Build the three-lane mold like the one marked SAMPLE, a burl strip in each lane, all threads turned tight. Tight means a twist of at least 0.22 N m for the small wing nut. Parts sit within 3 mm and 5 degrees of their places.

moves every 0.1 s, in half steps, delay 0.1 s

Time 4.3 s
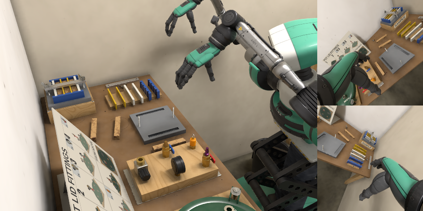C535 R526619560499600500402499480096t515488623i521606624m504606625r487607622l472604602e591634603 L531624461499600500598501520096t515512623i521394624m504394625r487393622l472396602e598609399

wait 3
Re505496503 Le501496498
R500502500 L500502500
Re511492505 Le504488496
Re510490507 Le504486496
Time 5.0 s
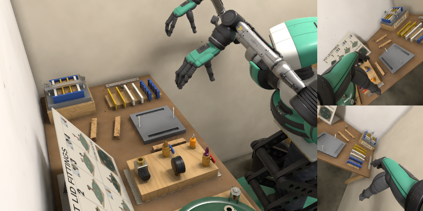C535 R526619560499600500402499480096t515488623i521606624m504606625r487607622l472604602e592633603 L530624461499600499598501521096t515512623i521394624m504394625r487393622l472396602e598608399

Re516484508
Re514486507 Le504484496
Re516486508 Le507482495
Re518482509 L498502499e507478495
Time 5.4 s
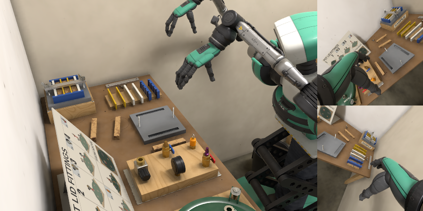C535 R526619560499600500402499480096t515488623i521606624m504606625r487607622l472604602e595630605 L530624461499600499598501520096t515512623i521394624m504394625r487393622l472396602e599604398

Re520480510 Le507478495
Re520478510 Le509476496
R502502501e521478511 L503502499e509474496
Re522474509 Le509472496
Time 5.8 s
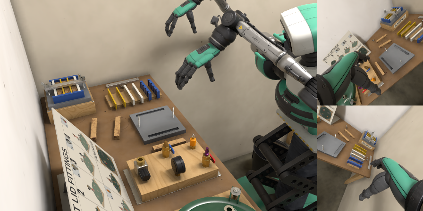C535 R526619560499600500402500480096t515488623i521606624m504606625r487607622l472604602e599626607 L530625461499600499598501520096t515512623i521394624m504394625r487393622l472396602e601599397

Re524470510 Le508470497
Re524470510 Le508470497
Re524468510 Le508468497
Re524468510 Le508468497
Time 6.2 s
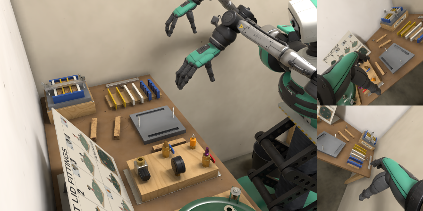C535 R526619560499600500402499480096t515488623i521606624m504606625r487607622l472604602e604619609 L530625461499600499598501520096t515512623i521394624m504394625r487393622l472396602e603592396

R500502500e524466510 Le507466499
Re523464507 Le509466500
Re521468506 L502502501e507468499
R503500499e519470507 Le504472500
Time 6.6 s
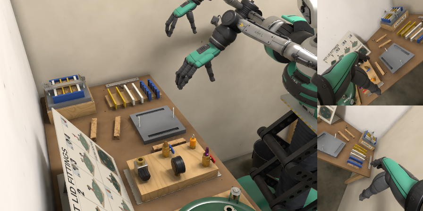C535 R526619560499600500402499480096t515488623i521606624m504606625r487607622l472604602e608612610 L530625461499600499598501520096t515512623i521394624m504394625r487393622l472396602e604585396

Re519466507 Le504470500
Re521462506 L501500498e506468501
Re520462505 Le506468501
Re515466505 Le504470502
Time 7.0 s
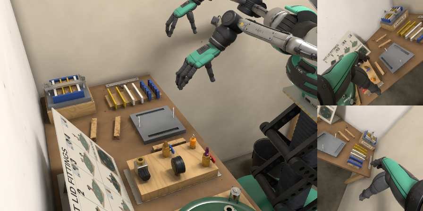C535 R526619560499600500402500480096t515488623i521606624m504606625r487607622l472604602e612604612 L531625461499600500598501520096t515512623i521394624m504394625r487393622l472396602e606579396

Re513468504 Le504472502
Re513468504 Le502472501
R502500501e513464504 Le501472503
Re515462505 Le501470503
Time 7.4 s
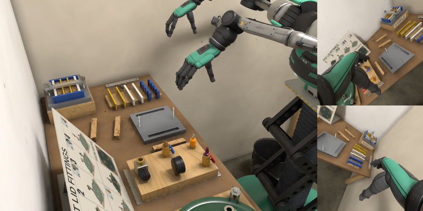C535 R526620560500600500402500480096t515488623i521606624m504606625r487607622l472604602e615597612 L530625461499600500598501520096t515512623i521394624m504394625r487393622l472396602e606573397

Re513460504 L503498499e501468503
Re512460504 Le501468503
Re510460503 Le500470504
R500500500e510460503 Le498472504
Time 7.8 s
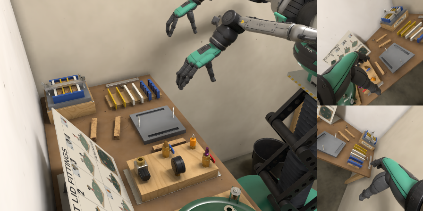C535 R526620560500600500402500480096t515488623i521606624m504606625r487607622l472604602e618589613 L531624461499600500598501520096t515512623i521394624m504394625r487393622l472396602e606566397

Re510460503 Le498472504
Re508458502 Le497470505
R502498501e508458502 Le497470505
Re506458501 L502500501e497470505
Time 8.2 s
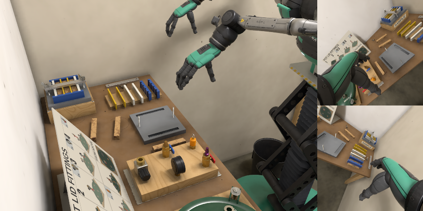C535 R526619560499600500402500479096t515488623i521606624m504606625r487607622l472604602e619580613 L530624461499600500598501520096t515512623i521394624m504394625r487393622l472396602e606560398

Re504458500 Le497472505
Re502462501 Le496476504
Re502468501 L501498498e496480503
Re502474501 Le496484503
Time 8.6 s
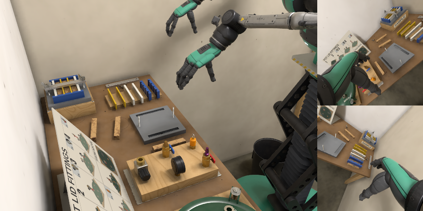C535 R526619560499600500402500479096t515488623i521606624m504606625r487607622l472604602e620572613 L531624461499600500598501520096t515512623i521394624m504394625r487393622l472396602e605555399

Re500476500 Le496484503
Re500478500 Le496486504
Re500480500 Le496488503
hold
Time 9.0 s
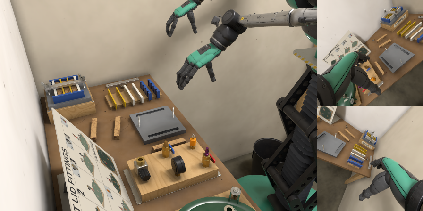C535 R526619560499600500402499480096t515488623i521606624m504606625r487607622l472604602e620568613 L531624461499600500598501520096t515512623i521394624m504394625r487393622l472396602e605552400

R503498499e500486500 Le498490504
R503498499e500488500
Re500486500 L500494500
hold
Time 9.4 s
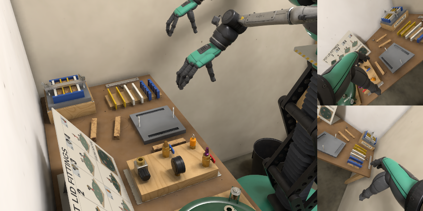C535 R526619560499600500402499479096t515488623i521606624m504606625r487607622l472604602e620565613 L531624461499600500598501520096t515512623i521394624m504394625r487393622l472396602e604550400

hold
hold
hold
hold
hold
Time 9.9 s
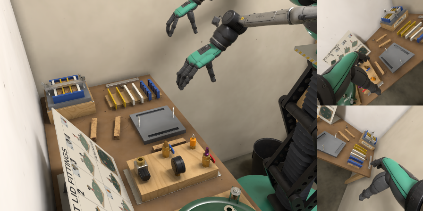C535 R526619560499600500402499480096t515488623i521606624m504606625r487607622l472604602e620565613 L531624461499600500598501520096t515512623i521394624m504394625r487393622l472396602e604550400

hold
R500498500 B503500501
B509499504
B515499507
B521499510
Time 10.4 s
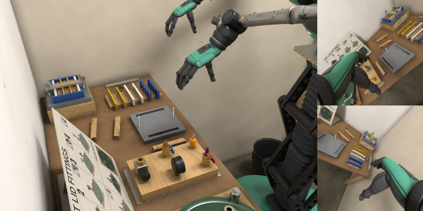C535 R523619558499600500402499479096t515488623i521606624m504606625r487607622l472604602e615565613 L529624460499600500598501521096t515512623i521394624m504394625r487393622l472396602e602550399

B527499512
B532498515
B535498517
B538498518
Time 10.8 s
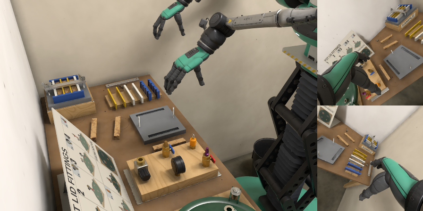C535 R507619550499600500403499475096t515488623i521606624m504606625r487607622l472604602e598565609 L517624452499600500597501525096t515512623i521394624m504394625r487393622l472396602e593550395

B540498518
B542498519
B542498519
B541498519
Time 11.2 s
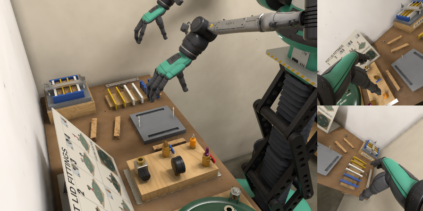C535 R487619539499600500405499469096t515488623i521606624m504606625r487607622l472604602e575565602 L502624442499600500595501531096t515512623i521394624m504394625r487393622l472396602e582550389

B538498518
B535499517
B531499514
B526499512
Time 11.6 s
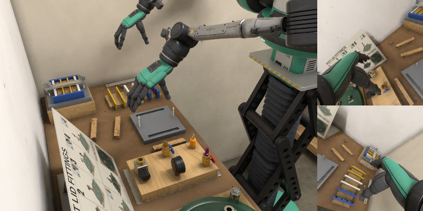C535 R468619527500600500407500464096t515488623i521606624m504606625r487607622l472604602e555565596 L488625430499600500593501536096t515512623i521394624m504394625r487393622l472396602e572550382

B521498510
B515499507
B509499504
hold
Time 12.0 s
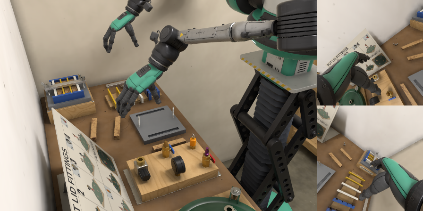C535 R462619523500600500407500463096t515488623i521606624m504606625r487607622l472604602e546565592 L484625427499600500593501537096t515512623i521394624m504394625r487393622l472396602e568550380

hold
hold
hold
hold
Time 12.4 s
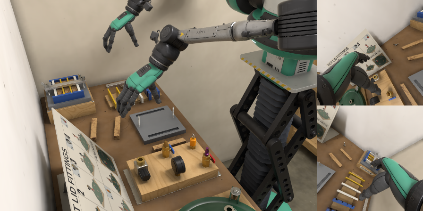C535 R463619523499600500407499463096t515488623i521606624m504606625r487607622l472604602e546565592 L485624427499600500593501537096t515512623i521394624m504394625r487393622l472396602e568550380

hold
hold
Ri501500500r500495501
Rm501500500r500472499l501485506
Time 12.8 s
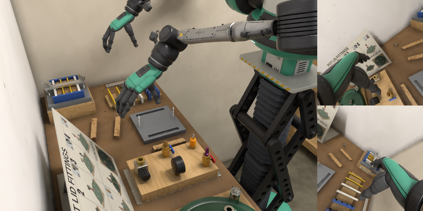C535 R462619523499600500407499463096t515488623i521606624m504606625r487606622l472604602e545565592 L484624427499600500593501537096t515512623i521394624m504394625r487393622l472396602e568550380

Ri502500500m502500500r501440477l505454502
Rr502443452l507438477
Rr505469448l506455454
Rr502494470l504484459
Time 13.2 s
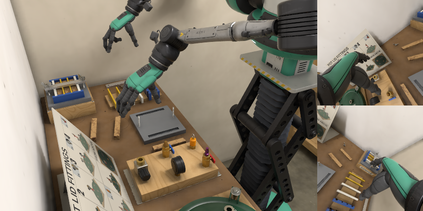C535 R463619523499600500407499463096t515488623i523605624m506606625r490540577l478539581e545565592 L485624427499600500593501537096t515512623i521394624m504394625r487393622l472396602e568550380

Rr500499493l500499480
Rr500500498l501500497
R504500502t500504501i500493501m500496500r500500498l501500497 L506498496500504500500
R508502506t500510501i500487501m500490500 L521496490500512500500
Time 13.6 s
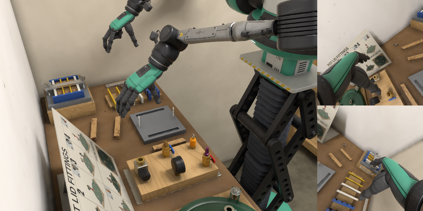C535 R463619523499600500407499463096t515489623i523603625m506605625r490540567l479538562e546565593 L485624427499600500593501536096t515512623i521394624m504394625r487393622l472396602e568550379

R515506514t500511501i501486501m500488500l500501498 L538492481500524500500
R521510520t500513500i501489500m500488500 L556488472500538500500
R528516525t500512500i500489500m500488500 L571486466501546498500
R533524528t500512500i500489500m500488500 L579486463501550498500e596490434
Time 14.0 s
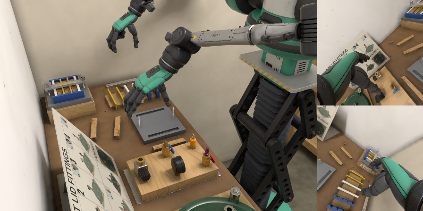C535 R466622527499600500407499463068t515505624i524586626m506590625r490540567l479539560e551567595 L495622421499600499599501513096t515512623i521394624m504394625r487393622l472396602e580549368

R534532530t500513500i500489500m501488500 L580484461503552499500
R533538532t500511500i500488500m501488500 L579484463503552499500
R530544533t500510500i500487500m500488500 L579484463501552498500
R530548530t500509500i500494500m500488500 L577484462500552500500
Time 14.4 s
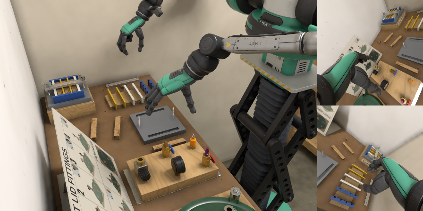C535 R473629533499600500407499463039t515519624i524571626m507574625r490540567l479539560e560569598 L512619414500600500597500476096t515512623i521394624m504394625r487393622l472396602e601550357

R527552527t500509500i500494500m500495500 L574486463502550501500
R524554523501500498500t500503500m500495500 L568488467503546499500
R521556520t500504500e514506503 L557488470501540498500
R518558518t500503499i500498499m500497499r500500499e509510500 L542490478501530498500
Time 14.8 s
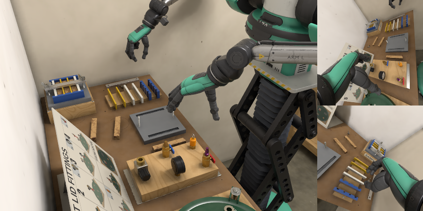C535 R479641538500600500407500462025t515526624i524565626m506566626r490540567l479539560e564570600 L526617407499600500584501446096t515512623i521394624m504394625r487393622l472396602e619555353

R515560514t500501500i500500499m500499500 L527494487501518498500
R512560513t500501500i500501500 L512498495499508497500
R510562512e481486497
R507558508
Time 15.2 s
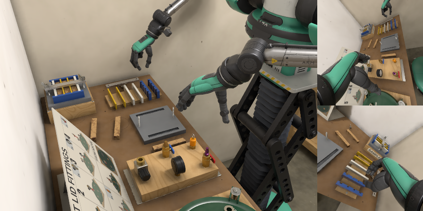C535 R481653541500600500407500463023t515528624i524565625m506565625r490540566l479539560e563570599 L530616405500600500579500438096t515512623i521394624m504394625r487393622l472396602e623557353

R506554505
R504546502
R504540502e470496492
R502534501e473496491
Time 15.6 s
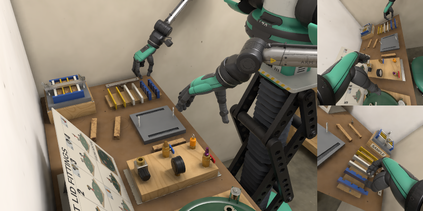C535 R482664542500600500407500463022t515528624i524565625m506565625r490540566l479539560e558569598 L530616405500600500579500439096t515512623i521394624m504394625r487393622l472396602e623556353

R503528499e479498494
R500522500
R499514502
R500506500
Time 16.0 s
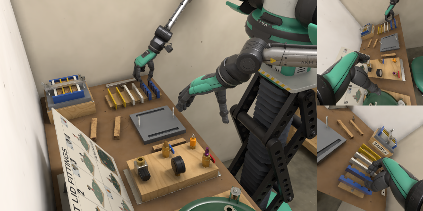C535 R482669542500600500407500463022t515528624i524565625m506565625r490540566l479539560e554569597 L530616405500600500579500439096t515512623i521394624m504394625r487393622l472396602e623557353

hold
hold
hold
R496508498
R493516496497500501500
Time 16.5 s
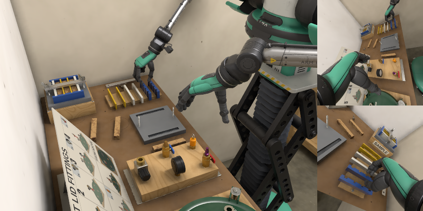C535 R482669542500600500407500463022t515528624i524565625m506565625r490540566l479539560e554569596 L530616405500600500579500439096t515512623i521394624m504394625r487393622l472396602e623557353

R493524496
R495526497499500502500
R498520499
R501510498
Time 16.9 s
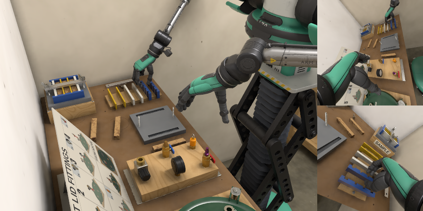C535 R480674541499600499407499462022t515528624i524565625m506565625r490540566l479539560e550570594 L530616405500600500579500439096t515512623i521394624m504394625r487393622l472396602e623557353

R502504501
Rt500502500i500497500m500497500
R500502500t500505500i500495500m500495500
Ri500495500m500494500
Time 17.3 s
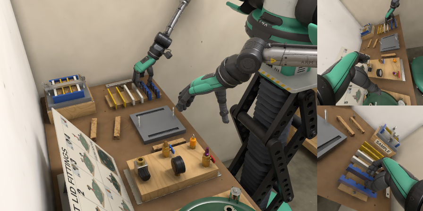C535 R481675541499600499407499463020t515529624i524564626m506563626r490540566l479539560e549570594 L530616405500600500579500439096t515512623i521394624m504394625r487393622l472396602e623557353

R500502500t500504500i500494500m500494500
Rt500504500i500494500m500494500
Rt500499500i500494500m500499500
Rt500503499i499498499m500498499
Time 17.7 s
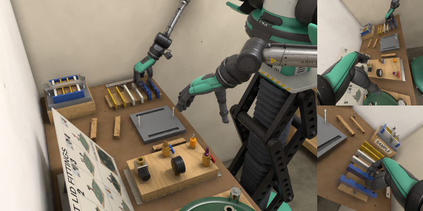C535 R481675541499600499407499462010t515533625i524558626m507557626r490540566l479539560e549570594 L530616405500600500579500439096t515512623i521394624m504394625r487393622l472396602e623557353

Rt501511497i499496498m499495497r500501498l500500498
Rt501518494i498494497m499493496r500500497
R500496500t502518494i498492497m499492496r500500497l501500497
R500478500m500491496r500500497
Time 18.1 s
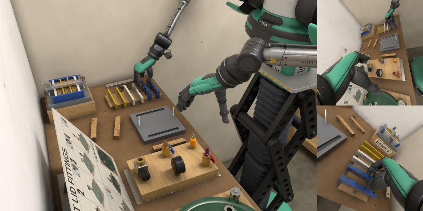C535 R481675541499600499407499462008t515534624i523557625m506557625r490540563l479539557e549570594 L530616405500600500579500439096t515512623i521394624m504394625r487393622l472396602e623557353

R500458496500496500500i499491497r500500497l501501498
R501448480500482500500r500500497l501500498
R504448462500464500500t501517494r500500497l500500498
R504458446500450500500
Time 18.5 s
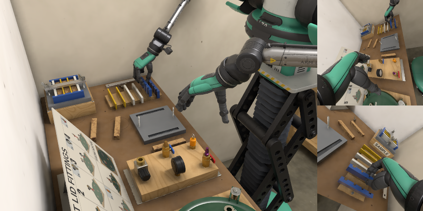C535 R481666537499600499413499451008t515534624i524557625m507557625r491540560l479540555e553569596 L530616405500600500579500439096t515512623i521394624m504394625r487393622l472396602e623557353

R504472442500442500500i498492497r500501497l500500498
R504480435500436500500
R505486431500430500500
R508490426500426500500r499501499l500501499
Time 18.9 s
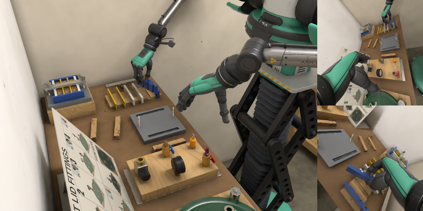C535 R482661526499600500437499422008t515534624i524557625m507557625r491541557l479540553e547569593 L530616405500600500579500439096t515512623i521394624m504394625r487393622l472396602e623557353

R508496421500422500500
R510502418500420500500
R509508415498418499500r500502499l500501499
R509516419499420497500
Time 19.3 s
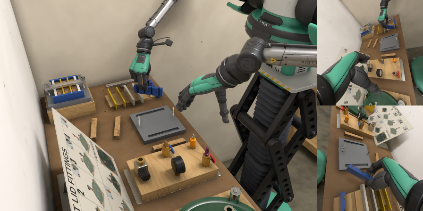C535 R484661510499600500488500401008t515534624i524557625m507557625r490542557l478541552e533573583 L530616405500600500579500439096t515512623i521394624m504394625r487393622l472396602e623557353

R508524430498430499500
R507530445500446500500
R505534467500466500500
R504532484500484500500
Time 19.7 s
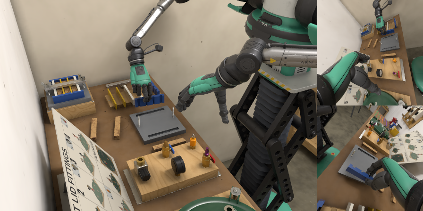C535 R485667496501600500534500406008t515534624i524557625m507557625r490543556l478541551e523579570 L529616405500600500579500439096t515512623i521394624m504394625r487393622l472396602e623557353

R502520496
hold
R499500502499500502500
hold
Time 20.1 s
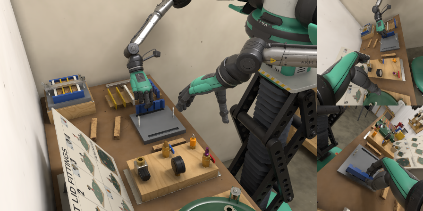C535 R485670495500600500537500407008t515534624i524557625m507557625r490543556l478541551e522581569 L530616405500600500579500439096t515512623i521394624m504394625r487393622l472396602e623557353

hold
R500500500
R499504497501500498500
R498508495500498496500
R497508496
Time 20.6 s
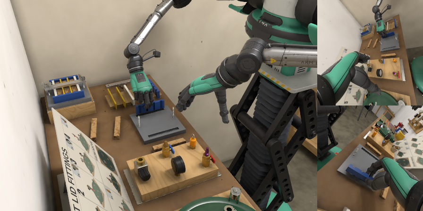C535 R485671495501600500538500407008t515534624i524557625m507557625r490543556l478541551e521582567 L530616405500600500579500439096t515512623i521394624m504394625r487393622l472396602e623557353

R499506497
R500506500
R500508500
R500508500
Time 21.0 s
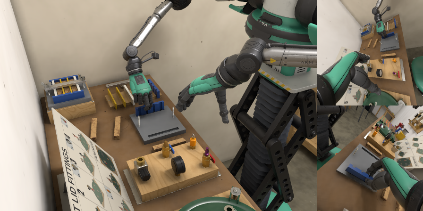C535 R485673494502600500538499408008t515534624i524557625m507557625r490543556l478541551e521583567 L530616405500600500579500439096t515512623i521394624m504394625r487393622l472396602e623557353

R500506500
R500508500
R500508500
hold
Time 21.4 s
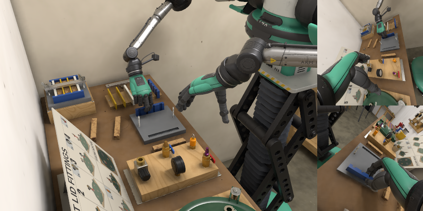C535 R485674494502600500538499408008t515534624i524557625m507557625r490543556l478541551e521583566 L530616405500600500579500439096t515512623i521394624m504394625r487393622l472396602e623557353

hold
Rt501510497i499495498m499495498
R500500500t500501500i500499500m500499500
Rt500499500i500501500m500501500
Rt500499500i500502500m500502500
Rt500498500i500502500m500502500
Rt500498500i500503500m500503500
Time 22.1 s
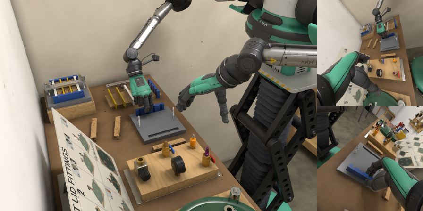C535 R485675494502600500538499408013t515532624i524559626m507559626r490543556l478541551e521583566 L530616405500600500579500439096t515512623i521394624m504394625r487393622l472396602e623557353

Rt500496500i500504500m500504500
Rt500498500i500504500m500504500r500499502l500499503
Rr500498506
R502496501t500501500r500499504l501498504
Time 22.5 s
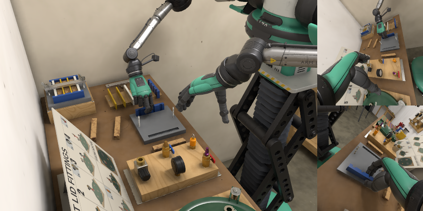C535 R485675494502600500538499408020t515529624i524563626m507563626r490542558l478541553e521584566 L530616405500600500579500439096t515512623i521394624m504394625r487393622l472396602e623557353

R502480501r500497504l501499504
R499460502t500499500i500502500m500502500r500498504l501499504e501476512
R500448513500488500500t500498500i499503500m500503500l500500504e502470514
R503444530500472500500r500500502l500500502
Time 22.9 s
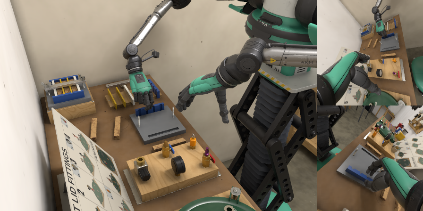C535 R485668495502600500541499409022t515528624i524565626m507565626r490539564l479539558e521579568 L530616405500600500579500439096t515512623i521394624m504394625r487393622l472396602e623556353

R509454554500448500500i500501500r500500502l500500501
R511462572499430502500t500499500r500501501
R512476584498420499500r500501501
R513484587498416499500e494492495
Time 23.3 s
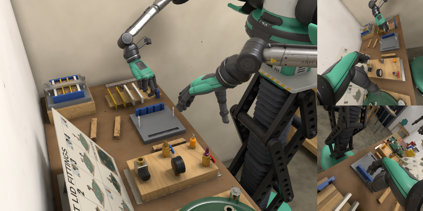C535 R487660509500600500576499436025t515527624i524566626m507567626r490540565l479539559e522577570 L530616405500600500579500439096t515512623i521394624m504394625r487393622l472396602e623557353

R512494589500414500500e494490495
R512500589500414500500e498492499
R514508589501416498500e503496504
R514514588500418500500e506496510
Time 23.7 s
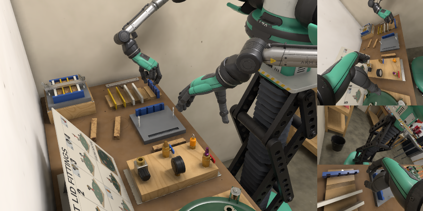C535 R490659527500600499600500490025t515527624i524566626m507567626r490540566l479539559e522575571 L530616405500600500579500439096t515512623i521394624m504394625r487393622l472396602e623556353

R513524578502426501500e506498510
R511530563502438501500
R506534541503458499500
R504536522501478498500
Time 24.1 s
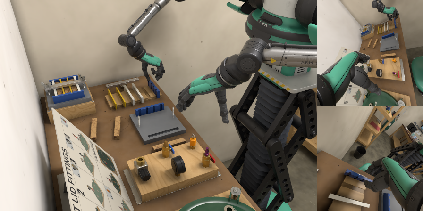C535 R492666541500600500594500535025t515527624i524566626m507567626r490540566l479539559e524576573 L530616405500600500579500439096t515512623i521394624m504394625r487393622l472396602e623557353

R501526507500490500500
hold
R500500500
hold
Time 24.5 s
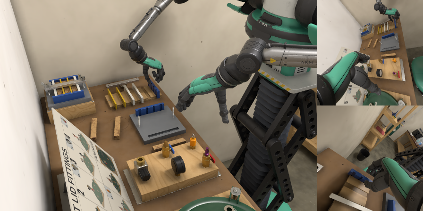C535 R492669541500600500593500538025t515527624i524566626m507567626r490540566l479539559e523577572 L530616405500600500579500439096t515512623i521394624m504394625r487393622l472396602e623557353

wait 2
R502508501502502501500
R502516501
R502524501
R500526500
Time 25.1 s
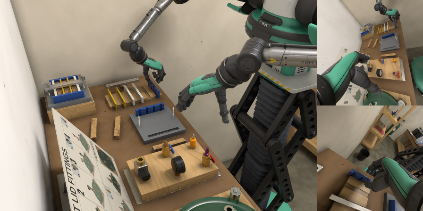C535 R492671542500600501593500537025t515527624i524566626m507567626r490540566l479539559e523578571 L530616405500600500579500439096t515512623i521394624m504394625r487393622l472396602e623557353

R502522501
R500514500t500503500i500496500m499496500
R500508500t500505500i500494500m499494500
Rt500505500i500494500m500494500
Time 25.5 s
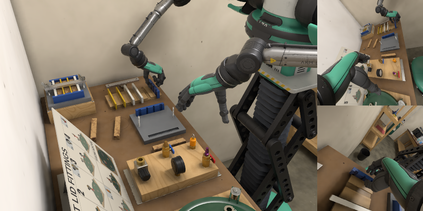C535 R492675542500600501593500537021t515528624i524564626m506565626r490540566l479539559e522580570 L530616405500600500579500439096t515512623i521394624m504394625r487393622l472396602e623557353

Rt500505500i500493500m500494500
R500500500t500505500i500493500m500494500
Rt500505500i500493500m500494500
Rt500503499i499497499m500498499
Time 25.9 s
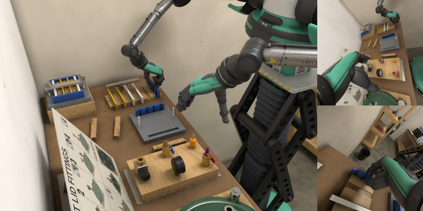C535 R492675542500600501593500537010t515532625i524557626m506557626r490540566l479539559e522580570 L530616405500600500579500439096t515512623i521394624m504394625r487393622l472396602e623557353

Rt501511496i498495497m500496497r500500499l500500499
Rt502518493i498493496m499494496r500500497l501500497
R500496500t502519493i498491496m499493496
R500480500t502518494m499492496r500500497l501501497
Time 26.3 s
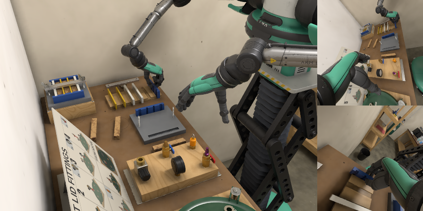C535 R492675542500600501593500537008t515534624i524557626m506557625r490540564l479539557e522580570 L530616405500600500579500439096t515512623i521394624m504394625r487393622l472396602e623557353

R502462496r500500497
R504454479l500500498
R505454458500502500500t502517494r500500497l500500498
R509458424500506500500e482488478
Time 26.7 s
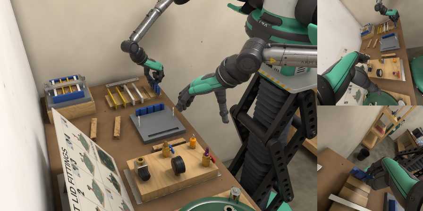C535 R492668539499600500593500537008t515534624i524557626m506557625r491540561l479540555e523577571 L530616405500600500579500439096t515512623i521394624m504394625r487393622l472396602e623557353

R513466397500510500500r500501497l500501498e472492462
R515474380500514500500
R518484375500518500500
R518488375500526500500r499501499l500501499
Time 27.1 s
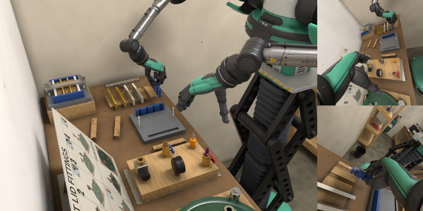C535 R495662518499600501596500529008t515534624i524557626m506557625r491541557l479541552e517577562 L530616405500600500579500439096t515512623i521394624m504394625r487393622l472396602e623557353

R518494375500534500500e474514436
R516500374498542499500e479512438
R515506376498550499500r500501499l500500499
R516510383497562501500
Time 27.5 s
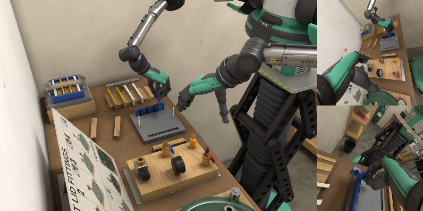C535 R499661491500600501600500504008t515534624i524557626m506557625r490542557l478542552e512580548 L530616405500600500579500439096t515512623i521394624m504394625r487393622l472396602e623557353

R514514391499572502500
R512516412499578502500e501512494
R509518433497580501500
R505518453497580501500
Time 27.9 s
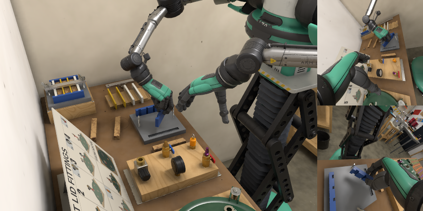C535 R502664470500600502589501455008t515534624i524557626m506557625r490542556l478541551e512584546 L530616405500600500579500439096t515512623i521394624m504394625r487393622l472396602e623557353

R503518468497580501500
R501516480497572501500e512496539
R500516491499562502500
R499516497499546502500
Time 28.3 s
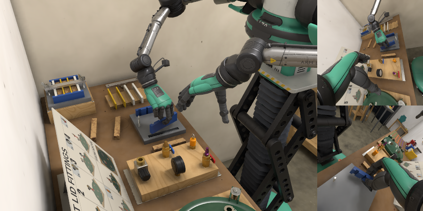C535 R503667463500600501554500416008t515534624i524557626m506557625r490542556l478541551e514584552 L530616405500600500579500439096t515512623i521394624m504394625r487393622l472396602e623556353

R500516500498528499500
R499510502498512499500
hold
hold
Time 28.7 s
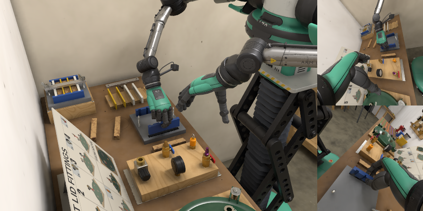C535 R502670463501600500538499407008t515534624i524557626m506557625r490542556l478541551e515584554 L530616405500600500579500439096t515512623i521394624m504394625r487393622l472396602e623556353

R500502500
R500506500497500501500
R500508500
R497510501497500501500
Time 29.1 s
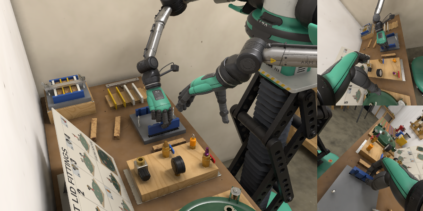C535 R502671463500600499538499408008t515534624i524557626m506557625r490542556l478541551e516585554 L530616405500600500579500439096t515512623i521394624m504394625r487393622l472396602e623556353

R498508499497500501500
R500508500
R500506500
R500506500t501517495m500492497r500501500
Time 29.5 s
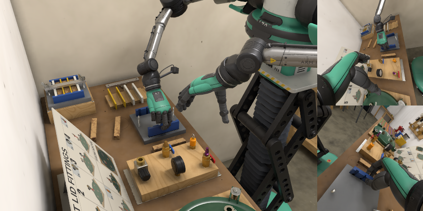C535 R502673463500600497538498408008t515534624i524557626m506557625r490542556l478541551e516586554 L530616405500600500579500439096t515512623i521394624m504394625r487393622l472396602e623556353

R500508500
R500508500
R502508501
R502506501
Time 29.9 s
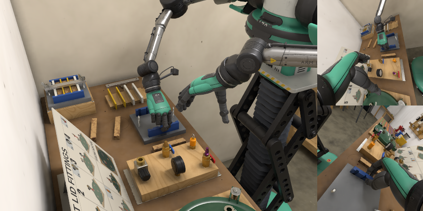C535 R502675463500600497538498408008t515534624i524557626m506557626r490543556l478541551e516587554 L530616405500600500579500439096t515512623i521394624m504394625r487393622l472396602e623556353

R500504500
hold
R500500500
hold
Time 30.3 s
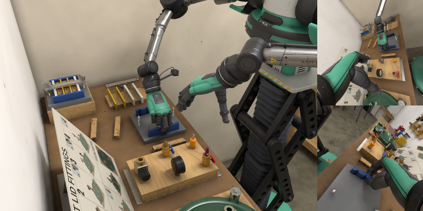C535 R502675463500600497538498408008t515534625i524557625m506557626r490543556l478541551e516587554 L530616405500600500579500439096t515512623i521394624m504394625r487393622l472396602e623556353

hold
hold
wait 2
R502498501t501513495i499493497m500494497
Rt500504499i500498499m500498499
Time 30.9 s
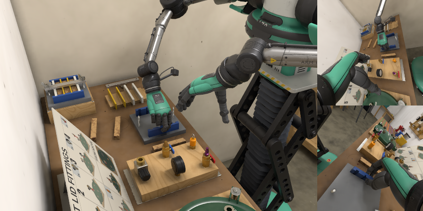C535 R502675463500600497538498408008t515534624i524557625m506557626r490543556l478541551e516587554 L530616405500600500579500439096t515512623i521394624m504394625r487393622l472396602e623556353

Rt500499500i500501500m500501500
R500498500t500499500i500501500m500501500
Rt500499500i500502500m500502500
Rt500498500i500502500m500502500
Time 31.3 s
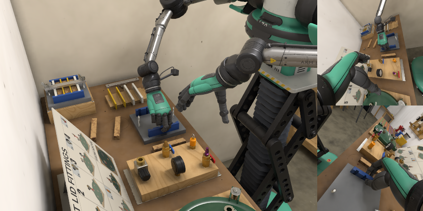C535 R502674463500600497538498408012t515532625i524558626m506559626r490543556l478541551e516587554 L530616405500600500579500439096t515512623i521394624m504394625r487393622l472396602e623556353

Rt500495500i500506500m500506500r500499501l500499501
Rt500497500r500500503l501498503
Rt500499500r500498506l501498505
R500498500r500499503
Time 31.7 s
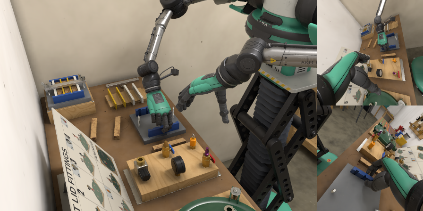C535 R502674463500600497538498408021t514528625i524564625m506564626r490543558l478540553e516587554 L530616405500600500579500439096t515512623i521394624m504394625r487393622l472396602e623556353

R500484500r500497504
R499466502r500498503l500500502
R497456510500494500500r500499503
R491456522500486500500r500500502l500500502
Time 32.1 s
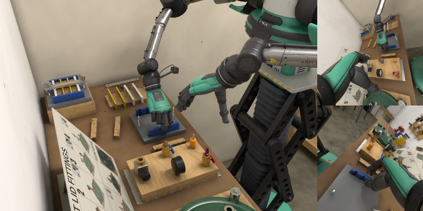C535 R502670463500600497538498408021t515529625i524565626m506565626r490539563l479539557e516584556 L530616405500600500579500439096t515512623i521394624m504394625r487393622l472396602e623556353

R479462550500466500500
R467466580500446500500r500501502l500500502
R459474600502432501500e500486509
R455480607502426501500e495486497
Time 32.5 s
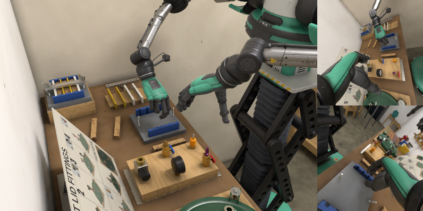C535 R497662476500600497563498422021t515529625i524565626m506565626r490540566l478539559e517582560 L530616405500600500579500439096t515512623i521394624m504394625r487393622l472396602e623557353

R454488611502422501500e492490489
R455496612502422501500e490496484
R455502612502422501500e489496481
R455506614503422499500e488496479
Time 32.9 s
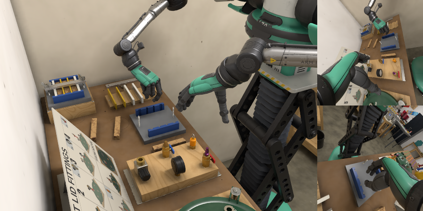C535 R488660498500600498594500466021t515529625i524565626m506565626r490541566l478539559e516580558 L530616405500600500579500439096t515512623i521394624m504394625r487393622l472396602e623556353

R455514612503424499500e493498483
R458522606504426502500e494500486
R463528591504436502500
R471532571502450501500
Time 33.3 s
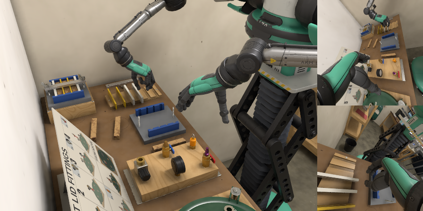C535 R479663521500600499598500518021t515529625i524565626m506565626r490541566l478539559e515580556 L530616405500600500579500439096t515512623i521394624m504394625r487393622l472396602e623556353

R482536545503468499500
R491534522502484501500
R496524507
hold
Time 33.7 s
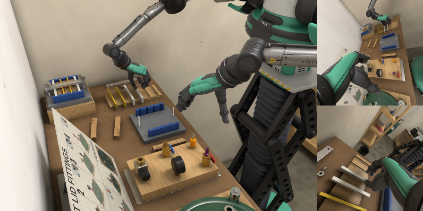C535 R476670529501600499593500537021t515529625i524565626m506565626r490541566l478539559e515583553 L530616405500600500579500439096t515512623i521394624m504394625r487393622l472396602e623556353

R500500500502500501500
hold
R502500501
R500508500
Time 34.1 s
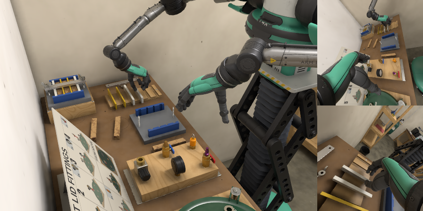C535 R476670529500600500593500537021t515529625i524565626m506565626r490541566l478539559e515583553 L530616405500600500579500439096t515512623i521394624m504394625r487393622l472396602e623556353

R500516500502498501500
R501522498
R503526499502498501500
R500522500502500501500
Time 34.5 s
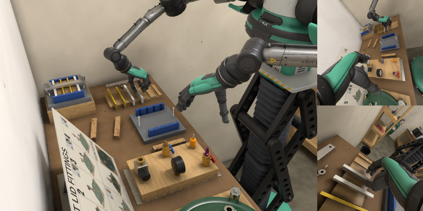C535 R476675529500600501593500538021t515529625i524565626m506565626r490541566l478539559e515585551 L530616405500600500579500439096t515512623i521394624m504394625r487393622l472396602e623556353

R500514500t500503500i499498500m500497500
R500506500t500506500i499494500m500494500
R500504500t500506500m500494500
Rt500506500i500494500m500494500
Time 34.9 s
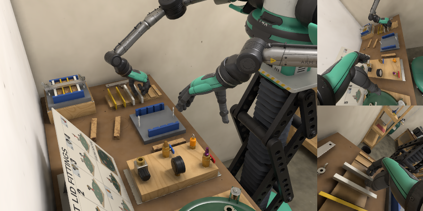C535 R476677529500600502593500538011t515534625i523560626m506560626r490541566l478539559e515587550 L530616405500600500579500439096t515512623i521394624m504394625r487393622l472396602e623556353

Rt500506500i500494500m500494500
Rt500501499i500494499m500494499
Rt501505498i500498499m500497498
Rt501513496i499497498m500496497r500500498l501500499
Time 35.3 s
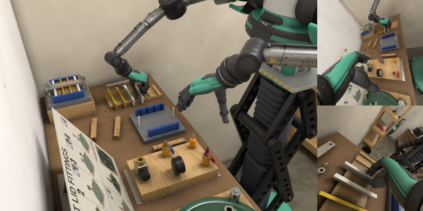C535 R476677529500600502593500538007t515534625i524555626m506555626r490541566l478539559e515587550 L530616405500600500579500439096t515512623i521394624m504394625r487393622l472396602e623556353

Rt502520494i499495498m499494497r500500497l501500497
Rt502520493i498492497m499492496
R500482500r500500497l501500497
R503460499500502500500t502518493m500491495r500500497
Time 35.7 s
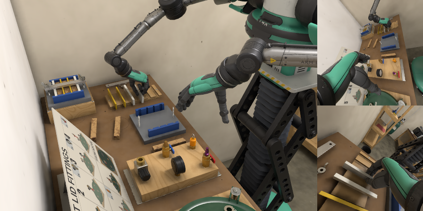C535 R476677529500600502593500538005t515537625i523556625m506556626r490540563l479539557e515586550 L530616405500600500579500439096t515512623i521394624m504394625r487393622l472396602e623556353

R506444492500520500500l501501498e503468530
R513440482500544500500r500500497l500500498e504470533
R521446472500564500500e510478538
R523456467500576500500m499491496r499500497l500500498e516484544
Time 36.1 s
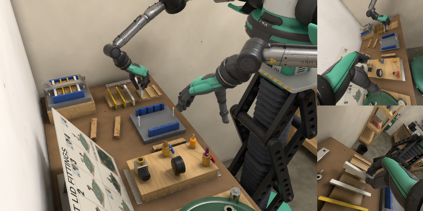C535 R478666526499600502598500518005t515537624i523557625m507556625r491540560l479539554e516581557 L530616405500600500579500439096t515512623i521394624m504394625r487393622l472396602e623557353

R524468465499582502500e523488552
R524476465499582502500e527490554
R526480466498582499500r500501498l500501499e532488556
R527482464498584499500
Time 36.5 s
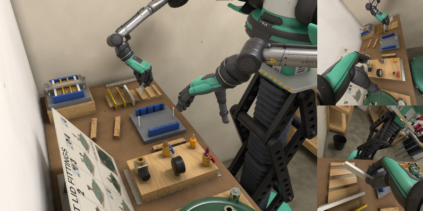C535 R483660519499600502593501462005t515537624i523557625m507556625r490540558l479540552e521578568 L530616405500600500579500439096t515512623i521394624m504394625r487393622l472396602e623556353

R527488464499584502500
R527490464499584502500r500502499l500501499
R527492464497584501500
R526492466497584501500
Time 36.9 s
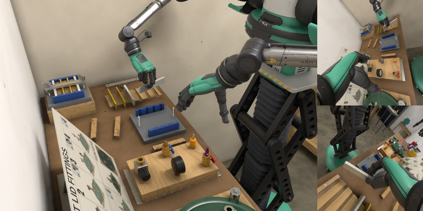C535 R488657512500600502555502417005t515537624i523557625m507556625r490542556l478541551e530575580 L530616405500600500579500439096t515512623i521394624m504394625r487393622l472396602e623556353

R526494466499582502500
R526498466500582500500
R523500467500576500500
R521500470499566502500
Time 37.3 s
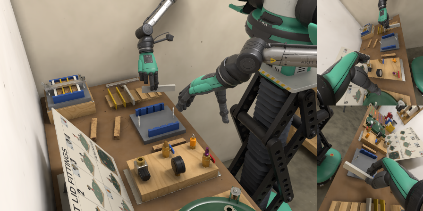C535 R494656505500600502500502400005t515537624i523557625m507556625r490543556l478541551e538572587 L530616405500600500579500439096t515512623i521394624m504394625r487393622l472396602e623556353

R521500472499560502500
R520502474498558499500
R519502476498556499500
R519504476500556500500
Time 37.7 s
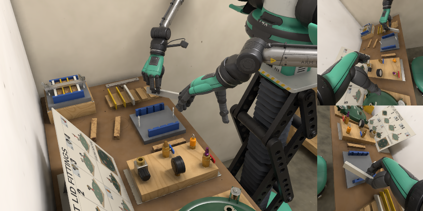C535 R498657499501600501458501409005t515537624i523557625m507556625r490543556l478541551e540572589 L530616405500600500579500439096t515512623i521394624m504394625r487393622l472396602e623556353

R521506472502560501500
R520510470502568501500
R518514469499568502500
R516518472499564502500
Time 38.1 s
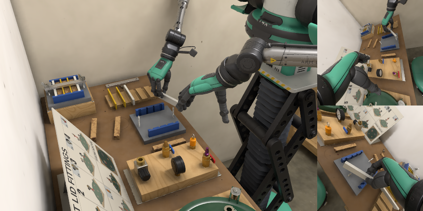C535 R502658493501600501423501436005t515537624i523557625m507556625r490543556l478541551e536578585 L530616405500600500579500439096t515512623i521394624m504394625r487393622l472396602e623556353

R512526479499548502500
R508532488500528500500
R504524496500512500500
R503510499
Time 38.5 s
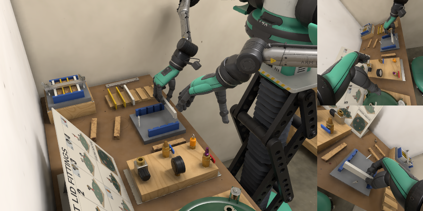C535 R504664489501600500408500461005t515537624i523557625m507556625r490543556l478541551e532585579 L530616405500600500579500439096t515512623i521394624m504394625r487393622l472396602e623556353

hold
hold
R499494502496500504500
R496492503491500509500
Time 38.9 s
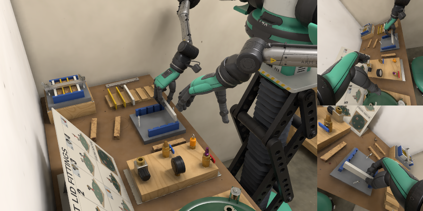C535 R504665489500600500408500462005t515537624i523557625m507556625r490543556l478541551e532585579 L530616405500600500579500439096t515512623i521394624m504394625r487393622l472396602e623556353

R498500504490498511500
R498508504491498509500
R501508503
R500502500497500501500
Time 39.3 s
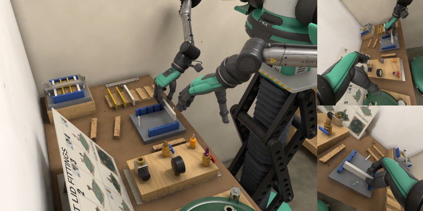C535 R504665490493600493408491461005t515537624i523557625m507556625r490543556l478541551e535585581 L530616405500600500579500439096t515512623i521394624m504394625r487393622l472396602e623556353

R500500500
hold
hold
R500504500
R500508500499500502500
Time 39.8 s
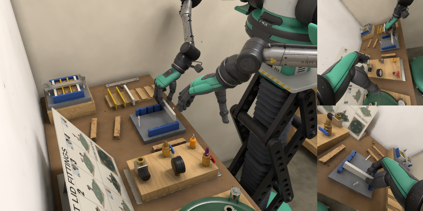C535 R504665490493600493408491461005t515537624i523557625m507556625r490543556l478541551e535585581 L530616405500600500579500439096t515512623i521394624m504394625r487393622l472396602e623556353

R500510500
R500508500
R500508500
R501508498
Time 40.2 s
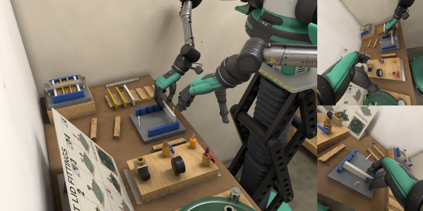C535 R503667490493599492408490461005t515537624i523557625m507556625r490543556l478541551e535586581 L530616405500600500579500439096t515512623i521394624m504394625r487393622l472396602e623556353

R501510498
R500510500
R499510502
R500510500
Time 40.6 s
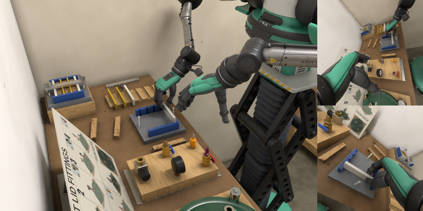C535 R503669490493599492408490461005t515537624i523557625m507556625r490543556l478541551e534587580 L530616405500600500579500439096t515512623i521394624m504394625r487393622l472396602e623556353

R500510500
R500510500
R500510500
R500510500
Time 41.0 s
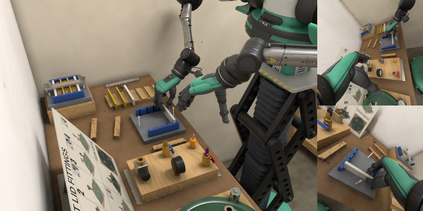C535 R503672490493599492408490461005t515537624i523557625m507556625r490543556l478541551e534588580 L530616405500600500579500439096t515512623i521394624m504394625r487393622l472396602e623556353

R500510500
R500510500
R500512500
R500510500
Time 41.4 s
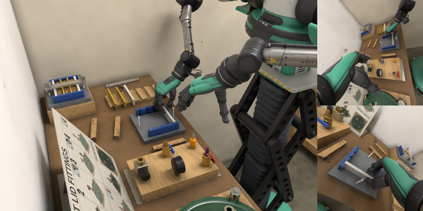C535 R503674490493599492408490461005t515537624i523557625m507556625r490543556l478541551e534589579 L530616405500600500579500439096t515512623i521394624m504394625r487393622l472396602e623556353

R500506500
hold
hold
R500500500t501509497i500496498m499496498
Rt500499500i500499500m500499500
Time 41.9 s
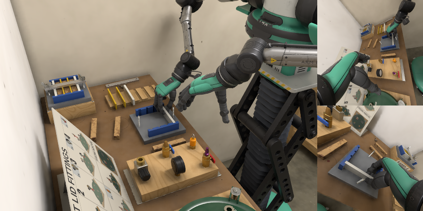C535 R503675490492599492408490461005t515537624i523557625m507556625r490543556l478541551e534590579 L530616405500600500579500439096t515512623i521394624m504394625r487393622l472396602e623556353

Ri500501500m500501500
Rt500499500i499502500m500502500
Rt500499500i500503500m500503500
Rt500498500i500503500m500503500
Rt500496500i500504500m500504500r500500503l500499503
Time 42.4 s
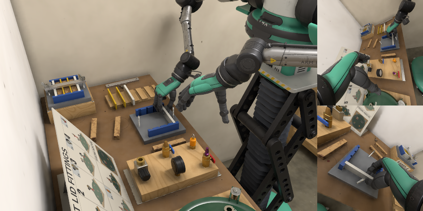C535 R503675490493599492408490461010t515534625i523559626m507559626r490543556l478541551e534590579 L530616405500600500579500439096t515512623i521394624m504394625r487393622l472396602e623556353

R500498500r500499504
Rr500498507l501498506
Rl500499504
R500482500r500500503l500500503
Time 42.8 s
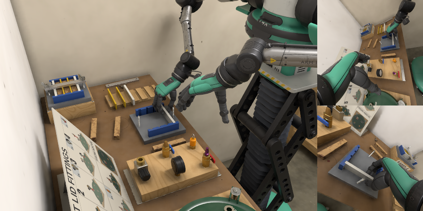C535 R503675490493599492408490461017t515531625i523563625m507562626r490541562l478539556e534590579 L530616405500600500579500439096t515512623i521394624m504394625r487393622l472396602e623556353

R499462502m500501500r500500502l500500502
R487452509r500500502
R471452517501500498500
R440458535502500496500r500500502l501500501
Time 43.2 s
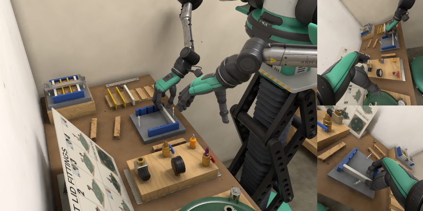C535 R502667491493599492408490461018t515531625i523563625m507563626r490541565l478539558e535585582 L530616405500600500579500439096t515512623i521394624m504394625r487393622l472396602e623556353

R411464554504500497500
R389474565504502496500
R386484568504502496500
R383494569504502497500
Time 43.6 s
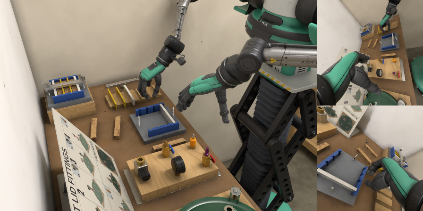C535 R483661502496600495408494462018t515531625i523563625m507563626r490541566l479539559e537578586 L530616405500600500579500439096t515512623i521394624m504394625r487393622l472396602e623556353

R385500570504502497500
R385508570504502496500
R388516567
R404526557505500498500e465508467
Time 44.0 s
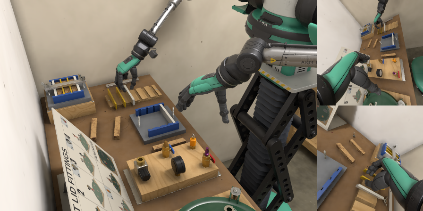C535 R459662517499600498407498463018t515531625i523563625m507563626r490541566l479539559e534578583 L530616405500600500579500439096t515512623i521394624m504394625r487393622l472396602e623556353

R423532547
R452534530503502499500
R479538516
R495526506
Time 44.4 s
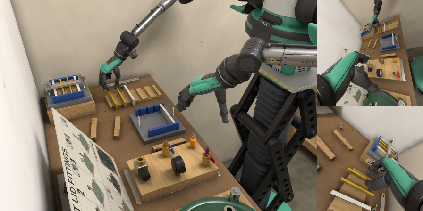C535 R445669525501600499407500463018t515531625i523563625m507563626r490541566l479539559e529580577 L529616405500600500579500439096t515512623i521394624m504394625r487393622l472396602e623556353

R501510503
R502502501
hold
hold
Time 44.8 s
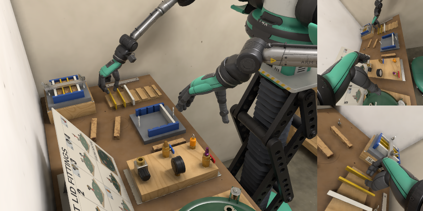C535 R445671526500600500407500463018t515531625i523563625m507563626r490541566l479539559e528581576 L530616405500600500579500439096t515512623i521394624m504394625r487393622l472396602e623556353

R499506497502498501500
R497514496501498503500
R497522496
R498526499498498504500
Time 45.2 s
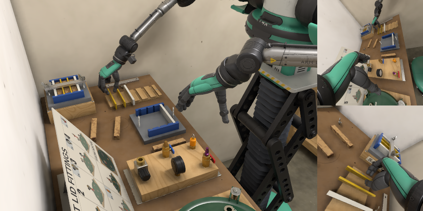C535 R444673525499600500407499462018t515531625i523563625m507563626r490541566l479539559e528582575 L530616405500600500579500439096t515512623i521394624m504394625r487393622l472396602e623556353

R500522500
R500514500t500503500i501498500m500498500
R501508498t500506500i501495500m500494500
R500504500i500495500
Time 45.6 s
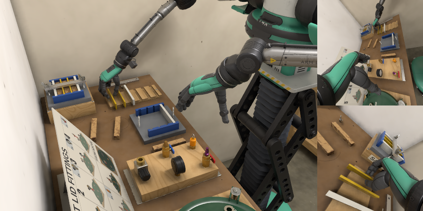C535 R444677525498600500408498462015t515532625i524562626m507562626r490541566l479539559e527584574 L530616405500600500579500439096t515512623i521394624m504394625r487393622l472396602e623556353

Rt500506500i500494500m500494500
Rt500505500i500494500m500494500
Rt500505500i500494500m500494500
Rt500504499i499498499m499498499
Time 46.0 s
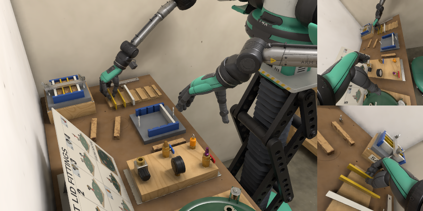C535 R444677525498600500408498462004t515537625i524555626m507555626r490541566l479539559e527584574 L530616405500600500579500439096t515512623i521394624m504394625r487393622l472396602e623556353

Rt501511496i498496498m499496497r500500498l500500499
Rt502518493i498494497m499494496r500500497l500500497
Rt502519492i498492496m499492495
R500482500i498490496m499490495r500500497l501500497
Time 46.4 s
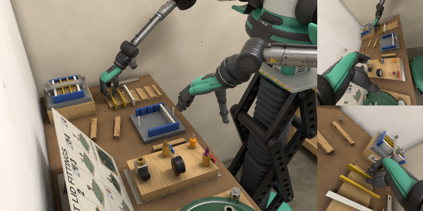C535 R444677525498600500408498462001t515539624i523555626m506555626r490541564l479539557e527584574 L530616405500600500579500439096t515512623i521394624m504394625r487393622l472396602e623556353

R501462498r500500497
R513444488l501501498
R529438477m500491496r500500497l500500498
R555442456501500498500
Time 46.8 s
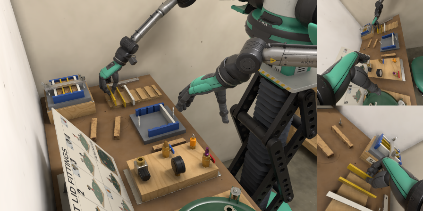C535 R446669523498600500408498462001t514539624i523555625m506555625r490541561l479540554e530580578 L529616405500600500579500439096t515512623i521394624m504394625r487393622l472396602e623556353

R580450439r500500497l500500498
R596462425
R602474421499500497500
R605486420r499501498l500501499e500500500
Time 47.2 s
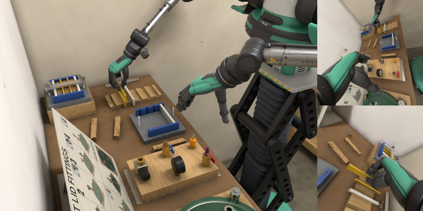C535 R462659511498600500408498462001t514539624i523555625m507555625r491541558l479540552e534578583 L530616405500600500579500439096t515512623i521394624m504394625r487393622l472396602e623556353

R605494418e491506491
R603500419501500498500
R602508421502500496500
R590514431r500502499l500501499
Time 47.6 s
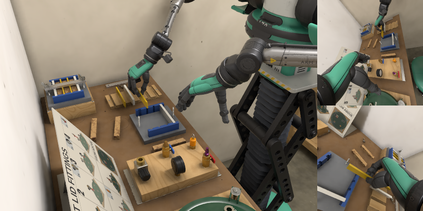C535 R484659494499600500407499462001t514539624i523555625m507555626r490541556l478541551e531581579 L530616405500600500579500439096t515512623i521394624m504394625r487393622l472396602e623557353

R572516444
R547522463
R525528481499500497500
R510522494
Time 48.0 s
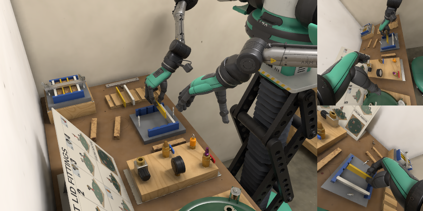C535 R497663484500600500407500462001t514539624i523555625m507555626r490543556l478542550e528587574 L530616405500600500579500439096t515512623i521394624m504394625r487393622l472396602e623556353

hold
hold
hold
hold
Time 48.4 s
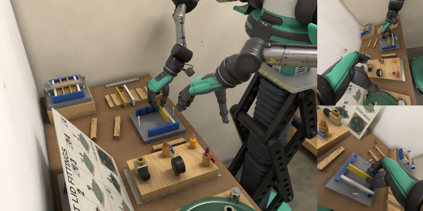C535 R498665483501600500407501462001t514539624i523555625m507555626r490543556l478542550e528588574 L530616405500600500579500439096t515512623i521394624m504394625r487393622l472396602e623556353

hold
R500502500501502507500
R500508500500502513500
R501510498499502511500
R500508500
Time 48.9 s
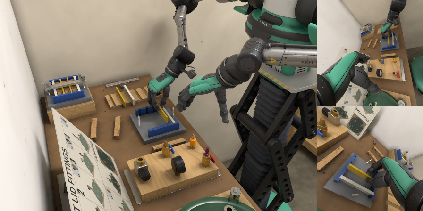C535 R498666483494600500407495463001t514539624i523555625m507555626r490543556l478542550e529590573 L530616405500600500579500439096t515512623i521394624m504394625r487393622l472396602e623556353

R500508500
R500510500
R500510500e496498496
R500510500
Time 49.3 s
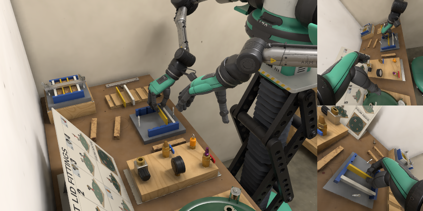C535 R498668483494600500407494464001t514539624i523555625m507555626r490543556l478542550e528590572 L530616405500600500579500439096t515512623i521394624m504394625r487393622l472396602e623556353

R500510500
R500510500
R500510500
R500510500
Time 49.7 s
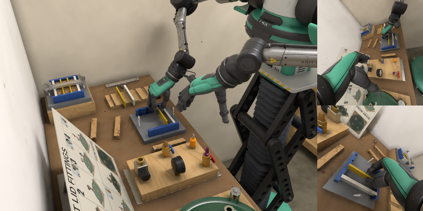C535 R497670483494600500407494464001t514539624i523555625m507555626r490543556l478542550e528591572 L530616405500600500579500439096t515512623i521394624m504394625r487393622l472396602e623556353

R500510500
R500512500
R502512501
R502510501
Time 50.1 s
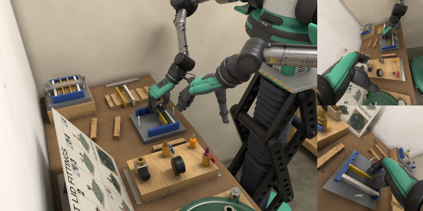C535 R497673483494600500407494464001t514539624i523555625m507555626r490543556l478542550e528592571 L530616405500600500579500439096t515512623i521394624m504394625r487393622l472396602e623556353

R500510500
R500510500
R500508500
hold
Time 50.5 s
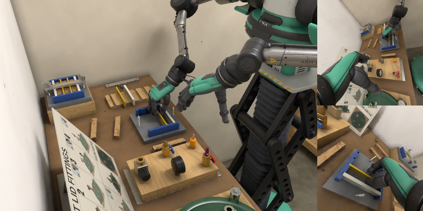C535 R497675483494600500407494464001t514539624i523555625m507555626r490543556l478542550e528593571 L530616405500600500579500439096t515512623i521394624m504394625r487393622l472396602e623556353

hold
R500498500t502516494i499492497
R500496500t501507498i500496499m499496498
Rt500499500i499500500m500501500
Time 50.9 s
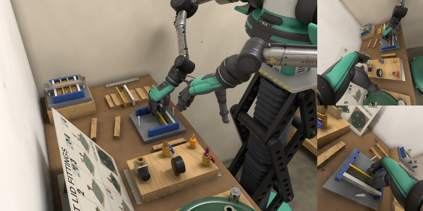C535 R497674483494600500407494464002t515539624i524555626m507555626r490543556l478542550e528593571 L530616405500600500579500439096t515512623i521394624m504394625r487393622l472396602e623556353

Ri499501500
Rt500499500i499502500m500502500
Rt500499500i500502500m500502500
Rt500497500i500504500m500504500
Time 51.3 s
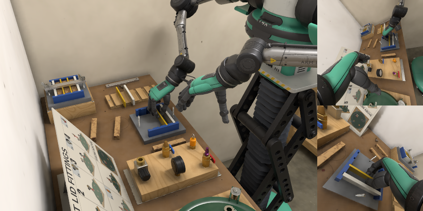C535 R497674483494600500407494464007t514536625i523557626m507558626r490543556l478542550e528593571 L530616405500600500579500439096t515512623i521394624m504394625r487393622l472396602e623556353

Rt500496500r500498504l500498504
Rr500499504l500499503
R500496500t501499500r500498507l501498505
R500480500r500500504l501499503
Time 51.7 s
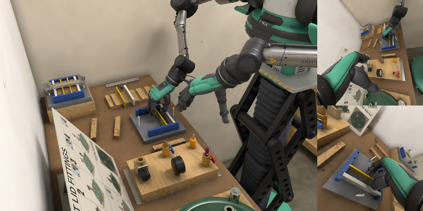C535 R498674483494600500407494464013t514533625i523560626m507561626r490541560l478540554e528593571 L530616405500600500579500439096t515512623i521394624m504394625r487393622l472396602e623556353

R496462503t501499500i500502500m500502500r500500503
R489454513t500497500i501503500r500500502l500500502
R477454524m499502500r500500502
R454458548501500498500i500501500r500500502l500500502
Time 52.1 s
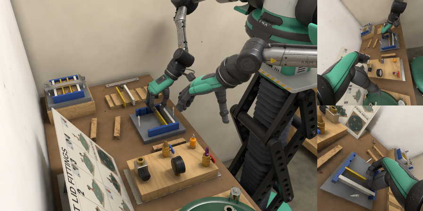C535 R495666486494600500407494464017t515531625i524563626m507563626r490541564l478539557e529588575 L530616405500600500579500439096t515512623i521394624m504394625r487393622l472396602e623556353

R431464571
R416476588500500496500r500499501l501500502
R412486592r500499501
R411494594500500496500
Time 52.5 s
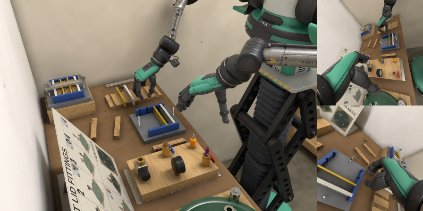C535 R479660502496600500407497464018t515530625i523563626m506563626r490540566l479539559e535579583 L530616405500600500579500439096t515512623i521394624m504394625r487393622l472396602e623556353

R412502592
R412510590499500497500
R417518586499500497500e495492497
R430528573e490496493
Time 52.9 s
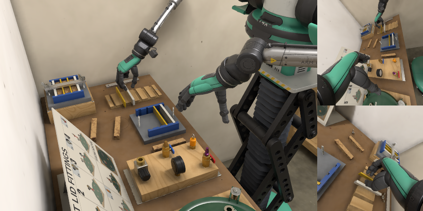C535 R462662521500600500407500463018t515530625i523563626m506563626r490540566l479539560e537576586 L530616405500600500579500439096t515512623i521394624m504394625r487393622l472396602e623556353

R448534555
R471538532501500498500
R486532515
R497520505
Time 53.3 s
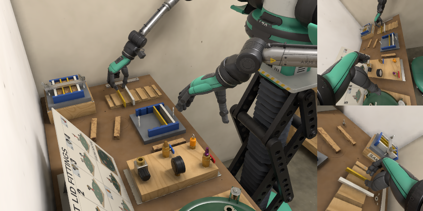C535 R454669529501600500407501463018t515530625i523563626m506563626r490540566l479539560e534578583 L530616405500600500579500439096t515512623i521394624m504394625r487393622l472396602e623556353

R501508503
hold
hold
hold
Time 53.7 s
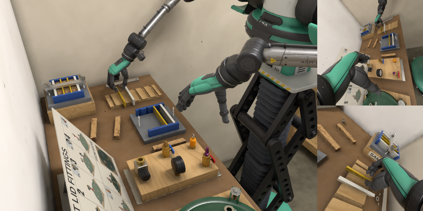C535 R454670529500600500407500463018t515530625i523563626m506563626r490540566l479539560e534578583 L530616405500600500579500439096t515512623i521394624m504394625r487393622l472396602e623556353

R499508497499498502500
R499516497498498504500
R499524497
R498526499501500503500
R498520499
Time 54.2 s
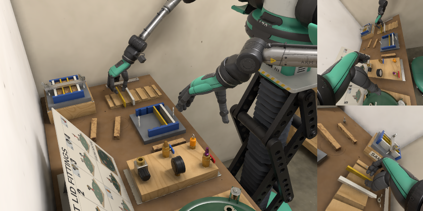C535 R454674529499600499407499462018t515530625i523563626m506563626r490540566l479539560e533580581 L530616405500600500579500439096t515512623i521394624m504394625r487393622l472396602e623556353

R500512500t500503500i500496500m500496500
R500506500t500506500i500494500m500494500
R500504500i500494500m500494500
Rt500505500i500493500m500494500
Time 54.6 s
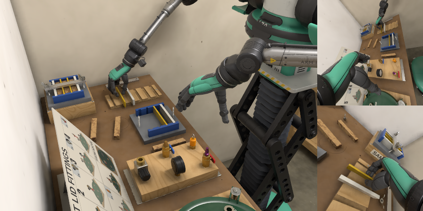C535 R453677529498600500407498462008t515535625i524558626m506558626r490540566l479539560e532582580 L530616405500600500579500439096t515512623i521394624m504394625r487393622l472396602e623556353

Rt500505500i500494500m500494500
Rt500505500i500494499m500494499
Rt501507498i499496498m500497498r500500499l500500499
Rt502514494i498494497m500495496r500500497l500500497
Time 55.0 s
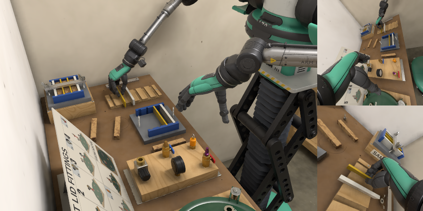C535 R453677529498600500407498462003t515536626i524553626m506554626r490540566l479539560e532582580 L530616405500600500579500439096t515512623i521394624m504394625r487393622l472396602e623556353

Rt502519492i498492496m500493495
R500496500r500500497l501500497
R500480500i498490497m499491496r500500497
R502460496r500500497l501501498
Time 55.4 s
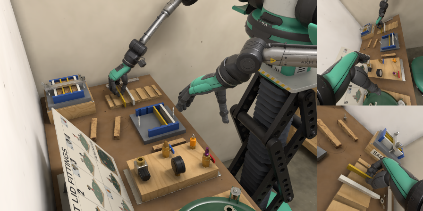C535 R453677529498600500407498462001t515538624i524554625m507554625r490540562l479539556e533581581 L530616405500600500579500439096t515512623i521394624m504394625r487393622l472396602e623556353

R511446487r500500497l500500498
R522442473
R538444450r500501497l500500498
R554450428
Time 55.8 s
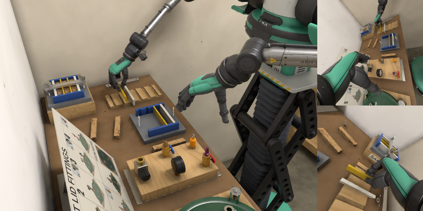C535 R458664523498600500407498463001t515538624i524553626m506554626r490540559l479540554e536577584 L530616405500600500579500439096t515512623i521394624m504394625r487393622l472396602e623556353

R568462413499500497500
R573474407r499501498l500501499
R576486402e478510478
R576494402501500498500
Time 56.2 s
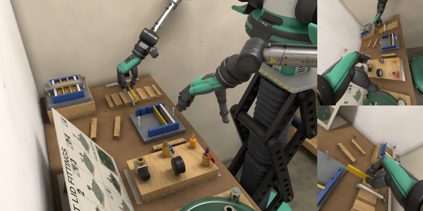C535 R470658507498600499407498463001t515538624i524553626m506554626r490541557l479540552e534578583 L530616405500600500579500439096t515512623i521394624m504394625r487393622l472396602e623556353

R574502405r500502499l500501499
R571510410502500496500
R560514425
R546518440
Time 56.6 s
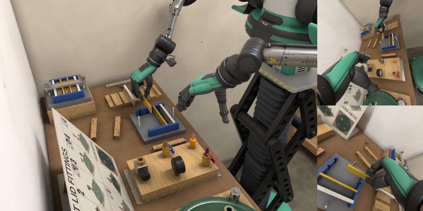C535 R485659488500600500407500463001t515538624i524553626m506554626r490543556l478542551e528584574 L530616405500600500579500439096t515512623i521394624m504394625r487393622l472396602e623556353

R529524463
R515526483e489512481
R504518496
hold
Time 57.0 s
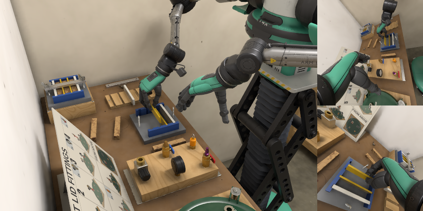C535 R491664481500600501407500463001t515538624i524553626m506554626r490543556l478542551e525588570 L530616405500600500579500439096t515512623i521394624m504394625r487393622l472396602e623557353

R500498500498500499500
hold
hold
R500500500499500502500
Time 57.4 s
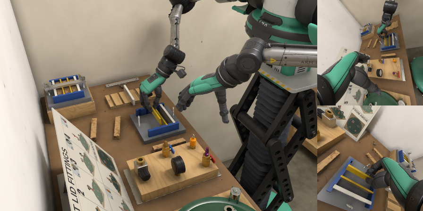C535 R491664481500600500407500463001t515538624i524553626m506554626r490543556l478542551e525587570 L530616405500600500579500439096t515512623i521394624m504394625r487393622l472396602e623557353

R499504502496502509500
R501508503491504513500
R501510503493502510500
R500508500
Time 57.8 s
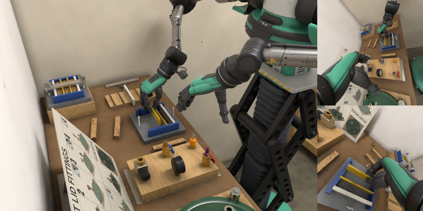C535 R490666481494600496407493464001t515538624i524553626m506554626r490543556l478542551e527589571 L530616405500600500579500439096t515512623i521394624m504394625r487393622l472396602e623557353

R500508500
R500510500
R500510500
R500510500
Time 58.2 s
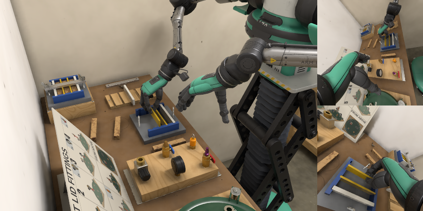C535 R490668481493600496407492464001t515538624i524553626m506554626r490543556l478542551e527590571 L530616405500600500579500439096t515512623i521394624m504394625r487393622l472396602e623557353

R502510501
R502512501
R500512500
R500510500t503517494i497490495m499492496
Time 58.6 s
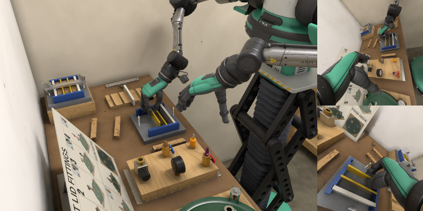C535 R490670481493600496407492464001t515538624i524553626m506554626r490543556l478542551e527591570 L530616405500600500579500439096t515512623i521394624m504394625r487393622l472396602e623557353

R500510500
R500510500
R500510500
R500510500
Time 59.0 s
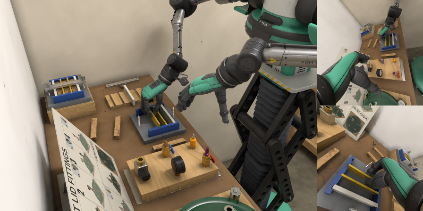C535 R490672481493600496407492464001t515538624i523553625m505554626r490543556l478542551e527592570 L530616405500600500579500439096t515512623i521394624m504394625r487393622l472396602e623557353

R500510500
R500510500
hold
hold
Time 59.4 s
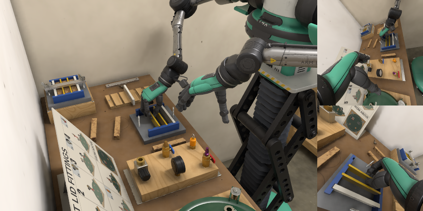C535 R490674481493600496407492464001t515538624i523553625m505554626r490543556l478542551e527593569 L530616405500600500579500439096t515512623i521394624m504394625r487393622l472396602e623557353

hold
Rt501509497i499495498m500496498
R500498500t500499500i500499500m500499500
Ri500501500m500501500
Rt500499500i500502500m500502500
Rt500499500i500502500m500503500
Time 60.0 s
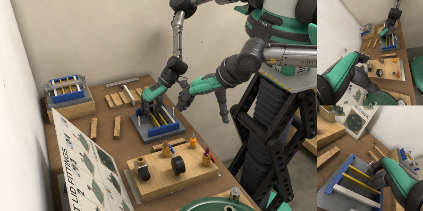C535 R490674481493600496407492464005t515536624i523555626m506556626r490543556l478542551e527593569 L530616405500600500579500439096t515512623i521394624m504394625r487393622l472396602e623557353

Rt500498500i500503500m500503500
Rt500497500i500503500m500503500
Rt500498500i500504500m500503500r500498504l500499503
Rr500499504
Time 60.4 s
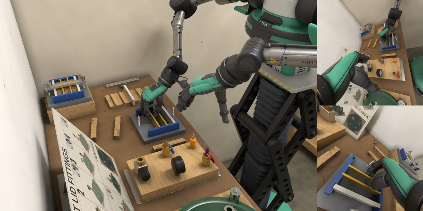C535 R490674481493600495407492464011t514533624i523559626m506559626r490542557l478541552e527593569 L530616405500600500579500439096t515512623i521394624m504394625r487393622l472396602e623557353

R500496500r500498507l501498506
R500480500
R498462504t501498500i500502500m501502500r500500503l500500503
R493452514t501496500i500505500m501505500r500500502l500500502
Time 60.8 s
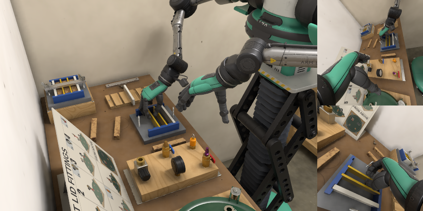C535 R490670481493600496407492464014t515532624i523561626m506561626r490541563l478539557e527591571 L530616405500600500579500439096t515512623i521394624m504394625r487393622l472396602e623557353

R486452529r500500502
R469458558501500498500t500497500
R454466587502500496500r500500502l501500501
R444476604503500495500
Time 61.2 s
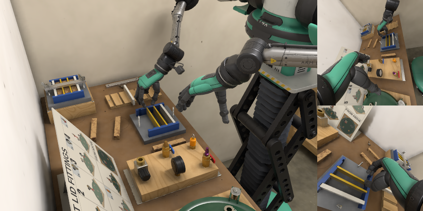C535 R484662492494600496407493464022t515529624i523565626m507565626r490541565l478539559e532583579 L530616405500600500579500439096t515512623i521394624m504394625r487393622l472396602e623557353

R440486611
R439494613502498496500m500500499
R441500614504498497500
R443510610504500497500
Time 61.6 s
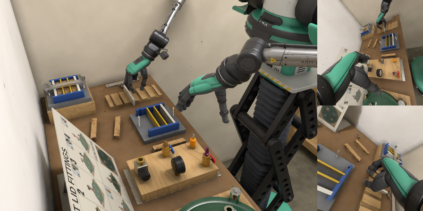C535 R472660516497600498407497463022t515528624i523565626m507565625r490541566l479539560e540575588 L530616405500600500579500439096t515512623i521394624m504394625r487393622l472396602e623557353

R446520605502500496500
R454528589502500496500
R464534567
R480536539503500499500
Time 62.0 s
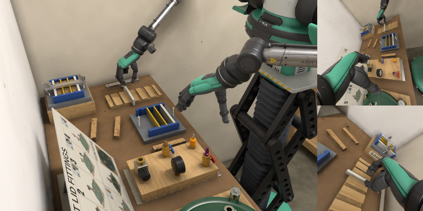C535 R463666534500600499407500463022t515528624i523565626m507565625r490541566l479539560e542574589 L530616405500600500579500439096t515512623i521394624m504394625r487393622l472396602e623557353

R492534516e488504492
R498520504
hold
R502502501
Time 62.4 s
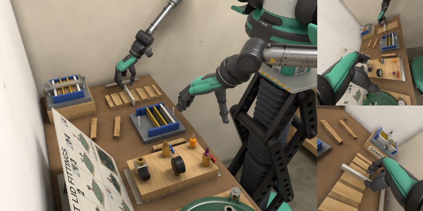C535 R461670536500600500407500463022t515528624i523565626m507565625r490541566l479539560e540575588 L530616405500600500579500439096t515512623i521394624m504394625r487393622l472396602e623557353

hold
hold
R499508497499498502500
R499516497
R499526497499498502500
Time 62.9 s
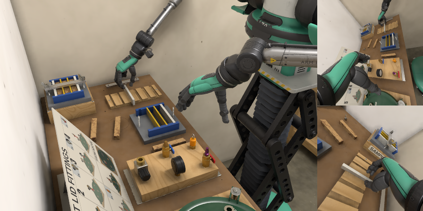C535 R461673536499600500407499462022t515528624i523565626m507565625r490541566l479539560e539576588 L530616405500600500579500439096t515512623i521394624m504394625r487393622l472396602e623557353

R498526499499500502500
R500520500
R500512500t500503500i500496500m500498500
R500506500t500505500i500494500m500496500
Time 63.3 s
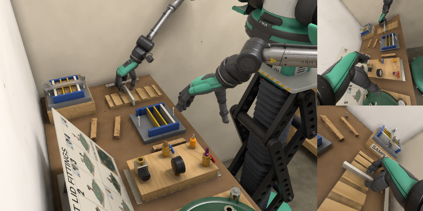C535 R461677536499600499407498462021t515529624i523564626m507565625r490541566l479539560e538578586 L530616405500600500579500439096t515512623i521394624m504394625r487393622l472396602e623557353

R500504500t500505500i500494500m500496501
Rt500505500i500494499m500496500
Rt500504500i500494500m500495500
Rt500504500i500494500m500494500
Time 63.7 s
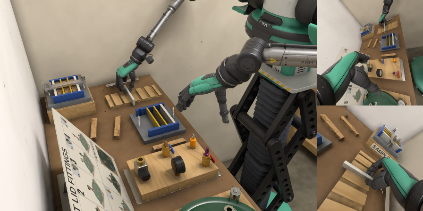C535 R461677536498600499407498462009t515535625i524557626m507559625r490541566l479539560e538578586 L530616405500600500579500439096t515512623i521394624m504394625r487393622l472396602e623557353

Rt499500500i500500499m500495500
Ri500501499m500494500
Rt500508497i499495498m500498498r500500499
Rt502516495i499491498m499496497r500500497l500500497
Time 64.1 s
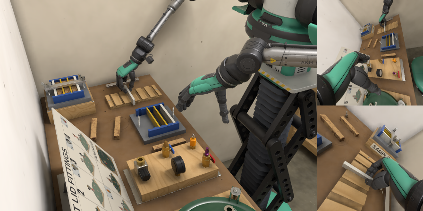C535 R461677536498600499407498462007t515534625i524556625m507555626r490541566l479539560e538578586 L530616405500600500579500439096t515512623i521394624m504394625r487393622l472396602e623557353

Rt502521493i498489497m499493496
R500498500t502519493m499492496r500500497
R500482500t502518494r500500497l501501498
R501462498i497489496r500500497l501501498
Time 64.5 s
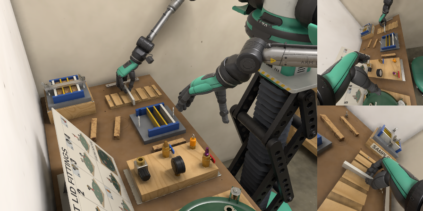C535 R461676536499600499407498463005t515536624i524555626m506556625r490541562l479540556e538577586 L530616405500600500579500439096t515512623i521394624m504394625r487393622l472396602e623557353

R504446487r500500497l501501498
R511440470r500500497l500500498
R521442444
R531448419r500501497l500500498
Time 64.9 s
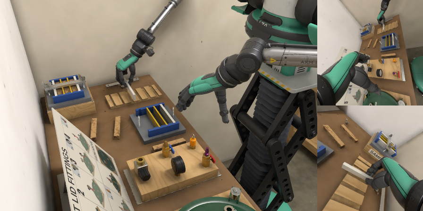C535 R463665530498600499407498462005t515536625i524555626m506556625r490540559l479540554e541574589 L530616405500600500579500439096t515512623i521394624m504394625r487393622l472396602e623557353

R537460400501500498500
R541474391
R543486387m500493497r499501499l500501499
R543494387501500498500e454522457
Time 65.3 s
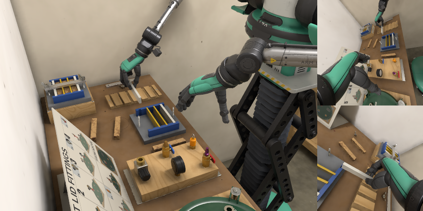C535 R472658508499600500407499463005t515536625i524555626m506556625r490542557l479541552e536577585 L530616405500600500579500439096t515512623i521394624m504394625r487393622l472396602e623557353

R542502389
R538506396
R535516412499500497500
R527518433
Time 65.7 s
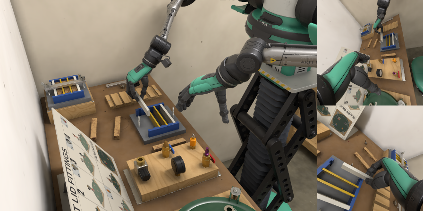C535 R480660487500600500407500463005t515536624i524555626m507556625r490542557l478541551e527583574 L530616405500600500579500439096t515512623i521394624m504394625r487393622l472396602e623556353

R518522460
R509524482
R503518495
hold
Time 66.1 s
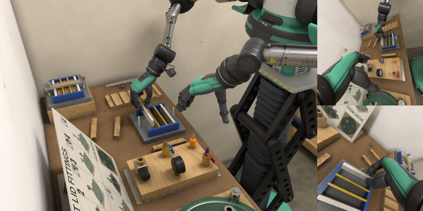C535 R482664481500600500407500463005t515536624i524555626m507556625r490542557l478541551e524587569 L530616405500600500579500439096t515512623i521394624m504394625r487393622l472396602e623556353

hold
hold
R499500502497502501500
R499504502490506502500
R499508502489508504500
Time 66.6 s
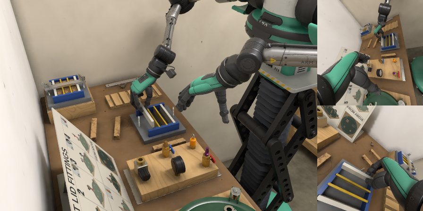C535 R482665481500600499407499464005t515536624i524555626m507556625r490542557l478541551e525587570 L530616405500600500579500439096t515512623i521394624m504394625r487393622l472396602e623556353

R499508502
R499508502
R500508500
R500510500
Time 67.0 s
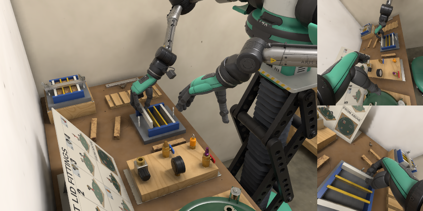C535 R482667481499600495406497467005t515536624i524555626m507556625r490542557l478541551e526589570 L530616405500600500579500439096t515512623i521394624m504394625r487393622l472396602e623556353

R500510500
R500510500
R500510500
R500510500t503517493i498488495r500501499
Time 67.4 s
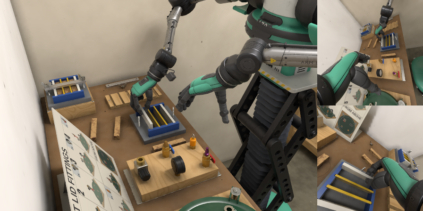C535 R481669481498600495406497467005t515536624i524555626m507556625r490542557l478541551e526590569 L530616405500600500579500439096t515512623i521394624m504394625r487393622l472396602e623556353

R500510500
R500510500
R500510500
R502510501e497500496
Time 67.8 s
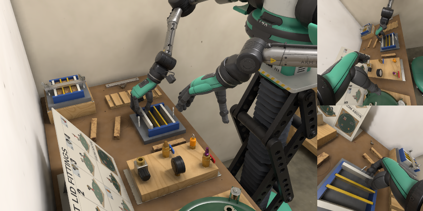C535 R481671481498600495406497467005t515535624i525554626m507555625r490543556l478542551e526591569 L530616405500600500579500439096t515512623i521394624m504394625r487393622l472396602e623556353

R502510501e497500496
R500510500e497500496
R500512500
R500508500t503518495m499494497
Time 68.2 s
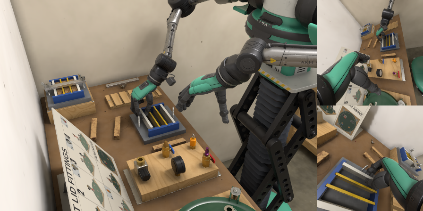C535 R481673481498600495406497467005t515535624i525554626m507555625r490543556l478542551e525591568 L530616405500600500579500439096t515512623i521394624m504394625r487393622l472396602e623556353

R502504501
hold
hold
hold
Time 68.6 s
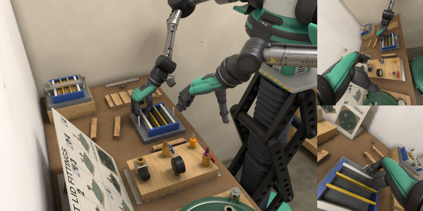C535 R481674481499600495406497467006t515535625i525555626m507556625r490543556l478542551e525591568 L530616405500600500579500439096t515512623i521394624m504394625r487393622l472396602e623556353

Rt502509497i498494498m500497498
R500498500t500499500i500499500m500499500
Ri500501500m500501500
Rt500499500i500501500m500501500
Rt500498500i500502500m500502500
Rt500498500i500503500m500503500
Rt500495499i500507499m500505499r500500503l500499502
Rt500498499i499506499r500499504l501497503
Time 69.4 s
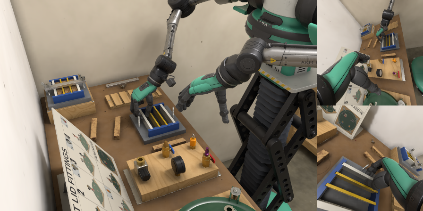C535 R481674481498600495406497467016t515530625i525561625m507561625r490542558l478541552e525591568 L530616405500600500579500439096t515512623i521394624m504394625r487393622l472396602e623556353

Rm500503500r500498507l501498505
Rt500501500i499501500l500499503
Rr500501503l500499503
R500494500r500500502l500500502
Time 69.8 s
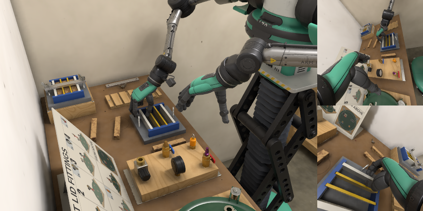C535 R481674481498600495406497467018t515530624i524563625m507563625r490541563l478539557e525591568 L530616405500600500579500439096t515512623i521394624m504394625r487393622l472396602e623556353

R500478500r500500502
R496462500t500496500i500504500m499504500l501500502
R482456500500502500500t500491500i500509500m499509500r500499501l501500502
R462458501501504498500m500508500r500499501
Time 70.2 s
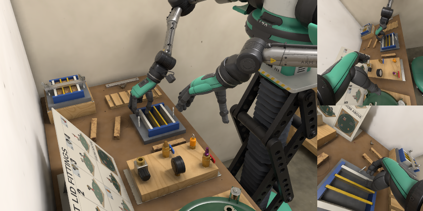C535 R480668481498600494406497467025t515527624i524567625m506567625r490541565l479538559e525589569 L530616405500600500579500439096t515512623i521394624m504394625r487393622l472396602e623556353

R428466502503508499500
R397476500503514499500
R379488500504516497500e468498448
R372500501505516498500e465498436
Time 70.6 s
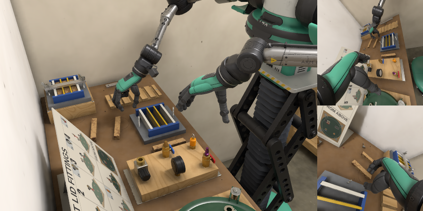C535 R458663482500600497403499476035t515522624i524572625m507572625r490540566l479539560e520587563 L530616405500600500579500439096t515512623i521394624m504394625r487393622l472396602e623556353

R374514502504516500500e468506426
R383526502504516500500e472516417
R406538500504512502500e482522420
R433546500503508504500
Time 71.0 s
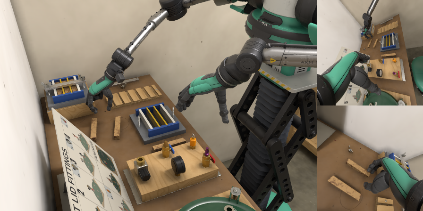C535 R437667482501600500401501485035t515522624i524572625m507572625r490540566l479539560e515590546 L530616405500600500579500439096t515512623i521394624m504394625r487393622l472396602e623557353

R463548502501504503500
R486544502
R497528501
hold
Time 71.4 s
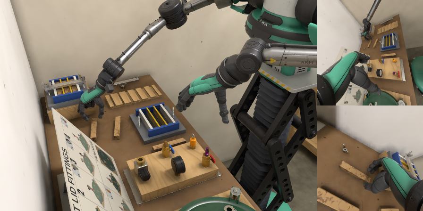C535 R432675482500600500401500487035t515522624i524572625m507572625r490540566l479539560e515594538 L530616405500600500579500439096t515512623i521394624m504394625r487393622l472396602e623556353

hold
R502500501500502500500
R500504500
R498508499
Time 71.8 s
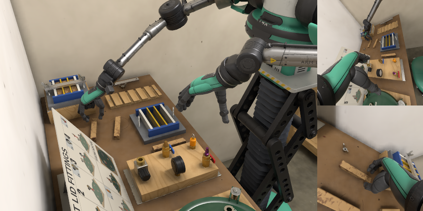C535 R432676482500600500401500488035t515522624i524572625m507572625r490540566l479539560e515594538 L530616405500600500579500439096t515512623i521394624m504394625r487393622l472396602e623556353

R498510499
R498510499501500503500
R500510500
R500512500
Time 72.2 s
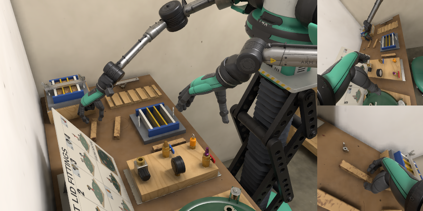C535 R432678482499600500401499488035t515522624i524572625m507572625r490540566l479539560e515595536 L530616405500600500579500439096t515512623i521394624m504394625r487393622l472396602e623556353

R499512502
R500510500
R500508500t500505500i500496500m500495500
R500506500
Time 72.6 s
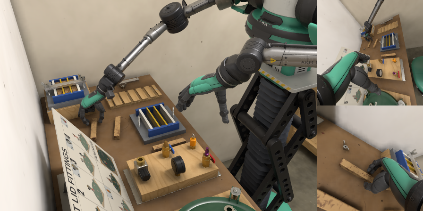C535 R432680482499600500401499488033t515523624i524571625m507571625r490540566l479539560e515596535 L530616405500600500579500439096t515512623i521394624m504394625r487393622l472396602e623556353

R502504501t500505500i500496500m500495500
Rt500504500i500496500m500495500
R500500500t500504500i500496500m500495500
Rt500504500i500496500m500495500
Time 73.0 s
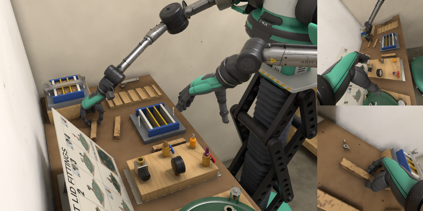C535 R432681482499600500401499488021t515529624i524565625m507564625r490540566l479539560e516597535 L530616405500600500579500439096t515512623i521394624m504394625r487393622l472396602e623556353

Rt500501500i500496500m500495500
Rt500499500i500495500m500500499
Ri500495500m500501499
Rt500503499i500500499m500498499
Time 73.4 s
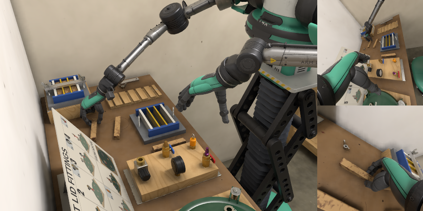C535 R432681482499600500401499488020t515527625i524561626m507563625r490540566l479539560e516597535 L530616405500600500579500439096t515512623i521394624m504394625r487393622l472396602e623556353

Rt501511498i499498499m499494499r500500499l500501499
Rt501517496i499495498m499492498r500500497l500500497
Rt502519495i499492498m499491497l501500497
R502488501m500491496r500500497l501500497
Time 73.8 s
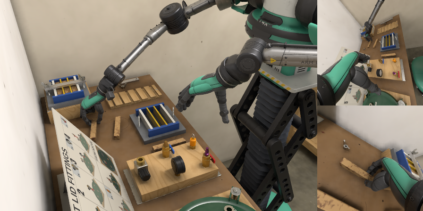C535 R432681482499600500401499488016t515530624i524562625m506561625r490540563l479539557e516597535 L530616405500600500579500439096t515512623i521394624m504394625r487393622l472396602e623556353

R500468500i499491497m500490496r500500497l501501497
R507444499500498500500t501517494
R521424502502496501500r500500497l500500498e492460556
R549416504506492501500l500500498e495454569
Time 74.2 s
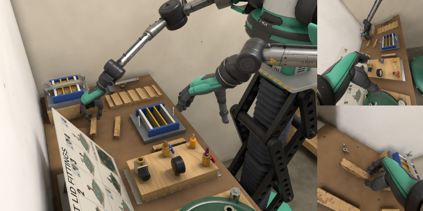C535 R434671482499600501401499487016t515530624i524561625m507561625r490540560l479540554e514592542 L529616405500600500579500439096t515512623i521394624m504394625r487393622l472396602e623556353

R581422507513488502500r500501497l500500498
R606436506514486503500
R624454506516484504500l500501499
R631470507519482503500e519478556
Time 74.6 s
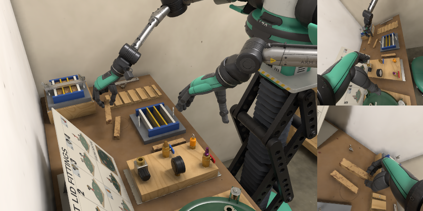C535 R454658484495599510403497477016t515530624i524561625m507561625r490541557l479540552e517585558 L530616405500600500579500439096t515512623i521394624m504394625r487393622l472396602e623556353

R634486509521480502500r500501499l500501499
R623498508520482501500
R606508506515486501500
R576516504512490499500r499501499l500501499
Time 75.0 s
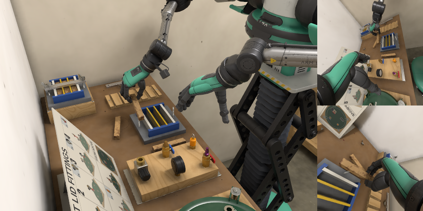C535 R478656486490597522406498466016t515530624i524561625m507561625r490542557l478541551e520584565 L530616405500600500579500439096t515512623i521394624m504394625r487393622l472396602e623557353

R546524503507494499500
R522522500
R507512499503498499500
hold
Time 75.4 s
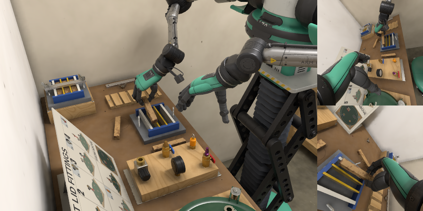C535 R485660486490596525407500463016t515530624i524561625m507561625r490542556l478542551e521586564 L530616405500600500579500439096t515512623i521394624m504394625r487393622l472396602e623557353

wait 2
R500500500
R499504497497502501500
R499508497
R500510500
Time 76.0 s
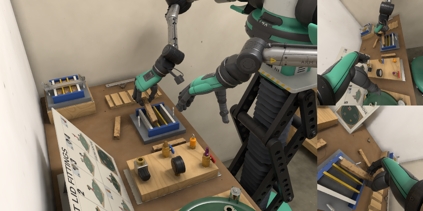C535 R484661486490596524407500463016t515530624i524561625m507561625r490542556l478542551e521587564 L530616405500600500579500439096t515512623i521394624m504394625r487393622l472396602e623557353

R500512500
R500512500
R500512500e496498494
R500510500
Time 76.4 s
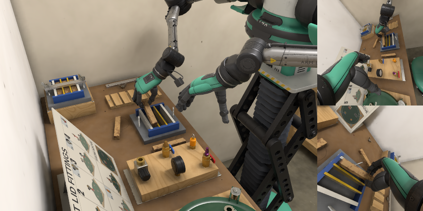C535 R484663486490596524407500463016t515530624i524561625m507561625r490542556l478542551e521587563 L530616405500600500579500439096t515512623i521394624m504394625r487393622l472396602e623556353

R501510498
R501512498
R501512498
R500510500
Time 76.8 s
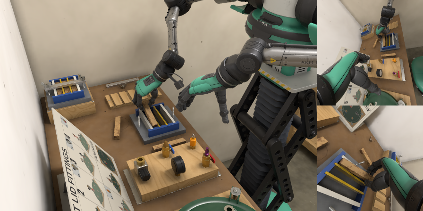C535 R484666485490596524407500463016t515530624i524561625m507561625r490542556l478542551e520588562 L530616405500600500579500439096t515512623i521394624m504394625r487393622l472396602e623556353

R501510498
R501510498
R503512499
R502510501
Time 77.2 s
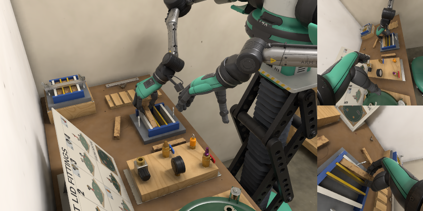C535 R484669485490596524407500463016t515530624i524561625m507561625r490542556l478542551e520589562 L530616405500600500579500439096t515512623i521394624m504394625r487393622l472396602e623556353

R500508500
hold
hold
Rt501517495i498493498m499490495r500501500
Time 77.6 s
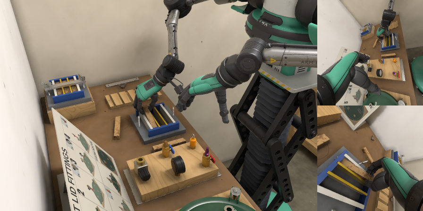C535 R484670485490596524407500463016t515530624i524561625m507561625r490542556l478542551e521589561 L530616405500600500579500439096t515512623i521394624m504394625r487393622l472396602e623556353

hold
Rt500511497i499495498m500494497
R500498500t500502500i501499500m500499500r500499500
Rt500499500i501501500m500501500
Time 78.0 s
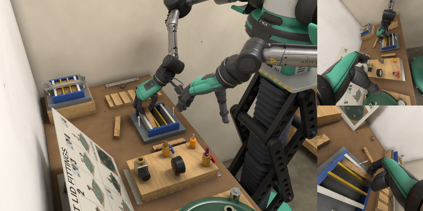C535 R484670485490596524407500463017t515529624i524561625m507561625r490543556l478542551e521589561 L530616405500600500579500439096t515512623i521394624m504394625r487393622l472396602e623556353

Rt500499500i500502500m500502500
R500498500t500499500i500502500m500502500
Rt500498500i500503500m500503500
Rt500496500i500505500m500506500r500499502l500499502
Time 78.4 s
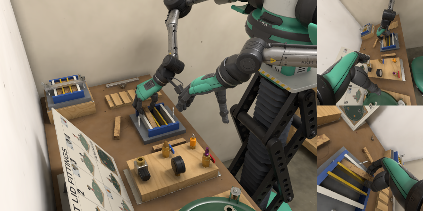C535 R484669485490596524407500463021t515527625i524563625m507563625r490542556l478542551e521589561 L530616405500600500579500439096t515512623i521394624m504394625r487393622l472396602e623556353

Rt500498500r500499503l500499503
Rr500499507l501498506
Ri500502500r500499506l501499503
hold
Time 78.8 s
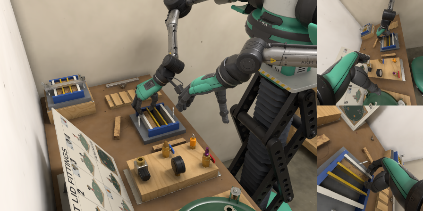C535 R484669485490596524407500463029t515525625i524568625m507569625r490540561l478540555e521589561 L530616405500600500579500439096t515512623i521394624m504394625r487393622l472396602e623556353

Rr500500502l500500502
R500492500r500500502
R500476500r500500502
R496464500t500497500i499503500m500503500l500500502
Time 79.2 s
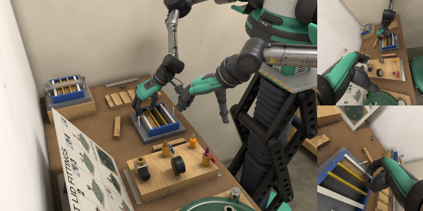C535 R484668485490596524407500463029t515525625i524569625m507569625r490540565l478540557e521589562 L530616405500600500579500439096t515512623i521394624m504394625r487393622l472396602e623556353

R482464500496506500500r500500501
R457472501489512499500
R426482501479522496500l501499501
R403496501476530495500e493494492
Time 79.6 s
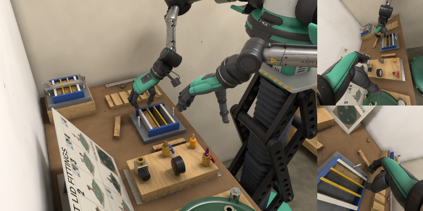C535 R476662485493598518404498471035t515522625i523572625m507572625r490540566l478539559e520587563 L530616405500600500579500439096t515512623i521394624m504394625r487393622l472396602e623556353

R401514502474532494500e490504479
R412532501479528494500e491512473
R436550502482520496500
R459556502488514496500
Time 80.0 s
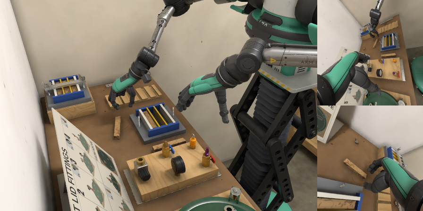C535 R459666485499600504401500490035t515522625i523572625m507572625r490540566l479539560e519589558 L529616405500600500579500439096t515512623i521394624m504394625r487393622l472396602e623556353

R481552502
R496536500
R502520501
hold
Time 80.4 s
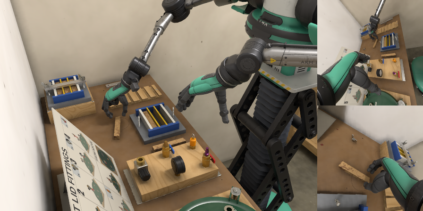C535 R456675485501600500400501494035t515522625i523572625m507572625r490540566l479539560e519592555 L530616405500600500579500439096t515512623i521394624m504394625r487393622l472396602e623556353

R500500500
hold
R500500500
R498506499499500502500
R499510497498500504500
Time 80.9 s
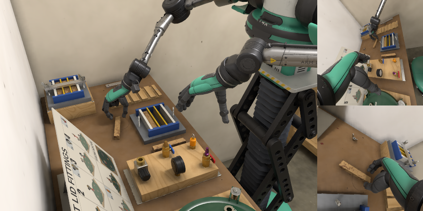C535 R455676485500600500400500494035t515522625i523572625m507572625r490540566l479539560e519593554 L530616405500600500579500439096t515512623i521394624m504394625r487393622l472396602e623556353

R501512498
R500510500499500502500
R500510500
R500510500
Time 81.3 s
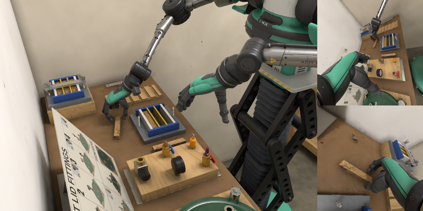C535 R455678484498600499400498494035t515522625i523572625m507572625r490540566l479539560e519594554 L530616405500600500579500439096t515512623i521394624m504394625r487393622l472396602e623556353

R500512500
R500510500t500506500i500496500m500495500
R500508500
Rt500506500i500496500m500495500
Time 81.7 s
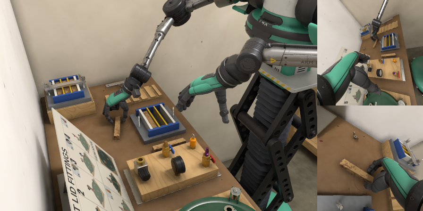C535 R455681484498600499400498494028t515526625i523569625m507568625r490540566l479539560e519595553 L530616405500600500579500439096t515512623i521394624m504394625r487393622l472396602e623556353

Rt500505500i500495500m500495500
Rt500505500m500495500
Rt500505500i500495500m500495500
Rt500500499i500495500m499500500
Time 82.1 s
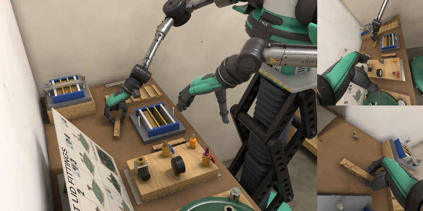C535 R455681484498600499400498494019t515530625i523564625m507564626r490540566l479539560e519595553 L530616405500600500579500439096t515512623i521394624m504394625r487393622l472396602e623556353

Rt500503499i500499500m499498499
Rt501511497i500498499m499495498r500500499l500500499
Rt501518495i499495498m500492497r500500497l500500497
Rt502520494i499492497m500491496l501500497
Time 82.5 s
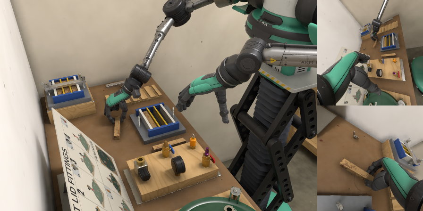C535 R455681484498600499400498494017t515532624i524564625m506563626r490540565l479539559e519595553 L530616405500600500579500439096t515512623i521394624m504394625r487393622l472396602e623556353

R500492500t501518494r500500497
R500472500r500500497l501501497
R504446500502500501500r500500497e495472520
R517424502504496502500r500500497l500500498e495462529
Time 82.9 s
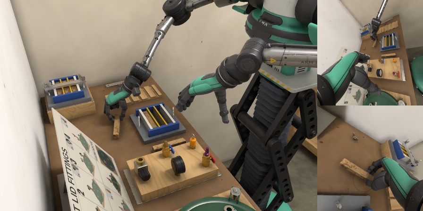C535 R456675484498600500400498494016t515532624i524563625m506563625r490540561l479540555e519593555 L529616405500600500579500439096t515512623i521394624m504394625r487393622l472396602e623556353

R537414503508490502500r500500497l500500498
R564416507513484502500
R589430509519478503500
R611450511525472504500r500501498l500501499
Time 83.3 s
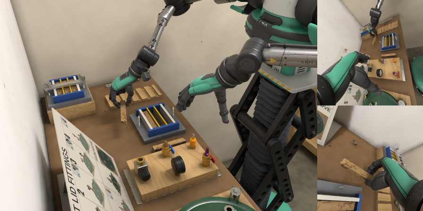C535 R467659486495600508401497483016t515532624i524563625m506563625r490540558l479540553e520585564 L530616405500600500579500439096t515512623i521394624m504394625r487393622l472396602e623556353

R618474510526470502500e511482528
R606496511524474501500
R581510509518480500500r499501499l500501499
R551524505512488499500
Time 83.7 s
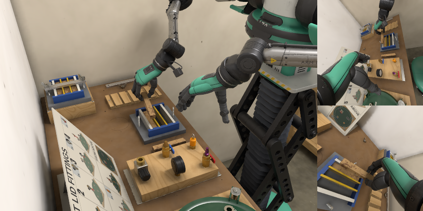C535 R489657488490597523406499466016t515532624i524563625m506563625r490541557l478541552e522584568 L530616405500600500579500439096t515512623i521394624m504394625r487393622l472396602e623557353

R523526503505494498500
R509516500r500502499
hold
hold
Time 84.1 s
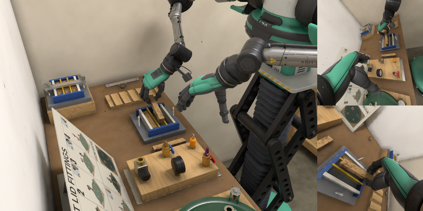C535 R492660489491596525407500463016t515532624i524563625m506563625r490543556l478541551e523585567 L530616405500600500579500439096t515512623i521394624m504394625r487393622l472396602e623557353

hold
R500500500
R500506500497498501500
R500510500
R499512502
R500512500
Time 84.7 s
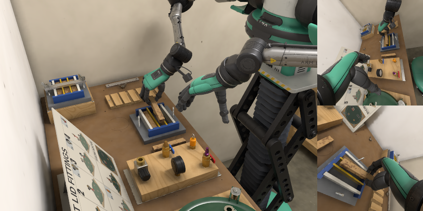C535 R491661489490597524407500462016t515532624i524563625m506563625r490543556l478541551e523586568 L530616405500600500579500439096t515512623i521394624m504394625r487393622l472396602e623557353

R500512500
R501510498
R501510498
R502512501
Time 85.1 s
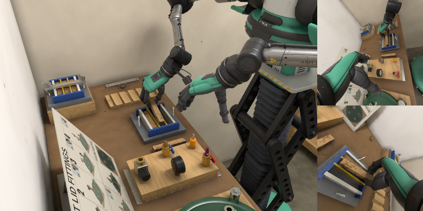C535 R491664488490597523407500462016t515532624i524563625m506563625r490543556l478541551e523587567 L530616405500600500579500439096t515512623i521394624m504394625r487393622l472396602e623557353

R502512501
R501510498
R501510498
R501512498
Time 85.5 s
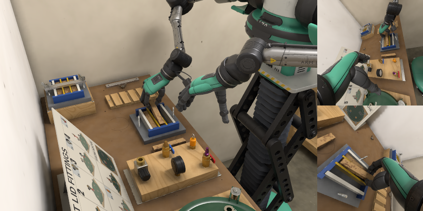C535 R492666488490597523407500462016t515532624i524563625m506563625r490543556l478541551e523588566 L530616405500600500579500439096t515512623i521394624m504394625r487393622l472396602e623557353

R501512498
R501510498
R501510498
R501508498
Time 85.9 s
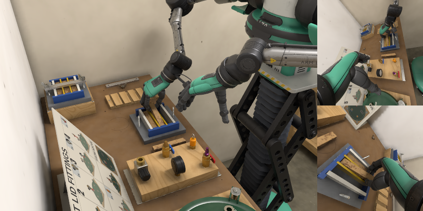C535 R492669488490597524407500462016t515532624i524563625m506563625r490543556l478541551e523589565 L530616405500600500579500439096t515512623i521394624m504394625r487393622l472396602e623557353

R500504500
hold
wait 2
Rt500511497i499494498m500494498
R500496500t500503500i500499500m500499500
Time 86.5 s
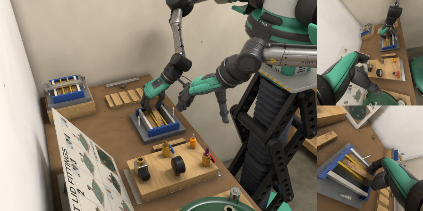C535 R492670488490597523407500462016t515532624i524563625m506563625r490543556l478541551e523590565 L530616405500600500579500439096t515512623i521394624m504394625r487393622l472396602e623557353

Rt500499500i500501500m500501500
R500498500t500499500i500502500m500502500
Rt500499500i500502500m500502500
Rt500498500i500503500m500502500
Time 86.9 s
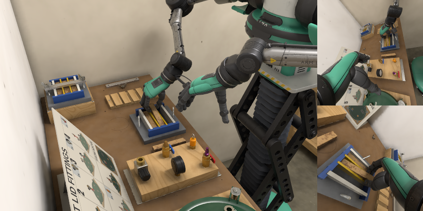C535 R492669488490597523407500462021t515530625i524565625m507566626r490543556l478541551e523590565 L530616405500600500579500439096t515512623i521394624m504394625r487393622l472396602e623557353

Rt500495500i500504500m500504500r500499502l500499501
Ri500502500m500503499r500497503l500499504
Ri500501500r500498506l500499503
R500488500r500499504l501499505
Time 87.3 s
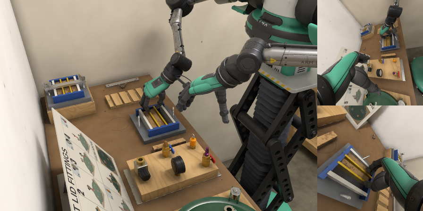C535 R492669488490597523407500462029t515525625i524568625m507569625r490540559l478540554e523590565 L530616405500600500579500439096t515512623i521394624m504394625r487393622l472396602e623557353

R500468500l501499504
R500446500r500500502l501499504e497474510
R500432500r500500502l500500502e497468514
R500434500r500500502l500500502e498472513
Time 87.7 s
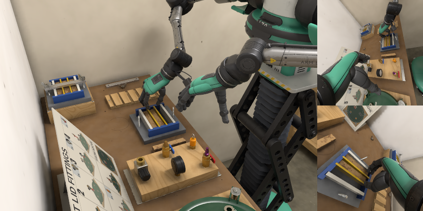C535 R492662488490597523407499462029t515525625i524568625m507569625r490540563l479539558e523585567 L530616405500600500579500439096t515512623i521394624m504394625r487393622l472396602e623556353

R500446500r500500502l500500501
R500464500r500500502
Rr500500502
hold
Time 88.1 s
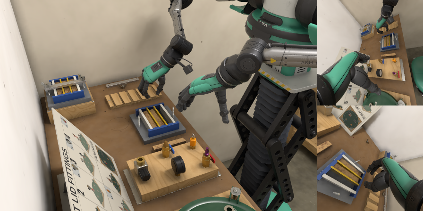C535 R492652488490597523407499462029t515525625i524568625m507569625r490540565l478539560e523582569 L530616405500600500579500439096t515512623i521394624m504394625r487393622l472396602e623557353

hold
hold
B501504503
B504515510
B508531520
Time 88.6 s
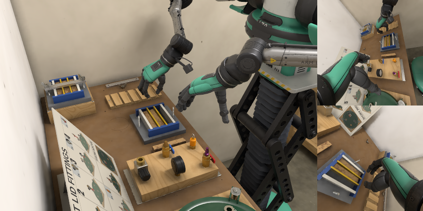C535 R492652487490597523408500462029t515525625i524568625m507569625r490540566l478539560e522582566 L530616404500600499579500439096t515512623i521394624m504394625r487393622l472396602e624557351

R501498489 B512545528
B514553534
B514557536
B514555535
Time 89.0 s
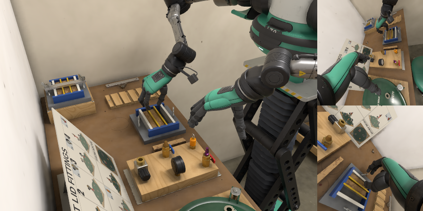C535 R494652458488597522411500454029t515525625i524568625m507569625r490540566l479539560e517582537 L539616378500600500584500446096t515512623i521394624m504394625r487393622l472396602e639557332

B512547530
B509535523
B505520514
hold
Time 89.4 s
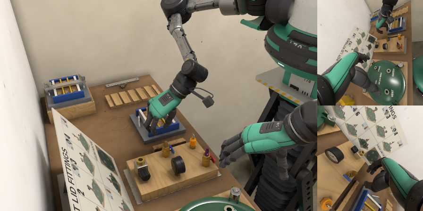C535 R500652429486597522415500447029t515525625i524568625m507569625r490540566l479539560e516582514 L551616353500600500588500453096t515512623i521394624m504394625r487393622l472396602e652557319

hold
hold
hold
hold
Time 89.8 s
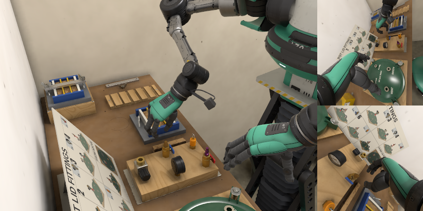C535 R499652431486597521415500447029t515525625i524568625m507569625r490540566l479539560e516582515 L550616355500600499588500453096t515512623i521394624m504394625r487393622l472396602e652557319

hold
R502498501496516503500 B500500500
R496498512491532504500
R495498520488552505500
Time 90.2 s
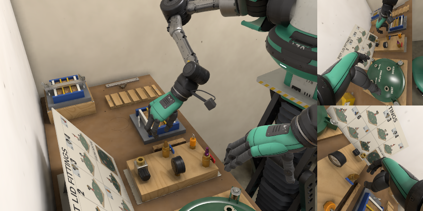C535 R499652429487597521412498453029t515525625i524568625m507569625r490540566l479539560e516584514 L551616353500600500588500453096t515512623i521394624m504394625r487393622l472396602e652557319

R496498522486566506500
R497500519483574507500
R497502519483578507500e496524467
R496506521487580504500
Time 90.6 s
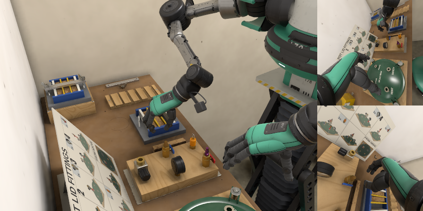C535 R498652434491599514400491499029t515525625i524568625m507569625r490540566l479539560e515589509 L551616355500600500588500453096t515512623i521394624m504394625r487393622l472396602e652557319

R496510521487580503500
R497518523487580503500
R496524525488580501500
R496534522489580499500e503522477
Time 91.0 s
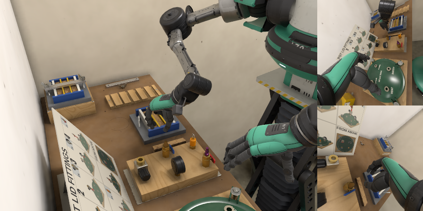C535 R498655438495600508417492555029t515525625i524568625m507569625r490540566l479539560e516596504 L551616354500600500588500453096t515512623i521394624m504394625r487393622l472396602e652557319

R496546521490578497500e500514478
R497562519492568498500e505520480
R499576515493554496500
R499570511496532498500
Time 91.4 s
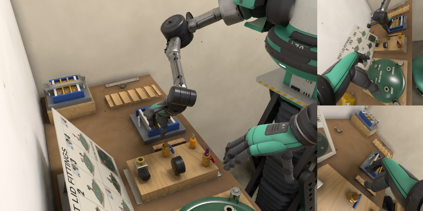C535 R497666442499600502455498589029t515525625i524568625m507569625r490540566l479539560e518600499 L551616354500600500588500453096t515512623i521394624m504394625r487393622l472396602e652557319

R500552504
R500526500499502502500
R500508500
hold
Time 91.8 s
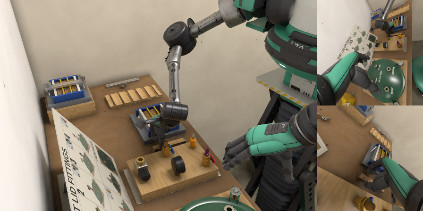C535 R497675443500600501464499593029t515525625i524568625m507569625r490540566l479539560e519603498 L551616354500600500588500453096t515512623i521394624m504394625r487393622l472396602e652557319

hold
R501502503
R500506504
R501508507499500502500
R499508506
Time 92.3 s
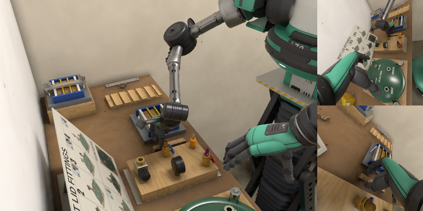C535 R497676443500600501464499593029t515525625i524568625m507569625r490540566l479539560e519604499 L551616354500600500588500453096t515512623i521394624m504394625r487393622l472396602e652557319

R500510504
R501510503
R502510501
R500510500
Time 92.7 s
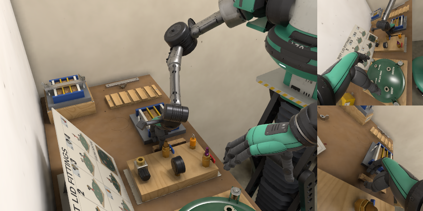C535 R497678444499600500464499593029t515525625i524568625m507569625r490540566l479539560e520604499 L551616354500600500588500453096t515512623i521394624m504394625r487393622l472396602e652557319

R500512500
R500512500
R500510500
hold
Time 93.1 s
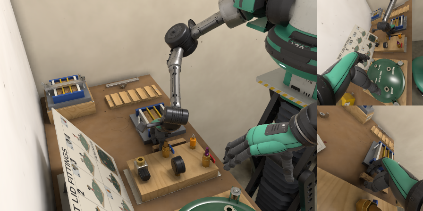C535 R497681444499600500464499593029t515525625i524568625m507569625r490540566l479539560e520605498 L551616354500600500588500453096t515512623i521394624m504394625r487393622l472396602e652557319

Rt500506499i500497500m500497500
R500500500t500507499i500496500m500496500
R500502500i500496500
Rt500504500i500495500m500496501
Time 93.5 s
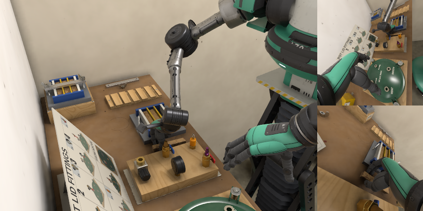C535 R497681444499600500464499593021t515530624i524566625m507566625r490540566l479539560e520605498 L551616354500600500588500453096t515512623i521394624m504394625r487393622l472396602e652557319

Rt500498500i500501500m500496501
Ri500501500m500495500
Rt500504499i499497499m500499499
Rt501513497i499493499m499497498r500500498l500500498
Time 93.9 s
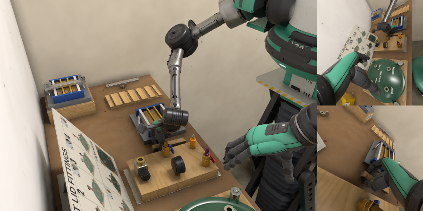C535 R497681444499600500464499593021t515528624i524565625m507562626r490540566l479539560e521605498 L551616354500600500588500453096t515512623i521394624m504394625r487393622l472396602e652557319

Rt502519495i499491498m499495497r500500497l501500497
R500494500i499491498m499493497r500500497
R502474501i499491497m500492497r500500497l501501497
R501450503500494500500r500500497
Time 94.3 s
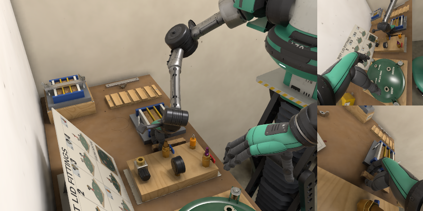C535 R497680444499600500464499593016t515532624i524563626m506563625r490540563l479539557e520605499 L551616354500600500588500453096t515512623i521394624m504394625r487393622l472396602e652557319

R503424513498480499500r500500497l500500498e487460540
R505414525495462497500t502517494r500500497l500500498e488442565
R510420538490442497500
R513438549487428498500r500501497l500501498
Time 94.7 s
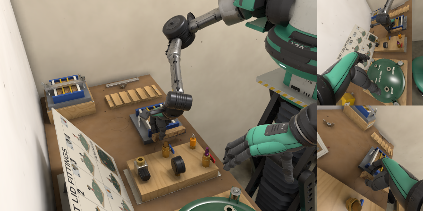C535 R498665447500600497447502585016t515532624i524563625m507563625r490540559l479540554e519594511 L551616354500600500588500453096t515512623i521394624m504394625r487393622l472396602e652557319

R515456555485420499500
R515468555484420501500
R515480555484420501500r500501499l500501499
R514486552482420504500
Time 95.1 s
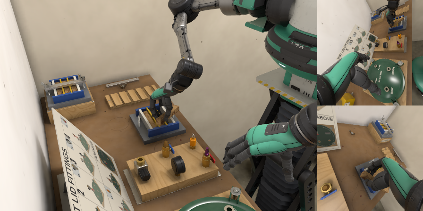C535 R501657458504599488410508542016t515532624i524563625m507563625r490541557l479541552e530577537 L551616354500600500588500453096t515512623i521394624m504394625r487393622l472396602e652557319

R513494554481420506500
R514498552482422509500r499501499
R512504548482430509500
R509512540485444508500
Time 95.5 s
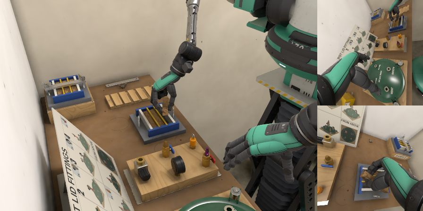C535 R505656469508597479402504480016t515532624i524563625m507563625r490542556l478542551e547558550 L551616354500600500588500453096t515512623i521394624m504394625r487393622l472396602e652557319

R505522530489464504500
R503524517493480501500
R499516506
hold
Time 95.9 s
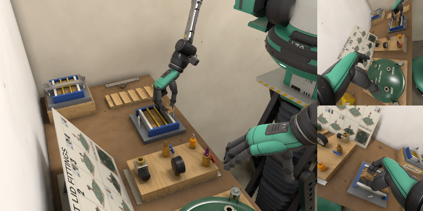C535 R506659473510596476407500462016t515532624i524563625m507563625r490542556l478542551e550556551 L551616354500600500588500453096t515512623i521394624m504394625r487393622l472396602e652557319

hold
hold
R500502500504500502500
R501508503507498504500
R501510503510498503500
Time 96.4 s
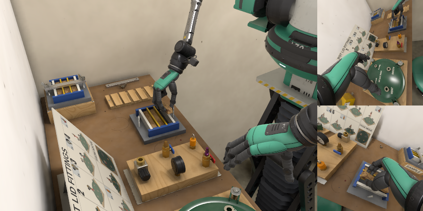C535 R506660473509597478408500462016t515532624i524563625m507563625r490542556l478542551e549557551 L551616354500600500588500453096t515512623i521394624m504394625r487393622l472396602e652557319

R501510503510500503500
R500510500
R500512500
R500512500
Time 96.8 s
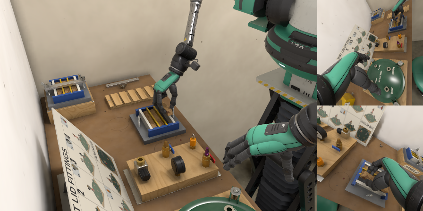C535 R506663474508598482408501462016t515532624i524563625m507563625r490542556l478542551e548558550 L551616354500600500588500453096t515512623i521394624m504394625r487393622l472396602e652557319

R500512500
R500512500
R500510500
R499510502
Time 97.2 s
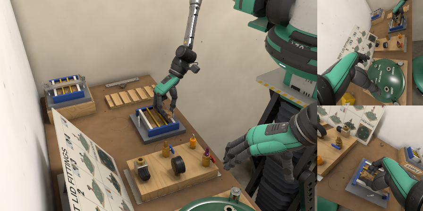C535 R506665474508598482408501462016t515532624i524563625m507563625r490542556l478542551e547560550 L551616354500600500588500453096t515512623i521394624m504394625r487393622l472396602e652557319

R499510502
R499512502
R499512502
R499512502
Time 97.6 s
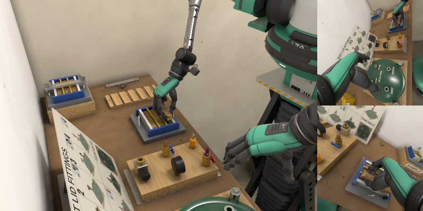C535 R505668474508598482407501462016t515532624i524563625m507563625r490542556l478542551e546562549 L551616354500600500588500453096t515512623i521394624m504394625r487393622l472396602e652557319

R499510502
R499510502
R499510502
hold
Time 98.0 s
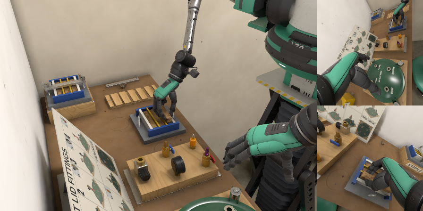C535 R505670475508598482407501462016t515532624i524563625m507563625r490542556l478542551e545563549 L551616354500600500588500453096t515512623i521394624m504394625r487393622l472396602e652557319

hold
hold
Rt501509498i499495499m500496499
R500498500t500501500i500499500m500499500
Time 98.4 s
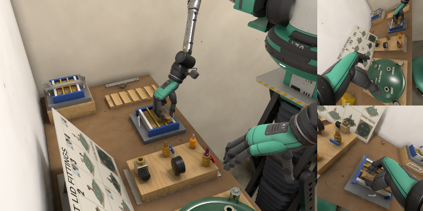C535 R505670475508598482407501462016t515532624i524563625m507563625r490542556l478542551e545563549 L551616354500600500588500453096t515512623i521394624m504394625r487393622l472396602e652557319

Rt500499500i500501500m500501500
Rt500499500i500502500m500502500
Rt500499500i500502500m500502500
Rt500498500i500503500m500503500
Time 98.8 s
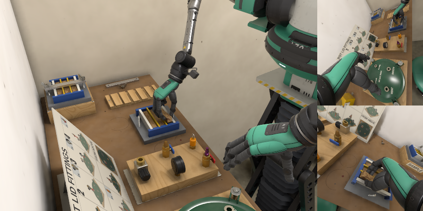C535 R505670475508598482407501462021t515529625i524565625m507565625r490542556l478542551e545563549 L551616354500600500588500453096t515512623i521394624m504394625r487393622l472396602e652557319

Rt500496500i500504500m500504500
Ri500502500
Ri500501500r500500503l500499501
Rr500499504l501497503
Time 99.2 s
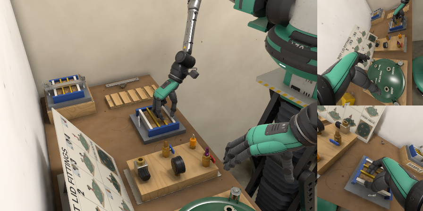C535 R505670475508598482407501462028t515526624i524568625m507569625r490542558l478541552e545563549 L551616354500600500588500453096t515512623i521394624m504394625r487393622l472396602e652557319

Rt500499500r501497504l501498505
R500496500r500499505
R500482500r500500504l500500502
R499464502r500501503l500500502
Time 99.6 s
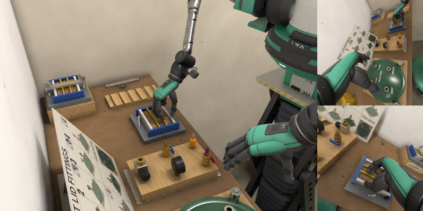C535 R505668475508598482407501462029t515525624i524568625m507569625r490540563l478539557e545562549 L551616354500600500588500453096t515512623i521394624m504394625r487393622l472396602e652557319

R492460516503508499500r500500502
R479466537504520497500r500500502l500500502e530474512
R462476568506536496500e530476511
R447480592509550496500l501500502
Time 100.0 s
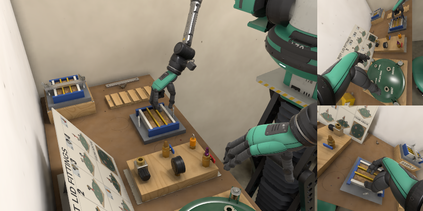C535 R501662482507598483403503475029t515525624i524568625m507569625r490541565l478539559e551556551 L551616354500600500588500453096t515512623i521394624m504394625r487393622l472396602e652557319

R439486608512558495500
R437490614512562495500
R436496615513562496500
R437498614513562496500
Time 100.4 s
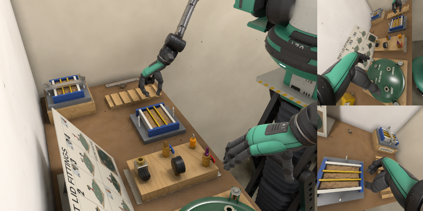C535 R488660506505599488402507519029t515525624i524568625m507569625r490541566l479539560e553552552 L551616354500600500588500453096t515512623i521394624m504394625r487393622l472396602e652557319

R437502614513562497500
R435506613512562499500
R437510614512562499500
R436514611511562501500
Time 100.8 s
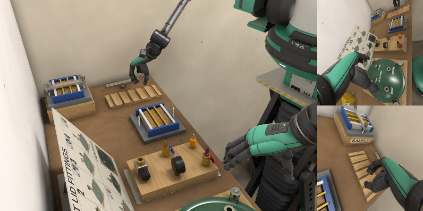C535 R475661530503600494420506560029t515525624i524568625m507569625r490541566l479539560e549556551 L551616354500600500588500453096t515512623i521394624m504394625r487393622l472396602e652557319

R438522610510562503500
R441530605510558503500
R450540587508548502500
R461546565508536502500
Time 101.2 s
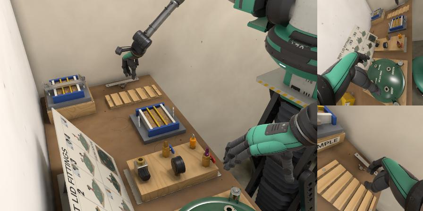C535 R463667551501600498451502587029t515525624i524568625m507569625r490541566l479539560e541565546 L551616354500600500588500453096t515512623i521394624m504394625r487393622l472396602e652557319

R478546540505522503500
R491540518504510502500
R497524505
hold
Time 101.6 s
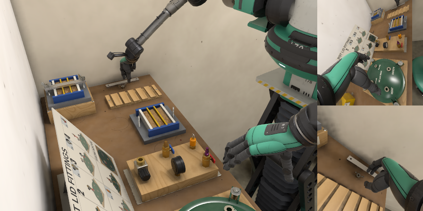C535 R460675557500600500460500592029t515525624i524568625m507569625r490541566l479539560e536573543 L551616354500600500588500453096t515512623i521394624m504394625r487393622l472396602e652557319

R500500500
hold
Ri500501500
Rt512505500i501510501m500504501r500499501
R500500500t537522494i502529499m500520504r500499516l500500502
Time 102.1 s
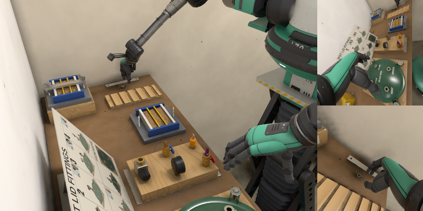C535 R460675557500600500460500592029t515525625i524569626m507569626r490541566l479539560e536573543 L551616354500600500588500453096t515512623i521394624m504394625r487393622l472396602e652557319

Rt550541479i502553488m499552499r497519544l497505526
Rt538555463i501556477m498565486r493569549l488536544
Rt505558456i500539477m498552479r493600515l485574528
Rt490539469i500520483m498532478r496577489l483576497
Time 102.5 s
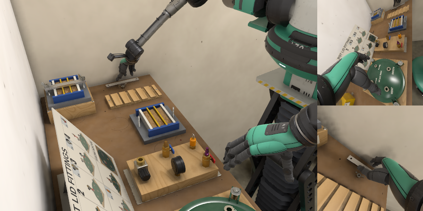C535 R460675556500600500460500592038t571574597i526627612m505627623r485584621l477560600e536573542 L551616354500600500588500453096t515512623i521394624m504394625r487393622l472396602e652557319

Rt490519484i501512489l488546481
Rt494504499i502506496m500507495r500504497
Rt496494509i502493506m501468509r501487508l500497502
Rt490486516i501487510m501418492r504432509l505459519
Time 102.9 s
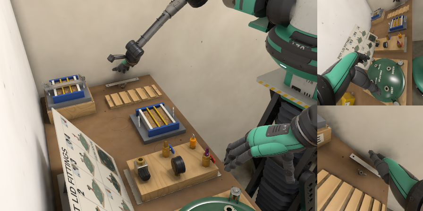C535 R460675554500600499460501592018t559602576i526634607m504634618r483633608l460622586e536573542 L551616354500600500588500453096t515512623i521394624m504394625r487393622l472396602e652557319

Rt481481516i501486509m501410452r507406472l514422499
Rt477484510i501484509m501445439r506428442l516427465
Rt485491504i502487506r503474446l507461454
Rt493495503m500500487l505493472
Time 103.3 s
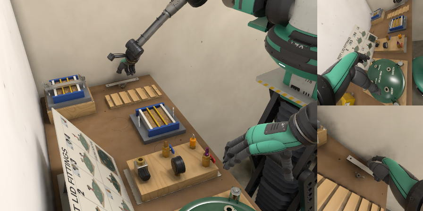C535 R460675557500600500460500592000t536582594i528615619m505540572r490537572l473537575e536573543 L551616355500600500588500453096t515512623i521394624m504394625r487393622l472396602e651557319

Rt499498499m500501496l503501491
Rt500498499r500500498l501501495
R499504502l501501496
R499510502l500500498
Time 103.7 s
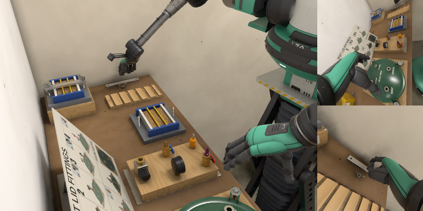C535 R460675557500600501460499592000t533579594i529610621m505541564r490538559l478537556e536573542 L551616354500600500588500453096t515512623i521394624m504394625r487393622l472396602e652557319

R499512502l500500499
R500512500
R500512500
R502512501
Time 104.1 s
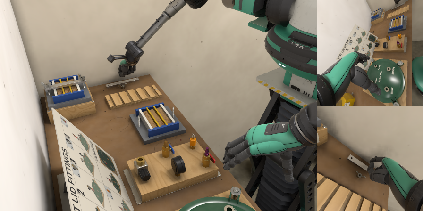C535 R460678557500600500460500592000t533578594i529610621m505541564r490538559l478538555e535575541 L551616354500600500588500453096t515512623i521394624m504394625r487393622l472396602e652557319

R502510501
R500510500
R500512500
R500512500
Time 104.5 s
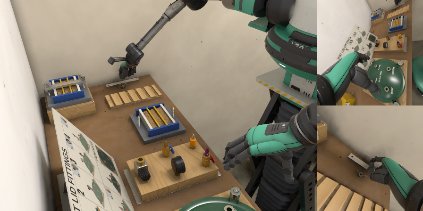C535 R460680557500600501460499592000t533578594i529610621m505541564r490538559l478538555e534576541 L551616354500600500588500453096t515512623i521394624m504394625r487393622l472396602e652557319

R500512500
R500510500
R500510500
R500510500
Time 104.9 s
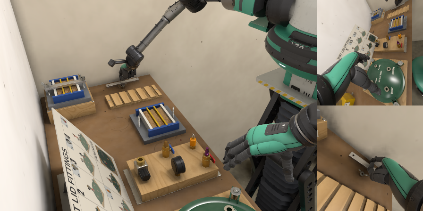C535 R460682557500600501460499592000t533578594i529610621m505541564r490538559l478538555e533578540 L551616354500600500588500453096t515512623i521394624m504394625r487393622l472396602e652557319

hold
hold
hold
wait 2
R502500496
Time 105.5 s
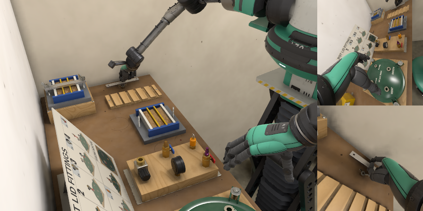C535 R460683557500600501460499592000t533578594i529610621m505541564r490538559l478538555e533578539 L551616354500600500588500453096t515512623i521394624m504394625r487393622l472396602e652557319

R504500493
R505500489
R507500486
R508500484
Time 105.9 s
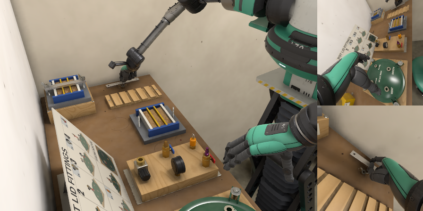C535 R461684555500600501460499592000t533578594i529610621m505541564r490538559l478538555e533578540 L551616354500600500588500453096t515512623i521394624m504394625r487393622l472396602e652557319

R508500484i500499501
R505500485
R503498490
R502490496
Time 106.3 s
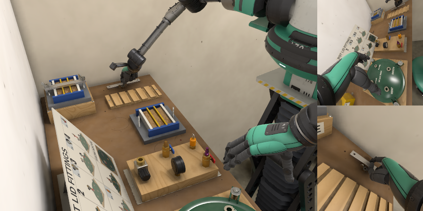C535 R462683552500600501460499592000t533578594i529610621m505541564r490538559l478538555e534577540 L551616354500600500588500453096t515512623i521394624m504394625r487393622l472396602e652557319

R498480504
R498470504
R499466502
R500470500i500501500
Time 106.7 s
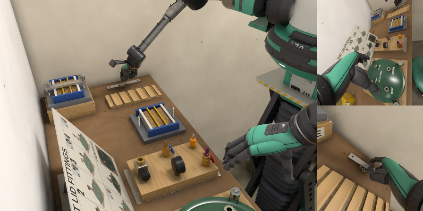C535 R462677553500600501460499592000t533578594i529609622m505541564r490538559l478538555e535574542 L551616354500600500588500453096t515512623i521394624m504394625r487393622l472396602e652557319

R500480500
R500490500
hold
hold
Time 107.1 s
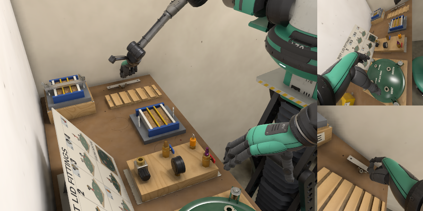C535 R462675553500600501460499592000t533578594i529610622m505541564r490538559l478538555e536572543 L551616354500600500588500453096t515512623i521394624m504394625r487393622l472396602e652557319

hold
Rt500498503i500499500
Rt499484516i498498501m500498512
Rt494455530i497497501m500510540r500500502l501500501
Rt487430527i496497502m500541556r500501505l501500502
Rt487434514i497497502m501564544l501500502
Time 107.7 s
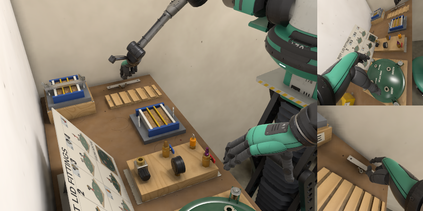C535 R462675553500600501460499592011t530550619i527608623m505542594r490537560l478538555e536572543 L551616354500600500588500453096t515512623i521394624m504394625r487393622l472396602e652557319

Rt488453500i498498501m501554519l501501503
Rt493475495m500529502
Rt496489497m500510499r500501501l500501502
Rr500501501
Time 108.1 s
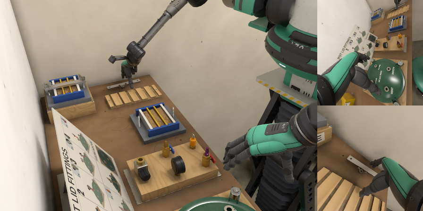C535 R462676553500600501460499592096t516490624i524602625m506604625r490539564l479538558e536572543 L551616354500600500588500453096t515512623i521394624m504394625r487393622l472396602e652557319

Rr500501501
Rr500501501
R500496500t500505501i500497499m500494500r500501501
R500494504t500511501i500492499m500488500
R500492509t500512501i500490500m500487500r500500501
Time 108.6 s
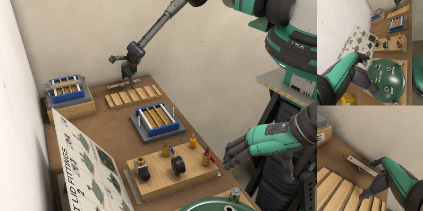C535 R462675553500600501460499592095t515491624i523599626m506603625r490540565l478539559e536572543 L551616354500600500588500453096t515512623i521394624m504394625r487393622l472396602e652557319

R500492513t500513500i500489500m500487500
R500494518t500512500i500487500m500488500
R500496522t500513500i500489500m500488500
R501498525500498500500t500513500i500489500m500488500
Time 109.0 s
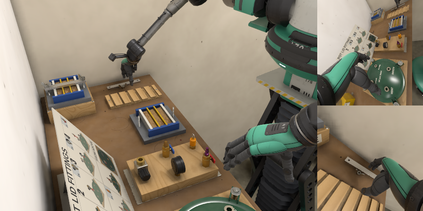C535 R462674556500600500460500592058t515509624i523582625m506583625r490540566l478539559e537571543 L551616354500600500588500453096t515512623i521394624m504394625r487393622l472396602e652557319

R501500525t500511500i500495500m500489500
R499502524t500503500i500495500m500495500
R501504521t500502500i500496500m500497500
R501508516500498500500t500499500i500499500
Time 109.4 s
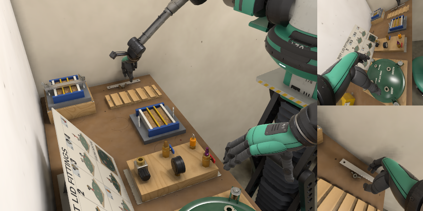C535 R462674561500600500459500591042t515518624i523575626m506574625r490540566l478539559e537571544 L551616354500600500588500453096t515512623i521394624m504394625r487393622l472396602e652557319

R501508512t500506499i500497499m500496499r500500499
R501510507t500501500i500499500m501500500r500501500
R500510504t500506500i500496500m500498500r500500499
R499512502t500500501i500500501m500501500r500500501
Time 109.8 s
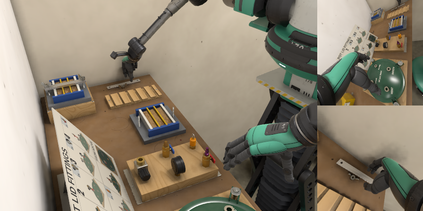C535 R462676563500600501458500591037t515521624i523572625m506572625r490540566l478539559e537572543 L551616354500600500588500453096t515512623i521394624m504394625r487393622l472396602e652557319

R500510500i500501500m500501500
R500508500t500498500
hold
hold
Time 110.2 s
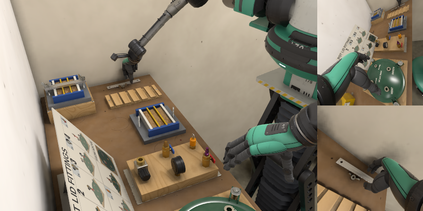C535 R462678563500600500458500591037t515521625i523573625m506573625r490540566l478539559e536573543 L551616354500600500588500453096t515512623i521394624m504394625r487393622l472396602e652557319

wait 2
R502502501
R502508501499500502500
R502510501
R502510501
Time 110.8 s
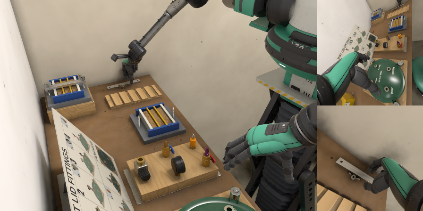C535 R462679563499600500458500591037t515521624i524573625m506573625r490540566l478539559e536574542 L551616354500600500588500453096t515512623i521394624m504394625r487393622l472396602e652557319

R501510498502500501500
R501510498
R500510500
R499508502
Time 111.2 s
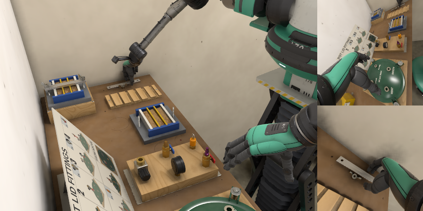C535 R462681563499600501458499591037t515521624i524573625m506573625r490540566l478539559e535575542 L551616354500600500588500453096t515512623i521394624m504394625r487393622l472396602e652557319

R500506500
Rt500504500i500497500m500498501
Rt500506500i500495500m500496501
R500502500i500495500m500495500
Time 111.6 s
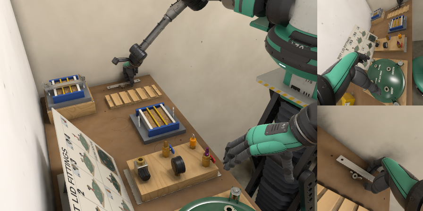C535 R462683563499600501458499591034t515523624i524571625m506572625r490540566l478539559e535576541 L551616354500600500588500453096t515512623i521394624m504394625r487393622l472396602e652557319

Rt500505500i500495500m500494500
Rt500504500i500495500m500494500
Rt500505500i500495500m500495500
Rt500504500i500495500m500494500
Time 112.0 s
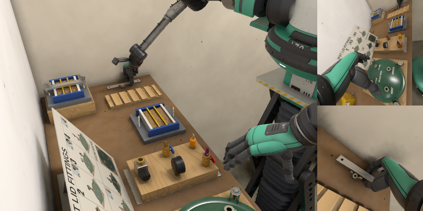C535 R462683563499600501458499591021t515529625i524565625m506565626r490540566l478539559e535576541 L551616354500600500588500453096t515512623i521394624m504394625r487393622l472396602e652557319

Rt500500499i500499500m500494500
Rt501509498i499496499m500496498r500500499
R500498500t502520494i499492497m499493496r500500497l501501498
R500480500t503528490i498488496m499490494
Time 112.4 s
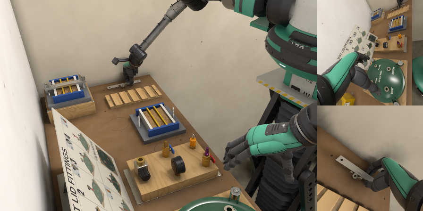C535 R462683563499600501458499591018t515529625i523563625m506562626r490540566l478539559e535576541 L551616354500600500588500453096t515512623i521394624m504394625r487393622l472396602e652557319

R502458496r500500497l501501497
R507440486i498487496m500488495r500500497
R516434468t502525491i499486495r500500497l500500498
R530434439r500500497l500500498
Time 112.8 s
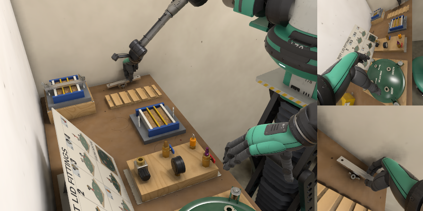C535 R463674562499600501458498591017t516531624i523563626m506562625r490540562l479540556e539568545 L551616354500600500588500453096t515512623i521394624m504394625r487393622l472396602e652557319

R543440414498502499500
R549452397r500500497l500501498e527472518
R554464391
R554474386499502497500r500501498l500501498
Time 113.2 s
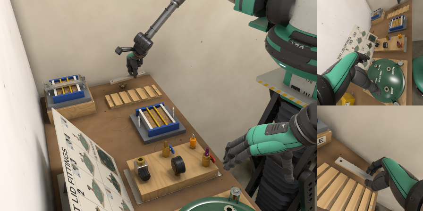C535 R473662541498600501459499591017t515531624i524562625m507562625r490540558l479541553e544562549 L551616354500600500588500453096t515512623i521394624m504394625r487393622l472396602e652557319

R556482387
R557488385498502499500
R558492384498502499500r499501499l500501499
R558494384
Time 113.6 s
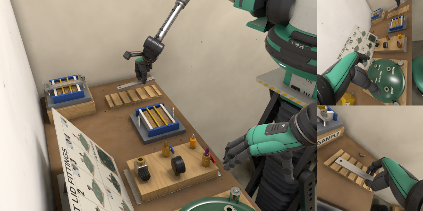C535 R484659520499600501460499592017t515531624i524562625m507562625r491541557l478541552e542564547 L551616354500600500588500453096t515512623i521394624m504394625r487393622l472396602e652557319

R557498385499502497500
R556504387r500501499
R554506393499502497500
R546510407
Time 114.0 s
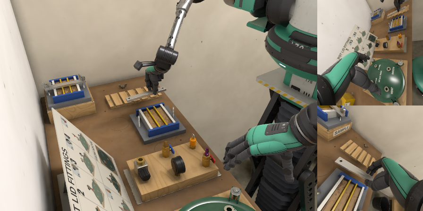C535 R495659497499600500461499592017t515531624i524562625m507562625r490542556l478542551e534573541 L551616354500600500588500453096t515512623i521394624m504394625r487393622l472396602e652557319

R537512427498502499500
R523518453
R512520475
R506514492
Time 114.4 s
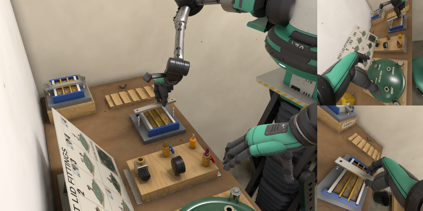C535 R502662483500600500462500593017t515531624i524562625m507562625r490542556l478542551e529581534 L551616354500600500588500453096t515512623i521394624m504394625r487393622l472396602e652557319

hold
R500500500
hold
R500500500499500502500
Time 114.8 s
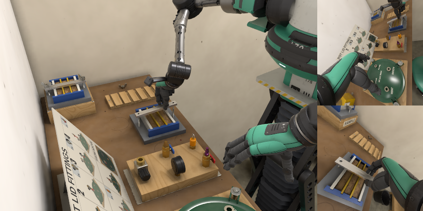C535 R502663483500600500462500593017t515531624i524562625m507562625r490542556l478542551e529581534 L551616354500600500588500453096t515512623i521394624m504394625r487393622l472396602e652557319

R502502501498500508500
R504506502497500514500
R504508502496500512500
R502508501
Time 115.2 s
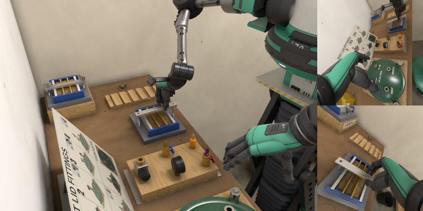C535 R502665483493600498462499593017t515531624i524562625m507562625r490542556l478542551e529582535 L551616354500600500588500453096t515512623i521394624m504394625r487393622l472396602e652557319

R502508501
R500510500
R500510500e496500496
R500510500t504525490r500501500e496500496
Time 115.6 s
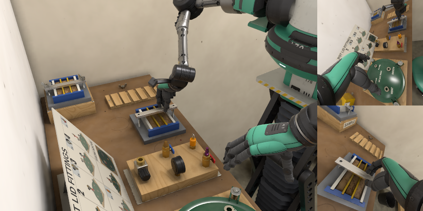C535 R503667483493600498462499593017t515531624i524562625m507562625r490542556l478542551e529582534 L551616354500600500588500453096t515512623i521394624m504394625r487393622l472396602e652557319

R500510500e496500496
R502510501
R500508500
R500510500
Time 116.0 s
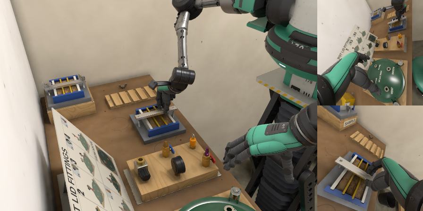C535 R503669483493600498462499593016t516531624i524562625m507562625r490543556l478542551e528583533 L551616354500600500588500453096t515512623i521394624m504394625r487393622l472396602e652557319

R500510500
R500510500
hold
hold
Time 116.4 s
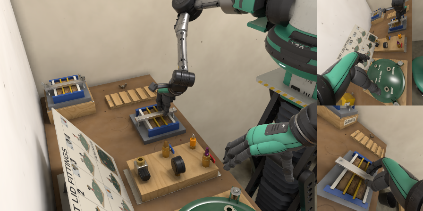C535 R502671483493600498462499593016t516531624i524562625m507562625r490543556l478542551e528584533 L551616354500600500588500453096t515512623i521394624m504394625r487393622l472396602e652557319

hold
Rt502519494i498490497m499490496
R500498500t501507498i499497499m500497499
Rt500499500i500501500m500501500
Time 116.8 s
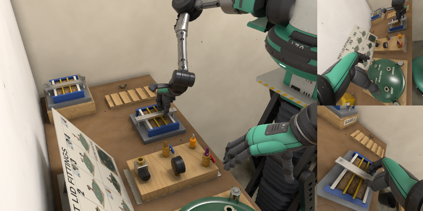C535 R502671483493600498462499593017t516530624i524563625m507562625r490543556l478542551e528583533 L551616354500600500588500453096t515512623i521394624m504394625r487393622l472396602e652557319

Rt500499500i500501500m500501500
Rt500499500i500502500m500502500
Rt500498500i500502500m500502500
Rt500496500i500505500m500505500r500499501l500499501
Ri500504500r500500503l500500503
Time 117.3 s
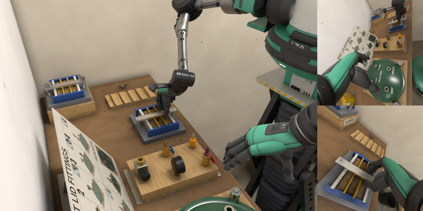C535 R502671483493600498462499593025t515527624i524566626m507566625r490543556l478542551e528583533 L551616354500600500588500453096t515512623i521394624m504394625r487393622l472396602e652557319

Rr500499504l500499504
Rm499501500r500497504l501498506
Rr500497504l501498504
R500496500r500498504l500500502
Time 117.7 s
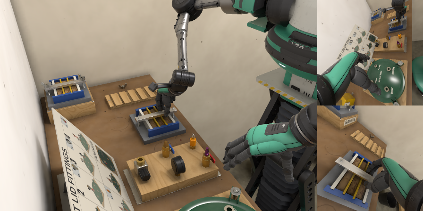C535 R502671483493600498462499593030t515525624i524569626m506569625r490540562l479540557e528583533 L551616354500600500588500453096t515512623i521394624m504394625r487393622l472396602e652557319

R500482500i499500500r500500502l500500502
R498466499500498500500r500500502
R483462494502492501500
R465466485502484501500r500501502l501499501
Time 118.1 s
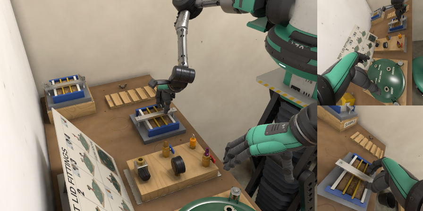C535 R501665482493600498460499592030t515524624i523569626m506569625r490539565l478540559e529581534 L551616354500600500588500453096t515512623i521394624m504394625r487393622l472396602e652557319

R434474471503470499500
R408482461504456497500
R391486455504448497500
R384490451503444499500
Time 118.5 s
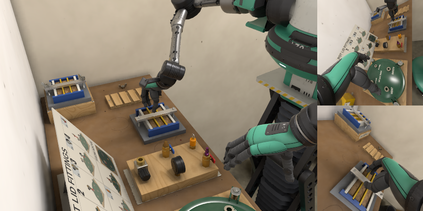C535 R484661475495600499436498577030t515524624i523569626m506569625r490540566l479539560e526581531 L551616354500600500588500453096t515512623i521394624m504394625r487393622l472396602e652557319

R382494450503442499500
R382498450503442499500
R384504451501442498500e477504466
R384506451500444500500e472504457
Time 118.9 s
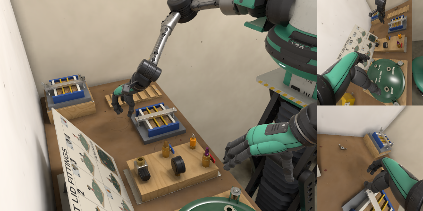C535 R460660465498600500411498545030t515524624i523569625m506569625r490540566l479539560e522583525 L551616354500600500588500453096t515512623i521394624m504394625r487393622l472396602e652557319

R382510450500444500500
R385518449500444500500
R388526451500444500500
R395532454500448500500
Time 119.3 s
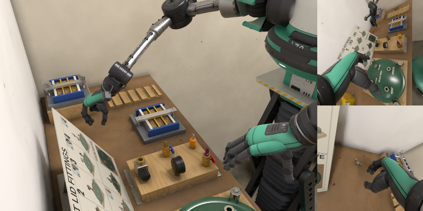C535 R436664455500600500400500507030t515524624i523569625m506569625r490540566l479539560e516586512 L551616354500600500588500453096t515512623i521394624m504394625r487393622l472396602e652557319

R415538464500458500500
R437542473499470502500
R463542484499484502500
R486538493499492502500
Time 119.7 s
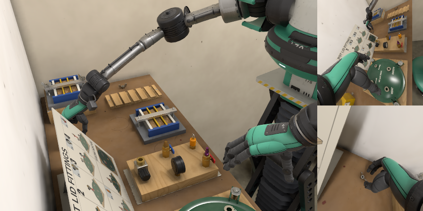C535 R422672449501600500401501484030t515524624i523569626m506569625r490540566l479539560e513592496 L551616354500600500588500453096t515512623i521394624m504394625r487393622l472396602e652557319

R496526498
R499510502
hold
hold
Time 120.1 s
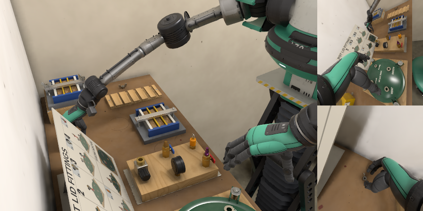C535 R422675449500600500401500483030t515524624i523569625m506569625r490540566l479539560e513594493 L551616354500600500588500453096t515512623i521394624m504394625r487393622l472396602e652557319

hold
R500506500499496502500
R500510500499492502500
R500512500500490500500
R499510502500492500500
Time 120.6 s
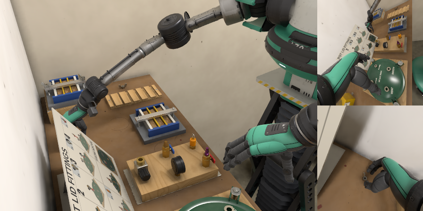C535 R422676449499600500402499479030t515524624i523569625m506569625r490540566l479539560e514595492 L551616354500600500588500453096t515512623i521394624m504394625r487393622l472396602e652557319

R500512500
R500512500
R501512498
R500510500
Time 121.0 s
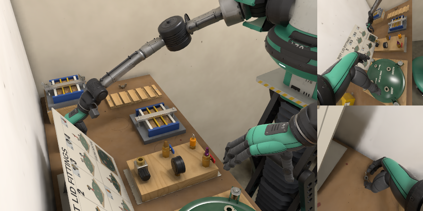C535 R422679449500600500403499477030t515524624i523569625m506569625r490540566l479539560e514596490 L551616354500600500588500453096t515512623i521394624m504394625r487393622l472396602e652557319

R500510500
R500510500t500503500i500497500m500497500
R500510500t500505500i500495500m500495500
Ri500495500m500495500
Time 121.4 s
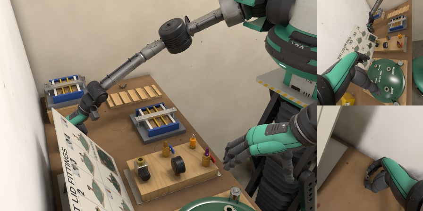C535 R422681449500600500403499477027t515526624i523567626m506568626r490540566l479539560e515597488 L551616354500600500588500453096t515512623i521394624m504394625r487393622l472396602e652557319

R500502500t500505500i500494500m500495500
Rt500504500i500494500m500495500
Rt499504500i500494500m500495500
Rt499504500i500494500m500494500
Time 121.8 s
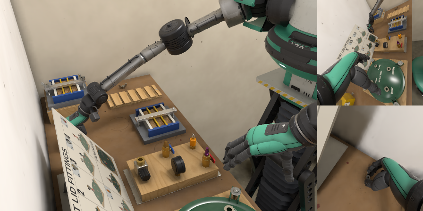C535 R421682449499600500403499477014t516532624i523560626m506561626r490540566l479539560e515598488 L551616354500600500588500453096t515512623i521394624m504394625r487393622l472396602e652557319

Rt500502500i500498500m500494500
Rt501500500m500494500
Ri500500499m500494499
Rt501507498i499495498m500498498l500500499
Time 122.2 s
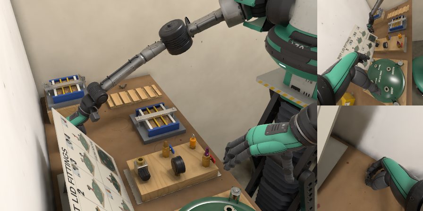C535 R421682449499600500403499477010t515532625i524558626m506554626r490540566l479539560e515597488 L551616354500600500588500453096t515512623i521394624m504394625r487393622l472396602e652557319

Rt500513496i499493498m500498498r500500497l500500497
Rt500510497i499495499m500500499
Rt500510497i499494498m500497498r500500497l501500497
Rt501511497i499493498m500496498r500500497l501501497
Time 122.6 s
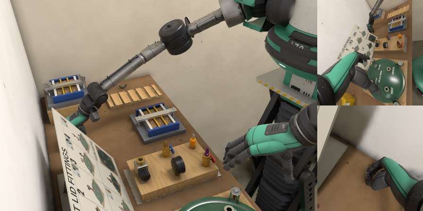C535 R421682449499600500403499477008t514534624i524557626m506555625r490540563l479539557e515598488 L551616354500600500588500453096t515512623i521394624m504394625r487393622l472396602e652557319

R500496500r500500497
R500480500r500500497l500500498
R500458500r500500497l500500498
R499432502e487460549
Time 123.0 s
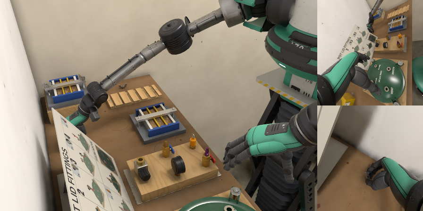C535 R421679449499600500403499477007t514534624i524557626m506555625r491540560l479540554e514595491 L551616354500600500588500453096t515512623i521394624m504394625r487393622l472396602e652557319

R500410500e487450554
R500392500t502512497i498493498m499495498r499501498l500501498e491446554
R500382500t503513496i498492497m499494497
R500386500t503515496i498491497
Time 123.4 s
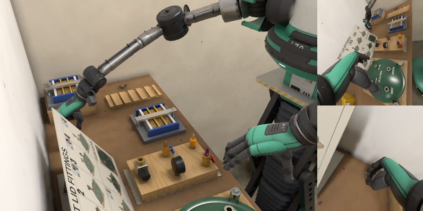C535 R421660449499600500403499477007t514534624i524557626m506555625r490541557l479540552e512585502 L551616354500600500588500453096t515512623i521394624m504394625r487393622l472396602e652556319

R501400498m500494497r500502499l500501499
R500422500
R500446500
R500474500t502510497i498492497m500496498r500501499
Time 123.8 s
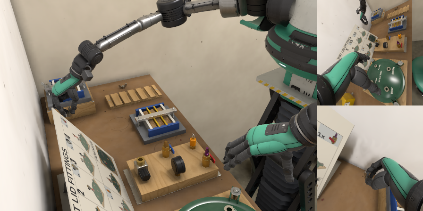C535 R422641449499600500403499477006t515535625i525557626m506554625r490542556l478542551e512579507 L551616354500600500588500453096t515512623i521394624m504394625r487393622l472396602e651556319

hold
hold
hold
R500498500 B499495497
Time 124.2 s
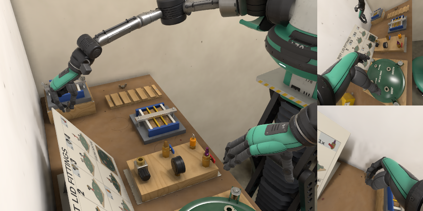C535 R422639449499600500403499477007t515534625i524557626m506554625r490543556l478542551e512579507 L551616354500600500588500453096t515512623i521394624m504394625r487393622l472396602e652556319

B496486491
R498500504 B493476484
B490468479
B488462475
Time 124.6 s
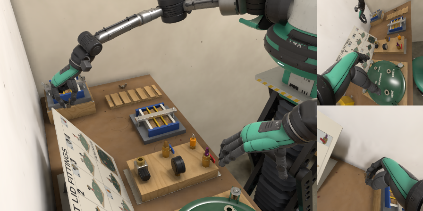C535 R420639460499600500402499480007t515534625i524557626m506554625r490543556l478542551e512579519 L547616361500600500587500450096t515512623i521394624m504394625r487393622l472396602e644556326

B486458472
B486456471
B487457472
B488461474
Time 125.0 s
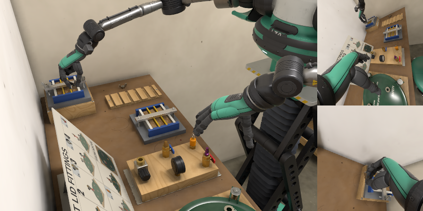C535 R418639495499600500401499488007t515534625i524557626m506554625r490543556l478542551e515579546 L536616387500600500583500444096t515512623i521394624m504394625r487393622l472396602e631556342

B490468478
B492475483
Rm500497499 B495484489
hold
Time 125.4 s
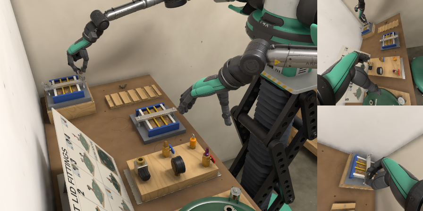C535 R418640520499600499400499494007t515534625i524557626m506554625r490543556l478542551e518579562 L530616405500600499579499439096t515512623i521394624m504394625r487393622l472396602e623556353

hold
hold
hold
hold
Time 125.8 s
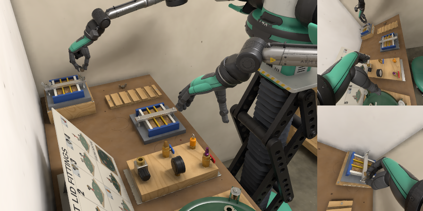C535 R419639520499600500400499494007t515534625i524557626m507555625r490543556l478542551e518579562 L530616404500600500579500439096t515512623i521394624m504394625r487393622l472396602e623556353

hold
R516500499500484500500t502512496m499496498
R535496488500466500500i498492497
R555494478500446500500
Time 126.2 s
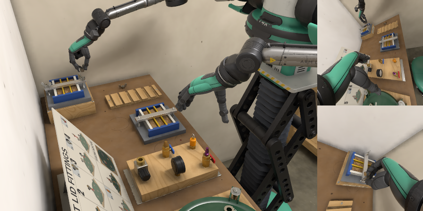C535 R421639520499600500401499487007t515534624i525557626m506555625r490543556l478542551e520579565 L529616405500600500579500439096t515512623i521394624m504394625r487393622l472396602e623556353

R570494472500430500500t503513496i497491497m500495498
R579498472498420499500t503515495i497490496
R580498473498418499500
R580498473498418499500
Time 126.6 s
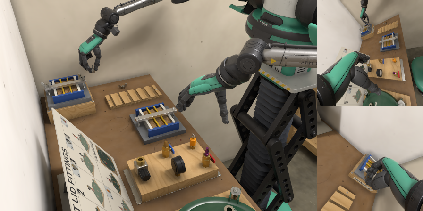C535 R435639515499600500419499441007t515534624i524557626m506554625r490543556l478542551e526578574 L530616405500600500579500439096t515512623i521394624m504394625r487393622l472396602e623556353

R581500471498416499500
R581502471499416497500
R582502470499416497500e502500501
R582502470498416499500
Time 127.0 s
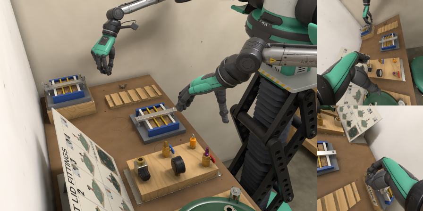C535 R452639509499600500466500406007t515535624i524557626m506554625r490543556l478542551e528579576 L529616405500600500579500439096t515512623i521394624m504394625r487393622l472396602e623556353

R581502471498416499500
R584506470499416497500
R582508470499416497500
R581510471501416498500
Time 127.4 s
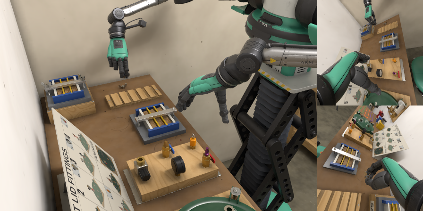C535 R469640503499600500525500403007t515535624i524557626m506554625r490543556l478542551e526581573 L530616405500600500579500439096t515512623i521394624m504394625r487393622l472396602e623557353

R582510470501416498500
R584512470501416498500e480510468
R584516470501416498500e481510466
R581520471501418498500e479512461
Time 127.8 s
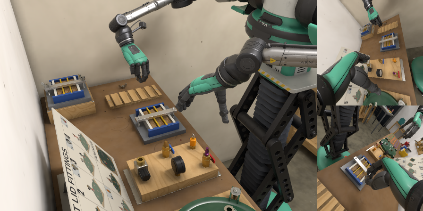C535 R486643497499600500575501434007t515535624i524557626m506554625r490543556l478542551e522583567 L529616405500600500579500439096t515512623i521394624m504394625r487393622l472396602e623556353

R582526470499418497500
R581532471501418498500
R579540472500420500500t501514495
R567552478500432500500
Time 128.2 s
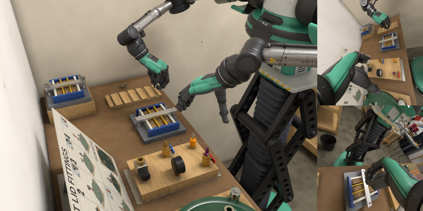C535 R502649491500600500599500487007t515535624i524557626m506554625r490543556l478542551e519588559 L529616405500600500579500439096t515512623i521394624m504394625r487393622l472396602e623556353

R554560482501448498500
R532556489501468498500
R513546496500486500500
R504528500e500504496
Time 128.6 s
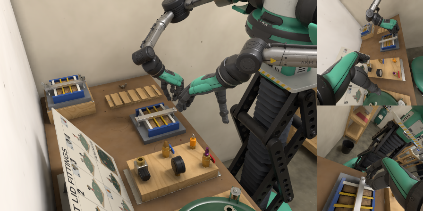C535 R512660488500600500598500520007t514534624i524557626m506555625r490543556l478542551e518593552 L530616405500600500579500439096t515512623i521394624m504394625r487393622l472396602e623556353

hold
hold
hold
hold
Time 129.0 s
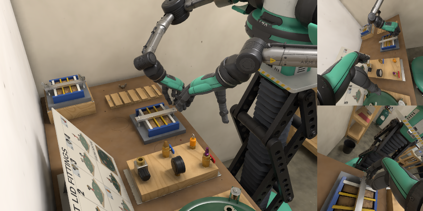C535 R512663488500600500598500521007t514534624i524557626m506555625r490543556l478542551e518593552 L530616405500600500579500439096t515512623i521394624m504394625r487393622l472396602e623556353

hold
hold
R499498497
hold
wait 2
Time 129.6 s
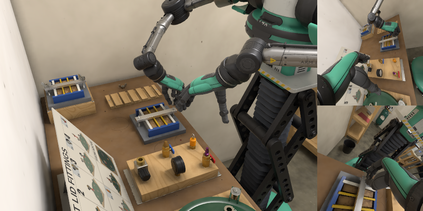C535 R512662487500600500598500521007t514534624i524557626m506555625r490543556l478542551e518593552 L530616405500600500579500439096t515512623i521394624m504394625r487393622l472396602e623556353

R502502501
R503506499
R504510497
R504510496
R504510497499498502500
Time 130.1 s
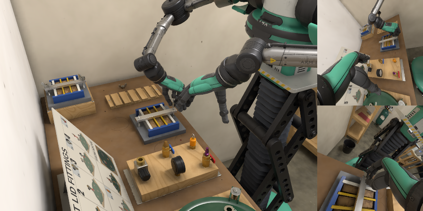C535 R512664487500600500598500521007t514534624i524557626m506555625r490543556l478542551e518594551 L529616405500600500579500439096t515512623i521394624m504394625r487393622l472396602e623556353

R501508498
R501506498500500500500
R500508500
R500510500
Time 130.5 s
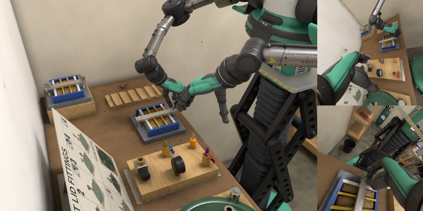C535 R512666486499600500598500521007t514534624i524557626m506555625r490543556l478542551e518595550 L529616405500600500579500439096t515512623i521394624m504394625r487393622l472396602e623556353

R502512501t503514496m500495497
R502510501
R500498500
R500498500i499492497
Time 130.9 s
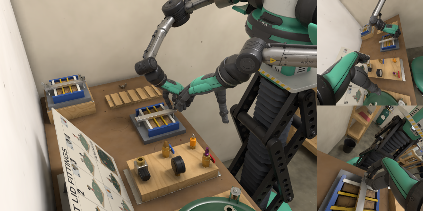C535 R512667487499600500598501521007t514533624i523556625m506554624r490543556l478542551e518595550 L530616405500600500579500439096t515512623i521394624m504394625r487393622l472396602e623556353

hold
hold
hold
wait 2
R503498499
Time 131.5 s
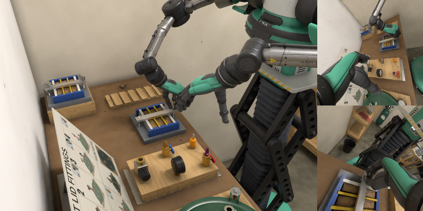C535 R512667486499600500598501521007t515533624i524556625m507554625r490543556l478542551e518595550 L529616405500600500579500439096t515512623i521394624m504394625r487393622l472396602e623556353

R503496499t502513496i498493498m499497499
R503492499t502512497i498494498m499498500
R503488499t502514496i498493498m500497499
Rt502515495i498491497m500496498
R502500501t502515495
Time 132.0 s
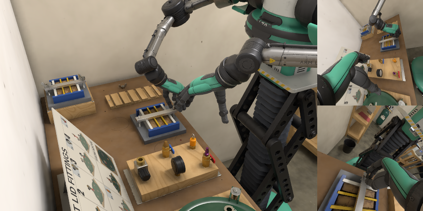C535 R513665486500600500598500521002t515538623i524556626m506553625r490543556l478542551e518595551 L529616405500600500579500439096t515512623i521394624m504394625r487393622l472396602e623556353

Rt501509497i498493497m500496498
Rt501509497i498492497m500495498
hold
hold
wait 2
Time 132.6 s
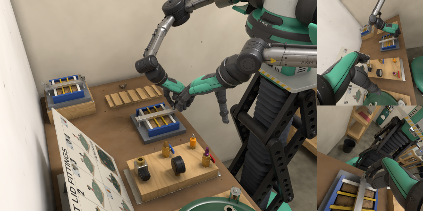C535 R513665486499600500598501521000t516540623i524555625m506551624r490543556l478542551e518595551 L530616405500600500579500439096t515512623i521394624m504394625r487393622l472396602e623556353

hold
R499504502
R501502503
hold
R501500503
R500498500
R500500500
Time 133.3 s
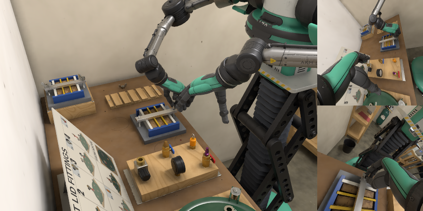C535 R513665486499600500598500521000t516540623i523554625m506551624r490543556l478542551e518595551 L530616405500600500579500439096t515512623i521394624m504394625r487393622l472396602e623556353

R500502500t501508497i499494498m500498498
R500504500t500506498m500498499
Rt500507498
Rt500508498m499497499
R498502499t501510497i498493498
R496502498t501510496m499496498
Rt501511496i498491497
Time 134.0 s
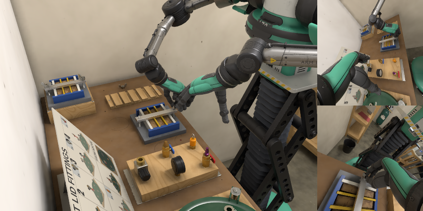C535 R513665486500600500598500521000t516541623i523554626m506551624r490543556l478542551e518595550 L530616405500600500579500439096t515512623i521394624m504394625r487393622l472396602e623556353

R497498501m500495498
hold
R497500501
R498502499
R500504500
hold
R498504499
R497502501
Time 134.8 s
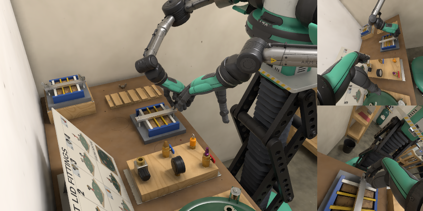C535 R513665486499600500598500521000t516540623i524553626m506550624r490543556l478542551e518595550 L530616405500600500579500439096t515512623i521394624m504394625r487393622l472396602e623556353

R498500504
R500502500
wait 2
R500504500
Rt500512496
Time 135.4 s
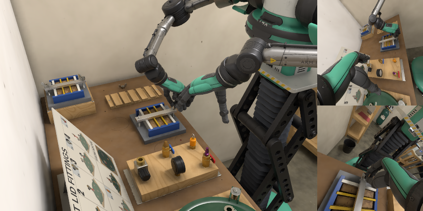C535 R513665486499600500598501521000t516540624i523553625m506550624r490543556l478542551e518595551 L530616405500600500579500439096t515512623i521394624m504394625r487393622l472396602e623556353

R500502500
R504500502
R504500502500498500500
R502498501
R504496500
R503498499
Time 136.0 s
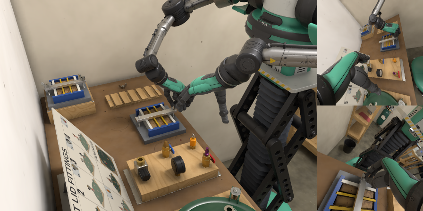C535 R513665486499600500598501522000t516540624i523551625m506549624r490543556l478542551e518595551 L529616405500600500579500439096t515512623i521394624m504394625r487393622l472396602e623556353

R503500499
R503502499t500511496
R500504500t500509497i500496499m500498499
R500506500t500510497m500497499
R503504499t500511496i499495498m500496498
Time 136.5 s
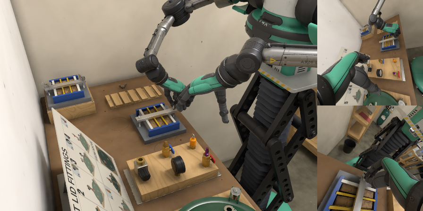C535 R513665486499600500598501522000t517540624i524550625m506549624r490543556l478542551e518595551 L530616405500600500579500439096t515512623i521394624m504394625r487393622l472396602e623556353

R503502499t500513495i498494498
hold
R500502500m499496498
hold
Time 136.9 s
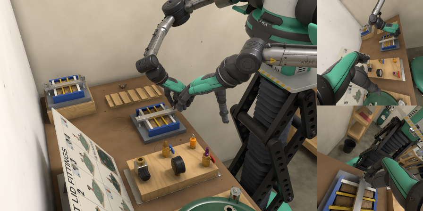C535 R513665486499600500598501522000t517540624i523550625m506549624r490543556l478542551e518595551 L529616405500600500579500439096t515512623i521394624m504394625r487393622l472396602e623556353

R500502500
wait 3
R500498496
R498500495
R497498496
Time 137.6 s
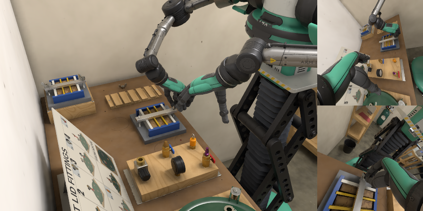C535 R513665486499600500598501522000t517540624i523550625m506549624r490543556l478542551e518595550 L529616405500600500579500439096t515512623i521394624m504394625r487393622l472396602e623556353

R497496496
R498498499
R500500500
R499502502
R500504500t499508497i499496498m500498498
Rt499509497m500497498
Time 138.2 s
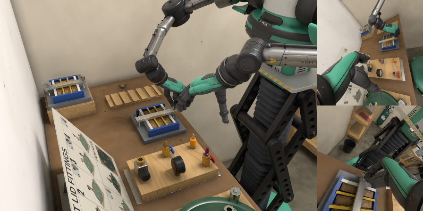C535 R513665486499600500598501522000t517540624i523550625m506549624r490543556l478542551e518595550 L530616405500600500579500439096t515512623i521394624m504394625r487393622l472396602e623556353

R499504502t500510496i499495498
R496502503t500511496i499494498m499496498
R495500502t500512496m499495498
hold
R496498504
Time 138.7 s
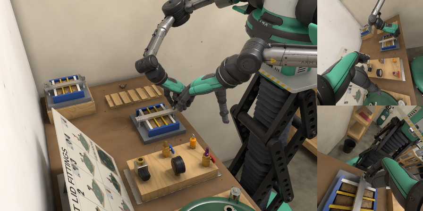C535 R513665486499600500598501522000t517541624i524551626m506550625r490543556l478542551e518595550 L530616405500600500579500439096t515512623i521394624m504394625r487393622l472396602e623556353

hold
Rt500512495i498494497
R500500500
R503502499
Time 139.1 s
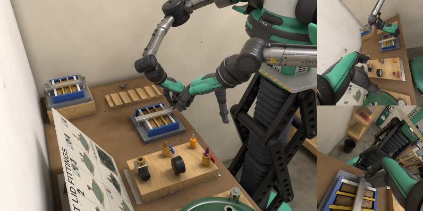C535 R512665486499600500598501522000t516541624i523551625m506550625r490543556l478542551e518595550 L530616405500600500579500439096t515512623i521394624m504394625r487393622l472396602e623556353

R503504499t500509496i499494498m500496498
R501506498t500508497i499495498m500497498
R500504500t500510496i499495498m500496498
R500502500t500511496i499494498
R501500503t500512495m500495497
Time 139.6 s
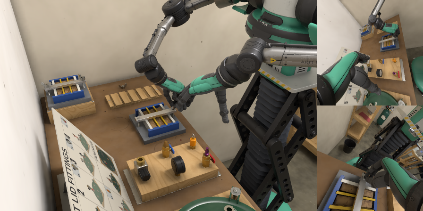C535 R512665486499600500598501522000t517541624i524551625m506549624r490543556l478542551e518595550 L530616405500600500579500439096t515512623i521394624m504394625r487393622l472396602e623556353

R500500504
R500498504t499510496i498495498m499496498
R500496504t500512496
R501498503
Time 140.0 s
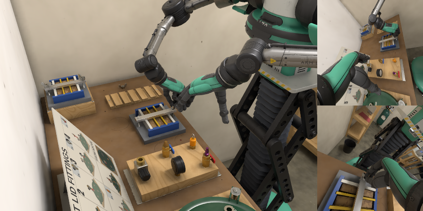C535 R512665487499600500598501522000t516540624i523550625m506549624r490543556l478542551e518595551 L529616405500600500579500439096t515512623i521394624m504394625r487393622l472396602e623556353

R503500499i499495497
R501502498
R501504498t500508497i499496498m500497498
R502506501t500509496
R502504501t500511496i498494498m500496498
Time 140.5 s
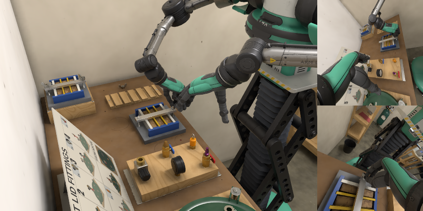C535 R512665486499600500598501522000t517540624i524551625m506549624r490543556l478542551e518595551 L530616405500600500579500439096t515512623i521394624m504394625r487393622l472396602e623556353

R504502502t500512496
R505500503
Rm499496498
R505498503t500513495
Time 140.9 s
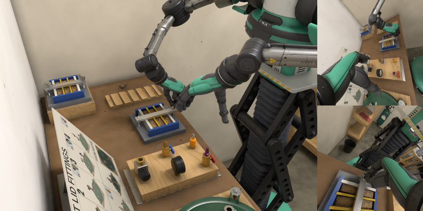C535 R513665487499600500598501522000t516540624i523550625m506549624r490543556l478542551e518595551 L529616405500600500579500439096t515512623i521394624m504394625r487393622l472396602e623556353

R506498501
R503500499
hold
R501502498
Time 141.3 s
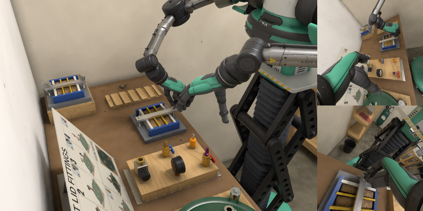C535 R513665487499600500598501522000t516540624i523550625m505549624r490543556l478542551e518595551 L530616405500600500579500439096t515512623i521394624m504394625r487393622l472396602e623556353

R501504498
hold
R500506500
R500504500
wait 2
R502502501
R502500501
R505498498
hold
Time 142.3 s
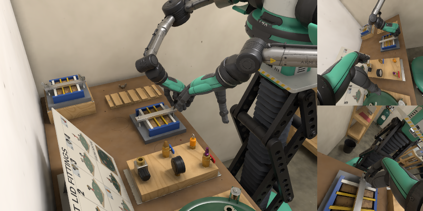C535 R513665487499600500598501522000t516540624i523550625m505549624r490543556l478542551e519595551 L529616405500600500579500439096t515512623i521394624m504394625r487393622l472396602e623556353

R505498498
R504496497
R503498499
R500500500
R500502500
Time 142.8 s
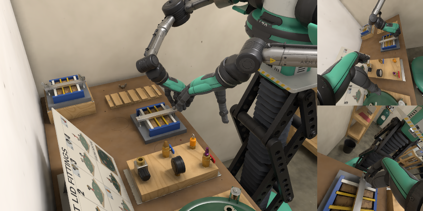C535 R514665486499600500598501522000t516540624i523550625m505549624r490543556l478542551e519595551 L529616405500600500579500439096t515512623i521394624m504394625r487393622l472396602e623556353

R500504500t500510496i499495498m500497498
Rt500509497i499496498
Rt500510496i499495498
R501502498t500512496i499494498m500496498
R500500496
hold
R502498496t500512495
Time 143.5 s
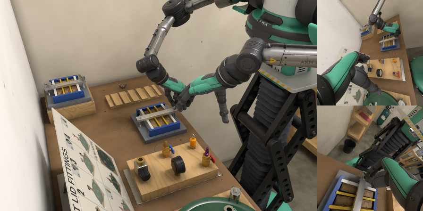C535 R513665486499600500598501522000t517541624i524551625m506549624r490543556l478542551e518595551 L529616405500600500579500439096t515512623i521394624m504394625r487393622l472396602e623556353

R499498497
hold
R498500499
R497502501i498493497m500495497
R497504501
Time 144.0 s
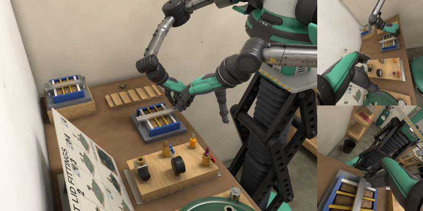C535 R513665486499600500598501522000t517542623i524551625m507549624r490543556l478542551e518595550 L530616405500600500579500439096t515512623i521394624m504394625r487393622l472396602e623556353

R498504499
hold
R496502498
R497500496
R498500499
R500502500
hold
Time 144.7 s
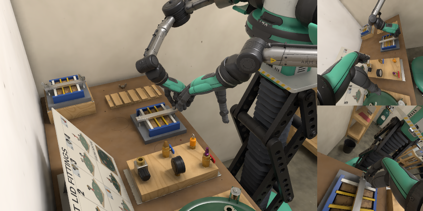C535 R513665486499600500598501522000t517542623i524551625m507550624r490543556l478542551e518595550 L530616405500600500579500439096t515512623i521394624m504394625r487393622l472396602e623556353

R500504500
hold
R496502498
R495500497
hold
R492498498
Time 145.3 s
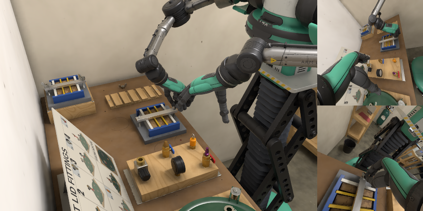C535 R513665485499600500598501522000t517543623i524551625m507550624r490543556l478542551e518595550 L530616405500600500579500439096t515512623i521394624m504394625r487393622l472396602e623556353

R496498500
R499500502
hold
R502502501
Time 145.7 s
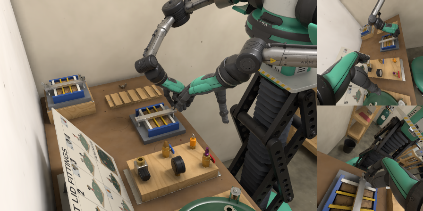C535 R513665485499600500598501522000t517542623i523551625m507549624r490543556l478542551e518595550 L530616405500600500579500439096t515512623i521394624m504394625r487393622l472396602e623556353

R502504501
hold
Rm499495498
R499502502
R498500504
hold
R497498505
R498498504
hold
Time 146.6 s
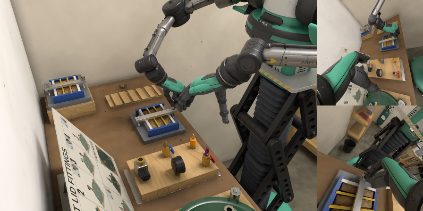C535 R512665486499600500598501522000t517542623i523551625m507549625r490543556l478542551e518595550 L530616405500600500579500439096t515512623i521394624m504394625r487393622l472396602e623556353

R501500498
R501502498t500510497i499494498
R501504498
R500506500t500511496i498493497
R498504499t499511496m499494497
R498502504
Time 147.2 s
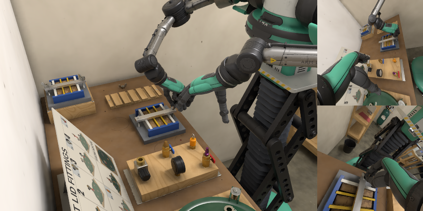C535 R512664486499600500598501522000t517542623i524551625m506549625r490543556l478542551e518595550 L530616405500600500579500439096t515512623i521394624m504394625r487393622l472396602e623556353

R500500504
R498502499
hold
R499504497
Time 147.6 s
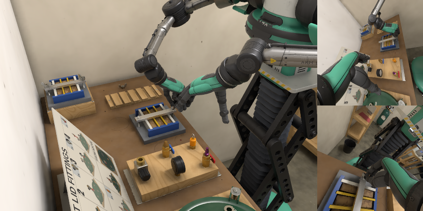C535 R512664486499600500598501522000t517542623i523551625m506549625r490543556l478542551e518595550 L530616405500600500579500439096t515512623i521394624m504394625r487393622l472396602e623556353

hold
R500502500
hold
R499500502
R500498504
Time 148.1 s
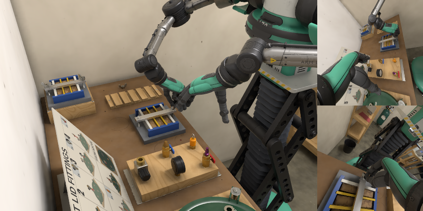C535 R512664486499600500598501522000t517542624i523551625m506549625r490543556l478542551e518595550 L530616405500600500579500439096t515512623i521394624m504394625r487393622l472396602e623556353

R502498505
R502496505
R500496500t500512495
R501498498
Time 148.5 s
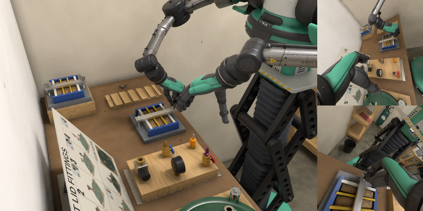C535 R512664487499600500598501522000t516542624i523550625m506549625r490543556l478542551e519595551 L529616405500600500579500439096t515512623i521394624m504394625r487393622l472396602e623556353

R501500498
R501504498
hold
R501504498
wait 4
R500504500
hold
hold
hold
R500502500
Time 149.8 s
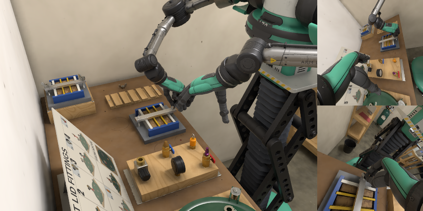C535 R512664487499600500598501522000t517542623i523550625m506549625r490543556l478542551e519595551 L530616405500600500579500439096t515512623i521394624m504394625r487393622l472396602e623556353

R500500500
R502498501
R502500501
R500502500
R500504500
hold
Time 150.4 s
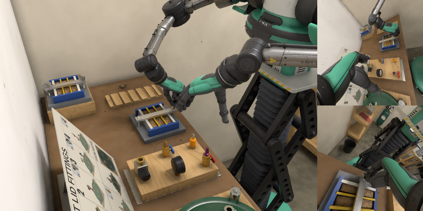C535 R512664487499600500598501522000t516542623i523550625m506549625r490543556l478542551e519595551 L530616405500600500579500439096t515512623i521394624m504394625r487393622l472396602e623556353

hold
R503502499
R501500498
hold
R499498497
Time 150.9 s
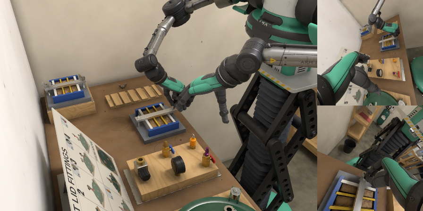C535 R512664487499600500598501522000t517542623i523550625m506549625r490543556l478542551e519595551 L529616405500600500579500439096t515512623i521394624m504394625r487393622l472396602e623556353

hold
hold
R501500498
R501502498
R500504500
R500506500
hold
R500504500
R497502501
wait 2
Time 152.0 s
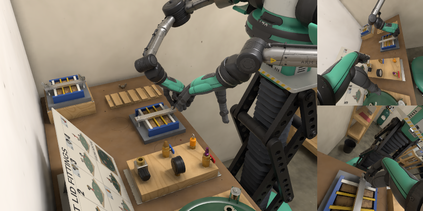C535 R512664487499600500598501522000t517542623i523550625m506549625r490543556l478542551e519595551 L530616405500600500579500439096t515512623i521394624m504394625r487393622l472396602e623556353

R499502502
R499504502
hold
R498502504
R499500506
hold
R500498504
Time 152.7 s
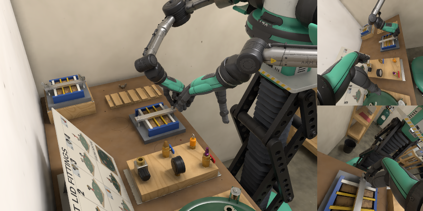C535 R512664487499600500598501522000t516542623i523550625m506549625r490543556l478542551e519595551 L530616405500600500579500439096t515512623i521394624m504394625r487393622l472396602e623556353

R502498501
hold
R500500500t500510497i499494498m500496498
R500502500
R500504500
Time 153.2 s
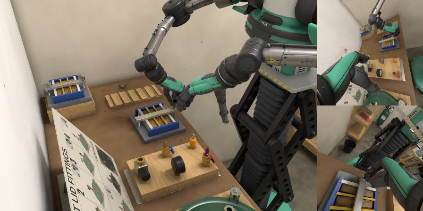C535 R512664487499600500598501522000t517542624i524550625m507549625r490543556l478542551e519595551 L530616405500600500579500439096t515512623i521394624m504394625r487393622l472396602e623556353

R502504501t500511496m499495497
Rt500512495i498493497
R503502499
R505500498
Rm499495497
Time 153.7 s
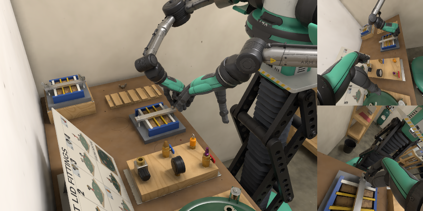C535 R512664487499600500598501521000t517542624i524550625m506549625r490543556l478542551e519595551 L529616405500600500579500439096t515512623i521394624m504394625r487393622l472396602e623556353

R504498497
hold
R501500498
hold
R501502498
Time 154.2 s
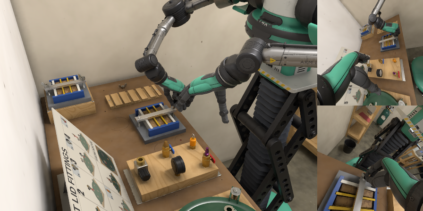C535 R513664487499600500598501522000t517542624i524550625m505548624r490543556l478542551e519595551 L530616405500600500579500439096t515512623i521394624m504394625r487393622l472396602e623556353

R500504500
R501504498
R501506498
R500504500
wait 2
R500502500
R500500496
R499498497
R500500500
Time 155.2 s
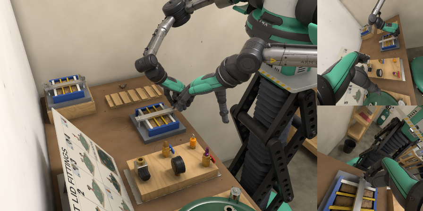C535 R513664486499600500598501522000t517542624i524550625m505549624r490543556l478542551e519596551 L530616405500600500579500439096t515512623i521394624m504394625r487393622l472396602e623556353

R499502502
Rt499510496i498495498m500496498
R500504500t499511496i497494498m500495498
Rt499512495
R496502498m500495497
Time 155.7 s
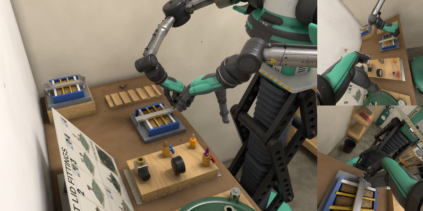C535 R512664487499600500598501522000t517542624i523550625m506549625r490543556l478542551e519596551 L530616405500600500579500439096t515512623i521394624m504394625r487393622l472396602e623556353

R497500496i498493497
R501500498m500494497
hold
R500502500
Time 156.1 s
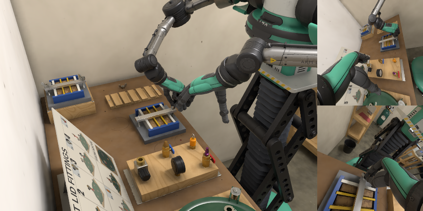C535 R512664487499600500598501522000t517542623i523550625m507549624r490543556l478542551e519596551 L530616405500600500579500439096t515512623i521394624m504394625r487393622l472396602e623556353

R500504500
hold
R497504496
R495500497
R496500500
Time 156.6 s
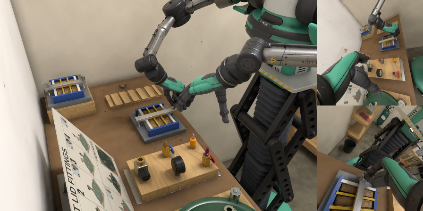C535 R512664486499600500598501522000t517542623i523550625m507549625r490543556l478542551e519596550 L530616405500600500579500439096t515512623i521394624m504394625r487393622l472396602e623556353

R499502502
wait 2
R500504500
hold
R496502503t500512496
R495502502
R495500502
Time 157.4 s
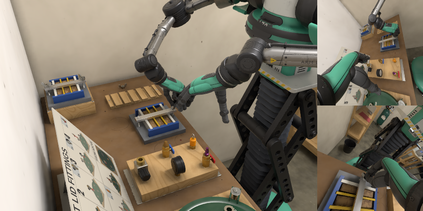C535 R512664486499600500598501522000t516542624i523550625m507549625r490543556l478542551e519596551 L530616405500600500579500439096t515512623i521394624m504394625r487393622l472396602e623556353

R494498504
R497498505i499492497
R499500502t500512495
R502502501
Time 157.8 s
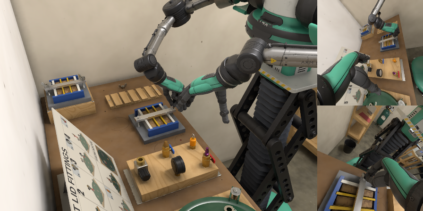C535 R512664487499600500598501522000t516542624i524550625m507549625r490543556l478542551e519596551 L530616405500600500579500439096t515512623i521394624m504394625r487393622l472396602e623556353

R502504501
hold
R499504502
R500502504
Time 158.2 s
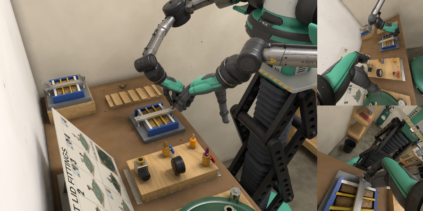C535 R512664487499600500598501522000t517542624i524549625m507548625r490543556l478542551e519596551 L530616405500600500579500439096t515512623i521394624m504394625r487393622l472396602e623556353

hold
R500500504
R502498505
R503498504
R503500499
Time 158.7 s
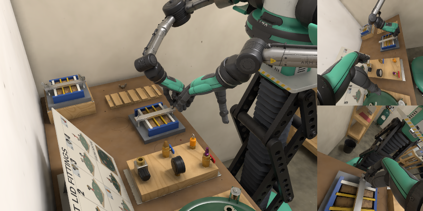C535 R512664487499600500598501522000t517541624i524549625m507548625r490543556l478542551e519595552 L529616405500600500579500439096t515512623i521394624m504394625r487393622l472396602e623556353

hold
R501502498
R501504498
hold
R503502499
R505500498
R503500499
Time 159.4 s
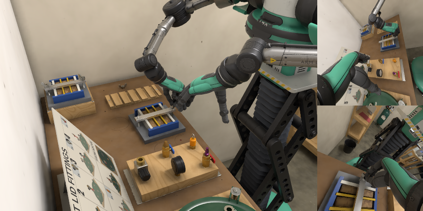C535 R512664487499600500598501521000t517541624i524549625m507548624r490543556l478542551e519596552 L529616405500600500579500439096t515512623i521394624m504394625r487393622l472396602e623556353

hold
R500502500
hold
R500504500
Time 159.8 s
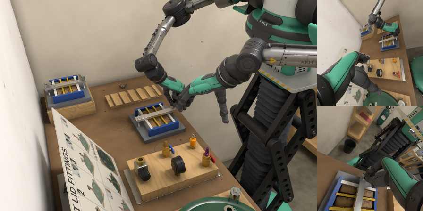C535 R512664487499600500598501522000t517541624i524549625m507548625r490543556l478542551e519596551 L530616405500600500579500439096t515512623i521394624m504394625r487393622l472396602e623556353

R502504501
R505502498
R505500498
R507500499
R506496496
R504498497
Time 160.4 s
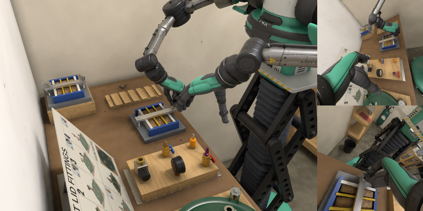C535 R513664487499600500598501521000t517541624i524549625m507548624r490543556l478542551e519596552 L529616405500600500579500439096t515512623i521394624m504394625r487393622l472396602e623556353

R499500497
R498502499
hold
R500504500
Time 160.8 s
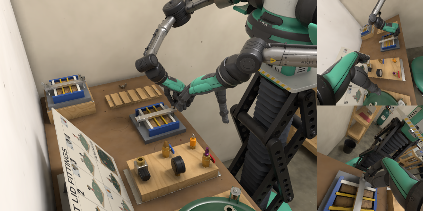C535 R513664487499600500598501522000t517541624i524549625m507548625r490543556l478542551e519596551 L530616405500600500579500439096t515512623i521394624m504394625r487393622l472396602e623556353

hold
R499502497
R500500496
hold
R500498496
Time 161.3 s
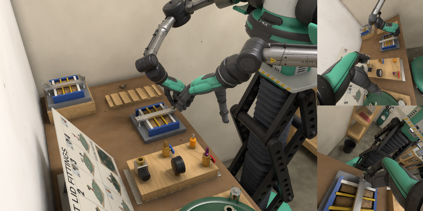C535 R513664487499600500598501522000t517541624i524549625m507548625r490543556l478542551e519596551 L530616405500600500579500439096t515512623i521394624m504394625r487393622l472396602e623556353

hold
R499498497
R498500499
R499502502
R499504502
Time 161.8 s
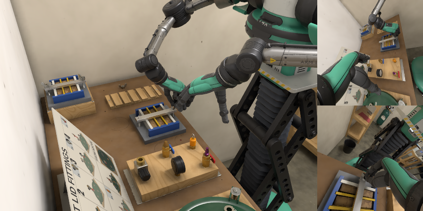C535 R513664486499600500598501522000t517541624i524549625m507548625r490543556l478542551e519596551 L530616405500600500579500439096t515512623i521394624m504394625r487393622l472396602e623556353

hold
R498504499
hold
R496500498
R498500499
R499502502
hold
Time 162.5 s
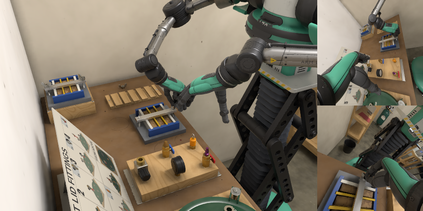C535 R513664486499600500598501522000t517542624i524549625m507548625r490543556l478542551e519596551 L530616405500600500579500439096t515512623i521394624m504394625r487393622l472396602e623556353

R499504502
hold
R498504499
R495502497
R494502499
R492500498
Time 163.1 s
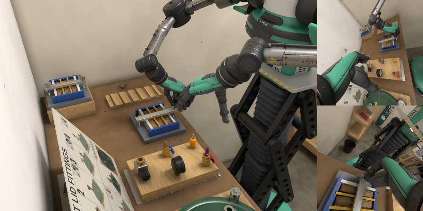C535 R513664486499600500598501522000t517542624i524549625m507549625r490543556l478542551e519596550 L530616405500600500579500439096t515512623i521394624m504394625r487393622l472396602e623556353

R496498498
hold
R500500500
R502502501
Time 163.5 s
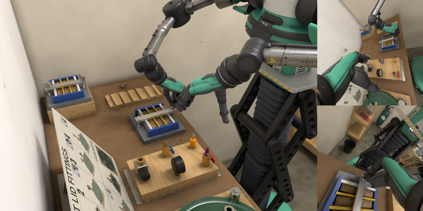C535 R512664486499600500598501522000t517542624i524549625m507548625r490543556l478542551e519596550 L529616405500600500579500439096t515512623i521394624m504394625r487393622l472396602e623556353

R500504500
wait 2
R498502499
R495500502
hold
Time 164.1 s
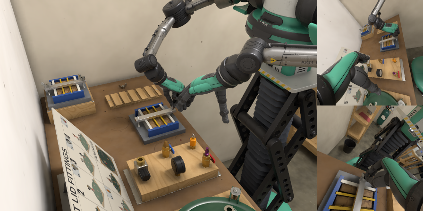C535 R512664486499600500598501522000t517542624i524549625m507548625r490543556l478542551e519596550 L530616405500600500579500439096t515512623i521394624m504394625r487393622l472396602e623556353

R495498502
R499498502
hold
R499500502
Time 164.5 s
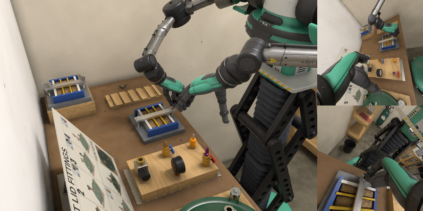C535 R512664486499600500598501522000t517542624i524549625m507549625r490543556l478542551e519596551 L529616405500600500579500439096t515512623i521394624m504394625r487393622l472396602e623556353

R499502502
R500504500
R502506501
R499506502
R498502504
R499500506
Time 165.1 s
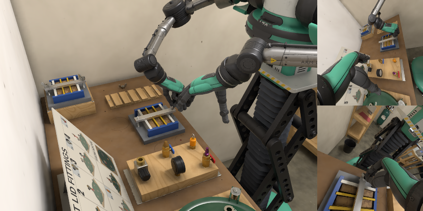C535 R512664486499600500598501522000t517542624i524549625m507549625r490543556l478542551e519596551 L530616405500600500579500439096t515512623i521394624m504394625r487393622l472396602e623556353

R498502504
R500502500
R501502498
hold
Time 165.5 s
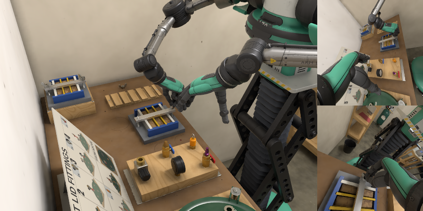C535 R512664487499600500598501521000t517542624i524549625m507548625r490543556l478542551e519596551 L530616405500600500579500439096t515512623i521394624m504394625r487393622l472396602e623556353

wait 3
R501504498
R500502500
R500500500
R501500498
Rt499511496i498495498m499495497
R501502498t499509497m499496498
R503504499t499510497
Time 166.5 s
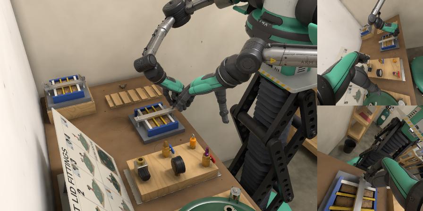C535 R512664487499600500598501522000t517542624i524549625m507549625r490543556l478542551e519596551 L530616405500600500579500439096t515512623i521394624m504394625r487393622l472396602e623556353

Rt500512496i498494498m499495497
R501504498t500513495i498493497m499494497
R502502496
R503500499
hold
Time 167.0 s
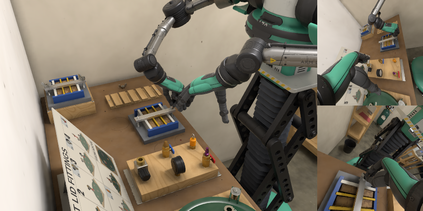C535 R512664487499600500598501522000t517542624i525549625m506548625r490543556l478542551e519596551 L529616405500600500579500439096t515512623i521394624m504394625r487393622l472396602e623556353

R502502501
R500504500
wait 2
R501502498
R498500499
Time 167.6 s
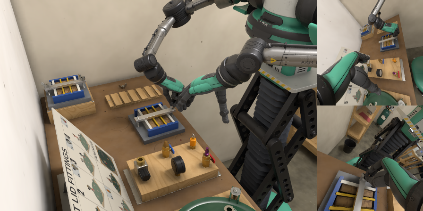C535 R512664487499600500598501521000t517542624i525549625m506548625r490543556l478542551e519596551 L530616405500600500579500439096t515512623i521394624m504394625r487393622l472396602e623556353

R496498500
R500496500
R502498501
R503500499
R503502499
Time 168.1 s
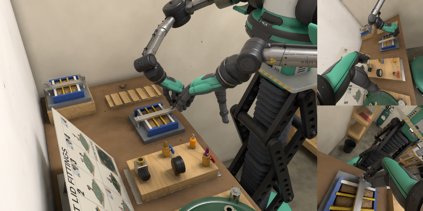C535 R512664487499600500598501522000t517542624i525549625m506548625r490543556l478542551e519596551 L529616405500600500579500439096t515512623i521394624m504394625r487393622l472396602e623556353

R502504501t499509497i498496499m499496498
R502506501t499510496i497495498
R500504500t500512496i497494498m500495497
R499502502t500513495m500494497
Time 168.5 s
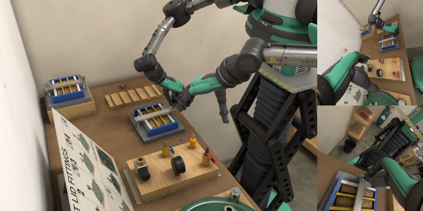C535 R512664487499600500598501522000t516542624i523549625m506548625r490543556l478542551e519596551 L530616405500600500579500439096t515512623i521394624m504394625r487393622l472396602e623556353

R502500501i498493497
Rt500514495i498492497
R504502500
R502504501
hold
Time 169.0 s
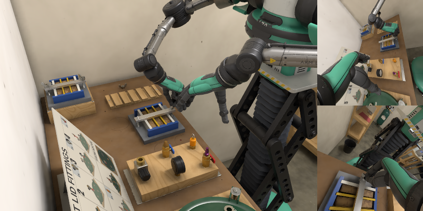C535 R512664487499600500598501522000t516541624i524548625m506548625r490543556l478542551e519596551 L529616405500600500579500439096t515512623i521394624m504394625r487393622l472396602e623556353

R502504501
R504502502
R502500501
R500502500
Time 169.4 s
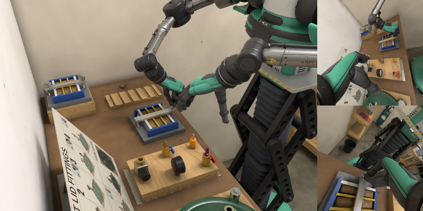C535 R512664487499600500598501522000t516541624i523548625m506547625r490543556l478542551e519596551 L529616405500600500579500439096t515512623i521394624m504394625r487393622l472396602e623556353

hold
R500504500
hold
hold
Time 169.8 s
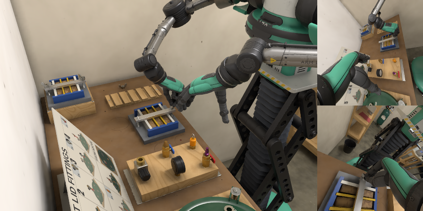C535 R512664487499600500598501522000t516541624i524548625m506548625r490543556l478542551e519596551 L530616405500600500579500439096t515512623i521394624m504394625r487393622l472396602e623556353

R503500499
R504500497
hold
R504496497
R502496496
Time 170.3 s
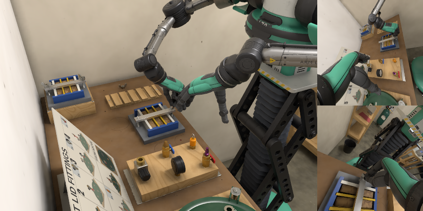C535 R512664487499600500598501522000t516541624i524548625m506548625r490543556l478542551e519596551 L529616405500600500579500439096t515512623i521394624m504394625r487393622l472396602e623556353

R499500497
R498502499
R500504500m499493496
hold
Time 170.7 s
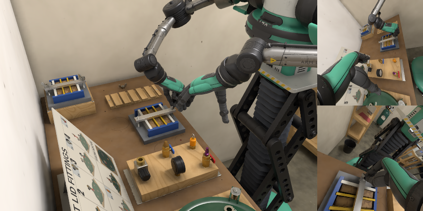C535 R512664487499600500598501522000t516541624i524548625m507548625r490543556l478542551e519596551 L530616405500600500579500439096t515512623i521394624m504394625r487393622l472396602e623556353

hold
R499504497
R499500497
R498500499m499493497
R499502502
Rt501515494
R499504502m498493496
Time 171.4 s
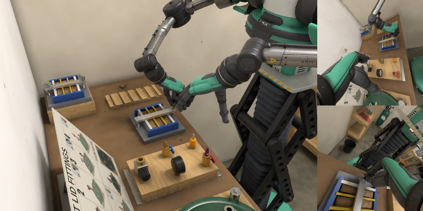C535 R512664487499600500598501522000t516541624i524548625m508548625r490543556l478542551e519596551 L530616405500600500579500439096t515512623i521394624m504394625r487393622l472396602e623556353

R498504499i498492497
R496502498
R494500499
R497502501
R499502502
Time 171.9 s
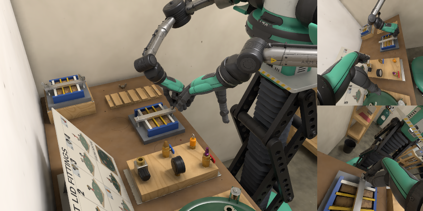C535 R512664486499600500598501522000t517541624i525548625m507548625r490543556l478542551e519596550 L530616405500600500579500439096t515512623i521394624m504394625r487393622l472396602e623556353

hold
R502504501i497493497
R502506501
R497504501t500516494
R497502501
hold
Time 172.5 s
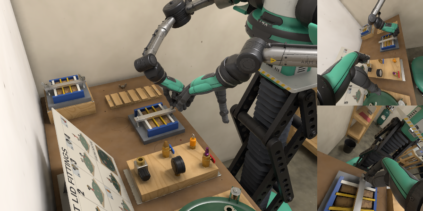C535 R512664487499600500598501522000t516541624i524547625m507547625r490543556l478542551e519596551 L530616405500600500579500439096t515512623i521394624m504394625r487393622l472396602e623556353

R500502500
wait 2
R500504500
R497502501
R495500502
R493500501
R493498501
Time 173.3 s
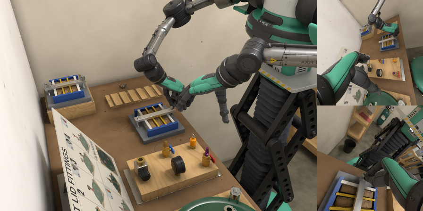C535 R512664487499600500598501522000t516541624i524547625m507547625r490543556l478542551e519596551 L530616405500600500579500439096t515512623i521394624m504394625r487393622l472396602e623556353

R498496504
R500498504
R501500503
R502504501t501514495i498495498m498494497
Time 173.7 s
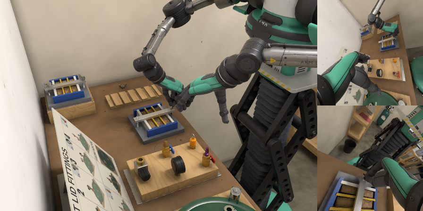C535 R511664487499600500598501522000t515541625i524546624m507547625r490543556l478542551e519596551 L529616405500600500579500439096t515512623i521394624m504394625r487393622l472396602e623556353

Rt501512496i498496499m499495498
R502506501t501513496
R500506500t501514495i498495498m500494497
R501502503t501516494
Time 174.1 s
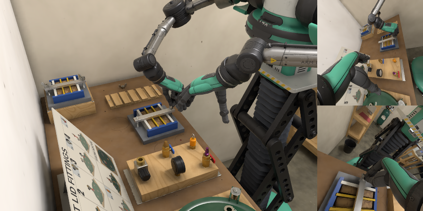C535 R511664487499600500598501522000t515541625i524547625m507547625r490543556l478542551e519596551 L530616405500600500579500439096t515512623i521394624m504394625r487393622l472396602e623556353

R503502504t501516494m498493496
R503500504i498494497
R504498504
R503498504
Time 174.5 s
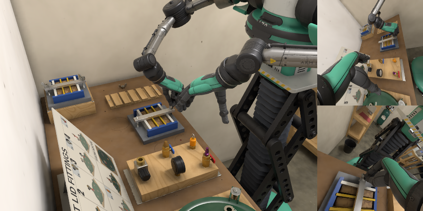C535 R511664487499600500598501522000t516541625i524547624m506547625r490543556l478542551e519596551 L529616405500600500579500439096t515512623i521394624m504394625r487393622l472396602e623556353

R502500501
R501502498t501515495i497494498
R501504498t501517494
hold
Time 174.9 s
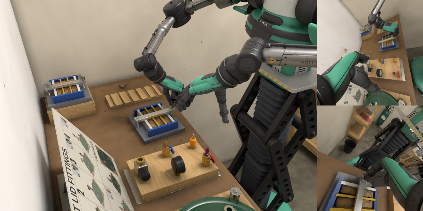C535 R511664488499600500598501521000t515541625i524548625m506547625r490543556l478542551e519596551 L530616405500600500579500439096t515512623i521394624m504394625r487393622l472396602e623556353

R501504498t501516494i498493497
hold
R500504500
R500502500
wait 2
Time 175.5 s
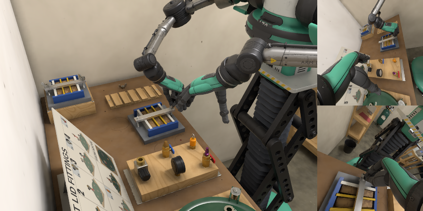C535 R511664487499600500598501521000t516541625i524548625m506547625r490543556l478542551e519596551 L530616405500600500579500439096t515512623i521394624m504394625r487393622l472396602e623556353

R504500500
hold
R505498498
R505496498
R503496499
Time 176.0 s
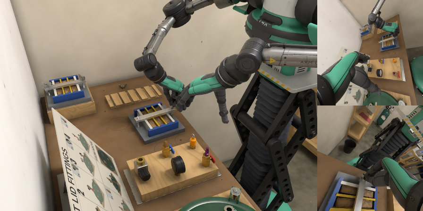C535 R512664487499600500598501521000t516541625i524547625m506547625r490543556l478542551e519596552 L529616405500600500579500439096t515512623i521394624m504394625r487393622l472396602e623556353

R500498500
R500500500
R500504500
R500506500
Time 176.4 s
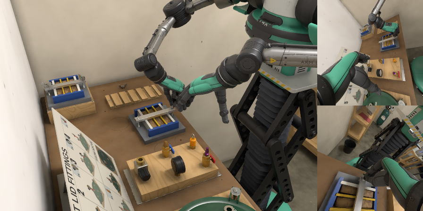C535 R512664487499600500598501521000t516541625i524547625m506547625r490543556l478542551e519596552 L530616405500600500579500439096t515512623i521394624m504394625r487393622l472396602e623556353

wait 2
R502502496
R504502496
R504500496
R503498495
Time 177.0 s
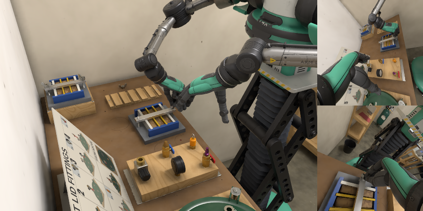C535 R512664487499600500598501521000t516541625i524547625m506547625r490543556l478542551e519597551 L529616405500600500579500439096t515512623i521394624m504394625r487393622l472396602e623556353

R500498496
R498500499
hold
R499502502
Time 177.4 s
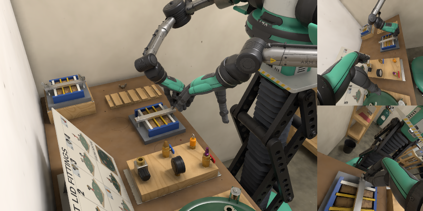C535 R512664487499600500598501521000t516541625i524548625m506547625r490543556l478542551e519597551 L530616405500600500579500439096t515512623i521394624m504394625r487393622l472396602e623556353

R500504500
R498506499
R499504502
R500502500
R497500496
R497502496
hold
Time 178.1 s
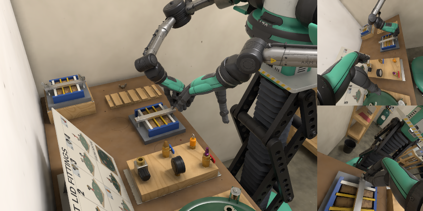C535 R512664486499600500598501521000t516542625i524548625m506547625r490543556l478542551e519597551 L530616405500600500579500439096t515512623i521394624m504394625r487393622l472396602e623556353

R500504500
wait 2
R498502499
R499500497
R500500500
R500502500
hold
R500504500
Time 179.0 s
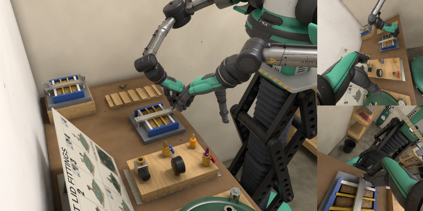C535 R512664486499600500598501521000t516541625i524548625m506547625r490543556l478542551e519597551 L530616405500600500579500439096t515512623i521394624m504394625r487393622l472396602e623556353

hold
R497502496
R495500497
hold
R495498497
R498498499
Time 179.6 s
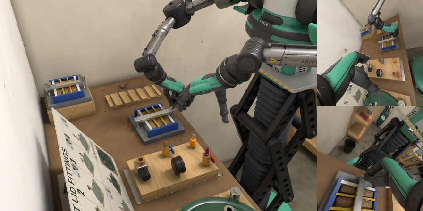C535 R512664486499600500598501521000t516542625i525548625m506548625r490543556l478542551e519597550 L530616405500600500579500439096t515512623i521394624m504394625r487393622l472396602e623556353

hold
R502500501
R502502501
R502504501
R500506500
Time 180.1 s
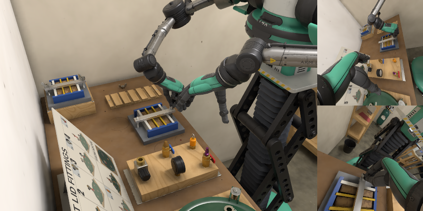C535 R511664486499600500598501521000t516541625i524547625m506547625r490543556l478542551e519597550 L530616405500600500579500439096t515512623i521394624m504394625r487393622l472396602e623556353

R499504502
R498502504
R497500505
R496500504
R496498504
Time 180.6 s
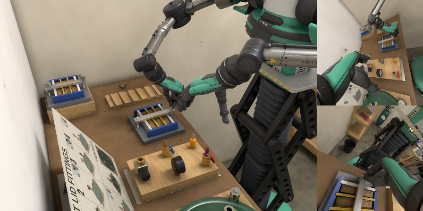C535 R511664486499600500598501522000t516542625i524548625m506548625r490543556l478542551e519597550 L530616405500600500579500439096t515512623i521394624m504394625r487393622l472396602e623556353

R498498504
R501498503
R502500501
R502502501
R502504501t501514495i497494498m500494497
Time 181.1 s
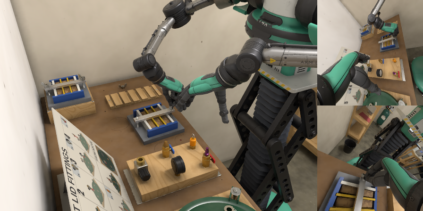C535 R511664487499600500598501522000t516541625i524547625m506547625r490543556l478542551e519597551 L529616405500600500579500439096t515512623i521394624m504394625r487393622l472396602e623556353

R502506501t500512496i498495498
Rt501514495i498494498
R500502500t501515494m499493496
R501500503t501516494i497494498
hold
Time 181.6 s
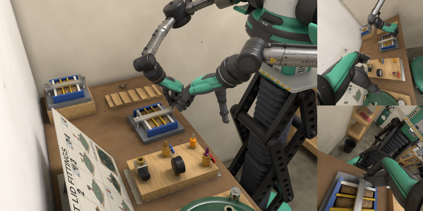C535 R511664487499600500598501522000t516541625i524547625m507547625r490543556l478542551e519597551 L530616405500600500579500439096t515512623i521394624m504394625r487393622l472396602e623556353

R501498503t501514495i498495498m498494497
R501498503t502515495
R503498504i499495498
R503500504t501514495
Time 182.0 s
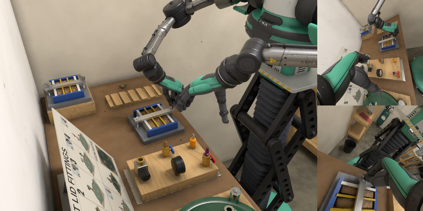C535 R511664487499600500598501522000t515541625i523546624m505547625r490543556l478542551e519597551 L529616405500600500579500439096t515512623i521394624m504394625r487393622l472396602e623556353

R502500501t501513495i498496498
Rt501515495i498495498
Rt501514495i498496498
Rt502513496i499497499
hold
R500502500
Rm501495497
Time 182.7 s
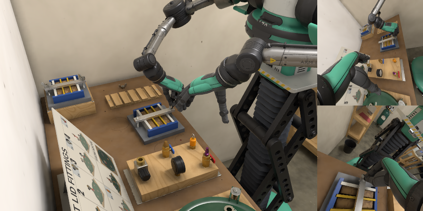C535 R511664487499600500598501522000t515540625i523546624m505547625r490543556l478542551e520597551 L529616405500600500579500439096t515512623i521394624m504394625r487393622l472396602e623556353

Rt501514495
Rt502515495i498495498m500494497
R500500500t502517494
R501498503m498493496
Ri498494497
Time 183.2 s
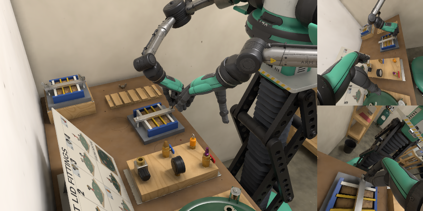C535 R511664487499600500598501522000t515541625i523546624m507547625r490543556l478542551e520597551 L530616405500600500579500439096t515512623i521394624m504394625r487393622l472396602e623556353

R502498501
R501496498
R500498500t501516494i498495498m499494497
Rt502517493i497494497m499493496
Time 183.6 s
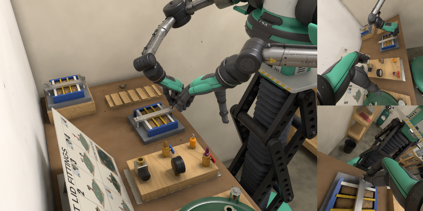C535 R511664487499600500598501522000t515541625i524546624m507547625r490543556l478542551e520597551 L529616405500600500579500439096t515512623i521394624m504394625r487393622l472396602e623556353

R500502500
R502504501t501513495i498496498m498495497
R502506501t501513496
R501504498t501514495i499494498
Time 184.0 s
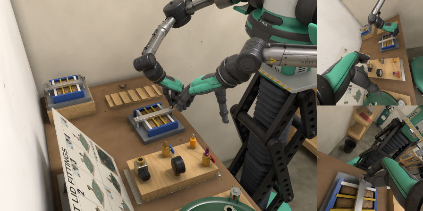C535 R511664488499600500598501522000t514541625i523547624m507547625r490543556l478542551e520597552 L530616405500600500579500439096t515512623i521394624m504394625r487393622l472396602e623556353

Rt502516495i498494498m499494497
R501500498t502517494i498493497m499493496
R500500500
R500502500
hold
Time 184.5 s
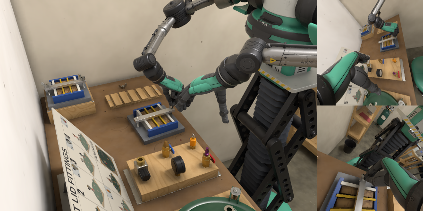C535 R511664487499600500598501521000t515541625i524547624m506547625r490543556l478542551e520597551 L530616405500600500579500439096t515512623i521394624m504394625r487393622l472396602e623556353

R500504500
hold
R499502502
R496500503
hold
R499498502
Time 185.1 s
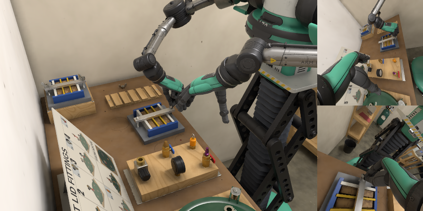C535 R511664488499600500598501521000t515541625i524547624m506547625r490543556l478542551e520597551 L530616405500600500579500439096t515512623i521394624m504394625r487393622l472396602e623556353

R500498504
hold
R499500502
R501502498
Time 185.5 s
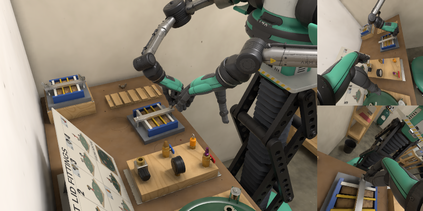C535 R511664488499600500598501521000t515541625i524546624m506547625r490543556l478542551e520597552 L529616405500600500579500439096t515512623i521394624m504394625r487393622l472396602e623556353

R501504498
R500506500
R503504499
R504502497
R505500498
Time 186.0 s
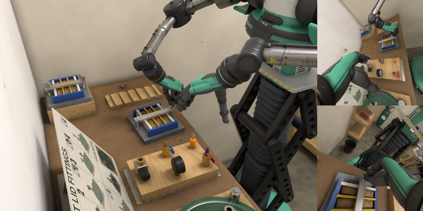C535 R511664488499600500598501521000t515541625i524546624m506547625r490543556l478542551e520597552 L530616405500600500579500439096t515512623i521394624m504394625r487393622l472396602e623556353

R503500499
R500502500
hold
R500504500
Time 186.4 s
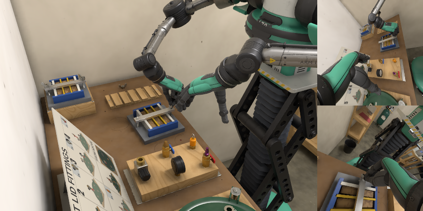C535 R511664488499600500598501521000t515541625i524546624m506547625r490543556l478542551e520597552 L530616405500600500579500439096t515512623i521394624m504394625r487393622l472396602e623556353

hold
R503504499
R505502498
R506500496
hold
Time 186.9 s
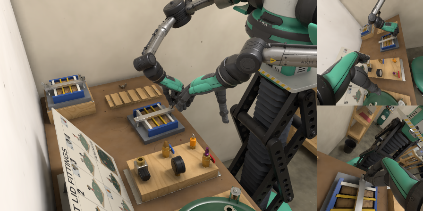C535 R511664488499600500598501521000t515541625i524546624m506547625r490543556l478542551e520597552 L529616405500600500579500439096t515512623i521394624m504394625r487393622l472396602e623556353

R505498494
R504498497
R500500500
hold
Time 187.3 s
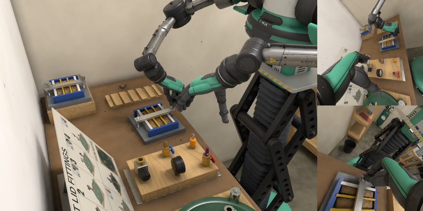C535 R512664487499600500598501522000t515541625i524546624m506547625r490543556l478542551e520597551 L529616405500600500579500439096t515512623i521394624m504394625r487393622l472396602e623556353

R499504502
hold
R499506502
R497504501
R496502500
R496500498
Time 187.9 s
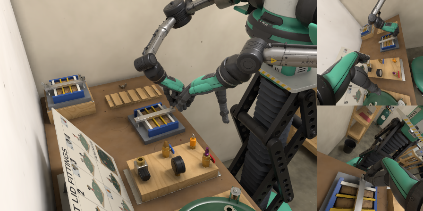C535 R512664487499600500598501521000t515541625i524547624m506547625r490543556l478542551e520597551 L530616405500600500579500439096t515512623i521394624m504394625r487393622l472396602e623556353

R498502499
R500502500
hold
R500504500
hold
R498504499
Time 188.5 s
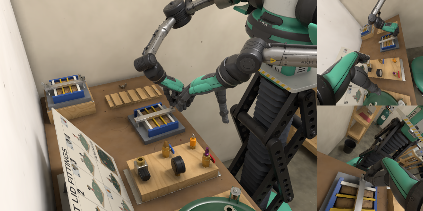C535 R512664487499600500598501521000t515541625i524547624m506547625r490543556l478542551e520597551 L530616405500600500579500439096t515512623i521394624m504394625r487393622l472396602e623556353

R494502499
R495500497
R493498496
R496498500
R496498503
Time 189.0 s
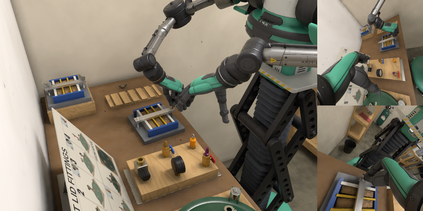C535 R511664487499600500598501521000t515541625i524547624m506547625r490543556l478542551e519597551 L530616405500600500579500439096t515512623i521394624m504394625r487393622l472396602e623556353

R501500503
R502502501
R502504501
hold
hold
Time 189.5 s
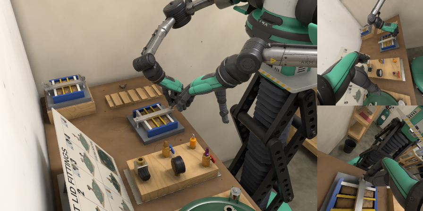C535 R511664487499600500598501521000t515541625i524546624m506547625r490543556l478542551e520597551 L530616405500600500579500439096t515512623i521394624m504394625r487393622l472396602e623556353

hold
R501500503
hold
R500498504
R500498504
hold
R502500501t501515495i498495498m499494497
R503502499t502516494i497494498m499493496
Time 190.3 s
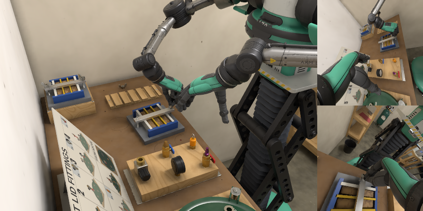C535 R511664488499600500598501522000t515541625i524546624m506547625r490543556l478542551e520597552 L529616405500600500579500439096t515512623i521394624m504394625r487393622l472396602e623556353

R501504498t501515495i498495498m499494497
R501506498t502516494i498495498m499493496
Rt502517494i498494498
R503504499
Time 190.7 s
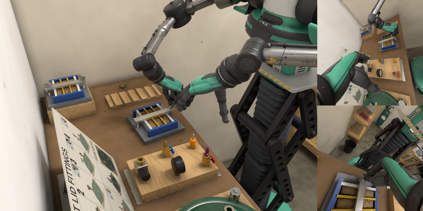C535 R511664488499600500598501521000t515541625i524546624m506547625r490543556l478542551e520597551 L530616405500600500579500439096t515512623i521394624m504394625r487393622l472396602e623556353

R502502501
hold
hold
hold
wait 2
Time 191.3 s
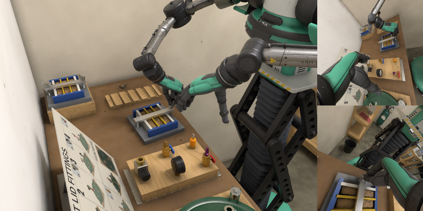C535 R511664488499600500598501521000t515541625i524546624m506547625r490543556l478542551e520597552 L530616405500600500579500439096t515512623i521394624m504394625r487393622l472396602e623556353

R504500502
R504498504
hold
R506496501t502515494i498496498m500494497
R503496499t501513495
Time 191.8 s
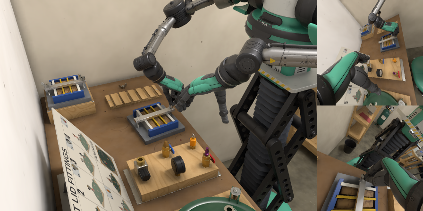C535 R511664488499600500598501522000t515541625i524546624m506547625r490543556l478542551e520597552 L529616405500600500579500439096t515512623i521394624m504394625r487393622l472396602e623556353

R500498500t502515494
R498500499t502516494i497495498m499493496
R498504499t502517494i497494498
R500506500
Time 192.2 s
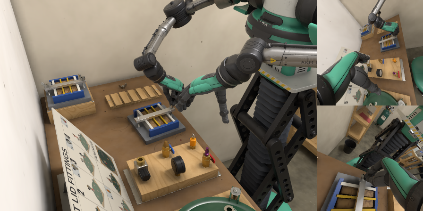C535 R511664488499600500598501522000t515541625i523548625m508548626r490543556l478542551e520597552 L530616405500600500579500439096t515512623i521394624m504394625r487393622l472396602e623556353

hold
Ri498493497
R501502498
R501500498
hold
R500502500
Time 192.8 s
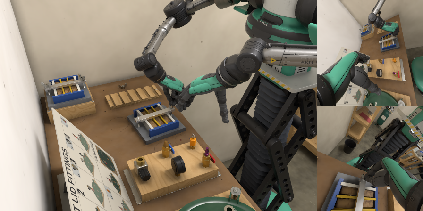C535 R512664488499600500598501522000t515541625i523546624m508547625r490543556l478542551e520597552 L530616405500600500579500439096t515512623i521394624m504394625r487393622l472396602e623556353

R500504500
hold
R501504498
R503502495
hold
R500502500
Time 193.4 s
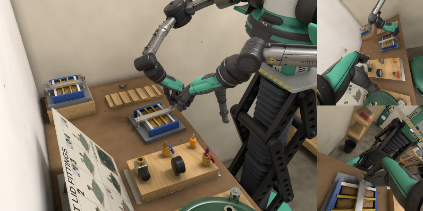C535 R512664488499600500598501522000t515541625i523546624m508547625r490543556l478542551e520597552 L529616405500600500579500439096t515512623i521394624m504394625r487393622l472396602e623556353

hold
R498502504
hold
R499504502
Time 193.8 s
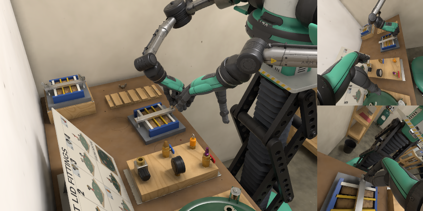C535 R512664488499600500598501522000t515541625i523545624m508547625r490543556l478542551e520597552 L530616405500600500579500439096t515512623i521394624m504394625r487393622l472396602e623556353

R500502500
R498500499
R497500501
R497502501
hold
R500504500
hold
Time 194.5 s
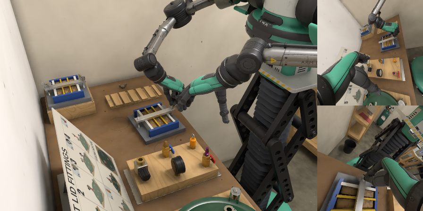C535 R512664488499600500598501522000t515541625i523545624m508547625r490543556l478542551e520597552 L530616405500600500579500439096t515512623i521394624m504394625r487393622l472396602e623556353

R499502497
R497500496
hold
R498502499
R500502500
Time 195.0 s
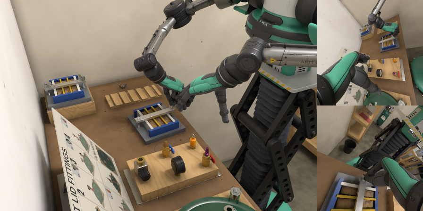C535 R512664488499600500598501522000t515541625i523546624m508547625r490543556l478542551e520597552 L530616405500600500579500439096t515512623i521394624m504394625r487393622l472396602e623556353

R500504500
R499504497
R498502495
R499500497
hold
R500502500
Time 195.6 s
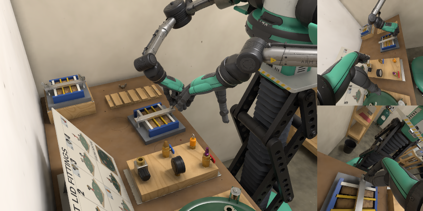C535 R512664488499600500598501522000t515541625i523546624m508547625r490543556l478542551e520597552 L530616405500600500579500439096t515512623i521394624m504394625r487393622l472396602e623556353

hold
R500504500
R498502499
R497500496
R499500497
hold
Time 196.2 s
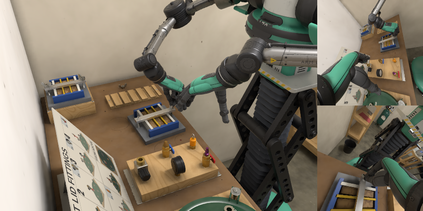C535 R512664487499600500598501522000t515541625i523546624m508547625r490543556l478542551e520597551 L530616405500600500579500439096t515512623i521394624m504394625r487393622l472396602e623556353

R500502500
R500504500
hold
R499504497
R496502496
R495500497
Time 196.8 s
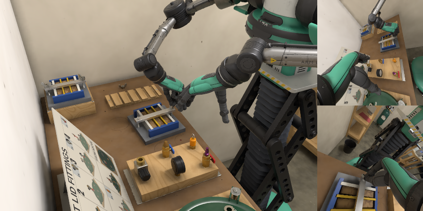C535 R512664487499600500598501522000t515541625i523546624m508547625r490543556l478542551e520598551 L530616405500600500579500439096t515512623i521394624m504394625r487393622l472396602e623556353

R498500499
R501502503
hold
R499504502
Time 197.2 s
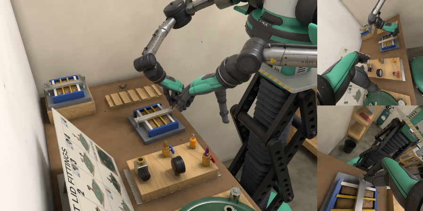C535 R511664487499600500598501522000t515541625i523546624m508547625r490543556l478542551e520597551 L530616405500600500579500439096t515512623i521394624m504394625r487393622l472396602e623556353

hold
R497502501
R496500500
R494500499
R491498500
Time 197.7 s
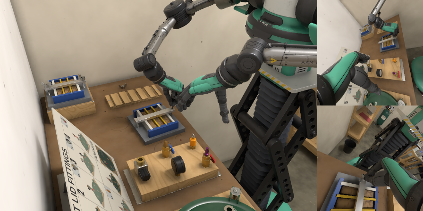C535 R511664487499600500598501522000t515541625i523546624m508547625r490543556l478542551e520598551 L530616405500600500579500439096t515512623i521394624m504394625r487393622l472396602e623556353

R496498503
R501500503
R504502502
Rt501516494i498495498
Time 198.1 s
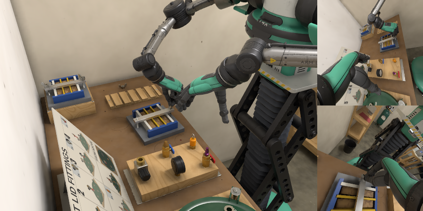C535 R511664487499600500598501522000t515540625i523545624m508547625r490543556l478542551e520597551 L529616405500600500579500439096t515512623i521394624m504394625r487393622l472396602e623556353

R502504501t502518493
hold
R501502503
R500500504
R499500502
R500502500
hold
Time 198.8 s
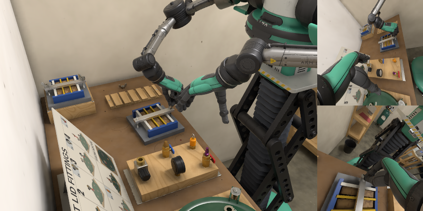C535 R511664488499600500598501522000t515540625i523546624m508547625r490543556l478542551e520597551 L530616405500600500579500439096t515512623i521394624m504394625r487393622l472396602e623556353

Rt501516494
Rt502518493
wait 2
Rt501510497i499500500m498498498r500499502l500500503
R500498500t500501500i500503501m499501500r500498506l500499503
Rt500497500i501508502m500506500r500498505l501498506
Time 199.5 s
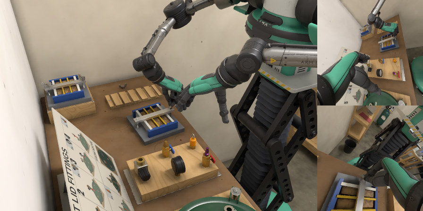C535 R511664488499600500598501522000t514540625i523547625m507548625r490542558l478541553e520597551 L529616405500600500579500439096t515512623i521394624m504394625r487393622l472396602e623556353

Rt501496499i501506501m500507500
Rt501492499i501510500m500511500r500500502l500499504
R500500500500502500500t501487499i502515500m500513500r500500502l500500502
R499500502500508500500t500487500i500517499m500513500r500500502l500500502
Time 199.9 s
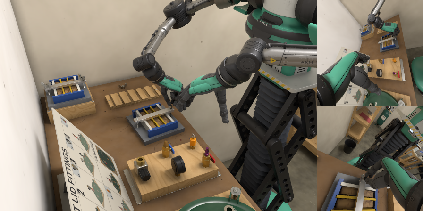C535 R511664487499600500598501521011t515533624i524556625m507560625r490541562l478539558e520597551 L530616405500600500579500439096t515512623i521394624m504394625r487393622l472396602e623556353

R496500503500516500500t500492500r500500502
R496498504500520500500t500497500r500500502
R496500504500520500500r500500502
hold
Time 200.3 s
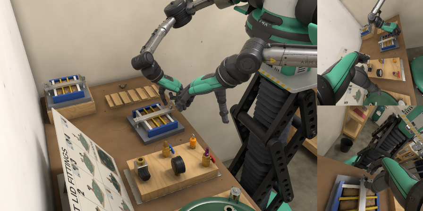C535 R510664488499600500600501509028t515525624i524568625m507568625r490541565l478539559e521597554 L529616405500600500579500439096t515512623i521394624m504394625r487393622l472396602e623556353

hold
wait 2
R501502498499504502500
R501506498499506502500
R502508501
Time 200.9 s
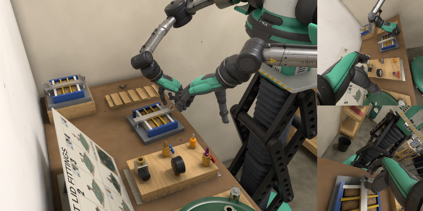C535 R510664488499600500600501505029t515525624i524569625m507568625r490541565l478539559e521598554 L529616405500600500579500439096t515512623i521394624m504394625r487393622l472396602e623556353

R502508501500504500500
R500508500
R500508500t500502500i500498500m499498500
R501506498t500504500i500496500m499496500
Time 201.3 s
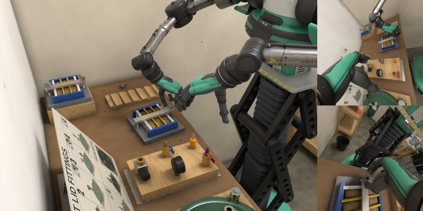C535 R510666488499600500600501503029t515525624i524568625m507568625r490541565l478539559e522598554 L530616405500600500579500439096t515512623i521394624m504394625r487393622l472396602e623556353

R500504500m500496500
Rt500504500i500496500m500496500
Ri500496500m500496500
Rt500503500i500496500m500496500
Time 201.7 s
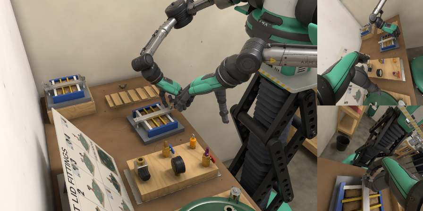C535 R510667488499600500600501503019t515529624i524564625m506563625r490541565l478539559e522598554 L530616405500600500579500439096t515512623i521394624m504394625r487393622l472396602e623556353

Rt500498500i500496500m500496500
Ri500496500m500496500
Ri500496500m500496500
Ri500495500m500496500
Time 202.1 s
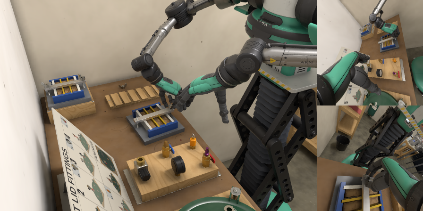C535 R510667488499600500600501503015t515528624i524559625m506558625r490541565l478539559e522598554 L529616405500600500579500439096t515512623i521394624m504394625r487393622l472396602e623556353

Ri500495500m500496500
Ri500495500m500495500
Rt500502500i500499500m500499500
Rt500507499i499498499m500498499r500500499
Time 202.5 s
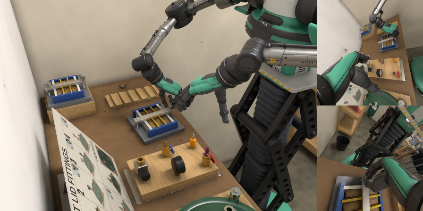C535 R510667488499600500600501503011t515528624i524555626m506554626r490541565l478539559e522598554 L530616405500600500579500439096t515512623i521394624m504394625r487393622l472396602e623556353

Rt501512497i498496497m500496497r500500497l500500497
Rt501513497i498494497m500495497l501500497
R500500500500506500500i499493497m499494496r500500497
R501500498500542500500m499494497r500500497l501501498
R501502498500580500500t501511497l500501498
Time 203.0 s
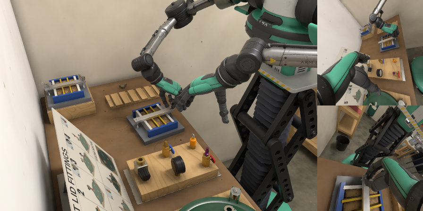C535 R510667488498600500600502499008t515531624i524555625m506553624r490541562l479540556e523599556 L529616405500600500579500439096t515512623i521394624m504394625r487393622l472396602e623556353

R500502500500602500500t501513497i498492498m500494498r500500497l500500498
R498502499501606498500l500500498
R498502499501606498500r500501497l500501498
R497502501502606501500
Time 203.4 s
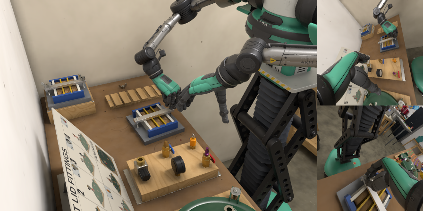C535 R510667487499600501575501434008t514531624i524553625m506554625r490541559l479540553e531596571 L530616405500600500579500439096t515512623i521394624m504394625r487393622l472396602e623556353

R497504501502606501500
R496504503500606500500t504513496r499501499l500501498
R498502504500606500500
R498504504501604503500
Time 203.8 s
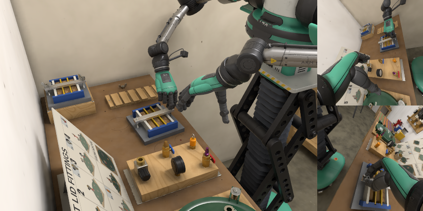C535 R509667487500600502508502400007t514532624i524553626m507554625r490542557l478542551e539590582 L530616405500600500579500439096t515512623i521394624m504394625r487393622l472396602e623556353

R500504504501602503500
R501504503500606500500
R502504501500612500500
R501504503500612500500
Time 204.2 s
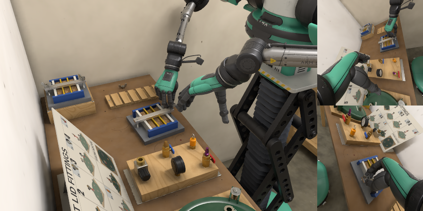C535 R509667488501600501439502421007t514531624i524553625m507554625r490542557l478542551e544594584 L529616405500600500579500439096t515512623i521394624m504394625r487393622l472396602e623556353

R501504503502608501500
R501504503502608501500
R502504501503608499500
R504504502503600499500
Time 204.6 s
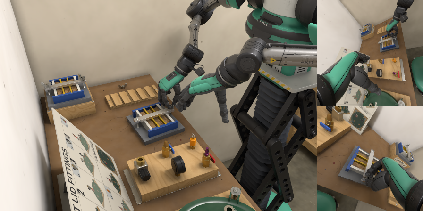C535 R508667488501600499401501486007t514531624i524553625m507554625r490542557l478542551e548612574 L530616405500600500579500439096t515512623i521394624m504394625r487393622l472396602e623556353

R504504502503564499500
R504504500503526499500
R503502499503506499500
hold
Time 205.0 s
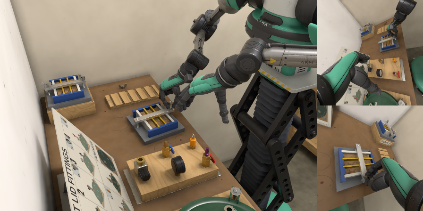C535 R508667488501600499403501525007t514531624i524553625m507554625r490542557l478542551e550619567 L529616405500600500579500439096t515512623i521394624m504394625r487393622l472396602e623556353

hold
Rt503510497i499496498m499494497r500501499
R503500499t501503499i500499499m500498499r500501500
Rt500499500i500501500m500501500r500499500
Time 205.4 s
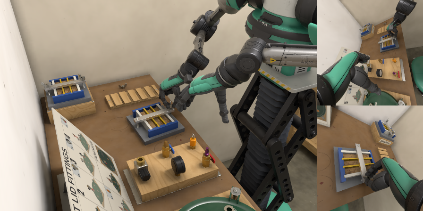C535 R508667488501600499403501525008t514531624i524553625m506554625r490543556l478542551e550619567 L530616405500600500579500439096t515512623i521394624m504394625r487393622l472396602e623556353

Rt500499500i500501500m500501500r500499500
Rt500498500i499501500m500502500
Rt500497500i500502500m500502500
Rt500495500i500507500m500507500r500500502l500499501
Rt501495500i501513500m500512499r500500504l501497503
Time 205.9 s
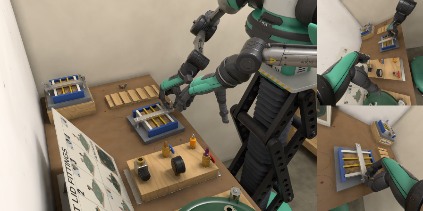C535 R509667488501600499403502525014t514528624i524556626m506558626r490542556l478542551e550619567 L530616405500600500579500439096t515512623i521394624m504394625r487393622l472396602e623556353

R499500502t501498501i500510500m500509500r500499503l500499504
Rt501501500m500504500r500499506l500499503
R501500503i499500500l500499505
Rt500502500r500499504l501499504
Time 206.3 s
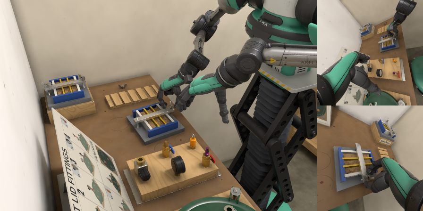C535 R509667488501600499403502525027t515526624i524567625m506567625r490541563l478539556e550619567 L530616405500600500579500439096t515512623i521394624m504394625r487393622l472396602e623556353

Rr500500502l501500504
Rr500500502
R498494499
R498486499
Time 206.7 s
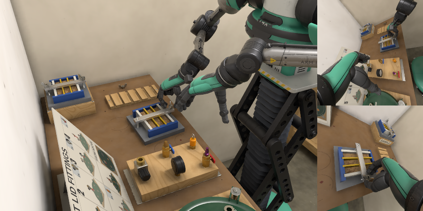C535 R509667489501600499403501525025t515527625i523567625m506567625r490540566l479539560e550619567 L530616405500600500579500439096t515512623i521394624m504394625r487393622l472396602e623556353

R499480497500474500500
R504476493501426503500e479436561
R505474494501390503500e473398585
R505474498500378500500e477378587
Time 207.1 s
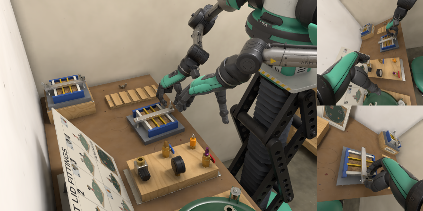C535 R509662487500600501402500481025t515527625i523567625m506567625r490540566l479539560e547608577 L530616405500600500579500439096t515512623i521394624m504394625r487393622l472396602e623557353

R505478503496384498500t500504500i500496500m500495500
R505486503496396498500t501508498i500496499m500497499r500500499l500500499
R504494502496404498500t500502500i500498500m500499500r500499500l500499500
R499498502496412498500t500504499i500498499m500498499r500499500l500499500
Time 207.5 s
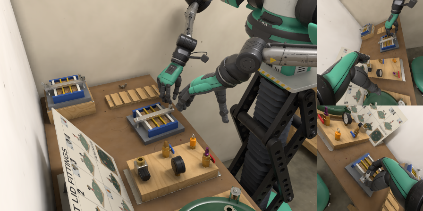C535 R511660488500600502443502418017t515532624i523563625m506564625r490540566l479539559e544589587 L530616405500600500579500439096t515512623i521394624m504394625r487393622l472396602e623556353

R496498504496418498500t501511496i499494498m500494498r500500498l500500498
R497498505498420499500t500499500i500501500m500501500r500501500l500501500
R498500504498416499500t500503499i500499500m500499500r500501500l500501500
R499500502496412498500t501507498i500496499m499497499r500501498l501501498
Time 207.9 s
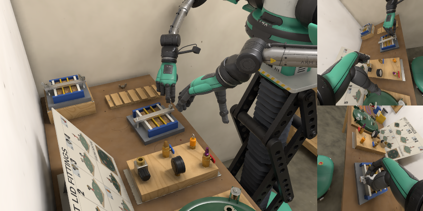C535 R510660489500600502499502400012t515535623i523562624m506563624r490540565l478539559e540587585 L530616405500600500579500439096t515512623i521394624m504394625r487393622l472396602e623556353

R500498500496408498500t501512496i499494498m499494498r500500497
R499498502498396499500t499493502i501503501m500502501r500500501l500499501e457538443
R499500502498382499500r500500502l500500502
R496500503499376497500t499489504r500500502l500500502
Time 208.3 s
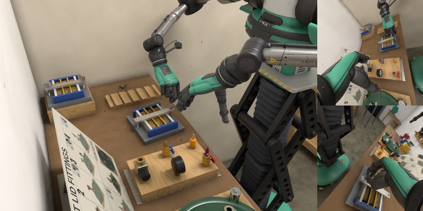C535 R510659489500600500566500425011t515536623i524561625m506561624r490540565l479539559e532594574 L530616405500600500579500439096t515512623i521394624m504394625r487393622l472396602e623556353

R496500503501384498500m500501501r500500501l500500501
R497498501500424500500
hold
hold
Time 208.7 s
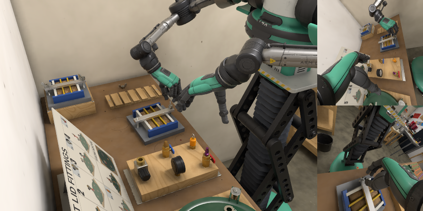C535 R509659489500600500596500472016t515531625i524562625m506563625r490540566l478539559e526598563 L529616405500600500579500439096t515512623i521394624m504394625r487393622l472396602e623556353

R501500503502500501500
R500504500
R503524499
R506542501500508500500
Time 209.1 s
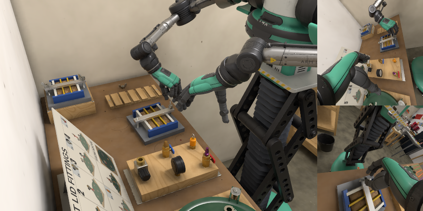C535 R510661489500600500596500472016t515531625i524562625m506563625r490540566l478539559e526599562 L530616405500600500579500439096t515512623i521394624m504394625r487393622l472396602e623556353

R507534499502550501500e521498535
R504512500502594501500e537478570
R504500500502618501500
R504496500499622502500
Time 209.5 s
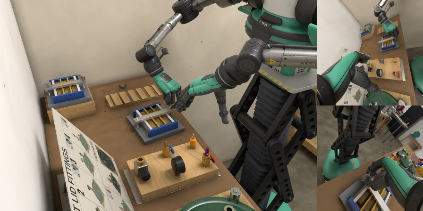C535 R510666489500600502567501426017t514531625i524562625m506563625r490540566l478539559e532596573 L529616405500600500579500439096t515512623i521394624m504394625r487393622l472396602e623556353

R504498497499610502500
R504498497500598500500
R502498496500590500500t502501499
R502498496499586502500t503501499m500498499e529486528
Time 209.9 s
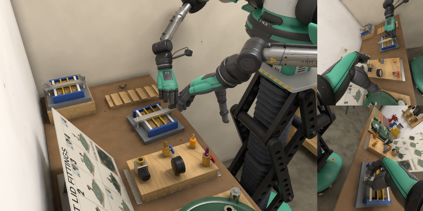C535 R511666489501600502501502400018t514531625i524562625m506564626r490540566l478539559e540589584 L530616405500600500579500439096t515512623i521394624m504394625r487393622l472396602e623556353

R502498496499584502500e537512521
R503498495499584502500t502500500e548544511
R500498496500592500500t501504499i499499500e557570497
R497498496502602501500t501509498i499497499m500496498r500500498l501500498
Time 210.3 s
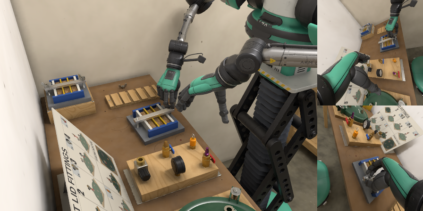C535 R511666488501600501444502417017t515531624i524562625m506563625r490540566l478539559e549597586 L529616405500600500579500439096t515512623i521394624m504394625r487393622l472396602e623556353

R495498497503612504500t501511497i499496499m500494498r500500497
R495498497503620504500r500500497l501500497
R494496499503624504500t501504499r500500497
R494496499503620504500t501501500m500496499r500500497l501500498
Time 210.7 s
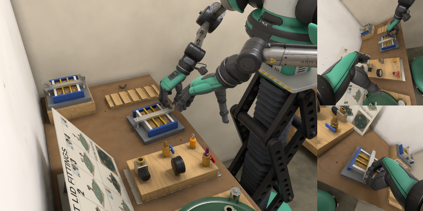C535 R510666487501600500400501496008t515537623i523558624m507561625r490540562l479539556e561619573 L530616405500600500579500439096t515512623i521394624m504394625r487393622l472396602e623556353

R498488499502546501500i500501500r500500497l500500498
R502480501502452501500t500499501m500498500r500500497l500500498e476456548
R503474504500392500500t500499501i500502501m499499500r500501498l500501498e449396606
R504472504498378499500t500495501i501503501m500503501r500500505l500500504e444370604
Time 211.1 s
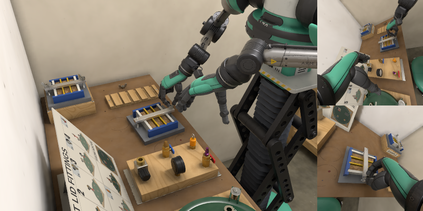C535 R510662487500600502407501462010t515535624i523560625m506560625r490541559l479540554e559616576 L530616405500600500579500439096t515512623i521394624m504394625r487393622l472396602e623556353

R504478504496382498500r500501505
R504488502496392498500r500500504
R502496501496400498500r500500502l500500502
R500496500496406498500e453434508
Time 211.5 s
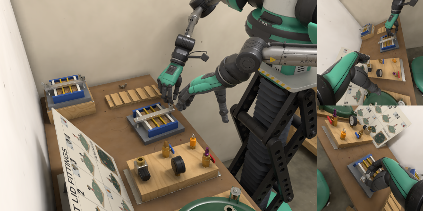C535 R511660488500600502459502409016t515532624i524562625m507562625r490540565l479539559e549594587 L530616405500600500579500439096t515512623i521394624m504394625r487393622l472396602e623556353

R498496504496412498500r500500502
R495498506498412499500
R498498504496406498500
R499498502496400498500
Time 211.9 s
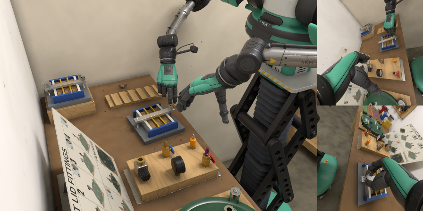C535 R511660489500600502514502401016t515532624i524562625m507562625r491541566l479539559e542592584 L530616405500600500579500439096t515512623i521394624m504394625r487393622l472396602e623556353

R499498502496390498500
R497498501498380499500
R497498501498374499500e441536408
R497500501501374498500e436516403
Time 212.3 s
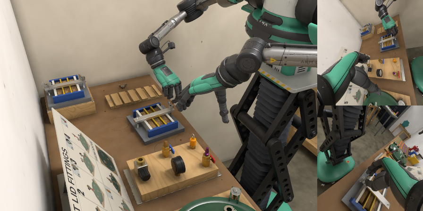C535 R511660489500600500582500443016t515532624i524562625m507562625r491541566l479539559e532601569 L530616405500600500579500439096t515512623i521394624m504394625r487393622l472396602e623556353

R496500500500374500500
R494502499500378500500
R496518500502418501500
R499536502504472502500
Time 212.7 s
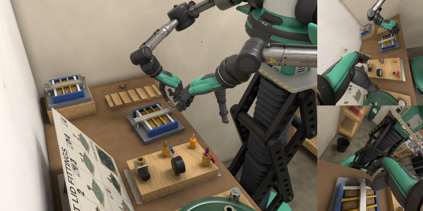C535 R510661489501600499598500518016t515532624i524562625m507562625r491541566l479539559e523602553 L529616405500600500579500439096t515512623i521394624m504394625r487393622l472396602e623556353

R503532504504538502500
R504514502502592501500
R504502502502620501500
R504498500502626501500
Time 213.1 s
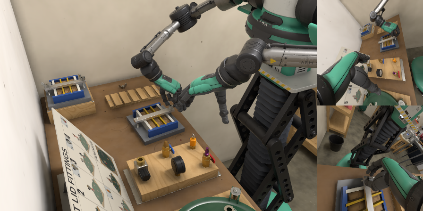C535 R510666489500600501595500468017t514531624i524562625m507562625r491541566l479539559e529604562 L529616405500600500579500439096t515512623i521394624m504394625r487393622l472396602e623556353

R504498500502626501500
R504498500502626501500
R504498497500618500500t503501501
R504498497499608502500
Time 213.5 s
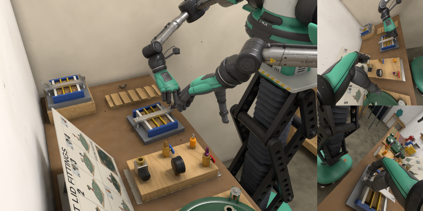C535 R511666489501600502536502407018t513530624i524562625m507563626r491541566l479539559e540598579 L530616405500600500579500439096t515512623i521394624m504394625r487393622l472396602e623556353

R502498496499602502500t503502500m499499499e546478547
R503498495499600502500m499498499e558512531
R504498493499598502500t503502499e578554514
R501496494499604502500m500497499e597588490
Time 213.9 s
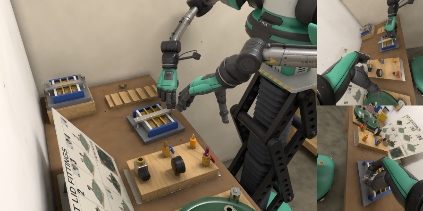C535 R511666488501600501467502405017t515531625i524562625m506563625r491541566l479539559e551599586 L529616405500600500579500439096t515512623i521394624m504394625r487393622l472396602e623556353

R497498496501614503500
R495498497503624504500
R494496499503628504500
R493496501504628502500t501501500
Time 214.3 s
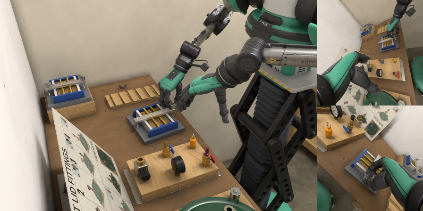C535 R510666487501600500408501461016t517532624i524562625m506563625r491541566l479539559e571622573 L530616405500600500579500439096t515512623i521394624m504394625r487393622l472396602e623556353

R493496501504626502500t500501500
R496490500501558503500
R500480500501460503500t499500500
R503474504500396500500m500498500e448428617
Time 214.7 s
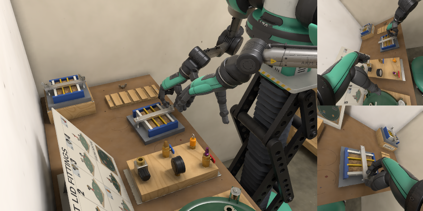C535 R510664487501600501400501496015t516532624i524562625m506562625r491541566l479539559e577630562 L530616404500600500579500439096t515512623i521394624m504394625r487393622l472396602e623556353

R504470506498378499500t499500500m500500501
R504476504496376498500
R504488500496378498500m500501500
R500494500496384498500
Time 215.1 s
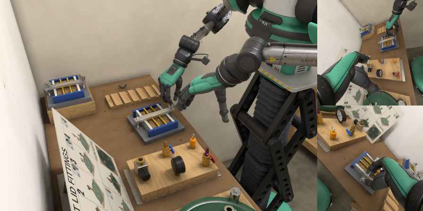C535 R511661488501600502439502421015t515532624i524562625m506562626r491541566l479539559e561609583 L530616405500600500579500439096t515512623i521394624m504394625r487393622l472396602e623556353

R499494502496390500500e419418520
R496496504496396500500e428446497
R496498504496398498500
R497498505497396496500
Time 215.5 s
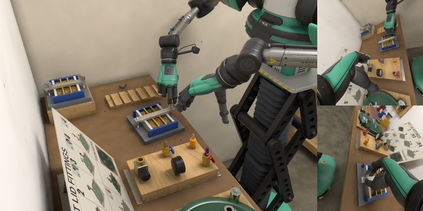C535 R511660489499600502511502401016t515532624i524562625m506562625r491541566l479539559e546598583 L530616405500600500579500439096t515512623i521394624m504394625r487393622l472396602e623556353

R499496502497388496500
R497496501496380498500
R498498499498374499500e436528410
R498498499499372497500
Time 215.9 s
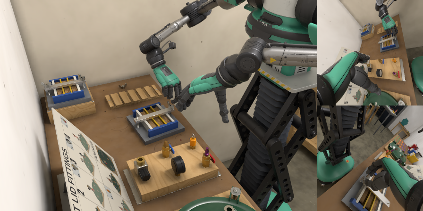C535 R511660489499600500581500441016t515532624i524562625m506562625r491541566l479539559e535606569 L530616405500600500579500439096t515512623i521394624m504394625r487393622l472396602e623556353

R496498500501372498500e437502406
R496498498501376498500e434474418
R496498500502414501500e450464448
R496498503502462501500
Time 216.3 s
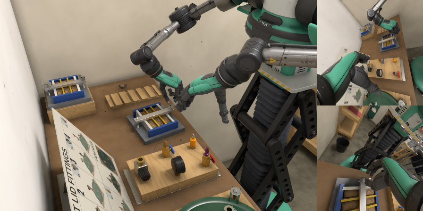C535 R510660489500600500598500518016t515532624i524562625m506562625r491541566l479539559e523602553 L529616405500600500579500439096t515512623i521394624m504394625r487393622l472396602e623556353

R499498502
hold
R500500500
R500516500
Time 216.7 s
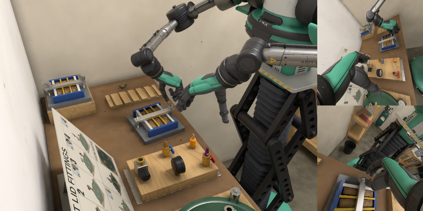C535 R510660490500600500598500521016t515532624i524562625m506562625r491541566l479539559e523602552 L530616405500600500579500439096t515512623i521394624m504394625r487393622l472396602e623556353

R502536501500504500500
R504534502500540500500
R504516502502588501500
R504502502502618501500
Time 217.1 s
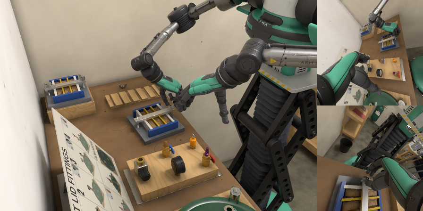C535 R510666489500600501600500492016t515531624i524562625m506562625r491541566l479539559e526604557 L529616405500600500579500439096t515512623i521394624m504394625r487393622l472396602e623556353

R505498503502626501500e548480596
R504498500500626500500
R504498500500626500500
R504498497499618502500t503501500
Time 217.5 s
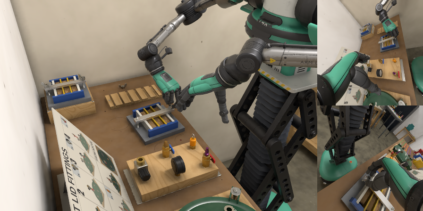C535 R510666489500600502556501417017t513531624i524562625m506563625r491541566l479539559e536599575 L529616405500600500579500439096t515512623i521394624m504394625r487393622l472396602e623556353

R504498497499608502500
R502498496499598502500
R502498496500594500500e538488532
R503498495500590500500e550522521
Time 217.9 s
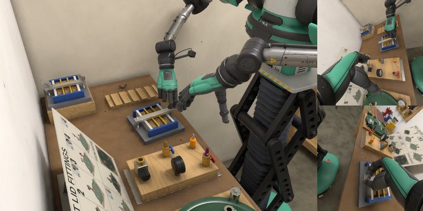C535 R511666489500600502488502401018t515531625i524562625m506564626r491541566l479539559e544593585 L530616405500600500579500439096t515512623i521394624m504394625r487393622l472396602e623556353

R503498495500592500500t502502499m500498499e568560507
R500498496501600503500m500497499
R497498496501610503500e581602467
R495496497503620504500t502501500
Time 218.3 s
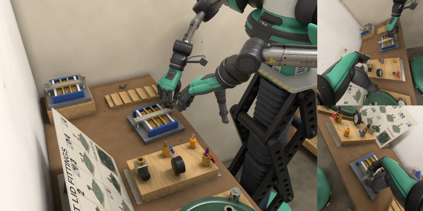C535 R511666488501600501427501432017t515531624i524562625m507563625r491541566l479539559e558608583 L529616405500600500579500439096t515512623i521394624m504394625r487393622l472396602e623557353

R494498499503626504500
R494498499503628504500
R496494500504604502500m499497499e538580387
R500486500502518501500t500501500
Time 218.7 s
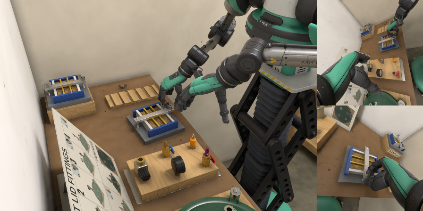C535 R510666487501600500400501509016t516531624i524562625m507563626r491541566l479539559e572629562 L530616405500600500579500439096t515512623i521394624m504394625r487393622l472396602e623556353

R502478501500430500500
R504472504500384500500t499501500e443400619
R506472505498376499500t499500500m500501500
R505482503496380498500t499499500
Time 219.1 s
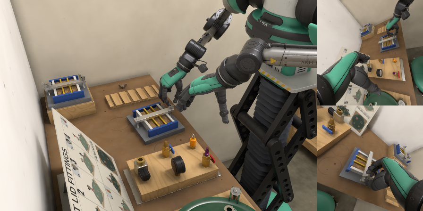C535 R511661488500600502415501447014t516532624i524562625m506560625r491541566l479539559e562613580 L530616405500600500579500439096t515512623i521394624m504394625r487393622l472396602e623556353

R504490500496386498500
R500494500496396498500
R498496504496402498500m500501500
R497496505496404498500
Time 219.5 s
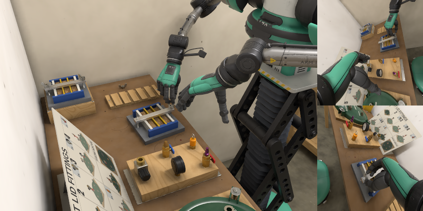C535 R511660488500600502475502403016t515531624i524562625m506562625r491541566l479539559e549596587 L529616405500600500579500439096t515512623i521394624m504394625r487393622l472396602e623556353

R498496504496400498500
R499498502496394498500
R499498502496386498500
R499498502497378496500
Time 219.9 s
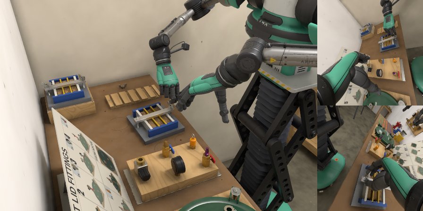C535 R511660490499600502547502412016t515531624i524562625m506562625r491541566l479539559e541601578 L530616405500600500579500439096t515512623i521394624m504394625r487393622l472396602e623556353

R498498499497372496500
R496498498499372497500
R496496500498374499500e438502409
R496498500498376499500e436476421
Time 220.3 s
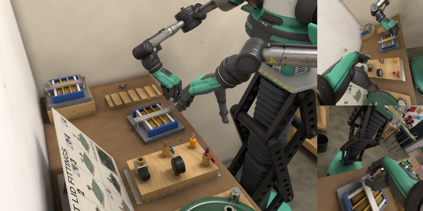C535 R510660490500600500600500493016t515531624i524562625m506562625r491541566l479539559e529606559 L529616405500600500579500439096t515512623i521394624m504394625r487393622l472396602e623556353

R497514501500414500500
R499536502
R502534501503532499500e510506512
R504516500502586501500e525498553
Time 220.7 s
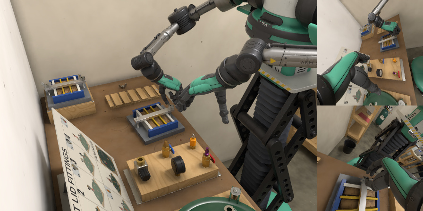C535 R510665490500600501599500511016t515531624i524562625m506562625r491541566l479539559e525605553 L529616405500600500579500439096t515512623i521394624m504394625r487393622l472396602e623556353

R504500502502618501500
R504498500500626500500
R504498500500628500500
R504498500501628503500
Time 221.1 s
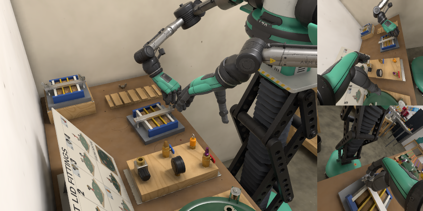C535 R510666489500600501573501432018t513530624i524562625m506563625r491541566l479539559e535602571 L529616405500600500579500439096t515512623i521394624m504394625r487393622l472396602e623556353

R504496497501620503500t502502500m501499500
R504496497499610502500t503502500
R502498496498602499500e544474546
R504498493498600499500t503502500m500497500e558512531
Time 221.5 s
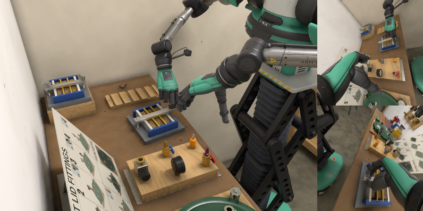C535 R511666489500600502503502400017t514531624i524562625m507564625r491541566l479539559e544595584 L530616405500600500579500439096t515512623i521394624m504394625r487393622l472396602e623556353

R504496491499600502500e581554513
R502498492501608503500e601592490
R497498496501616503500m499499500e610610463
R496498498501624503500
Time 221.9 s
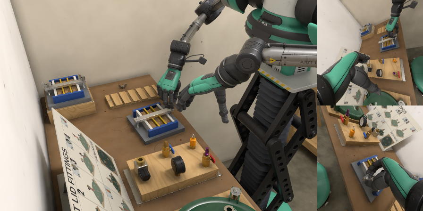C535 R511666488501600501434502425016t515531625i524562625m507562626r491541566l479539559e563611582 L529616405500600500579500439096t515512623i521394624m504394625r487393622l472396602e623556353

R494496499503628504500
R494496499503628504500
R493496501504624502500m500498499
R497490501502556501500m500497498e517534435
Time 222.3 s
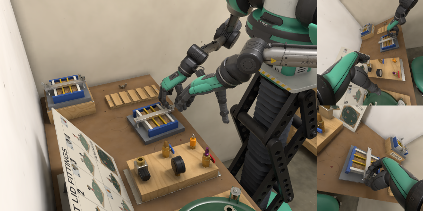C535 R510666487501600500400501504016t516532624i524562625m506563626r491541566l479539559e580632558 L530616405500600500579500439096t515512623i521394624m504394625r487393622l472396602e623556353

R502480501500462500500e477474547
R502474505499398502500t500501500
R504472506497378501500t499500500m499500500
R504478504496374498500t499499500m500501501
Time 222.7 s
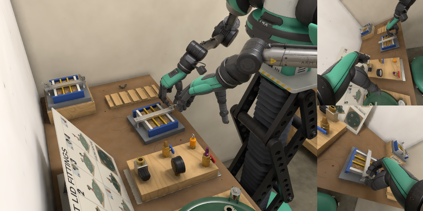C535 R510662488500600502411501455014t516532624i524562625m506561624r491541566l479539559e572621574 L530616405500600500579500439096t515512623i521394624m504394625r487393622l472396602e623556353

R504486500496376498500t499499500m500502501
R500492500496384498500
R499496502496392498500
R498496504496396498500e429454494
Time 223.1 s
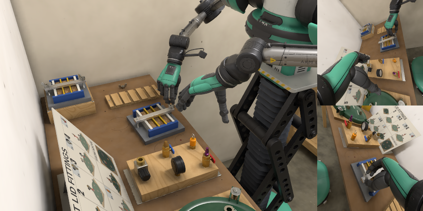C535 R511661488500600503474503403016t515532624i524562625m506562625r491541566l479539559e553601586 L529616405500600500579500439096t515512623i521394624m504394625r487393622l472396602e623556353

R498496504496394498500
R496496504496390498500
R499496502496384496500
R498498499497378496500
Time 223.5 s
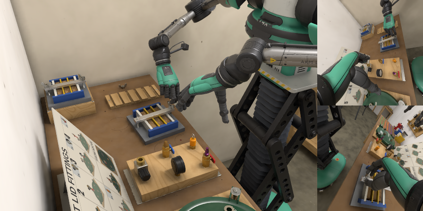C535 R511660490500600501550501413016t515532624i524562625m506563625r491541566l479539559e542604577 L530616405500600500579500439096t515512623i521394624m504394625r487393622l472396602e623556353

R498498499497374496500
R496498498498374499500
R496496498498374499500e436496410
R496496498500378500500e428464424
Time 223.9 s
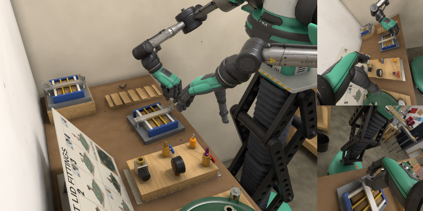C535 R510660490500600500599500484016t515532624i524562625m506563625r491541566l479539559e530607559 L529616405500600500579500439096t515512623i521394624m504394625r487393622l472396602e623556353

R496496500503418499500e447460454
R497498501503466499500
hold
R501500503
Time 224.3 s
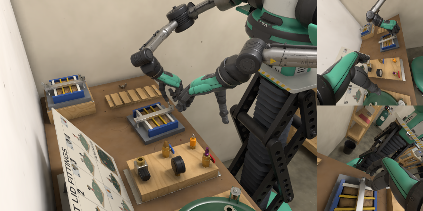C535 R510660490500600501598499521016t515532624i524562625m506563625r491541566l479539559e523602552 L529616405500600500579500439096t515512623i521394624m504394625r487393622l472396602e623557353

hold
hold
R500522500e498496499
R502540501500508500500e497494501
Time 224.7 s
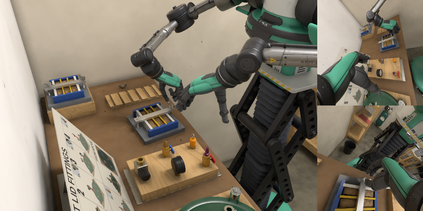C535 R510662490500600501598499521016t515532624i524562625m506563625r491541566l479539559e523602552 L530616405500600500579500439096t515512623i521394624m504394625r487393622l472396602e623556353

R504532502499550502500e510496530
R504512500499596502500e530500564
R504500500500620500500e549500585
R505498503500626500500
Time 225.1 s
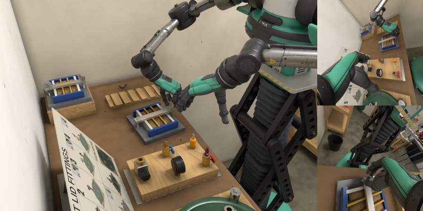C535 R510666489500600501590500456018t514530625i524562625m506563626r491541566l479539559e528602563 L529616405500600500579500439096t515512623i521394624m504394625r487393622l472396602e623557353

R506498501502626501500
R505498498502626501500
R504498497500616500500t503502500
R502498496499604502500
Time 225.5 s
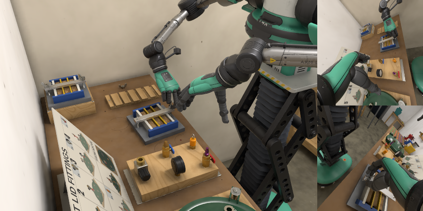C535 R511666489500600502535502406018t514530625i524562625m506564626r491541566l479539559e539595580 L530616405500600500579500439096t515512623i521394624m504394625r487393622l472396602e623556353

R502498496499596502500m500498499
R503498495499592502500e532486529
R503498495499588502500t502501499e544518520
R502496496499576502500m500497499e551540510
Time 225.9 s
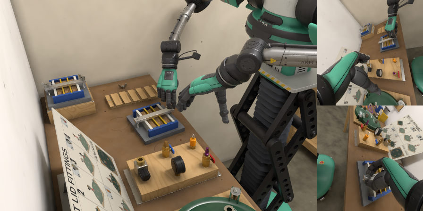C535 R511666489501600502470502405017t515531625i524562625m506564625r491541566l479539559e546593586 L529616405500600500579500439096t515512623i521394624m504394625r487393622l472396602e623556353

R501496498499558502500
R498496499499542502500m500497499
R498498499500536500500
R499498497500536500500
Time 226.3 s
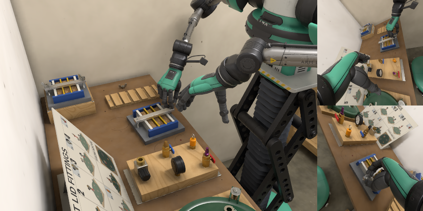C535 R511666488501600500439501421017t516531624i524562625m507564626r491541566l479539559e553599586 L530616405500600500579500439096t515512623i521394624m504394625r487393622l472396602e623556353

R498498499502536501500m500496499
R498498499501536503500t501502500
R498500499502550501500m499496499
R498500499502584501500t500502500
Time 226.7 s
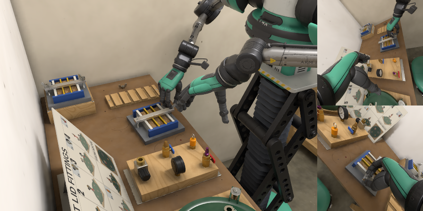C535 R510666488501600500415501448016t516532624i524562625m507562626r491541566l479539559e558608583 L530616405500600500579500439096t515512623i521394624m504394625r487393622l472396602e623556353

R496500498502612501500
R496500500504624502500
R498494499504580502500t499501500
R503484499502488501500
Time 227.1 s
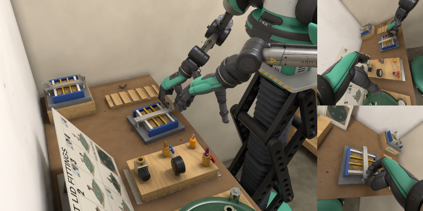C535 R510665488500600500401500511015t515532624i524562625m506562626r491541566l479539559e568627564 L530616405500600500579500439096t515512623i521394624m504394625r487393622l472396602e623556353

R504478502501410498500m500498498
R504474504499378497500t500500501m500500499
R504478504496376498500t500499500m500502500
R505486503496384498500m500503501
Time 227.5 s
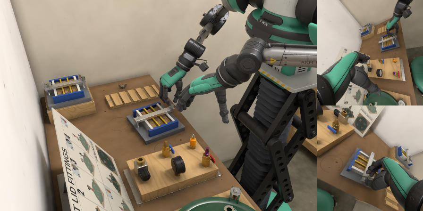C535 R511661488501600502418501442014t515532625i524562625m506560624r491541566l479539559e559609582 L530616405500600500579500439096t515512623i521394624m504394625r487393622l472396602e623556353

R504494502496392498500
R500496500496400498500
R496496503496406500500
R496496504496408500500
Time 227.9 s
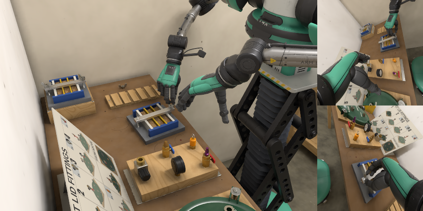C535 R511661488500600502477502403016t515532624i524562625m506563625r491541566l479539559e548594587 L530616405500600500579500439096t515512623i521394624m504394625r487393622l472396602e623556353

R497496505496404498500
R499496502496396498500
R499498502496388498500
R497498501496380498500
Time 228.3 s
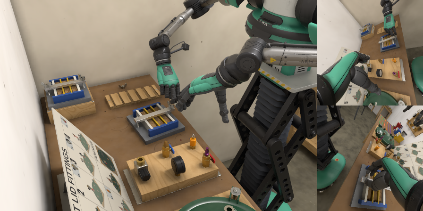C535 R511661490499600501548501412016t515532624i524562625m506563625r491541566l479539559e541600578 L530616405500600500579500439096t515512623i521394624m504394625r487393622l472396602e623556353

R496498500499374497500
R496498500499374497500e436522403
R496498500499374497500
R496500500498376499500e445494417
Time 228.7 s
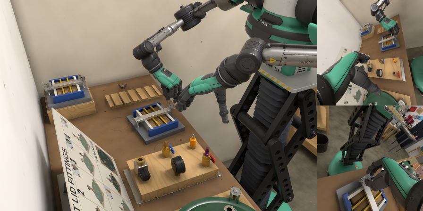C535 R510661490500600500598500482016t515532624i524562625m506563625r491541566l479539559e529606560 L529616405500600500579500439096t515512623i521394624m504394625r487393622l472396602e623556353

R496516498500414500500
R497536501
R502532501502532501500
R504514502502588501500
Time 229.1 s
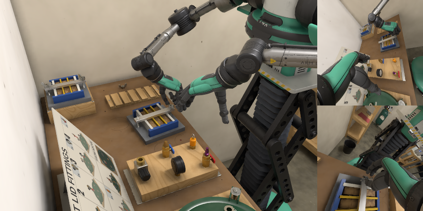C535 R510666490500600501599500511016t515532624i524562625m506563625r491541566l479539559e526606553 L530616405500600500579500439096t515512623i521394624m504394625r487393622l472396602e623557353

R504502502500618500500
R504500502500626500500e551482595
R504498500502626501500
R505498498502626501500t502501500m500499500
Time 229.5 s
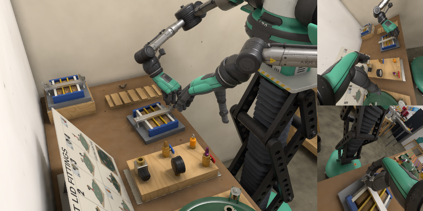C535 R510666490500600502573501432017t513531624i524562625m506563625r491541566l479539559e535604570 L529616405500600500579500439096t515512623i521394624m504394625r487393622l472396602e623556353

R504498497499618502500t503501500
R504498497499608502500
R504498497499600502500t504502500
R503496495499596502500e546492534
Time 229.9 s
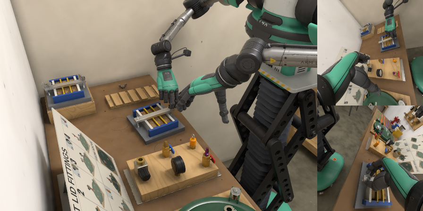C535 R511666489500600502504502400017t514531624i524562625m506563625r491541566l479539559e544595584 L530616405500600500579500439096t515512623i521394624m504394625r487393622l472396602e623556353

R504496491497596501500t504502500e568538516
R504498491499602502500m501498500e596584496
R500498496501612503500m500499500e607608469
R495498497501622503500
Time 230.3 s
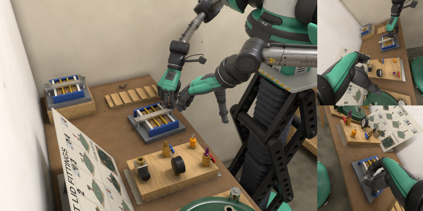C535 R511666488501600501437502422017t515531625i524562625m507563626r491541566l479539559e561609583 L529616405500600500579500439096t515512623i521394624m504394625r487393622l472396602e623557353

R492498498503626504500
R492496498503628504500
R494496499504628502500
R496490498502574501500t500502499
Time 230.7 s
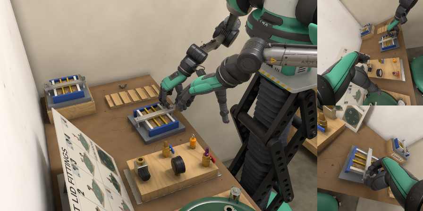C535 R510666488501600500400501501017t517531625i524562625m506563626r491541566l479539559e579631560 L530616405500600500579500439096t515512623i521394624m504394625r487393622l472396602e623556353

R501482498502478501500e485486526
R501476503499404502500t500502499e450436609
R502472505497378501500t500502500e429404630
R504476504498376499500t499500500
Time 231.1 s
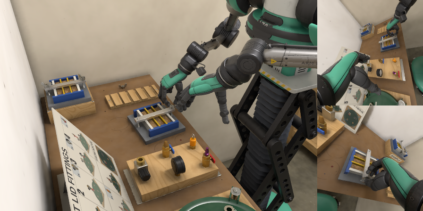C535 R510662488500600501409501458015t517533624i524562625m506562625r491541566l479539559e572622574 L530616405500600500579500439096t515512623i521394624m504394625r487393622l472396602e623557353

R504484502498376499500t499499500
R502494501496382498500
R500496500495390497500
R498496504496394498500e424440500
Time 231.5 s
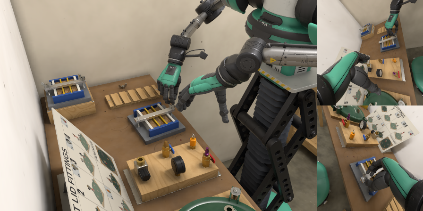C535 R511661488500600502471502404016t516532624i524562625m506562625r491541566l479539559e554601586 L529616405500600500579500439096t515512623i521394624m504394625r487393622l472396602e623556353

R497496505496396498500
R496496507496396498500
R499498502496390496500
R497498501496380498500
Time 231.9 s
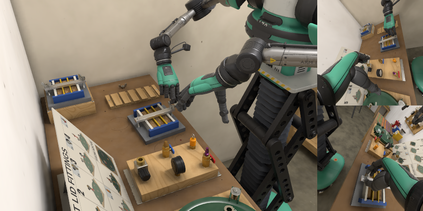C535 R511661490500600501544501410016t516532624i524562625m506562625r491541566l479539559e543602578 L530616405500600500579500439096t515512623i521394624m504394625r487393622l472396602e623556353

R498498499498374499500e436530410
R498498499499374497500
R496498500501374498500e437504406
R496498500500374500500e432478417
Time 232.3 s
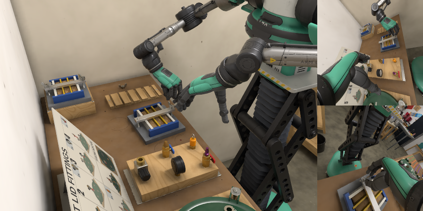C535 R510661490500600500598500478016t516532624i524562625m506562625r491541566l479539559e530607560 L529616405500600500579500439096t515512623i521394624m504394625r487393622l472396602e623556353

R496498500500404500500e444464443
R497498501501454498500
hold
R501500503502498501500
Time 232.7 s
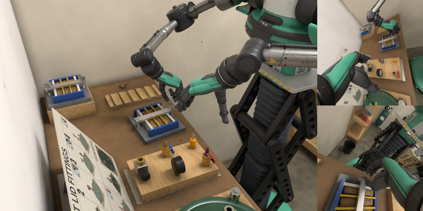C535 R510660490501600500598499521016t516532624i524562625m506562625r491541566l479539559e523602553 L529616405500600500579500439096t515512623i521394624m504394625r487393622l472396602e623556353

R499500502
hold
R501512498
R503534499500502500500
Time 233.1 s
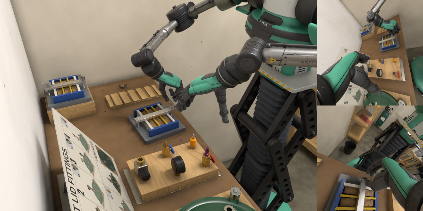C535 R510661490500600501598500521016t516532624i524562625m506562625r491541566l479539559e523602553 L530616405500600500579500439096t515512623i521394624m504394625r487393622l472396602e623556353

R506536501500528500500
R506520501500570500500
R504504502500600500500
R504498502500610500500
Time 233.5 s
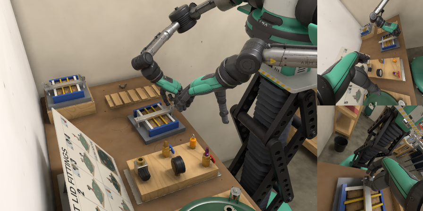C535 R511666490500600501598500480017t514531624i524562625m506562625r491541566l479539559e528604559 L529616405500600500579500439096t515512623i521394624m504394625r487393622l472396602e623556353

R506498501502612501500e544476587
R504498500502612501500t501501501
R504498497499612502500
R504498497499612502500t502501500
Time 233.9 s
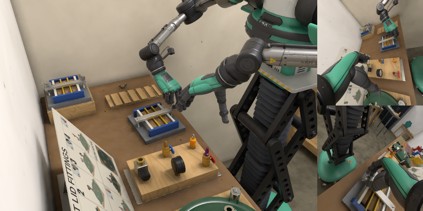C535 R511666489500600502554501416017t514530625i524562625m506563626r491541566l479539559e537598576 L529616405500600500579500439096t515512623i521394624m504394625r487393622l472396602e623557353

R504498497499606502500
R502498496500598500500t503502499
R502500496500594500500e541496529
R503500495500592500500e558534518
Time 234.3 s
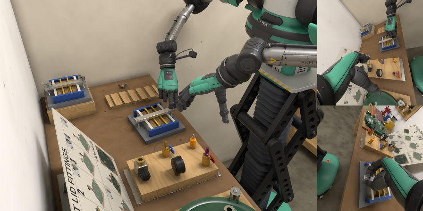C535 R511666489501600502485502401017t515531624i524562625m506564626r491541566l479539559e545593585 L530616405500600500579500439096t515512623i521394624m504394625r487393622l472396602e623556353

R503498495499592502500t502501500m500497499e573564505
R500498496501598503500m500498499
R497498496503608504500
R495498497503612504500
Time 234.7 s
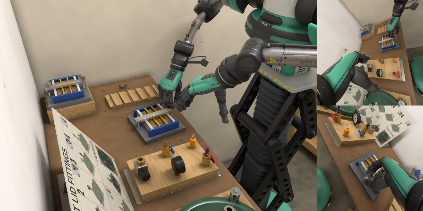C535 R511666488501600501425501433017t515531624i524562625m506563625r491541566l479539559e559608583 L530616405500600500579500439096t515512623i521394624m504394625r487393622l472396602e623556353

R495498497503610504500m500498499
R498496499502578501500
R500496500502534501500
R499492502502490501500t500502500
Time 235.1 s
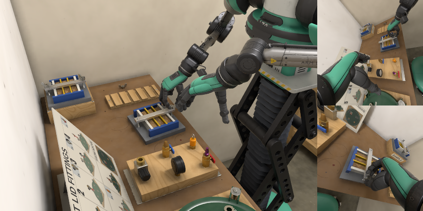C535 R511666487501600500402501481017t516531624i524562625m507563625r491541566l479539559e570623571 L530616405500600500579500439096t515512623i521394624m504394625r487393622l472396602e623556353

R501484503502462501500m500497499
R501474503500454500500
R502470501498456499500t499500500
R500478500498470499500t499499500m500500501
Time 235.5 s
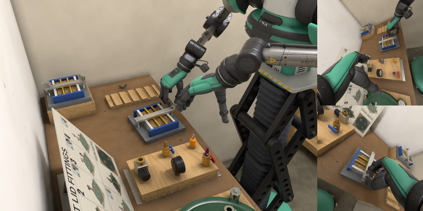C535 R511662488500600501411501454014t516533624i524562625m507561625r491541566l479539559e564615579 L530616405500600500579500439096t515512623i521394624m504394625r487393622l472396602e623556353

Rm500501501
hold
Rm500501500
R500498500
R500484500
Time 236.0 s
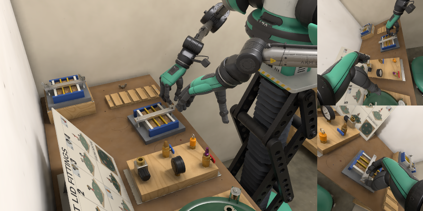C535 R511661488501600501414501449015t515532624i524562625m507562625r491541566l479539559e563614580 L530616405500600500579500439096t515512623i521394624m504394625r487393622l472396602e623556353

R499468502t500498500i500502500m500502500
R485468517500512500500t500493500i500506500m500506500
R469480536500526500500t500494500
R450490560502544501500
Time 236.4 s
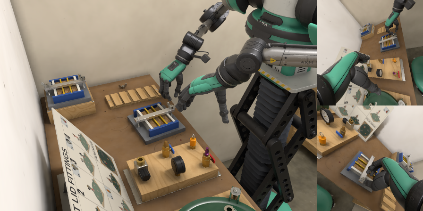C535 R509655490500600500411501454023t515528624i524566625m507566625r491541566l479539559e562612581 L530616405500600500579500439096t515512623i521394624m504394625r487393622l472396602e623556353

R433494581502556501500
R423496591502566501500
R419500596502568501500
R419504596502570501500e496516485
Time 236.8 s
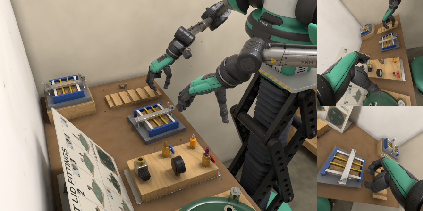C535 R495654506501600500400501494028t515526624i524568625m507568625r491541566l479539559e565613581 L530616405500600500579500439096t515512623i521394624m504394625r487393622l472396602e623556353

R417506595502570501500e487518478
R417508595502570501500e479522470
R419512596502568501500e473522464
R419518596504568502500e466522461
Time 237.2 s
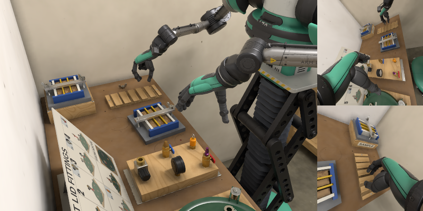C535 R478655526501600500409501542028t515526624i524568625m507568625r491541566l479539559e561617576 L530616405500600500579500439096t515512623i521394624m504394625r487393622l472396602e623556353

R420524594504568502500e457520456
R424536590502566501500e453516452
R429546583502560501500
R442554567502548501500
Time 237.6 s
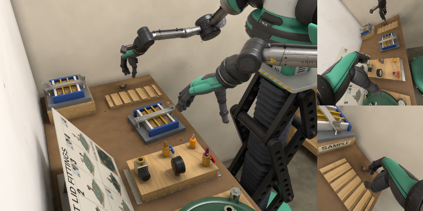C535 R462662546501600500439500579028t515526624i524568625m507568625r491541566l479539559e552620566 L530616405500600500579500439096t515512623i521394624m504394625r487393622l472396602e623556353

R459560547502536501500
R478556527502520501500
R490546511502508501500
R496528503
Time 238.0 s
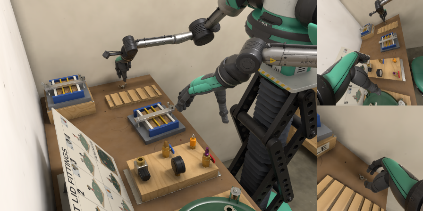C535 R455674555501600500458500591028t515526624i524568625m507568625r491541566l479539559e547621560 L529616405500600500579500439096t515512623i521394624m504394625r487393622l472396602e623556353

hold
hold
hold
hold
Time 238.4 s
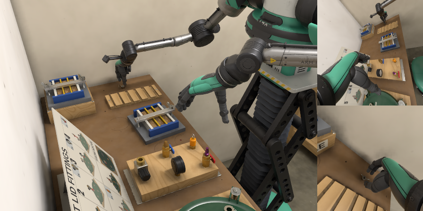C535 R454675555501600500458500591028t515526624i524568625m507568625r491541566l479539559e547622559 L530616405500600500579500439096t515512623i521394624m504394625r487393622l472396602e623556353

R500502500502502501500
R498508499501506503500
R496510498499506502500
R496510498500504500500
R498510499500502500500
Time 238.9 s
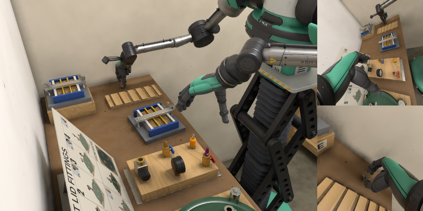C535 R454677555500600501461499592028t515526624i524568625m507568625r491541566l479539559e546622557 L530616405500600500579500439096t515512623i521394624m504394625r487393622l472396602e623556353

R500512500
R502512501
R502510501
R500510500
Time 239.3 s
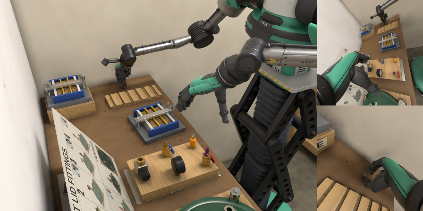C535 R454679555500600501461499592028t515526624i524568625m507568625r491541566l479539559e546622557 L529616405500600500579500439096t515512623i521394624m504394625r487393622l472396602e623556353

R500510500t500503500m500498500
R500508500t500506500i500496500m500495500
R500506500m500495500
Rt500505500i500496500m500495500
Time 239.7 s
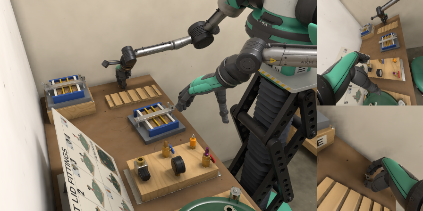C535 R454681555500600501461499592021t515529624i524566625m507565626r491541566l479539559e546623556 L529616405500600500579500439096t515512623i521394624m504394625r487393622l472396602e623556353

Rt500504500i500496500m500494500
Rt500504500i500496500m500494500
Rt500504500i500496500m500494500
Rt500500499i500496500m500499499
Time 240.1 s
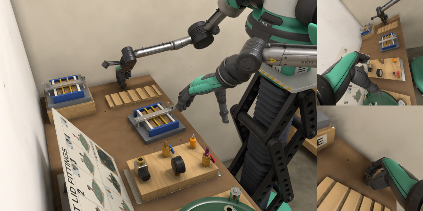C535 R454682554500600501461499592012t515534625i524561625m507559626r491541566l479539559e546623556 L530616405500600500579500439096t515512623i521394624m504394625r487393622l472396602e623556353

Rt500499499i500496500
Rt500506499i499499500m499497499
Rt501512497i499498499m499494498r500500497l500500498
Rl501500497
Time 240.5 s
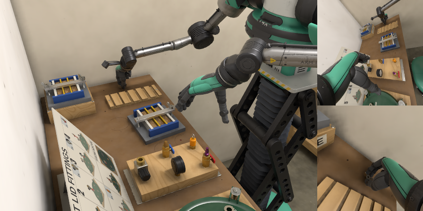C535 R454682554500600501461499592009t516535624i524559626m506557625r491541566l479539559e546623556 L530616405500600500579500439096t515512623i521394624m504394625r487393622l472396602e623556353

Rt500511497i499496498m500494498r500500497
Rt500509497i499495498r499500497l501501498
Rl500500498
Rr500500497l500500498
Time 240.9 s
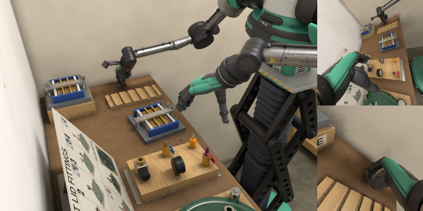C535 R454682555500600501461499592008t516536624i524560625m506556626r490540562l479540556e546623556 L530616405500600500579500439096t515512623i521394624m504394625r487393622l472396602e623556353

R500484500
R500462500500498500500t499509497r500501497l500501498
R503446490500484500500
R507440477500466500500e519488543
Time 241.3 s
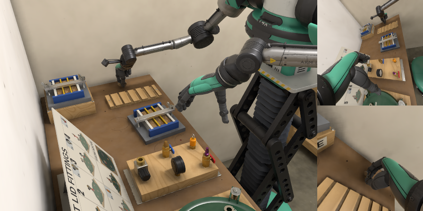C535 R454677554500600501460499592008t516535624i524559625m506556626r490541559l479540553e547622559 L529616405500600500579500439096t515512623i521394624m504394625r487393622l472396602e623556353

R512446462500444500500t499510497m500494497r500501498l500501498e526482555
R515456452498430499500t499512497
R516466445498422499500t499513496i499494498m499493496
R516472445498420499500r499501499
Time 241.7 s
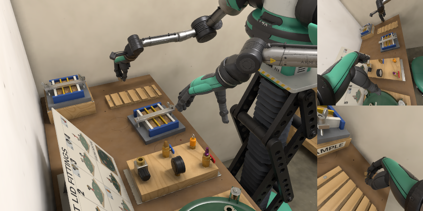C535 R456666546499600501426499568007t516536624i524559625m507556625r490542557l478541551e553618570 L530616405500600500579500439096t515512623i521394624m504394625r487393622l472396602e623556353

R516478445498420499500
R516482445498420499500t500513495m500493497
R514486445498420499500e503456544
R513486446498420499500e494452539
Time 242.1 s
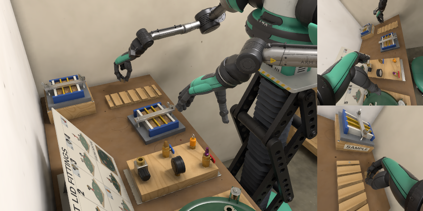C535 R460662533500600501400500509007t516536624i524559625m506556625r489543556l478541551e556611580 L530616405500600500579500439096t515512623i521394624m504394625r487393622l472396602e623556353

R515488447498420499500e487452531
R515490447498420499500
R513490446498420499500
R513492446496420498500
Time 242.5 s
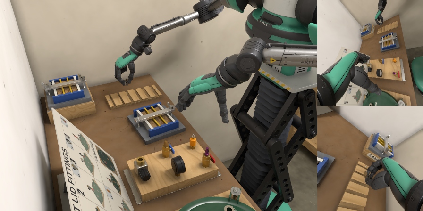C535 R463660523500600502408501460007t516536624i524559625m506556625r489543556l478541551e552602584 L530616405500600500579500439096t515512623i521394624m504394625r487393622l472396602e623556353

R513492446496422498500
R513494446497422501500
R513494446497420501500t499512496m500492496
R513496446498420499500
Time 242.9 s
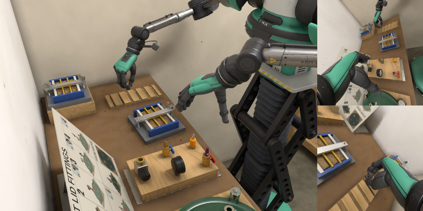C535 R467659512500600502444501417007t516536624i524559625m506556625r489543556l478541551e545602580 L529616405500600500579500439096t515512623i521394624m504394625r487393622l472396602e623556353

R514496445498420499500
R514498445498420499500
R516498445498420499500
R516498445498420499500
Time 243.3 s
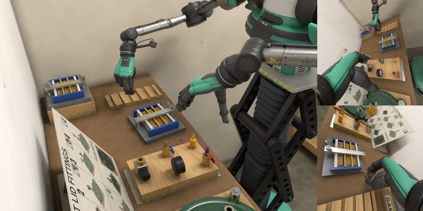C535 R470659501500600501499501400007t516536624i524559625m507556625r489543556l478541551e536607568 L529616405500600500579500439096t515512623i521394624m504394625r487393622l472396602e623556353

R516500445498420499500
R516500445500420500500
R516502445500420500500
R516502445500420500500
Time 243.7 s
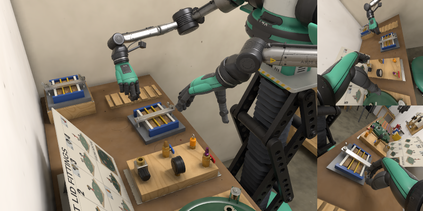C535 R473659489500600500554500416007t516536624i524559625m507556625r489543556l478541551e525607550 L529616405500600500579500439096t515512623i521394624m504394625r487393622l472396602e623556353

R516504445500420500500
R516506445500422500500
R515508452500428500500
R512508457500438500500
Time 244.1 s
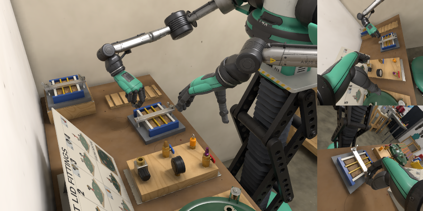C535 R476660478500600501591500458007t516536624i524559625m507556625r489543556l478541551e519603530 L529616405500600500579500439096t515512623i521394624m504394625r487393622l472396602e623556353

R509514469500454500500
R507518481500472500500
R504516493500488500500
R501506498500496500500
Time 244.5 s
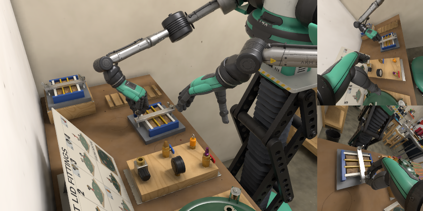C535 R478663472500600501599500486007t516536624i524559625m507556625r489543556l478541551e518600519 L529616405500600500579500439096t515512623i521394624m504394625r487393622l472396602e623556353

hold
hold
hold
R498500499
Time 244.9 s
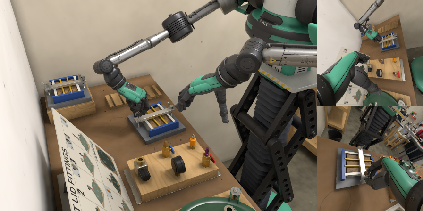C535 R478663472500600501599500486007t516536624i524559625m507556625r489543556l478541551e518600519 L529616405500600500579500439096t515512623i521394624m504394625r487393622l472396602e623556353

R496498500497502501500
R496500500
R497504501
R500508500
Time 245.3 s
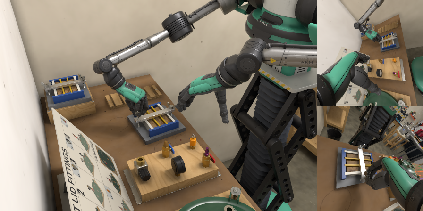C535 R477664472500600500599500486007t516536624i524559625m507556625r489543556l478541551e518600518 L529616405500600500579500439096t515512623i521394624m504394625r487393622l472396602e623556353

R500510500
R500510500
R500512500
R500500500
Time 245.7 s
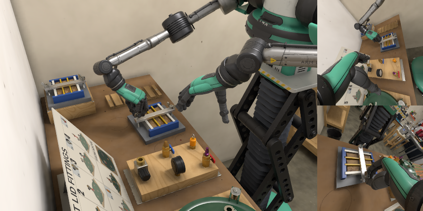C535 R477665472500600499599500486007t516536624i524559625m507555624r489543556l478541551e518600517 L530616405500600500579500439096t515512623i521394624m504394625r487393622l472396602e623556353

hold
hold
hold
hold
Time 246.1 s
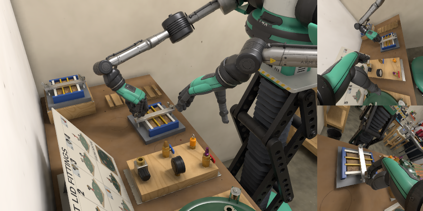C535 R477665472500600500599500486007t515535624i524559625m507555625r489543556l478541551e518600518 L529616405500600500579500439096t515512623i521394624m504394625r487393622l472396602e623556353

hold
R500500500500512500500t498508498i499497499m499494497r500501499
R500502500500550500500
R499502502500586500500
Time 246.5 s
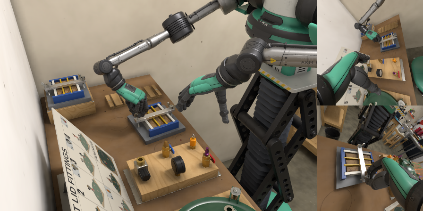C535 R477665472500600500596500472008t515535624i523559625m506555624r490543556l478541551e519602522 L530616405500600500579500439096t515512623i521394624m504394625r487393622l472396602e623556353

R499502506500604500500t499510497
R499500506500608500500t500512496i500495499m500493497
R499502506500608500500t500514495i499494498
R500502504500608500500t500513496
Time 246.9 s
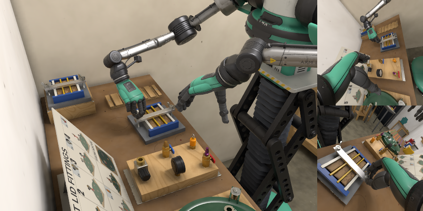C535 R477666473499600501551501414007t515536624i524559625m506556625r490543556l478541551e527612542 L530616405500600500579500439096t515512623i521394624m504394625r487393622l472396602e623556353

R500502504500608500500m499492496
R501502503500606500500
R503502504499606502500
R504502502499606502500
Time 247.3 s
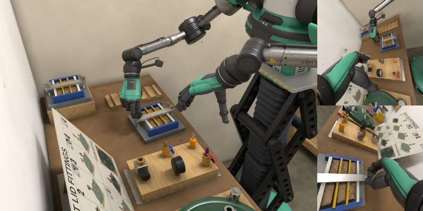C535 R477666473500600501477501403007t515536624i524559625m505555624r490543556l478541551e539617557 L529616405500600500579500439096t515512623i521394624m504394625r487393622l472396602e623556353

R504502502500606500500
R504504500500606500500
R504504500502606501500
R503504499502606501500
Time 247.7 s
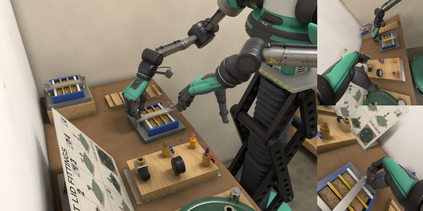C535 R477667474500600500417500445006t513536624i524559625m505555624r490543556l478541551e549625555 L529616405500600500579500439096t515512623i521394624m504394625r487393622l472396602e623556353

R503504499502606501500
R504504497502608501500
R504506497503608499500t504512496
R504504497503608499500
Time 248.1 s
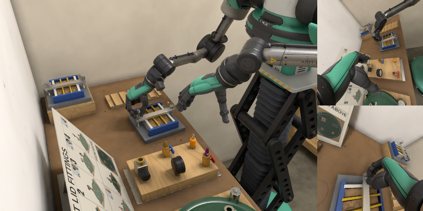C535 R478667473500600499402500518006t513536624i523559625m505554624r490543556l478541551e556633536 L530616405500600500579500439096t515512623i521394624m504394625r487393622l472396602e623556353

R504504497503590499500
R504504497503552499500
hold
hold
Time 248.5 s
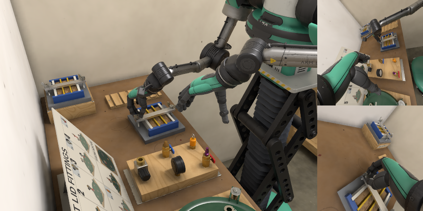C535 R478667473499600499417500556006t513536624i523559625m505554624r490543556l478541551e557633523 L530616405500600500579500439096t515512623i521394624m504394625r487393622l472396602e622556353

R503502499t503511497m500495498
Rt501504499i500498499m500498499
Rt500499500i500501500m500501500
Rt500499500i500501500
R503500499t500498500i500502500m500502500
Rt500498500i500502500m500502500
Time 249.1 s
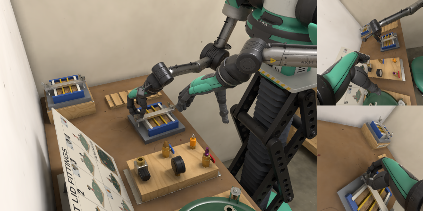C535 R478667473500600500417500556011t513534624i524562625m505557624r490543556l478541551e557633523 L530616405500600500579500439096t515512623i521394624m504394625r487393622l472396602e623556353

R501500498t500495500i500504500m500505500r500500501
Rt501494500i500507500m500510501r500499502l501498503
Ri500505500m501510501r500498506l501498505
R500492500t501497500i500502500m501505501r500499503l500499504
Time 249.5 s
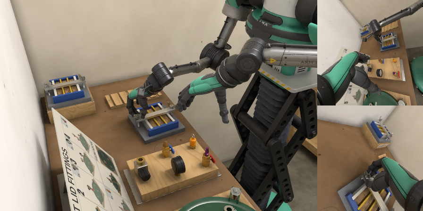C535 R478667473500600500417500556024t514528624i524568625m506566625r490542559l479540554e557633522 L530616405500600500579500439096t515512623i521394624m504394625r487393622l472396602e623556353

R500484500i500499500r500499506l500500502
R498478495501468498500t501499500r500499505l500500502e483496534
R496476485501424498500e477492573
R499474488501396498500e479488597
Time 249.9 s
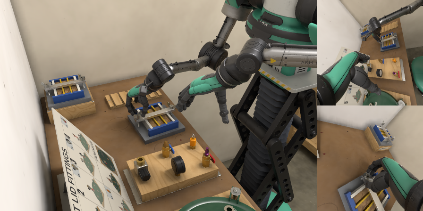C535 R478663471501600501406500534025t515527624i524567625m506567625r490541565l478539557e554633529 L530616405500600500579500439096t515512623i521394624m504394625r487393622l472396602e623556353

R503472495498388499500t500501500m500499500r500500501l501500503e482480603
R504480500496386498500i500501500
R506490501496386498500t501510498i499496500m500495499r500500499l501500501
R505496503496386498500t500502500i500498500m500497500r500499500l500500501
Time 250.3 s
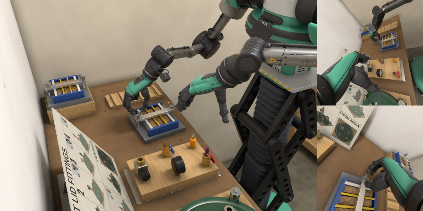C535 R479660471501600502410502456021t515530624i524566625m506565625r490541566l479539559e549627549 L530616405500600500579500439096t515512623i521394624m504394625r487393622l472396602e623556353

R503498504496386498500t500501500i500496500m500498500
R500498504496386498500t500504499m500497499r501500500l500500499
R499498506495388497500t500498500i500501500m500500501r500501500l501500500
R499498506495388497500t500501500i500499500m500499500
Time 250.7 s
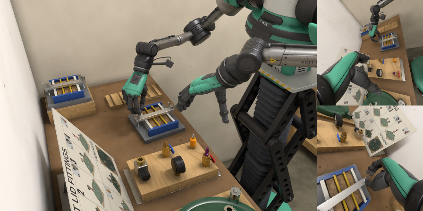C535 R480660472501600503470503405014t515533623i524563625m506561625r490540566l479539559e539617557 L530616405500600500579500439096t515512623i521394624m504394625r487393622l472396602e623556353

R498498504495388497500t501508498i499495499m500496498r500500498l500500499e447478454
R499496502496418500500t500499501i500499500m500501500r500500501l500499500
R501498498496460498500t500502500i500499500m500498500r500500499l500500499
R500498500t499495502i501502501m500503502r500500501l500500501
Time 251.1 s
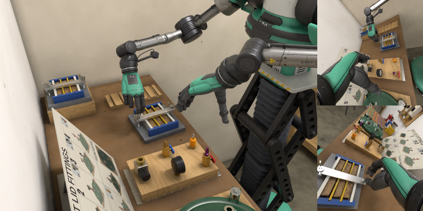C535 R479659472501600501526501403012t515534624i523561625m507561625r490540566l479539559e531614550 L529616405500600500579500439096t515512623i521394624m504394625r487393622l472396602e623556353

Rm500501501
hold
hold
R497524505
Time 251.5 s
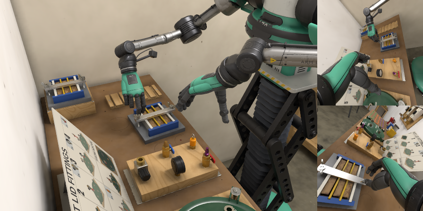C535 R479659472501600501526500404016t515532625i524562625m507562626r490540566l479539560e531614550 L530616405500600500579500439096t515512623i521394624m504394625r487393622l472396602e623556353

R496544509502508501500
R497536505502544501500
R500512500502584501500
R501500498501606503500
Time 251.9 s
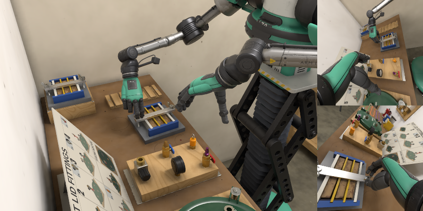C535 R478665473501600502497502400017t514531625i524562625m507563626r490540566l479539560e536617554 L529616405500600500579500439096t515512623i521394624m504394625r487393622l472396602e623556353

R502498496501608503500
R500498496502608501500t501500499m499499499e554536500
R498500495502610501500t502500499
R496500496502612501500
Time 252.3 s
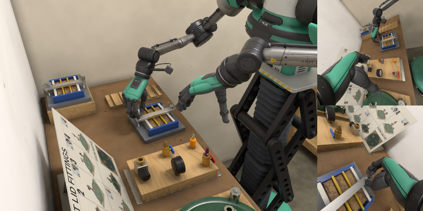C535 R479665472502600501428502431018t514530624i524562625m506564626r490540566l479539560e547624555 L530616405500600500579500439096t515512623i521394624m504394625r487393622l472396602e623556353

R495498497503610504500t502501500m500497499
R496498498504610502500t501501500i499499500m500498499
R496498500504612502500t501505499i499497499m500497499r500500499l500500499
R496500500504612500500t501508498i499496499m500496499r500500497l501500497e497512398
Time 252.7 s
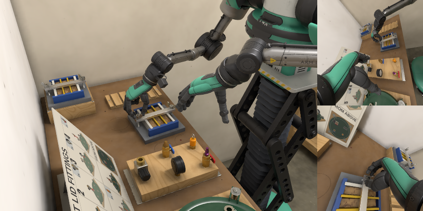C535 R477665472501600499400501503017t515530624i523561625m506563625r490540566l479539560e555632538 L530616405500600500579500439096t515512623i521394624m504394625r487393622l472396602e623556353

R498498499504594500500e470494425
R500488500504516500500t500505499r500500497l501500497
R500478500502432501500t500502500r500500497e481484573
R504472502498386499500t501501500l500500498e481474614
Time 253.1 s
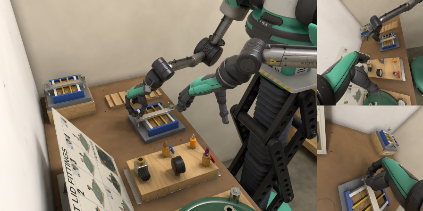C535 R477663472501600501402500519010t514535623i523558625m506560625r490540562l479539556e550631536 L529616404500600500579500439096t515512623i521394624m504394625r487393622l472396602e623556353

R507472504498374499500t501496501i501504501m500502501r499501504l500500503
R507482504498372499500t500496501m500503501r499501504
R504490502496372498500l500500503
R502496501496378498500m500501500r500500502
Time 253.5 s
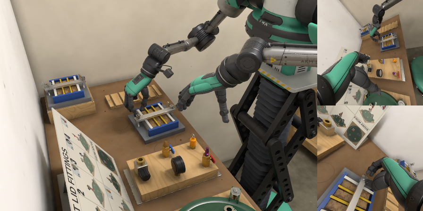C535 R479660472501600502424502435016t515532624i524562625m506562626r490541565l479539559e544621557 L530616405500600500579500439096t515512623i521394624m504394625r487393622l472396602e623556353

R500498504496382498500l500500501
R499498506496384498500
R497496505495382497500
R498496504495378497500
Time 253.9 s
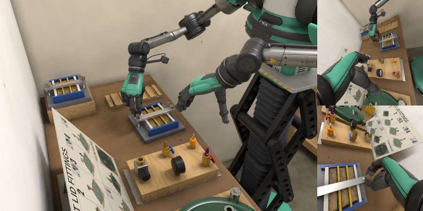C535 R479660473501600502507502400016t515531624i524562625m506562625r490541566l479539560e534613557 L530616405500600500579500439096t515512623i521394624m504394625r487393622l472396602e623556353

R499496502496374498500
R500496500496372498500
R498496499496370498500
R496496500496372498500
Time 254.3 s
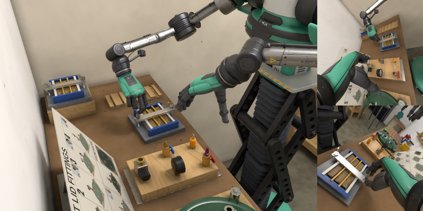C535 R478660474500600501576501435016t515531624i524562625m506562625r490541566l479539560e522606538 L529616405500600500579500439096t515512623i521394624m504394625r487393622l472396602e623556353

R496496500499374497500
R497510501499408497500
R500530500
R504532502500524500500
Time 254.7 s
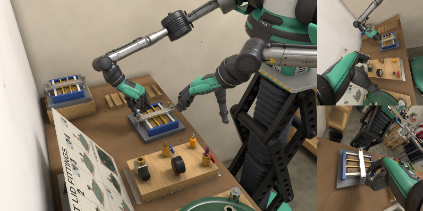C535 R478663474501600501600499491016t515531624i524562625m506562625r490541566l479539560e517599519 L529616405500600500579500439096t515512623i521394624m504394625r487393622l472396602e623556353

R504516500502580501500e515534577
R504502502502614501500
R504498500502626501500
R503496499500628500500
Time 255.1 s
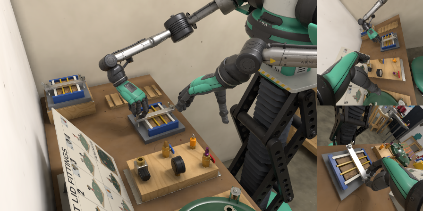C535 R478666474500600502571501429017t514531624i524562625m506563626r490541566l479539560e523608538 L529616405500600500579500439096t515512623i521394624m504394625r487393622l472396602e623556353

R504496497500626500500e567542607
R502496496501624503500t502501500
R503496495501622503500m500497499e569532568
R501496494499620502500e570540539
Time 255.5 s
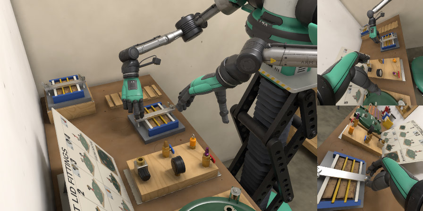C535 R479666473501600503490503401018t514531624i524562625m506564626r490541566l479539560e536615556 L530616405500600500579500439096t515512623i521394624m504394625r487393622l472396602e623556353

R500498496499618502500t502501500
R498498495501618503500m500497499
R498496495501620503500t502501500e555556452
R496498496501624503500t502501500
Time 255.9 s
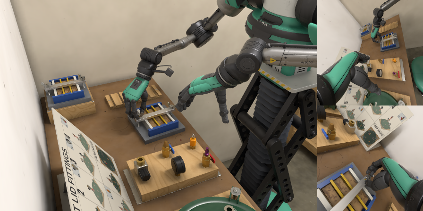C535 R478666472502600500413502450017t515531625i524562625m507563626r490541566l479539560e548625554 L529616405500600500579500439096t515512623i521394624m504394625r487393622l472396602e623556353

R495498497504628502500m499497499
R494498499504628502500t502502500
R496498500504628502500e495512386
R498492499504582502500m500497498e478494436
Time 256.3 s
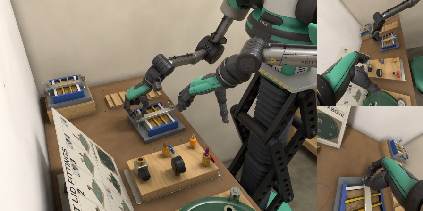C535 R477666472502600499404502527016t516531625i524562625m506563626r490541566l479539560e553632533 L530616405500600500579500439096t515512623i521394624m504394625r487393622l472396602e623556353

R500482500504488502500t501502499e480488521
R502474501500412500500e487484589
R504472504498380499500t500502499m500500501e481472614
R507474504496374498500t499500500m500502501e474458610
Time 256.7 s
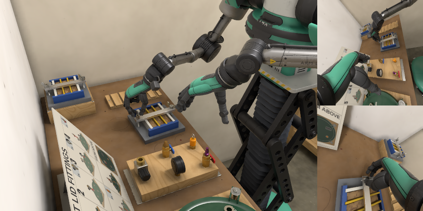C535 R478662472501600501401501488013t517533624i524562625m506560624r490541566l479539560e549629544 L530616405500600500579500439096t515512623i521394624m504394625r487393622l472396602e623556353

R506484501496372498500t499498500m500502501
R504492502496374498500
R501496503496380500500
R500496504494384499500
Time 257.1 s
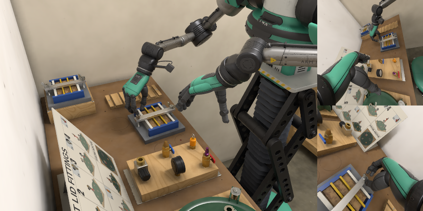C535 R479660472501600503446503416016t516531624i524562625m506562625r490541566l479539560e541618559 L530616405500600500579500439096t515512623i521394624m504394625r487393622l472396602e623556353

R498496504495384497500
R498496504496380498500
R499496502496376498500
R499496502495374497500
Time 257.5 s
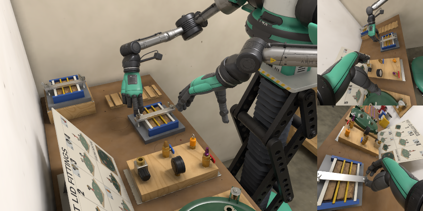C535 R479660474500600502528502404016t516531624i524562625m506562625r490541566l479539560e530611551 L530616405500600500579500439096t515512623i521394624m504394625r487393622l472396602e623556353

R497496501495374497500
R497496501496372498500
R497496501498372499500
R497496501499384497500
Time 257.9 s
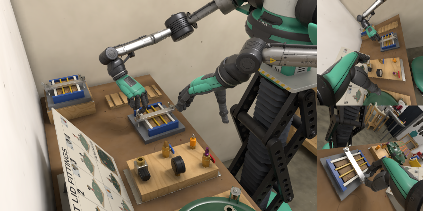C535 R478660474500600500592500462016t516531624i524562625m506562625r490541566l479539560e519603529 L529616405500600500579500439096t515512623i521394624m504394625r487393622l472396602e623556353

R498494499501428498500
hold
hold
hold
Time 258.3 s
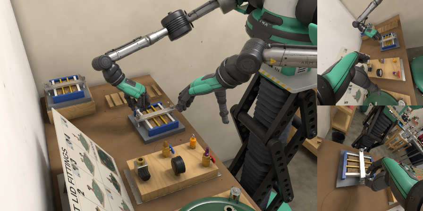C535 R478660474501600501600499492016t516531624i524562625m506562625r490541566l479539560e517599520 L530616405500600500579500439096t515512623i521394624m504394625r487393622l472396602e623556353

R501520503
R504538502500508500500
R506532501502548501500
R505512498502594501500e521542593
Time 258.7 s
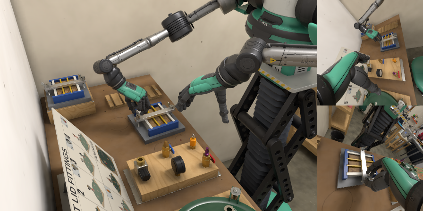C535 R478665474501600501598500480016t516531624i524562625m506562625r490541566l479539560e518601522 L529616405500600500579500439096t515512623i521394624m504394625r487393622l472396602e623556353

R504500502502620501500e534548624
R505498503500626500500
R504496500499628502500t501502501
R505496498502628501500
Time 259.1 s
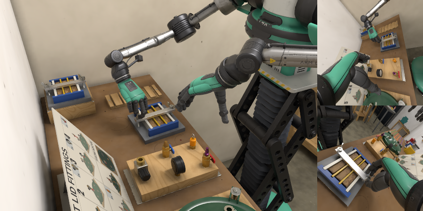C535 R479665474501600502547501412018t514530624i524562625m506563625r490541566l479539560e527611546 L529616405500600500579500439096t515512623i521394624m504394625r487393622l472396602e623556353

R504496496502624501500
R504498493499620502500t502502500e573538554
R501498494499620502500e581556520
R500498496501622503500t503502499
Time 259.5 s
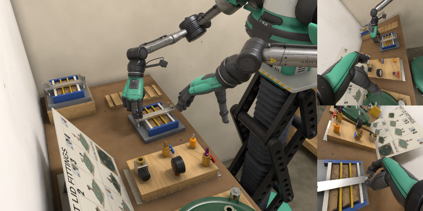C535 R479665473502600502464502407017t514531625i524562625m506564626r490541566l479539560e541619558 L529616405500600500579500439096t515512623i521394624m504394625r487393622l472396602e623556353

R497498496503622504500m500498500e564556470
R496498496503624504500m500497499
R495498497503628504500
R494498499504628502500
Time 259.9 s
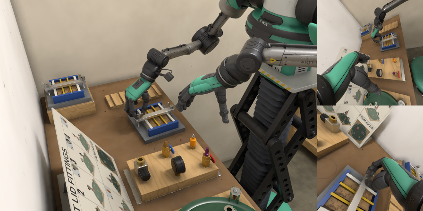C535 R479665472502600501405502469016t516532624i524562625m507564626r490541566l479539560e553630547 L530616405500600500579500439096t515512623i521394624m504394625r487393622l472396602e623556353

R495498502504628502500m500497499e512524385
R496498503504622502500m500496499e479500403
R499488502504546502500
R502478501502450501500m499496499
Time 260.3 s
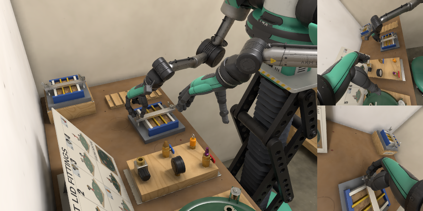C535 R478665472501600500407501537016t516532624i524562625m507562626r490541566l479539560e552632530 L529616404500600500579500439096t515512623i521394624m504394625r487393622l472396602e623556353

R504474504500392500500t499500500
R504472504497376501500m500501500
R505478503496374498500t499499500m500502500
R504488500496374498500
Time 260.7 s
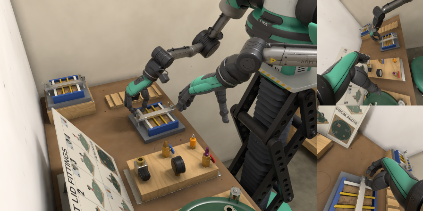C535 R479660473501600502409502458015t515532624i524562625m506561625r490541566l479539560e549626551 L530616405500600500579500439096t515512623i521394624m504394625r487393622l472396602e623556353

R502494501496376500500m500501500
R501498503494378499500
R500496504495380497500e445460497
R497496505495380497500
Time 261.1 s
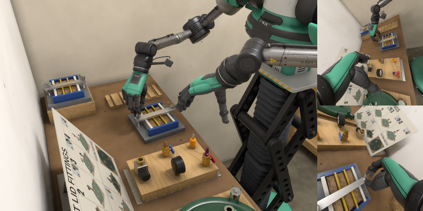C535 R479660473501600502474503403016t515531624i524562625m506562625r490541566l479539560e539616558 L529616405500600500579500439096t515512623i521394624m504394625r487393622l472396602e623556353

R498496504495378497500
R497496501496376498500
R498496499496374498500
R497498501496372498500
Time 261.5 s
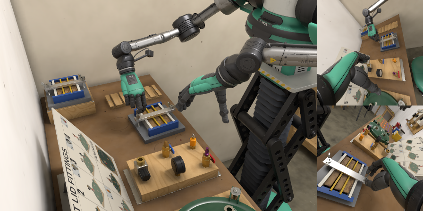C535 R479660474500600502558501418016t515531624i524562625m506562625r490541566l479539560e526610544 L529616405500600500579500439096t515512623i521394624m504394625r487393622l472396602e623556353

R497498501496372498500
R497496501498374499500
R497508501501404498500
R499530502501452498500
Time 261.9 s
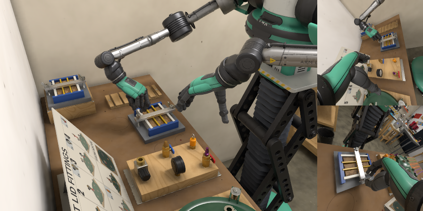C535 R478661474500600500599500487016t515531624i524562625m506562625r490541566l479539560e518600522 L529616405500600500579500439096t515512623i521394624m504394625r487393622l472396602e623556353

R502534501500518500500
R503518499502578501500e514534570
R504504502502614501500e529548613
R506498501502626501500
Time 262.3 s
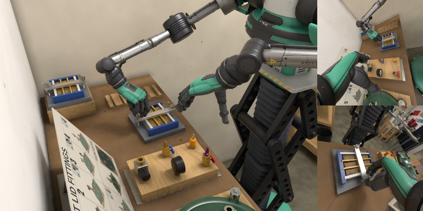C535 R478666474500600501586500449017t514530624i524562625m506562625r490541566l479539560e521606531 L529616405500600500579500439096t515512623i521394624m504394625r487393622l472396602e623556353

R505496498502628501500
R504496497502628501500e569546604
R504496496500626500500t502502500
R503496495499624502500t503502500m500499500
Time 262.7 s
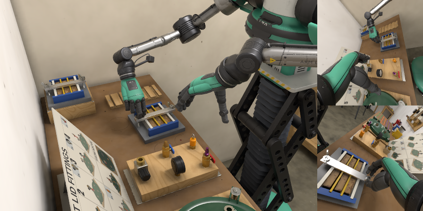C535 R479666474501600502514502401018t513530624i524562625m506563625r490541566l479539560e533615552 L530616405500600500579500439096t515512623i521394624m504394625r487393622l472396602e623556353

R503496495499620502500e573540541
R501498494499620502500t503502500m500499500
R500498496501622503500t503502500e568554480
R498496495503624504500
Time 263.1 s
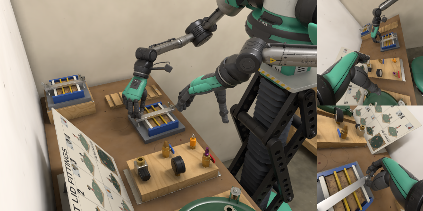C535 R479666473502600501434502425017t515531624i524562625m507564626r490541566l479539560e547623556 L529616405500600500579500439096t515512623i521394624m504394625r487393622l472396602e623556353

R496498496503626504500m500498500
R493498496503628504500t502501500
R494498499504628502500m499497499
R496498500504628502500e493510389
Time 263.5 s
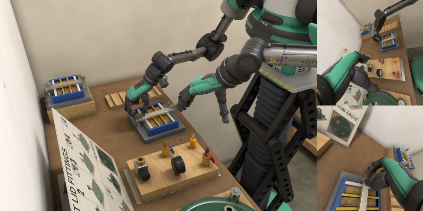C535 R478666472502600500400502504016t516531625i524562625m507563626r490541566l479539560e556633537 L530616405500600500579500439096t515512623i521394624m504394625r487393622l472396602e623556353

R497496501504598502500
R499492502503536504500t499500500
R502488501502482501500m500497499
R503488504500462500500
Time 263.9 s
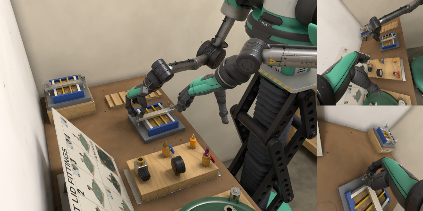C535 R477665472501600501407500537016t516532625i524562625m506562626r490541566l479539560e554633529 L529616405500600500579500439096t515512623i521394624m504394625r487393622l472396602e622556353

R504488502498458499500t499500500m500498499
R503490499498458499500e495494547
R501488498498444499500m500499499e490488560
R501482498498412499500m500501500e482476585
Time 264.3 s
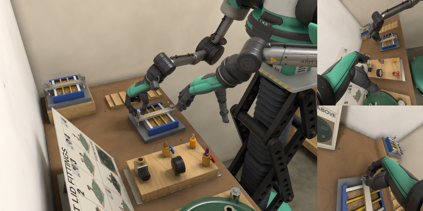C535 R478662472501600501400501505015t515532625i524562625m506560625r490541566l479539560e553631539 L530616405500600500579500439096t515512623i521394624m504394625r487393622l472396602e623556353

R504480502498386499500m500502501
R504486504496376498500
R504492506495376497500
R502496505495378497500
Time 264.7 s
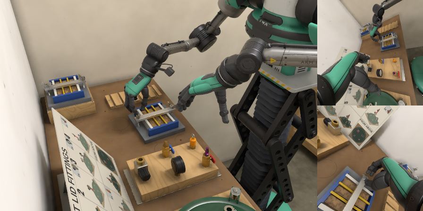C535 R479660473501600503430503428016t515532625i524562625m506562625r490541566l479539560e545622556 L530616405500600500579500439096t515512623i521394624m504394625r487393622l472396602e623556353

R500498504494380499500
R498498504495382497500e446468478
R496496503496380498500
R499496502496378498500
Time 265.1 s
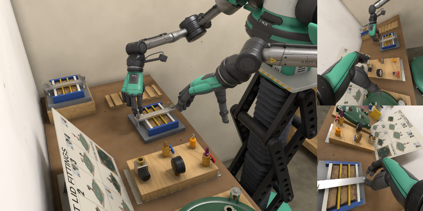C535 R479660474500600502508502400016t515532625i524562625m506562625r490541566l479539560e534614554 L529616405500600500579500439096t515512623i521394624m504394625r487393622l472396602e623556353

R499498502496374498500
R497498501497374496500
R497498501497374496500
R497498501499374497500
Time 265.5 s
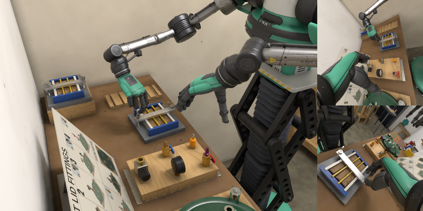C535 R479660474500600500583500444016t515532625i524562625m506562625r490541566l479539560e521606534 L529616405500600500579500439096t515512623i521394624m504394625r487393622l472396602e623556353

R497496501500388500500
R497494501501432498500
hold
hold
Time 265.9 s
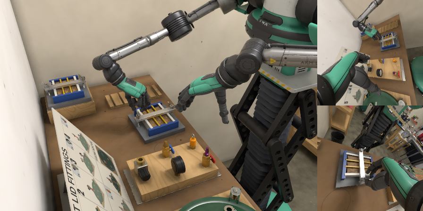C535 R478659474501600500600499493016t515532625i524562625m506562625r490541566l479539560e517599520 L530616405500600500579500439096t515512623i521394624m504394625r487393622l472396602e622556353

hold
R501522503
R504540502502508501500
R506534501502550501500e510526543
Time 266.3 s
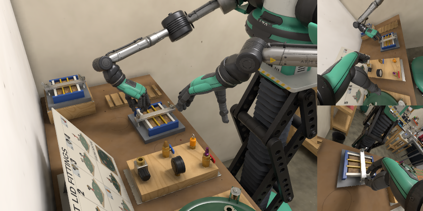C535 R478664475501600501600499491016t515532625i524562625m506562625r490541566l479539560e518600519 L529616405500600500579500439096t515512623i521394624m504394625r487393622l472396602e623556353

R505512498501596503500
R504502502501620503500
R505496503500620500500
R505496503498594499500t502501499
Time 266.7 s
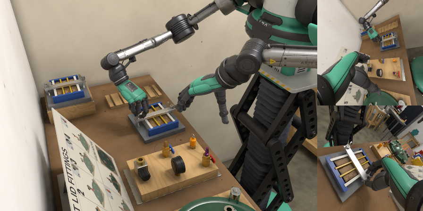C535 R479666474500600502567501426017t513530625i524562625m506563626r490541566l479539560e524610540 L529616405500600500579500439096t515512623i521394624m504394625r487393622l472396602e623556353

R504496500498564499500
R502498496500546500500t504502499
R502498496500542500500
R503498499500542500500t504503500
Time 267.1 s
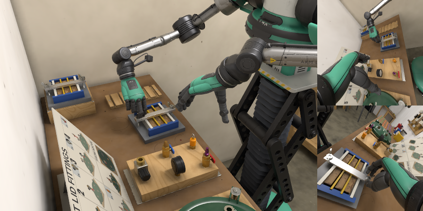C535 R479665474501600501530501405018t514530624i524562625m506563626r490541566l479539560e530613549 L529616405500600500579500439096t515512623i521394624m504394625r487393622l472396602e623556353

R503498499500548500500
R504498497502574501500t503503500
R503498495502602501500t503503500e556524546
R503498495502614501500e564536529
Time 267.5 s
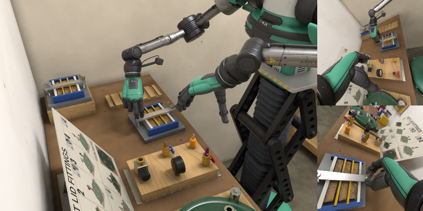C535 R479666474501600502483502401017t515531624i524562625m506563626r490541566l479539560e538616557 L529616405500600500579500439096t515512623i521394624m504394625r487393622l472396602e623556353

R500498496501616503500
R498498495503618504500m500498499
R497498496503622504500t501501499e556558441
R495498497502626501500m500497499
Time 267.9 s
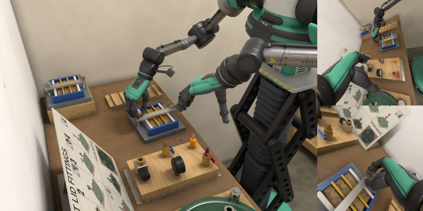C535 R479666473501600501416502446016t517532624i524562625m506564626r490541566l479539560e550626553 L530616405500600500579500439096t515512623i521394624m504394625r487393622l472396602e623556353

R494498499504628502500m500497499
R495498502505628503500t500501500e517530381
R496498503505626503500t499501500m500497499e490508390
R499490502503556504500t499500500
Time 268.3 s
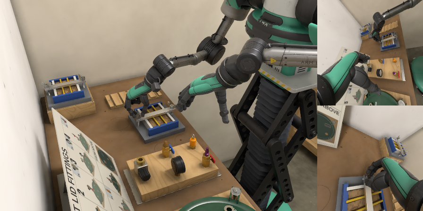C535 R478666473502600500405502532016t516532624i524562625m507564626r490541566l479539560e554633531 L530616405500600500579500439096t515512623i521394624m504394625r487393622l472396602e623556353

R500480500501460503500m500496498e485488548
R504474502498396499500e483478606
R506470505498378499500t499499500m499500500e478464616
R507478504496374498500m500502501
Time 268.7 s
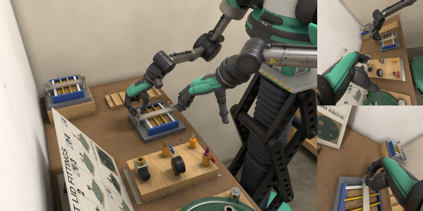C535 R479661473501600502402501481014t515532624i524562625m506560624r490541566l479539560e550629546 L530616405500600500579500439096t515512623i521394624m504394625r487393622l472396602e623556353

R504488502496374498500m500502501
R502494501496376498500
R501496503496378498500
R498496504494380499500
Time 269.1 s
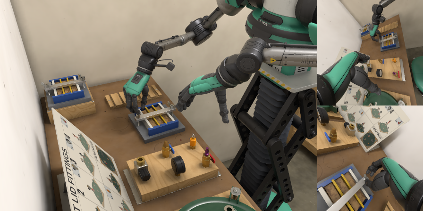C535 R480660473501600503453503412016t515531624i524562625m506562625r490541566l479539560e541617560 L529616405500600500579500439096t515512623i521394624m504394625r487393622l472396602e623556353

R497496505495380497500e446474469
R498496504495378497500
R499496502495376497500
R497496501496374498500
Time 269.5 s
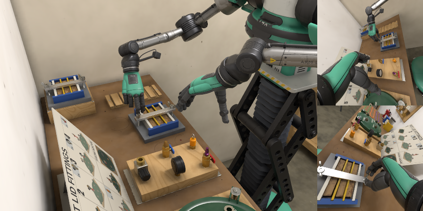C535 R479660475500600501536501407016t515531624i524562625m506562625r490541566l479539560e529612550 L530616405500600500579500439096t515512623i521394624m504394625r487393622l472396602e623556353

R497498501496374498500
R497498501498372499500
R497496501499372497500
R497506501501400498500
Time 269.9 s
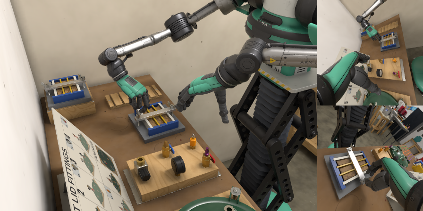C535 R479660475500600500596500471016t515531624i524562625m506562625r490541566l479539560e519603528 L529616405500600500579500439096t515512623i521394624m504394625r487393622l472396602e623556353

R500526500501448498500
R502534501502510501500
R502520501502570501500
R504506502502608501500
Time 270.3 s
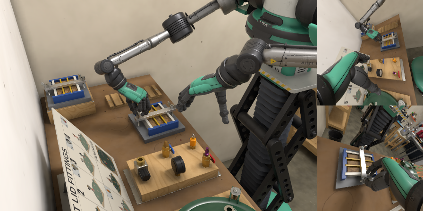C535 R479666474500600501596500471016t515531624i524562625m506562625r490541566l479539560e519603525 L530616404500600500579500439096t515512623i521394624m504394625r487393622l472396602e623556353

R504500502502622501500e542548617
R504498500502624501500
R505496498500622500500t503501501
R504498496500620500500t504502501
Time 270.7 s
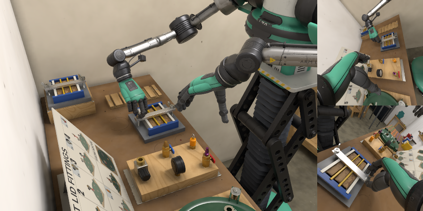C535 R479666474501600502541501409018t512530624i524562625m506563625r490541566l479539560e529612547 L529616405500600500579500439096t515512623i521394624m504394625r487393622l472396602e623556353

R504498496500620500500
R503498495499618502500t505503500e563526558
R503496495501616503500e568542525
R502498492501616503500t504502499
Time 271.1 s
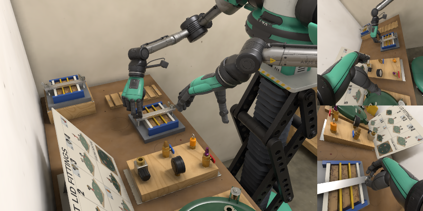C535 R479666474501600502460502409017t515531625i524562625m506563625r490541566l479539560e542618559 L529616405500600500579500439096t515512623i521394624m504394625r487393622l472396602e623556353

R499498493501620503500
R499496493501622503500
R496496496503624504500
R495498497504624502500
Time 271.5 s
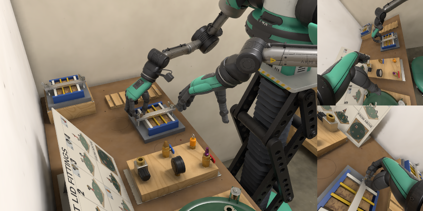C535 R479666473502600501404502470017t516531624i524562625m507564626r490541566l479539560e553629548 L530616405500600500579500439096t515512623i521394624m504394625r487393622l472396602e623556353

R496498498504624502500
R496498498504622502500m499498500e478502397
R496498500504622502500t500501500e456484404
R496496504505606503500m499496499
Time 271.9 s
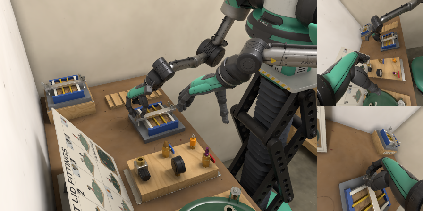C535 R478666473501600500416501554017t517532624i524562625m506564626r490541566l479539560e551631526 L530616405500600500579500439096t515512623i521394624m504394625r487393622l472396602e623556353

R499496502504560502500t499501500
R502494501502512501500m500497499
R504488502500474500500t499500500
R504480500500454500500t499500500m500496498
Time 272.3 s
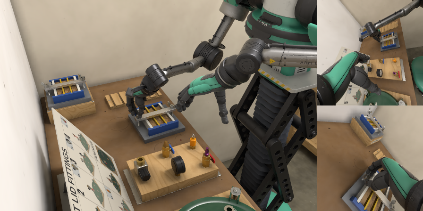C535 R477665473500600501428500569016t516532624i524562625m506563626r490541566l479539560e550631521 L529616405500600500579500439096t515512623i521394624m504394625r487393622l472396602e623556353

R503472499498452499500t499499500
R501472498498462499500
R500484500500480500500m500501501
Rm500502501
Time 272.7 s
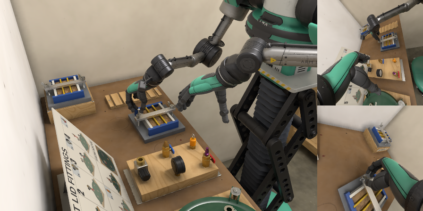C535 R478660473500600501412500547015t515531624i524562625m506560624r490541566l479539560e550631528 L530616405500600500579500439096t515512623i521394624m504394625r487393622l472396602e623556353

Rm500502501
hold
Ri500501500m500501500
Rt499492501i500510502m500506501r500499502
Rt499478503i499525503m500518503r500498518l501497510
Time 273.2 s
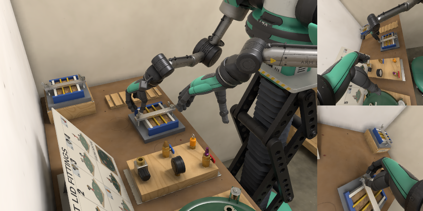C535 R478660473500600501412500547020t515530625i524565626m506563626r490540567l479539560e550631528 L530616405500600500579500439096t515512623i521394624m504394625r487393622l472396602e623556353

Rt500466501i499536500m499528503r498519546l500505533
Rt501466497i497528497m498536499r496551551l496534547
Ri498518496r498565532l491563531
Rt500489497m499515497l492554509
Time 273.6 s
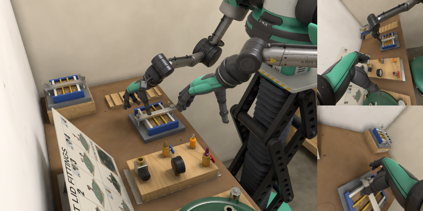C535 R478660473500600501412500547096t515490624i521601626m504603626r487595624l473585610e550631528 L530616405500600500579500439096t515512623i521394624m504394625r487393622l472396602e623556353

Rr501518499l498528495
Rr500507499l501511494
R500494500500494500500t500508502i500496501m500496500r500497499l501495502
R500482500500480500500t500514502i500490501m500490500r500491499l500490504
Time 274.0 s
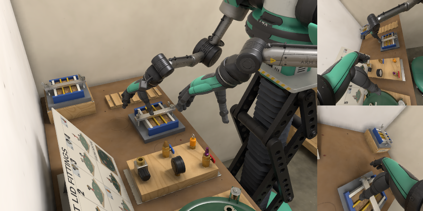C535 R478660473500600501411500546096t515489623i521602625m504605625r487604622l473598605e550631529 L530616405500600500579500439096t515512623i521394624m504394625r487393622l472396602e623556353

R499472502498464499500t500515501i500490500m500488500r500489500l500488504e489492539
R498472504498446499500t500511500i500493499m500489500r500488500l500489501
R500478504498430499500t500509499i500493499m500488500r500488500l500492499
R502484505498422499500t500511500i500490500m500488500r500489500l499494499
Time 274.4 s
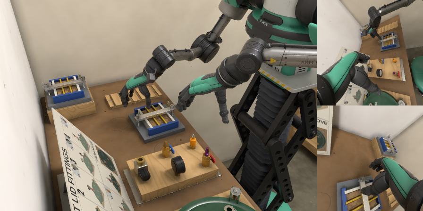C535 R478654473501600501401501511069t515506625i521590626m504590625r488588622l473580610e548629539 L529616405500600500579500439096t515512623i521394624m504394625r487393622l472396602e623556353

R502486505498420499500t500512500i500489500m500488500r500488500l499492499
R500488504498420499500t500511500i500489500m500488500r500488500l500496500
R501492503498420499500t500509500i500488500m500488500r500488500l500495500
R501494503496420498500t500509500i500488500m500489500r500495500l500496500
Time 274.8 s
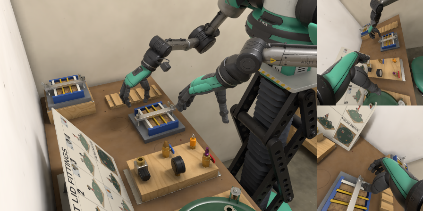C535 R478652474501600502411501455040t515520625i521575626m504574626r488573622l472574609e546624553 L530616405500600500579500439096t515512623i521394624m504394625r487393622l472396602e623556353

R500494504496420498500t500505499i500496499m500498499r500496500l500497500
R497496505496420498500t500499500i500498500m500499500
R497496505498420499500t500499500i500499500r500497500l500499500
R500498504498420499500t501511498i499493499m500495499
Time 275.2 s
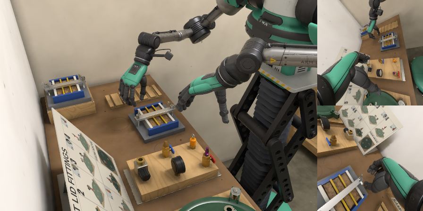C535 R478651475501600502450502414032t515523624i521569625m504570625r488569622l472571609e540616560 L530616405500600500579500439096t515512623i521394624m504394625r487393622l472396602e623556353

R501500503496420498500t500501500i500499500m500499500
R499502502496420498500t500503500i500498500m500499500
R499502502498420499500t499497501i500502501
R500502504498418499500
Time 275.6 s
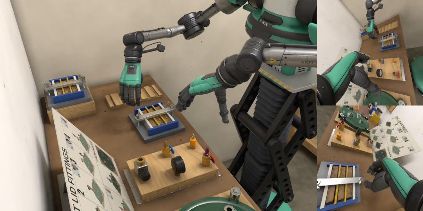C535 R478652475501600501505501400025t515528624i521566625m504568625r488568622l472570609e533612556 L530616405500600500579500439096t515512623i521394624m504394625r487393622l472396602e623556353

R500504504498418499500i500501500
R501506503498420499500
R501508503498420499500
R501510503498420499500
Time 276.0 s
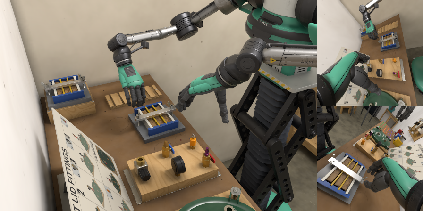C535 R478653476501600501559500419026t515527624i521567625m504568625r488568622l472570609e525608545 L529616405500600500579500439096t515512623i521394624m504394625r487393622l472396602e623556353

R501512503500418500500
R501516503500418500500
R501524503500424500500
R501536503500432500500
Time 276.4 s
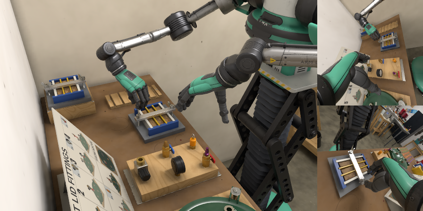C535 R478657477501600501594499465026t515527624i521567625m504568625r488568622l472570609e519603530 L529616405500600500579500439096t515512623i521394624m504394625r487393622l472396602e623556353

R501542503499446502500
R501544503499470502500
R501538503
R502522501500500500500
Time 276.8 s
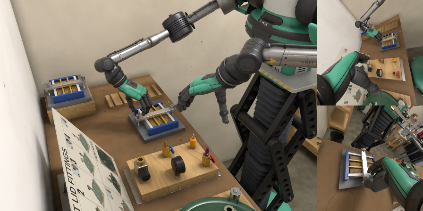C535 R479665477501600501599499489026t515527624i521567625m504568625r488568622l472570609e518602522 L529616405500600500579500439096t515512623i521394624m504394625r487393622l472396602e623556353

hold
hold
hold
R498496499500502500500t500505500i500495500m500496500r500495500l500495500
R498496499500504500500m500495500
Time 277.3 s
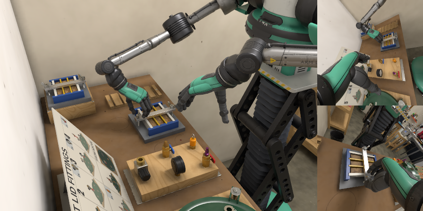C535 R479666477501600501599499488024t515528624i521566625m504567625r488567622l472569609e519602522 L530616405500600500579500439096t515512623i521394624m504394625r487393622l472396602e623556353

Rt500505500i500495500m500495500r500495500l500495500
R500498500t500505500i500495500m500495500r500495500l501495500
Rt500504500i500495500m500495500r500495500l501494500
Rt500505500i500494500m500495500r500494500l500495500
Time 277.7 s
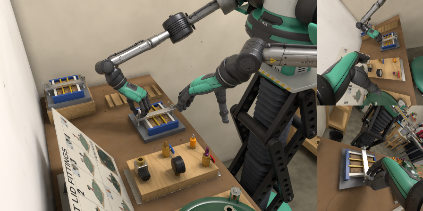C535 R478666477501600501599499487011t515534625i521559626m504560625r488560622l473562609e519602522 L529616405500600500579500439096t515512623i521394624m504394625r487393622l472396602e623556353

Rt500505500i500494500m500495500r500494500l500495500
Rt500505500i500494500m500495500r500494500l500495500
Rt500502499i500498499m500499499r500495500l500494500
Rt501513495i500494497m500497498
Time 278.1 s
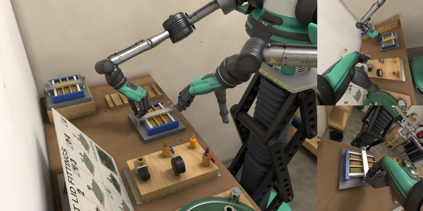C535 R479666477501600501599499487004t515536625i521553626m504557626r487553622l472555609e518602522 L530616405500600500579500439096t515512623i521394624m504394625r487393622l472396602e623556353

Rt503525489i499489495m500494497r501496498
Rt504531484i499486493m500492496r501494497
Rt504530485i499485493
R502506501i498484492m501491496r500496498l500499500
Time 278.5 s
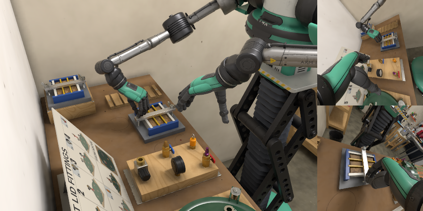C535 R478666477501600501599499487000t516539624i523553625m504556624r488551621l472553609e518602522 L529616405500600500579500439096t515512623i521394624m504394625r487393622l472396602e623556353

R501512503500504500500t503529486
R501516503500516500500m500492497
R504518502502530501500r501498499
R504518502502540501500
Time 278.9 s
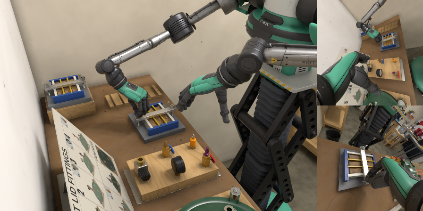C535 R479666477501600500597499477000t516540624i518553625m503555623r488549620l472552609e519603524 L530616405500600500579500439096t515512623i521394624m504394625r487393622l472396602e623556353

R504518502502542501500
R504518502503542499500
R504518502503540499500
R504520502503540499500
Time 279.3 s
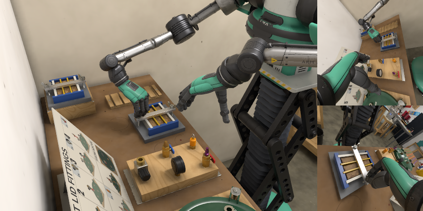C535 R480666476500600500585499447000t516540624i517553625m503554623r488548620l472552609e522607532 L530616405500600500579500439096t515512623i521394624m504394625r487393622l472396602e623556353

R504520502503542499500
R504520502503542499500
R504520502503542499500
R504520502503542499500
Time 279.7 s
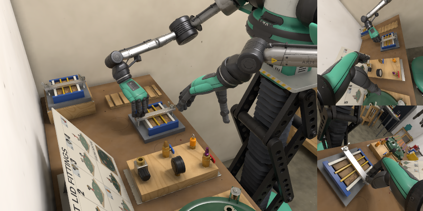C535 R480666475500600499566499425000t516540624i517553625m503554623r488548620l472552609e526611540 L530616405500600500579500439096t515512623i521394624m504394625r487393622l472396602e623556353

R504520502504540497500
R504522502504540497500
R504522502505542498500
R505522503504542500500
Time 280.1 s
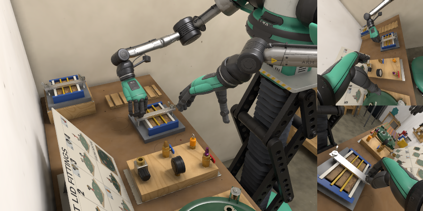C535 R480666475500600500545500411000t516540624i517553624m503554623r488548620l472552609e531614546 L530616405500600500579500439096t515512623i521394624m504394625r487393622l472396602e623556353

R505522503503540499500
R505522503504540497500
R504522502504542497500
R505522503504542497500
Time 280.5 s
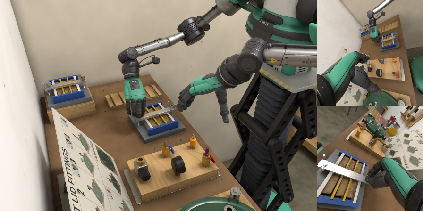C535 R481666474499600500518500402000t516540624i517553624m503554623r488548620l472552609e535617552 L530616405500600500579500439096t515512623i521394624m504394625r487393622l472396602e623556353

R505522503504540497500
R505524503504540497500
R505522503504540497500
R505524503503540495500
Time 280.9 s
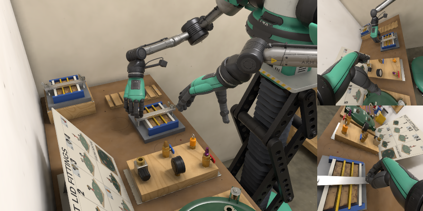C535 R480666473499600500490500401000t516540624i517553625m503555623r488548620l472552609e540618556 L530616405500600500579500439096t515512623i521394624m504394625r487393622l472396602e623556353

R505524503503540495500
R506524501504542497500
R506524501504542497500
R506524501503540495500
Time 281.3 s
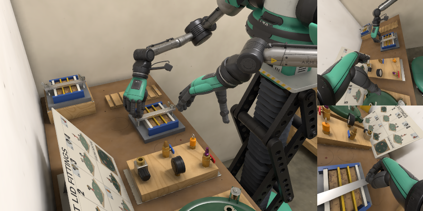C535 R480666472499600500458499409000t516540624i517553625m503555623r488549620l472552609e544621558 L530616405500600500579500439096t515512623i521394624m504394625r487393622l472396602e623556353

R506524501503540495500
R506524501504540496500
R506524501504542496500
R506524501503542495500
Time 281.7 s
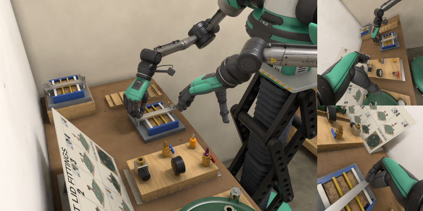C535 R479666472499600500437499422000t516540624i517554625m503555623r488549620l472552609e548624556 L530616405500600500579500439096t515512623i521394624m504394625r487393622l472396602e623556353

R506526501502540496500
R506526501502540496500
R506526501503542495500
R505524498503542495500
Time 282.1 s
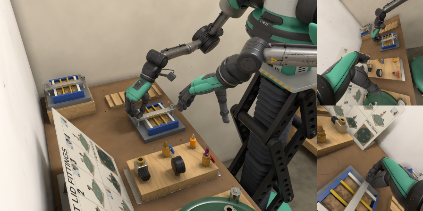C535 R479666471498600500418499443000t516540623i517554625m503555623r488549620l472552609e552628551 L530616405500600500579500439096t515512623i521394624m504394625r487393622l472396602e623556353

R505526498503540495500
R507526499503540495500
R506526501501542494500
R504526500501542494500
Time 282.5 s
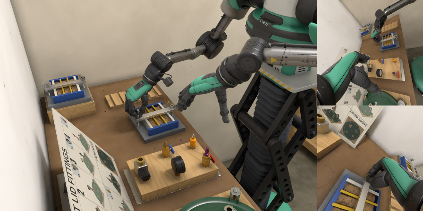C535 R478666471499600500405499469000t516540623i517554625m503555623r488549620l472552609e555631544 L530616405500600500579500439096t515512623i521394624m504394625r487393622l472396602e623556353

R505526498503538495500
R507524499502524496500
R509524500500510496500
hold
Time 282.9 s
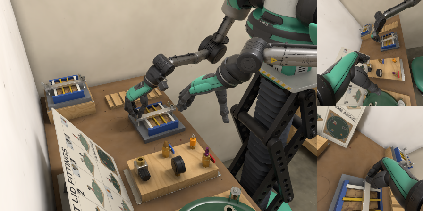C535 R477666471498600501401498487000t516540623i517554625m503555623r488549620l472552609e557633539 L530616405500600500579500439096t515512623i521394624m504394625r487393622l472396602e623556353

hold
R509524500501508494500
R507526499501522494500
R505524498502532496500
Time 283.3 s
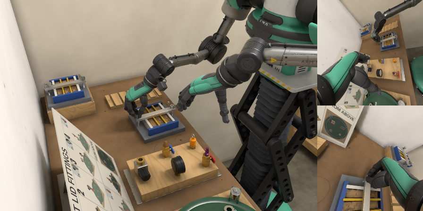C535 R477666471499600501400499493000t516540623i517554625m503555623r488549620l472552609e557633537 L530616405500600500579500439096t515512623i521394624m504394625r487393622l472396602e623556353

R506524501502536496500
R506524501501536494500
R504524500501536494500
R506524501500536496500
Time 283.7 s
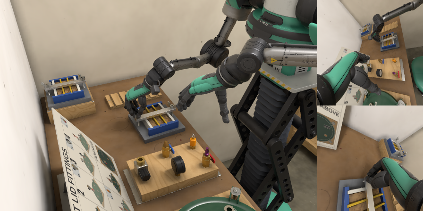C535 R476666471499600501402499518000t516540623i517554625m503555623r488549620l472552609e558634530 L530616405500600500579500439096t515512623i521394624m504394625r487393622l472396602e623556353

R506524501502536496500
R506524501503538495500
R506524501501538494500
R505524503500536496500
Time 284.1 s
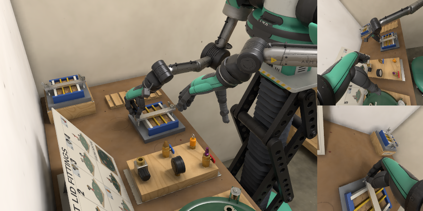C535 R476666472500600502410499543000t516541623i517554625m503556623r488549620l472552609e557634522 L530616405500600500579500439096t515512623i521394624m504394625r487393622l472396602e623556353

R505524503500536496500
R506524501500528496500
R506524501500516496500
R509524500
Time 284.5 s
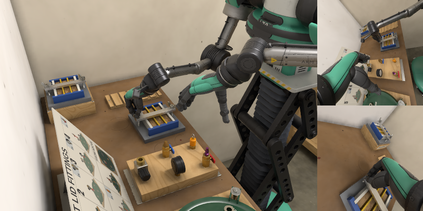C535 R475666472500600502419499559000t516541623i517554625m503555623r488549620l472552609e556632517 L530616405500600500579500439096t515512623i521394624m504394625r487393622l472396602e623556353

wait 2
R509522500t501515494i502491497m501496499
R509520500t500499500i500499500m500499500r500499500
Ri499501500m500501500r500501500l500501500
R507520499t500498500i499501499m500502500r500502500l500502500
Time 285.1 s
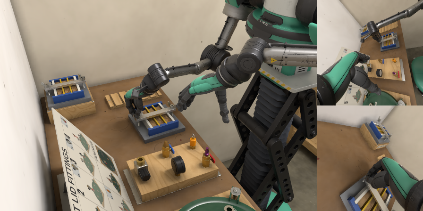C535 R476667472501600502419500559002t517539624i517555625m503555622r488549621l472552609e556633516 L530616405500600500579500439096t515512623i521394624m504394625r487393622l472396602e623556353

Rt500499500i499502500r500503500l500503500
Rt499498500i500503500m499504502r500504500l500504500
Rt498489500i501509500m499512504r500514501l500510500
Rt498486500i502509500m500515505r500511501l500514500
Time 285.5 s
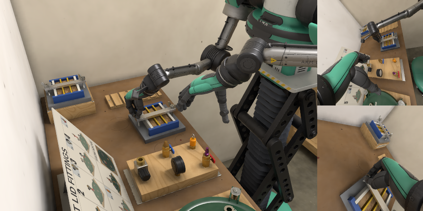C535 R476667472501600502419500559006t517537624i517558625m503557621r488553620l472556609e557633516 L530616405500600500579500439096t515512623i521394624m504394625r487393622l472396602e623556353

R502508501500500500500i503507500m501514503r500509500
Rt499496501m501503501r499506500l500507500
R500490500t500500501m501497500
R500470500i501501501m500495500
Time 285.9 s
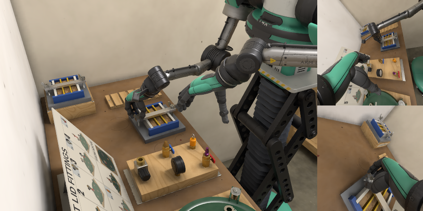C535 R476669472502600502419500559030t515525624i520567625m504572626r488566621l472569609e557633516 L529616405500600500579500439096t515512623i521394624m504394625r487393622l472396602e623556353

R500456500500490500500t500501500
R501452503498468499500i501500500e486500542
R503456504498446499500e473498581
R504466504498430499500e476494593
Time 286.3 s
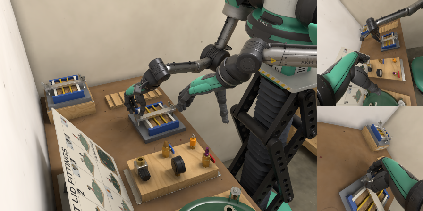C535 R477660472502600502412501547027t515526625i521567625m504568626r487567621l472570609e554632524 L530616405500600500579500439096t515512623i521394624m504394625r487393622l472396602e623556353

R506478505496422498500e489494589
R507484504496420498500e497490583
R505488503496420498500
R505490503496420498500
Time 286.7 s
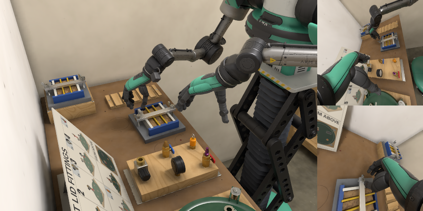C535 R478656473501600502400502494027t515526624i521567625m504568626r487567621l472570609e552630542 L530616405500600500579500439096t515512623i521394624m504394625r487393622l472396602e623556353

R504494504496420498500
R504496504496420500500
R504498506496420500500
R504498506496420500500
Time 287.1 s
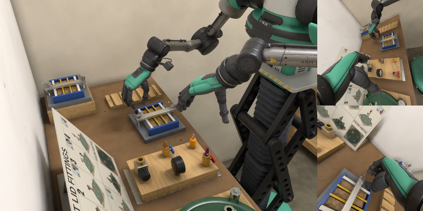C535 R479654474501600502420502440027t515526624i521567625m504568626r487567621l472570609e548625554 L530616405500600500579500439096t515512623i521394624m504394625r487393622l472396602e623556353

R503500504496422498500
R503502504496422498500
R503506504496420498500
R503508504496420500500
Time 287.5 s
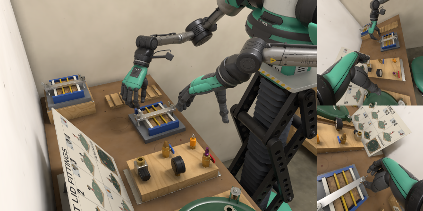C535 R480655475501600501465502406027t515526624i521567625m504568626r487567621l472570609e541618558 L530616405500600500579500439096t515512623i521394624m504394625r487393622l472396602e623556353

R503510504496420500500
R505516503498420499500
R505524503498426499500
R505534503498434499500
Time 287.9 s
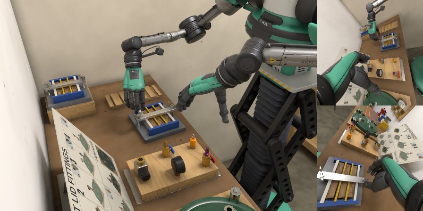C535 R481658475501600501522500402027t515526624i521567625m504568626r487567621l472570609e534615552 L530616405500600500579500439096t515512623i521394624m504394625r487393622l472396602e623556353

R504542502497450501500
R502544501499474502500
R502536501
R501518503
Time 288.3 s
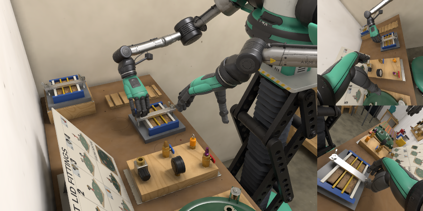C535 R482666475501600500549500413027t515526624i521567625m504568626r487567621l472570609e531615546 L529616405500600500579500439096t515512623i521394624m504394625r487393622l472396602e623556353

hold
R500500500
hold
R498498499500496500500t500505500i500496500m500494500r500496500l500495500
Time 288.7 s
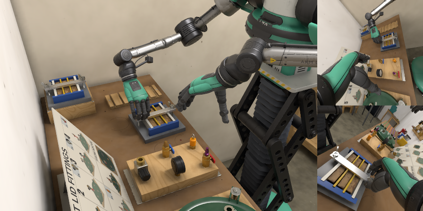C535 R482668476500600500549500413027t515526624i521567625m504568626r487567621l472570609e532615546 L530616405500600500579500439096t515512623i521394624m504394625r487393622l472396602e623556353

R497494501500486500500
R497492501500480500500t500505500i500496500m500494499r500496500l501494500
R496492500500476500500t500505500i500496500m500494499r500496500l501494500
R496494500500480500500t500505500i500496500m500494500r500496500l500494500
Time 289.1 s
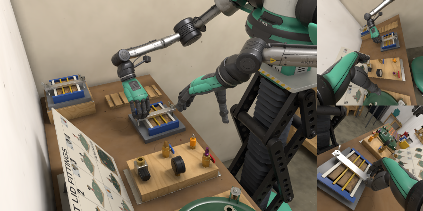C535 R481667476500600500557500418016t515531625i521563625m504561625r487563621l472564609e529614543 L530616405500600500579500439096t515512623i521394624m504394625r487393622l472396602e623556353

Rt500505500i500495500r500495500l500494500
Rt500505500i500495500m501500500r500495500l500494500
Rt500503500i500495500r500495500l500494500
R499500502t500500499i500495500r500495500
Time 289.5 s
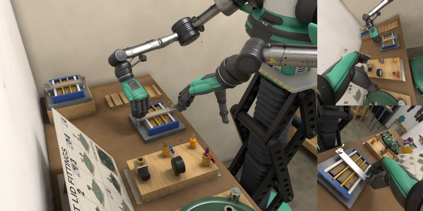C535 R481666476500600500563500422007t515536625i521557625m504558626r487557621l472556610e528613542 L530616405500600500579500439096t515512623i521394624m504394625r487393622l472396602e623556353

Ri500495500r500495500
Rt500506498i500498499m499498499
Rt502519494i499493496m500495498r501497499
Rt503529488i499488494m500492497r501495498
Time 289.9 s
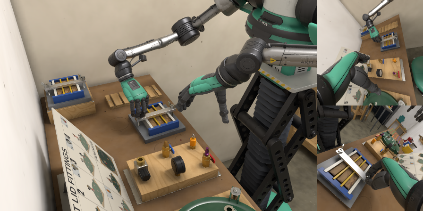C535 R481666476500600500563500422003t515537624i521553625m504557625r487553622l472553609e528613542 L530616405500600500579500439096t515512623i521394624m504394625r487393622l472396602e623556353

Rt504531485i499485492m500492496r501495498
Ri498484492
R502502501
R502508501m501493497
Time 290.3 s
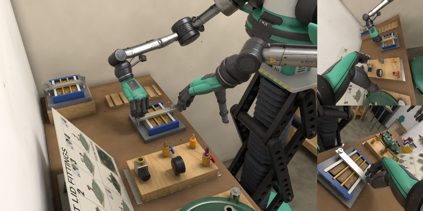C535 R481666476501600500563499422000t516540623i519554625m503556624r487551621l472553609e528613542 L529616405500600500579500439096t515512623i521394624m504394625r487393622l472396602e623556353

R500512500500508500500t503528486i503482492
R502516501502522501500
R503518499503534499500
R503520499503540499500
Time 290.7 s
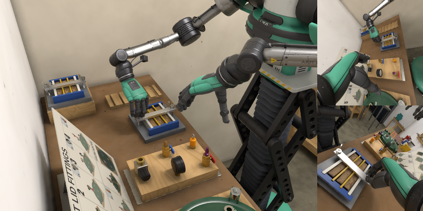C535 R481666475500600499555500416000t517540623i521554625m504555623r488549621l472553609e530615545 L530616405500600500579500439096t515512623i521394624m504394625r487393622l472396602e623556353

R504520500503542499500t501529486i499483492m500494498r500499500
R504520500503542499500t502529485i499485493r500498499
R504522500502542496500
R503522499502542496500
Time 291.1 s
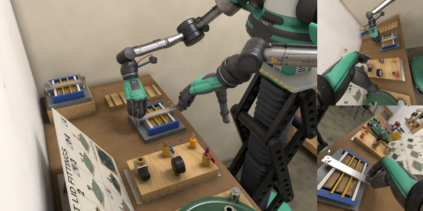C535 R481666474499600499528499404000t517540623i521554625m504555623r488549620l472553609e535617550 L530616405500600500579500439096t515512623i521394624m504394625r487393622l472396602e623556353

R504522500504542497500
R504520500503542499500
R504522500503540499500
R504522500504540497500
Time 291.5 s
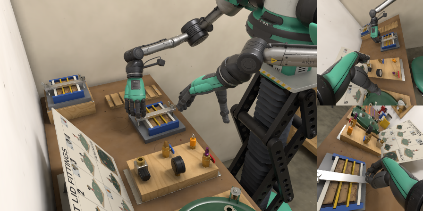C535 R481666473499600499499499400000t517540623i524554625m505555623r487549620l472553609e540619555 L530616405500600500579500439096t515512623i521394624m504394625r487393622l472396602e623556353

R504522500502542496500
R504522500502542496500
R505522498502542496500
R505522498504542497500
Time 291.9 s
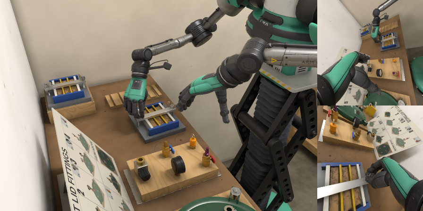C535 R480666473499600499470499405000t517540623i524554625m505556623r487550621l472553609e545621557 L530616405500600500579500439096t515512623i521394624m504394625r487393622l472396602e623556353

R505524498502540496500
R504524497503540495500
R504524497503542495500
R504524497503542495500
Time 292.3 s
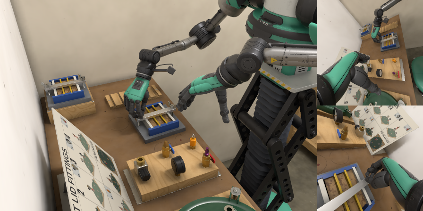C535 R480666472499600499444499417000t517540623i524554625m505556623r487550621l472553609e549625555 L530616405500600500579500439096t515512623i521394624m504394625r487393622l472396602e623556353

R505524498502542496500
R504524497502542496500
R504524497503542495500
R504524497503540495500
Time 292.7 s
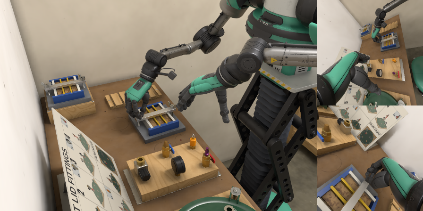C535 R479666471498600499422498437000t517540623i524554625m505556623r487550621l472553609e554629551 L530616405500600500579500439096t515512623i521394624m504394625r487393622l472396602e623556353

R504524497503540495500
R504524497502542496500
R504524497502542496500
R504524497500542496500
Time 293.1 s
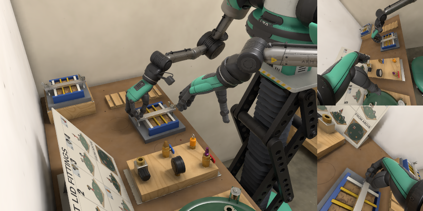C535 R478666471498600500406498465000t516540623i524553625m504556623r487551621l472553609e557632544 L530616405500600500579500439096t515512623i521394624m504394625r487393622l472396602e623556353

R501524498501542494500
R501524498501542494500
R501524498500542496500
R501524498500542496500
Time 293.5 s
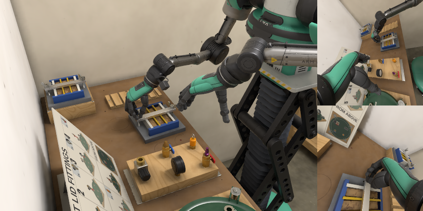C535 R478666471499600500400499490000t516540623i524553625m504556623r487551621l472553609e560634535 L530616405500600500579500439096t515512623i521394624m504394625r487393622l472396602e623556353

R501524498500538496500
R503522499500528496500
R504522497500520496500
R503524499500516496500
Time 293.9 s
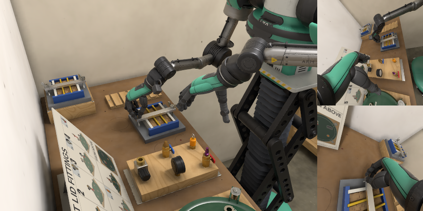C535 R477666471499600500401499514000t515539624i524552624m504557623r487552622l472553609e560635529 L530616405500600500579500439096t515512623i521394624m504394625r487393622l472396602e623556353

R503524499500514496500
R503522499500516496500
R503522499500516496500
R503522499499516497500
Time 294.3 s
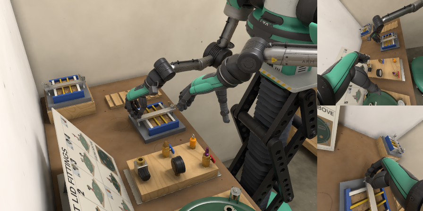C535 R477666471499600500403499523000t515539624i524552624m504557623r487552622l472553609e560635526 L530616405500600500579500439096t515512623i521394624m504394625r487393622l472396602e623556353

R503524499499514497500
R503522499500514496500
R503522499500516496500
R503524499498516495500
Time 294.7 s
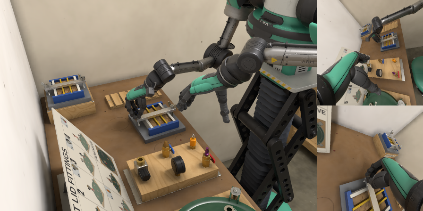C535 R477666471499600501405499531000t515539624i524552624m504557623r487553622l472553609e560635523 L530616405500600500579500439096t515512623i521394624m504394625r487393622l472396602e623556353

R503522499497516496500
R504522500499516497500
R498502499500498500500
hold
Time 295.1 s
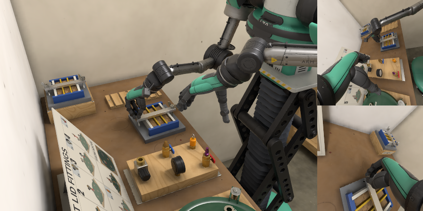C535 R476666471499600501408498540000t514539624i524552624m504557624r486554622l472553609e560634521 L530616405500600500579500439096t515512623i521394624m504394625r487393622l472396602e623556353

hold
Rt504531485r501495498
hold
Rt503525489i497488495m500494498r501496499
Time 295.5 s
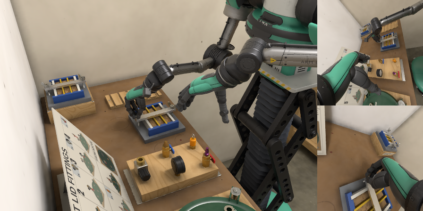C535 R476666471499600501407498536000t515539624i524552624m504557624r487553622l472553609e560634522 L530616405500600500579500439096t515512623i521394624m504394625r487393622l472396602e623556353

R498502499t501510496i498496498m500498499r500498499
R498500499t500499500i500501500m500501500r500500499e490498506
Rt500499500r500501500l500502500e489498508
R500500500t500499500i501502500m500502500r500502500l500503500
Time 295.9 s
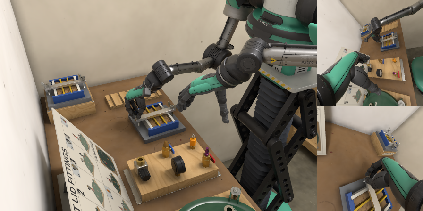C535 R476666471499600501407499536004t515537624i524553625m504557624r486554622l472553609e559634523 L530616405500600500579500439096t515512623i521394624m504394625r487393622l472396602e623556353

Rt500499500i501502500m500503501r500503500l500503500
Rt500495499i501506500m500506500r500506500l500506500
Rt501489500i499511501m500510501r501509499l500512500
Rt501491501i499510501m500507501r501508499l500510500
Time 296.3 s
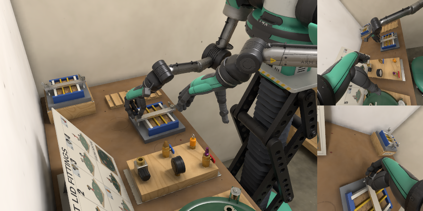C535 R476666471499600500407499536020t515529624i524562625m504566625r487562621l472564610e559634523 L530616405500600500579500439096t515512623i521394624m504394625r487393622l472396602e623556353

Rt500495501i498507501m500503501r501508500l501508500
Rt500504500i497498500m500498500r500498501l500496500
R503500499499496497500t500508500i498495500m500495500
R506500501497492496500i499494500m500495500r500495500l500494500e493498519
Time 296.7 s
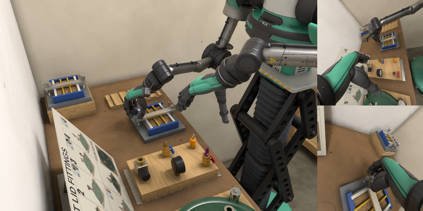C535 R476666471500600500407500536019t515531624i521563626m504565625r487563622l472563610e559634523 L529616405500600500579500439096t515512623i521394624m504394625r487393622l472396602e623556353

R506500501t500505500i500495500m500495500r500494499l500494500
Rt500505500i500494500m500495500r500494500l500494500
R502500501500498500500t500505500i500494500m499500500r500495500l500494500
Rt500505500i500494500r500495500l501495500
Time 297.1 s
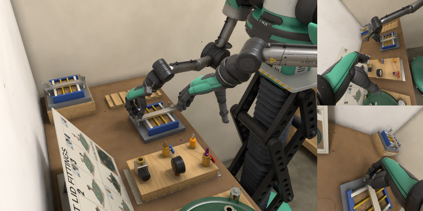C535 R477666471500600499405501533007t515537625i521557626m504561626r487556622l472556610e558634526 L529616405500600500579500439096t515512623i521394624m504394625r487393622l472396602e623556353

Rt500505500i500499500r500495500
Rt500502500i500496499m500499500r500499499l500499499
Rt501511496i499491497m501496499r501496498
Rt502522489i498484493m501493497r501495498l500501500
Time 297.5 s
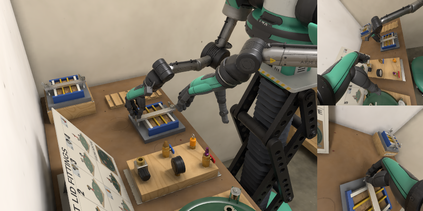C535 R477666471500600500405500532003t515540625i522556626m504561625r487555622l472553609e558634526 L529616405500600500579500439096t515512623i521394624m504394625r487393622l472396602e623556353

Rt504530484i498480491m501491496r501495498
Rr501494498
Rl500499500
R502504501
R502510501500502500500r501494497
R500516500501512498500
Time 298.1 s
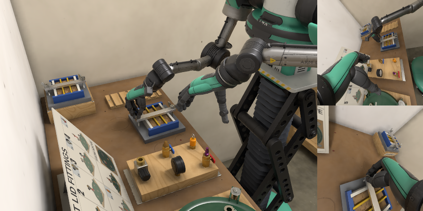C535 R477666471500600500405500532000t515541624i520554626m505559624r487554622l472553609e558634526 L530616405500600500579500439096t515512623i521394624m504394625r487393622l472396602e623556353

R500518500501522498500
R499520502499526497500m500494499r501495498
R499520502499528497500
R501522503500522496500m500493498r501495498
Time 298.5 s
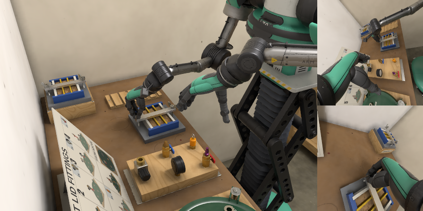C535 R476666471499600499412500547001t514540624i520552625m505559624r487556622l472553609e558634521 L530616405500600500579500439096t515512623i521394624m504394625r487393622l472396602e623556353

R501522503502516496500
R501522503501512498500
R501522503499512497500
R501520503499512497500
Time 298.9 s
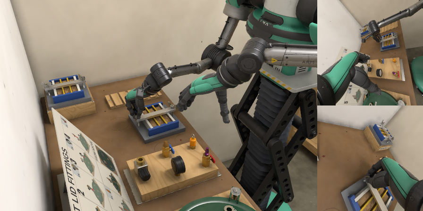C535 R476666471499600500416499554001t513540624i520551625m505559624r487557623l472553609e557633518 L530616405500600500579500439096t515512623i521394624m504394625r487393622l472396602e623556353

R501520503500512496500
R501522503499512497500
R503522504499512497500
R503522504499510497500
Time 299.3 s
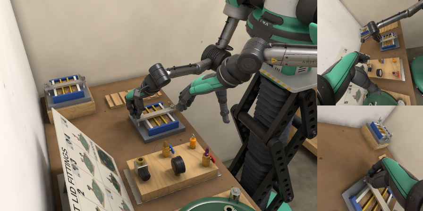C535 R476666471499600500420500560001t513539624i520551625m505559624r487558623l472553609e557633516 L530616405500600500579500439096t515512623i521394624m504394625r487393622l472396602e623556353

R503522504499510497500
R503520504499512497500
R503522504500512496500
R501522503500512496500
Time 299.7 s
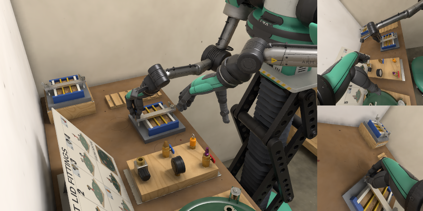C535 R476666471500600500424500564001t513539624i520551625m505559624r487558623l472553609e556632515 L530616405500600500579500439096t515512623i521394624m504394625r487393622l472396602e623556353

R503522504499512497500
R503520504499512497500
R502522505499512497500
R502522505501512498500
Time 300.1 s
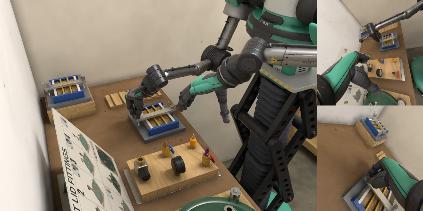C535 R476666471500600500428500569001t512539624i520550625m505559624r487558623l472553609e556632513 L530616405500600500579500439096t515512623i521394624m504394625r487393622l472396602e623556353

R503522504501512498500
hold
hold
R503520504t505526489i499488495m500494499r500494498
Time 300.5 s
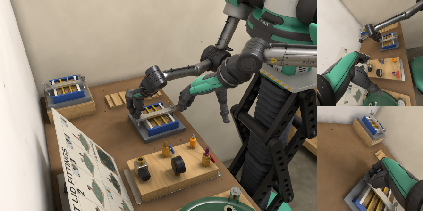C535 R476666471499600500431499572001t512539624i520550625m505559624r487559623l472553609e555631512 L530616405500600500579500439096t515512623i521394624m504394625r487393622l472396602e623556353

R503518504t502510496i500495498m500498499r500498499e497500510
Rt500499500i501500500m500501500r500501500e496500509
Rt500499500i501501500l500502500
Rt501499500i500502500m500502501r500502500l500503500
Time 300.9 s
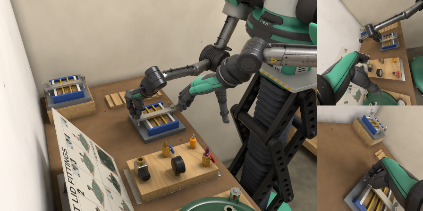C535 R476668472500600500431500573005t512536624i520551625m505561624r487560623l472553609e555631513 L529616405500600500579500439096t515512623i521394624m504394625r487393622l472396602e623556353

R502506501498502499500t500499500i500503500m500502500r500502500l500503500
Rt500495500i500507500m500505501r500505500l500506500
R502502501t502489499i500513500m500512501r500508499l501510500
Rt502490500i500512501m499514502r500506499l500509500
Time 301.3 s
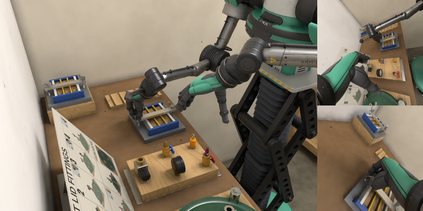C535 R476669472501600500432501573016t513531624i520559625m505565623r487565623l473560609e555631513 L530616405500600500579500439096t515512623i521394624m504394625r487393622l472396602e623556353

Rt502495500m499515502l500508500
R497494501m499502501l500506500
R499474502i501501500m500495500l500504500
R504454502500494500500m500492500r500499500
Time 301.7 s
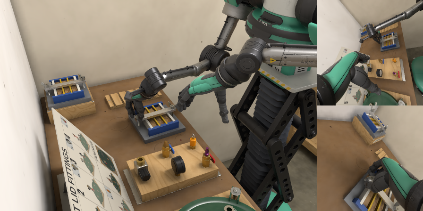C535 R476667472501600500432501573030t514526624i521567626m504574625r487569622l473569609e555631513 L529616405500600500579500439096t515512623i521394624m504394625r487393622l472396602e623556353

R517446506500478500500m500494500
R531448513500460500500m500496500
R546458521499440502500
R557468524497426501500e529516613
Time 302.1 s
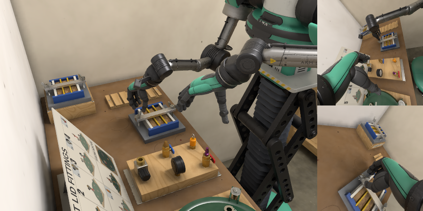C535 R482657474500600500415500553027t514526624i521567626m504568625r487568622l473570609e559634522 L529616405500600500579500439096t515512623i521394624m504394625r487393622l472396602e623556353

R564480525498420499500e528506628
R563488527498418499500e531494627
R564494525498418499500e534482624
R564498525497418501500
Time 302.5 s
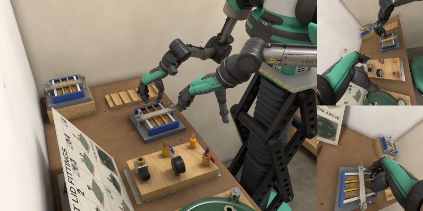C535 R495654480500600500400500497027t514526624i521567626m504568625r487568622l473570609e565633548 L530616405500600500579500439096t515512623i521394624m504394625r487393622l472396602e623556353

R564504525497418501500
R561510526498418499500
R559516525498422499500
R551524523498432499500
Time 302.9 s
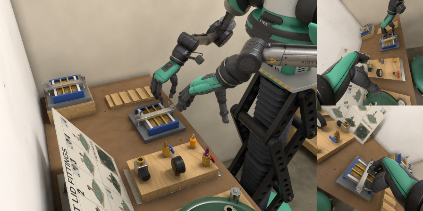C535 R508655484500600500419500442027t514526624i521567626m504568625r487568622l473570609e569622572 L530616405500600500579500439096t515512623i521394624m504394625r487393622l472396602e623556353

R538534517498448499500
R525540512498464499500
R513544506498482499500
R504540502500494500500
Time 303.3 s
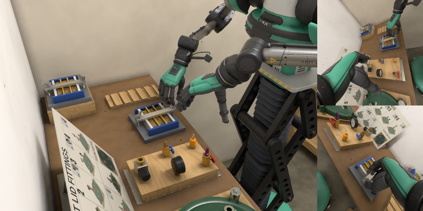C535 R514663487500600499438499421027t514526624i521567626m504568625r487568622l473570609e569614581 L530616405500600500579500439096t515512623i521394624m504394625r487393622l472396602e623556353

R500524500
hold
hold
R498502504i500498500m500499500r500498500l500499500
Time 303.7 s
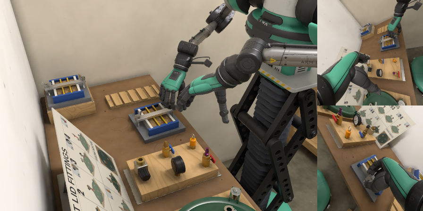C535 R514666487500600500439500421027t514526624i521567626m504568625r487568622l473570609e570614581 L530616405500600500579500439096t515512623i521394624m504394625r487393622l472396602e623556353

R496502504t501504500i500494500m500495500r500494500l500495500
R496502504500498500500
Rt500504500i500494500m500495500r500494500l500495500
Rt500504500i500494500m500495500r500494500l500495500
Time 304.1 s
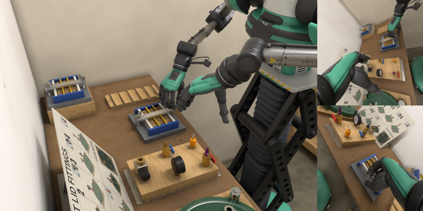C535 R513667488500600499439500420017t515530624i521561626m504563625r487561622l472565609e569614581 L530616405500600500579500439096t515512623i521394624m504394625r487393622l472396602e623556353

Ri500494500m500499500r500494500l500495500
Rt500504500i500494499r500494499l500494500
Rt500504500i500493499m500501499r500494499l500494500
Rt500504500i500499499r500499500l500494500
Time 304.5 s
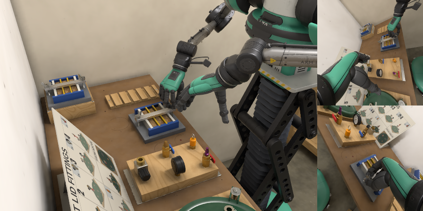C535 R513667487500600499439499420010t515534624i522555626m504562625r487555622l472557609e569614581 L529616405500600500579500439096t515512623i521394624m504394625r487393622l472396602e623556353

R502500501t500504500l500495500
Rt500504500
Rt500504500
Rt501506498i499498499m500499500r501499499l501503500
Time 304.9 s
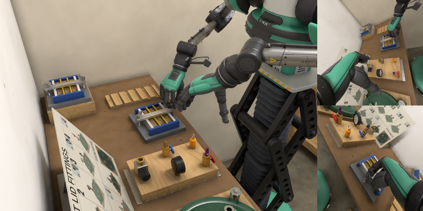C535 R514667488500600500439500420006t515538625i521555625m504563625r487555622l472553609e569614581 L530616405500600500579500439096t515512623i521394624m504394625r487393622l472396602e623556353

R500506500t502517493i499491497m500496499r501497499
R498512499500504500500t503527486i499486494m500493497r501496498l500503500
R499514497500516500500t504529485i499485493m500493497r500496498
R497516496500530500500
R497516496501538498500i498486494
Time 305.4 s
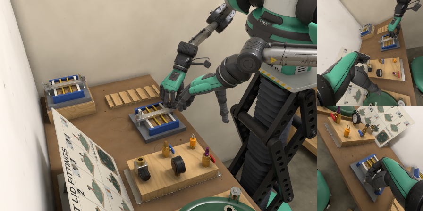C535 R513667487499600499434499425001t515540623i522553624m504560624r487554621l472556609e573617579 L530616405500600500579500439096t515512623i521394624m504394625r487393622l472396602e623556353

R497516496501540498500l500499500
R496518496501540498500t504528486
R495518497501540498500
R495518497502540496500
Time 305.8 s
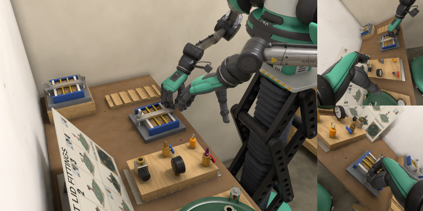C535 R513668487499600498416498446001t515541623i520554624m504559624r487553621l472555609e581624571 L530616405500600500579500439096t515512623i521394624m504394625r487393622l472396602e623556353

R495518497504540497500
R495518497504540497500
R494518499501540498500
R494518499501542498500
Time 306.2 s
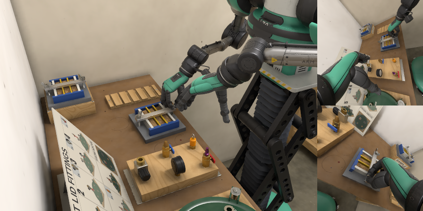C535 R512668486499600499404499471001t514541623i519554624m504559624r487553621l472555609e588630561 L530616405500600500579500439096t515512623i521394624m504394625r487393622l472396602e623556353

R494520499502542496500
R494520499502540496500
R496518500502540496500
R496518500501540498500
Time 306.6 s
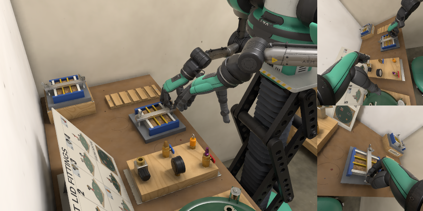C535 R511668486499600499400499500001t514541623i519554624m504560624r487554621l472555609e592634550 L530616405500600500579500439096t515512623i521394624m504394625r487393622l472396602e623556353

R493518501501540498500
R495518502502540496500
R495518502502540496500
R495518502502540496500
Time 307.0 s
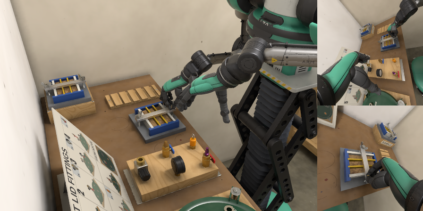C535 R510668486499600499404500527001t514541623i519554624m504560624r487554621l472555609e594636540 L530616405500600500579500439096t515512623i521394624m504394625r487393622l472396602e623556353

R495520502501542498500
R495518502501542498500
R495518502502538496500
R496518503502524496500
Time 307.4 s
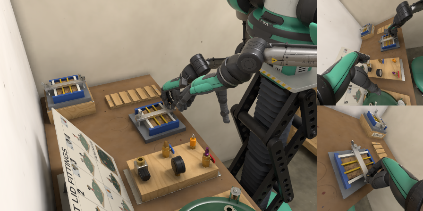C535 R510668487499600499415500553001t514541623i519554624m504560624r487555621l472555609e594637529 L530616405500600500579500439096t515512623i521394624m504394625r487393622l472396602e623556353

R497518501501510498500
R499518502
hold
Rt504521491i500489496m501495499r501497499
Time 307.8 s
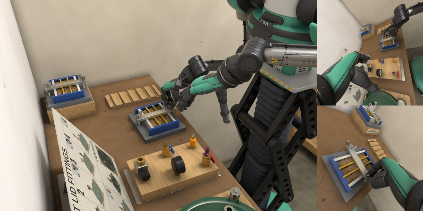C535 R509668487499600499419500559001t514541623i519553624m504560624r487555621l472555609e594637528 L530616405500600500579500439096t515512623i521394624m504394625r487393622l472396602e623556353

R499516502t501507498i500496499m500498500r500499500e494502508
Rt500499500i500501500m500501500r500501500l500501500e489502513
R499514502t500499500r500501500l500502500
Rt500499500i500503500m500502500r500502500l500503500
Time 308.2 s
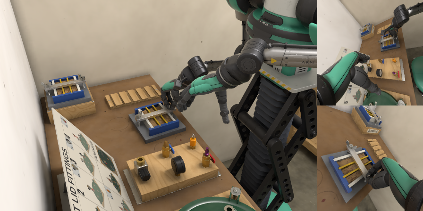C535 R509669487499600499419500559005t513538624i519553624m504561624r487556621l472556609e593637530 L530616405500600500579500439096t515512623i521394624m504394625r487393622l472396602e623556353

Rt500499499i500504500m500503500r500503500l500503500
Rt500494499i500510501m500507500r500507500l500507500
Rt501489500i501515502m500512501r500509500l499511500
Ri501517502m500513502r500508500l500510500
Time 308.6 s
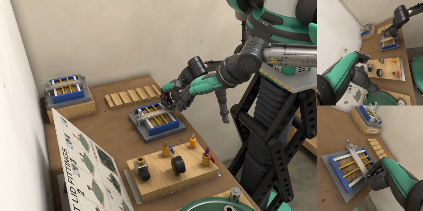C535 R509669487499600499419500559015t514532623i520557623m504566623r487563621l472564609e593637530 L530616405500600500579500439096t515512623i521394624m504394625r487393622l472396602e623556353

R499504502t501495501i502517503m500511502
R497486501i502516503m500500501e481502511
R497466501501496498500i502514503m500495501e469502522
R496452503500474500500i501502501m500493500e469500545
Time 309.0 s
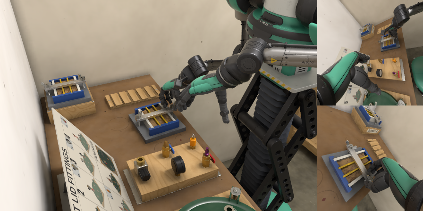C535 R509666487500600500419500559033t514527624i522575626m504573626r487567621l472570609e589637532 L530616405500600500579500439096t515512623i521394624m504394625r487393622l472396602e623556353

R501452503498450499500i499494500m500495500e474494570
R504462504498430499500i499492499e480488590
R506472505500420500500i499494499
R505482507500418500500
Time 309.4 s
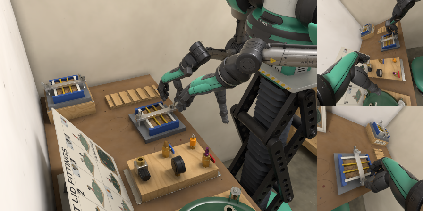C535 R510658488500600500401500517027t514527624i521569625m504568626r487567621l472570609e585635548 L530616405500600500579500439096t515512623i521394624m504394625r487393622l472396602e623556353

R504486506498418499500
R502488505497416501500
R503490504497416501500
R504494506498418499500
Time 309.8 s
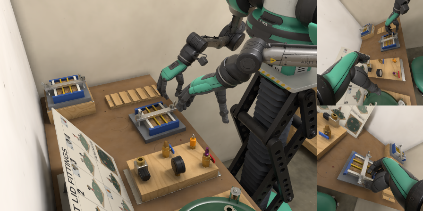C535 R511655488500600500409500458026t514527624i521567625m504568626r487567621l472570609e580626568 L530616405500600500579500439096t515512623i521394624m504394625r487393622l472396602e623556353

R504496506498418499500
R502496505498418499500
R500498504496418500500
R499500506496418500500
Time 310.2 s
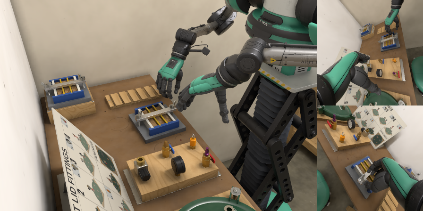C535 R512655489500600500448500414026t514527624i521567625m504568626r487567621l472570609e568613582 L530616405500600500579500439096t515512623i521394624m504394625r487393622l472396602e623556353

R501502507498418499500
R502502505498418499500e443474498
R500504504498418499500
R503508504498416499500
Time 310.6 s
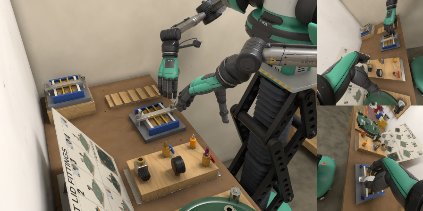C535 R512655491500600500505500400026t514527624i521567625m504568626r487567621l472570609e556606583 L529616405500600500579500439096t515512623i521394624m504394625r487393622l472396602e623556353

R503510504498416499500
R503512504498416499500
R503516504498418499500
R504526504498424499500
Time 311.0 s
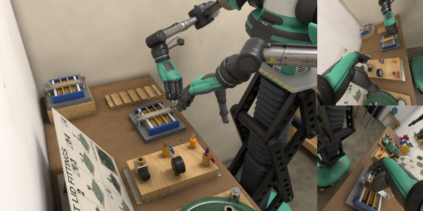C535 R513658492501600500561500421026t514527624i521567625m504568626r487567621l472570609e546610574 L529616405500600500579500439096t515512623i521394624m504394625r487393622l472396602e623556353

R503536504500436500500
R504542502500460500500
R502542501
R501528503
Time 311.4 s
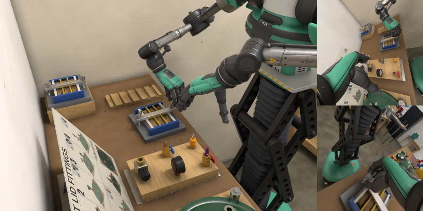C535 R513666492501600500582499443026t514527624i521567625m504568626r487567621l472570609e542613567 L529616405500600500579500439096t515512623i521394624m504394625r487393622l472396602e623556353

hold
R500500500
hold
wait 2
R498496499500504500500t501503500i500495500m500494499r500495500l500495500
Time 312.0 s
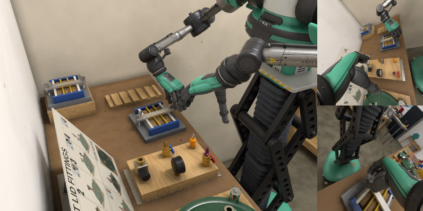C535 R514667492501600500582499443026t514527624i521567625m504568626r487567621l472570609e543613567 L529616405500600500579500439096t515512623i521394624m504394625r487393622l472396602e623556353

R496494500501508503500
Rt500503500i500495500m500495500r500495500l500494500
Rt500503500i500495500m500496500r500495500l501494500
Rt500503500i500495500m500496500r500495500l501494500
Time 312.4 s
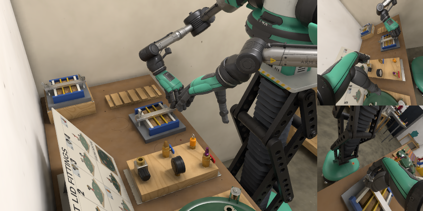C535 R513667492500600500580500440017t515530624i521562625m504562625r487562621l472564609e543613568 L530616405500600500579500439096t515512623i521394624m504394625r487393622l472396602e623556353

Rt500503500i500495500m500495500r500495500l500494500
Rt500503500i500495500m500501500r500495500l500494500
Rt500504501i500495500m500501500r500495500l500494500
Ri500494500r501495500
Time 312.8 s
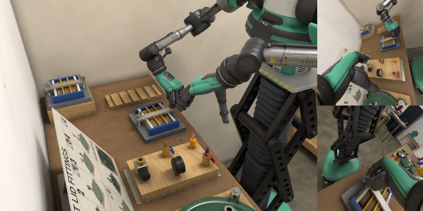C535 R513667492500600500580500440010t515533624i521556626m504560626r487556622l472556610e543613568 L530616405500600500579500439096t515512623i521394624m504394625r487393622l472396602e623556353

Rt500505500r501500500
Rt500507500i500499500
R497500501t500505500i500500499
Rt501512496i499491497m500496499r500497499l500499500
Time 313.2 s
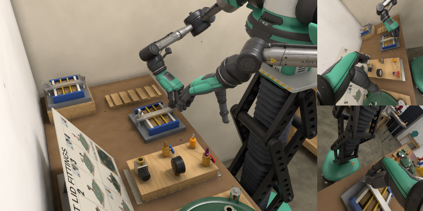C535 R513667492500600500580500440005t515538625i521554626m504561626r488556622l472553610e543613568 L530616405500600500579500439096t515512623i521394624m504394625r487393622l472396602e623556353

R500506500t502522489i498483493m500493497r500495498
R500510500500504500500t504531483i498478490m501490495r501494497
R501514498500516500500m501492496
R501514498500532500500t505531485m500493498l500499500
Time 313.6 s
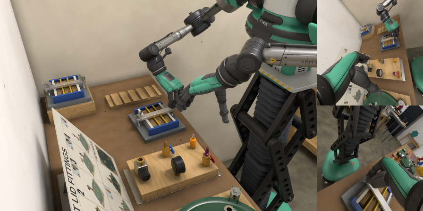C535 R513667492500600500579500439001t515539624i519551626m504558624r488554621l472552610e544613568 L530616405500600500579500439096t515512623i521394624m504394625r487393622l472396602e623556353

R503516499500540500500i499481491r500496499
R503516499501540498500i498482492r500496498
R503516499501540498500
R502518496503542499500
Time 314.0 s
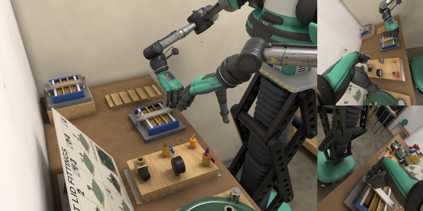C535 R513667491500600499561500420001t515538624i522550625m504559625r488556622l472551610e548612574 L530616405500600500579500439096t515512623i521394624m504394625r487393622l472396602e623556353

R502518496503542499500t505532484m501492497r500496499
R503516499501542498500
R504516497501542498500
R502518496501542498500
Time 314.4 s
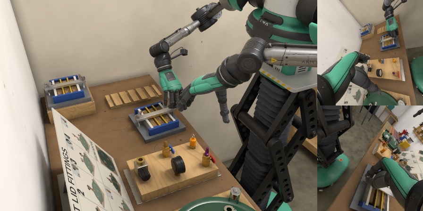C535 R514667490499600500532500405001t514537624i522548625m504558625r487557622l472551610e553610578 L530616405500600500579500439096t515512623i521394624m504394625r487393622l472396602e623556353

R502518496501540498500
R501516498501540498500
R501516498501542498500
R501518498501540498500
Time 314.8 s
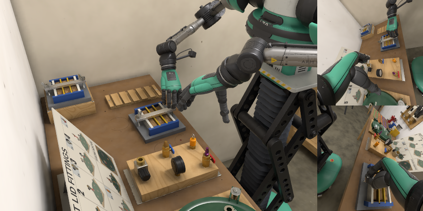C535 R514667490499600500508500400001t513537624i522547625m504558625r487558622l472551610e558609582 L530616405500600500579500439096t515512623i521394624m504394625r487393622l472396602e623556353

R501518498501532498500
R501518498501522498500
R500518500501516498500
R500518500502516496500
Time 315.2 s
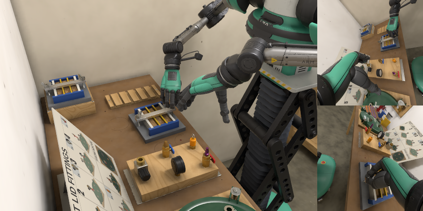C535 R514667489499600499489499401001t512536624i522546624m504558625r487558622l472551610e561609583 L530616405500600500579500439096t515512623i521394624m504394625r487393622l472396602e623556353

R500518500502516496500
R500518500502516496500
R500516500501516498500
R500518500501516498500
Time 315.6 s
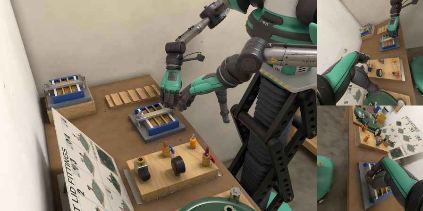C535 R514667489499600500479500402001t512536624i522546624m504558625r487559623l472551610e563610583 L530616405500600500579500439096t515512623i521394624m504394625r487393622l472396602e623556353

R500518500501514498500
R500518500500514496500
R500518500500516496500
R500518500501516498500
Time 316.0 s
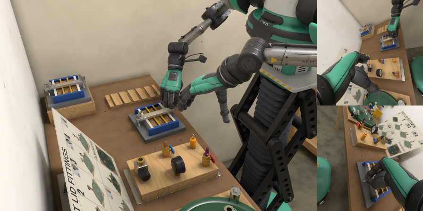C535 R514668488499600500471499404001t511536624i522546624m504558625r487559623l472551610e565611582 L530616405500600500579500439096t515512623i521394624m504394625r487393622l472396602e623556353

R500518500501516498500
R500518500502516496500
R499518502502516496500
R499518502500516496500
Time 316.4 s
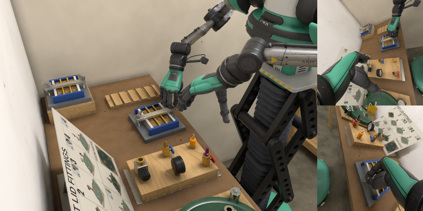C535 R514668488499600500462500408001t511536624i522545624m504558625r487560623l472551610e568613581 L530616405500600500579500439096t515512623i521394624m504394625r487393622l472396602e623556353

R499518502499516497500
R498518499501516498500
R498518499502516496500
R499520502500516496500
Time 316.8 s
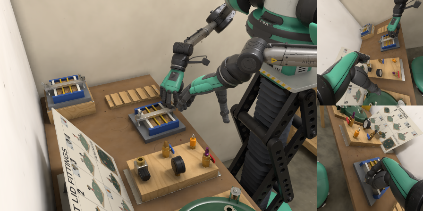C535 R514668488499600500452499412001t510536624i522544624m504558625r487560623l472551610e570615580 L530616405500600500579500439096t515512623i521394624m504394625r487393622l472396602e623556353

R499518502499516497500
R499518502501516498500
R497520501502516496500
R497520501500516496500
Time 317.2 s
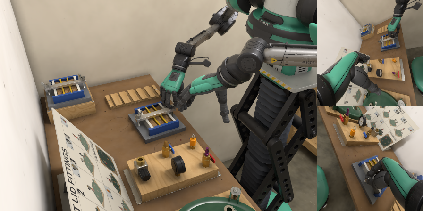C535 R514668488498600500445499416001t510536624i522544623m504558625r487561623l472551610e574618578 L530616405500600500579500439096t515512623i521394624m504394625r487393622l472396602e623556353

R499518502500516496500
R499518502501516498500
R497520501501516498500
R497520501500516496500
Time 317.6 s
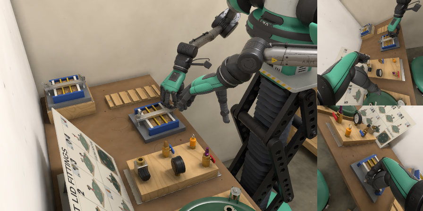C535 R513668487498600500438499422001t509535624i521543623m504558625r487561623l472551610e577620576 L530616405500600500579500439096t515512623i521394624m504394625r487393622l472396602e623556353

R497518501500516496500
R497518501502516496500
R497518501501516498500
R499518502499516497500
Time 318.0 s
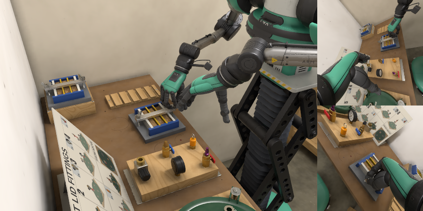C535 R513668487499600500431499428000t508535624i521543623m504558625r487562623l472551610e579622574 L530616405500600500579500439096t515512623i521394624m504394625r487393622l472396602e623556353

R499520502499518497500
R497500501500500500500
R497500501t511535484r501491497
hold
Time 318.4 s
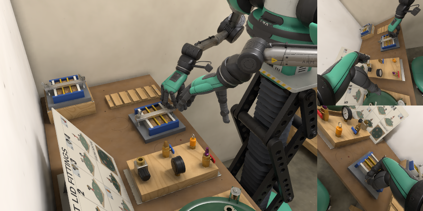C535 R513668487498600501429499430001t508536624i521543623m504559625r487562624l472551610e580622574 L530616405500600500579500439096t515512623i521394624m504394625r487393622l472396602e623556353

hold
hold
Rt508531487r500493497
R497500501t504515496i499495498m500497499r500497499
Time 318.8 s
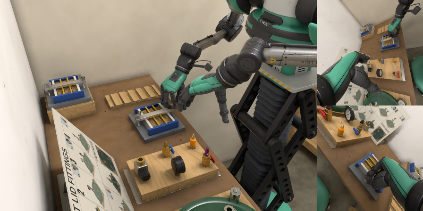C535 R513668487498600500429499430001t509536624i521544623m504559625r487562623l472551610e580622574 L530616405500600500579500439096t515512623i521394624m504394625r487393622l472396602e623556353

Rt501500500i500501500m500501500r501500500
Rt500499500r500501500l500501500
Rt500499500i500502501m500502500r500502500l500502500
R500500500t501499499i501506502m500502500r500502500l500503500
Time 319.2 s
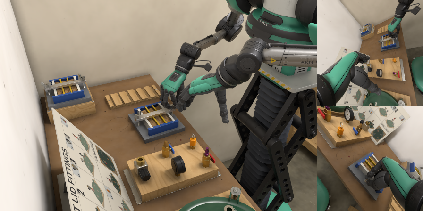C535 R513668487498600500429499430006t508532625i521544624m504561625r487564623l472552609e580622573 L530616405500600500579500439096t515512623i521394624m504394625r487393622l472396602e623556353

Rt501498499i501506501m500504500r500504500l500505500
Rt504493500i501517501m500509500r500507499l500514500
Rt506491500i500521501m500510500
Rt505496500i500517500m500506500r500502499
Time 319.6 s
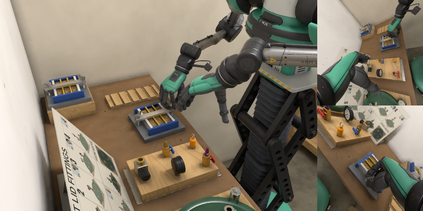C535 R513668487498600500428499430022t512526624i522558625m504569625r488570622l472564610e580623573 L530616405500600500579500439096t515512623i521394624m504394625r487393622l472396602e623556353

Ri499509500m499500500r500498499l500506500
Rm500497500
Rm500497500
R500496500i500501500
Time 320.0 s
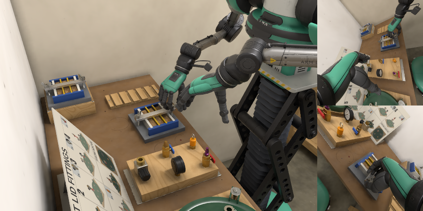C535 R513668487498600500428499430027t514526624i521567625m504568625r488568622l472570610e580623573 L530616405500600500579500439096t515512623i521394624m504394625r487393622l472396602e623556353

R500478500
R497458501
R487444496
R472436493500498500500
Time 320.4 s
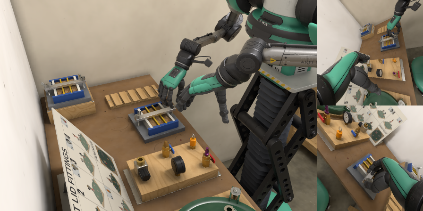C535 R512660487498600500428499430027t514526624i521567625m504568625r488568622l472570610e578622574 L530616405500600500579500439096t515512623i521394624m504394625r487393622l472396602e623556353

R453420495501496498500
R437404500501494498500
R426398514500490500500
R424404531500484500500
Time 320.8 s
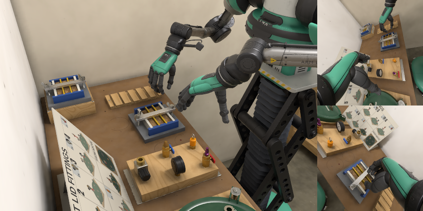C535 R500642487499600500432499427027t514526624i521567625m504568625r488568622l472570610e563621571 L530616405500600500579500439096t515512623i521394624m504394625r487393622l472396602e623556353

R428416551499480497500
R436430566499478497500e458464517
R454450575498478499500e486470524
R477468578498480499500e508476529
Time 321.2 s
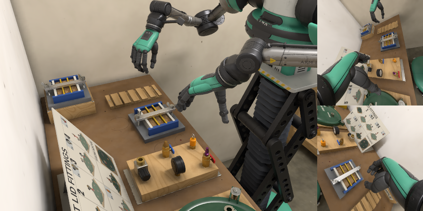C535 R487627500500600500443500418027t514526624i521567625m504568625r488568622l472570610e553614575 L529616405500600500579500439096t515512623i521394624m504394625r487393622l472396602e623556353

R504488573500482500500e530486530
R524500563501486498500e545496527
R538508546e549506518
R536508527
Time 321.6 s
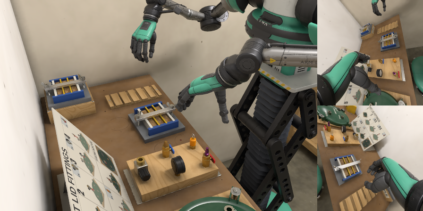C535 R492626514500600499452500412027t514526624i521567625m504568625r488568622l472570610e562613580 L530616405500600500579500439096t515512623i521394624m504394625r487393622l472396602e623556353

R521504511
R507500504
hold
hold
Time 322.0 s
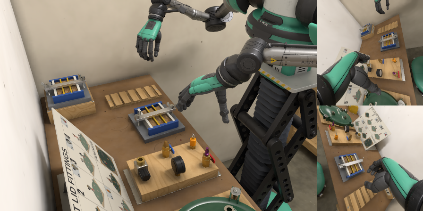C535 R494626514501600500452500412027t514526624i521567625m504568625r488568622l472570610e565613581 L530616405500600500579500439096t515512623i521394624m504394625r487393622l472396602e623556353

hold
R500500500
hold
hold
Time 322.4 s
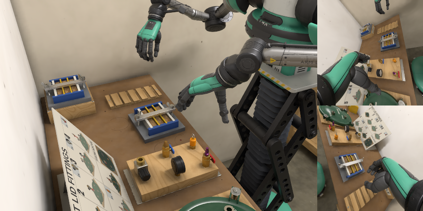C535 R493627514501600500452500412027t514526624i521567625m504568625r488568622l472570610e565613581 L530616405500600500579500439096t515512623i521394624m504394625r487393622l472396602e623556353

hold
hold
hold
hold
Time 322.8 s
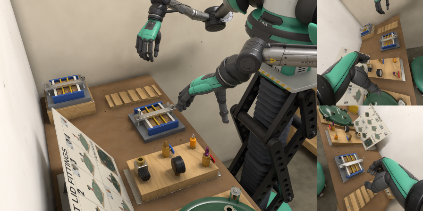C535 R493627514501600500452500412027t514526624i521567625m504568625r488568622l472570610e565613581 L529616405500600500579500439096t515512623i521394624m504394625r487393622l472396602e623556353

done
